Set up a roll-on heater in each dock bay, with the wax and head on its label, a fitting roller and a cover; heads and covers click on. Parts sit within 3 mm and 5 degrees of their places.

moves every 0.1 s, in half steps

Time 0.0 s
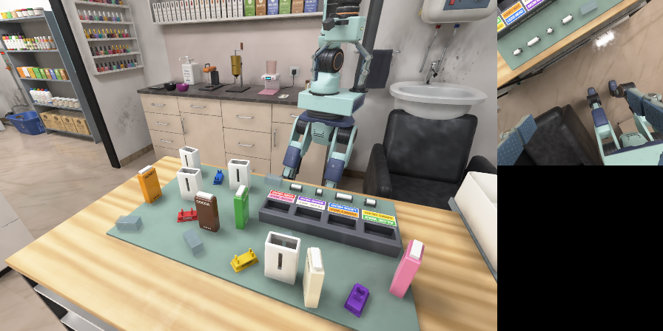C529 R570536448500600501421499561138e583439530

hold
B504500502
B513499508
B526499515
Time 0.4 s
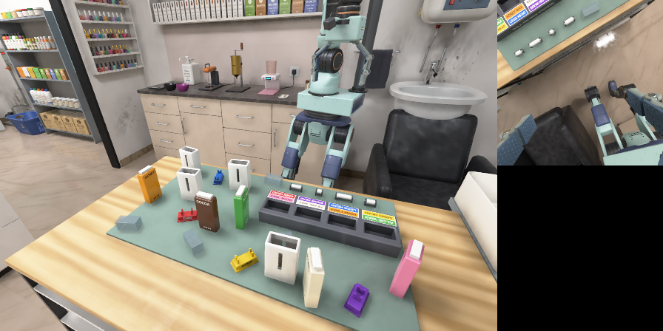C529 R570536447499600501420499560138e581439528

B538499523
B549499529
B557499534
B561499536
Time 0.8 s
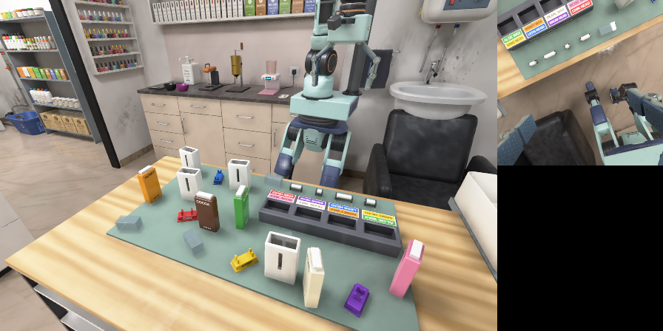C529 R566536429499600501415499553138e571439511

B563499537
B562499537
B558499535
B551499531
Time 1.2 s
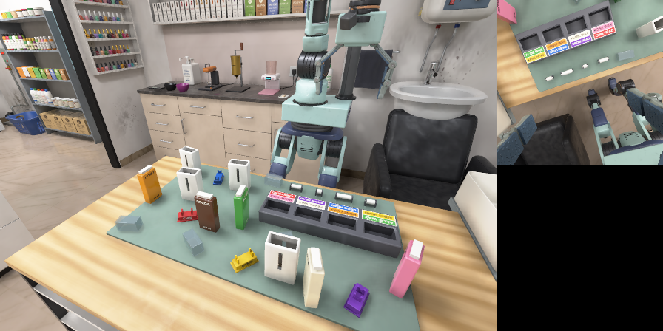C529 R563536402499600501409499542138e559439487

B543499526
B532500519
B519500511
hold
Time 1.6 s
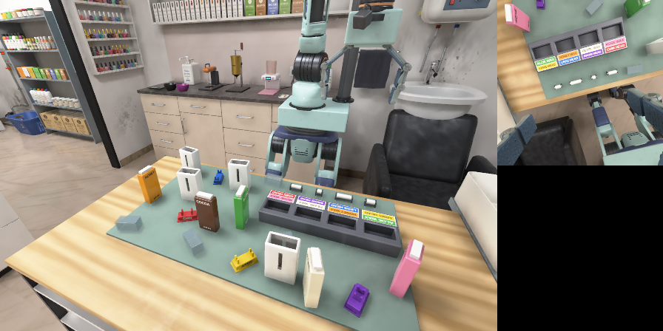C529 R563536391499600501407499538138e554439473

hold
hold
hold
hold
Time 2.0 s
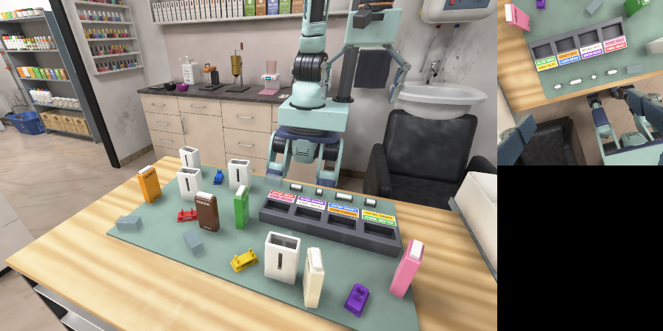C529 R563536391499600501407499538138e554439474

hold
R496500501500498500460
R478502509500494500460
R453506519500488500460
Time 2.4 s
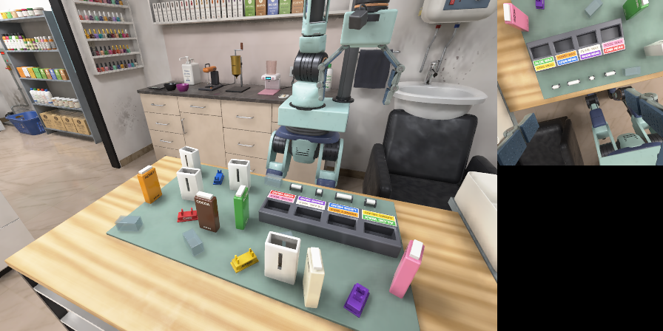C529 R560536392499600501406499535128e554439474

R429516528500480500460
R412524533500474500460
R403530538500472500460
R399532539501470502466
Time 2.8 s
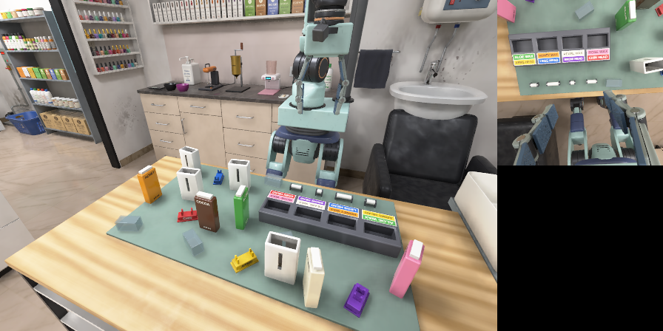C529 R544541399500600501402500519079e555438479

R401532539501468502500
R399534539501466502500
R401532539501466502500
R403532538501466502500
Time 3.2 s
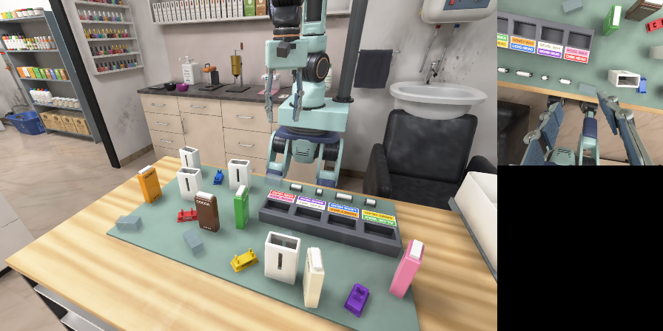C529 R519549408500600501400500491060e552438479

R401534539501466502500
R401534539501466502500
R401534539501466502500
R403532538501466502500
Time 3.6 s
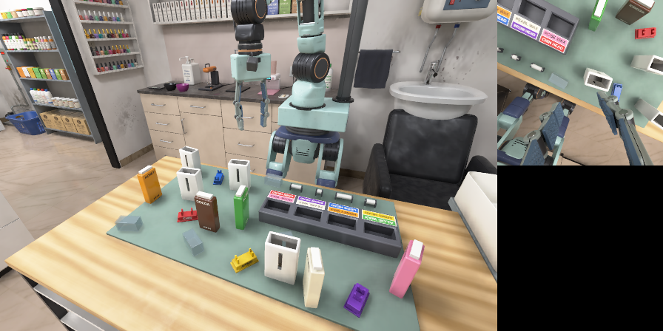C529 R498556417501600501406501465060e543440476

R403532538501466502500
R403532538499466502500
R403534538499466502500
R401534539501466502500
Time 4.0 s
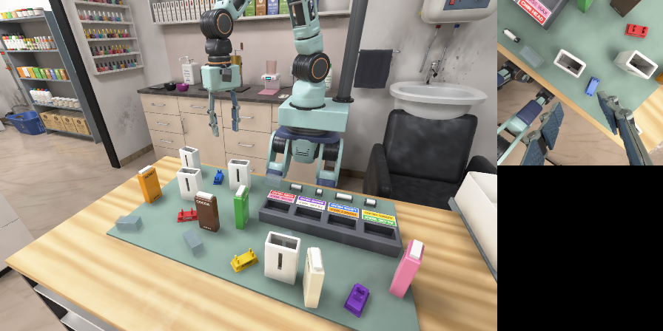C529 R477563425501600500418501443060e531443473

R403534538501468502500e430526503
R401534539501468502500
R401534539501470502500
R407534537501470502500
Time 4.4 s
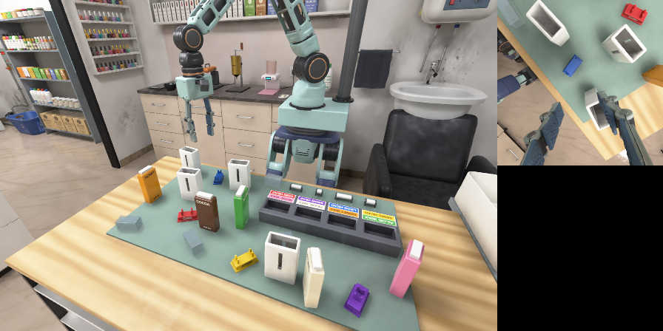C529 R455571433501600501434501425060e515450474

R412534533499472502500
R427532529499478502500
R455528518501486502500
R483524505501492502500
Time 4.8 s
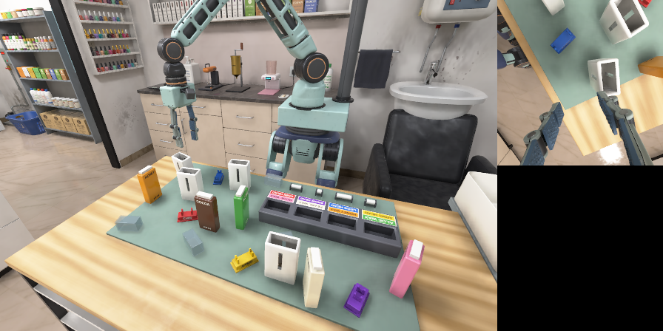C529 R442578438501600501446501416060e502458476

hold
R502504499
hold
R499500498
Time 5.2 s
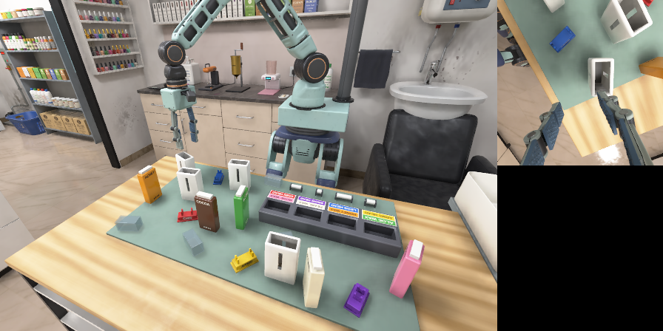C529 R442579438500600501447501415060e502458476

hold
hold
hold
R501490489500506500500
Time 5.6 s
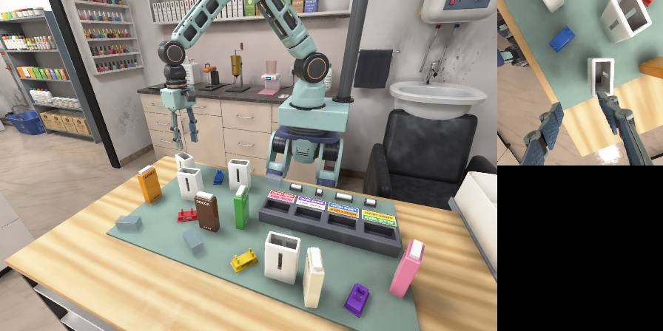C529 R442579438500600501446501416060e502458476

R499482475500514500500
R498482459500520500500
R501490449502524499500
R500498452502524499500
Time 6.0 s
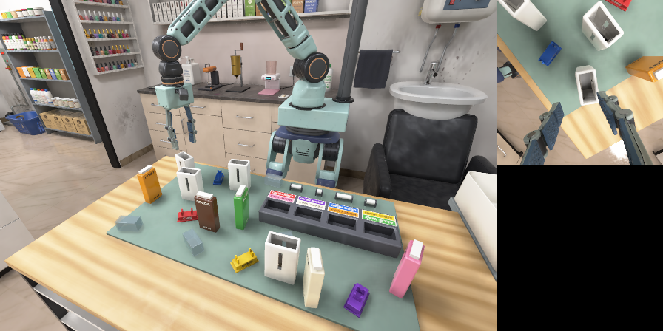C529 R441575429500600501433501425060e502459471

R500504460500520500500
R500512479500512500500
R498514494500506500500
R500512500
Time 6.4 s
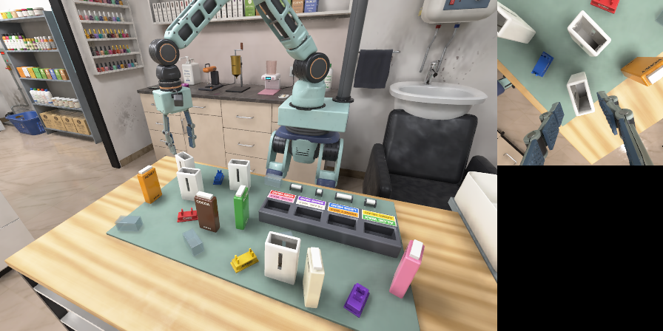C529 R441577425501600502427502431060e501461467

hold
hold
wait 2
R500508500500502500500
R499518498
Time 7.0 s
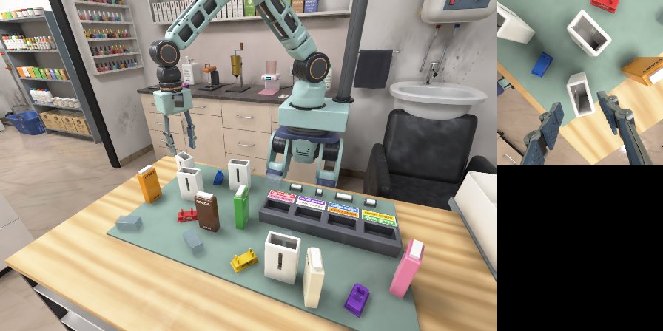C529 R441579425501600501427501432060e501461467

R499532498
R500538500
R500532500
R498522501
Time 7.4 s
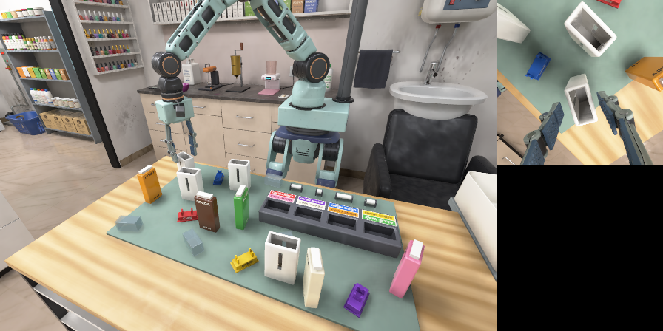C529 R441586425501600502427502432060e498464465

R498514501
R501510502501500502472
hold
R500502500
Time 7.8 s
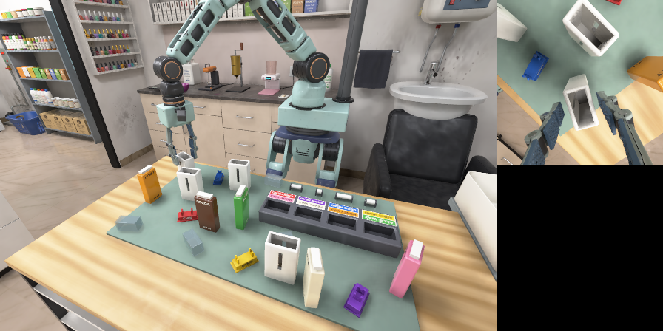C529 R441588425500600502427501432054e497465465

hold
hold
hold
hold
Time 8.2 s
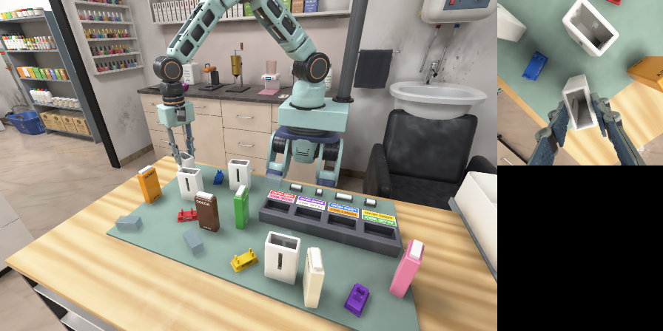C529 R441588425500600502427501432037e497465465

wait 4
R501502502
hold
hold
R500478500
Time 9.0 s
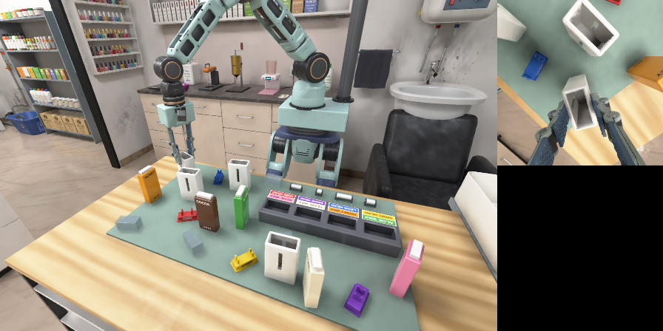C529 R441588425500600502427501432037e497465465

R504450499499498498500
R512420492498494501500
R525404486500494500500
R544406474500494500500
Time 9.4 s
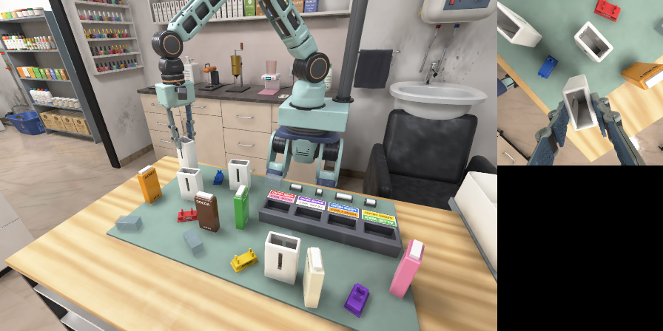C529 R445570423500600501429501429037e504458468

R560418465500492500500
R577436458502492499500
R587450450499492498500
R593468448499492498500
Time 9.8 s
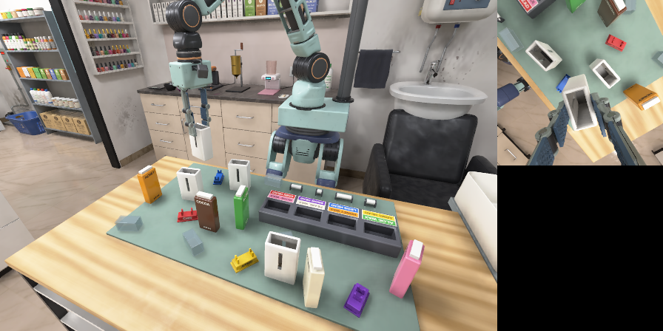C529 R463557413500600501434500425037e517450468

R597478447499492498500
R598488445499492498500
R596496445499492498500
R597502447499492498500
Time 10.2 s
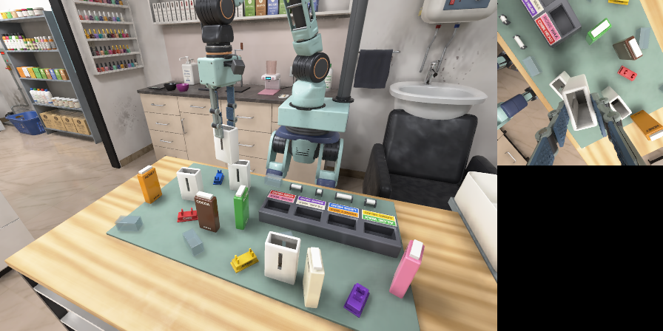C529 R481555403500600501438501422037e527446466

R599506447499492498500
R599510447500492500500
R597514447500492500500
R595516448499492498500
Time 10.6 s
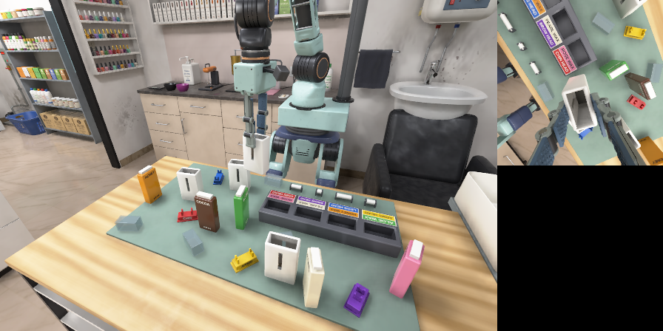C529 R506558390499600501443501418037e532446462

R597518447499492498500
R595518448499492498500
R595518448499492498500
R597518447499492498500
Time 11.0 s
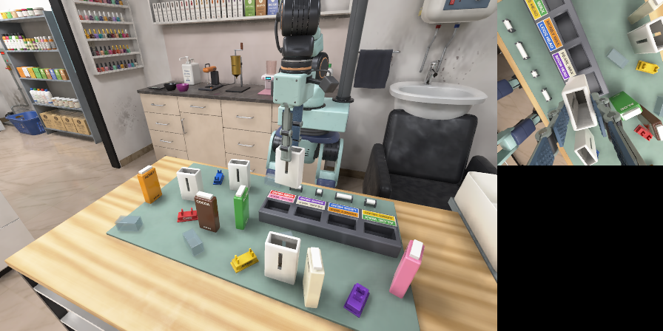C529 R524562380500600502448501415037e534448454

R597518447498492499500
R597518447498492499500
R595520450499492498500
R595520448499492498500
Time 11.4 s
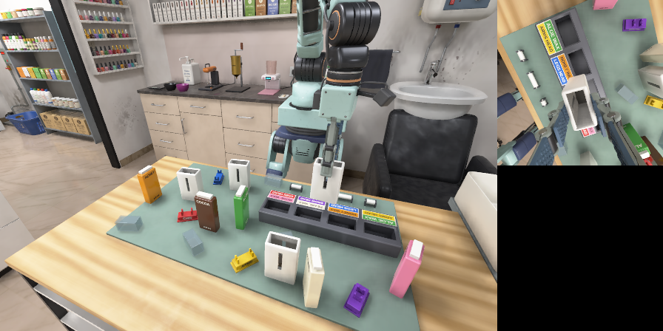C529 R548567367500600502454502411037e538452443

R597520447498492501500
R595520450498492501500e523534445
R595520450499492498500
R586520453499494498500
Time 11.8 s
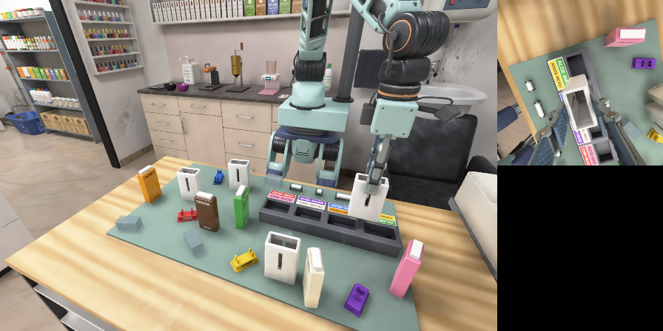C529 R568571356500600502459502409037e544460431

R572520461498496499500
R544520478498496499500
R514518491
R500510500
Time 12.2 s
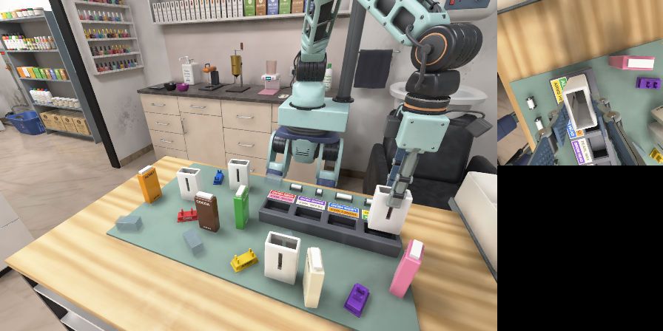C529 R576576352500600501461501408037e548466424

R498502501
hold
R500500500
hold
R498504501502500501500
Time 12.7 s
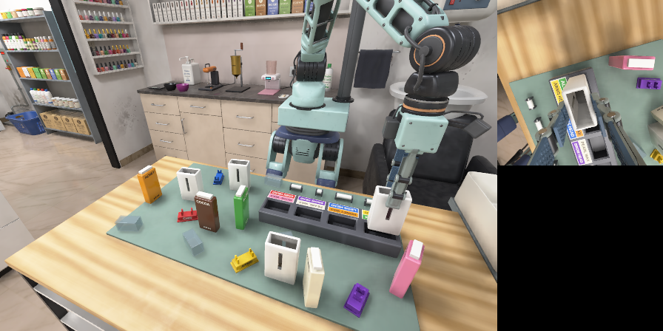C529 R576576352500600501461501408037e548466424

R496510499503500503500
R498520499
R500526500
R500528500
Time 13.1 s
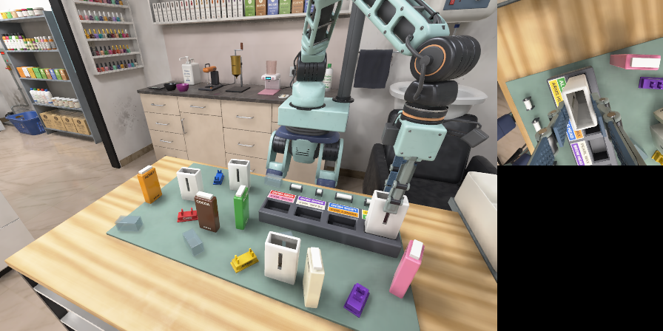C529 R576580352499600502461502408037e549468422

R500530500
R500524500
R501516502
R500506500
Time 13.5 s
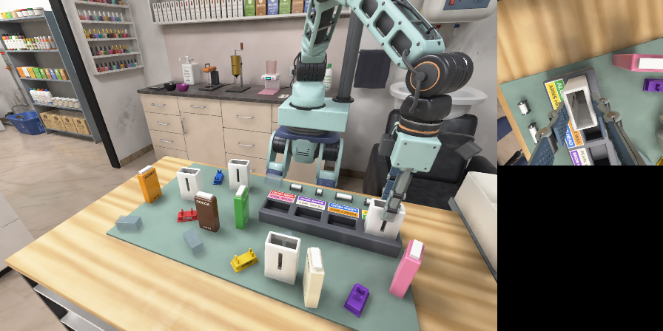C529 R576585352499600502461502408037e549470420

hold
hold
R498502501500500500515
hold
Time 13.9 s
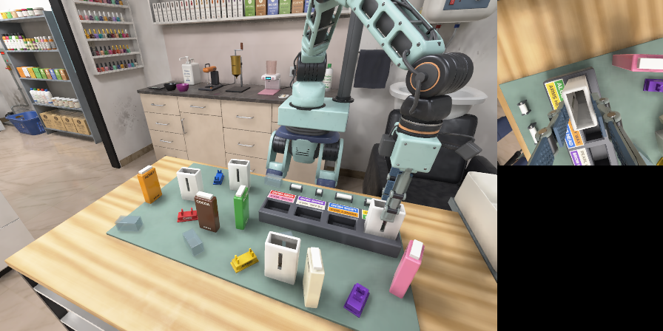C529 R576585352499600502461502408040e549470420

R500502500
hold
R500488500
R500468500
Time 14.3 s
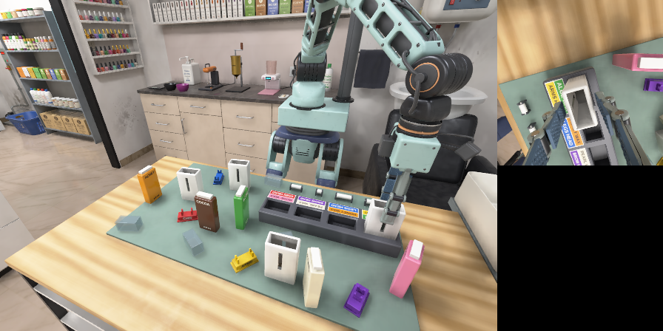C529 R576585352499600502461502408052e549470420

R493444498500498500500
R482424495
R460424485
R435446478
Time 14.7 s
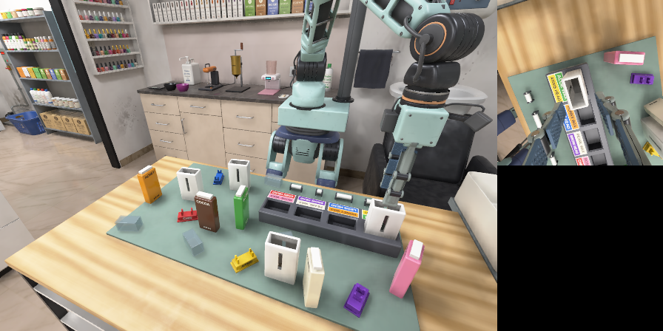C529 R572570350499600502462501407052e547465425

R413474470500498500508
R406500468
R404512467500498500500
R406518468500498500500
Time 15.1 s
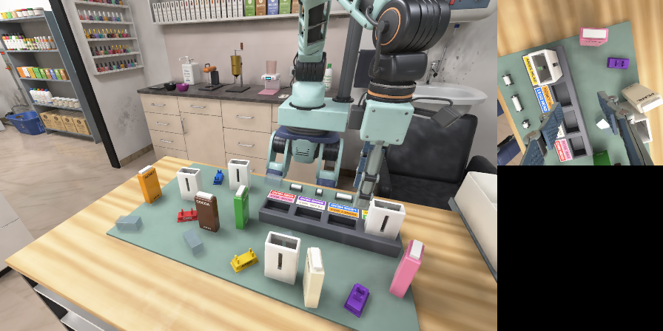C529 R555568344499600502463502407060e539469423

R405518469
R405518469498498501500
R406516468
R406518468498498501500
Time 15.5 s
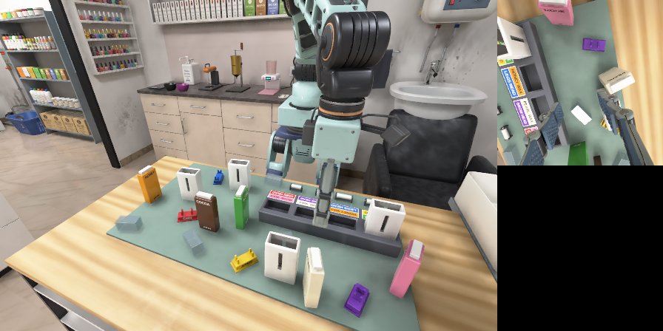C529 R531572336500600502465502406060e531477419

R411520471
R421522474
R446520481
R474522491
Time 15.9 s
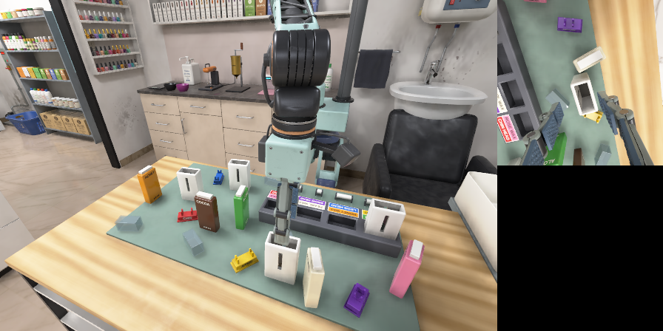C529 R515576331500600502465502406060e525488415

R493516498
R500506500
hold
hold
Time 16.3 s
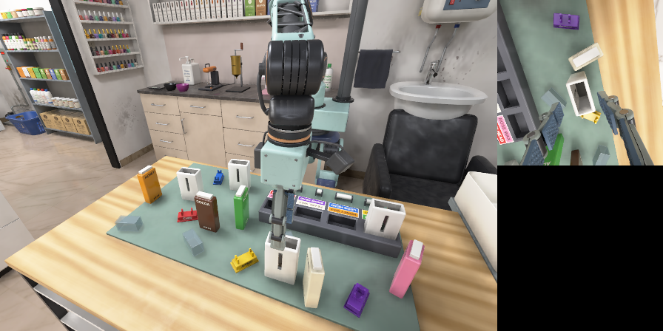C529 R514578331500600501465501406060e524489414

hold
R503508497500498500500
R503518497
R503530497
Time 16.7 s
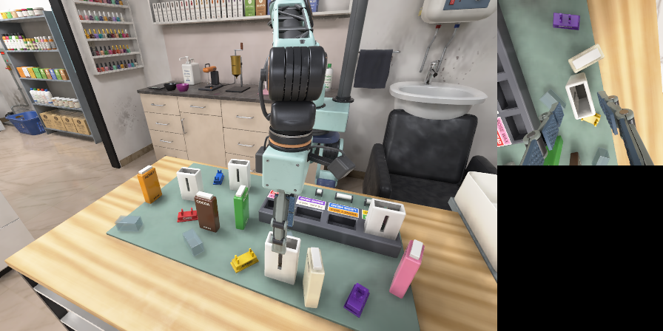C529 R514581330500600501466501406060e525490414

R502536499
R500532500
R500524500
R500514500
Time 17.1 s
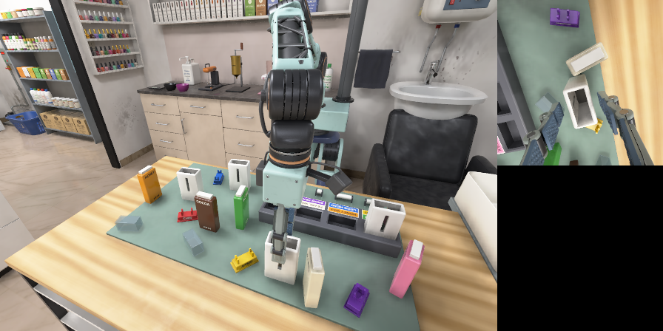C529 R515587330500600501466501406060e524492413

R501508502500500500471
R501504502
R500504500
hold
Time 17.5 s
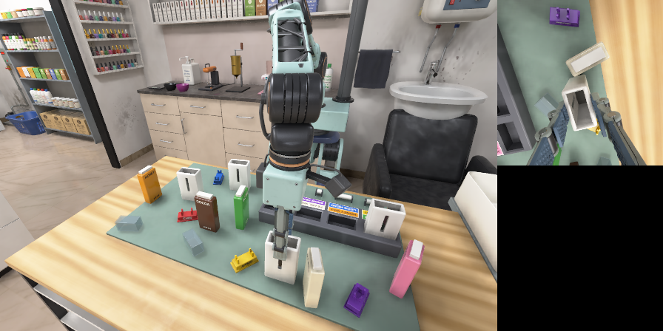C529 R515588330500600501466501406037e524493413

hold
R500478500
R500450500
R500418500
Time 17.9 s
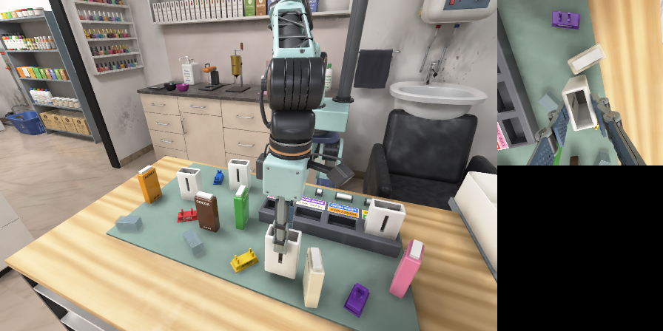C529 R515583330500600501466501406037e525491413

R500400500
R500388500500502500500
R503390503
R505390503
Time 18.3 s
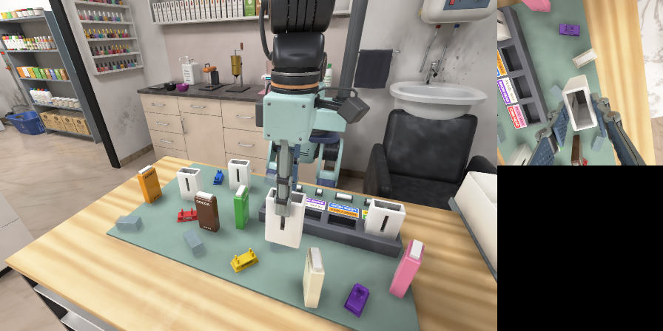C529 R515557331500600501465501406037e527483416

R507392504500502500500
R511404507
R514422510
R524462516
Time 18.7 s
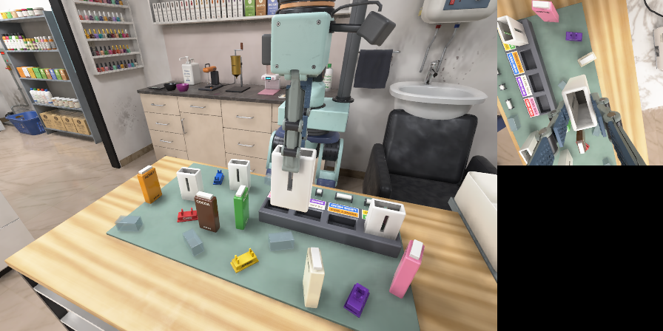C529 R518538332500600501464501407037e531479418

R534504523
R550532535500502500500
R567544546e505442549
R575550554
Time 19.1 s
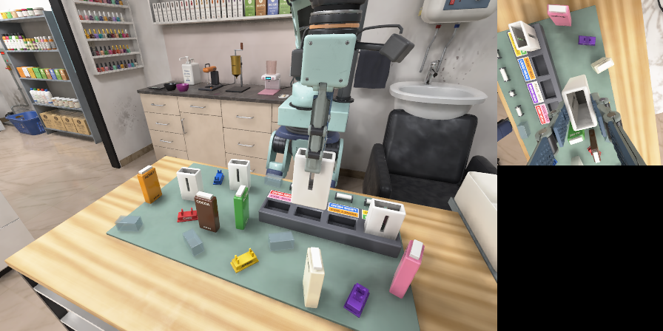C529 R530546341499600501464500407037e532468426

R576554556502502499500
R578554556
R577554554
R577554554
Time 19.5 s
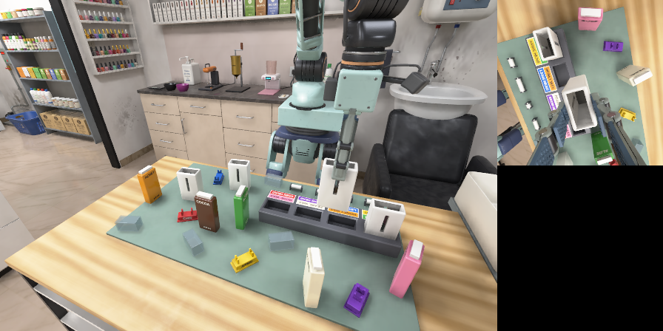C529 R546559353499600501463500407037e537460434

R570554550501502498500
R554564538
R530568522
R511554509
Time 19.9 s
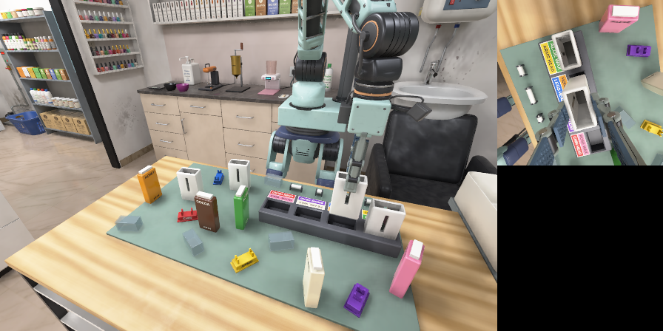C529 R556572360500600502462501408037e540459434

R503534503500500500500
R500514500
hold
hold
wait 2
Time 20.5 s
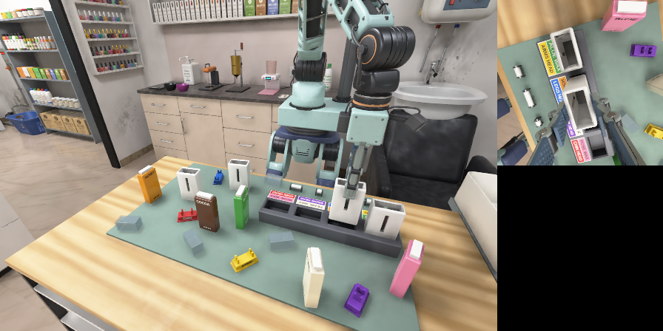C529 R556576360499600501462501408037e540460432

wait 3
R499504498
R499510498502500499500
R500520500
R500526500
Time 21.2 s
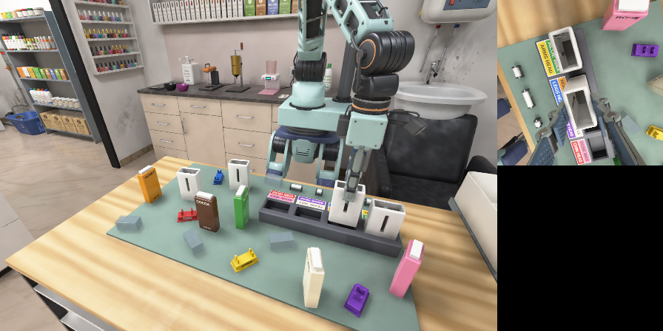C529 R556578360500600502462502408037e539461430

R500530500
R500530500
R500526500
R500516500
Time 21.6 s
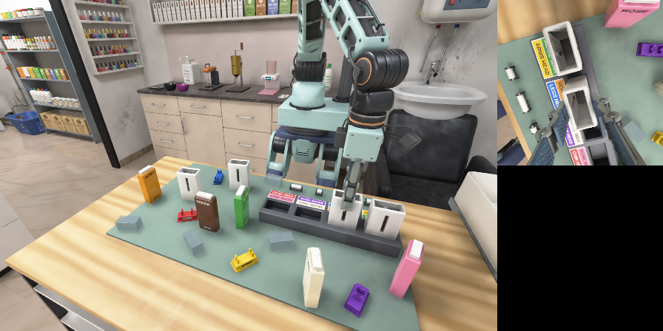C529 R556584360500600502462502408037e539464428

hold
hold
hold
R500500500500502500515
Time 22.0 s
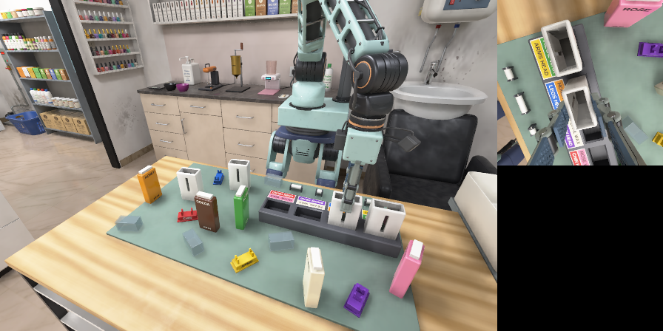C529 R556585360500600502462502408037e539464427

hold
R500500500500500500500
hold
R498496501
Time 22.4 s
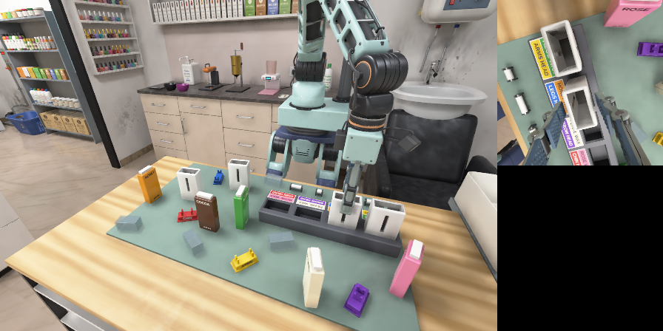C529 R556585360500600502461502408052e539464427

R498478501
R497454503
R487430512500498500500
R470420524500496500500
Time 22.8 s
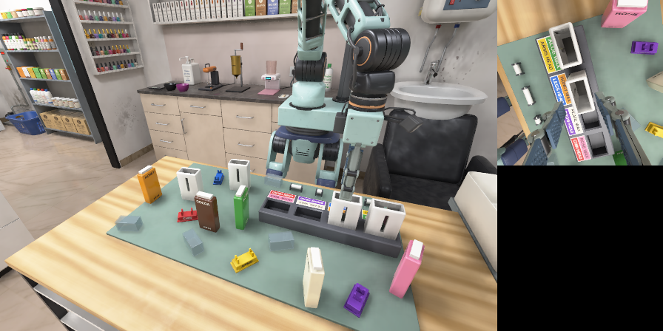C529 R554574362500600502462502407052e539460432

R444434542500494500500
R427462556500494500508
R417488563
R416504566502496499500
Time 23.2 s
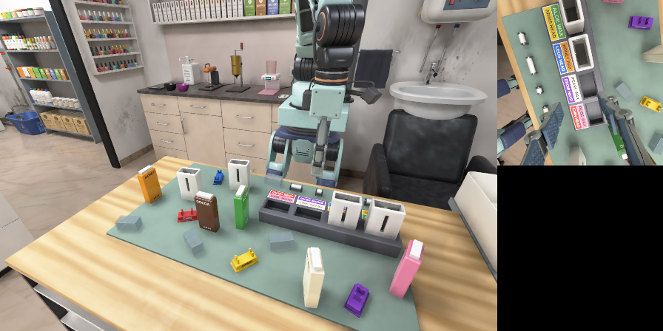C529 R538567374500600501465501406060e535451446

R416512566502494499500
R414514566500494500500
R416512566500496500500
R416514566500496500500
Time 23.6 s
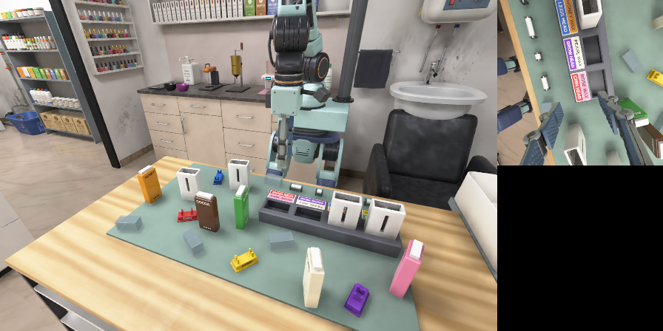C529 R519570388501600501469501405060e531448456

R415514564501496502500
R414514566501496502500
R414514566501496502500
R416514568500496500500
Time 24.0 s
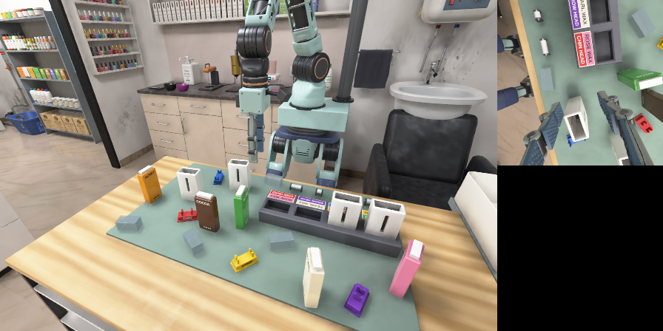C529 R501573403500600501472501404060e527447463

R424516559500496500500
R436518551502496501500
R461520529
R483520512
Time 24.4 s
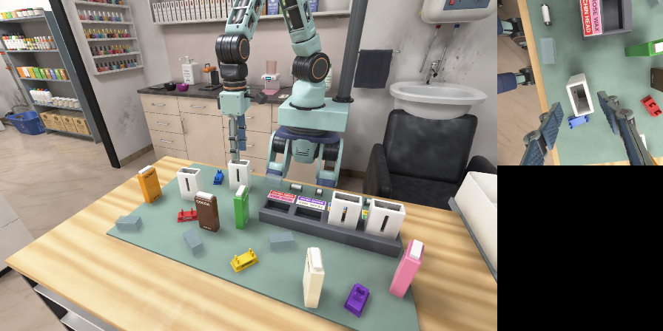C529 R489577411501600501474501403060e522448467

R499514502
R502504499
hold
hold
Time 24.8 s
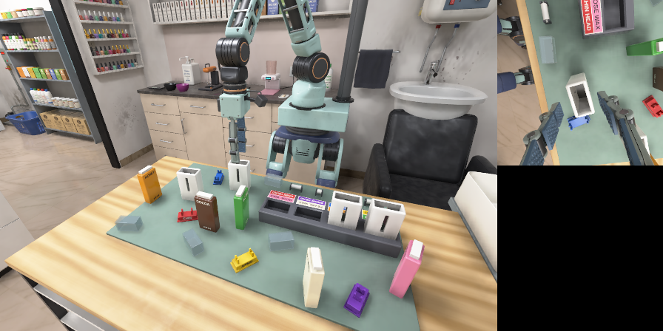C529 R489578412500600502474502403060e521449466

R498508501
R497518503498498501500
R499532502
R501540502
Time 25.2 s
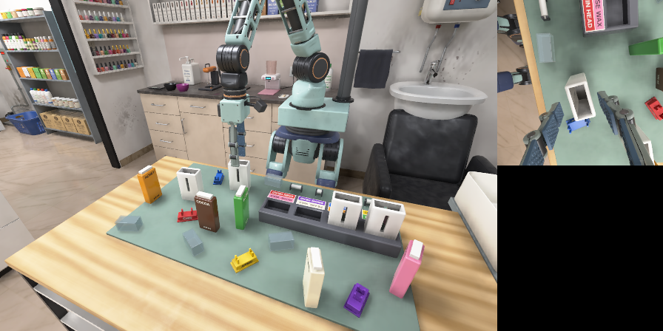C529 R489583412500600501475501403060e519450465

R500534500
R500524500501500502500
R502514499
R502508499500500500471
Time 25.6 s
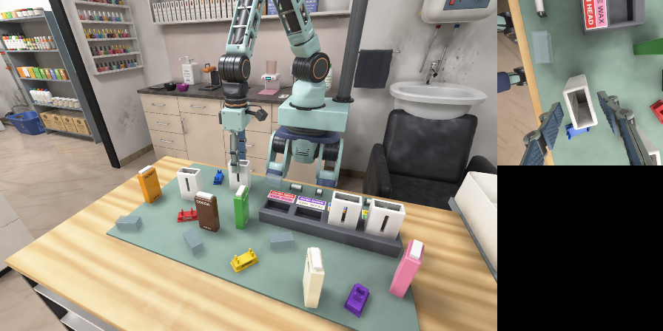C529 R489588412499600501475501403060e516452462

R498504501
R498504501
hold
hold
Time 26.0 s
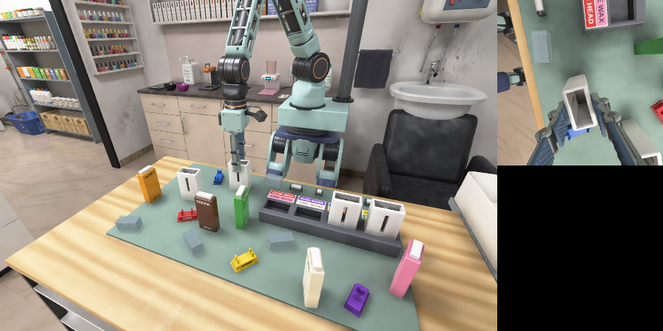C529 R489588412500600501475501403037e516452462

hold
hold
R500500500500500500494
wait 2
R502476499
R507452496500502500500
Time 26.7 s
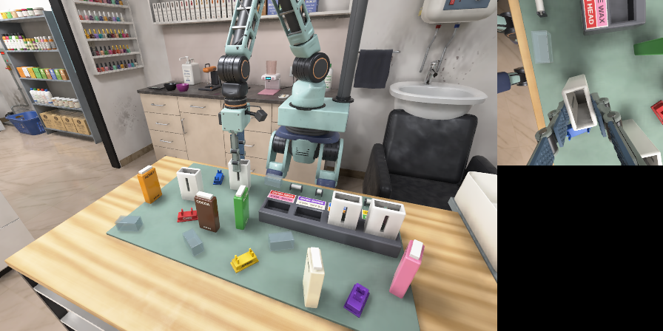C529 R489587412500600501475501403037e517452463

R525436478500504500500
R543436457500506500500
R563452439500506500500
R575476431500506500500
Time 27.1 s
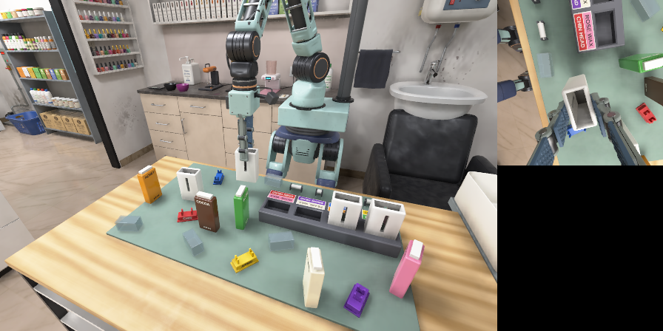C529 R498574404499600501472501404037e525447464

R578490428500506500500
R578494426499506498500
R578498428499506498500
R578498428500506500500e507516456
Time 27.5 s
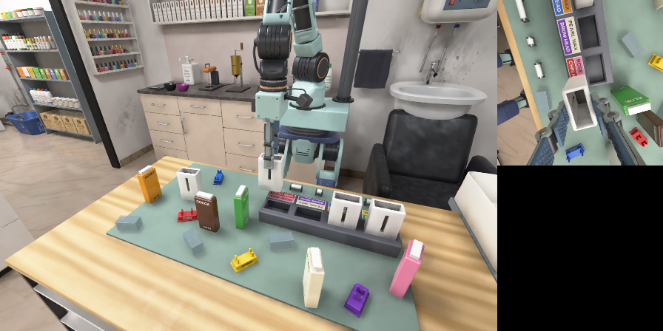C529 R515573388499600502467502406037e529449455

R580496425500506500500
R576496428498506499500
R569500437498506499500
R561506446498506499500
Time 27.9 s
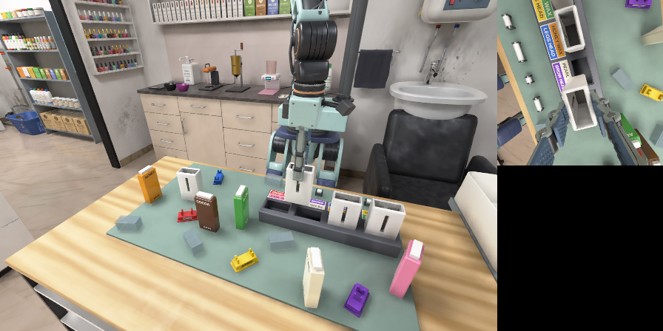C529 R530572374499600502463501407037e532454444

R536514468
R513516488
R502510499500500500500
hold
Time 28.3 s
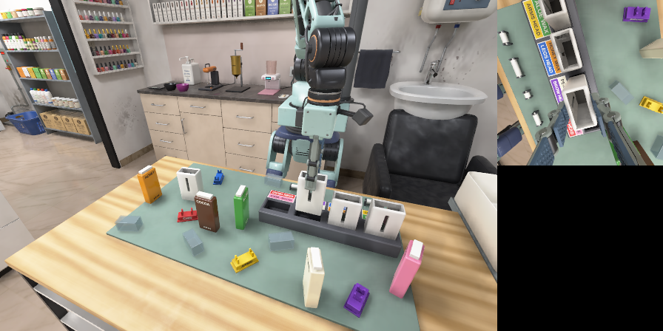C529 R536575368499600501461501408037e533456440

R500500500
hold
hold
hold
R498504501
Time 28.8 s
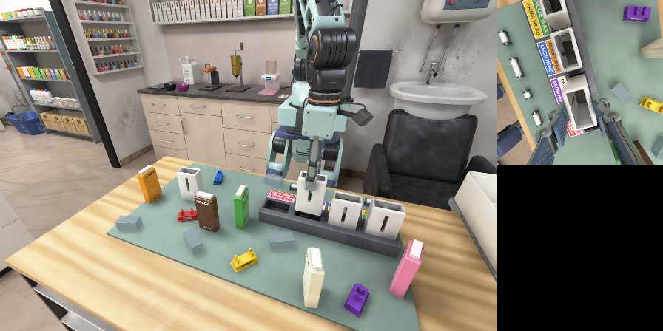C529 R536575368499600502461501408037e533456439

R498512501499498498500
R500522500
R500528500
R500530500
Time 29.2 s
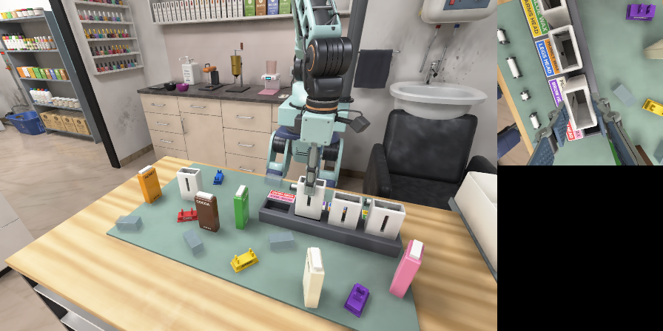C529 R536579368500600501462501408037e531458438

R500532500
R500526500
R500516500
hold
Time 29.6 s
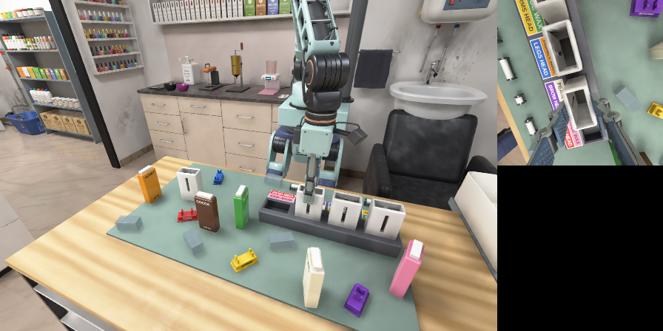C529 R536585368500600501462501408037e531460435

hold
hold
hold
R500502500500500500515
hold
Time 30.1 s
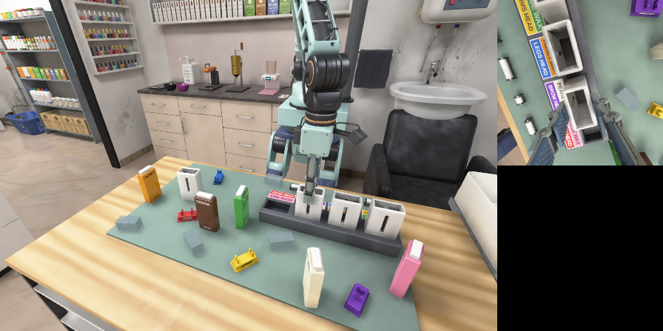C529 R536586368500600501462501408040e531460435

hold
hold
R500496500
R500478500
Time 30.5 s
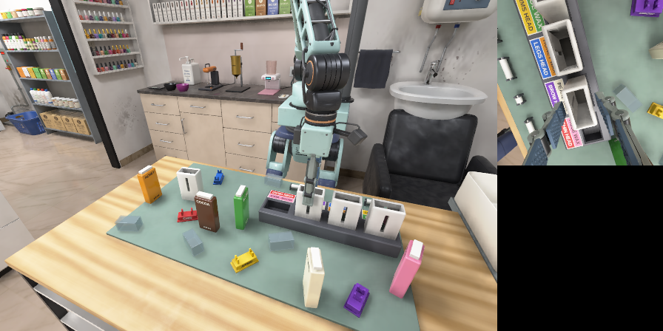C529 R536585368500600501462501408052e531460435

R496456501
R483436507500498500500
R466430512
R441450520500498500500
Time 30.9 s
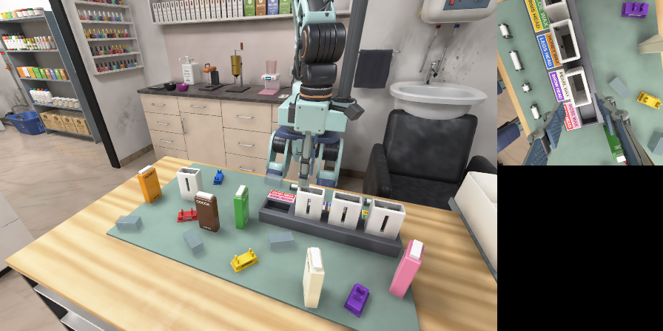C529 R531572370500600501463501407052e531455442

R419478529500496500508
R408500535
R404506536502496499500
R404506536
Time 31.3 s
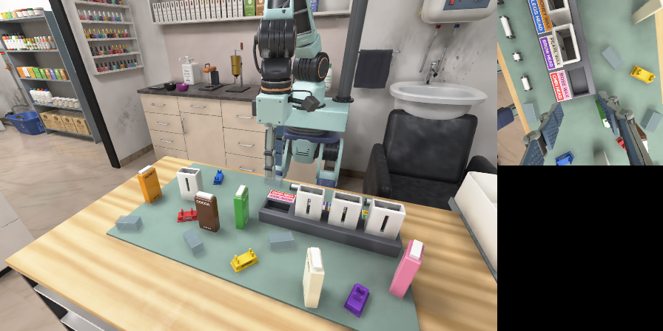C529 R511571377501600502466502406060e525454448

R404506534501496502500
R404506536
R404506536500496500500
R402506536500496500500
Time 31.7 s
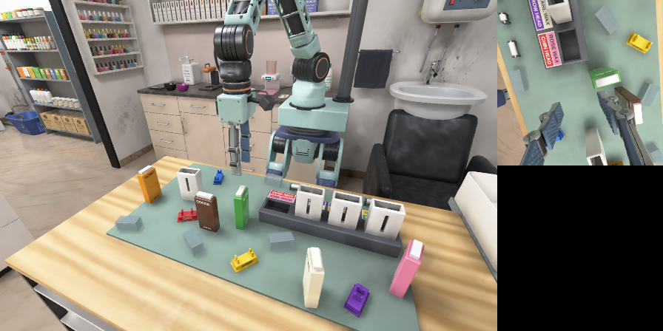C529 R492572384501600502468502405060e517456453

R404506536501496502500
R405504538
R405506538500498500500
R404506536498496501500
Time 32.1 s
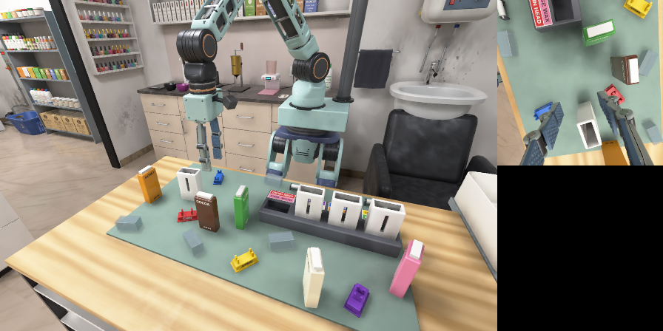C529 R469574393501600501471502404060e509459456

R404506536
R414508533501498502500
R430514526501498502500
R459518515501498502500
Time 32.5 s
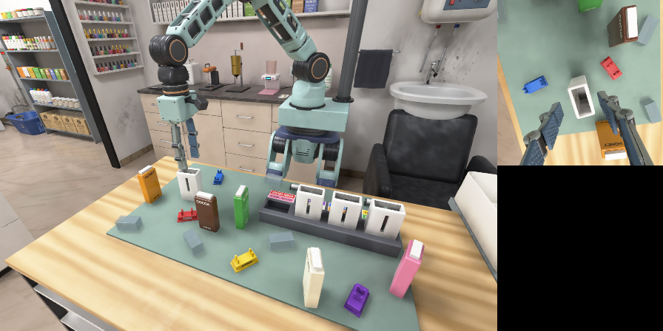C529 R452576399500600501473501404060e500465459

R485518507
R498512501
hold
hold
hold
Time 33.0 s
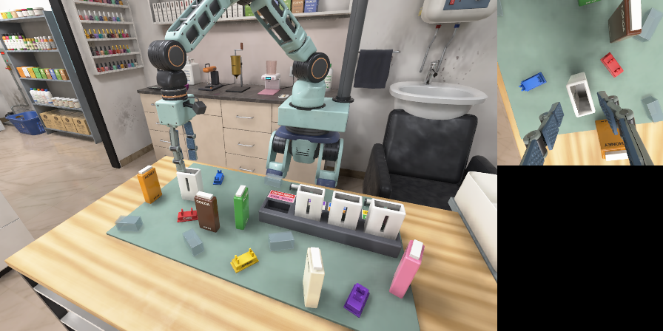C529 R451578400500600501473501404060e499466459

R500508500
R500518500500498500500
R500532500
R500540500
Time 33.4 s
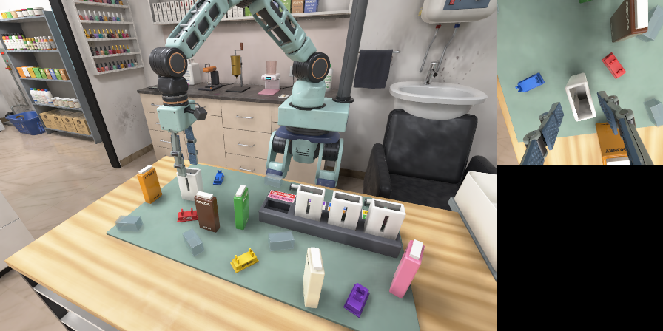C529 R451583400500600502474501403060e498468458

R500536500
R500524500
R500514500
R500508500500500500471
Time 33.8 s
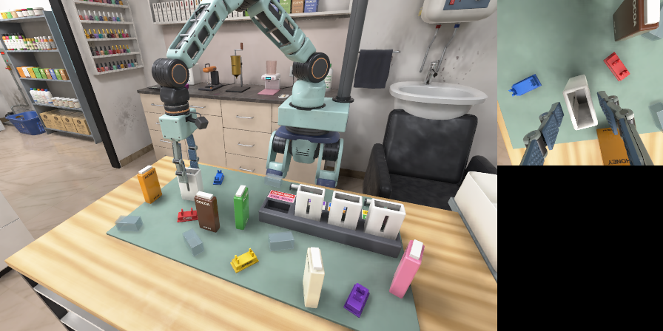C529 R451588399500600502474501403060e496470457

R500504500
R500502500
hold
hold
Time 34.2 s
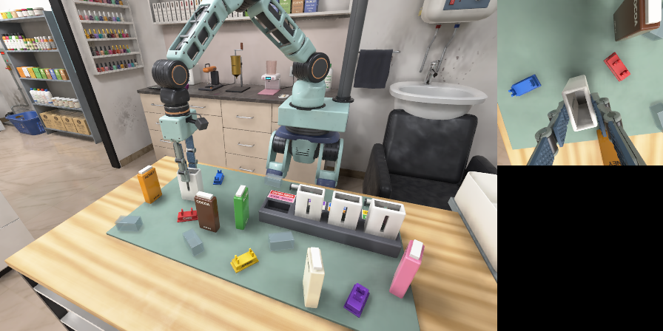C529 R451588399500600501474501403037e496471457

hold
hold
R500502500500500500493
R500502500500500500504
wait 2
R504478499
R510452497
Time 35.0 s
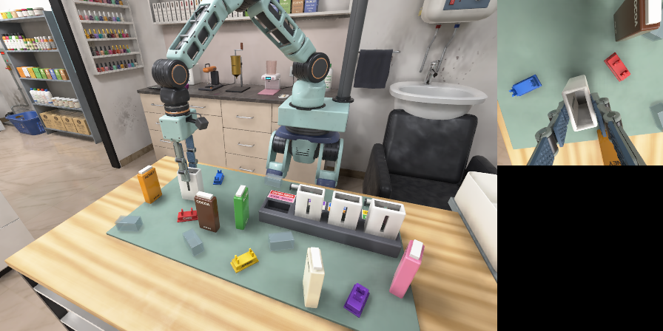C529 R451587399500600502474502403037e496470457

R530428489500502500500
R552418480500504500500
R571422472500504500500
R581434471500504500500
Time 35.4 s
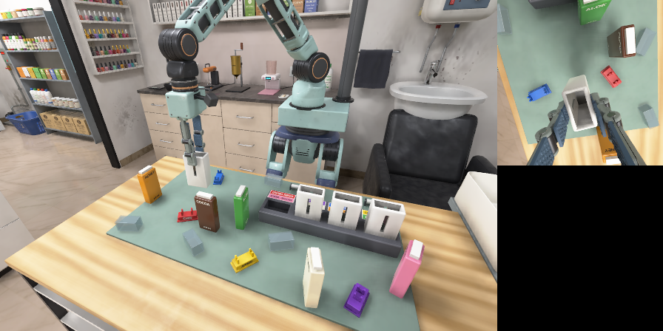C529 R462571396500600501472501404037e506460459

R589440469500504500500
R592444467502504499500
R594448465501506498500
R594454465499506498500
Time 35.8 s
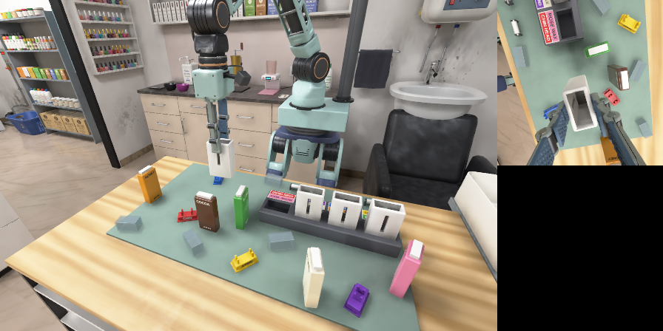C529 R482559389499600502468501405037e518453459

R594458465
R596466466499504498500
R600486463
R594512465500504500500
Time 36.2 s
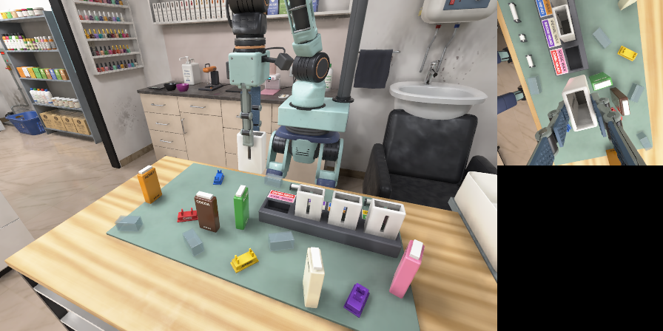C529 R503552381500600501465501406037e527449458

R577546472500504500500
R561574479499504498500e489520466
R534588488499504498500
R515584493499504498500
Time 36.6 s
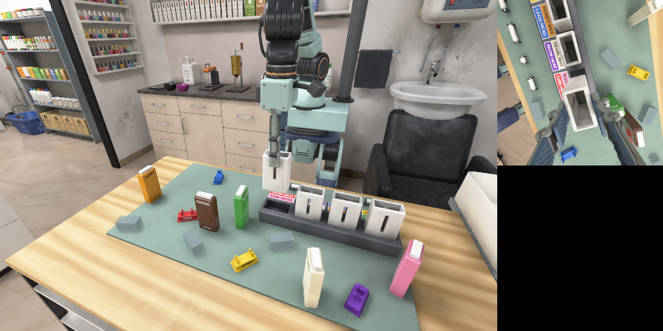C529 R516564377499600502463501407037e527452450

R506560498
R502532499
R501514502
hold
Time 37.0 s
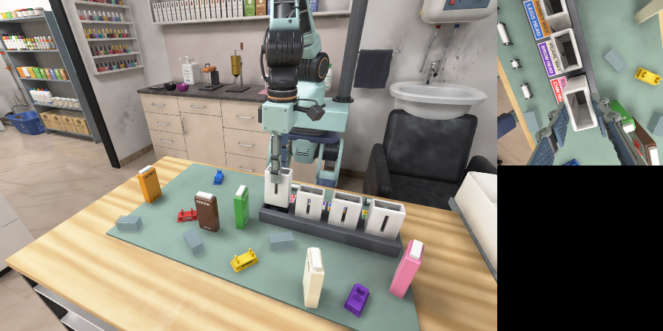C529 R517575376500600501461501408037e525455447

hold
hold
R500504500
R499512498502500499500
R499520498
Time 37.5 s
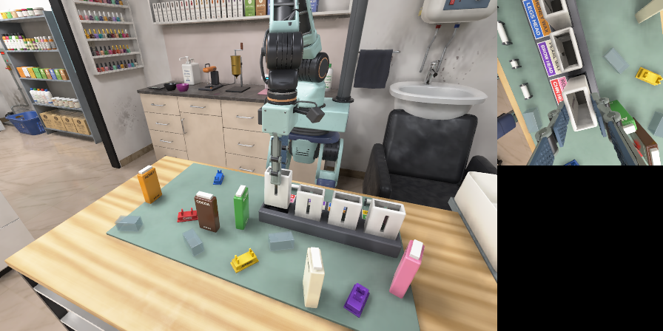C529 R517577376500600502461502408037e524456446

R498526501
R501530502
R500532500
R500526500
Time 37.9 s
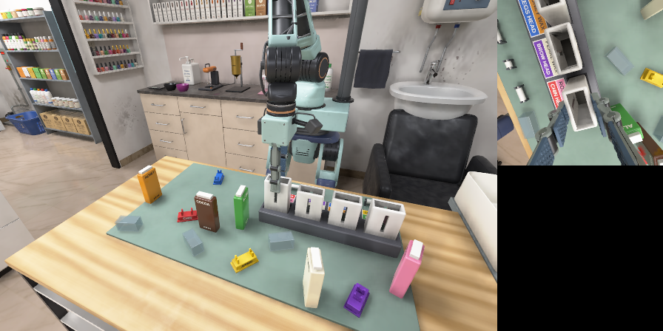C529 R517582376500600502461502408037e523459443

R500516500
hold
R500500500
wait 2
R500502500500500500515
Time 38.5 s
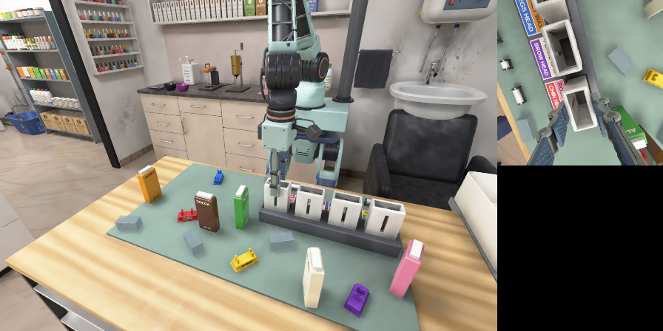C529 R517585376500600502461502408037e522460442

hold
hold
R500500500
hold
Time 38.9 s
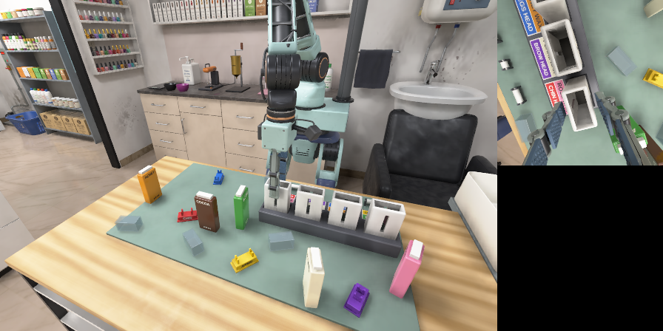C529 R516586376500600502461502408052e522460441

hold
R500488500500502500500
R500466500500506500500
R499444498501514502500
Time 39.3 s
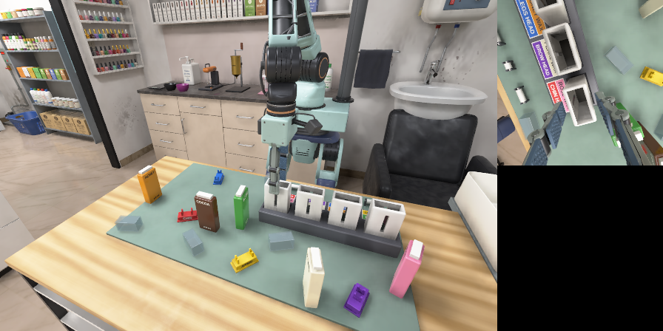C529 R516581376500600502458502409052e523458443

R500428494501526502500
R504424486500534500500
R506426477500536500500
R505440463500538500494
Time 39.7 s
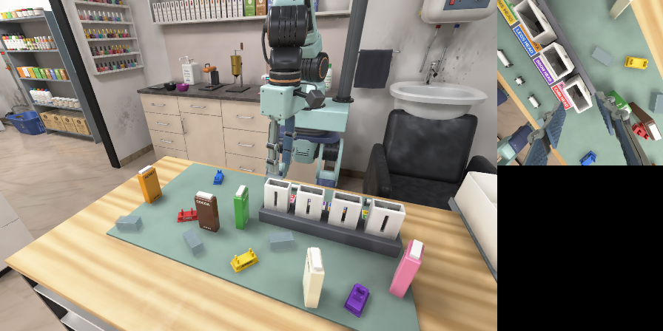C529 R517566373500600502440501420052e529453447

R508458445500538500500
R514484435500536500500
R514504431500536500500
R514514429500538500500
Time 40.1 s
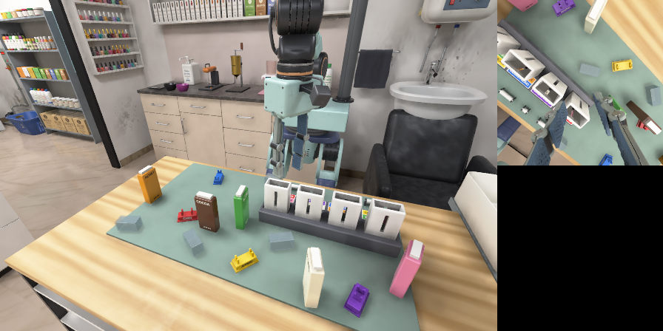C529 R520561360500600502420501440046e530458439

R512518429501538502500
R512520431499536502500
R514518431498536501500
R512518431498536501500
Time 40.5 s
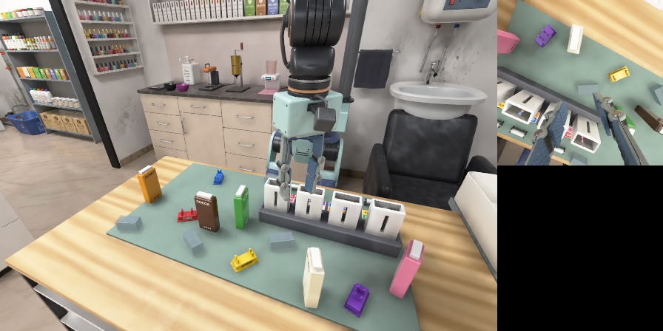C529 R523565345500600503406501466046e532468426

R514520429498536501500
R515520426498536501500
R513520425498538501500
R513522427498536501500
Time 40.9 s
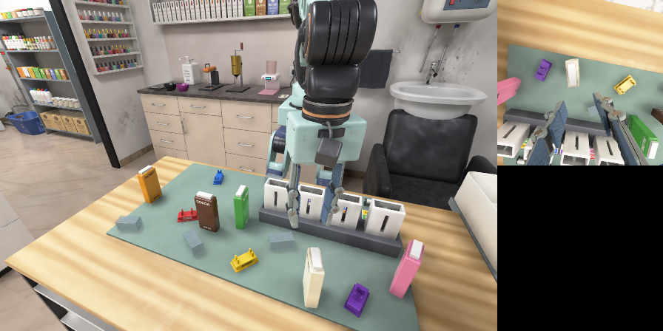C529 R526570327500600503400500497046e536484413

R511522434499530502500
R508522451497522503500
R503522476496514501500
R500514492
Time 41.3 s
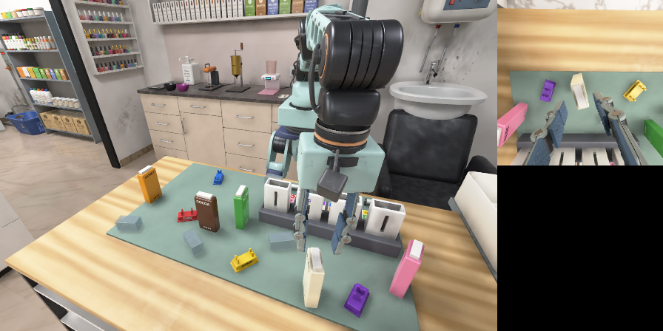C529 R528575318499600502401499512046e540501404

hold
R499502498500500500500
hold
R500500500
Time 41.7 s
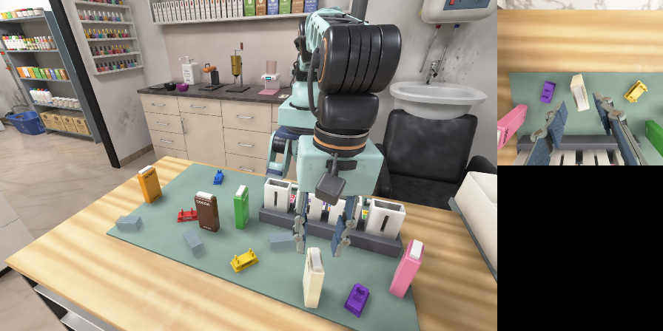C529 R528575318499600502401499512046e540503404

R500502500
R502512499499502498500
R502524499
R500534500499500498500
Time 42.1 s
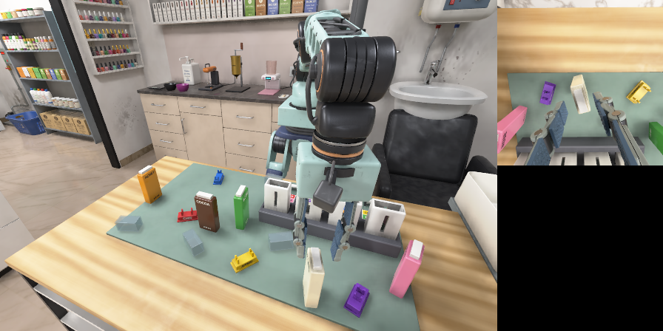C529 R528579318500600501401500513046e540503404

R500534500
R500526500
R500518500
R500510500
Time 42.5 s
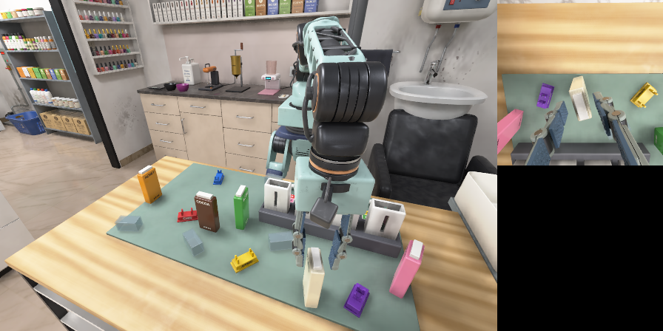C529 R528584318501600501401501513046e539504404

R500506500500500500470
R500504500
hold
hold
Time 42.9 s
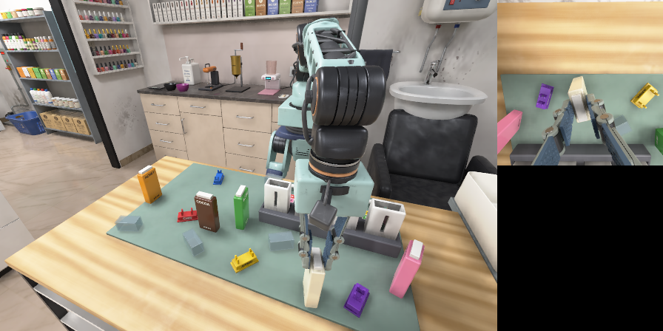C529 R528585318501600501401501513024e539504404

hold
hold
hold
R500482500500494500504
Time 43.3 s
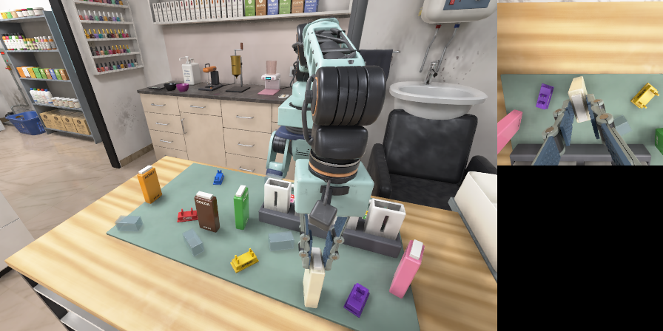C529 R528585318501600501401501512023e539504404

R501462504500488500500
R502444514500478500500
R506440525500468500500
R507444536500464500500
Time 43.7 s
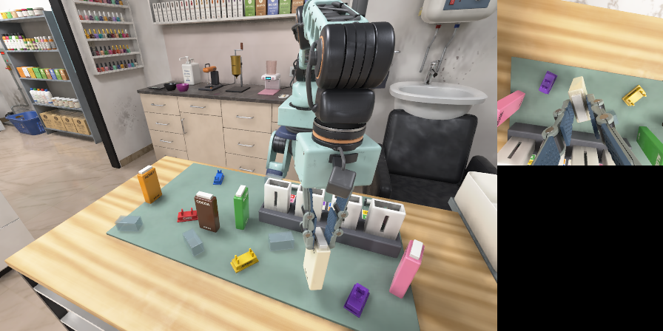C529 R529573322501600501400501493023e538495407

R507448542500464500500
R508454548500464500500
R509462550500464500500
R508466552502464499500
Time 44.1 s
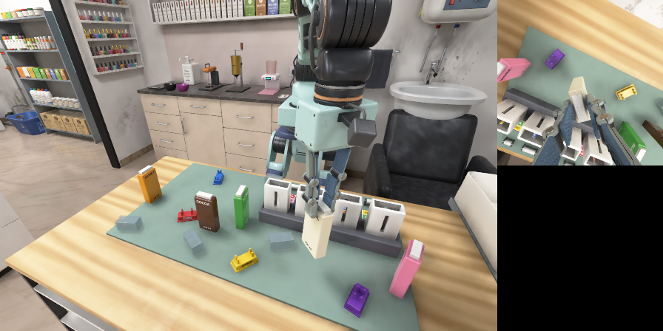C529 R530564332500600501406500465023e537478416

R510468551502464499500
R510470551502462499500
R510472553502464499500
R508472554502464499500
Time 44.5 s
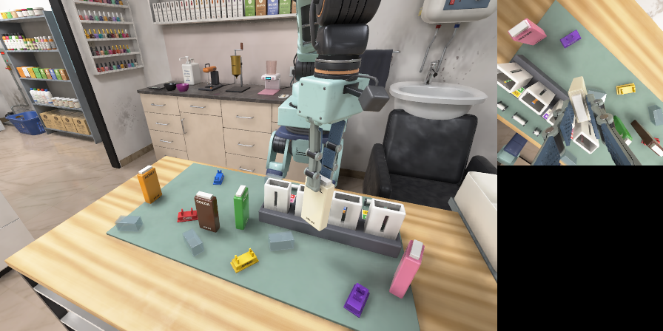C529 R532559343500600501418501443023e536466427

R508472554500464500500e489460547
R511474555500462500500e492460550
R509474558502464499500
R512474559502464499500
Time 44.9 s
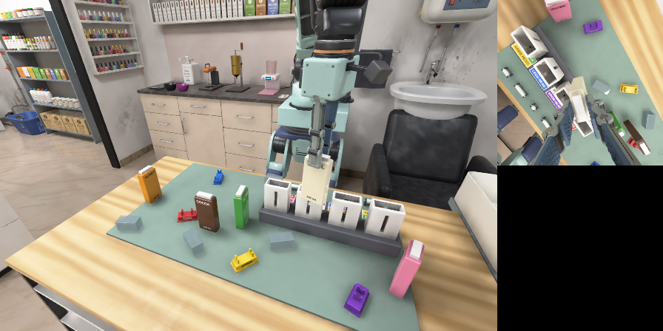C529 R534553355500600501436501423023e535457438

R510478560502464499500
R509488556502468499500
R508500548502472499500
R506510525502482499500
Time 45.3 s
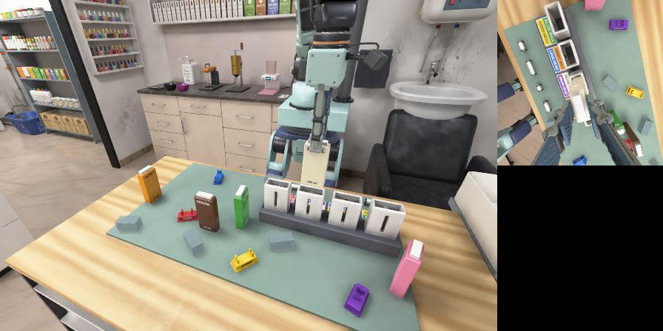C529 R536551368500600501459501409023e536450448

R502516508500492500500
R500512500500498500500
hold
hold
hold
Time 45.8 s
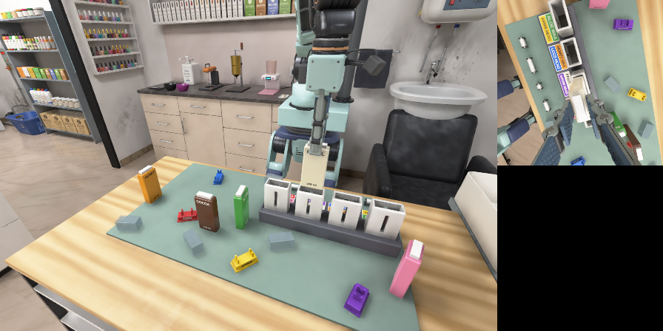C529 R536553368500600502461501408023e536450448

R500504500
R499512502500498500500
R499520502
R500528500
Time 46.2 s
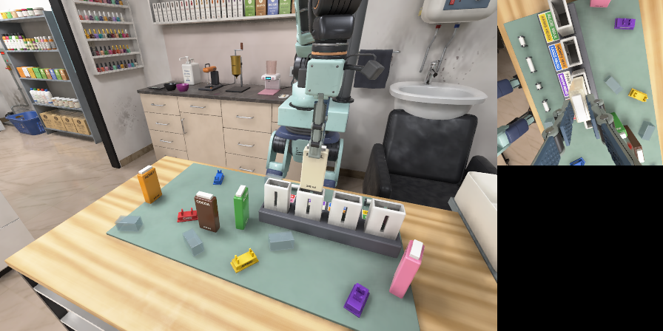C529 R536555369500600502462501408023e536451448

R500542500
R500556500
R500566500
R500568500
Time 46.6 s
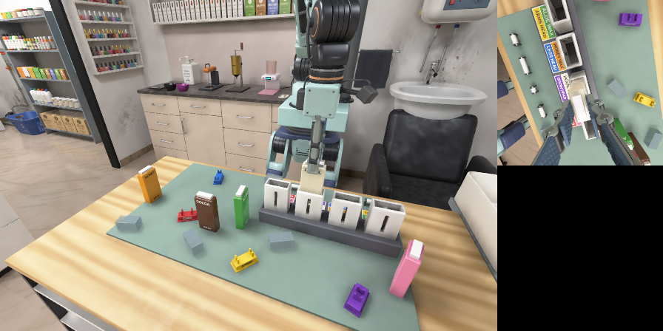C529 R536567368500600502462501408023e534454443

R501558502
R500542500
R501526502
R500514500
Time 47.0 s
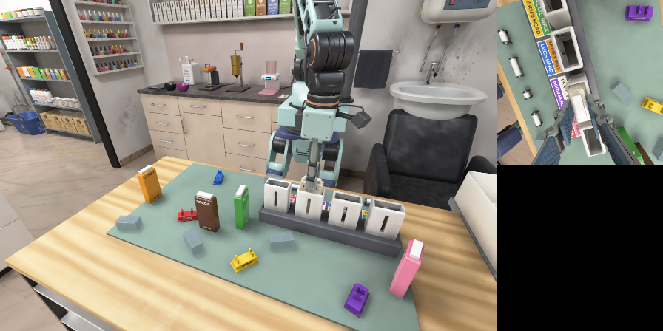C529 R536577368500600502462501408023e532457439

R500506500
hold
hold
R500500500
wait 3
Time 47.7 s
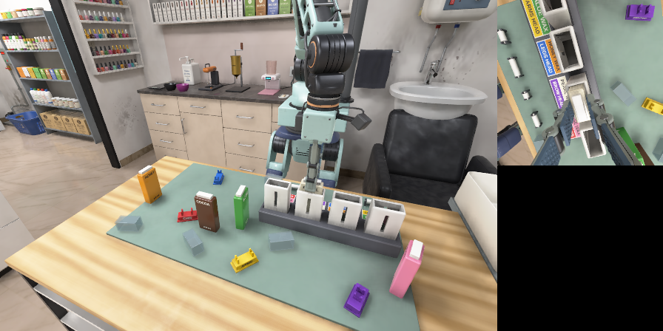C529 R536578368499600502462501408023e532457439

R500500500500500500515
hold
hold
hold
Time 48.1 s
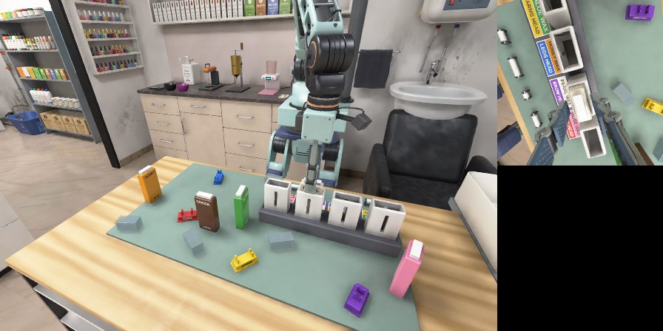C529 R536578368499600502462501408038e532457439

R500492500500502500500
R500472500500504500500
R494448502500510500500
R483424505500520500500
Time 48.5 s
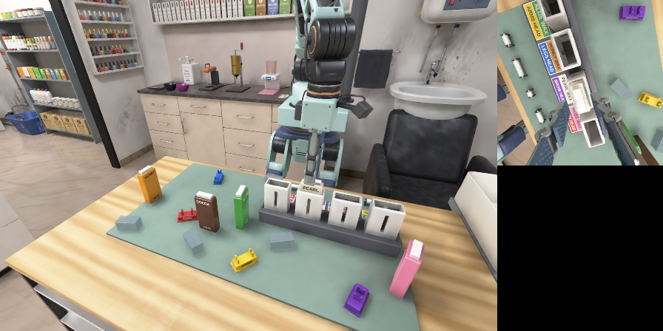C529 R536572369499600502458501409038e533455441

R468416510500528500500
R444424515500532500500
R420446520500532500508
R407472524500532500500
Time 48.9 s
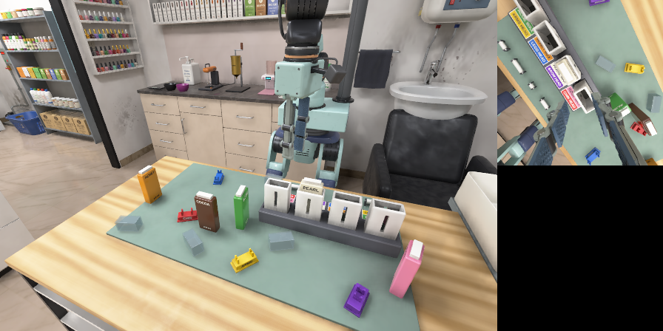C529 R522555372500600501436500423045e534450450

R401492526502534499500
R399506527502536499500
R401514524501536502500
R401518526501536502500
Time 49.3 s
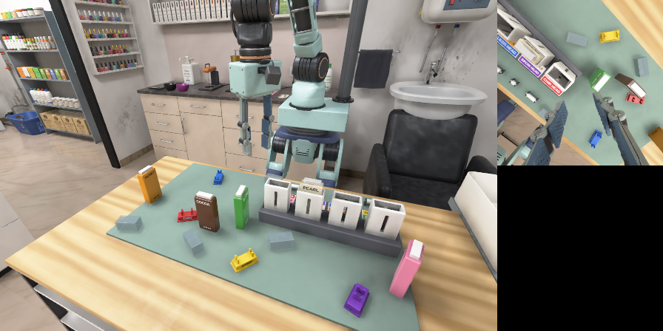C529 R500556378500600502418501443046e529451452

R399520527501536502500
R401520526499536502500
R404518527499536502500
R406516527500534500500
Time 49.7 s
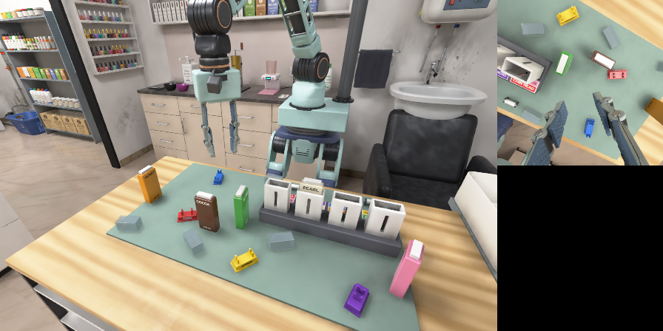C529 R479560384500600501405501468046e521454451

R405518525500534500500
R401520526501536502500
R401518526501536502500
R403518526499534502500
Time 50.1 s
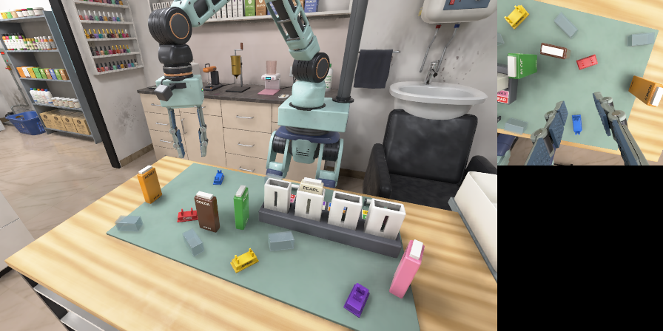C529 R457564389501600502400501495046e511461449

R401520526499534502500
R401520526501534502500
R401520526501534502500
R403520526499534502500
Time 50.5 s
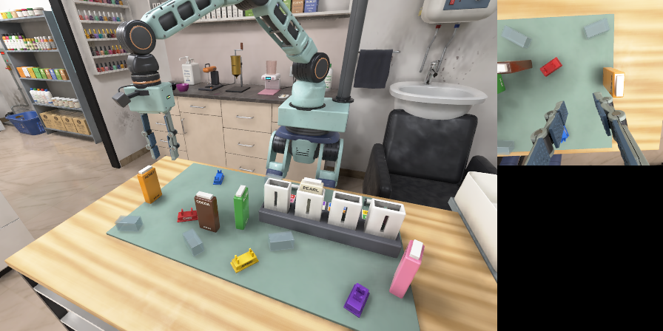C529 R435569395501600502402500520046e501472447

R406520527499532502500
R415522524498526501500
R434524518501520502500
R465522509501512502500
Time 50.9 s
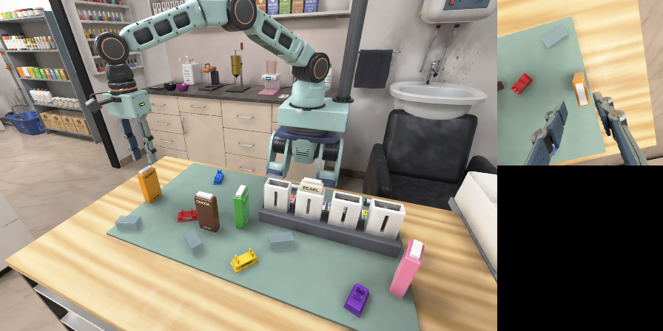C529 R419574399501600502408500538046e490485446

R490518501499506502500
hold
hold
hold
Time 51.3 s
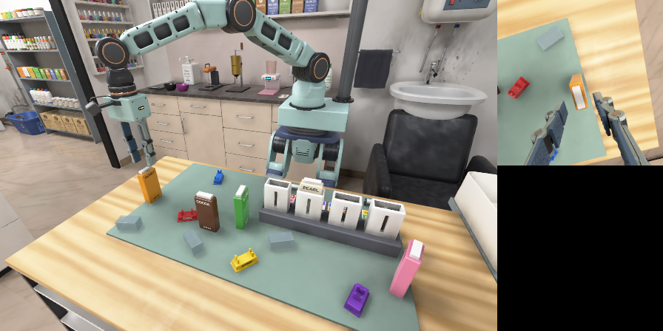C529 R418575399500600501408500540046e490486446

hold
hold
R501508498
R503518495499500498500
R503528495
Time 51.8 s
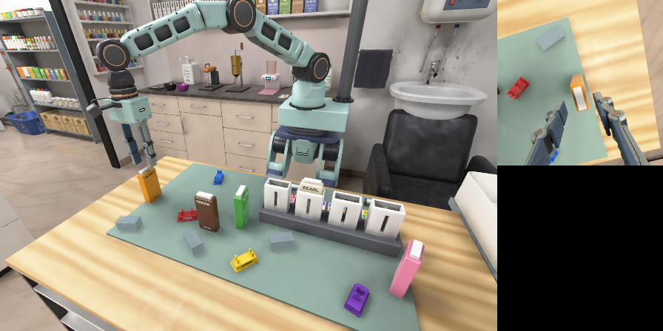C529 R419576399500600501408500540046e489487446

R499532498
R500530500
R500524500
R500512500
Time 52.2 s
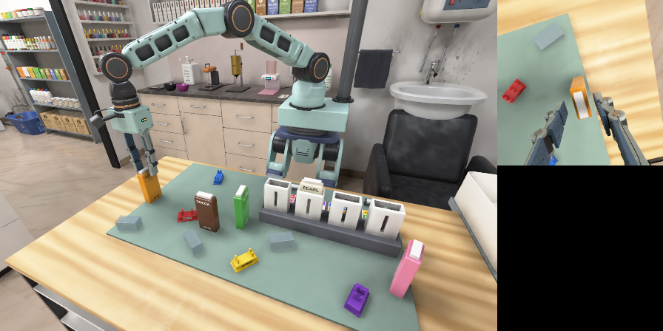C529 R419583399501600501408500540046e488490445

R500506500500500500470
R500504500
hold
hold
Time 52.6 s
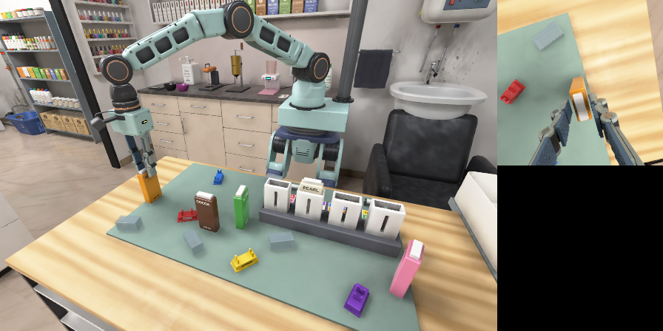C529 R419584399501600501408500540025e488490445

hold
hold
hold
R502476499500496500500
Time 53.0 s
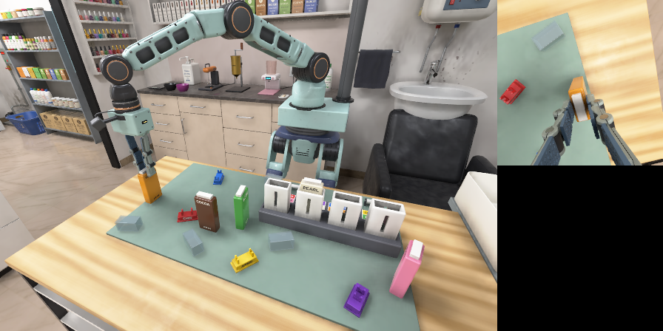C529 R419584399501600501408500540023e488490445

R508450498500490500504
R527426492500482500500
R550420487500476500500
R571426478500472500500
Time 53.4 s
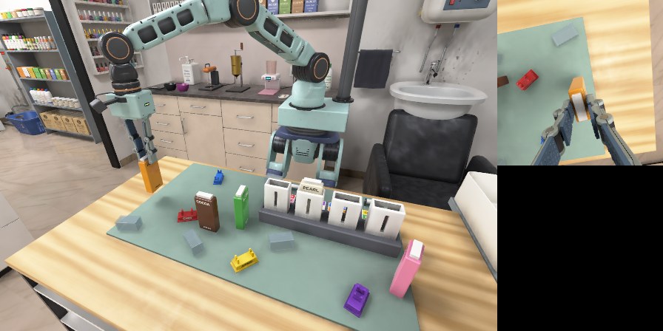C529 R425571397500600501404500528023e493480447

R587438475502472499500
R594454473502470499500
R599464469499468498500
R602472471499468498500
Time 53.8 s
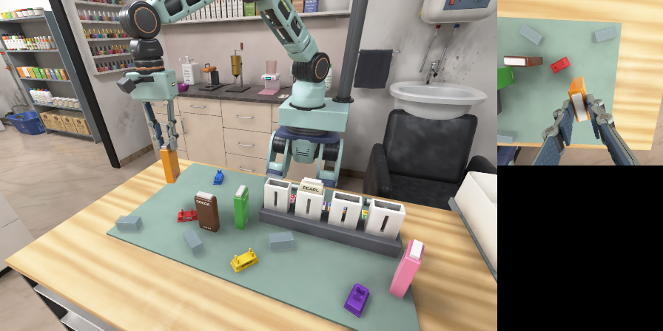C529 R445560391500600501400500505023e506466449

R604476470501470498500
R605478468502468499500
R607478467500466500500
R604478470499468498500
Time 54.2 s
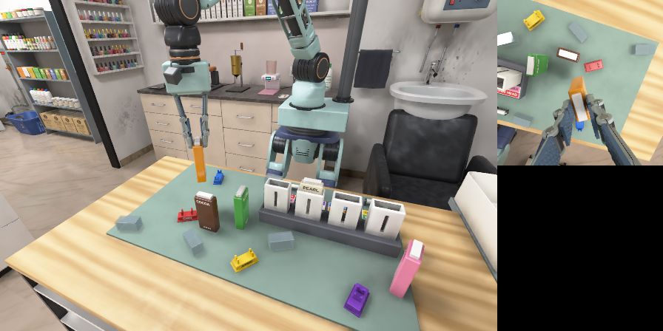C529 R465556385499600501401500484023e518457450

R602478471501468498500
R604480470501466498500
R606480470499468498500
R606478470499468498500
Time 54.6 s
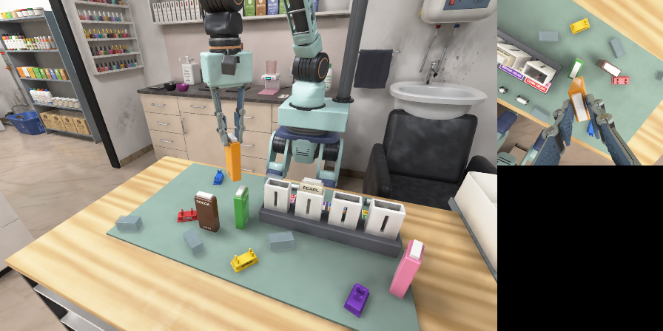C529 R488551379500600501409500459023e527452452

R604480470500468500500
R604480470500466500500e525490501
R604478470499468498500
R606478470501468498500
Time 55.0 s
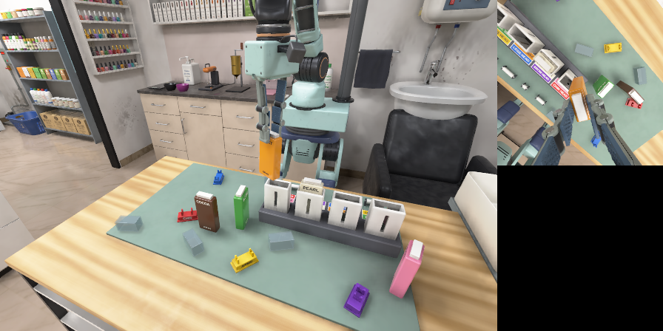C529 R514546372499600501423500436023e533449452

R604482470502468499500
R603484468499468498500
R606488470499470498500
R606496471499472498500
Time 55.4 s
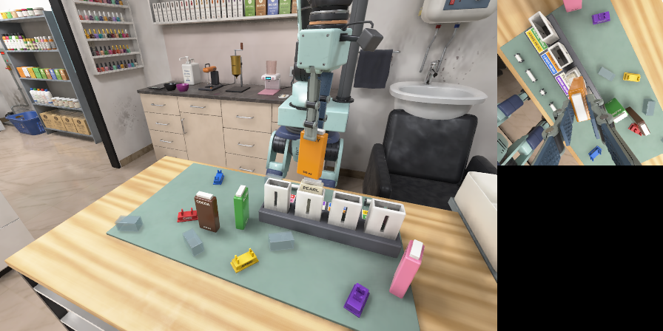C529 R536543366499600502441501419023e539449449

R602508471500472500500
R585528476499474498500
R562546483499478498500
R532544490499486498500
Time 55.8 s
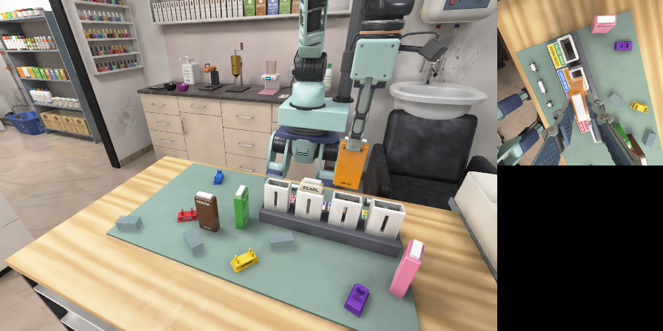C529 R555548360499600502457501409023e542452442

R512532498500492500500
R500514500
hold
hold
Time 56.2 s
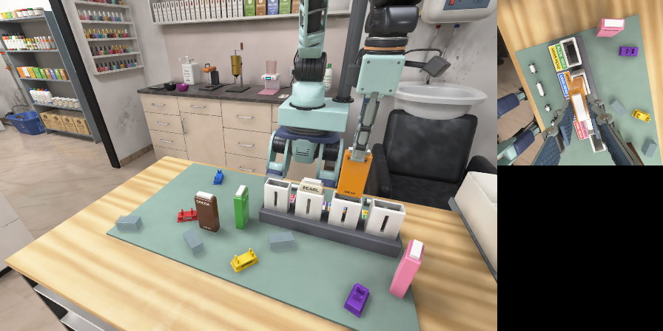C529 R556553360499600502461501408023e542453440

hold
R498504501499500498500
R496512501
R496520501
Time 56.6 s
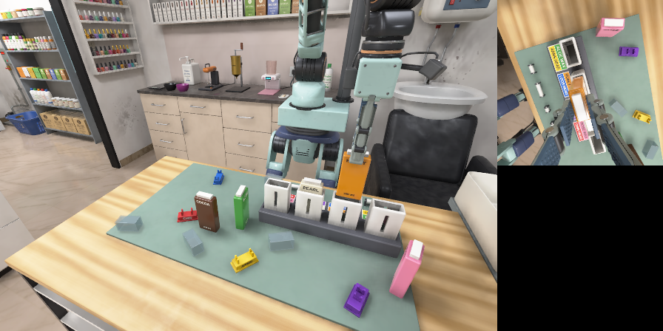C529 R556554360500600501461501408023e542454440

R498526501502500499500
R500540500
R500554500
R501564502
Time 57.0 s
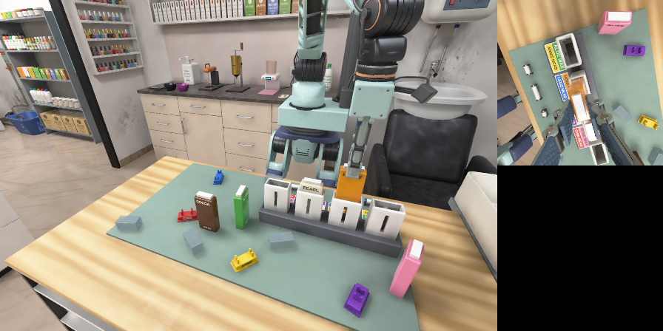C529 R556563360500600502461502408023e541456437

R501566502
R500556500
R500542500
R501526502
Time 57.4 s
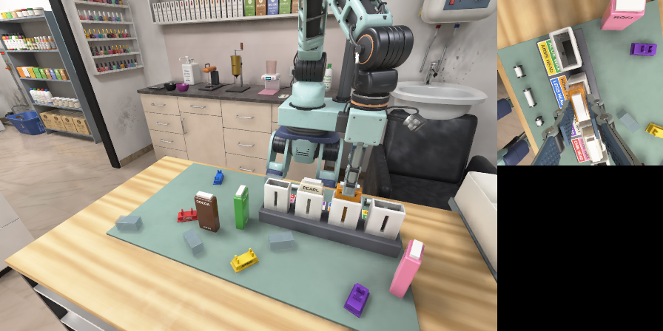C529 R556576360500600502461502408023e540460432

R500514500
hold
hold
hold
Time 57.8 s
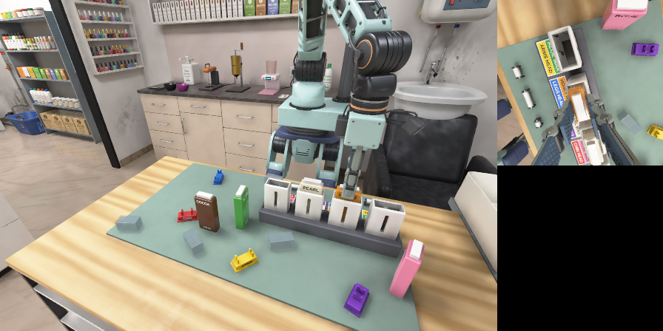C529 R556577360500600502461502408023e540461431

R501500502500500500515
hold
R500500500
hold
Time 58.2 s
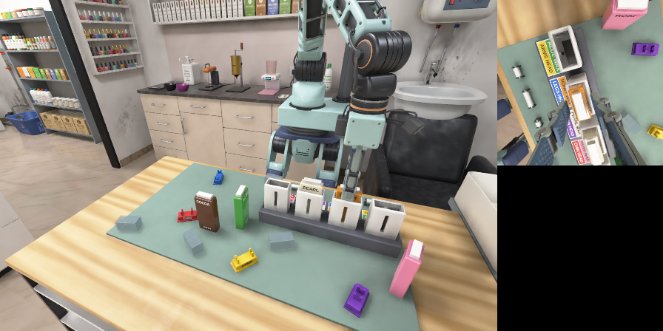C529 R556577360500600502461502408038e540461431

R500490500
R500470500
R504450493
R510438478500504500500
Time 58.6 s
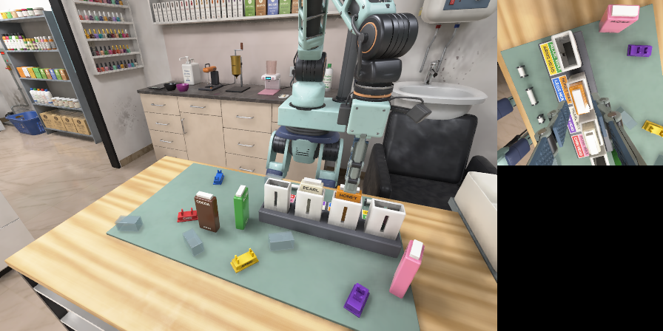C529 R556571360500600502461502408038e540459433

R519450459500510500500
R529480439500514500500
R535508424501518502538
R541520414501520502500
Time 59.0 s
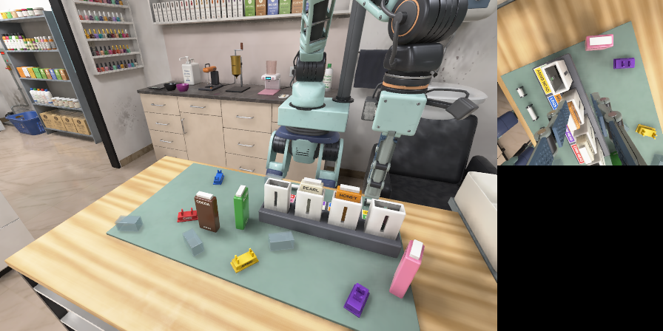C529 R563566345500600503450502413043e544465426

R543524414498520501500
R541526414498520501500
R537526422498520501500
R531528432498516501500
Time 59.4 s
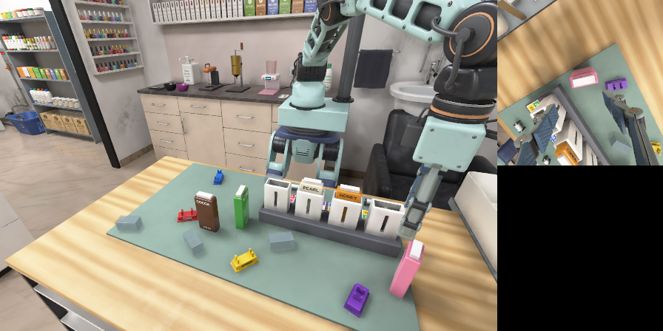C529 R571570329500600503439502421076e553482411

R521526452496510501500
R509522476496506501500
R500514494
hold
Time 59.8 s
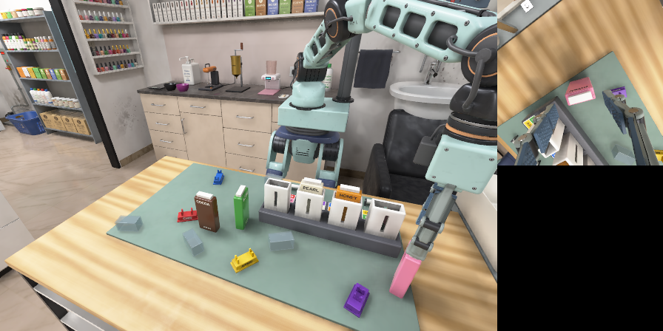C529 R574575323499600502435501424076e557491406

hold
R500500500
hold
hold
R502508499
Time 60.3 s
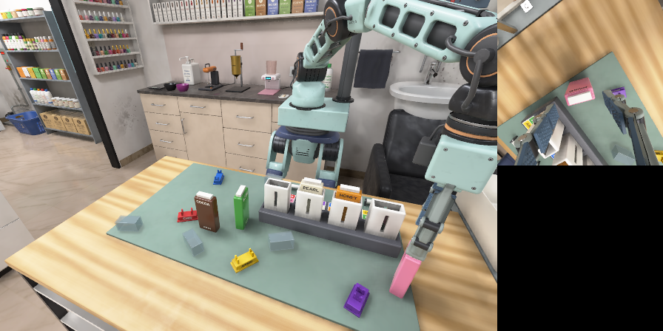C529 R574575322499600501435500424076e556491406

R504518501502500499500
R504530501
R502534499
R500532500
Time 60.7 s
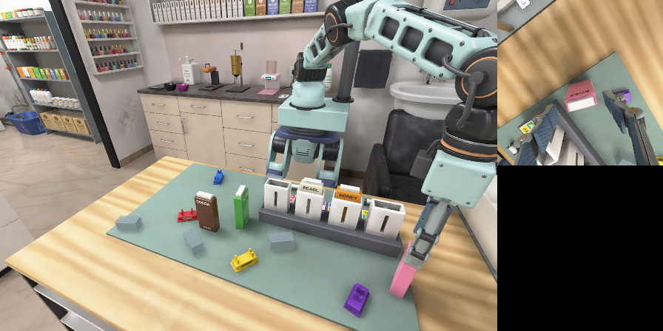C529 R574582323500600502435501424076e557494405

R500522500
R500514500
R500508500498500501470
hold
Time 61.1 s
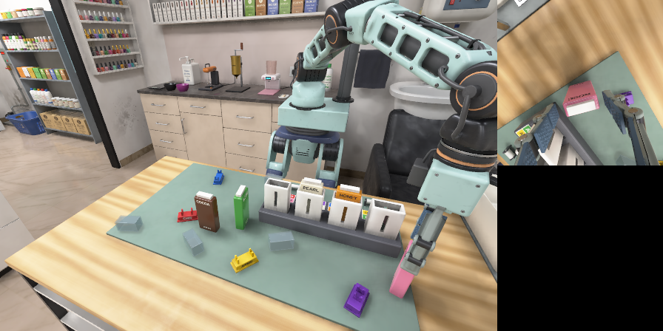C529 R574585323499600502435501424073e557495405

R500500500
hold
hold
hold
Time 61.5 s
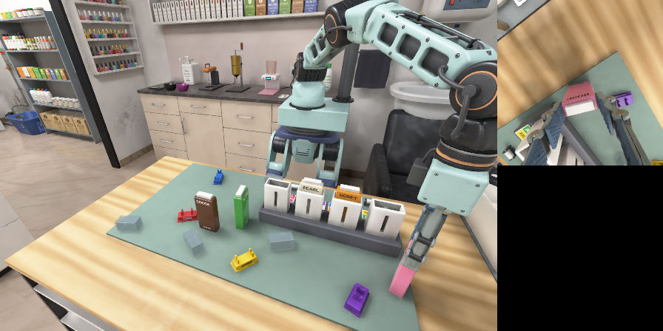C529 R574585323499600501435501424053e557494405

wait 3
R500502500
R502502499
hold
hold
R500480500500506500500
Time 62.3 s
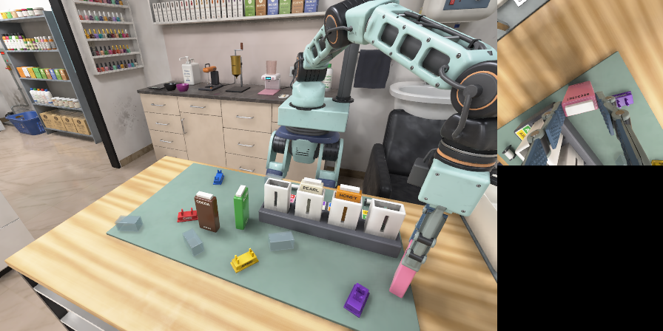C529 R574585322499600501435501424053e557495405

R498454501499512498500
R491420505500520500500
R483406514500528500500
R474400525500534500500
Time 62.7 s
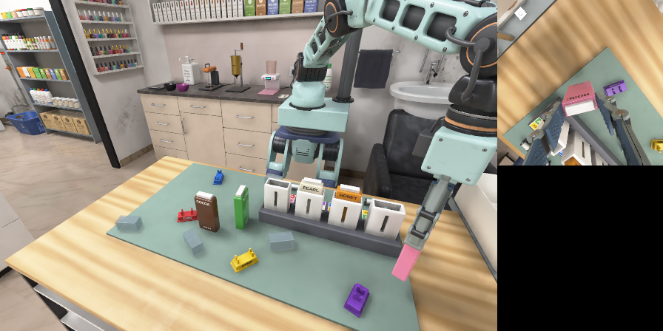C529 R573573323500600501426501432053e556487408

R461410537502536499500
R450420547502536499500
R443432553501536502500
R439446559501536502500
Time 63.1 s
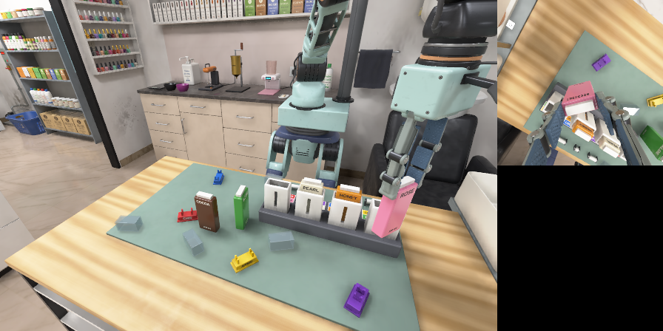C529 R562553334500600501409500458053e551471419

R433458562502536499500
R428468564502536499500e468446560
R428474566502536501500e473452561
R429480568501536502500
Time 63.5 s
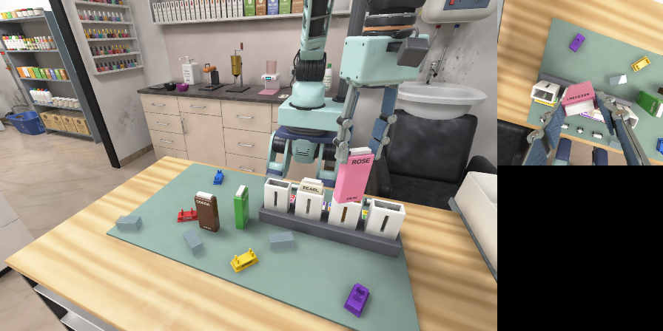C529 R547545348500600501401500484053e545458433

R427484569501538502500
R425488569502538499500
R422494572502536499500
R422502574501536502500
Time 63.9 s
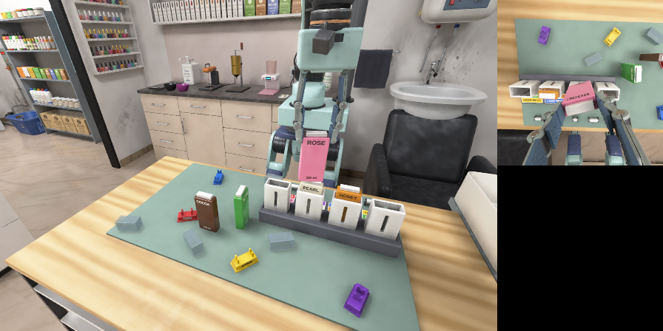C529 R533543361500600501400500510053e542450446

R427510569501534502500
R442530556502530501500
R454546541502526499500
R477542522500516500500
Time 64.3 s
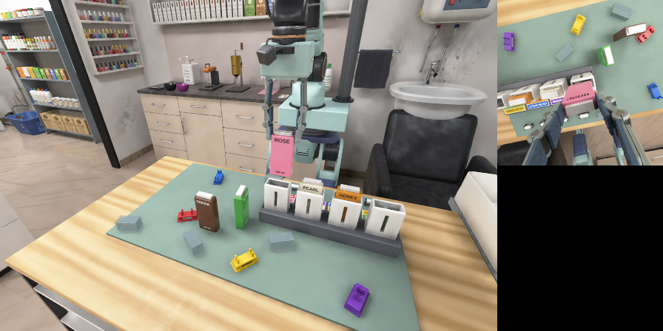C529 R517549375500600501407500536053e541447452

R494528506501508502500
R500514500
hold
hold
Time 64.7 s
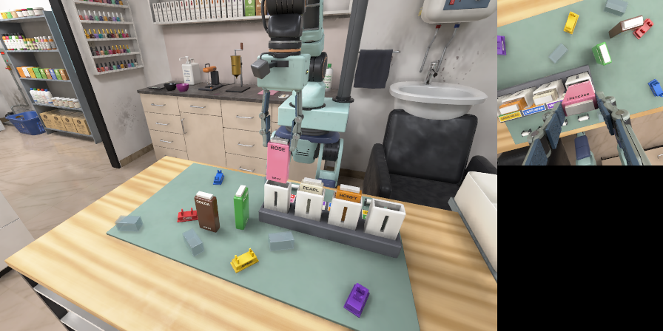C529 R517553376499600502408499539053e540447451

hold
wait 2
R502504501499500498500
R504512501499500496500
R504520501
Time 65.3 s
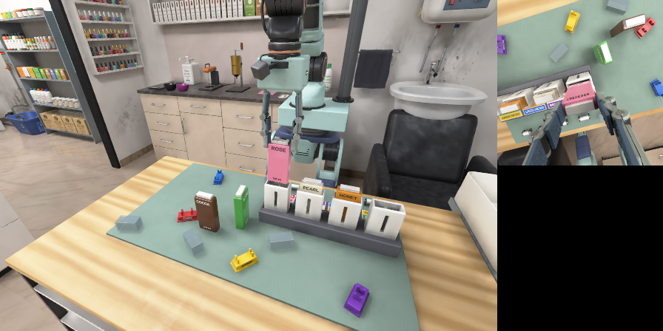C529 R517554376501600501408500539053e540448451

R502526499
R500540500
R500556500
R500566500
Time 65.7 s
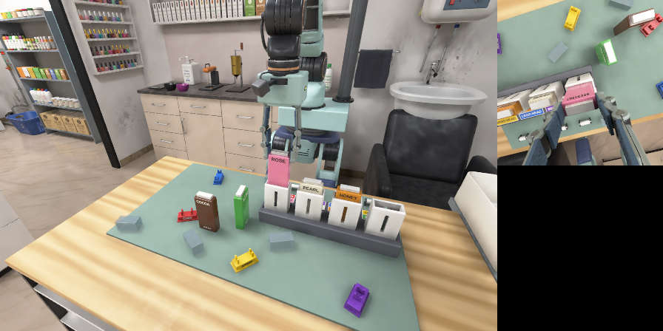C529 R517563376501600501408500539053e539450448

R501568502
R502554501
R502542501
R500526500
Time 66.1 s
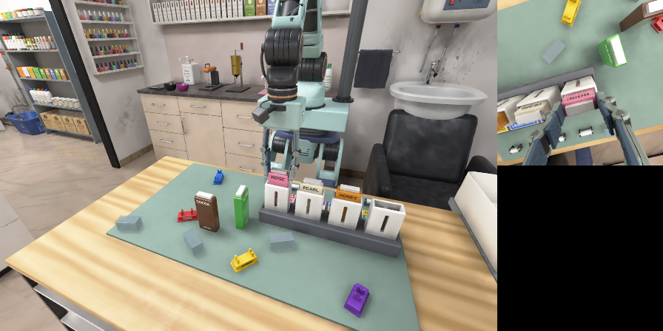C529 R517576376501600501408500539053e536453443

R500516500
hold
hold
R500500500500500500515
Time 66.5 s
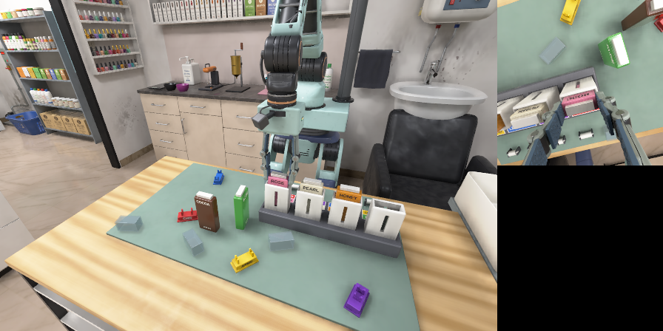C529 R517578376501600501408501539053e536454442

hold
hold
hold
R500496500
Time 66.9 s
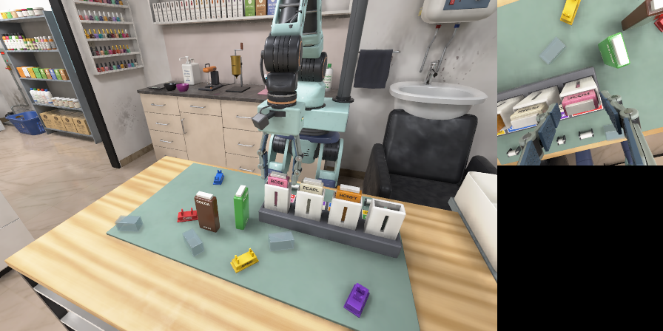C529 R517578376501600501408501539068e536454442

R500478500
R496456499500498500500
R477444494500496500500
R454450487500494500500
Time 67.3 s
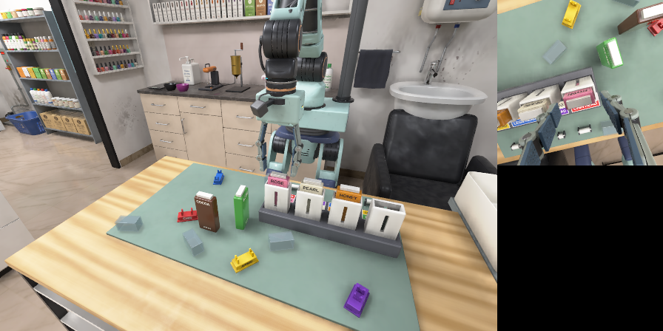C529 R516571376501600501407501538068e536452445

R427482481501492502500
R411516477501490502478
R412534479500492500500
R423536482500494500500
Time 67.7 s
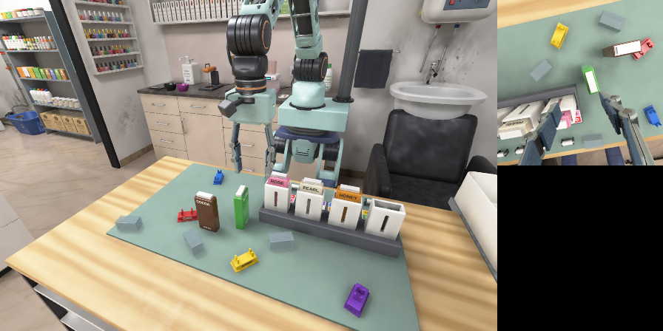C529 R498570371501600502405500532061e528458440

R455532489
R484526496499498502500
R498514501
hold
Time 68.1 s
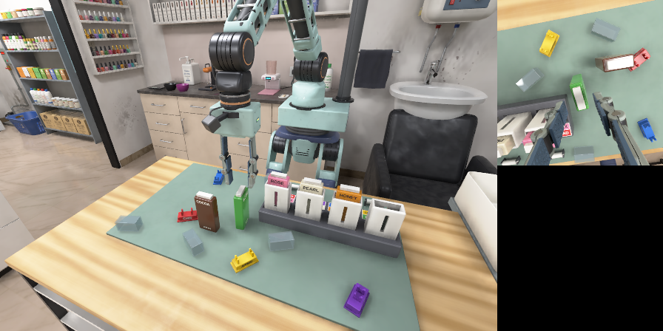C529 R492576370500600501404500530046e524462437

hold
R503508497
R503518497
R503530497
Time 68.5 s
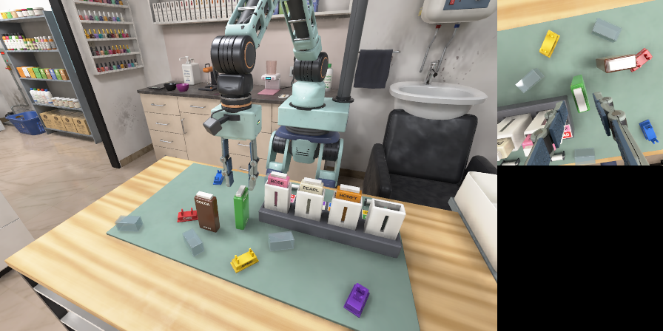C529 R492577369500600501405500530046e524462436

R502534499499500498500
R500530500
R498522501
R500512500
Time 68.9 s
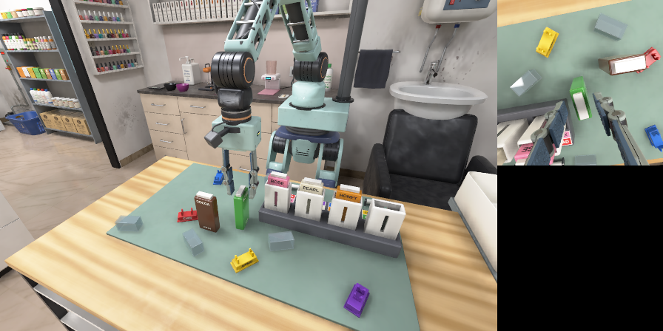C529 R492584369501600501405501530046e522465434

R500508500500500500470
R500504500
R500504500
hold
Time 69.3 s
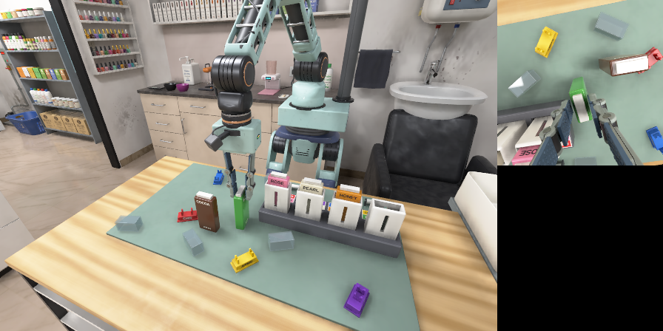C529 R492585369501600501405501530029e522465434

hold
R500476500500496500500
R502448499500488500500
R504416499498478501504
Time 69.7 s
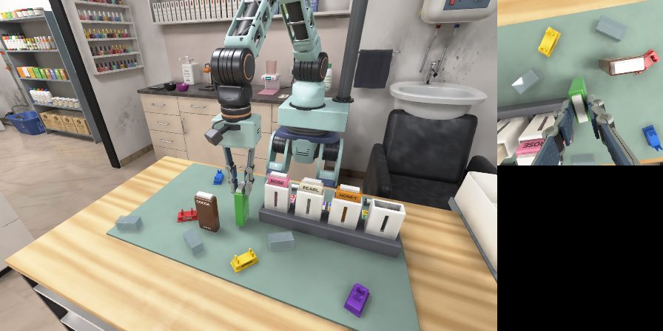C529 R493580369501600501403501526023e523463436

R508398498500470500500
R516390497500466500500
R525392494500462500500
R541398491501462502500
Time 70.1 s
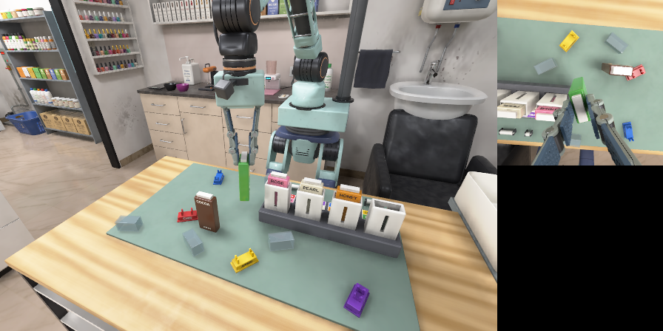C529 R495560369501600500400501504023e527456444

R557410487502462499500
R574432483502462499500
R588456479500462500500
R600478478500460500500
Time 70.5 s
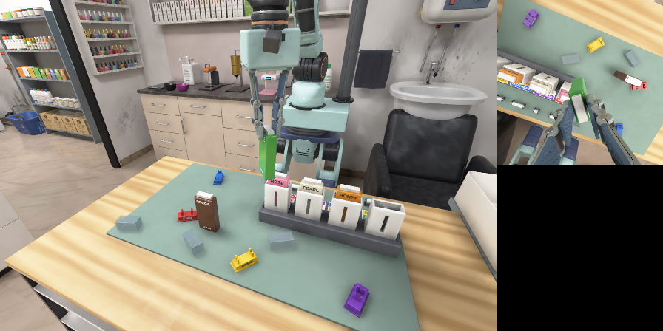C529 R509542366500600501403500475023e534451447

R602492479500462500500
R604496478499462498500
R604494476499462498500
R604496476501462498500
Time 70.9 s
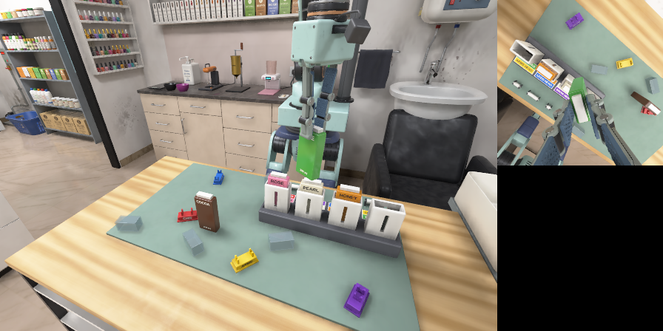C529 R534540361500600501417500445023e540451445

R604496476501462498500
R606496478499462498500
R609498479498462501500
R608508477500462500500
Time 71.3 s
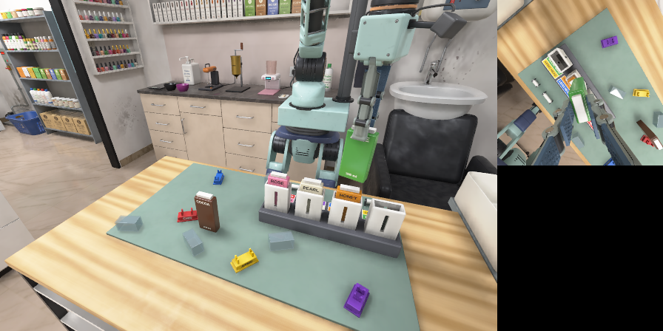C529 R558539356499600501436501423023e546453440

R600522478499464498500
R578544482499468498500
R555558489499474498500
R525552494499482498500
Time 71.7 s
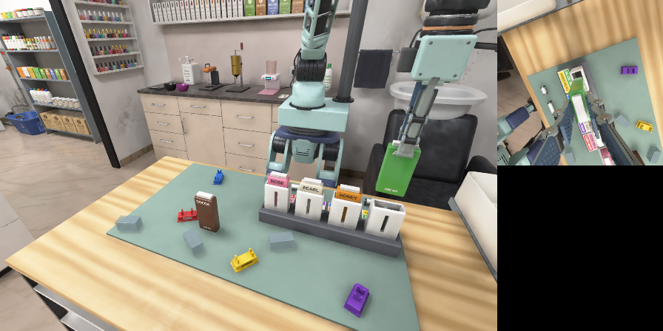C529 R575548352499600502457501410023e550458432

R508534498499490498500
R499516502
R499504502
hold
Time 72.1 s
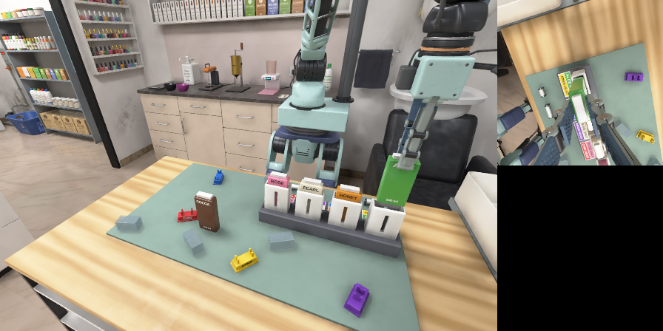C529 R576553352500600502461502408023e550459431

hold
R500504500
R498510501499500502500
R498520501e494506495
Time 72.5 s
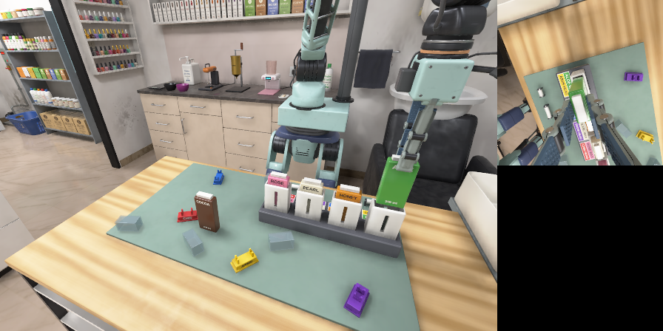C529 R576555352499600501461501408023e550459431

R501526502
R500540500
R498554501
R498566501
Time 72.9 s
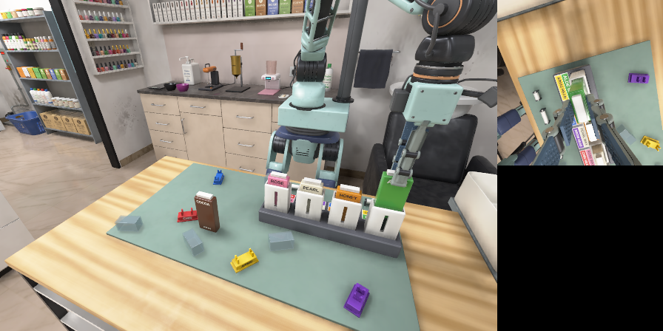C529 R576565352499600501461501408023e549462428

R500566500
R501556502
R501542502
R500526500
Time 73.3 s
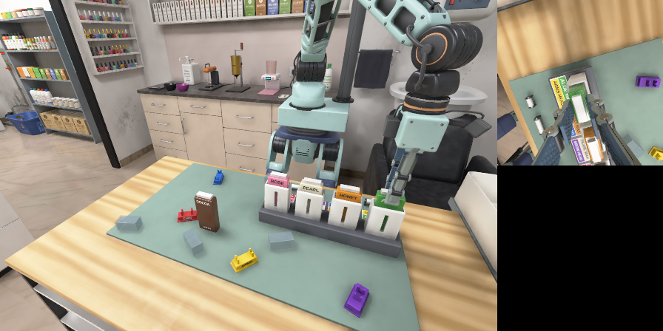C529 R576576352499600501461501408023e549466424

R500514500
hold
hold
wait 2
R500500500500500500515
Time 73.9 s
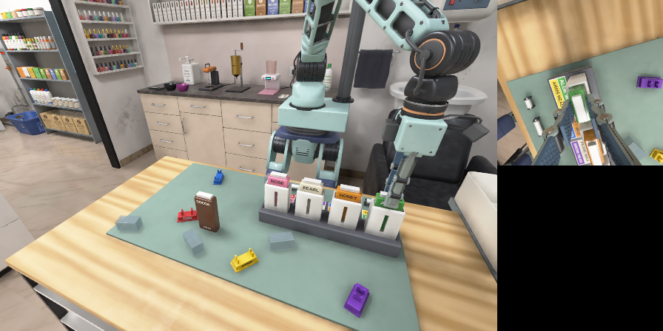C529 R576577352499600501461501408023e549466423

hold
hold
hold
R500496500
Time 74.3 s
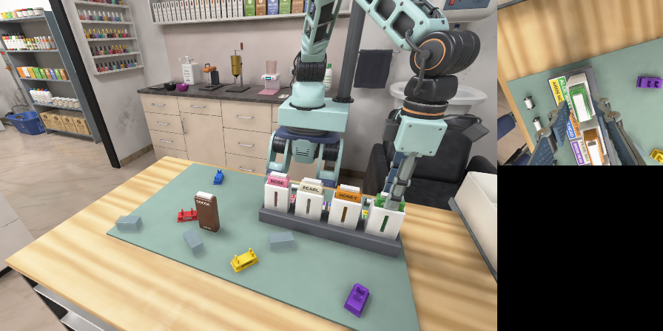C529 R576577352499600501461501408038e549466423

R500480500500496500500
R499458498500492500500
R497438497500482500500
R493430490502470499500
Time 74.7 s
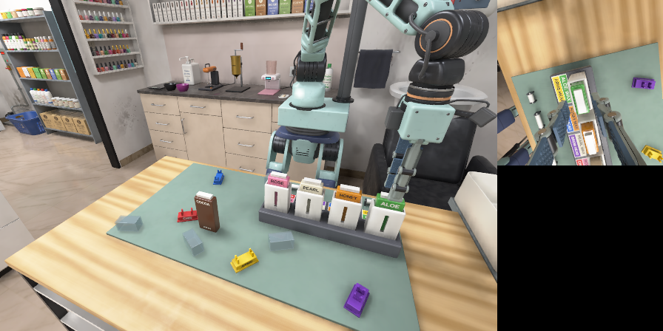C529 R576571352499600501466500406038e548464426

R482436476502464499500
R472454463500464500508
R467486454500464500500
R463516449500464500500
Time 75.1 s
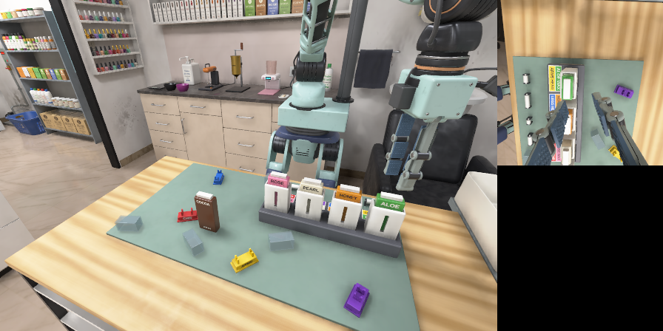C529 R572559346499600501491501400043e545466424

R463536449500464500500
R467542454499466498500
R470544457499466498500
R468546458498464501500
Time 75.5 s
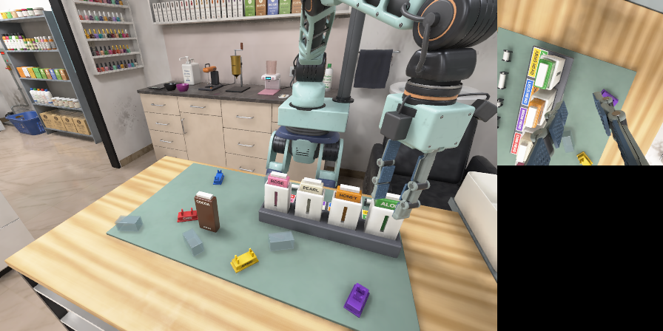C529 R563568334500600502522502402046e542478415

R469546455498464501500
R470544457498464501500
R471548459498464501500
R471550459498464501500
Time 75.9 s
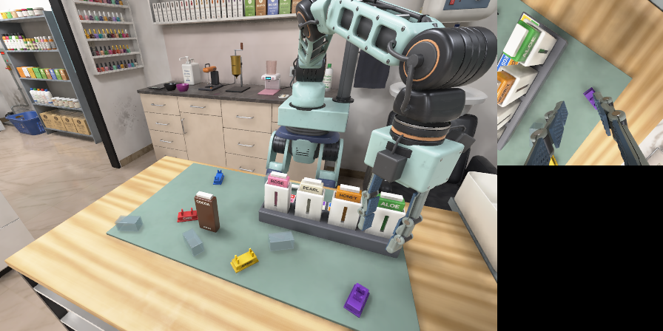C529 R557578324500600502548502412046e541491408

R471556459500464500500
R474560462500466500500
R479560471498470501500
R485554479498472501500
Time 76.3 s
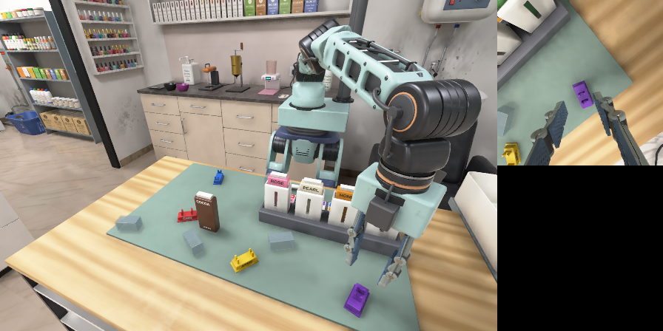C529 R551591317500600502569502428046e543509402

R493540490498482501500
R499528496498492501500
hold
R500502500
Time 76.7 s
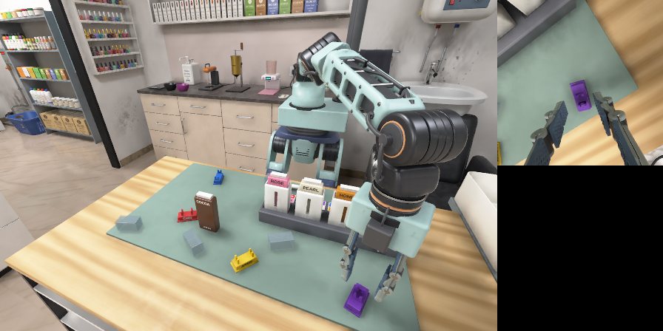C529 R550597315500600502575501434046e544514401

R499500498500500500500
hold
hold
R501508502500498500500
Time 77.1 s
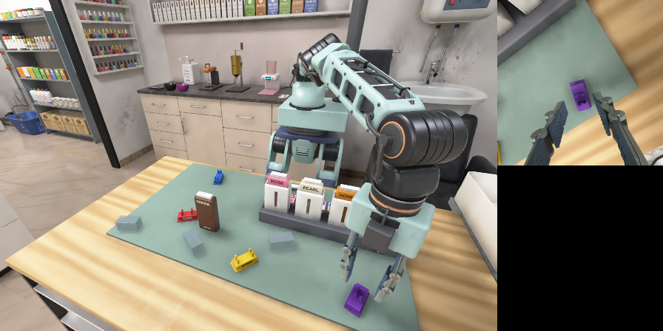C529 R550597315500600502575501434046e544514400

R498518501501498502500
R498530501
R500536500
R500530500
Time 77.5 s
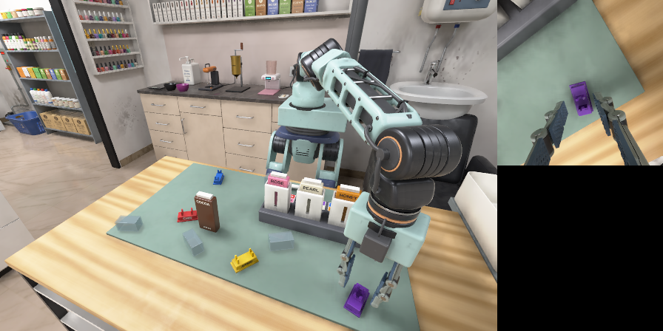C529 R550602315499600502576502435046e544517400

R502522499
R502514499
R500508500500500500468
hold
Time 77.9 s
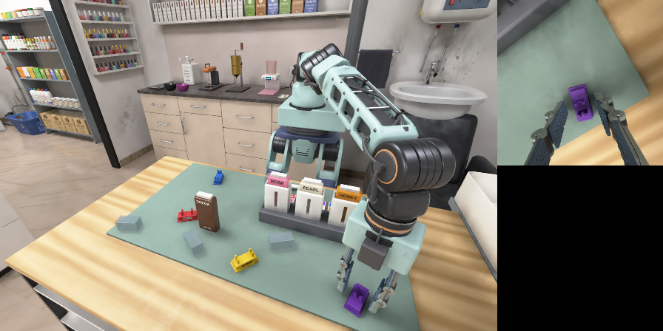C529 R550606315499600502576502435044e545519400

R500502500
hold
hold
R500482500500504500500
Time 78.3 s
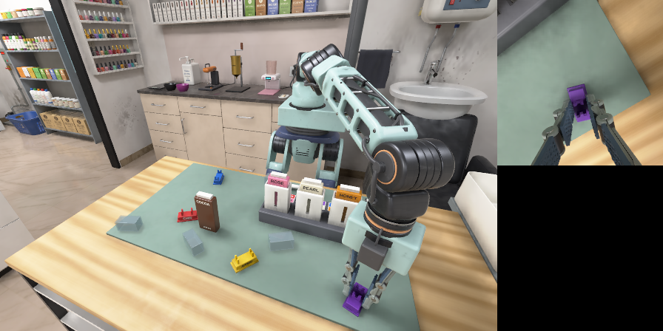C529 R550606315499600502576502434023e545520400

R499460502500512500500
R497438509500522500500
R496428520500530500500
R492428530500534500500
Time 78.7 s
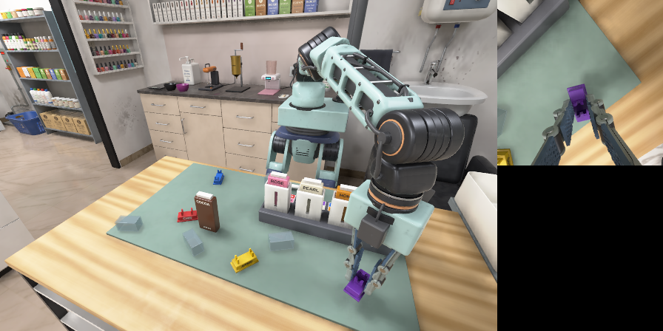C529 R549595317499600502565502424023e542508402

R490434541500536500500
R487442548502536499500e465422536
R489446552502536499500
R487454554502536499500
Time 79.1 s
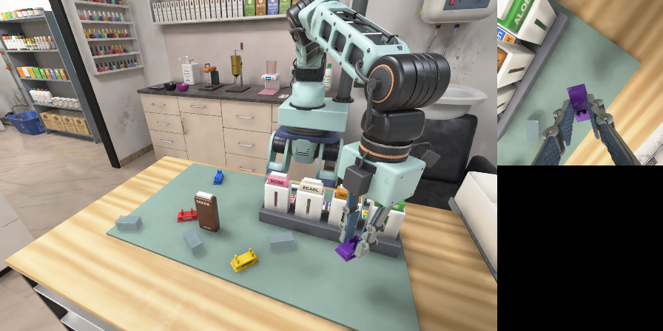C529 R547581327499600501542502409023e535490410

R488458556502536499500
R487460559502536499500
R485462559500536500500
R483466562500536500500
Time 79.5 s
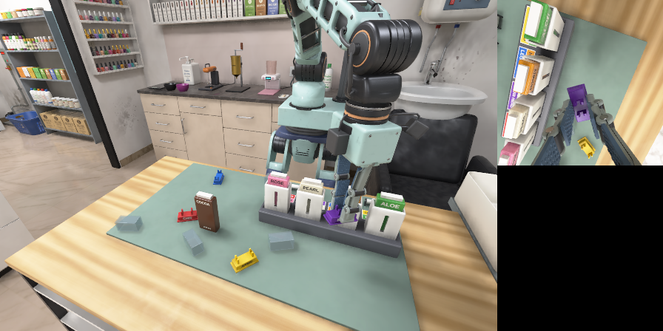C529 R544574338499600501519502402023e531474421

R484466564502536499500
R484466564502536499500
R484468564502536499500
R483472568502536499500
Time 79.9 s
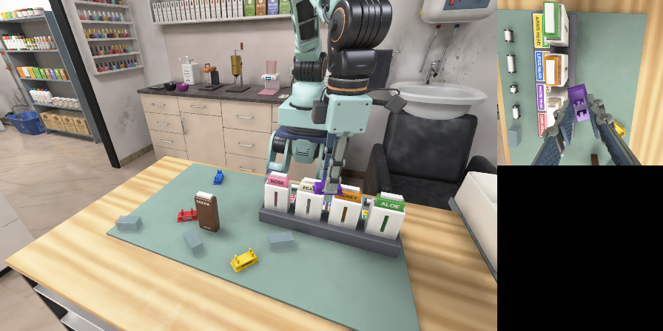C529 R540566354500600501487501401023e531462433

R484478570502534499500
R485494561502530499500
R487512548502526499500
R491524526502518501500
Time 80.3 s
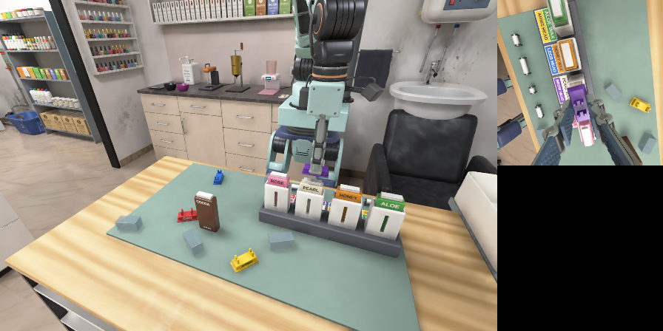C529 R537565367500600501464501407023e533454444

R498522507501508502500
R502514499500502500500
hold
hold
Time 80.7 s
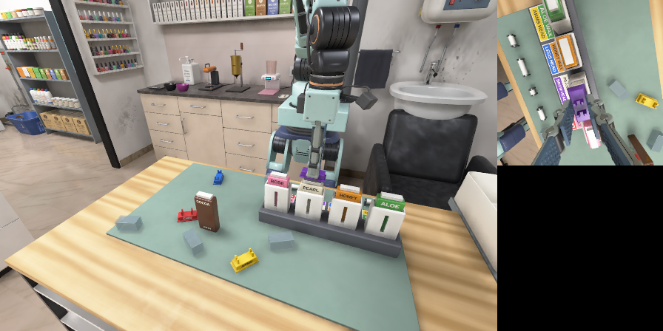C529 R537568368500600502461501408023e533454443

hold
R500506500
R499512498
R499518498500498500500
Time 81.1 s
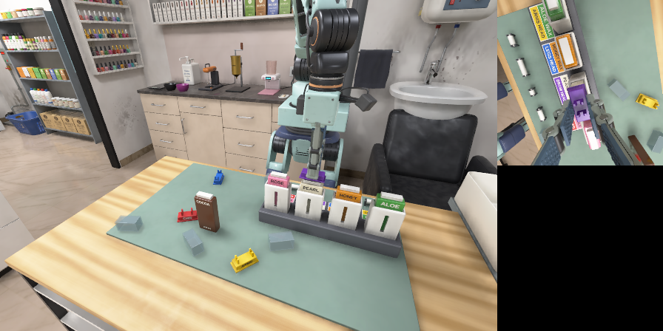C529 R537569368500600502461501408023e533455442

R501518498
R500520500
R500524500
R500528500
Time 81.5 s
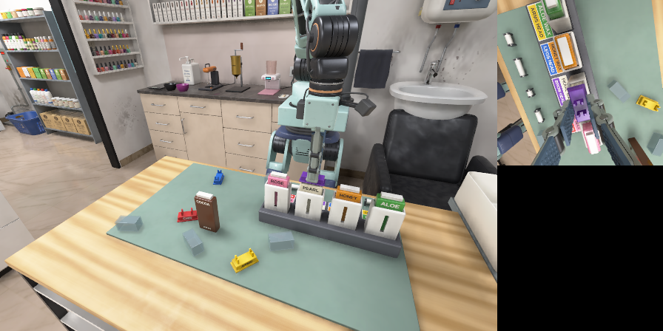C529 R537571368499600501462501408023e532455441

R500534500
R500534500
R500532500
hold
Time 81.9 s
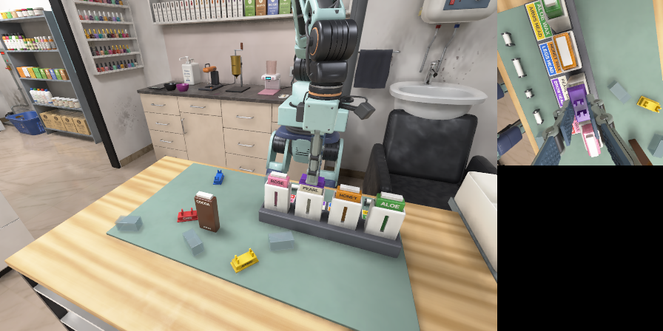C529 R537572368499600501462501408023e532456440

hold
hold
R501514502
R501502502502500499515
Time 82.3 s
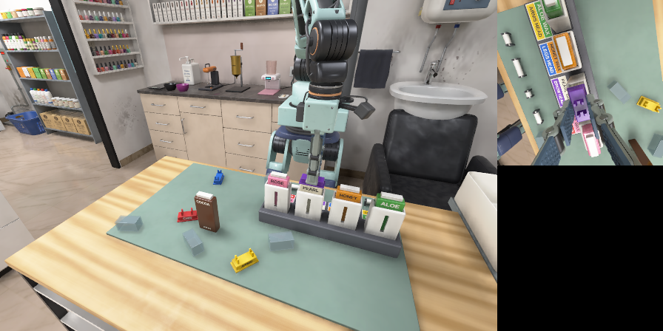C529 R537572368500600501462500408023e532456441

R501500502
R500500500502500499500
hold
R500496500
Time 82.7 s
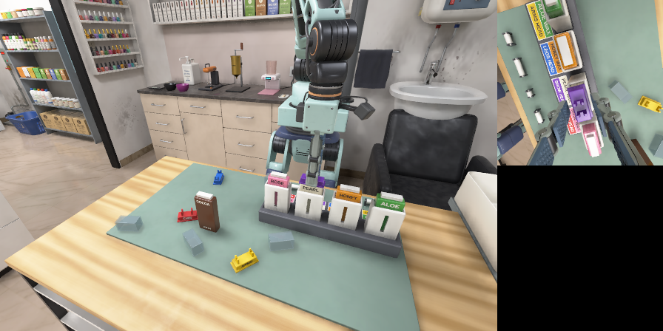C529 R537572368500600502462502408038e532456441

R500478500
R494456500500498500500
R470442503500494500500
R444440507500490500500
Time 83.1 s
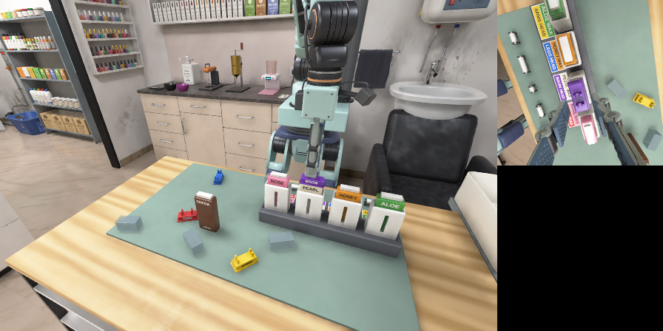C529 R534564368500600502464502407038e532453444

R419458508500488500500
R404480509500486500508
R396498509500486500500
R397506511500486500500
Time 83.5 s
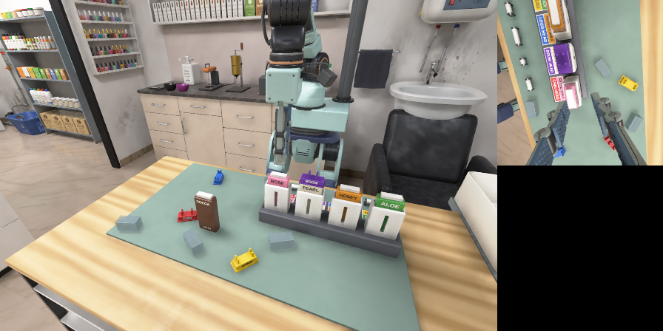C529 R514558370500600502473501404044e526454448

R395508511500486500500
R396508509500486500500
R397508511501486502500
R394508510501486502500
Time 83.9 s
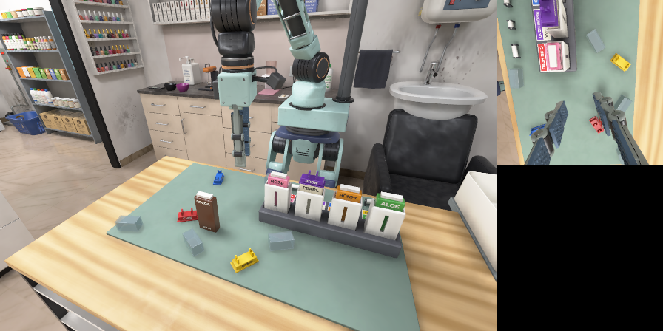C529 R491560372500600502484502401046e516458449

R399508510500486500500
R397512511498484501500
R399522510499484502500
R407534510499486502500
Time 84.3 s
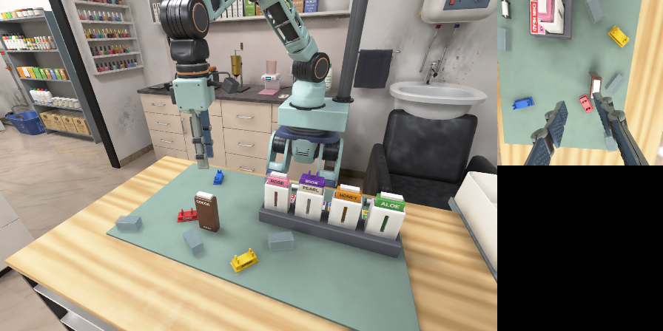C529 R469562374501600502496502400046e505466448

R421558508501486502500
R437578507500486500500
R457594503498486501500
R473596502499488502500
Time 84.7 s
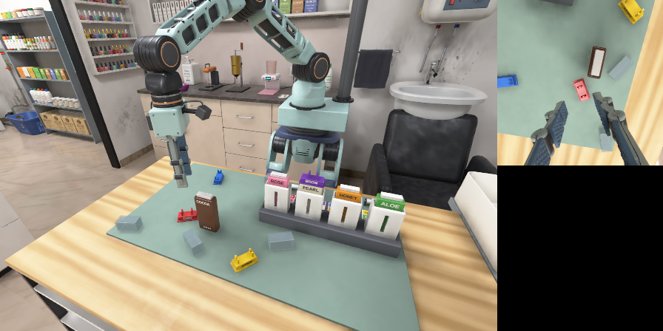C529 R455578375501600502507502400046e496478445

R486590502499490502500
R494580500498490501500
R498554501
R500530500501498502500
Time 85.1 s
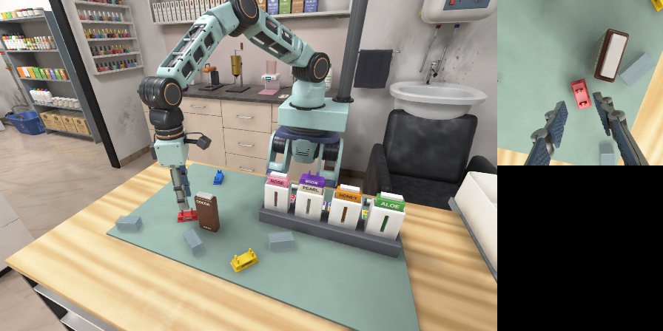C529 R452595376501600501513501401046e491487443

R501512498
hold
hold
hold
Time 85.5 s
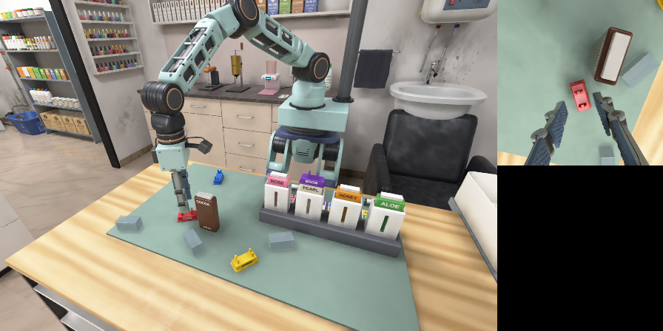C529 R452597376500600502514502401046e492488442

R499508502498500501500
R497518503e490510507
R497528503
R498534501
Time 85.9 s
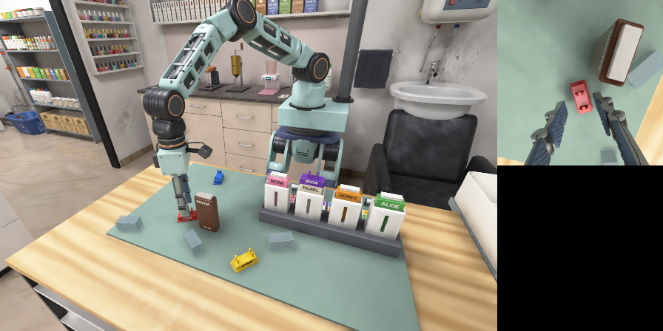C529 R452601376500600501514501401046e490490443

R499530498
R502524499
R500512500
R500506500500500500468
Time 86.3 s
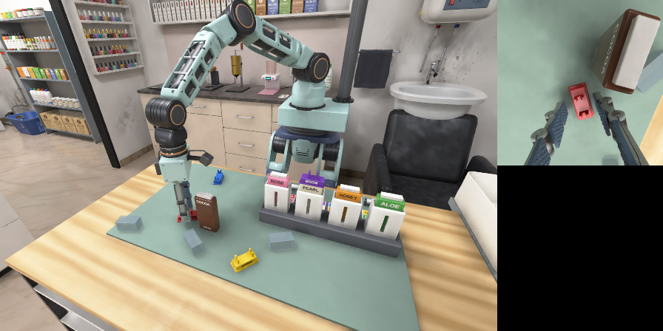C529 R452606376500600501514501401046e489492442

R500504500
R500504500
hold
hold
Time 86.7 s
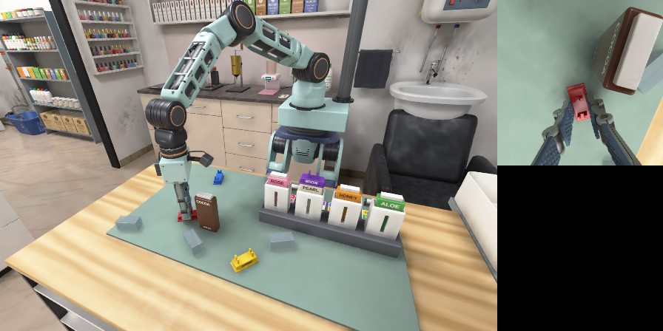C529 R452606376500600501514501401023e489493442

R500478500
R500450500500504500500
R502420499500510500500
R504404499500514500500
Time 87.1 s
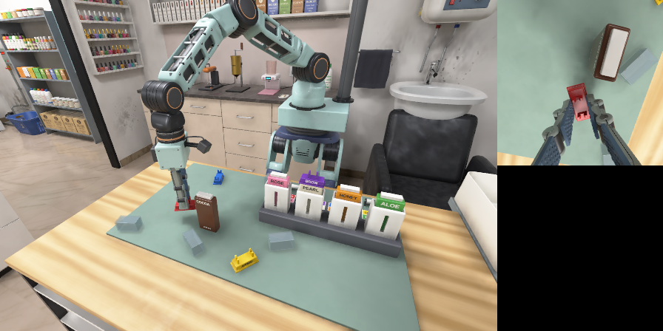C529 R452594376500600501509501400023e491487443

R504394501500516500500
R506392500502516499500
R513396500502516499500
R523404499502516499500
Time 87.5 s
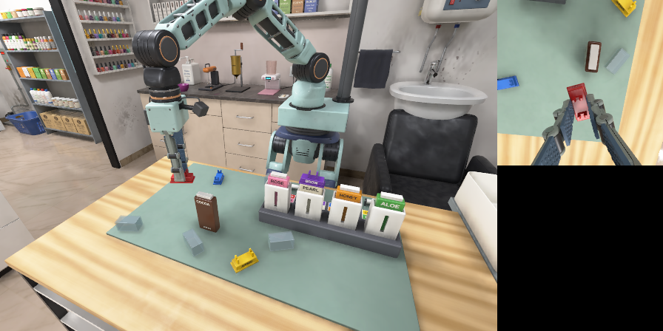C529 R454571376499600501496501400023e497476447

R535430500500514500500
R552464499500512500500
R573486499502514499500
R592498501501516498500
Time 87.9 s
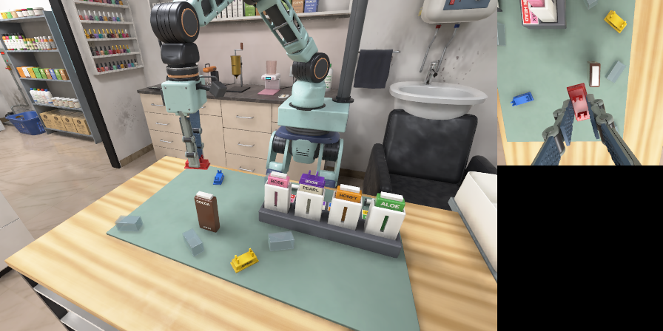C529 R468563376499600501486501401023e505467449

R604502499499516498500
R607500501500516500500
R611500499500516500500
R606502499501516498500
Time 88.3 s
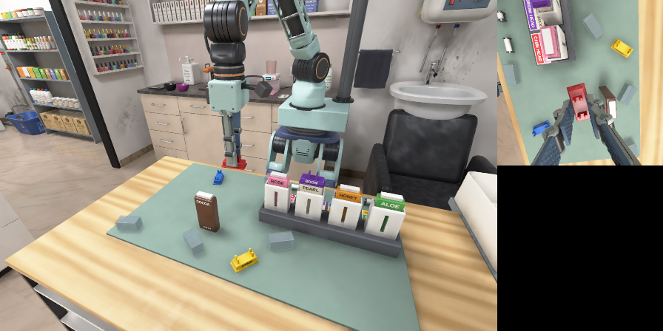C529 R491563376499600501473501404023e516458451

R606502499501516498500
R604502499501516498500
R599504501500514500500
R578508501500510500500
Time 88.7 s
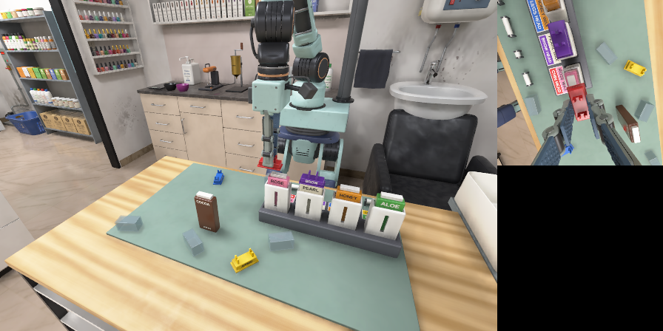C529 R513564376498600501463501407023e526452451

R544514499499508498500
R516518499
R502514499
hold
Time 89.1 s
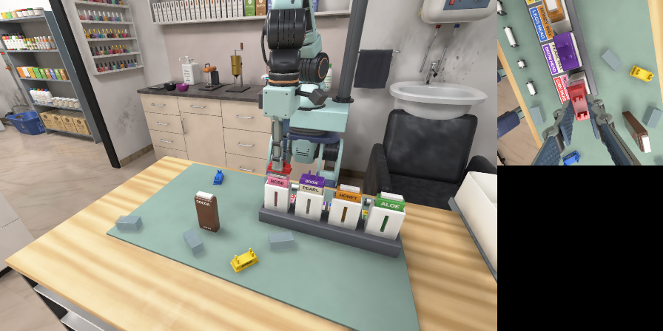C529 R517567376500600501460501408023e528452450

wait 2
R500500500
hold
R500506500
R500512500
R499518498
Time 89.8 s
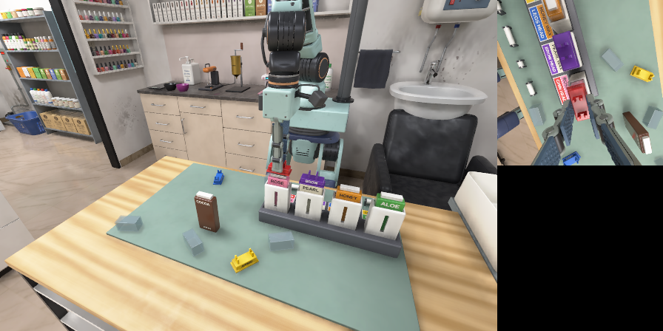C529 R517568376500600501460501408023e527453449

R499520498
R500520500
R501522502
R501528502
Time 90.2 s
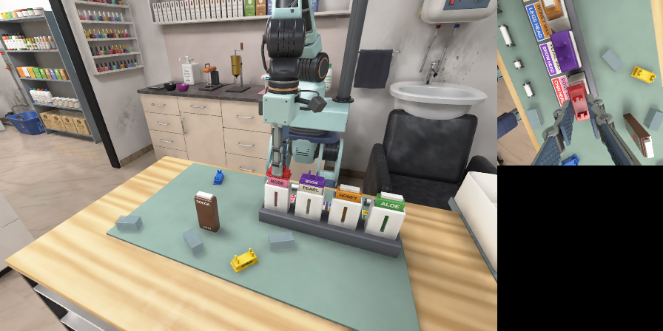C529 R517571376499600501460501408023e527454448

R501530502502500499500
R501526502
R501528502
R501530502
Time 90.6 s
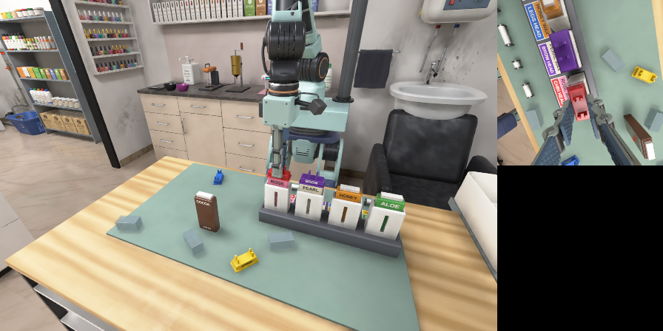C529 R517572376499600501460500408023e526454447

hold
hold
R501514502
R501502502502500499515
R501500502
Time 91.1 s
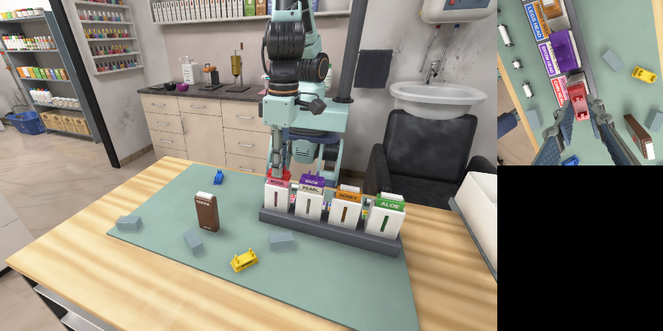C529 R517572376499600501460501408023e527454448

hold
hold
R500496500
R500476500500502500500
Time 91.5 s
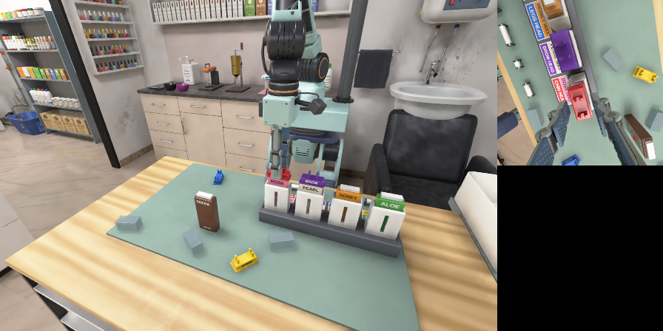C529 R517571376499600502460501408038e527454448

R497456503500508500500
R483444518500520500500
R466446533500530500500
R450470549500534500500
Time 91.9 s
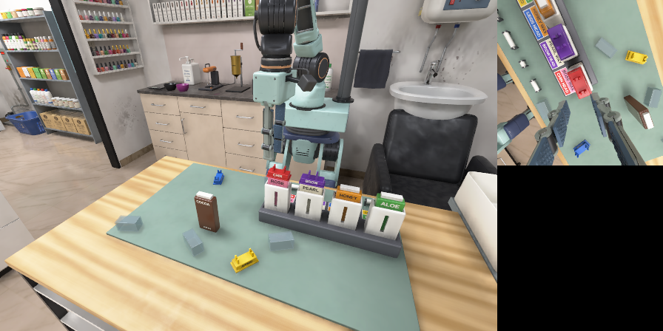C529 R512560381499600501445501416038e530449454

R444498557500536500508
R440518558500536500500
R444528557502536499500
R446534556502536499500
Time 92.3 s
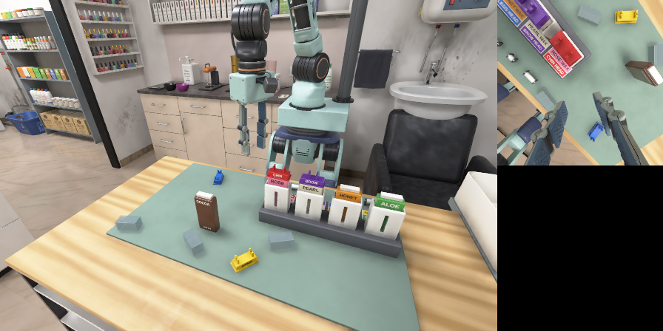C529 R499564394500600502424501435046e529447460

R448536554501536502500
R449536551501536502500
R451538551501536502500
R449540551500536500500
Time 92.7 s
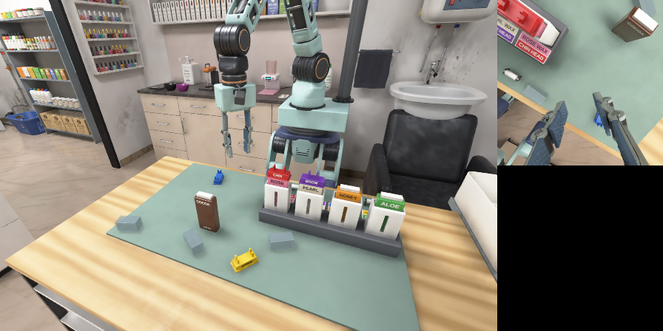C529 R490571404500600502411501455046e526448462

R451540551500536500500
R451542551501536502500
R451544551501536502500e468512504
R449550553500536500500
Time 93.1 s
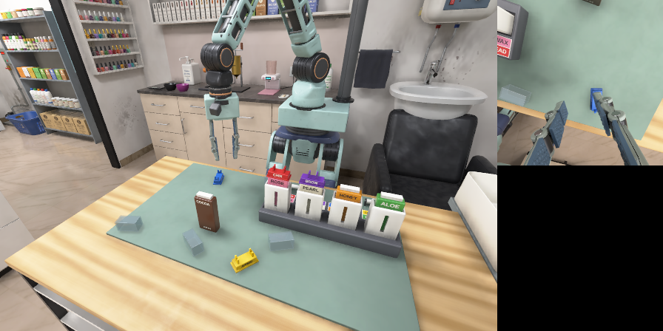C529 R477582416500600502401500485046e519451462

R452552548500536500500
R460556540501532502500
R470556530501528502500
R484544517501518502500
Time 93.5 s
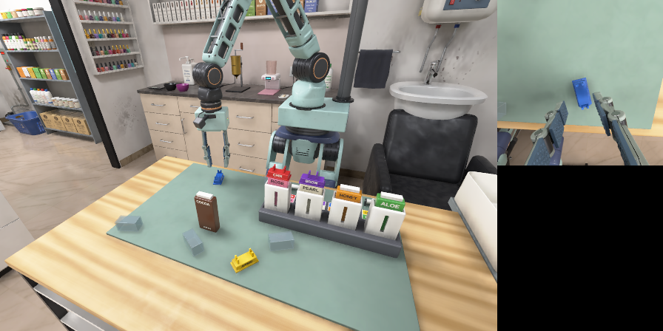C529 R470593424501600502400501506046e511456461

R495528506499508502500
R500514500
R500504500500502500500
hold
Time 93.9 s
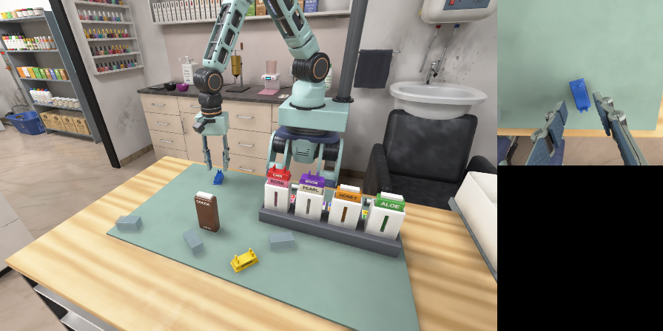C529 R469597425500600501401500510046e509458459

hold
R500508500500498500500
R500520500
R500530500
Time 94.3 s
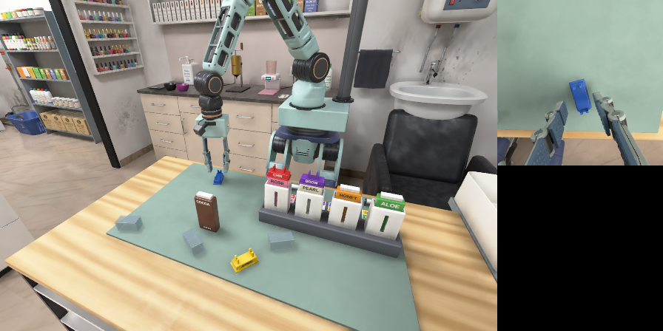C529 R469600425500600501400500510046e508459459

R499536498
R500532500
R500524500
R500514500
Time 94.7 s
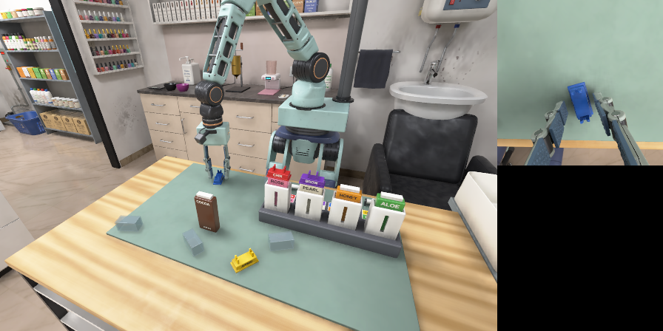C529 R469606425500600501400500510046e505463456

R500508500500500500468
R500504500
R500504500
hold
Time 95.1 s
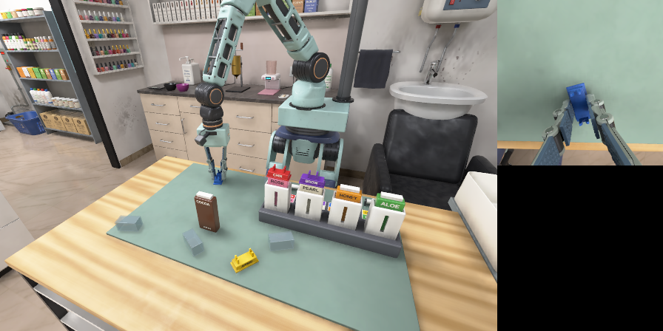C529 R469607425500600501400500510024e504463455

hold
hold
hold
R501476498500496500500
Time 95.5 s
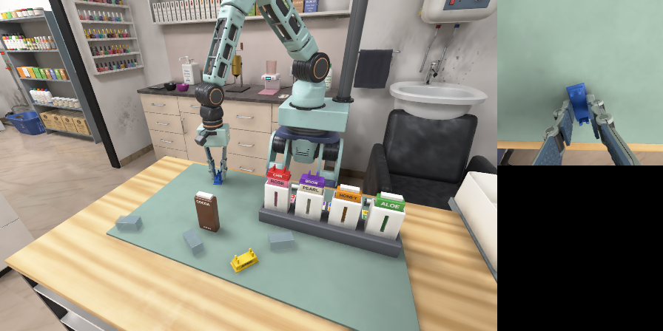C529 R469606425500600501400500509023e504463455

R503448497500492500500
R509420495500484500500
R515402489500476500500
R527396479502474499500
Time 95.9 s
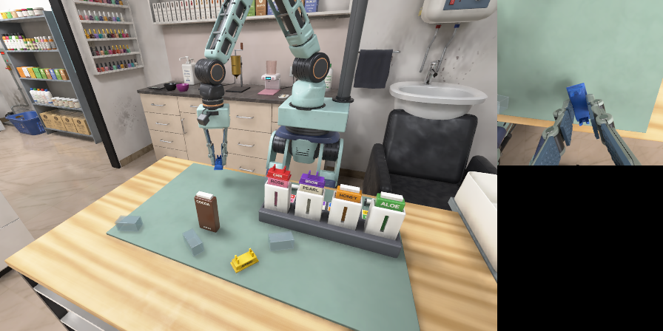C529 R472588423499600501400499495023e513454462

R539404471502474499500
R552410459500470500500
R564420451499470498500
R573434446501470498500
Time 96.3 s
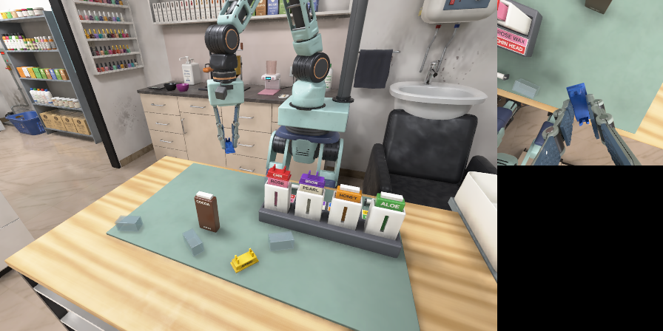C529 R484569414499600501403499474023e526446467

R578446440501468498500
R581458437501470498500
R585466436499470498500
R587476436499468498500
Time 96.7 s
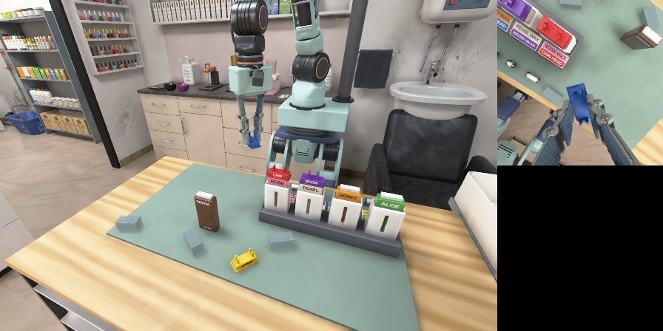C529 R500561402499600502411500454023e534444466

R587480436499468498500
R590486431500470500500
R590490433500470500500
R590492433499470498500
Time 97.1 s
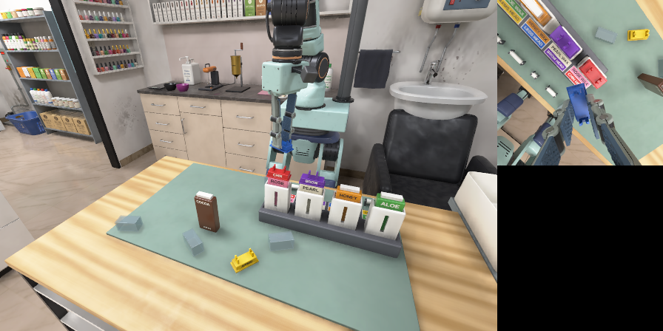C529 R519557387499600502424500435023e537445460

R588494433499470498500
R590498433499470498500
R591502434498470499500
R589506435498472499500
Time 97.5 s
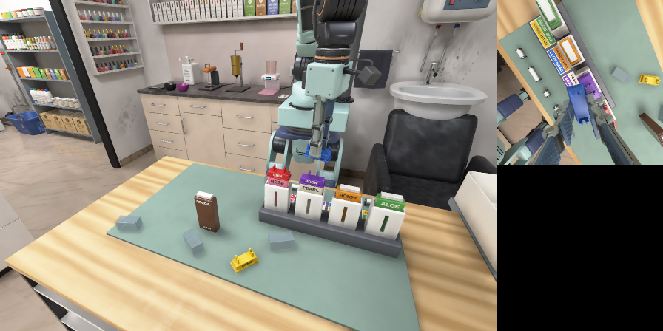C529 R541557371499600502444501417023e538449450

R587514436499474498500
R573532444499476498500
R556546458498480499500e499536448
R531542478498486501500
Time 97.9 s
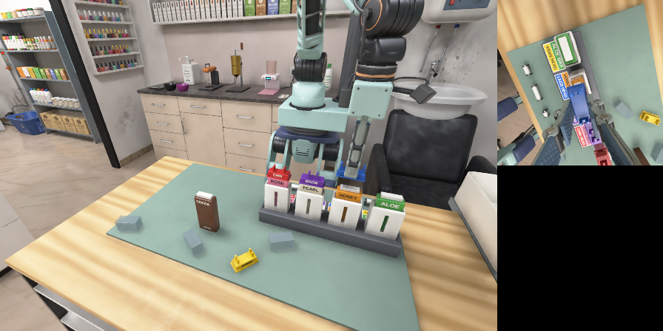C529 R556564360499600502458502409023e539456437

R508530493
R500514500498498499500
hold
hold
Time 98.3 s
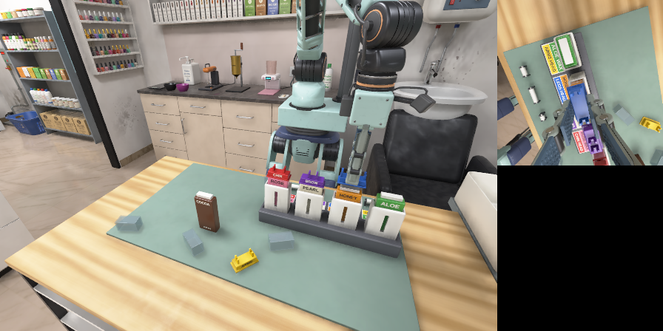C529 R556567360499600501460501408023e538458435

hold
R500508500502498501500
R500514500502496501500
R500518500501498502500
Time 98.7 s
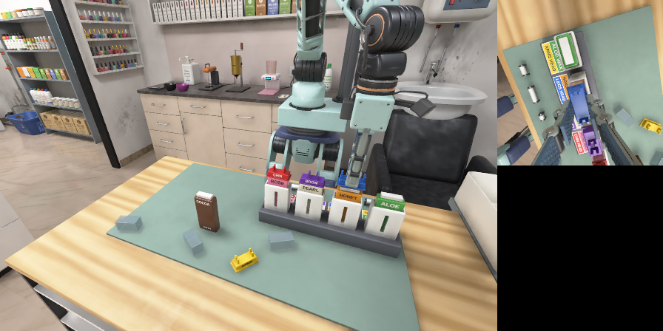C529 R556569360499600502462502408023e538459434

R498520501
R498522501
R498524501
R498528501
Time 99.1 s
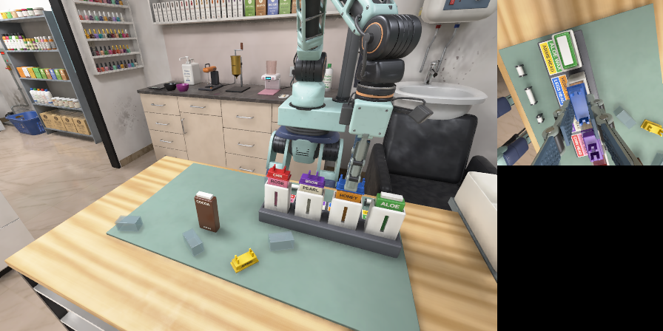C529 R556572360498600501461501408023e538460433

R498530501
R498528501
hold
R498530501
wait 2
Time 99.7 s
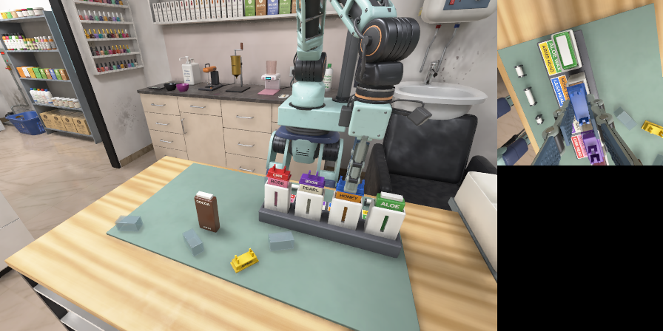C529 R556572360498600501462501408023e538460432

R499516502
R499502502502500501515
R498500501
R500500500
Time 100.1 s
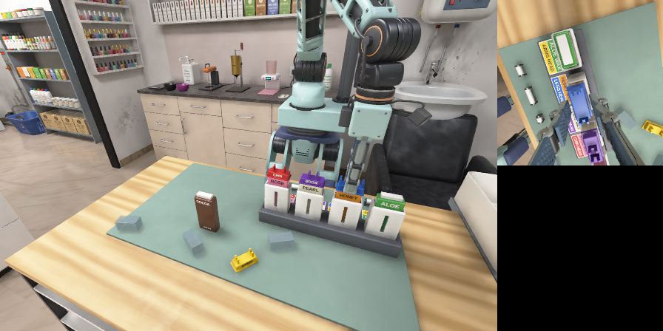C529 R556573360498600502462501408038e538460433

R500498500500500500500
R500496500
R500478500500498500500
R498456499500494500500
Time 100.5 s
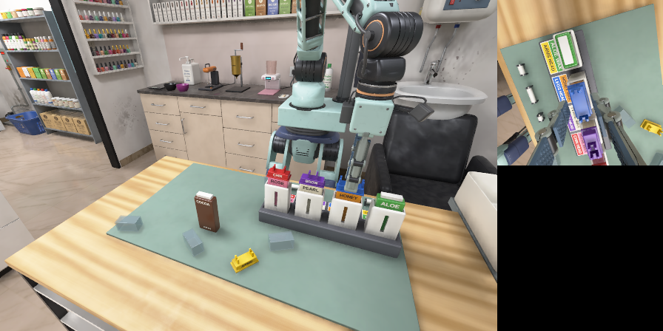C529 R556571360498600502462501407038e539459433

R486432496500486500500
R472424490499478498500
R449448482499474498500
R427482474502474499508
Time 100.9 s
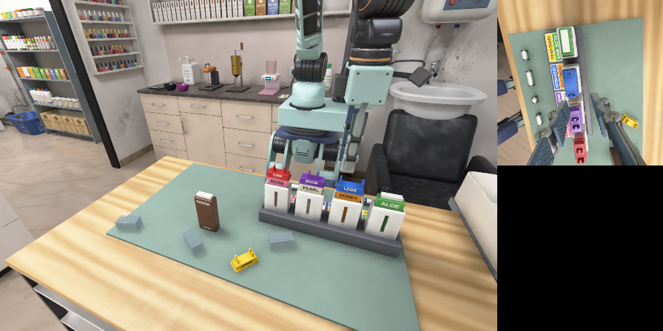C529 R548556357499600501479501402038e536457438

R417518469502472499500
R413540468500470500500
R413554470500468500500
R422560472500468500500
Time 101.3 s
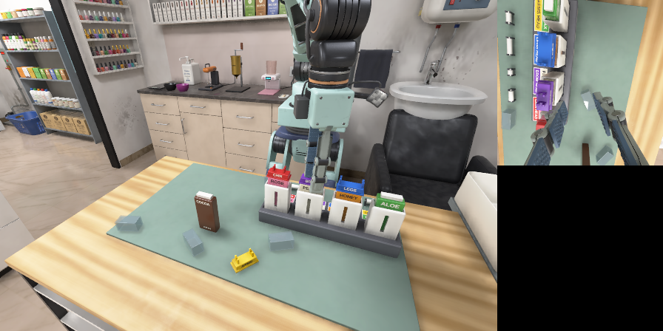C529 R529565350499600503502503400046e527465432

R422564472498468501500
R423562474498468501500
R423560474498470501500
R422562472498470499500
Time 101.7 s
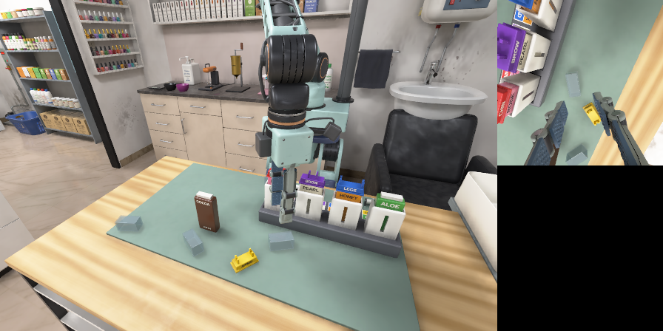C529 R513579344500600502526502403046e517478426

R423562474498470501500
R425562475498472501500
R434558476498474501500
R445552479498480501500
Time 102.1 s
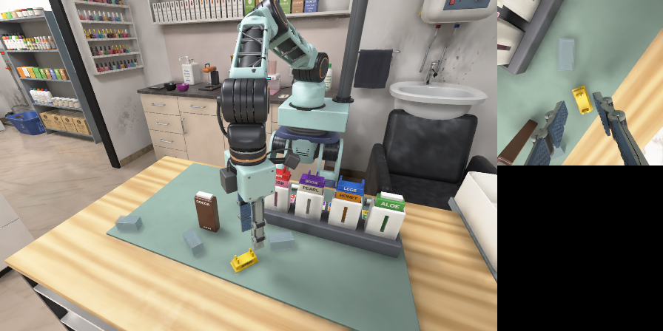C529 R497592338500600502545502411046e510493420

R467540487499488502500
R488526495499494502500
R499512498
hold
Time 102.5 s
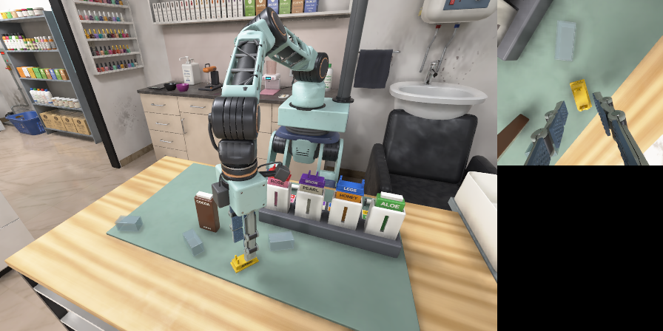C529 R494597337500600501549502413046e509499418

R500500500500500500500
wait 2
R500508500
R499518498
R499528498
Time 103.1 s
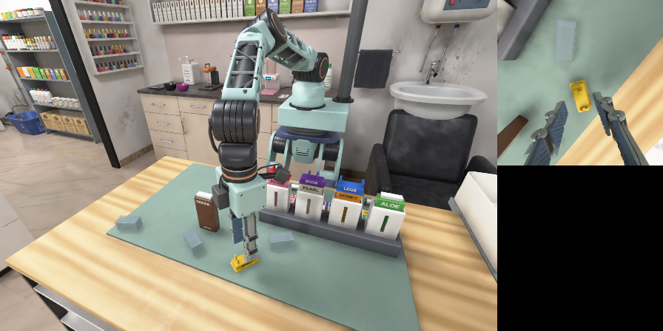C529 R494598337500600502549502413046e509500418

R500534500
R501532502
R500524500
R500514500
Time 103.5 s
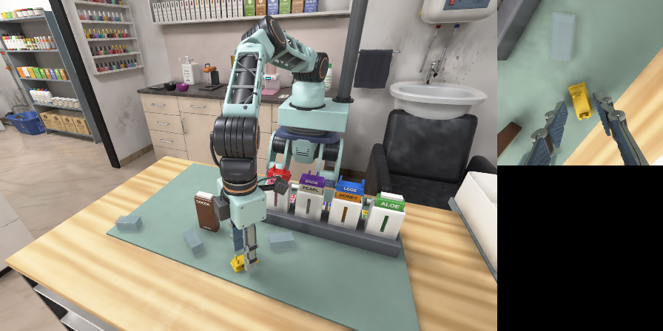C529 R494605337500600502549502413046e508504417

R500506500498500501468
R500504500
hold
hold
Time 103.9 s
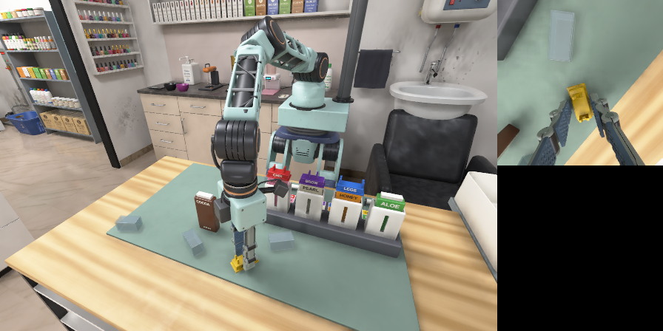C529 R494606337499600501549501413027e508504417

R500500500
hold
hold
hold
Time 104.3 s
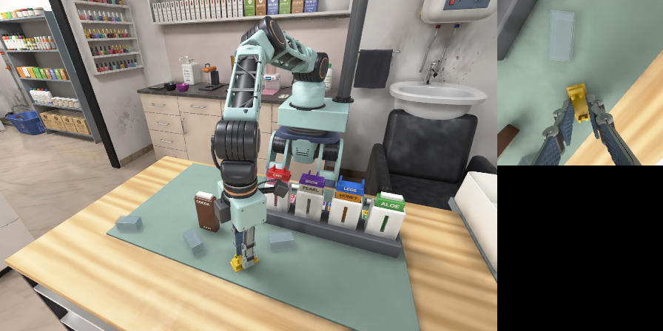C529 R494606337499600501549501413023e508504417

hold
R502478501500502500500
R509454501500506500500
R531432505500514500500
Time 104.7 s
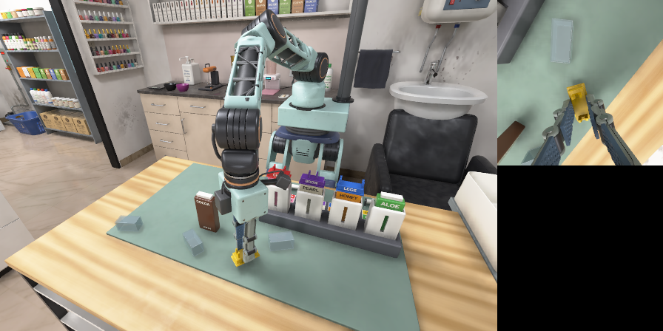C529 R496600337499600500546501411023e509500418

R553424509502520499500
R569424512502524499500e524434518
R579430513502526499500e528438516
R586436513502526499500
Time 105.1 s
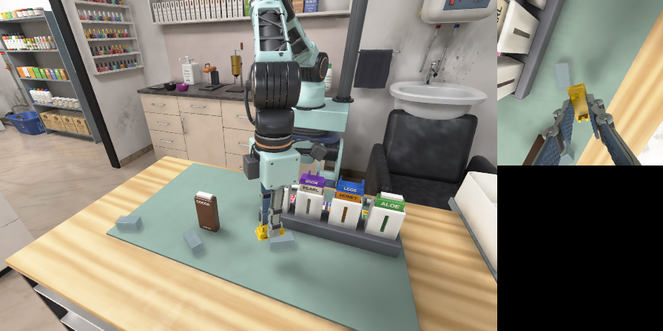C529 R511584340499600501528501404023e514486422

R588442515502526499500
R588446515502528499500
R591446516499528498500
R593450515499528498500
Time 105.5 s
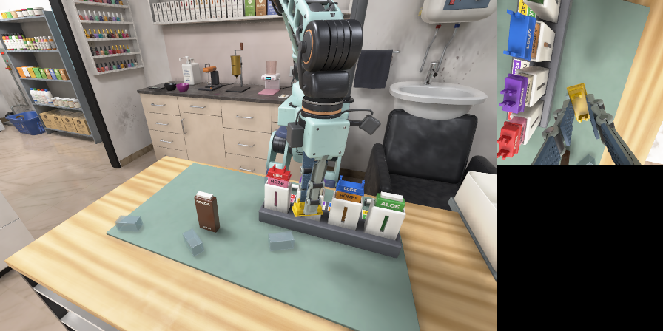C529 R528573343499600501510501401023e524474425

R593450515502528499500
R593452515502526499500
R596452514502528499500
R597456516502528499500
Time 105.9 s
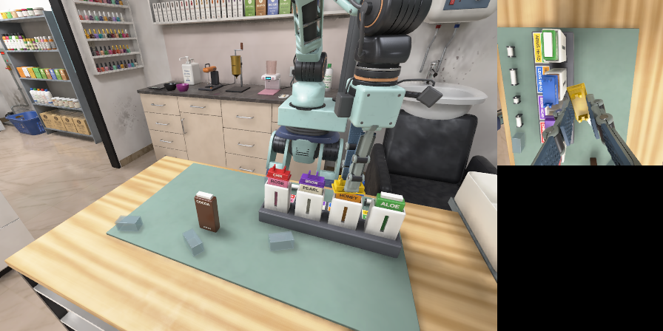C529 R551561347499600501486501401023e535465428

R597466516499526498500
R600480518499526498500
R595496517502524499500
R572528511502520499500
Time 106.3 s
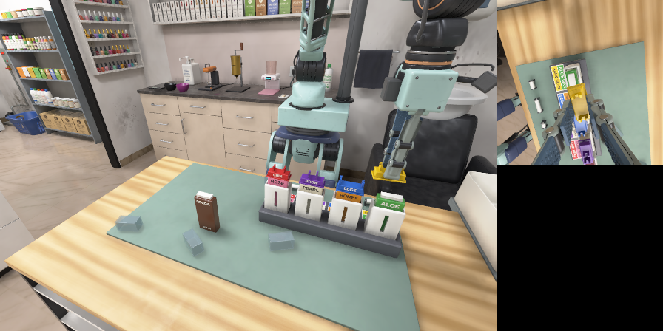C529 R570558351499600501470501405023e545461429

R546550507500518500500
R520546502499512498500
R504530501
R498514501
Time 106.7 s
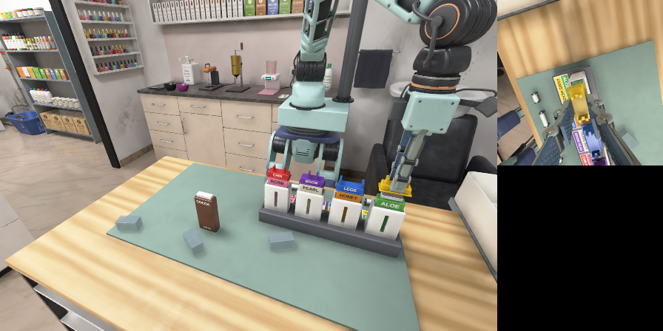C529 R576567352499600502461501408023e548464426

R498504501
hold
hold
R500506500
R500512500498500501500
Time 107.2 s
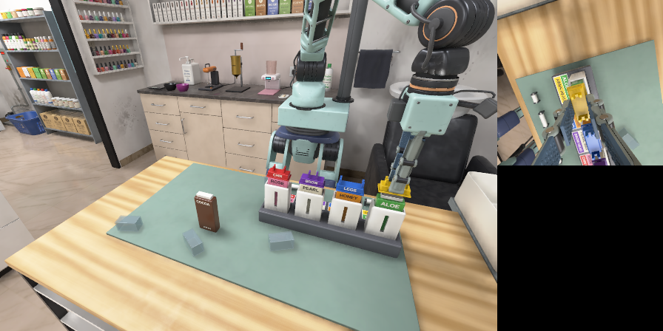C529 R576568352500600502461501408023e547464426

R499518498
R500518500
R500520500
R500522500
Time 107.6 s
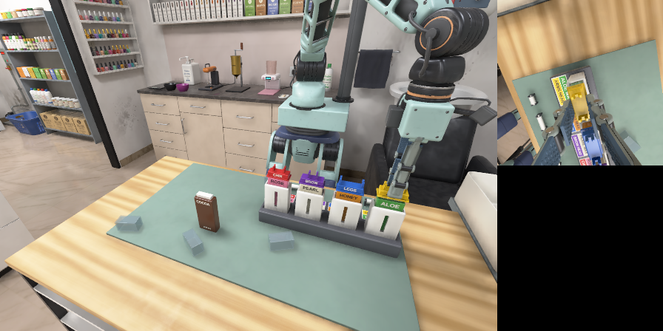C529 R576571352499600500461500408023e547464425

R500528500
R500532500
R500534500
R500528500
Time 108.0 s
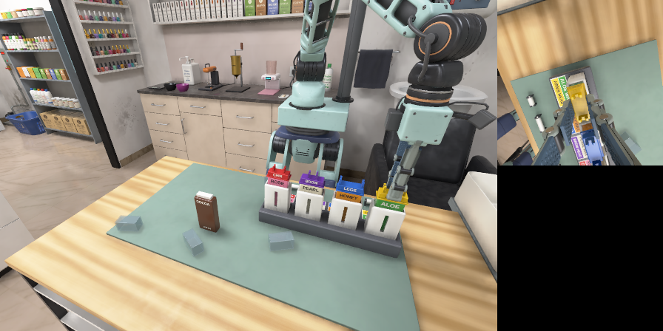C529 R576572352499600500461500408023e548465425

hold
hold
R500514500
R500502500502500499515
R500500500
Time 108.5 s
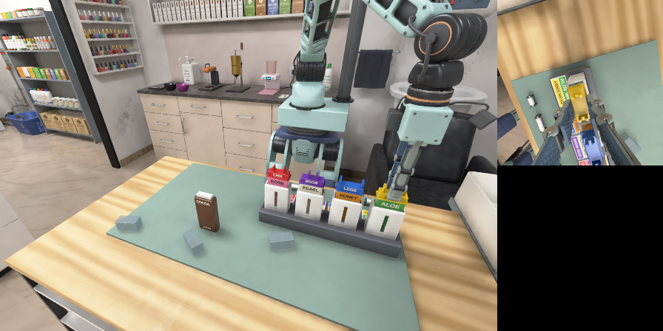C529 R576572352499600501461500408024e548465425

hold
hold
R498494501
R499474502
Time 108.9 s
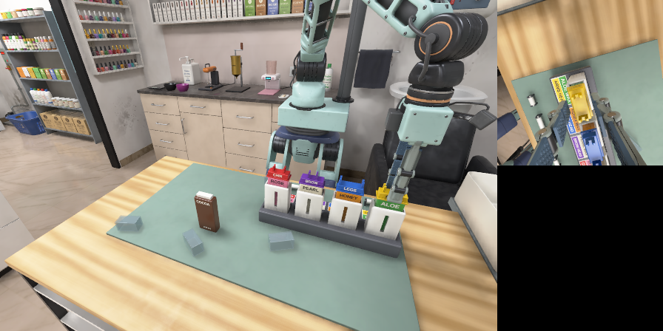C529 R576572352499600501461501408038e547465425

R499454509
R497444532
R494450562500500500488
R490472589
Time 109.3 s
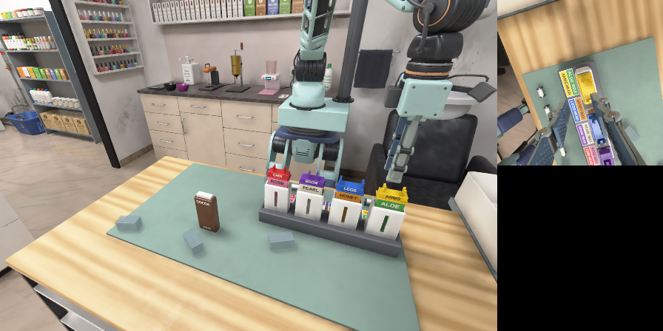C529 R575561359499600500461500408036e547457434

R487500602
R487526602
R488544598
R490564583
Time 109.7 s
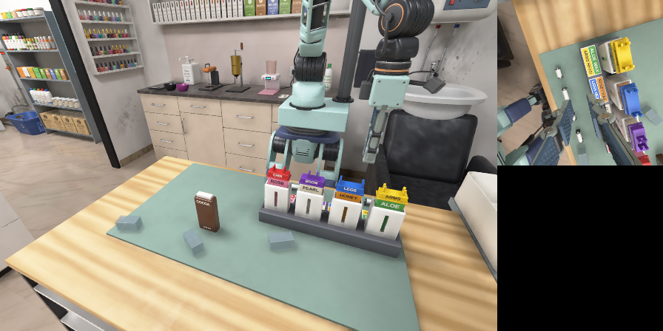C529 R572566381499600500461500408026e548447449

R493582565
R495596545
R497602530502500499500e487532445
R500598519
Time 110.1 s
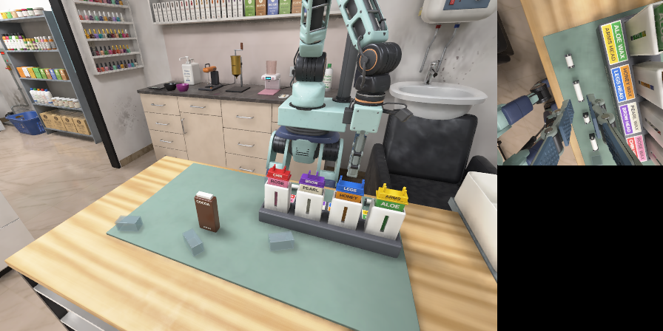C529 R571586392499600501461500408026e546450444

R499588511502500499500
R501560504
R499538502
R498516501
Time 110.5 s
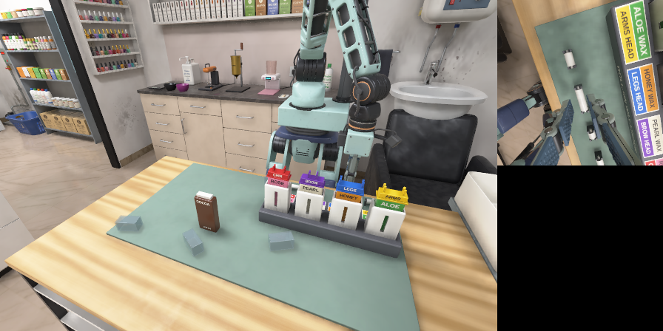C529 R571600393500600502461501408026e547457434

hold
hold
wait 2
R498506501
R496514501
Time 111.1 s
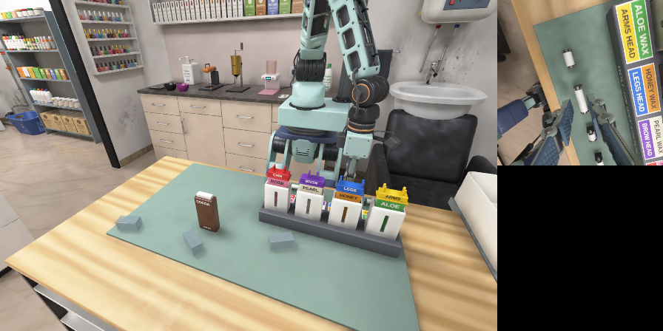C529 R570601393500600501461501408026e547457433

R498520501
R500520500
R500516500
R500510500
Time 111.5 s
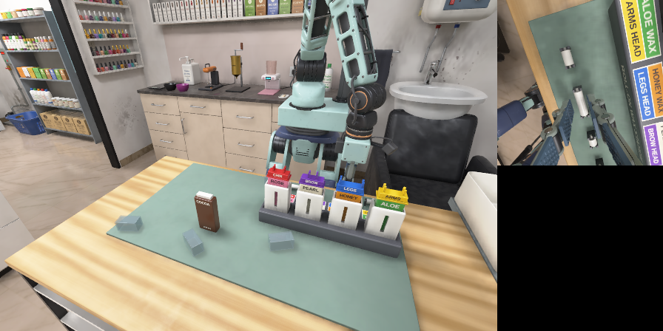C529 R570605393500600502461501408026e547460431

R500504500
hold
hold
R500500500498500501484
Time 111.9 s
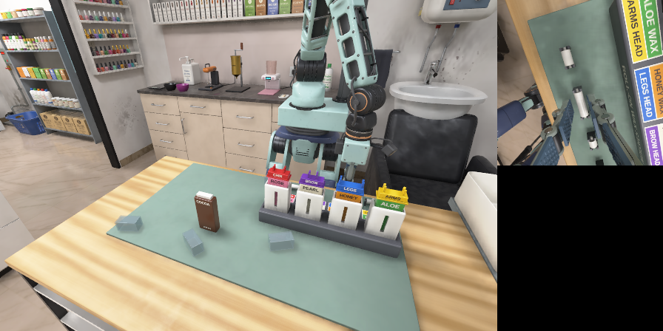C529 R570606393500600501461501408026e548460430

hold
hold
hold
hold
hold
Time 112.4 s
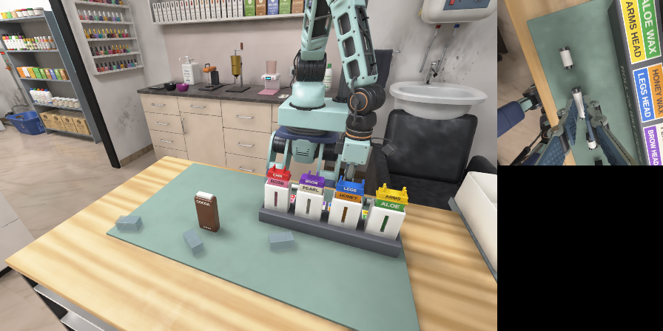C529 R570605393499600500462500408012e548460430

R501480502502502499500
R501456502
R499430498
R496412495
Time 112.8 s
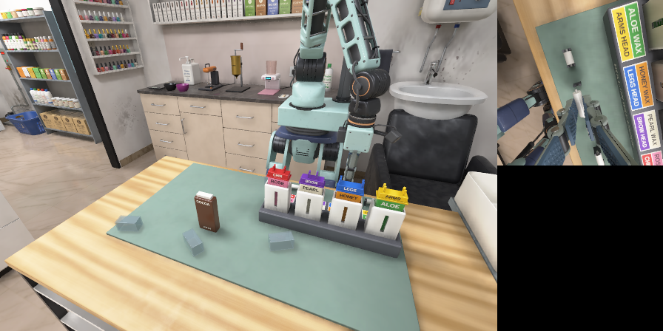C529 R570597393499600501461501408012e546455437

R494404487
R492402480
R488408468
R483414457
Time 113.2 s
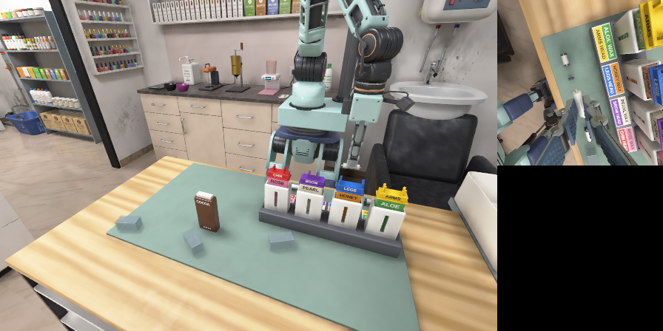C529 R568576389499600501461501408012e545448450

R475428441
R469444426
R463460413
R462474411501500502500
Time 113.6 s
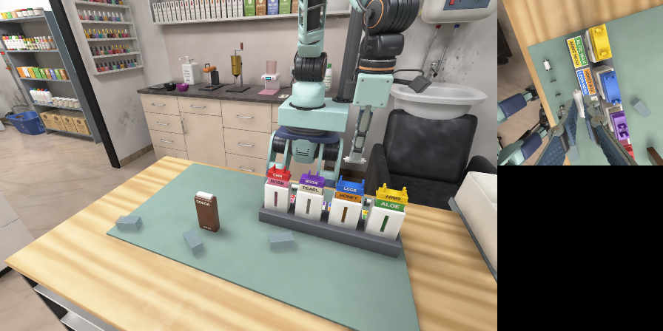C529 R561562372500600502461501408012e542450447

R466488418
R474502437
R483514464
R493520485
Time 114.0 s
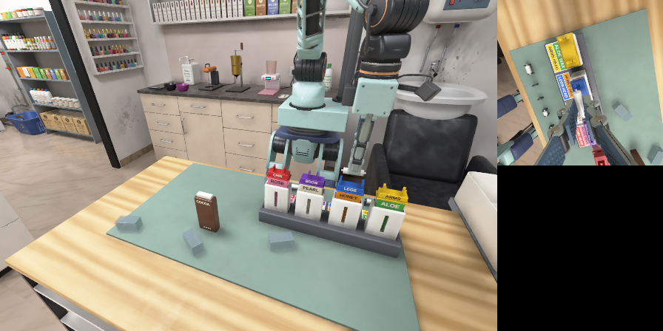C529 R556563360499600502461502408012e539456437

R501514496
R502508499
hold
hold
hold
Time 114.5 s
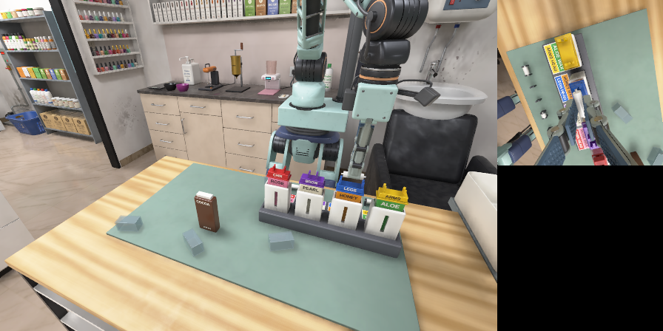C529 R557564360499600502461501408012e539457436

R498502501
R498506501
R500510500
R500512500
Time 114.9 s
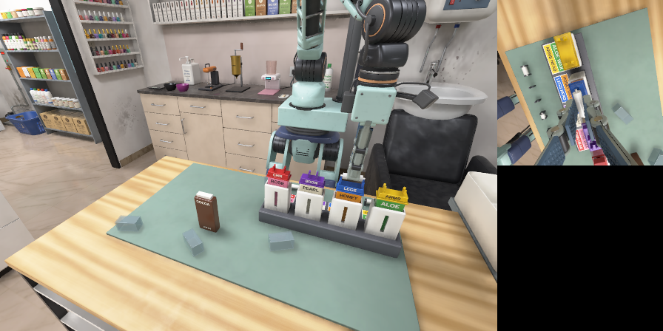C529 R556565360499600502461501408012e539457436

R501512502
R501510502
R500508500
R500508500
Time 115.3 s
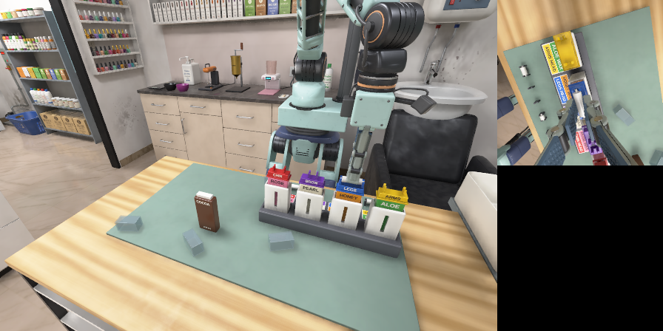C529 R556568360499600502461501408012e539458435

R500506500
hold
hold
R500502500502500499511
hold
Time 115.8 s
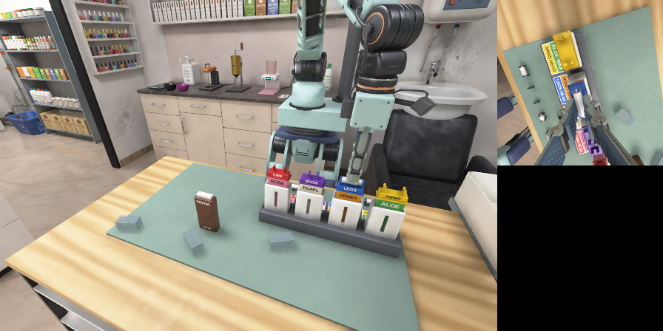C529 R556568360499600502461501408014e539458434

R500502500500500500500
hold
R499488502
R497468505
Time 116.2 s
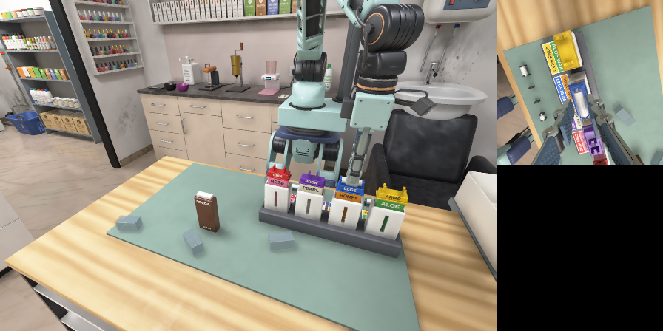C529 R556568360499600502461501408023e539458435

R491458519
R481462546
R471478570500500500503
R465500582
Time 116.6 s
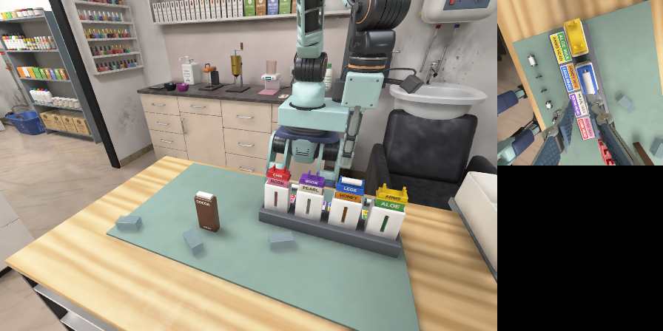C529 R552560369499600501461501408023e539451445

R462520589
R461530590
R463536585
R465544582
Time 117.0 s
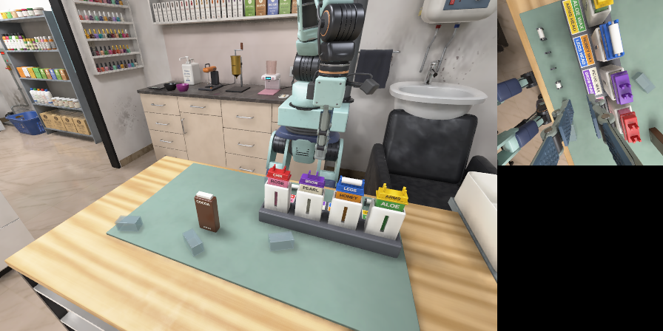C529 R545565386499600501461501408026e540445458

R469554575
R471566568500500500500
R475578556
R482588543
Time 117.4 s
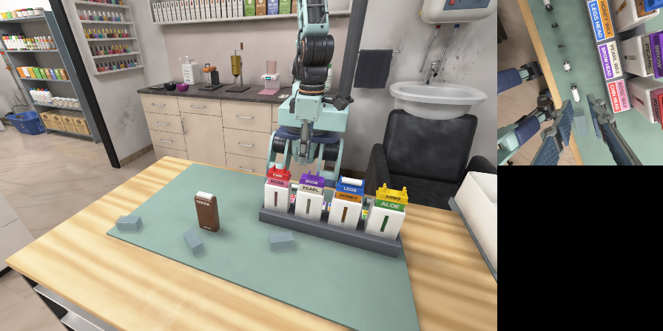C529 R538581403499600501461501408026e538445460

R488588529
R494578514
R498562507500500500500
R501540502
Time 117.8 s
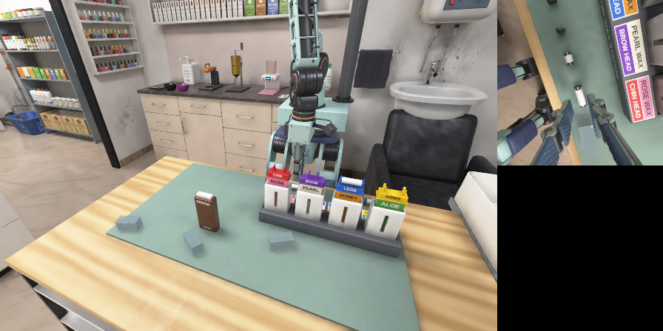C529 R536596407500600501461501408026e532451449

R501520502
hold
hold
hold
hold
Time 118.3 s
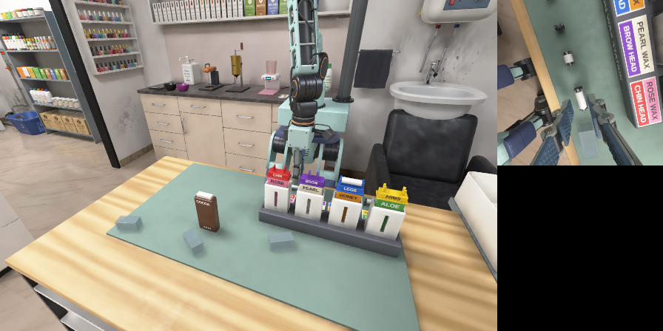C529 R536600408500600501461501408026e532452446

hold
R499500498
hold
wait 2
R499508502
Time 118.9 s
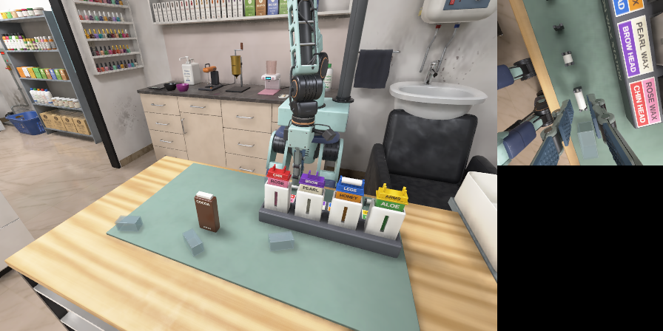C529 R536600407500600501461501408026e532453446

R499516502
R499520502
R499520502
R500516500
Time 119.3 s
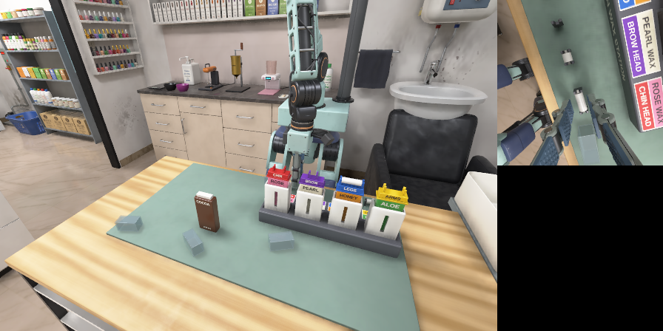C529 R536604408500600501461501408026e532455443

R500510500
R500504500
hold
hold
R500500500500500500483
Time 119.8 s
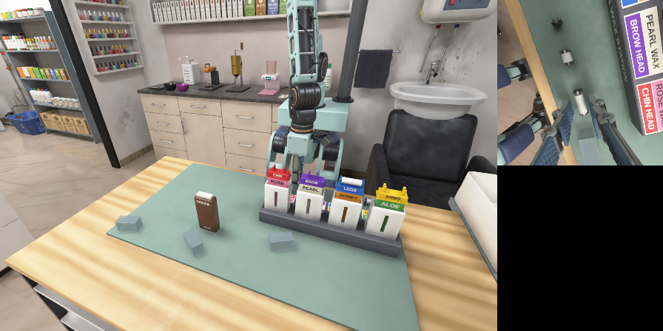C529 R536606408500600501461501408026e532455442

hold
hold
hold
hold
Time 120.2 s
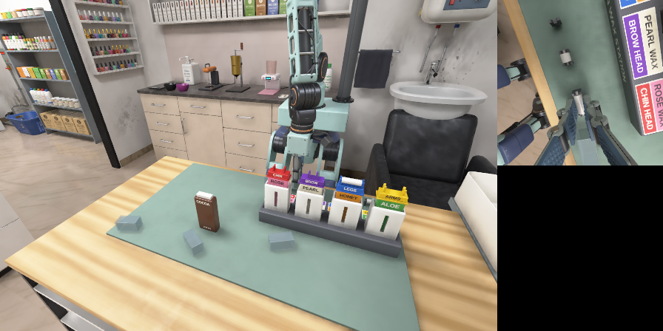C529 R535606407499600501461501408012e532455442

hold
R502478501
R504454499
R510432486
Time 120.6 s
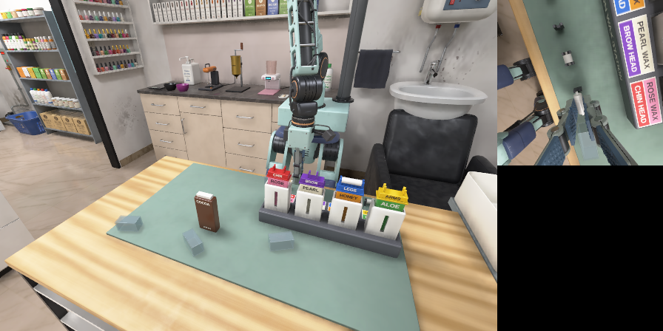C529 R536599407499600501461501408012e532453446

R522420468
R533422452
R542426439
R546436433
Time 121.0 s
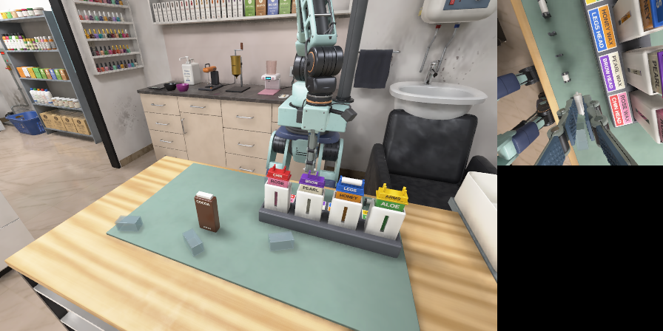C529 R544582396499600501461501408012e537447454

R550440430
R553444427
R551448428
R551450428
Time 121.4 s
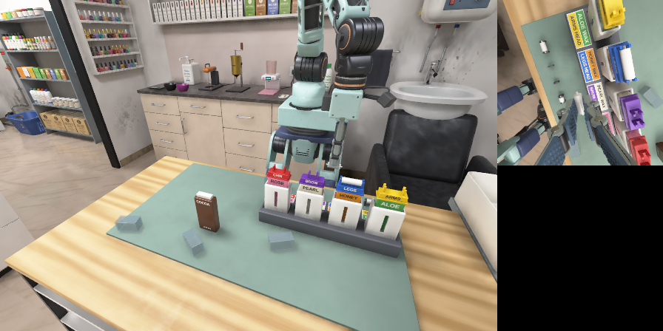C529 R555570381499600502461501408012e541448450

R552450425
R552452425
R552456425
R556464422
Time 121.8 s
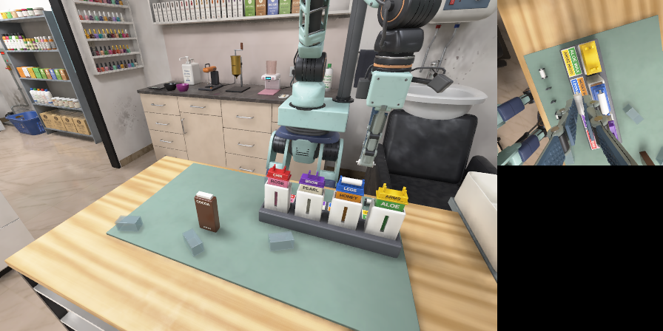C529 R567559364499600502461501408012e544453441

R556476422
R545502436
R532524455
R518532476498500501500
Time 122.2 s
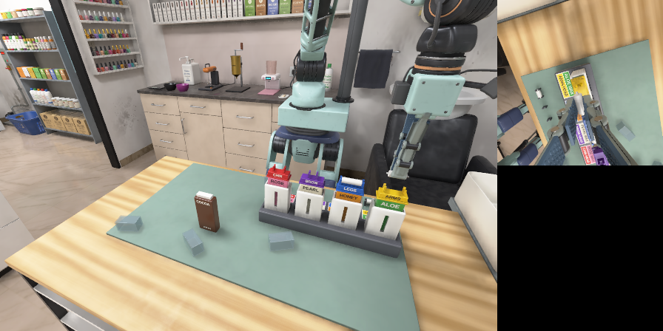C529 R576560353499600502461501408012e548461429

R504526493
R500516500
R498510501
hold
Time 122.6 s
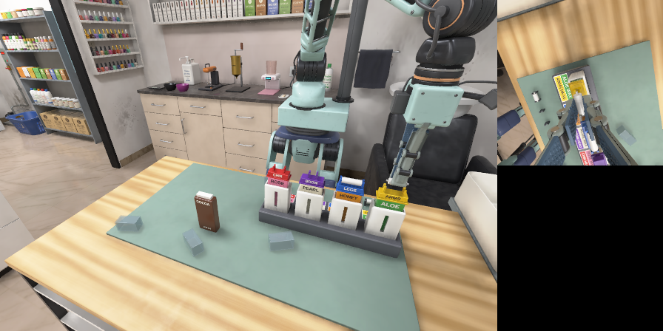C529 R576564351499600501461500408012e548463427

hold
hold
R501502502
R501506502499500496500
R500510500
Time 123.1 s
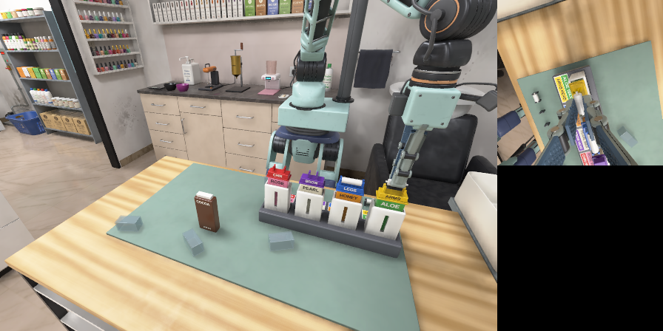C529 R576565352500600501461501408012e547462427

R498512501
R501512502
R500512500
R500510500
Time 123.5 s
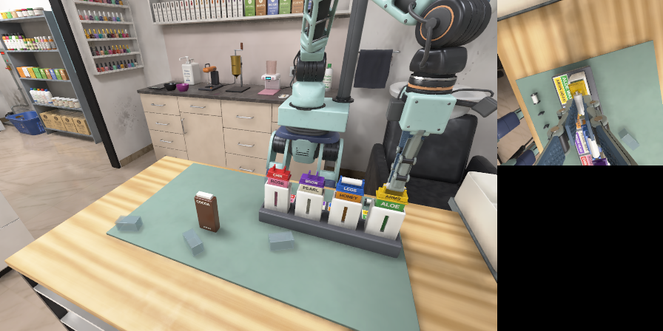C529 R576568352500600501461501408012e547463427

R500508500
R500504500
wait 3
R500500500500500500511
hold
hold
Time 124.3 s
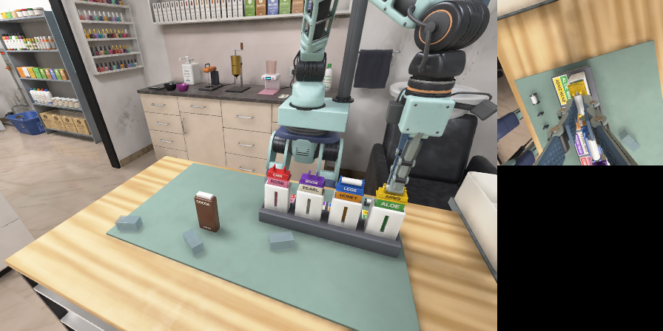C529 R576568352500600501461501408012e547463426

hold
hold
hold
hold
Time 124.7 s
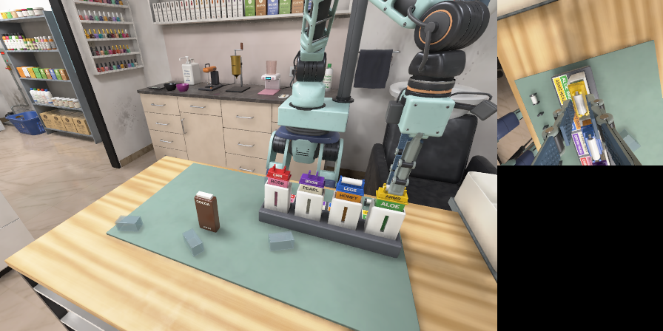C529 R576568352500600501461501408023e547463426

hold
R501488502
R504466505
R511452522502500506500
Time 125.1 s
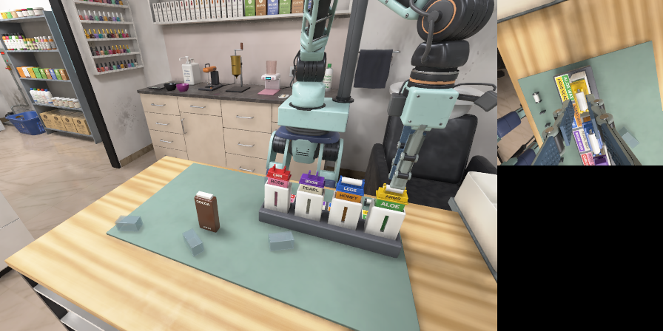C529 R576564353500600501461501408023e547462428

R522456550507500515500e523474526
R531476574511500524503
R535502586514500531500
R537528587517500535500
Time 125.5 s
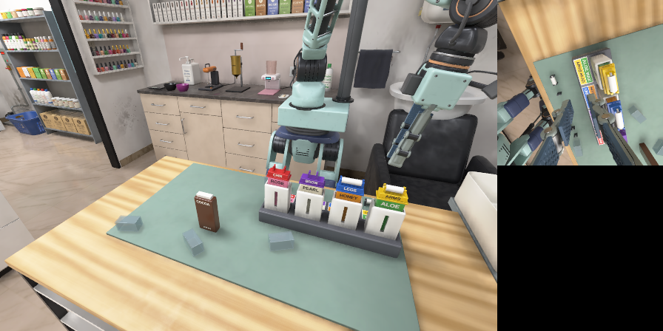C529 R582560367484599507461501408027e555457433

R533548580517500535500
R526564565517500535500
R520576550515500535500
R516590539515500535500
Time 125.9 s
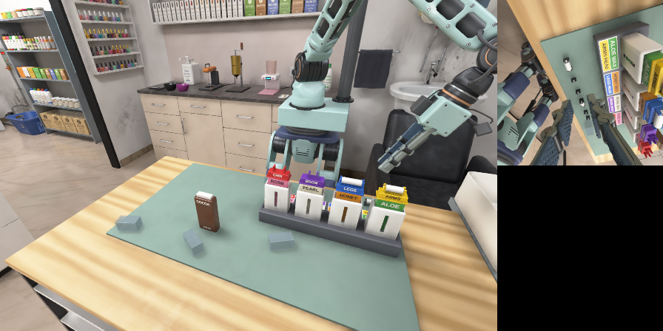C529 R588573381459589518461500408026e569464426

R510594526516500533500
R503594518516500531500
R501592510513498529500
R500572506509498522500
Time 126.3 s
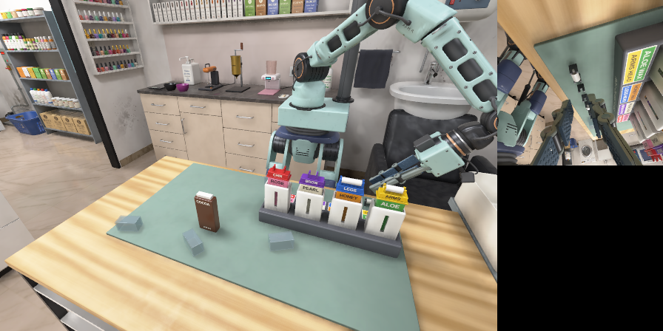C529 R589595386437572528461501408026e584485414

R499548502504500511500
R500522500501500504500
R500508500
hold
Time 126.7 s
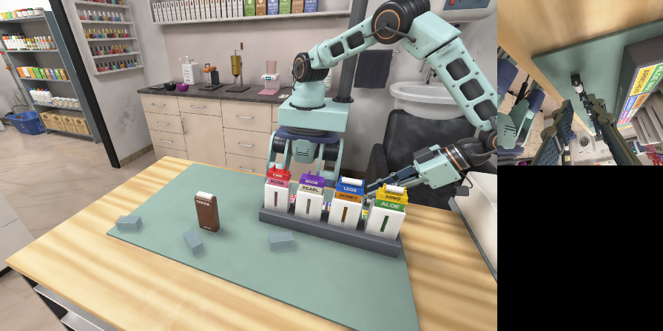C529 R589600386434569529461501408026e588493411

hold
R499508498498500499500
R501516496496500499500
R501520498
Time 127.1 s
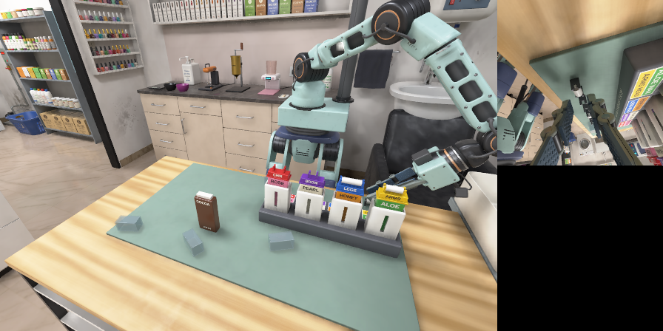C529 R589601385434570528461500408026e588494411

R500518500
R500512500
R500508500
R500506500
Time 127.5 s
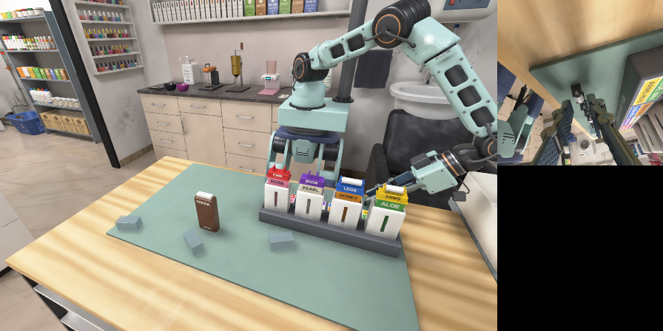C529 R589604385434570528461500408026e589495410

hold
hold
R502500499500500500483
hold
R500500500
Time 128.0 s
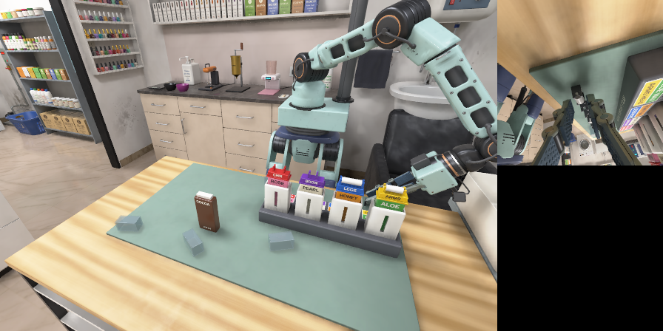C529 R589605385434570528461500408024e589496410

hold
hold
hold
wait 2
R500478500
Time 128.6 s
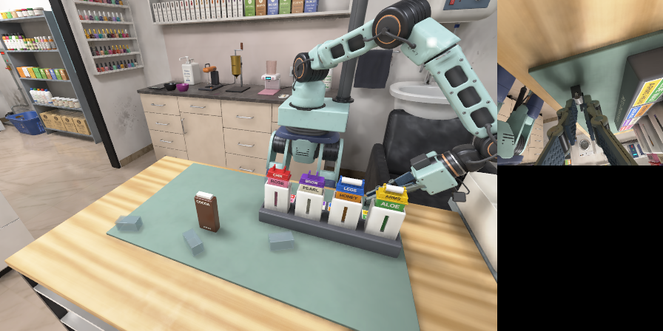C529 R589605385434570528461499408013e589496410

R496452499
R479430498e471448513
R459420496
R441420491
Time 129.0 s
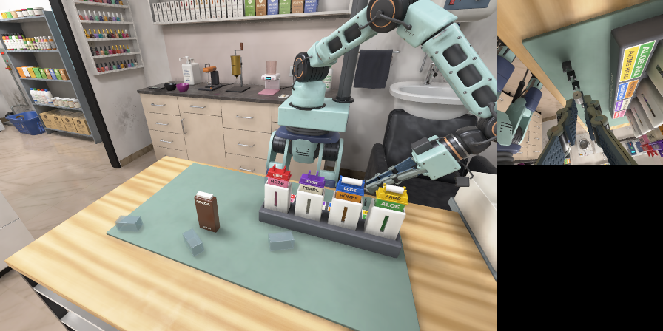C529 R585591385435571527461499408013e584485413

R426426489
R417436490
R412440487
R412446487
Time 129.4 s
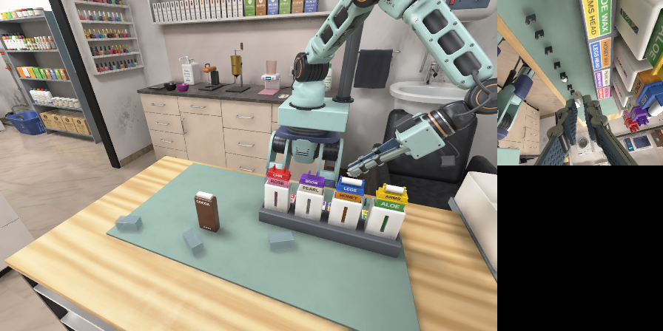C529 R567576382435571528461500408013e573473419

R410446486502500501500
R408448486
R409450488
R407452489
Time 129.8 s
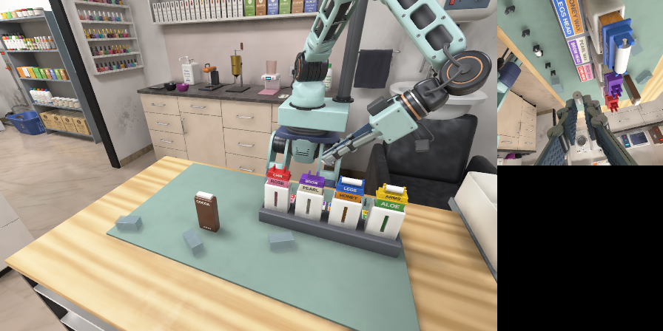C529 R547565380435570529461501408013e563465424

R404456488
R402464486
R404474486
R419498489501500502500
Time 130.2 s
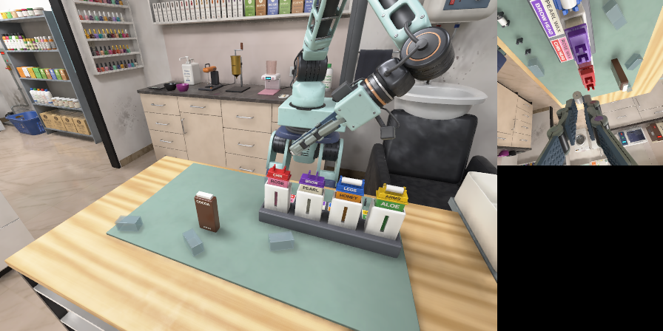C529 R526557377435570529460501408013e555461428

R441524493
R469532495501500502500
R491526499
R500516500
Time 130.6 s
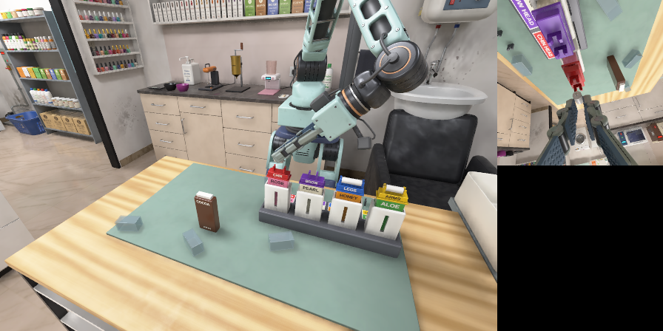C529 R518562376435570530460501408013e552464426

R502508499
R500504500
hold
hold
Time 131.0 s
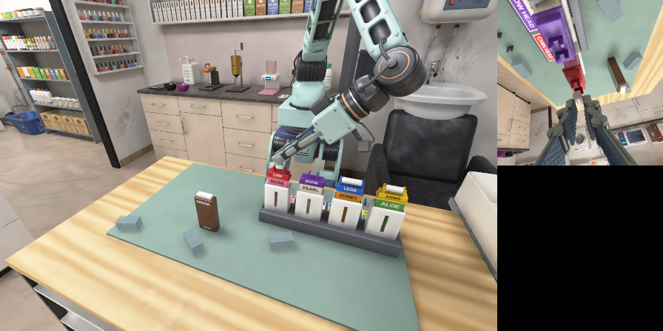C529 R518563376435570529460501408013e552464425

hold
R502502499
R503506497498502501500
R503510495
R501510498498500501500
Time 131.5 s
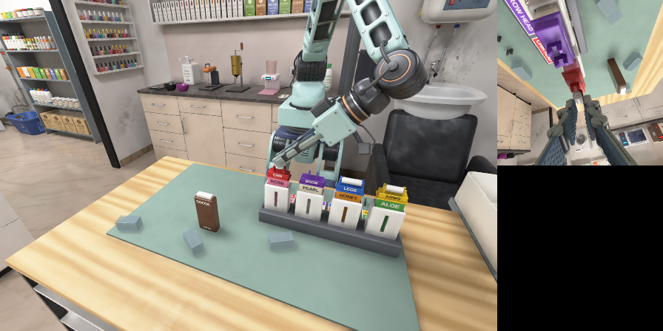C529 R518565375435570529459500409013e552465424

R500510500
R501510502
R500508500
R500508500
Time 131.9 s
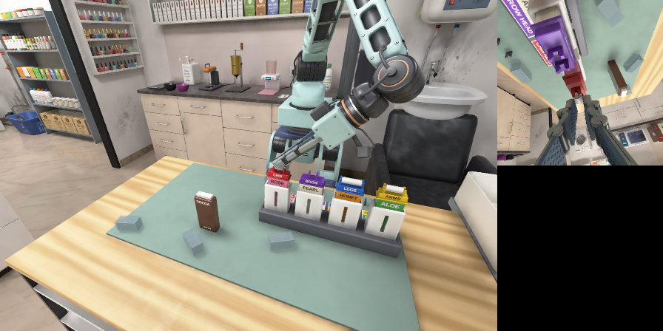C529 R518567375434570529459500409013e552465424

hold
hold
hold
R500500500500500500510
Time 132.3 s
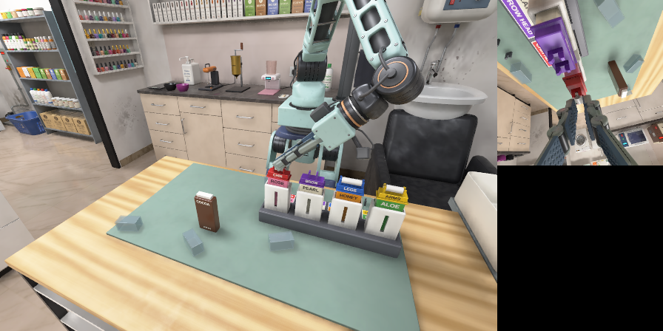C529 R518567375434570529459500409013e552466424

hold
hold
hold
R502488499
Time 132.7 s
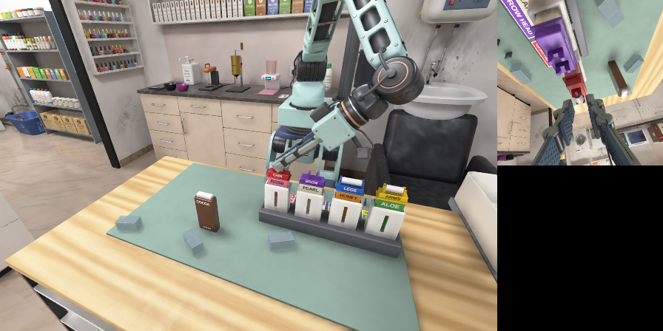C529 R518567375434570529459500409023e552466424

R504466501
R521458512
R543464531e509472529
R564484545500500500503
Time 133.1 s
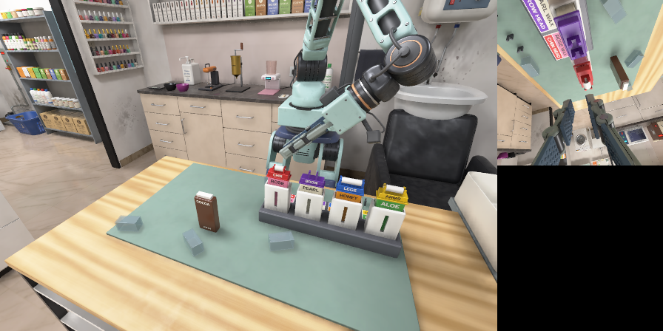C529 R523560378435570528460499409023e553461428

R577510554502500499500
R582532554
R581544552
R574554550
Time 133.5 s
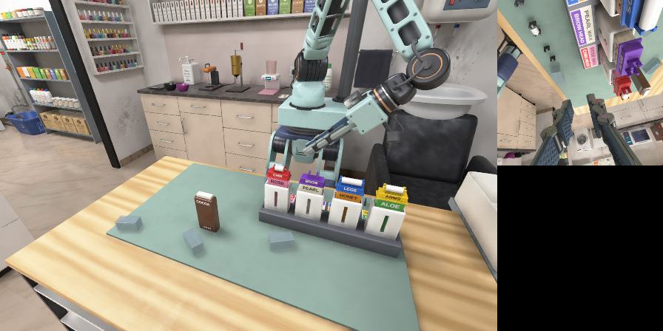C529 R540565390434570528460500408026e560459430

R567568546
R553580536
R540590527
R527594519501500498500
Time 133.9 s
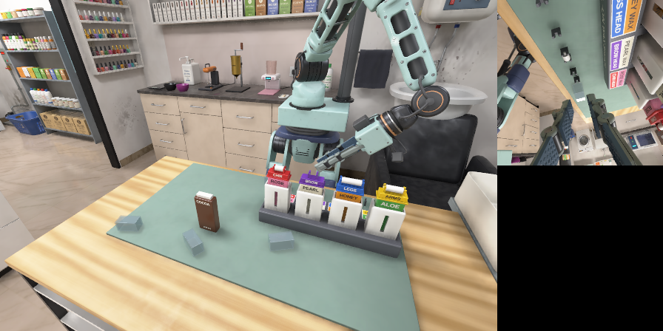C529 R553585399434569529460500408026e566466424

R516588510
R506568505
R503544503
R500522500
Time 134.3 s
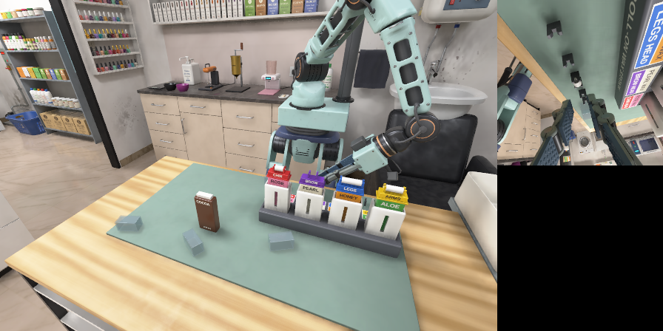C529 R554598400434570529460501408026e570475416

R500512500
R500506500
hold
hold
R499506498
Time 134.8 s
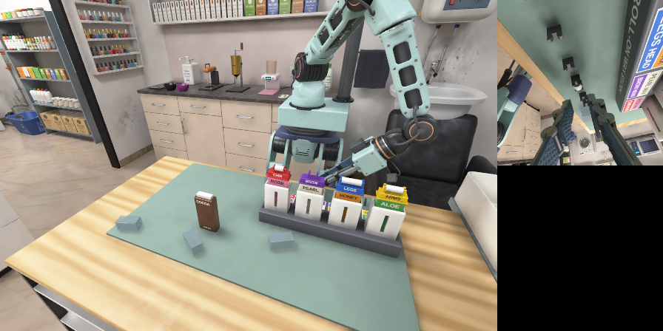C529 R554599400435570529460501408026e570476416

R501516498498500501500
R501520498
R500518500
R500514500
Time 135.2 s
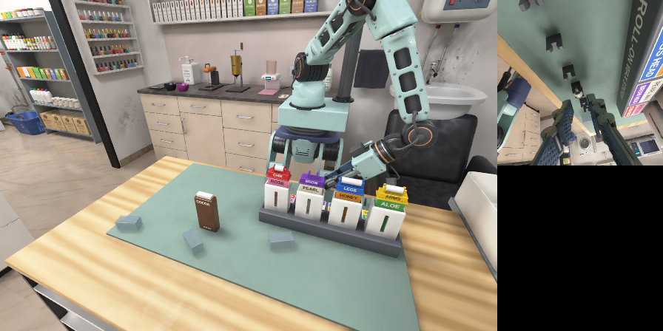C529 R554603399434570528460500408026e571479414

R500510500
hold
hold
R499500498500500500484
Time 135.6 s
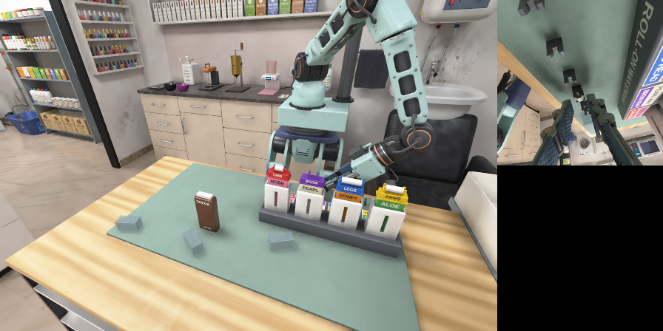C529 R554604399434570528460500408026e571480413

hold
hold
hold
R501500502
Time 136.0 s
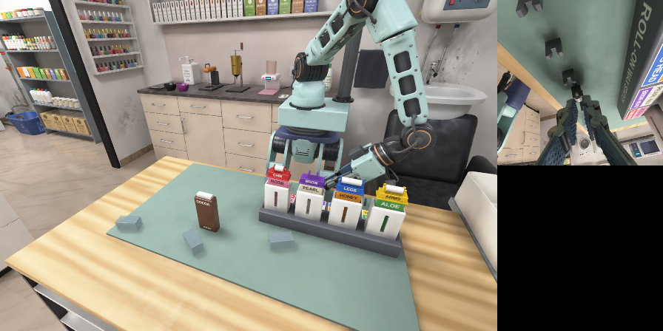C529 R554604399434570528460500408012e571480413

hold
hold
R501502502500500500514
hold
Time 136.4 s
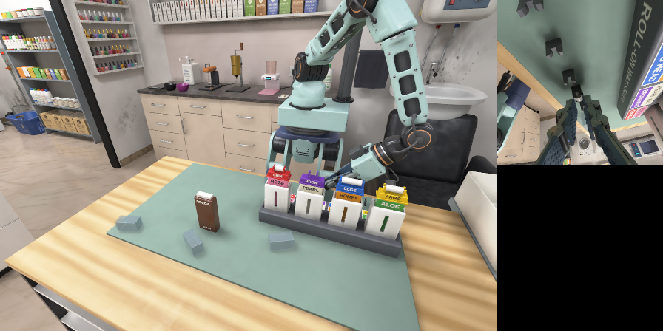C529 R554604399434570528460499408018e571480413

hold
hold
hold
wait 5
R501502498
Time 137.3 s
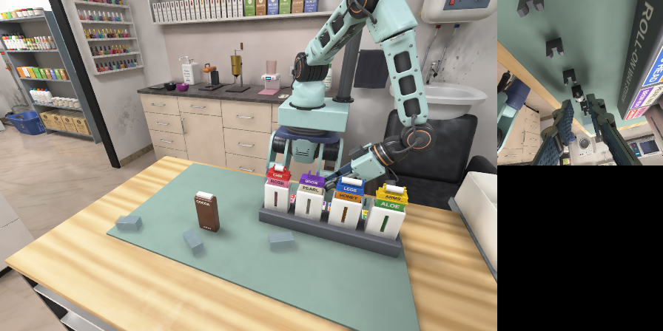C529 R554604399434570528460499408026e571480413

R501502498501500502484
R500500500
hold
hold
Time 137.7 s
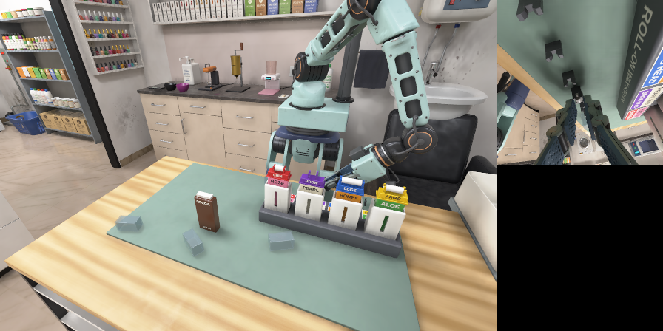C529 R554604399434569528460499408014e572481413

hold
hold
hold
hold
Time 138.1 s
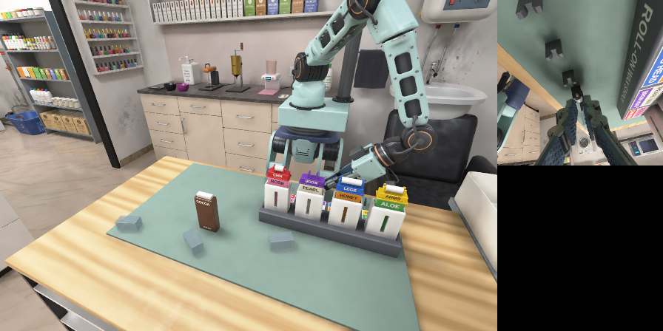C529 R554604399434569528460499408012e571480413

R500480500
R500456500
R498432494
R494416487
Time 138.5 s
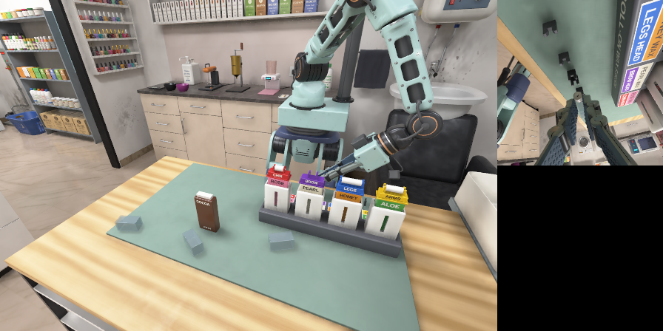C529 R554593398434569528460499408012e570474417

R487408477e471450536
R481410464e470460532
R472416450502500499500
R469424440
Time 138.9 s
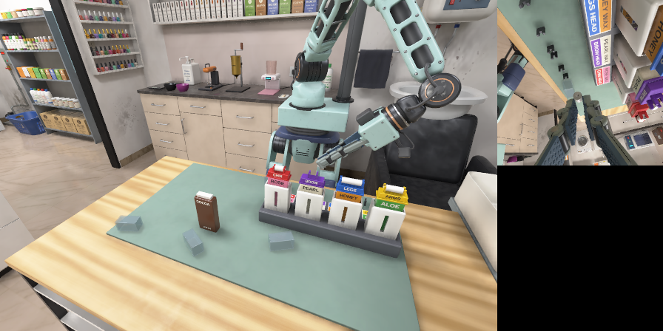C529 R549574390435570528460500408012e564465424

R466434437
R462438432
R461440428
R462452432
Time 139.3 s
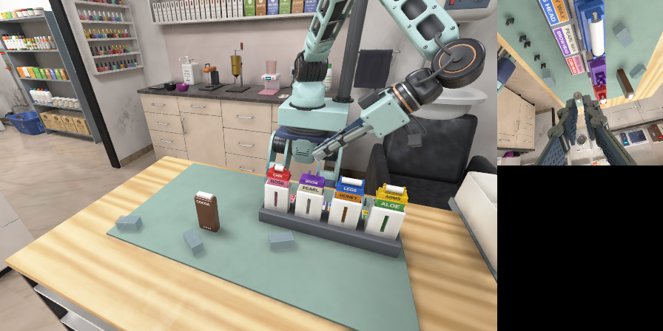C529 R542560375435570529460501408012e561465424

R470480444
R477506459500498500500
R487518477
R496520493
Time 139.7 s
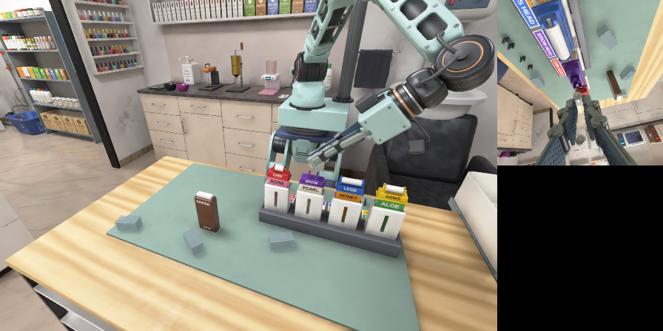C529 R537561367435570529460501408012e559469420

R502516499
R502510499
R500504500
hold
hold
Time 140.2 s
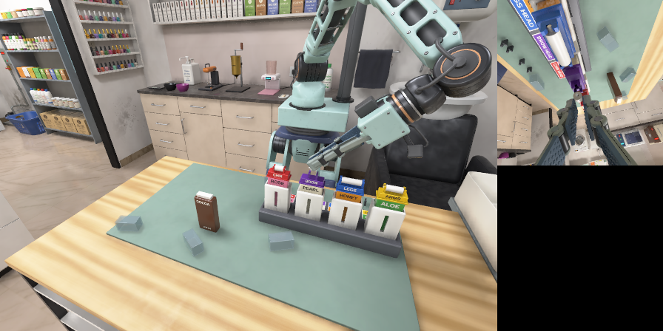C529 R538563367435570528461501408012e559470419

R500500500501500502500
R501502498502500506500
R505502496501500510500
R504504499500502508500
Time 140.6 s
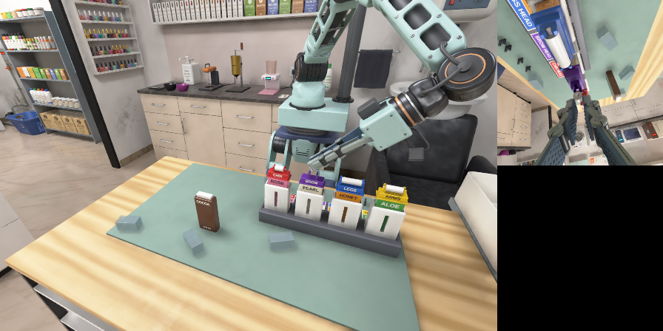C529 R538563367433568529461500408012e561472418

R500508500
R498510501
R500510500
R502510499
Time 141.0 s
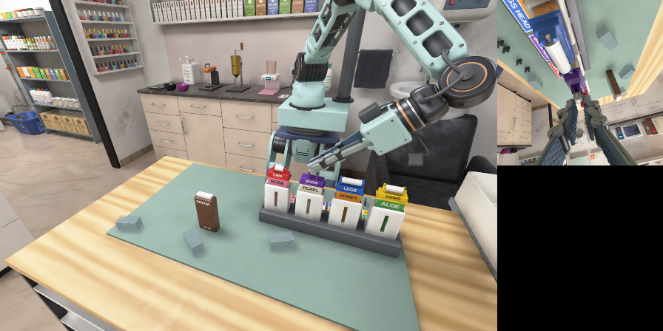C529 R538565367431566530460499408012e562473417

R500510500
R500508500
R500506500
hold
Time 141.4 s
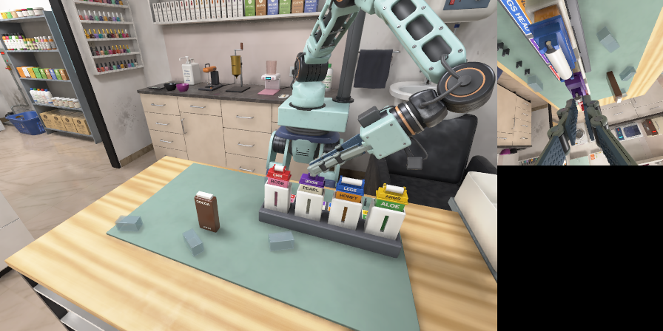C529 R538567367431566530460499408012e562474416

hold
hold
R500500500500500500511
hold
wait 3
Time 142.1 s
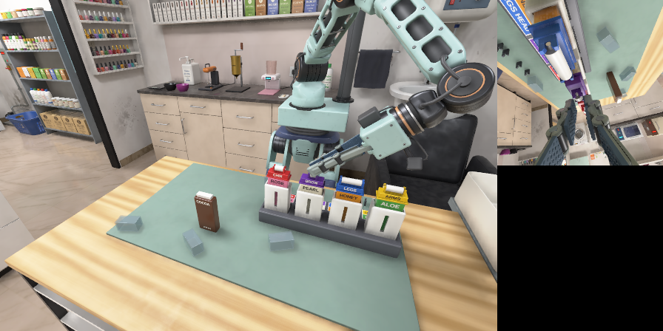C529 R538567367431566529460499408015e562474416

hold
R500488500
R498468501497502497500
R489450497492504494500
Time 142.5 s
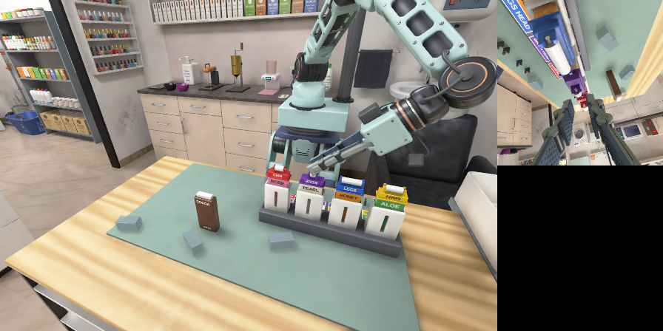C529 R538564367432567529460499409023e561472418

R471442494489506491500
R448458489488506487529
R426488483487508485500
R410510480485510484500
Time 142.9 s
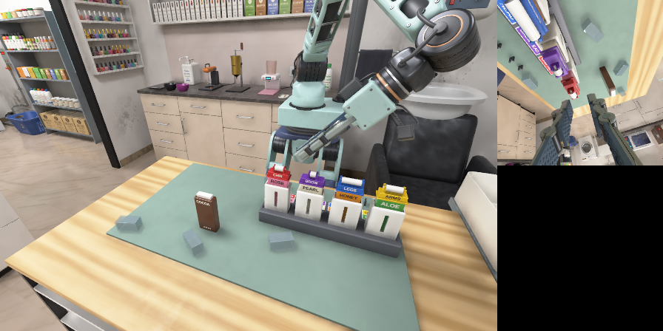C529 R528555365440575526455494411033e554465424

R403518477483512484500
R401520478482512483500
R403520477484512482500
R401520478484512482500
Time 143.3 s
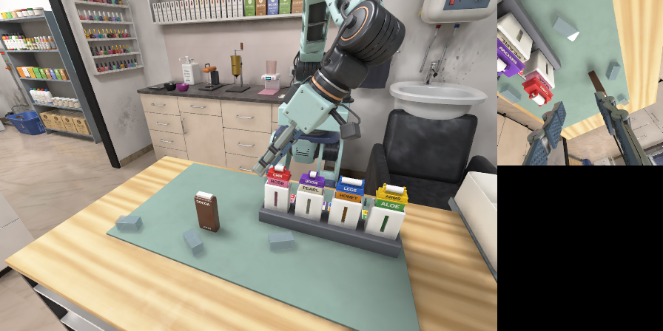C529 R509559360451584522447491416052e541466425

R402520480483512480500
R402520480483512480500
R401520478484514482500
R403520477484514482500
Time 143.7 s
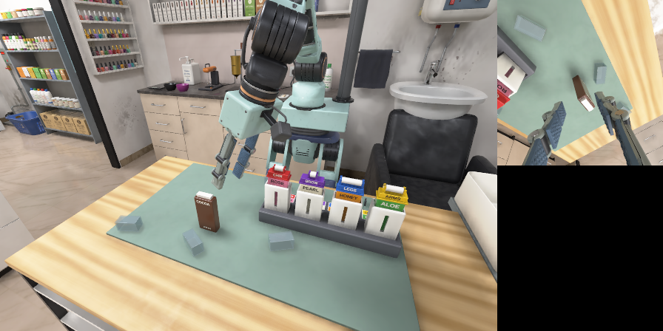C529 R487564356467593516437491423052e526472425

R404520479486514481500
R413528483486514483500
R430546484489512485500
R453566489489512485500
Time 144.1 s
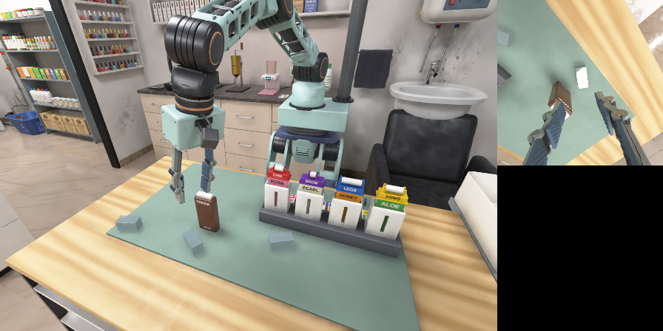C529 R466571351484598509427494432052e512486423

R470586492488512483500
R484592496490512482500
R495586497491510486500
R499566498493508492500
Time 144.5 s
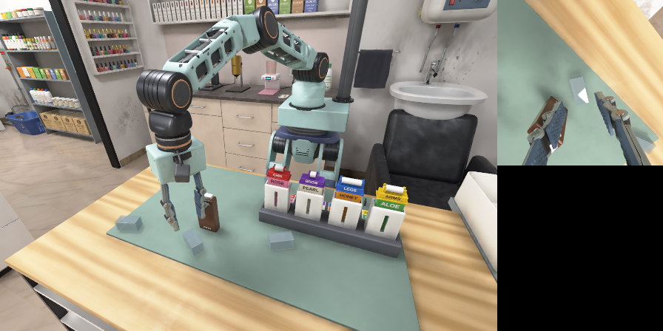C529 R462590350497600503421500439052e504498423

R500542500496504495500
R500520500
R500508500
hold
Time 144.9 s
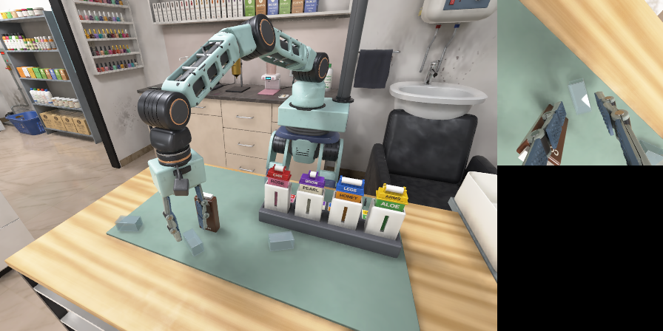C529 R462596349500600501420500441052e502502423

hold
hold
R502508499499502498500
R504518499499504498500
R502526499
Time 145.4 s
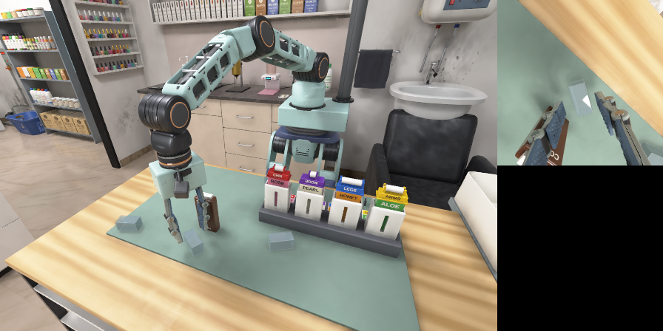C529 R462598349500600501419501441052e502503422

R500530500
R500526500
R500520500
R500510500
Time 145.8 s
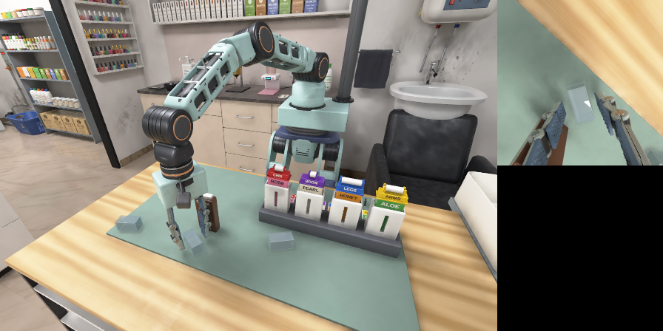C529 R462604349500600501419501442052e501505422

R500506500500500500470
hold
R500502500
hold
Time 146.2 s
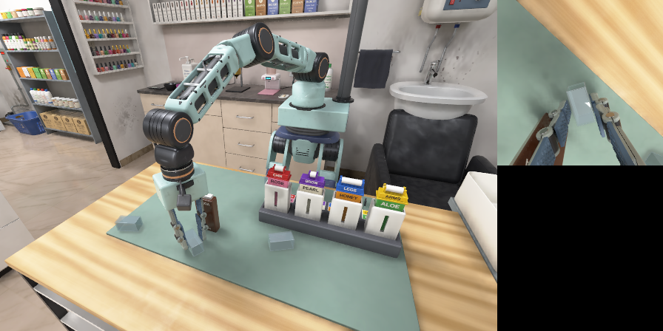C529 R462605349500600501419501442035e501506422

hold
hold
R500500500500500500493
R500488500500498500504
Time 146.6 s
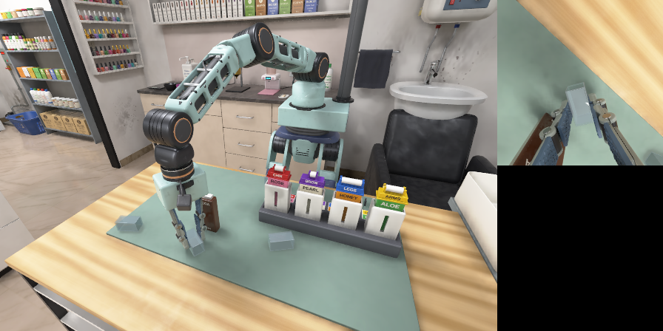C529 R462605349500600501419501442028e501506422

R500468500
R504440501500496500500e500468513
R511416501500492500500
R521406500500490500500
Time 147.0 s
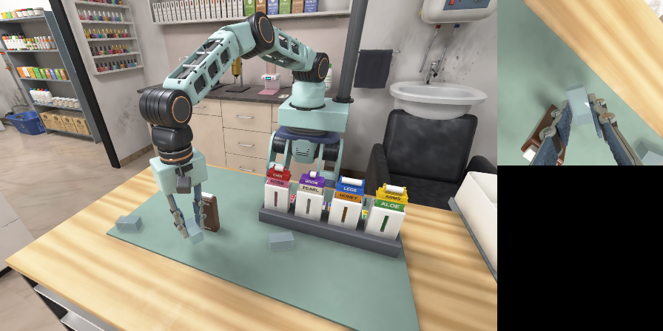C529 R463593349500600501421500439028e502499424

R534404500502490499500
R551412501502488499500
R567420500500488500500
R582440500500488500500
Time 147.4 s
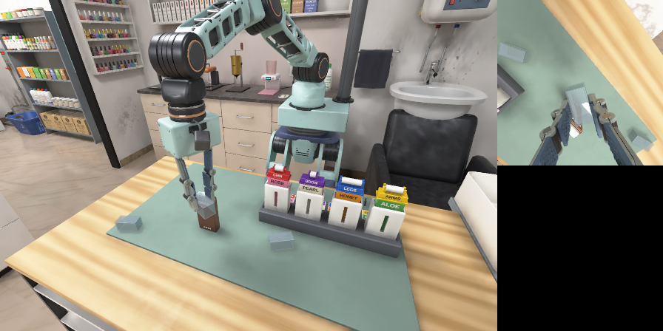C529 R472575350500600501426500433028e508484428

R594454500501488498500
R601468500501488498500
R602476500502488499500
R605482501502486499500
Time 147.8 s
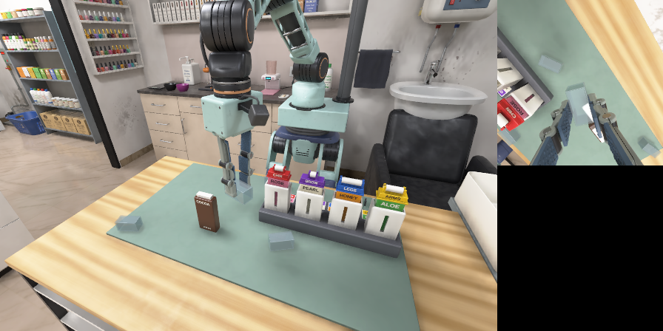C529 R495565350499600501433500426028e517472431

R605484501500486500500
R601486502499488498500
R603484502501488498500
R602486500502488499500
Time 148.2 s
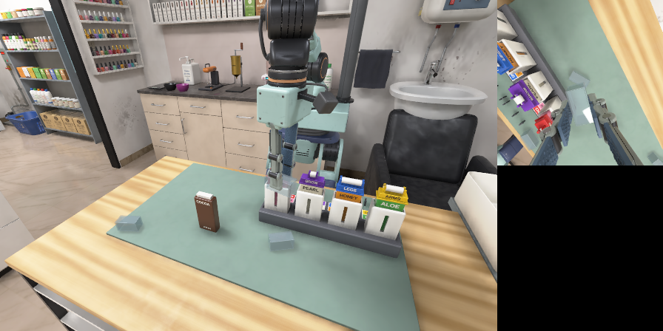C529 R518562351499600501440501420028e526465433

R604484499500488500500
R605484501500488500500e530484501
R601484502500488500500e529488499
R603486502501488498500
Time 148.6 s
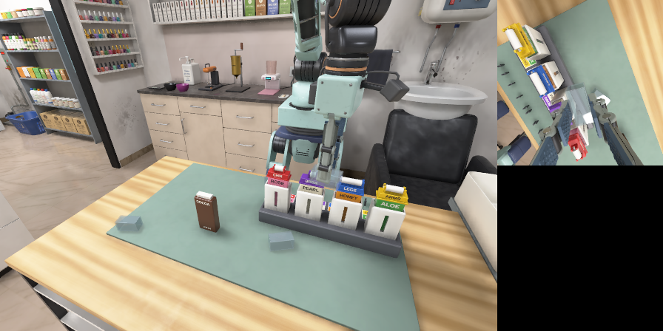C529 R541559351498600501448500414028e534461433

R605486501501488498500
R603488502500488500500
R605490501500488500500
R597498502499490498500
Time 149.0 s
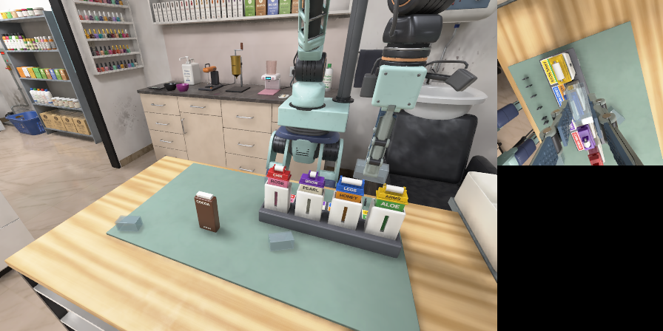C529 R563556352498600501456500410028e542460431

R584508501499492498500
R555516502499494498500
R525520501
R506518498500498500500
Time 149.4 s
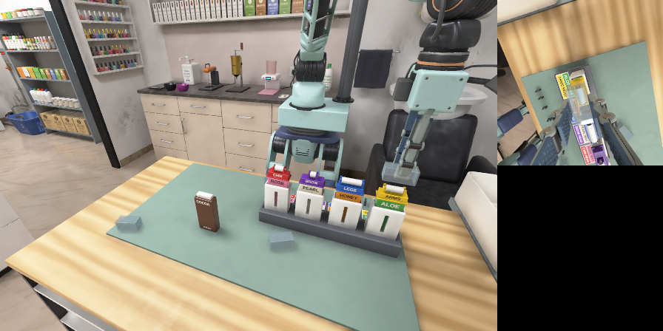C529 R576558352499600501460500408028e547461429

hold
hold
R498500501
hold
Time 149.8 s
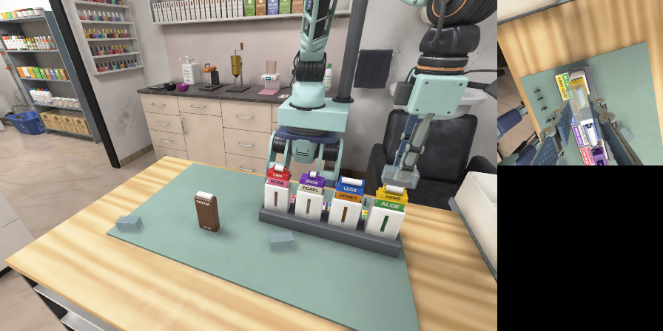C529 R576560352499600501461500408028e547462428

hold
R498506501
R496514501
R498524501502498499500
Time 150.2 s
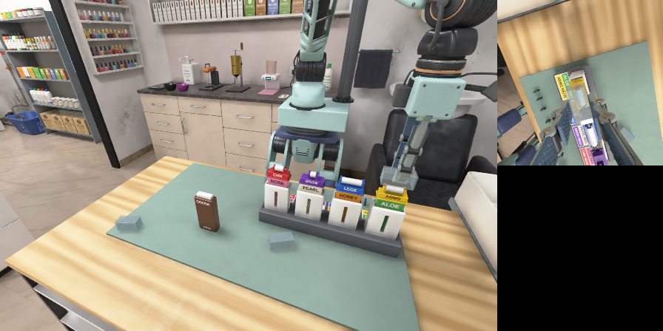C529 R576561352499600501461500408028e547462428

R500530500
R500530500500500500500
R500528500
R500526500
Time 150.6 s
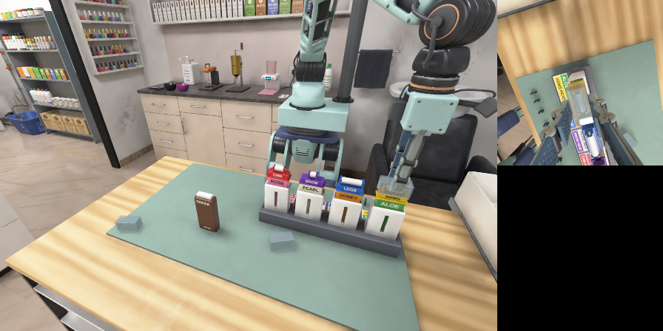C529 R576567352499600502462501408028e546464426

R500526500
R500522500
R500526500
R500528500
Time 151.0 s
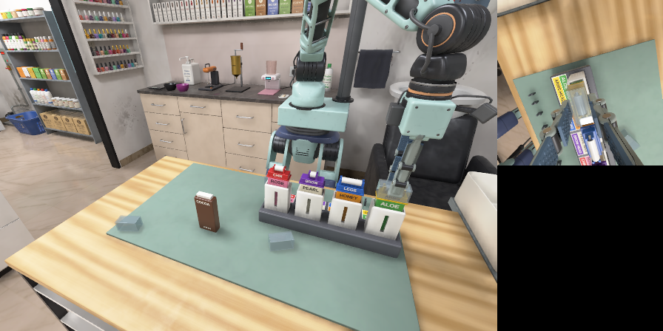C529 R576569352499600501461500408028e546465425

hold
hold
hold
hold
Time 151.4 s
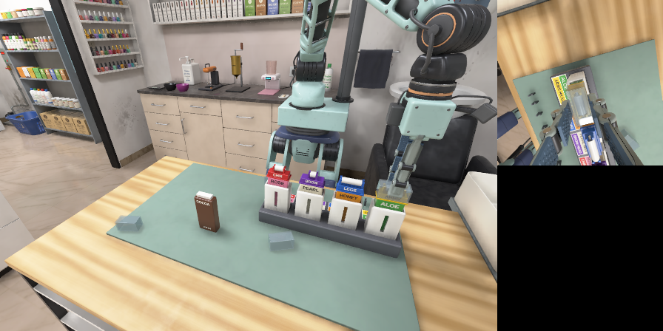C529 R576569352499600501461500408028e547465425

hold
hold
hold
R498514501
R498502501502500499515
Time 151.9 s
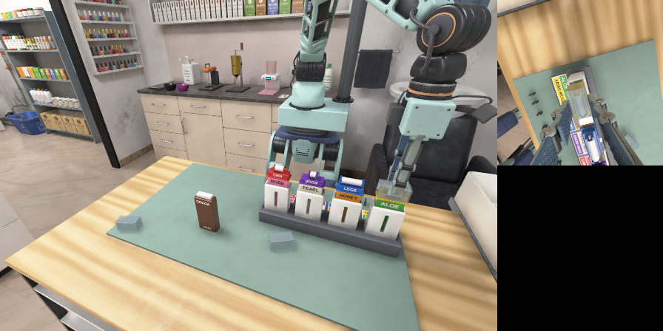C529 R576569352499600501461501408029e546465425

R500498500
hold
hold
R500496500
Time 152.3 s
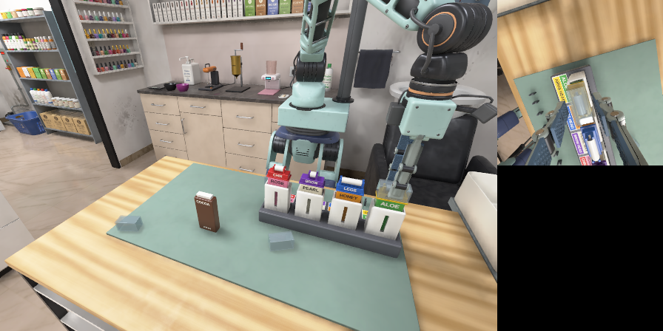C529 R576569352499600502461501408044e546465425

R498478501500498500500
R494456500500496500500
R473442500500492500500
R447442497500488500508
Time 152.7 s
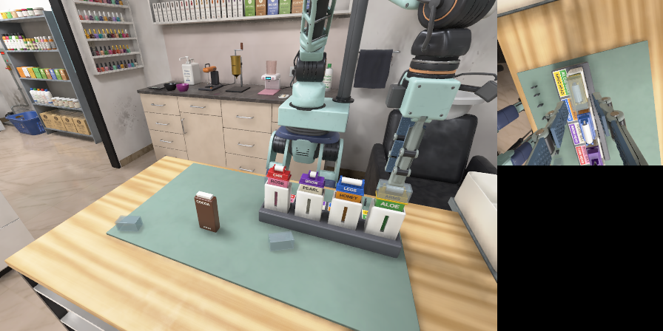C529 R573561352499600501464501407044e545462428

R420464497500486500500
R403490496500484500500
R396508496500482500500
R396514494500482500500
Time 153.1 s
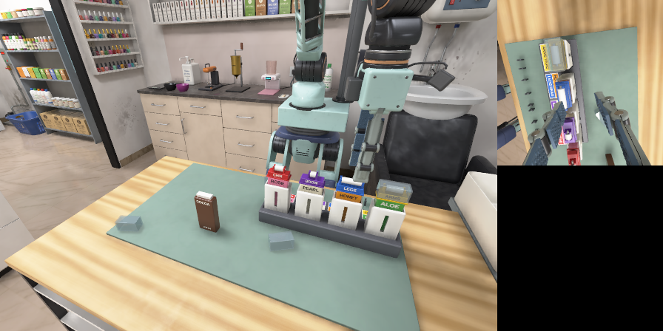C529 R551557351499600501478501403052e537461432

R394514495500484500500
R396514496500484500500
R401524497500482500500
R407536497501482502500
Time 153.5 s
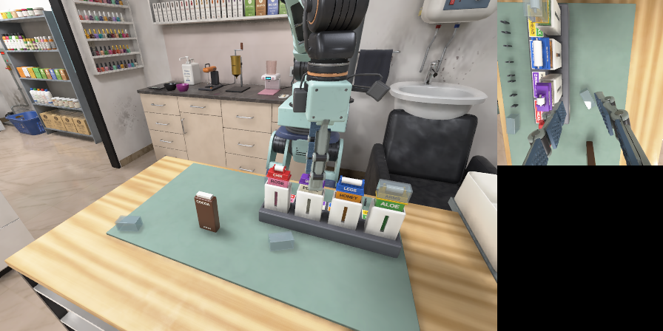C529 R529562350500600502491502400052e527465432

R422562499501482502500
R444582496498484501500e457540484
R466596498498484501500
R479600500498484501500
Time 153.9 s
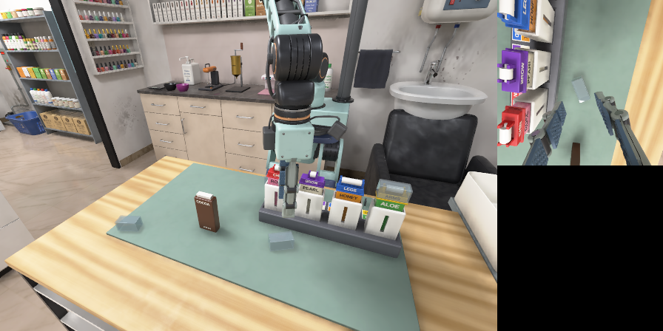C529 R517580349500600502504502400052e518473429

R490594501500486500500
R496580499500490500500
R498556501498494501500
R500532500499496502500
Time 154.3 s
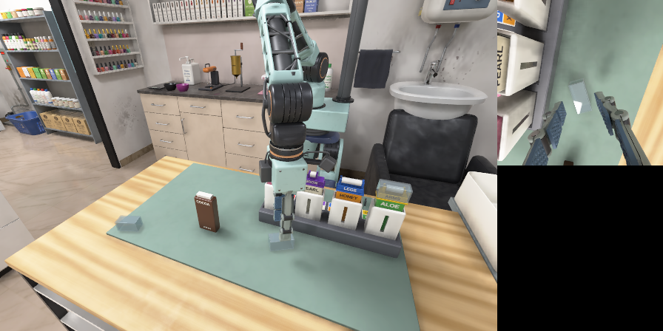C529 R516595349500600502510502401052e515481425

R500512500
R502504499500500500500
hold
R500500500
R500502500
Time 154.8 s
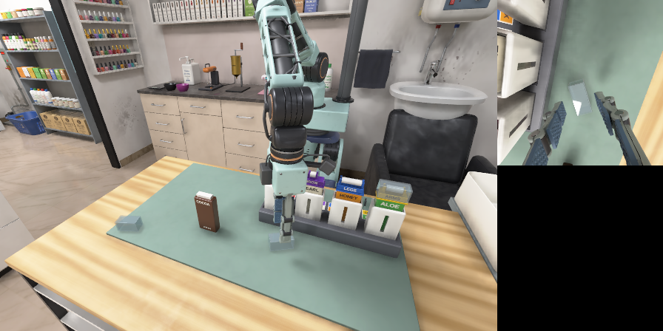C529 R516596349499600501511501401052e515482424

R499508502
R499518502
R499528502
R500532500
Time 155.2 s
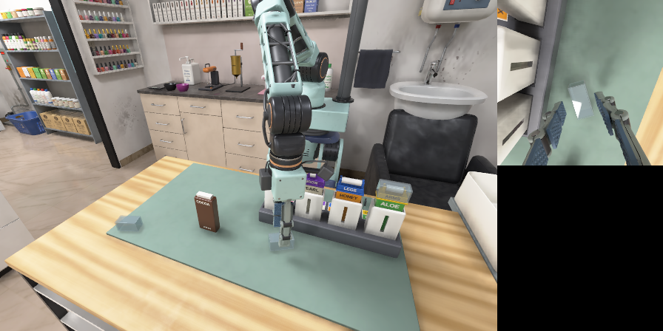C529 R516601350500600502511502401052e514483423

R500526500
R500518500
R498512501
R500506500500498500470
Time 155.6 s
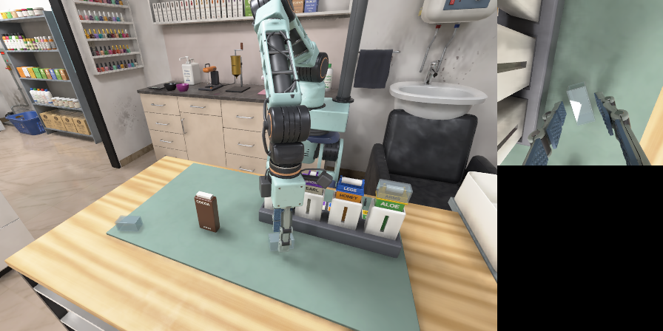C529 R516604350499600502511502401052e514486422

R500502500
R500502500
hold
hold
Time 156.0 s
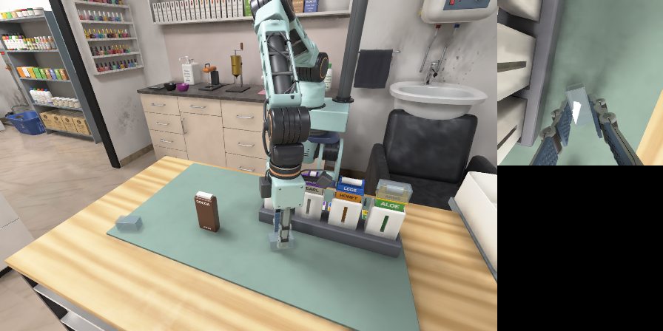C529 R516605350499600501512502401029e514486422

hold
hold
R500476500500504500504
R500450500500508500500
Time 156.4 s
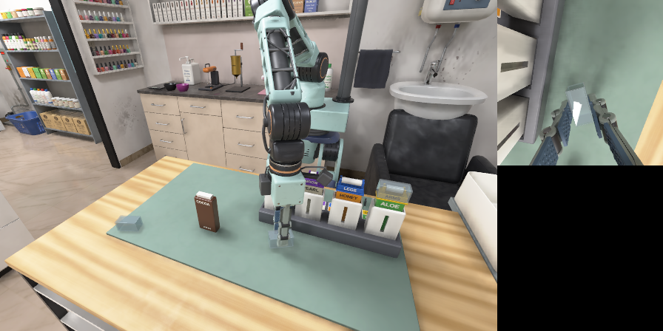C529 R516601350499600501510501401028e514485422

R504420501500512500500
R507402502500518500500
R516394504500520500500
R525396505502522499500
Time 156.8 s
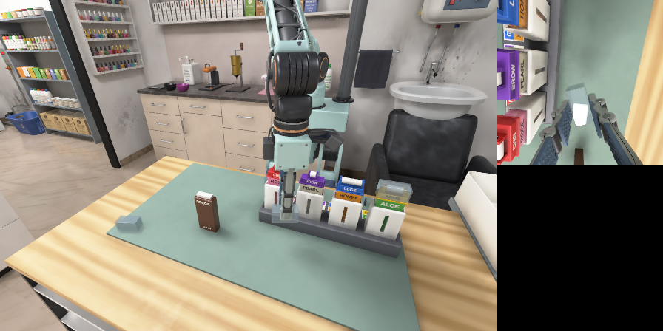C529 R518583350499600501499501400028e518474428

R536398508502522499500
R550404512502522499500
R570422516502524499500
R587444519502524499500
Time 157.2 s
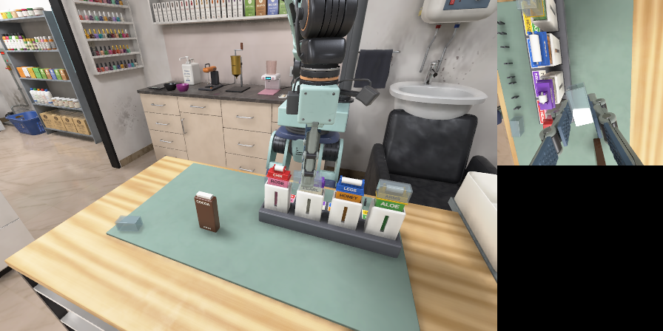C529 R531561354500600501479501402028e526463434

R597468524502522499500
R602482525500522500500
R593492524500518500500
R581500519502516499500
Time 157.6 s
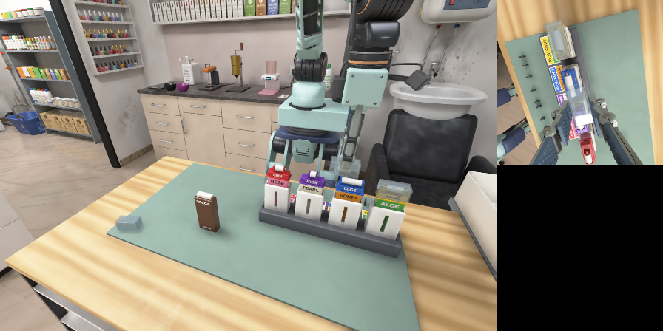C529 R552558359499600501464501407028e537456438

R550510512501510498500
R520516504
R502510499499502498500e491504497
R498504501
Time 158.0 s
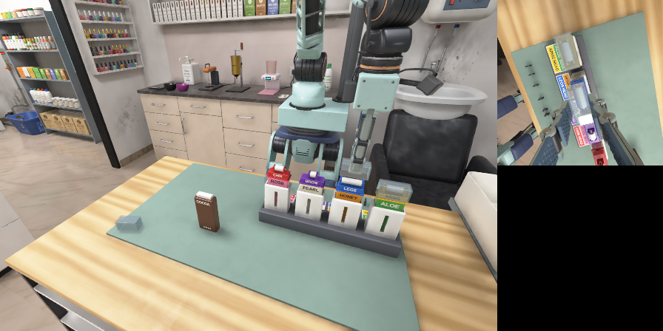C529 R556560360500600502460501408028e539456437

R498500501500500500500
hold
R500502500
R500508500
R500514500500498500500
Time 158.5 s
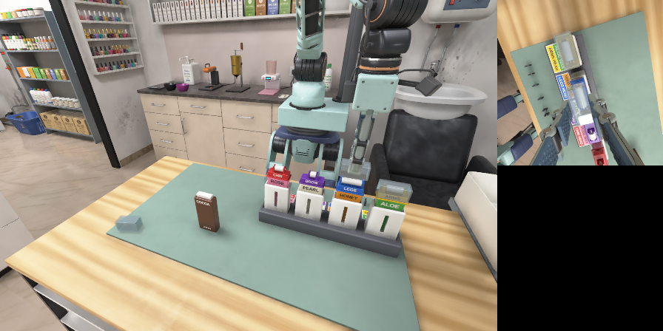C529 R556561360500600502461501408028e538456437

R499522498
R500528500
R500532500
R500530500
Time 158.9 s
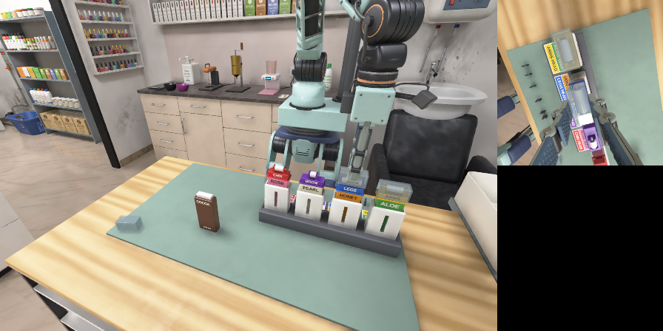C529 R556566360500600502462502408028e538458435

R500526500
R500524500
R500520500
R500526500
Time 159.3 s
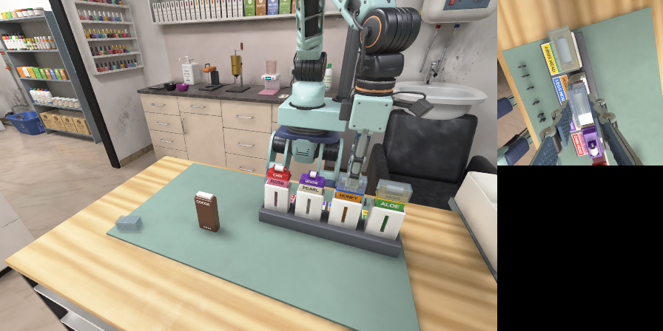C529 R556569360500600501462501408028e537459434

R500528500
R501528502
hold
hold
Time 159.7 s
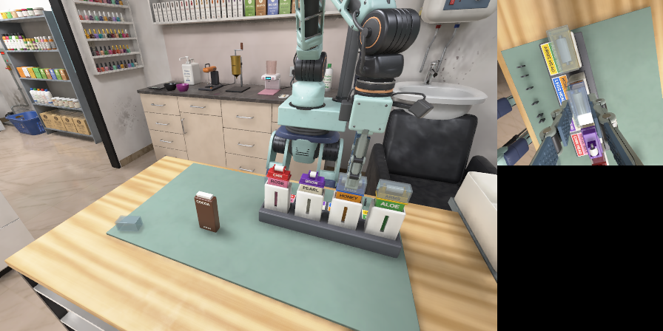C529 R556570360499600501462500408028e537459434

hold
hold
hold
hold
hold
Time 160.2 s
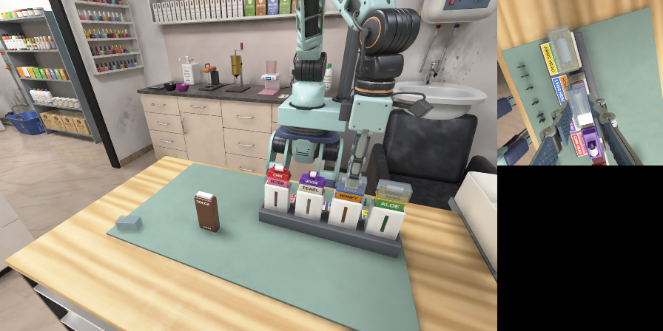C529 R556570360499600501462500408028e537459434

R501514502
R501502502502500499515
R500498500
hold
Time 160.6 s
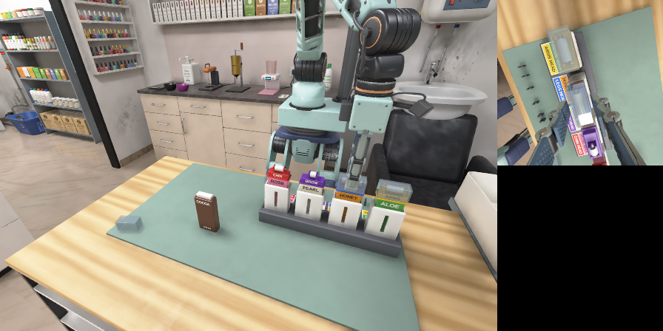C529 R556569360500600501462501408043e537459434

hold
R500496500
R499478502
R495458506
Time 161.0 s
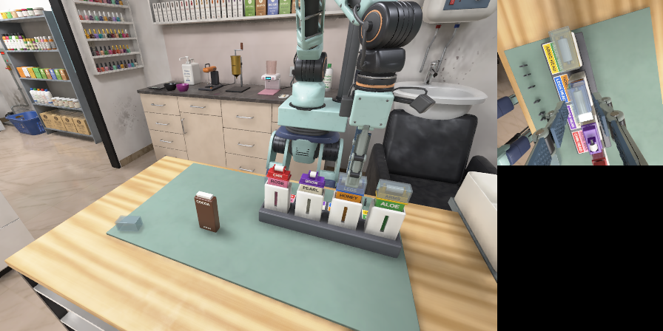C529 R556567360500600502462501408044e538458435

R486446521
R473446540500502500508
R459470563
R449500579500502500500
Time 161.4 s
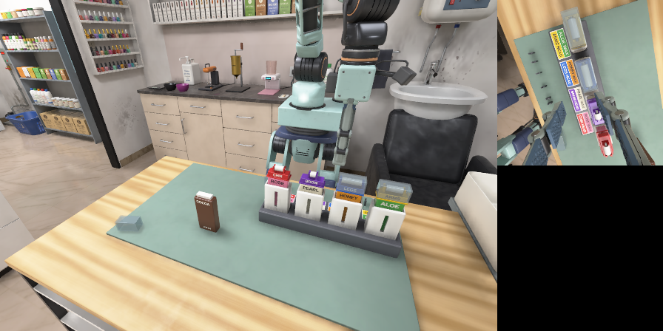C529 R551558368500600501461501408052e538451446

R446522582502504499500
R445532580
R448538577501502502500
R447542579501504502500
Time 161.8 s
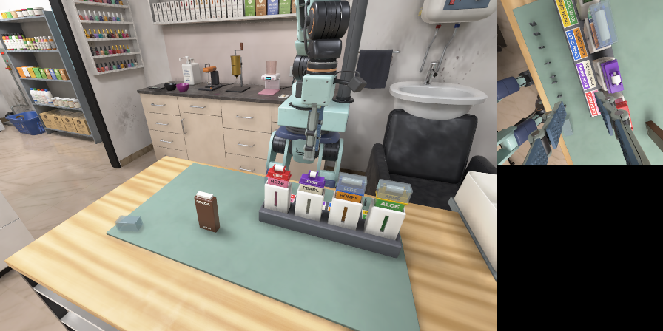C529 R539564386500600501459501409052e538445458

R449546579
R449548572502502499500
R451550572502502499500
R451554572501504502500
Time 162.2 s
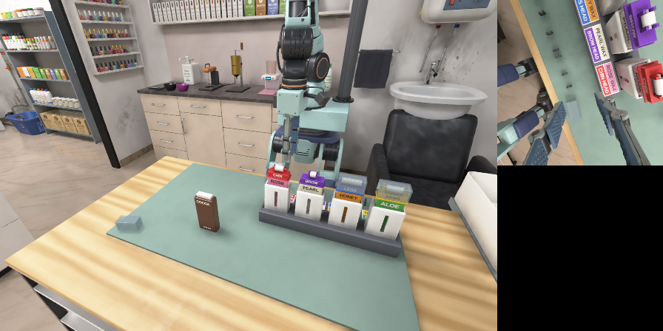C529 R526576405500600501456501410052e536444464

R454560569
R461568562500502500500
R470570545500502500500
R482566529
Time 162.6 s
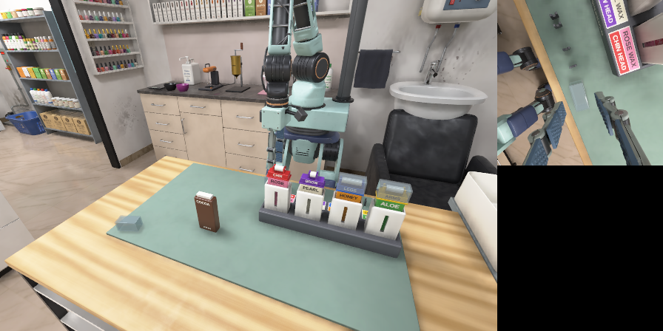C529 R518591416500600501455501411052e529446462

R491548513501502502500
R497528505
R500512500
hold
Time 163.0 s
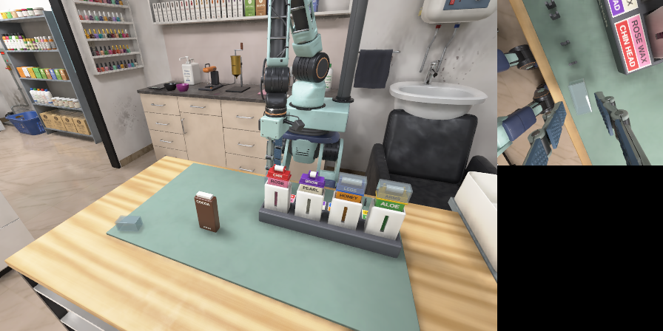C529 R518597417500600501454501411052e526449457

R500500500
hold
R500502500
R500508500
R501518502
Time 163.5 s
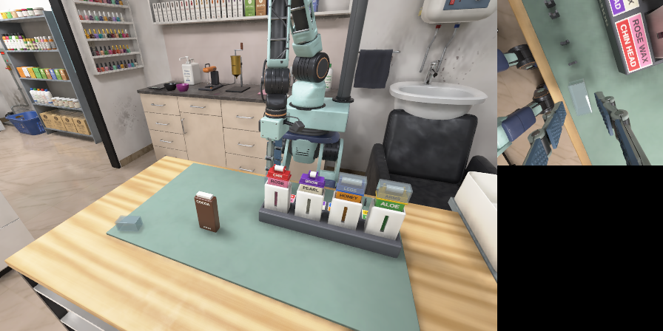C529 R518598417499600501454501411052e526450457

R502528501
R500532500
R500528500
R500518500
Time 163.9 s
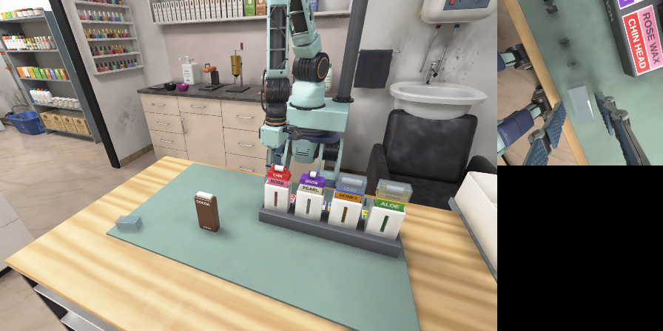C529 R518603418500600501454501411052e523453451

R500510500500500500500
R500506500500500500471
R500504500
hold
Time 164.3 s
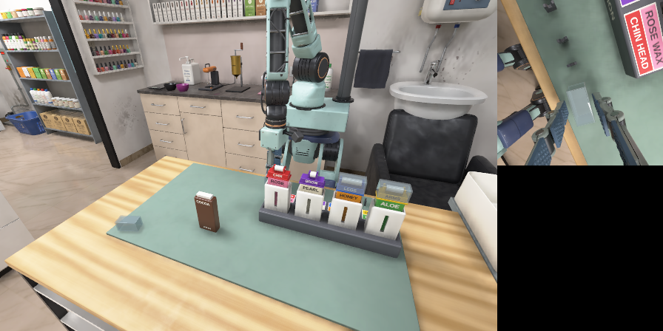C529 R518605417500600501454501411038e523454450

R500502500
hold
hold
hold
R500502500500500500493
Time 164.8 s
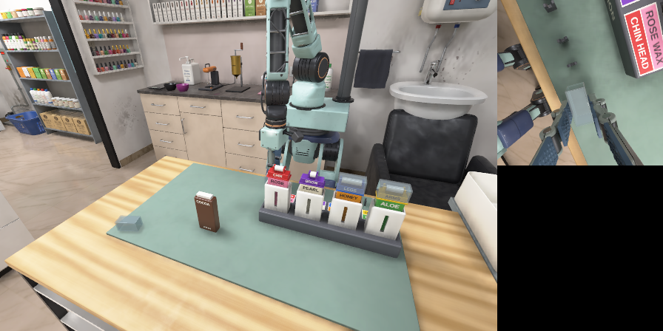C529 R518605417500600501454501411028e523454450

R500502500500500500504
hold
hold
R500480500
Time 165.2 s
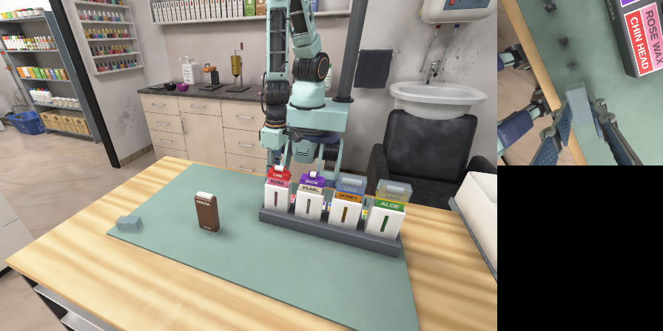C529 R518605417500600501454501411028e523454450

R501454498
R505428488500498500500
R509416474
R514414458502498499500
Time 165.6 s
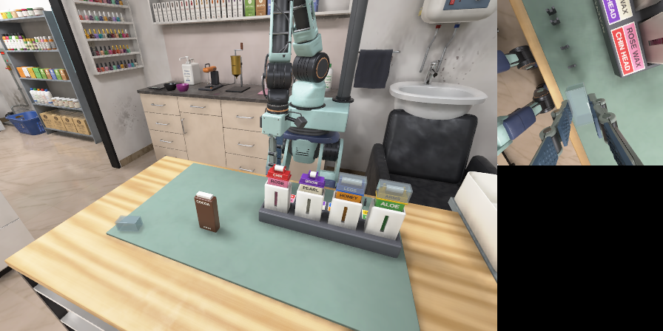C529 R519594416499600501455500411028e528447460

R519416446501496498500
R524422436
R528430427500496500500
R530438422500496500500
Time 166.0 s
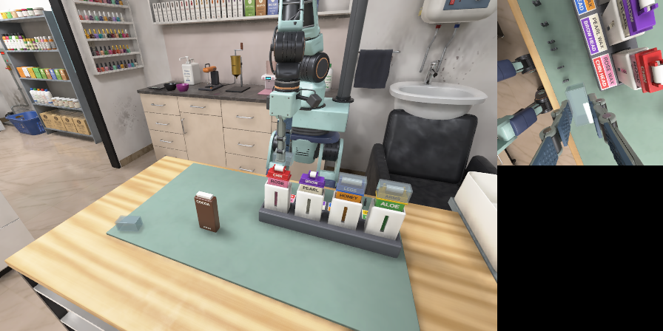C529 R524574402499600502457501410028e535444463

R531440417
R529444418499498498500
R529446418498496501500
R531452417498496501500
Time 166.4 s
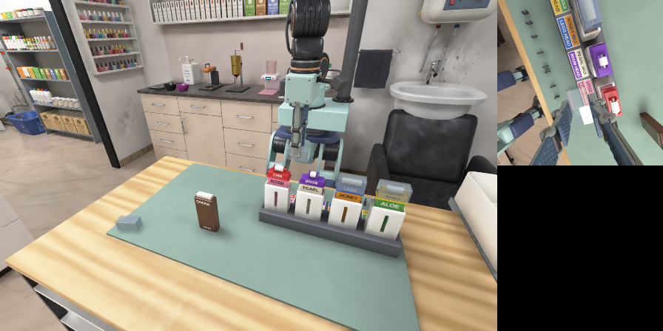C529 R530561384499600502459501409028e535446457

R532460419
R525484432500498500500
R516508451
R509520474
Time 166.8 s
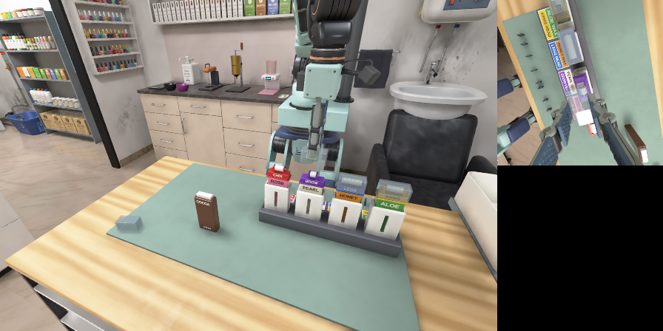C529 R536557369499600503461502408028e533451447

R503520491
R500514500
hold
hold
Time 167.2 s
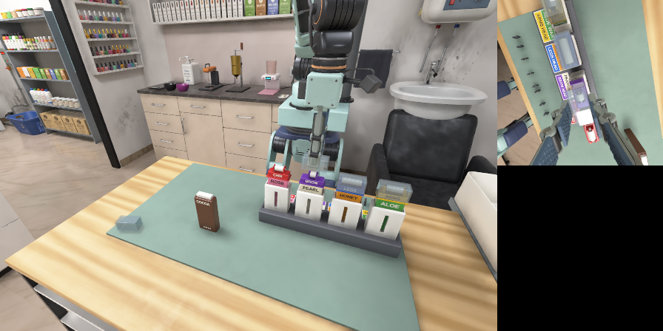C529 R536560368499600502461501408028e533453446

hold
R500506500499498498500
R499514502
R499524502499500498500
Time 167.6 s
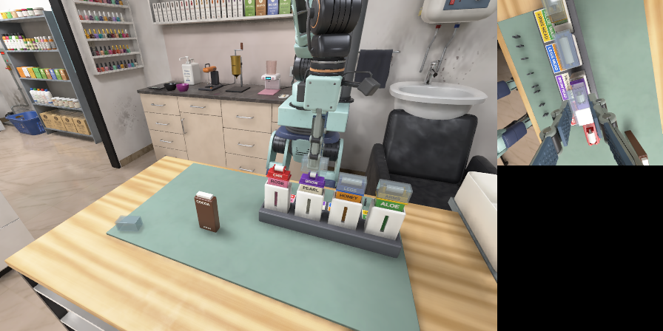C529 R536562368500600502461501408028e532453445

R498528501
R499530498
R500530500
R500528500e489510491
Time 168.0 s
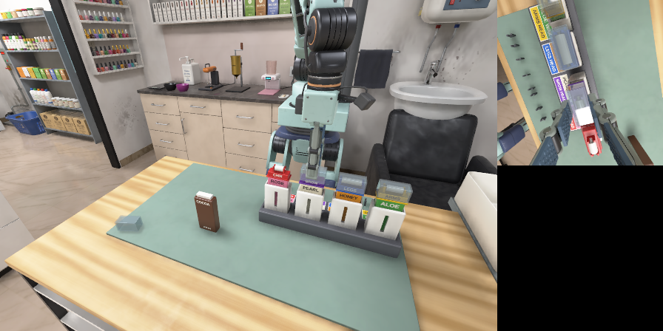C529 R536569368500600501461502408028e531455443

R501524502
R500520500
R500526500
R500528500
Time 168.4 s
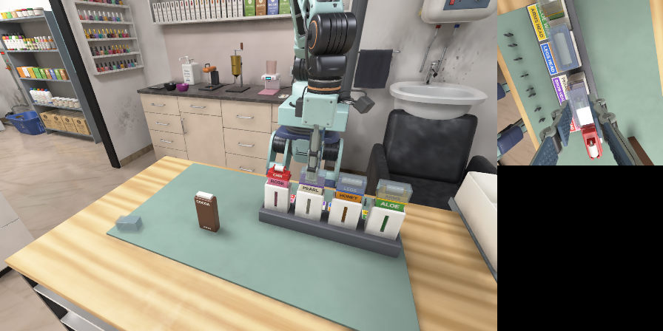C529 R536570368500600501461501408028e530455442

hold
hold
hold
hold
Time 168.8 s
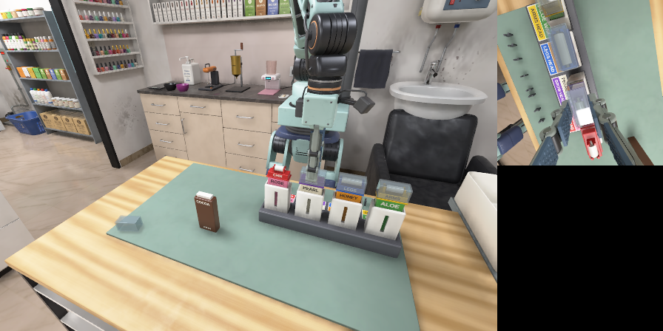C529 R536570368500600501461500408028e530456442

hold
hold
hold
R501512502
R501502502502500499515
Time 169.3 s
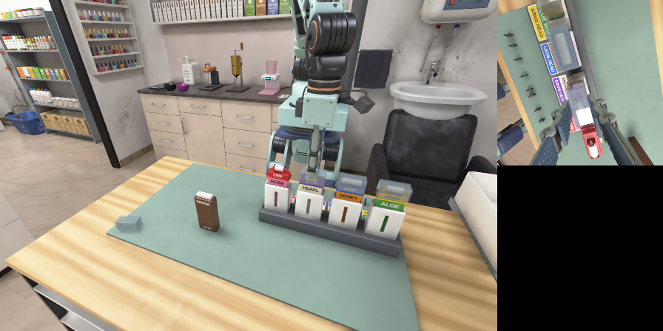C529 R536570368500600501461501408028e530455442

R501498502
hold
hold
R499496498
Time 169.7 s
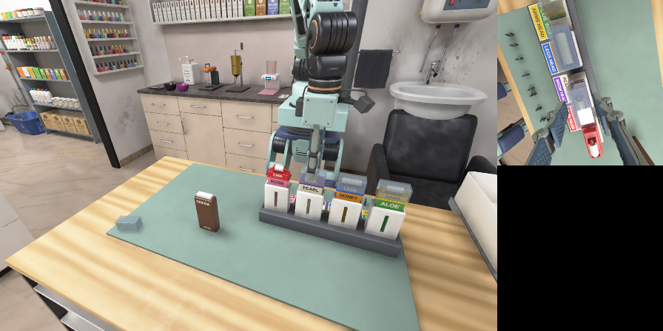C529 R536570368500600501461501408044e530455443

R499482498
R500466500
R501454502
R500450500
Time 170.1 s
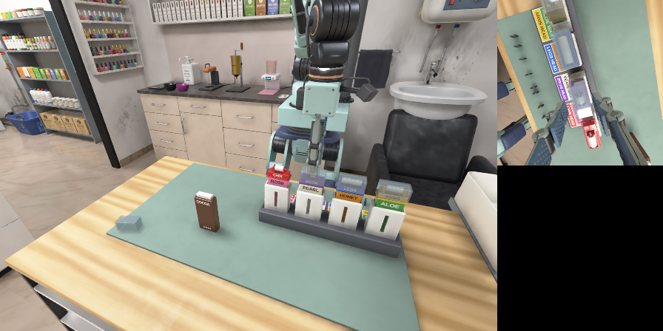C529 R536563368500600501461501408044e531453445

R500462500
R500476500
hold
hold
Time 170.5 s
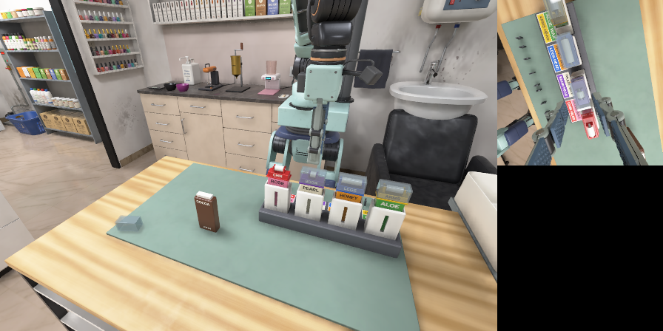C529 R536557368500600501461501408044e533452447

hold
hold
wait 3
B500498500
B500493500
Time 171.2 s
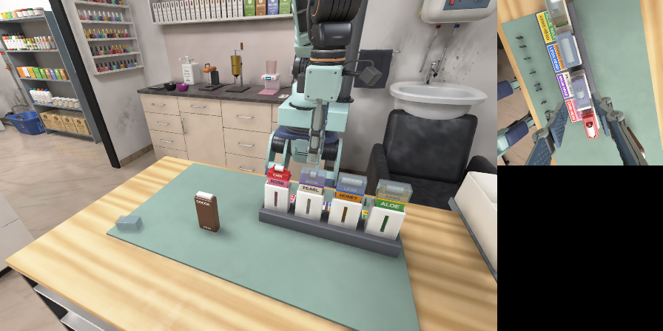C529 R536557368500600501461501408044e532452447

B500486500
B501479500
B501473500
B501469500
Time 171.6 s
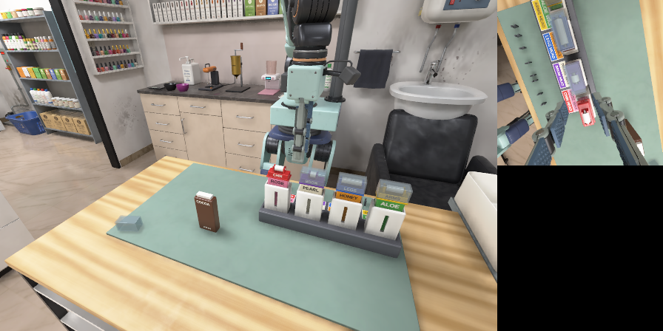C529 R527557372500600501461501408044e525452450

B500467500
B500468500
B501470500
B501473500
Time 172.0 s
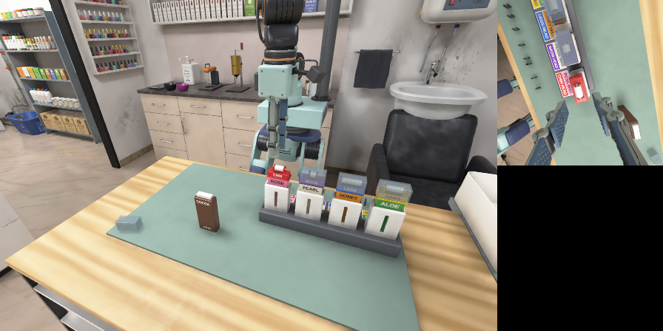C529 R514557377500600501461501408044e511452456

B501478500
B500484500
B500491500
hold
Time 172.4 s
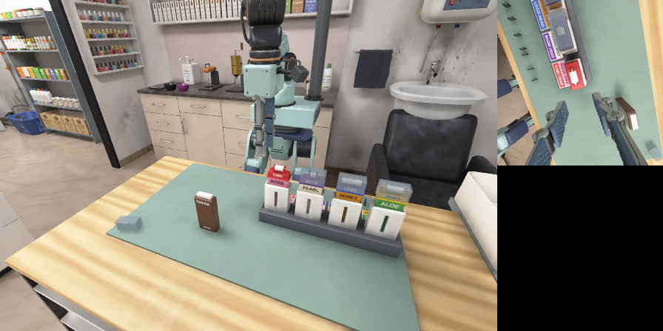C529 R508557379500600501461501408044e504452458

hold
hold
hold
hold
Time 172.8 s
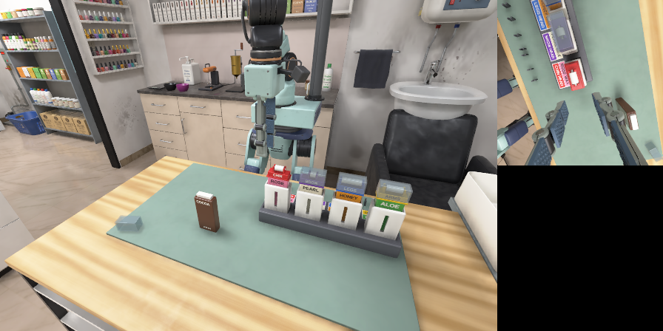C529 R508557379500600501461501408044e504452458

R476504497500498500508
R450512492501496502500
R422522491501494502500
R407532489499492504500
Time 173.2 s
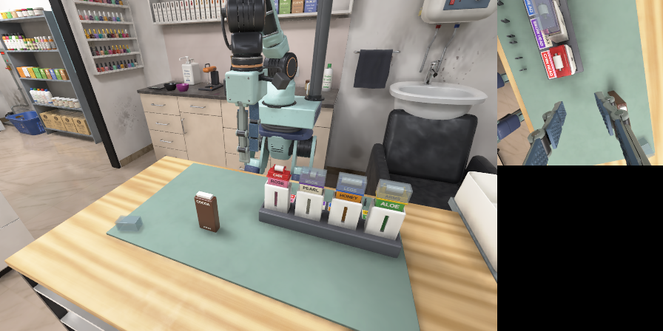C529 R496561378499600502465501407052e500454456

R398536487499490504500
R395540486500490506500
R398540487500490506500
R398540487500490506500
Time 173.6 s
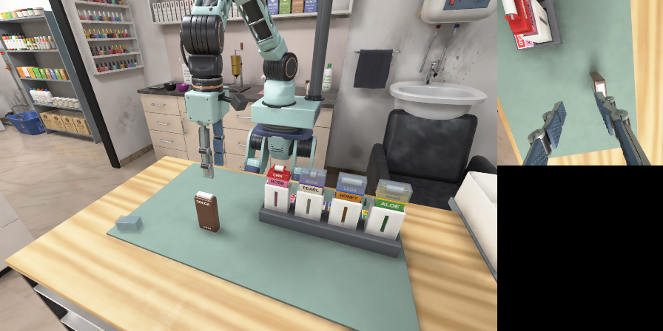C529 R473569375495600502472501404052e491462452

R398538487500490506500
R398540487500490506500
R400540487500490506500
R398542487500490506500
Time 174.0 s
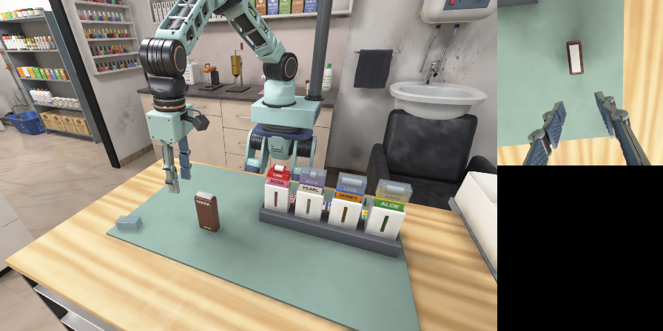C529 R453577372492600502478501402052e481472447

R396542488502490506500
R398542487502490506500
R400542487500490506500
R402540486499492504500
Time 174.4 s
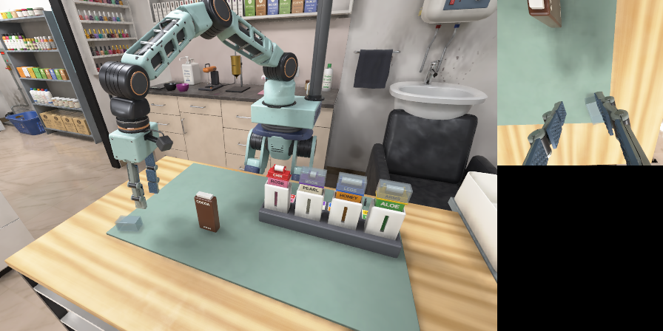C529 R428587369489599503487502401052e472487442

R406540487499492504500
R423538488500492506500
R452532494
R480524496499498502500
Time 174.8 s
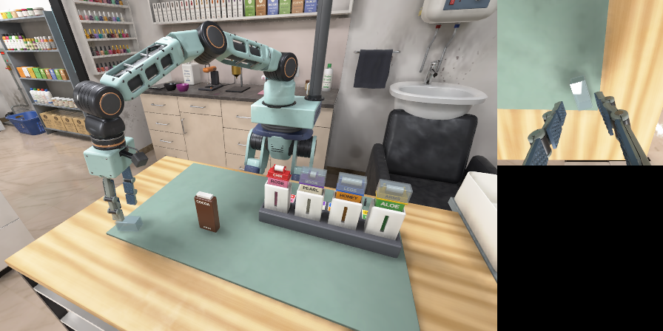C529 R415594367487599503491502400052e468504438

R495512497
R499504498
hold
hold
hold
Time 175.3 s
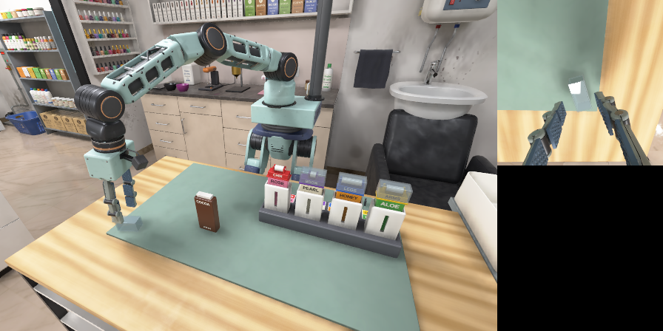C529 R414596367486599503491501400052e468505438

hold
hold
R500498500
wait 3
R502508499
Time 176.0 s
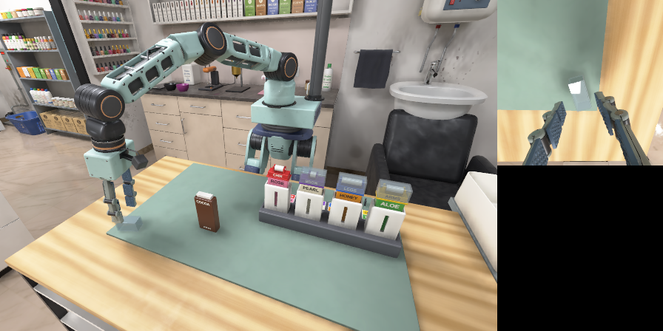C529 R414596367486599502491501400052e468505438

R502518499
R500530500
R500532500
R500526500
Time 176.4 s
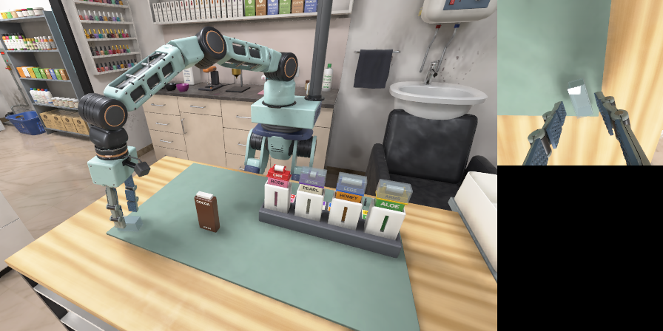C529 R414600367486599503491501400052e467508437

R500518500
R500512500
R500508500500500500471
hold
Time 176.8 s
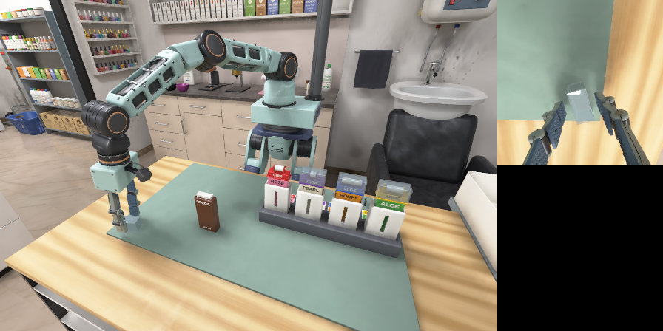C529 R414604367486599503491501400049e467509437

R500502500
hold
hold
R502478501
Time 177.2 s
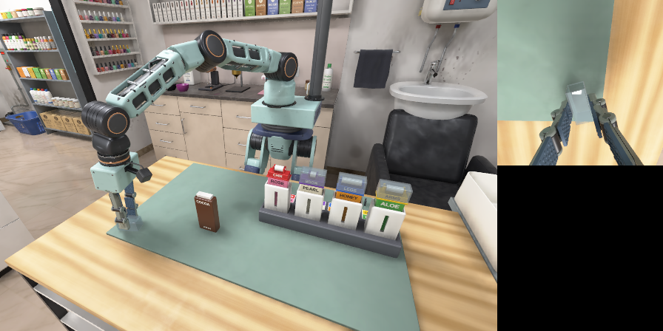C529 R414604367486599503491501400029e467509437

R509452501500502500493
R528428502500504500504
R549420504500506500500
R571422505500508500500e524414522
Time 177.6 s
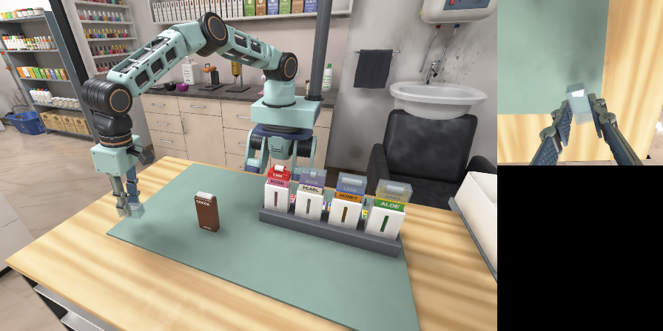C529 R420591367485599502489501401028e470496439

R583434506501508498500
R590442508501508498500
R597446508502510499500
R599452509502510499500
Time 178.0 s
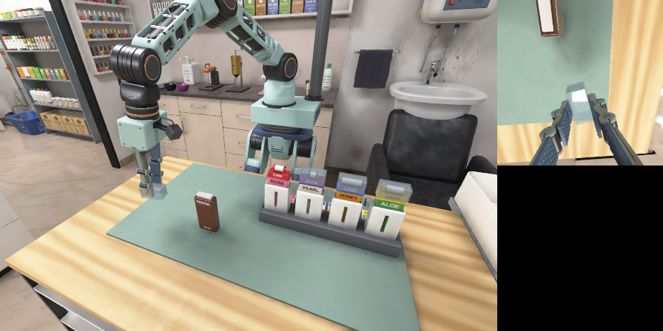C529 R439577369485599503482501402028e478479444

R602458506501508498500
R599462507501508498500
R602462506501510498500
R605464508502510499500
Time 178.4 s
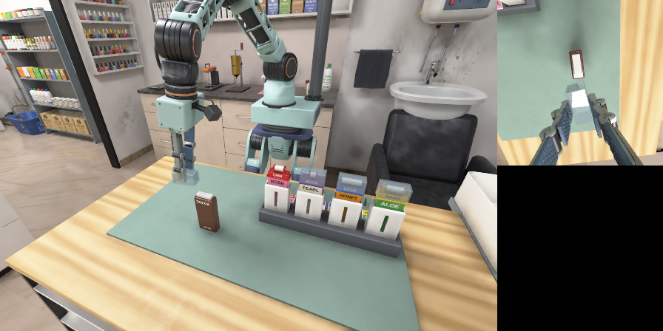C529 R461568371486599504475501403028e488467447

R605466508502510499500
R603466508502508499500
R603468508502508499500
R605470509499508498500
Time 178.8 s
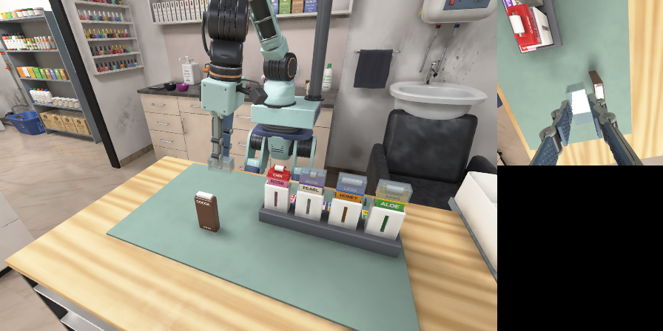C529 R481562373486599506470501405028e500459450

R604472510499508498500
R603474508502508499500
R605480508502510499500
R594496507502508499500
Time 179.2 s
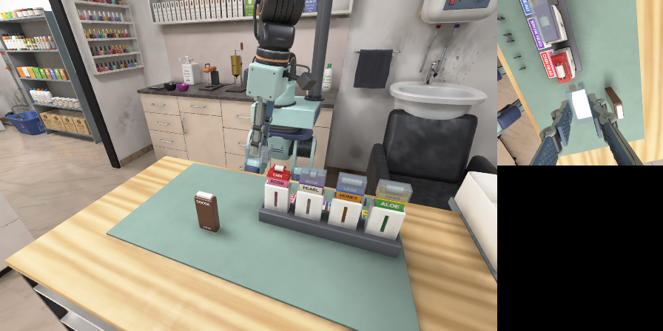C529 R507556375486599507462501407028e509454451

R575510506500506500500
R543520504
R513522502
R500514500
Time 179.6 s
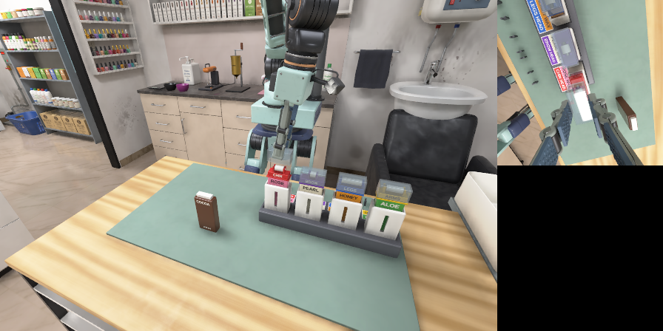C529 R517559376486599507460501408028e513455450

hold
hold
R500506500
R498516499498500499500
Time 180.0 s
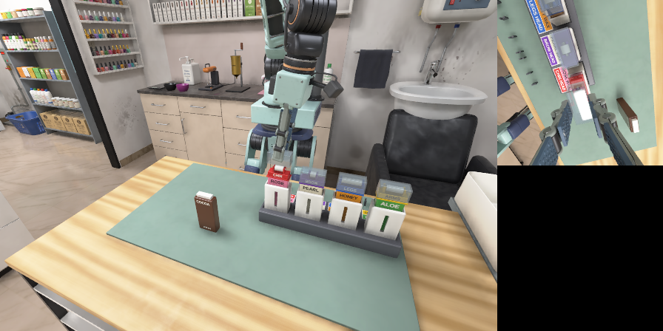C529 R517561376486599507460501408028e513455450

R499524498
R500528500e491508490
R501530502e490510488
R500530500
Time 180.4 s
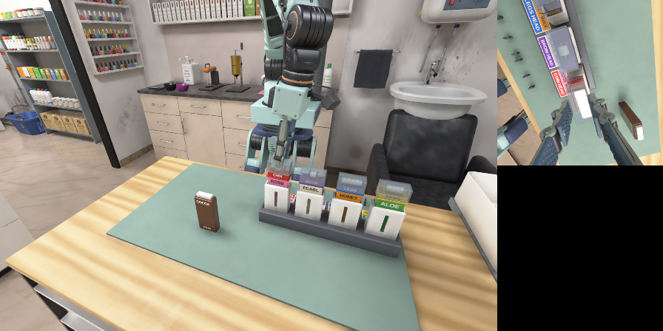C529 R517567376487599506460500408028e511456448

R500526500
R500524500
R500520500
R500526500
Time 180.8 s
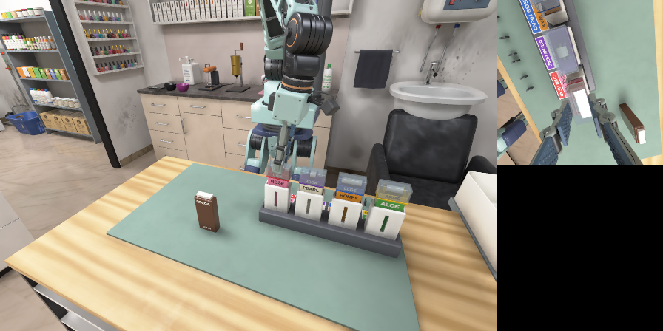C529 R517569376486599506460500408028e511458446

hold
R501526502
R501526502
hold
hold
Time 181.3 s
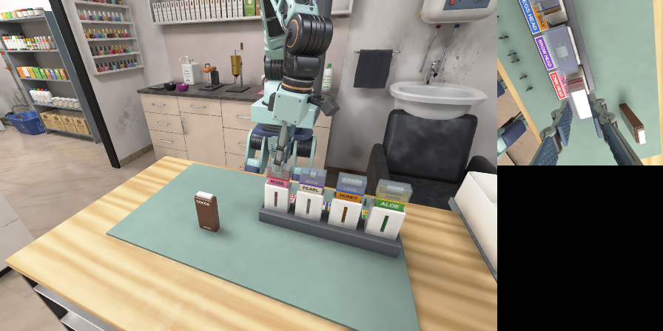C529 R517569376486599506460499408028e511458446

hold
R501512502
R501500502502500499515
R500498500
R500498500
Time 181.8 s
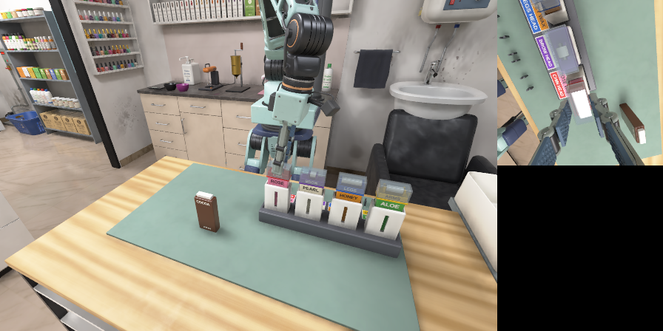C529 R517569376486599506460500408037e511458446

hold
R500496500
R501478502
R500458506
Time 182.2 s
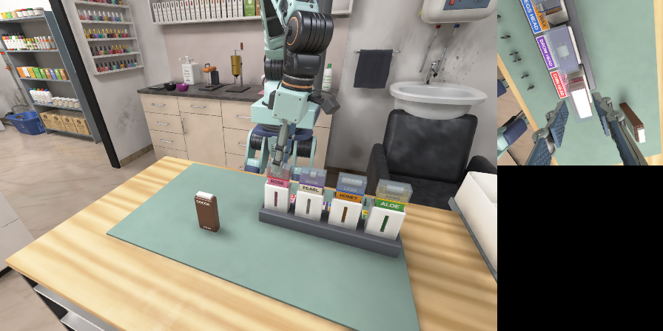C529 R517568376486599507460500408044e511457447

R501440525
R503430545500500500540
R507432565500500500540
R509442577502500499540
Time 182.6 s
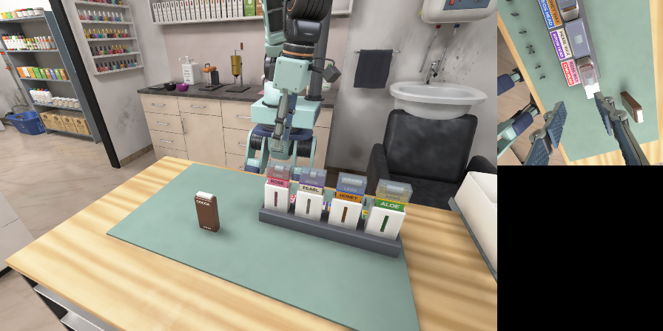C529 R518553385486599506460500408055e514448460

R508454575502500499540
R507464565502500499532
R504478547
R502492529
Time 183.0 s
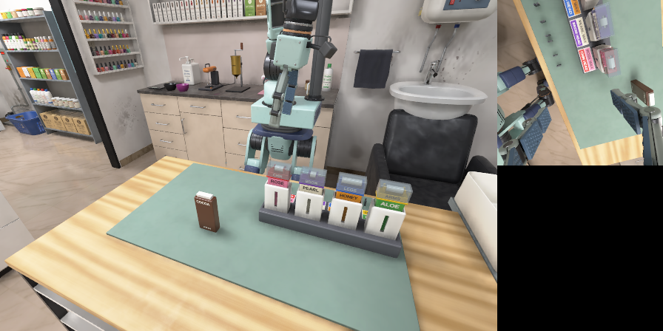C529 R519545399486599506460500408100e520442475

R500500513
hold
hold
hold
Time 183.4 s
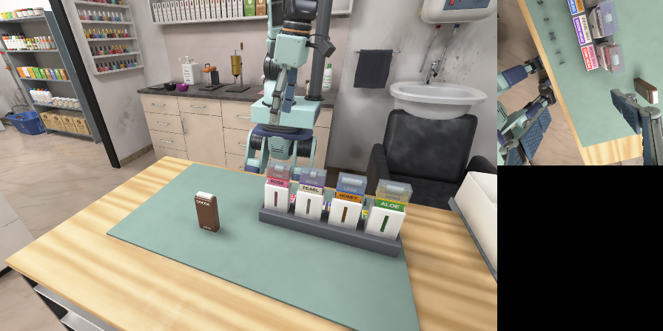C529 R519545401487599507460501408100e521441476

hold
hold
hold
hold
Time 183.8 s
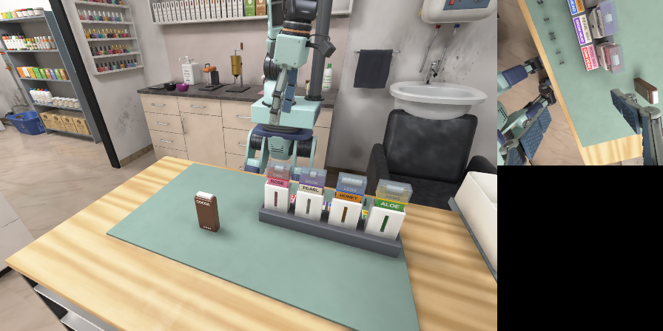C529 R519545401487599507460501408100e521441476

hold
hold
hold
hold
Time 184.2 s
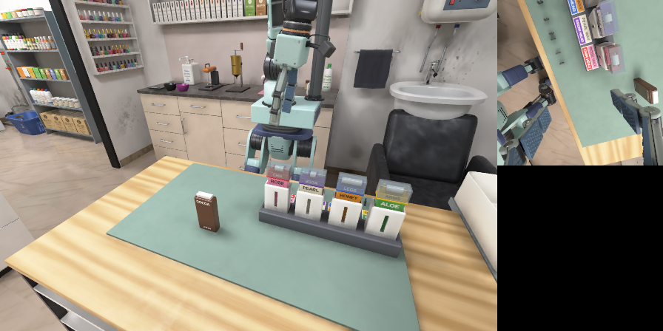C529 R519545401487599507460501408100e521441476

done
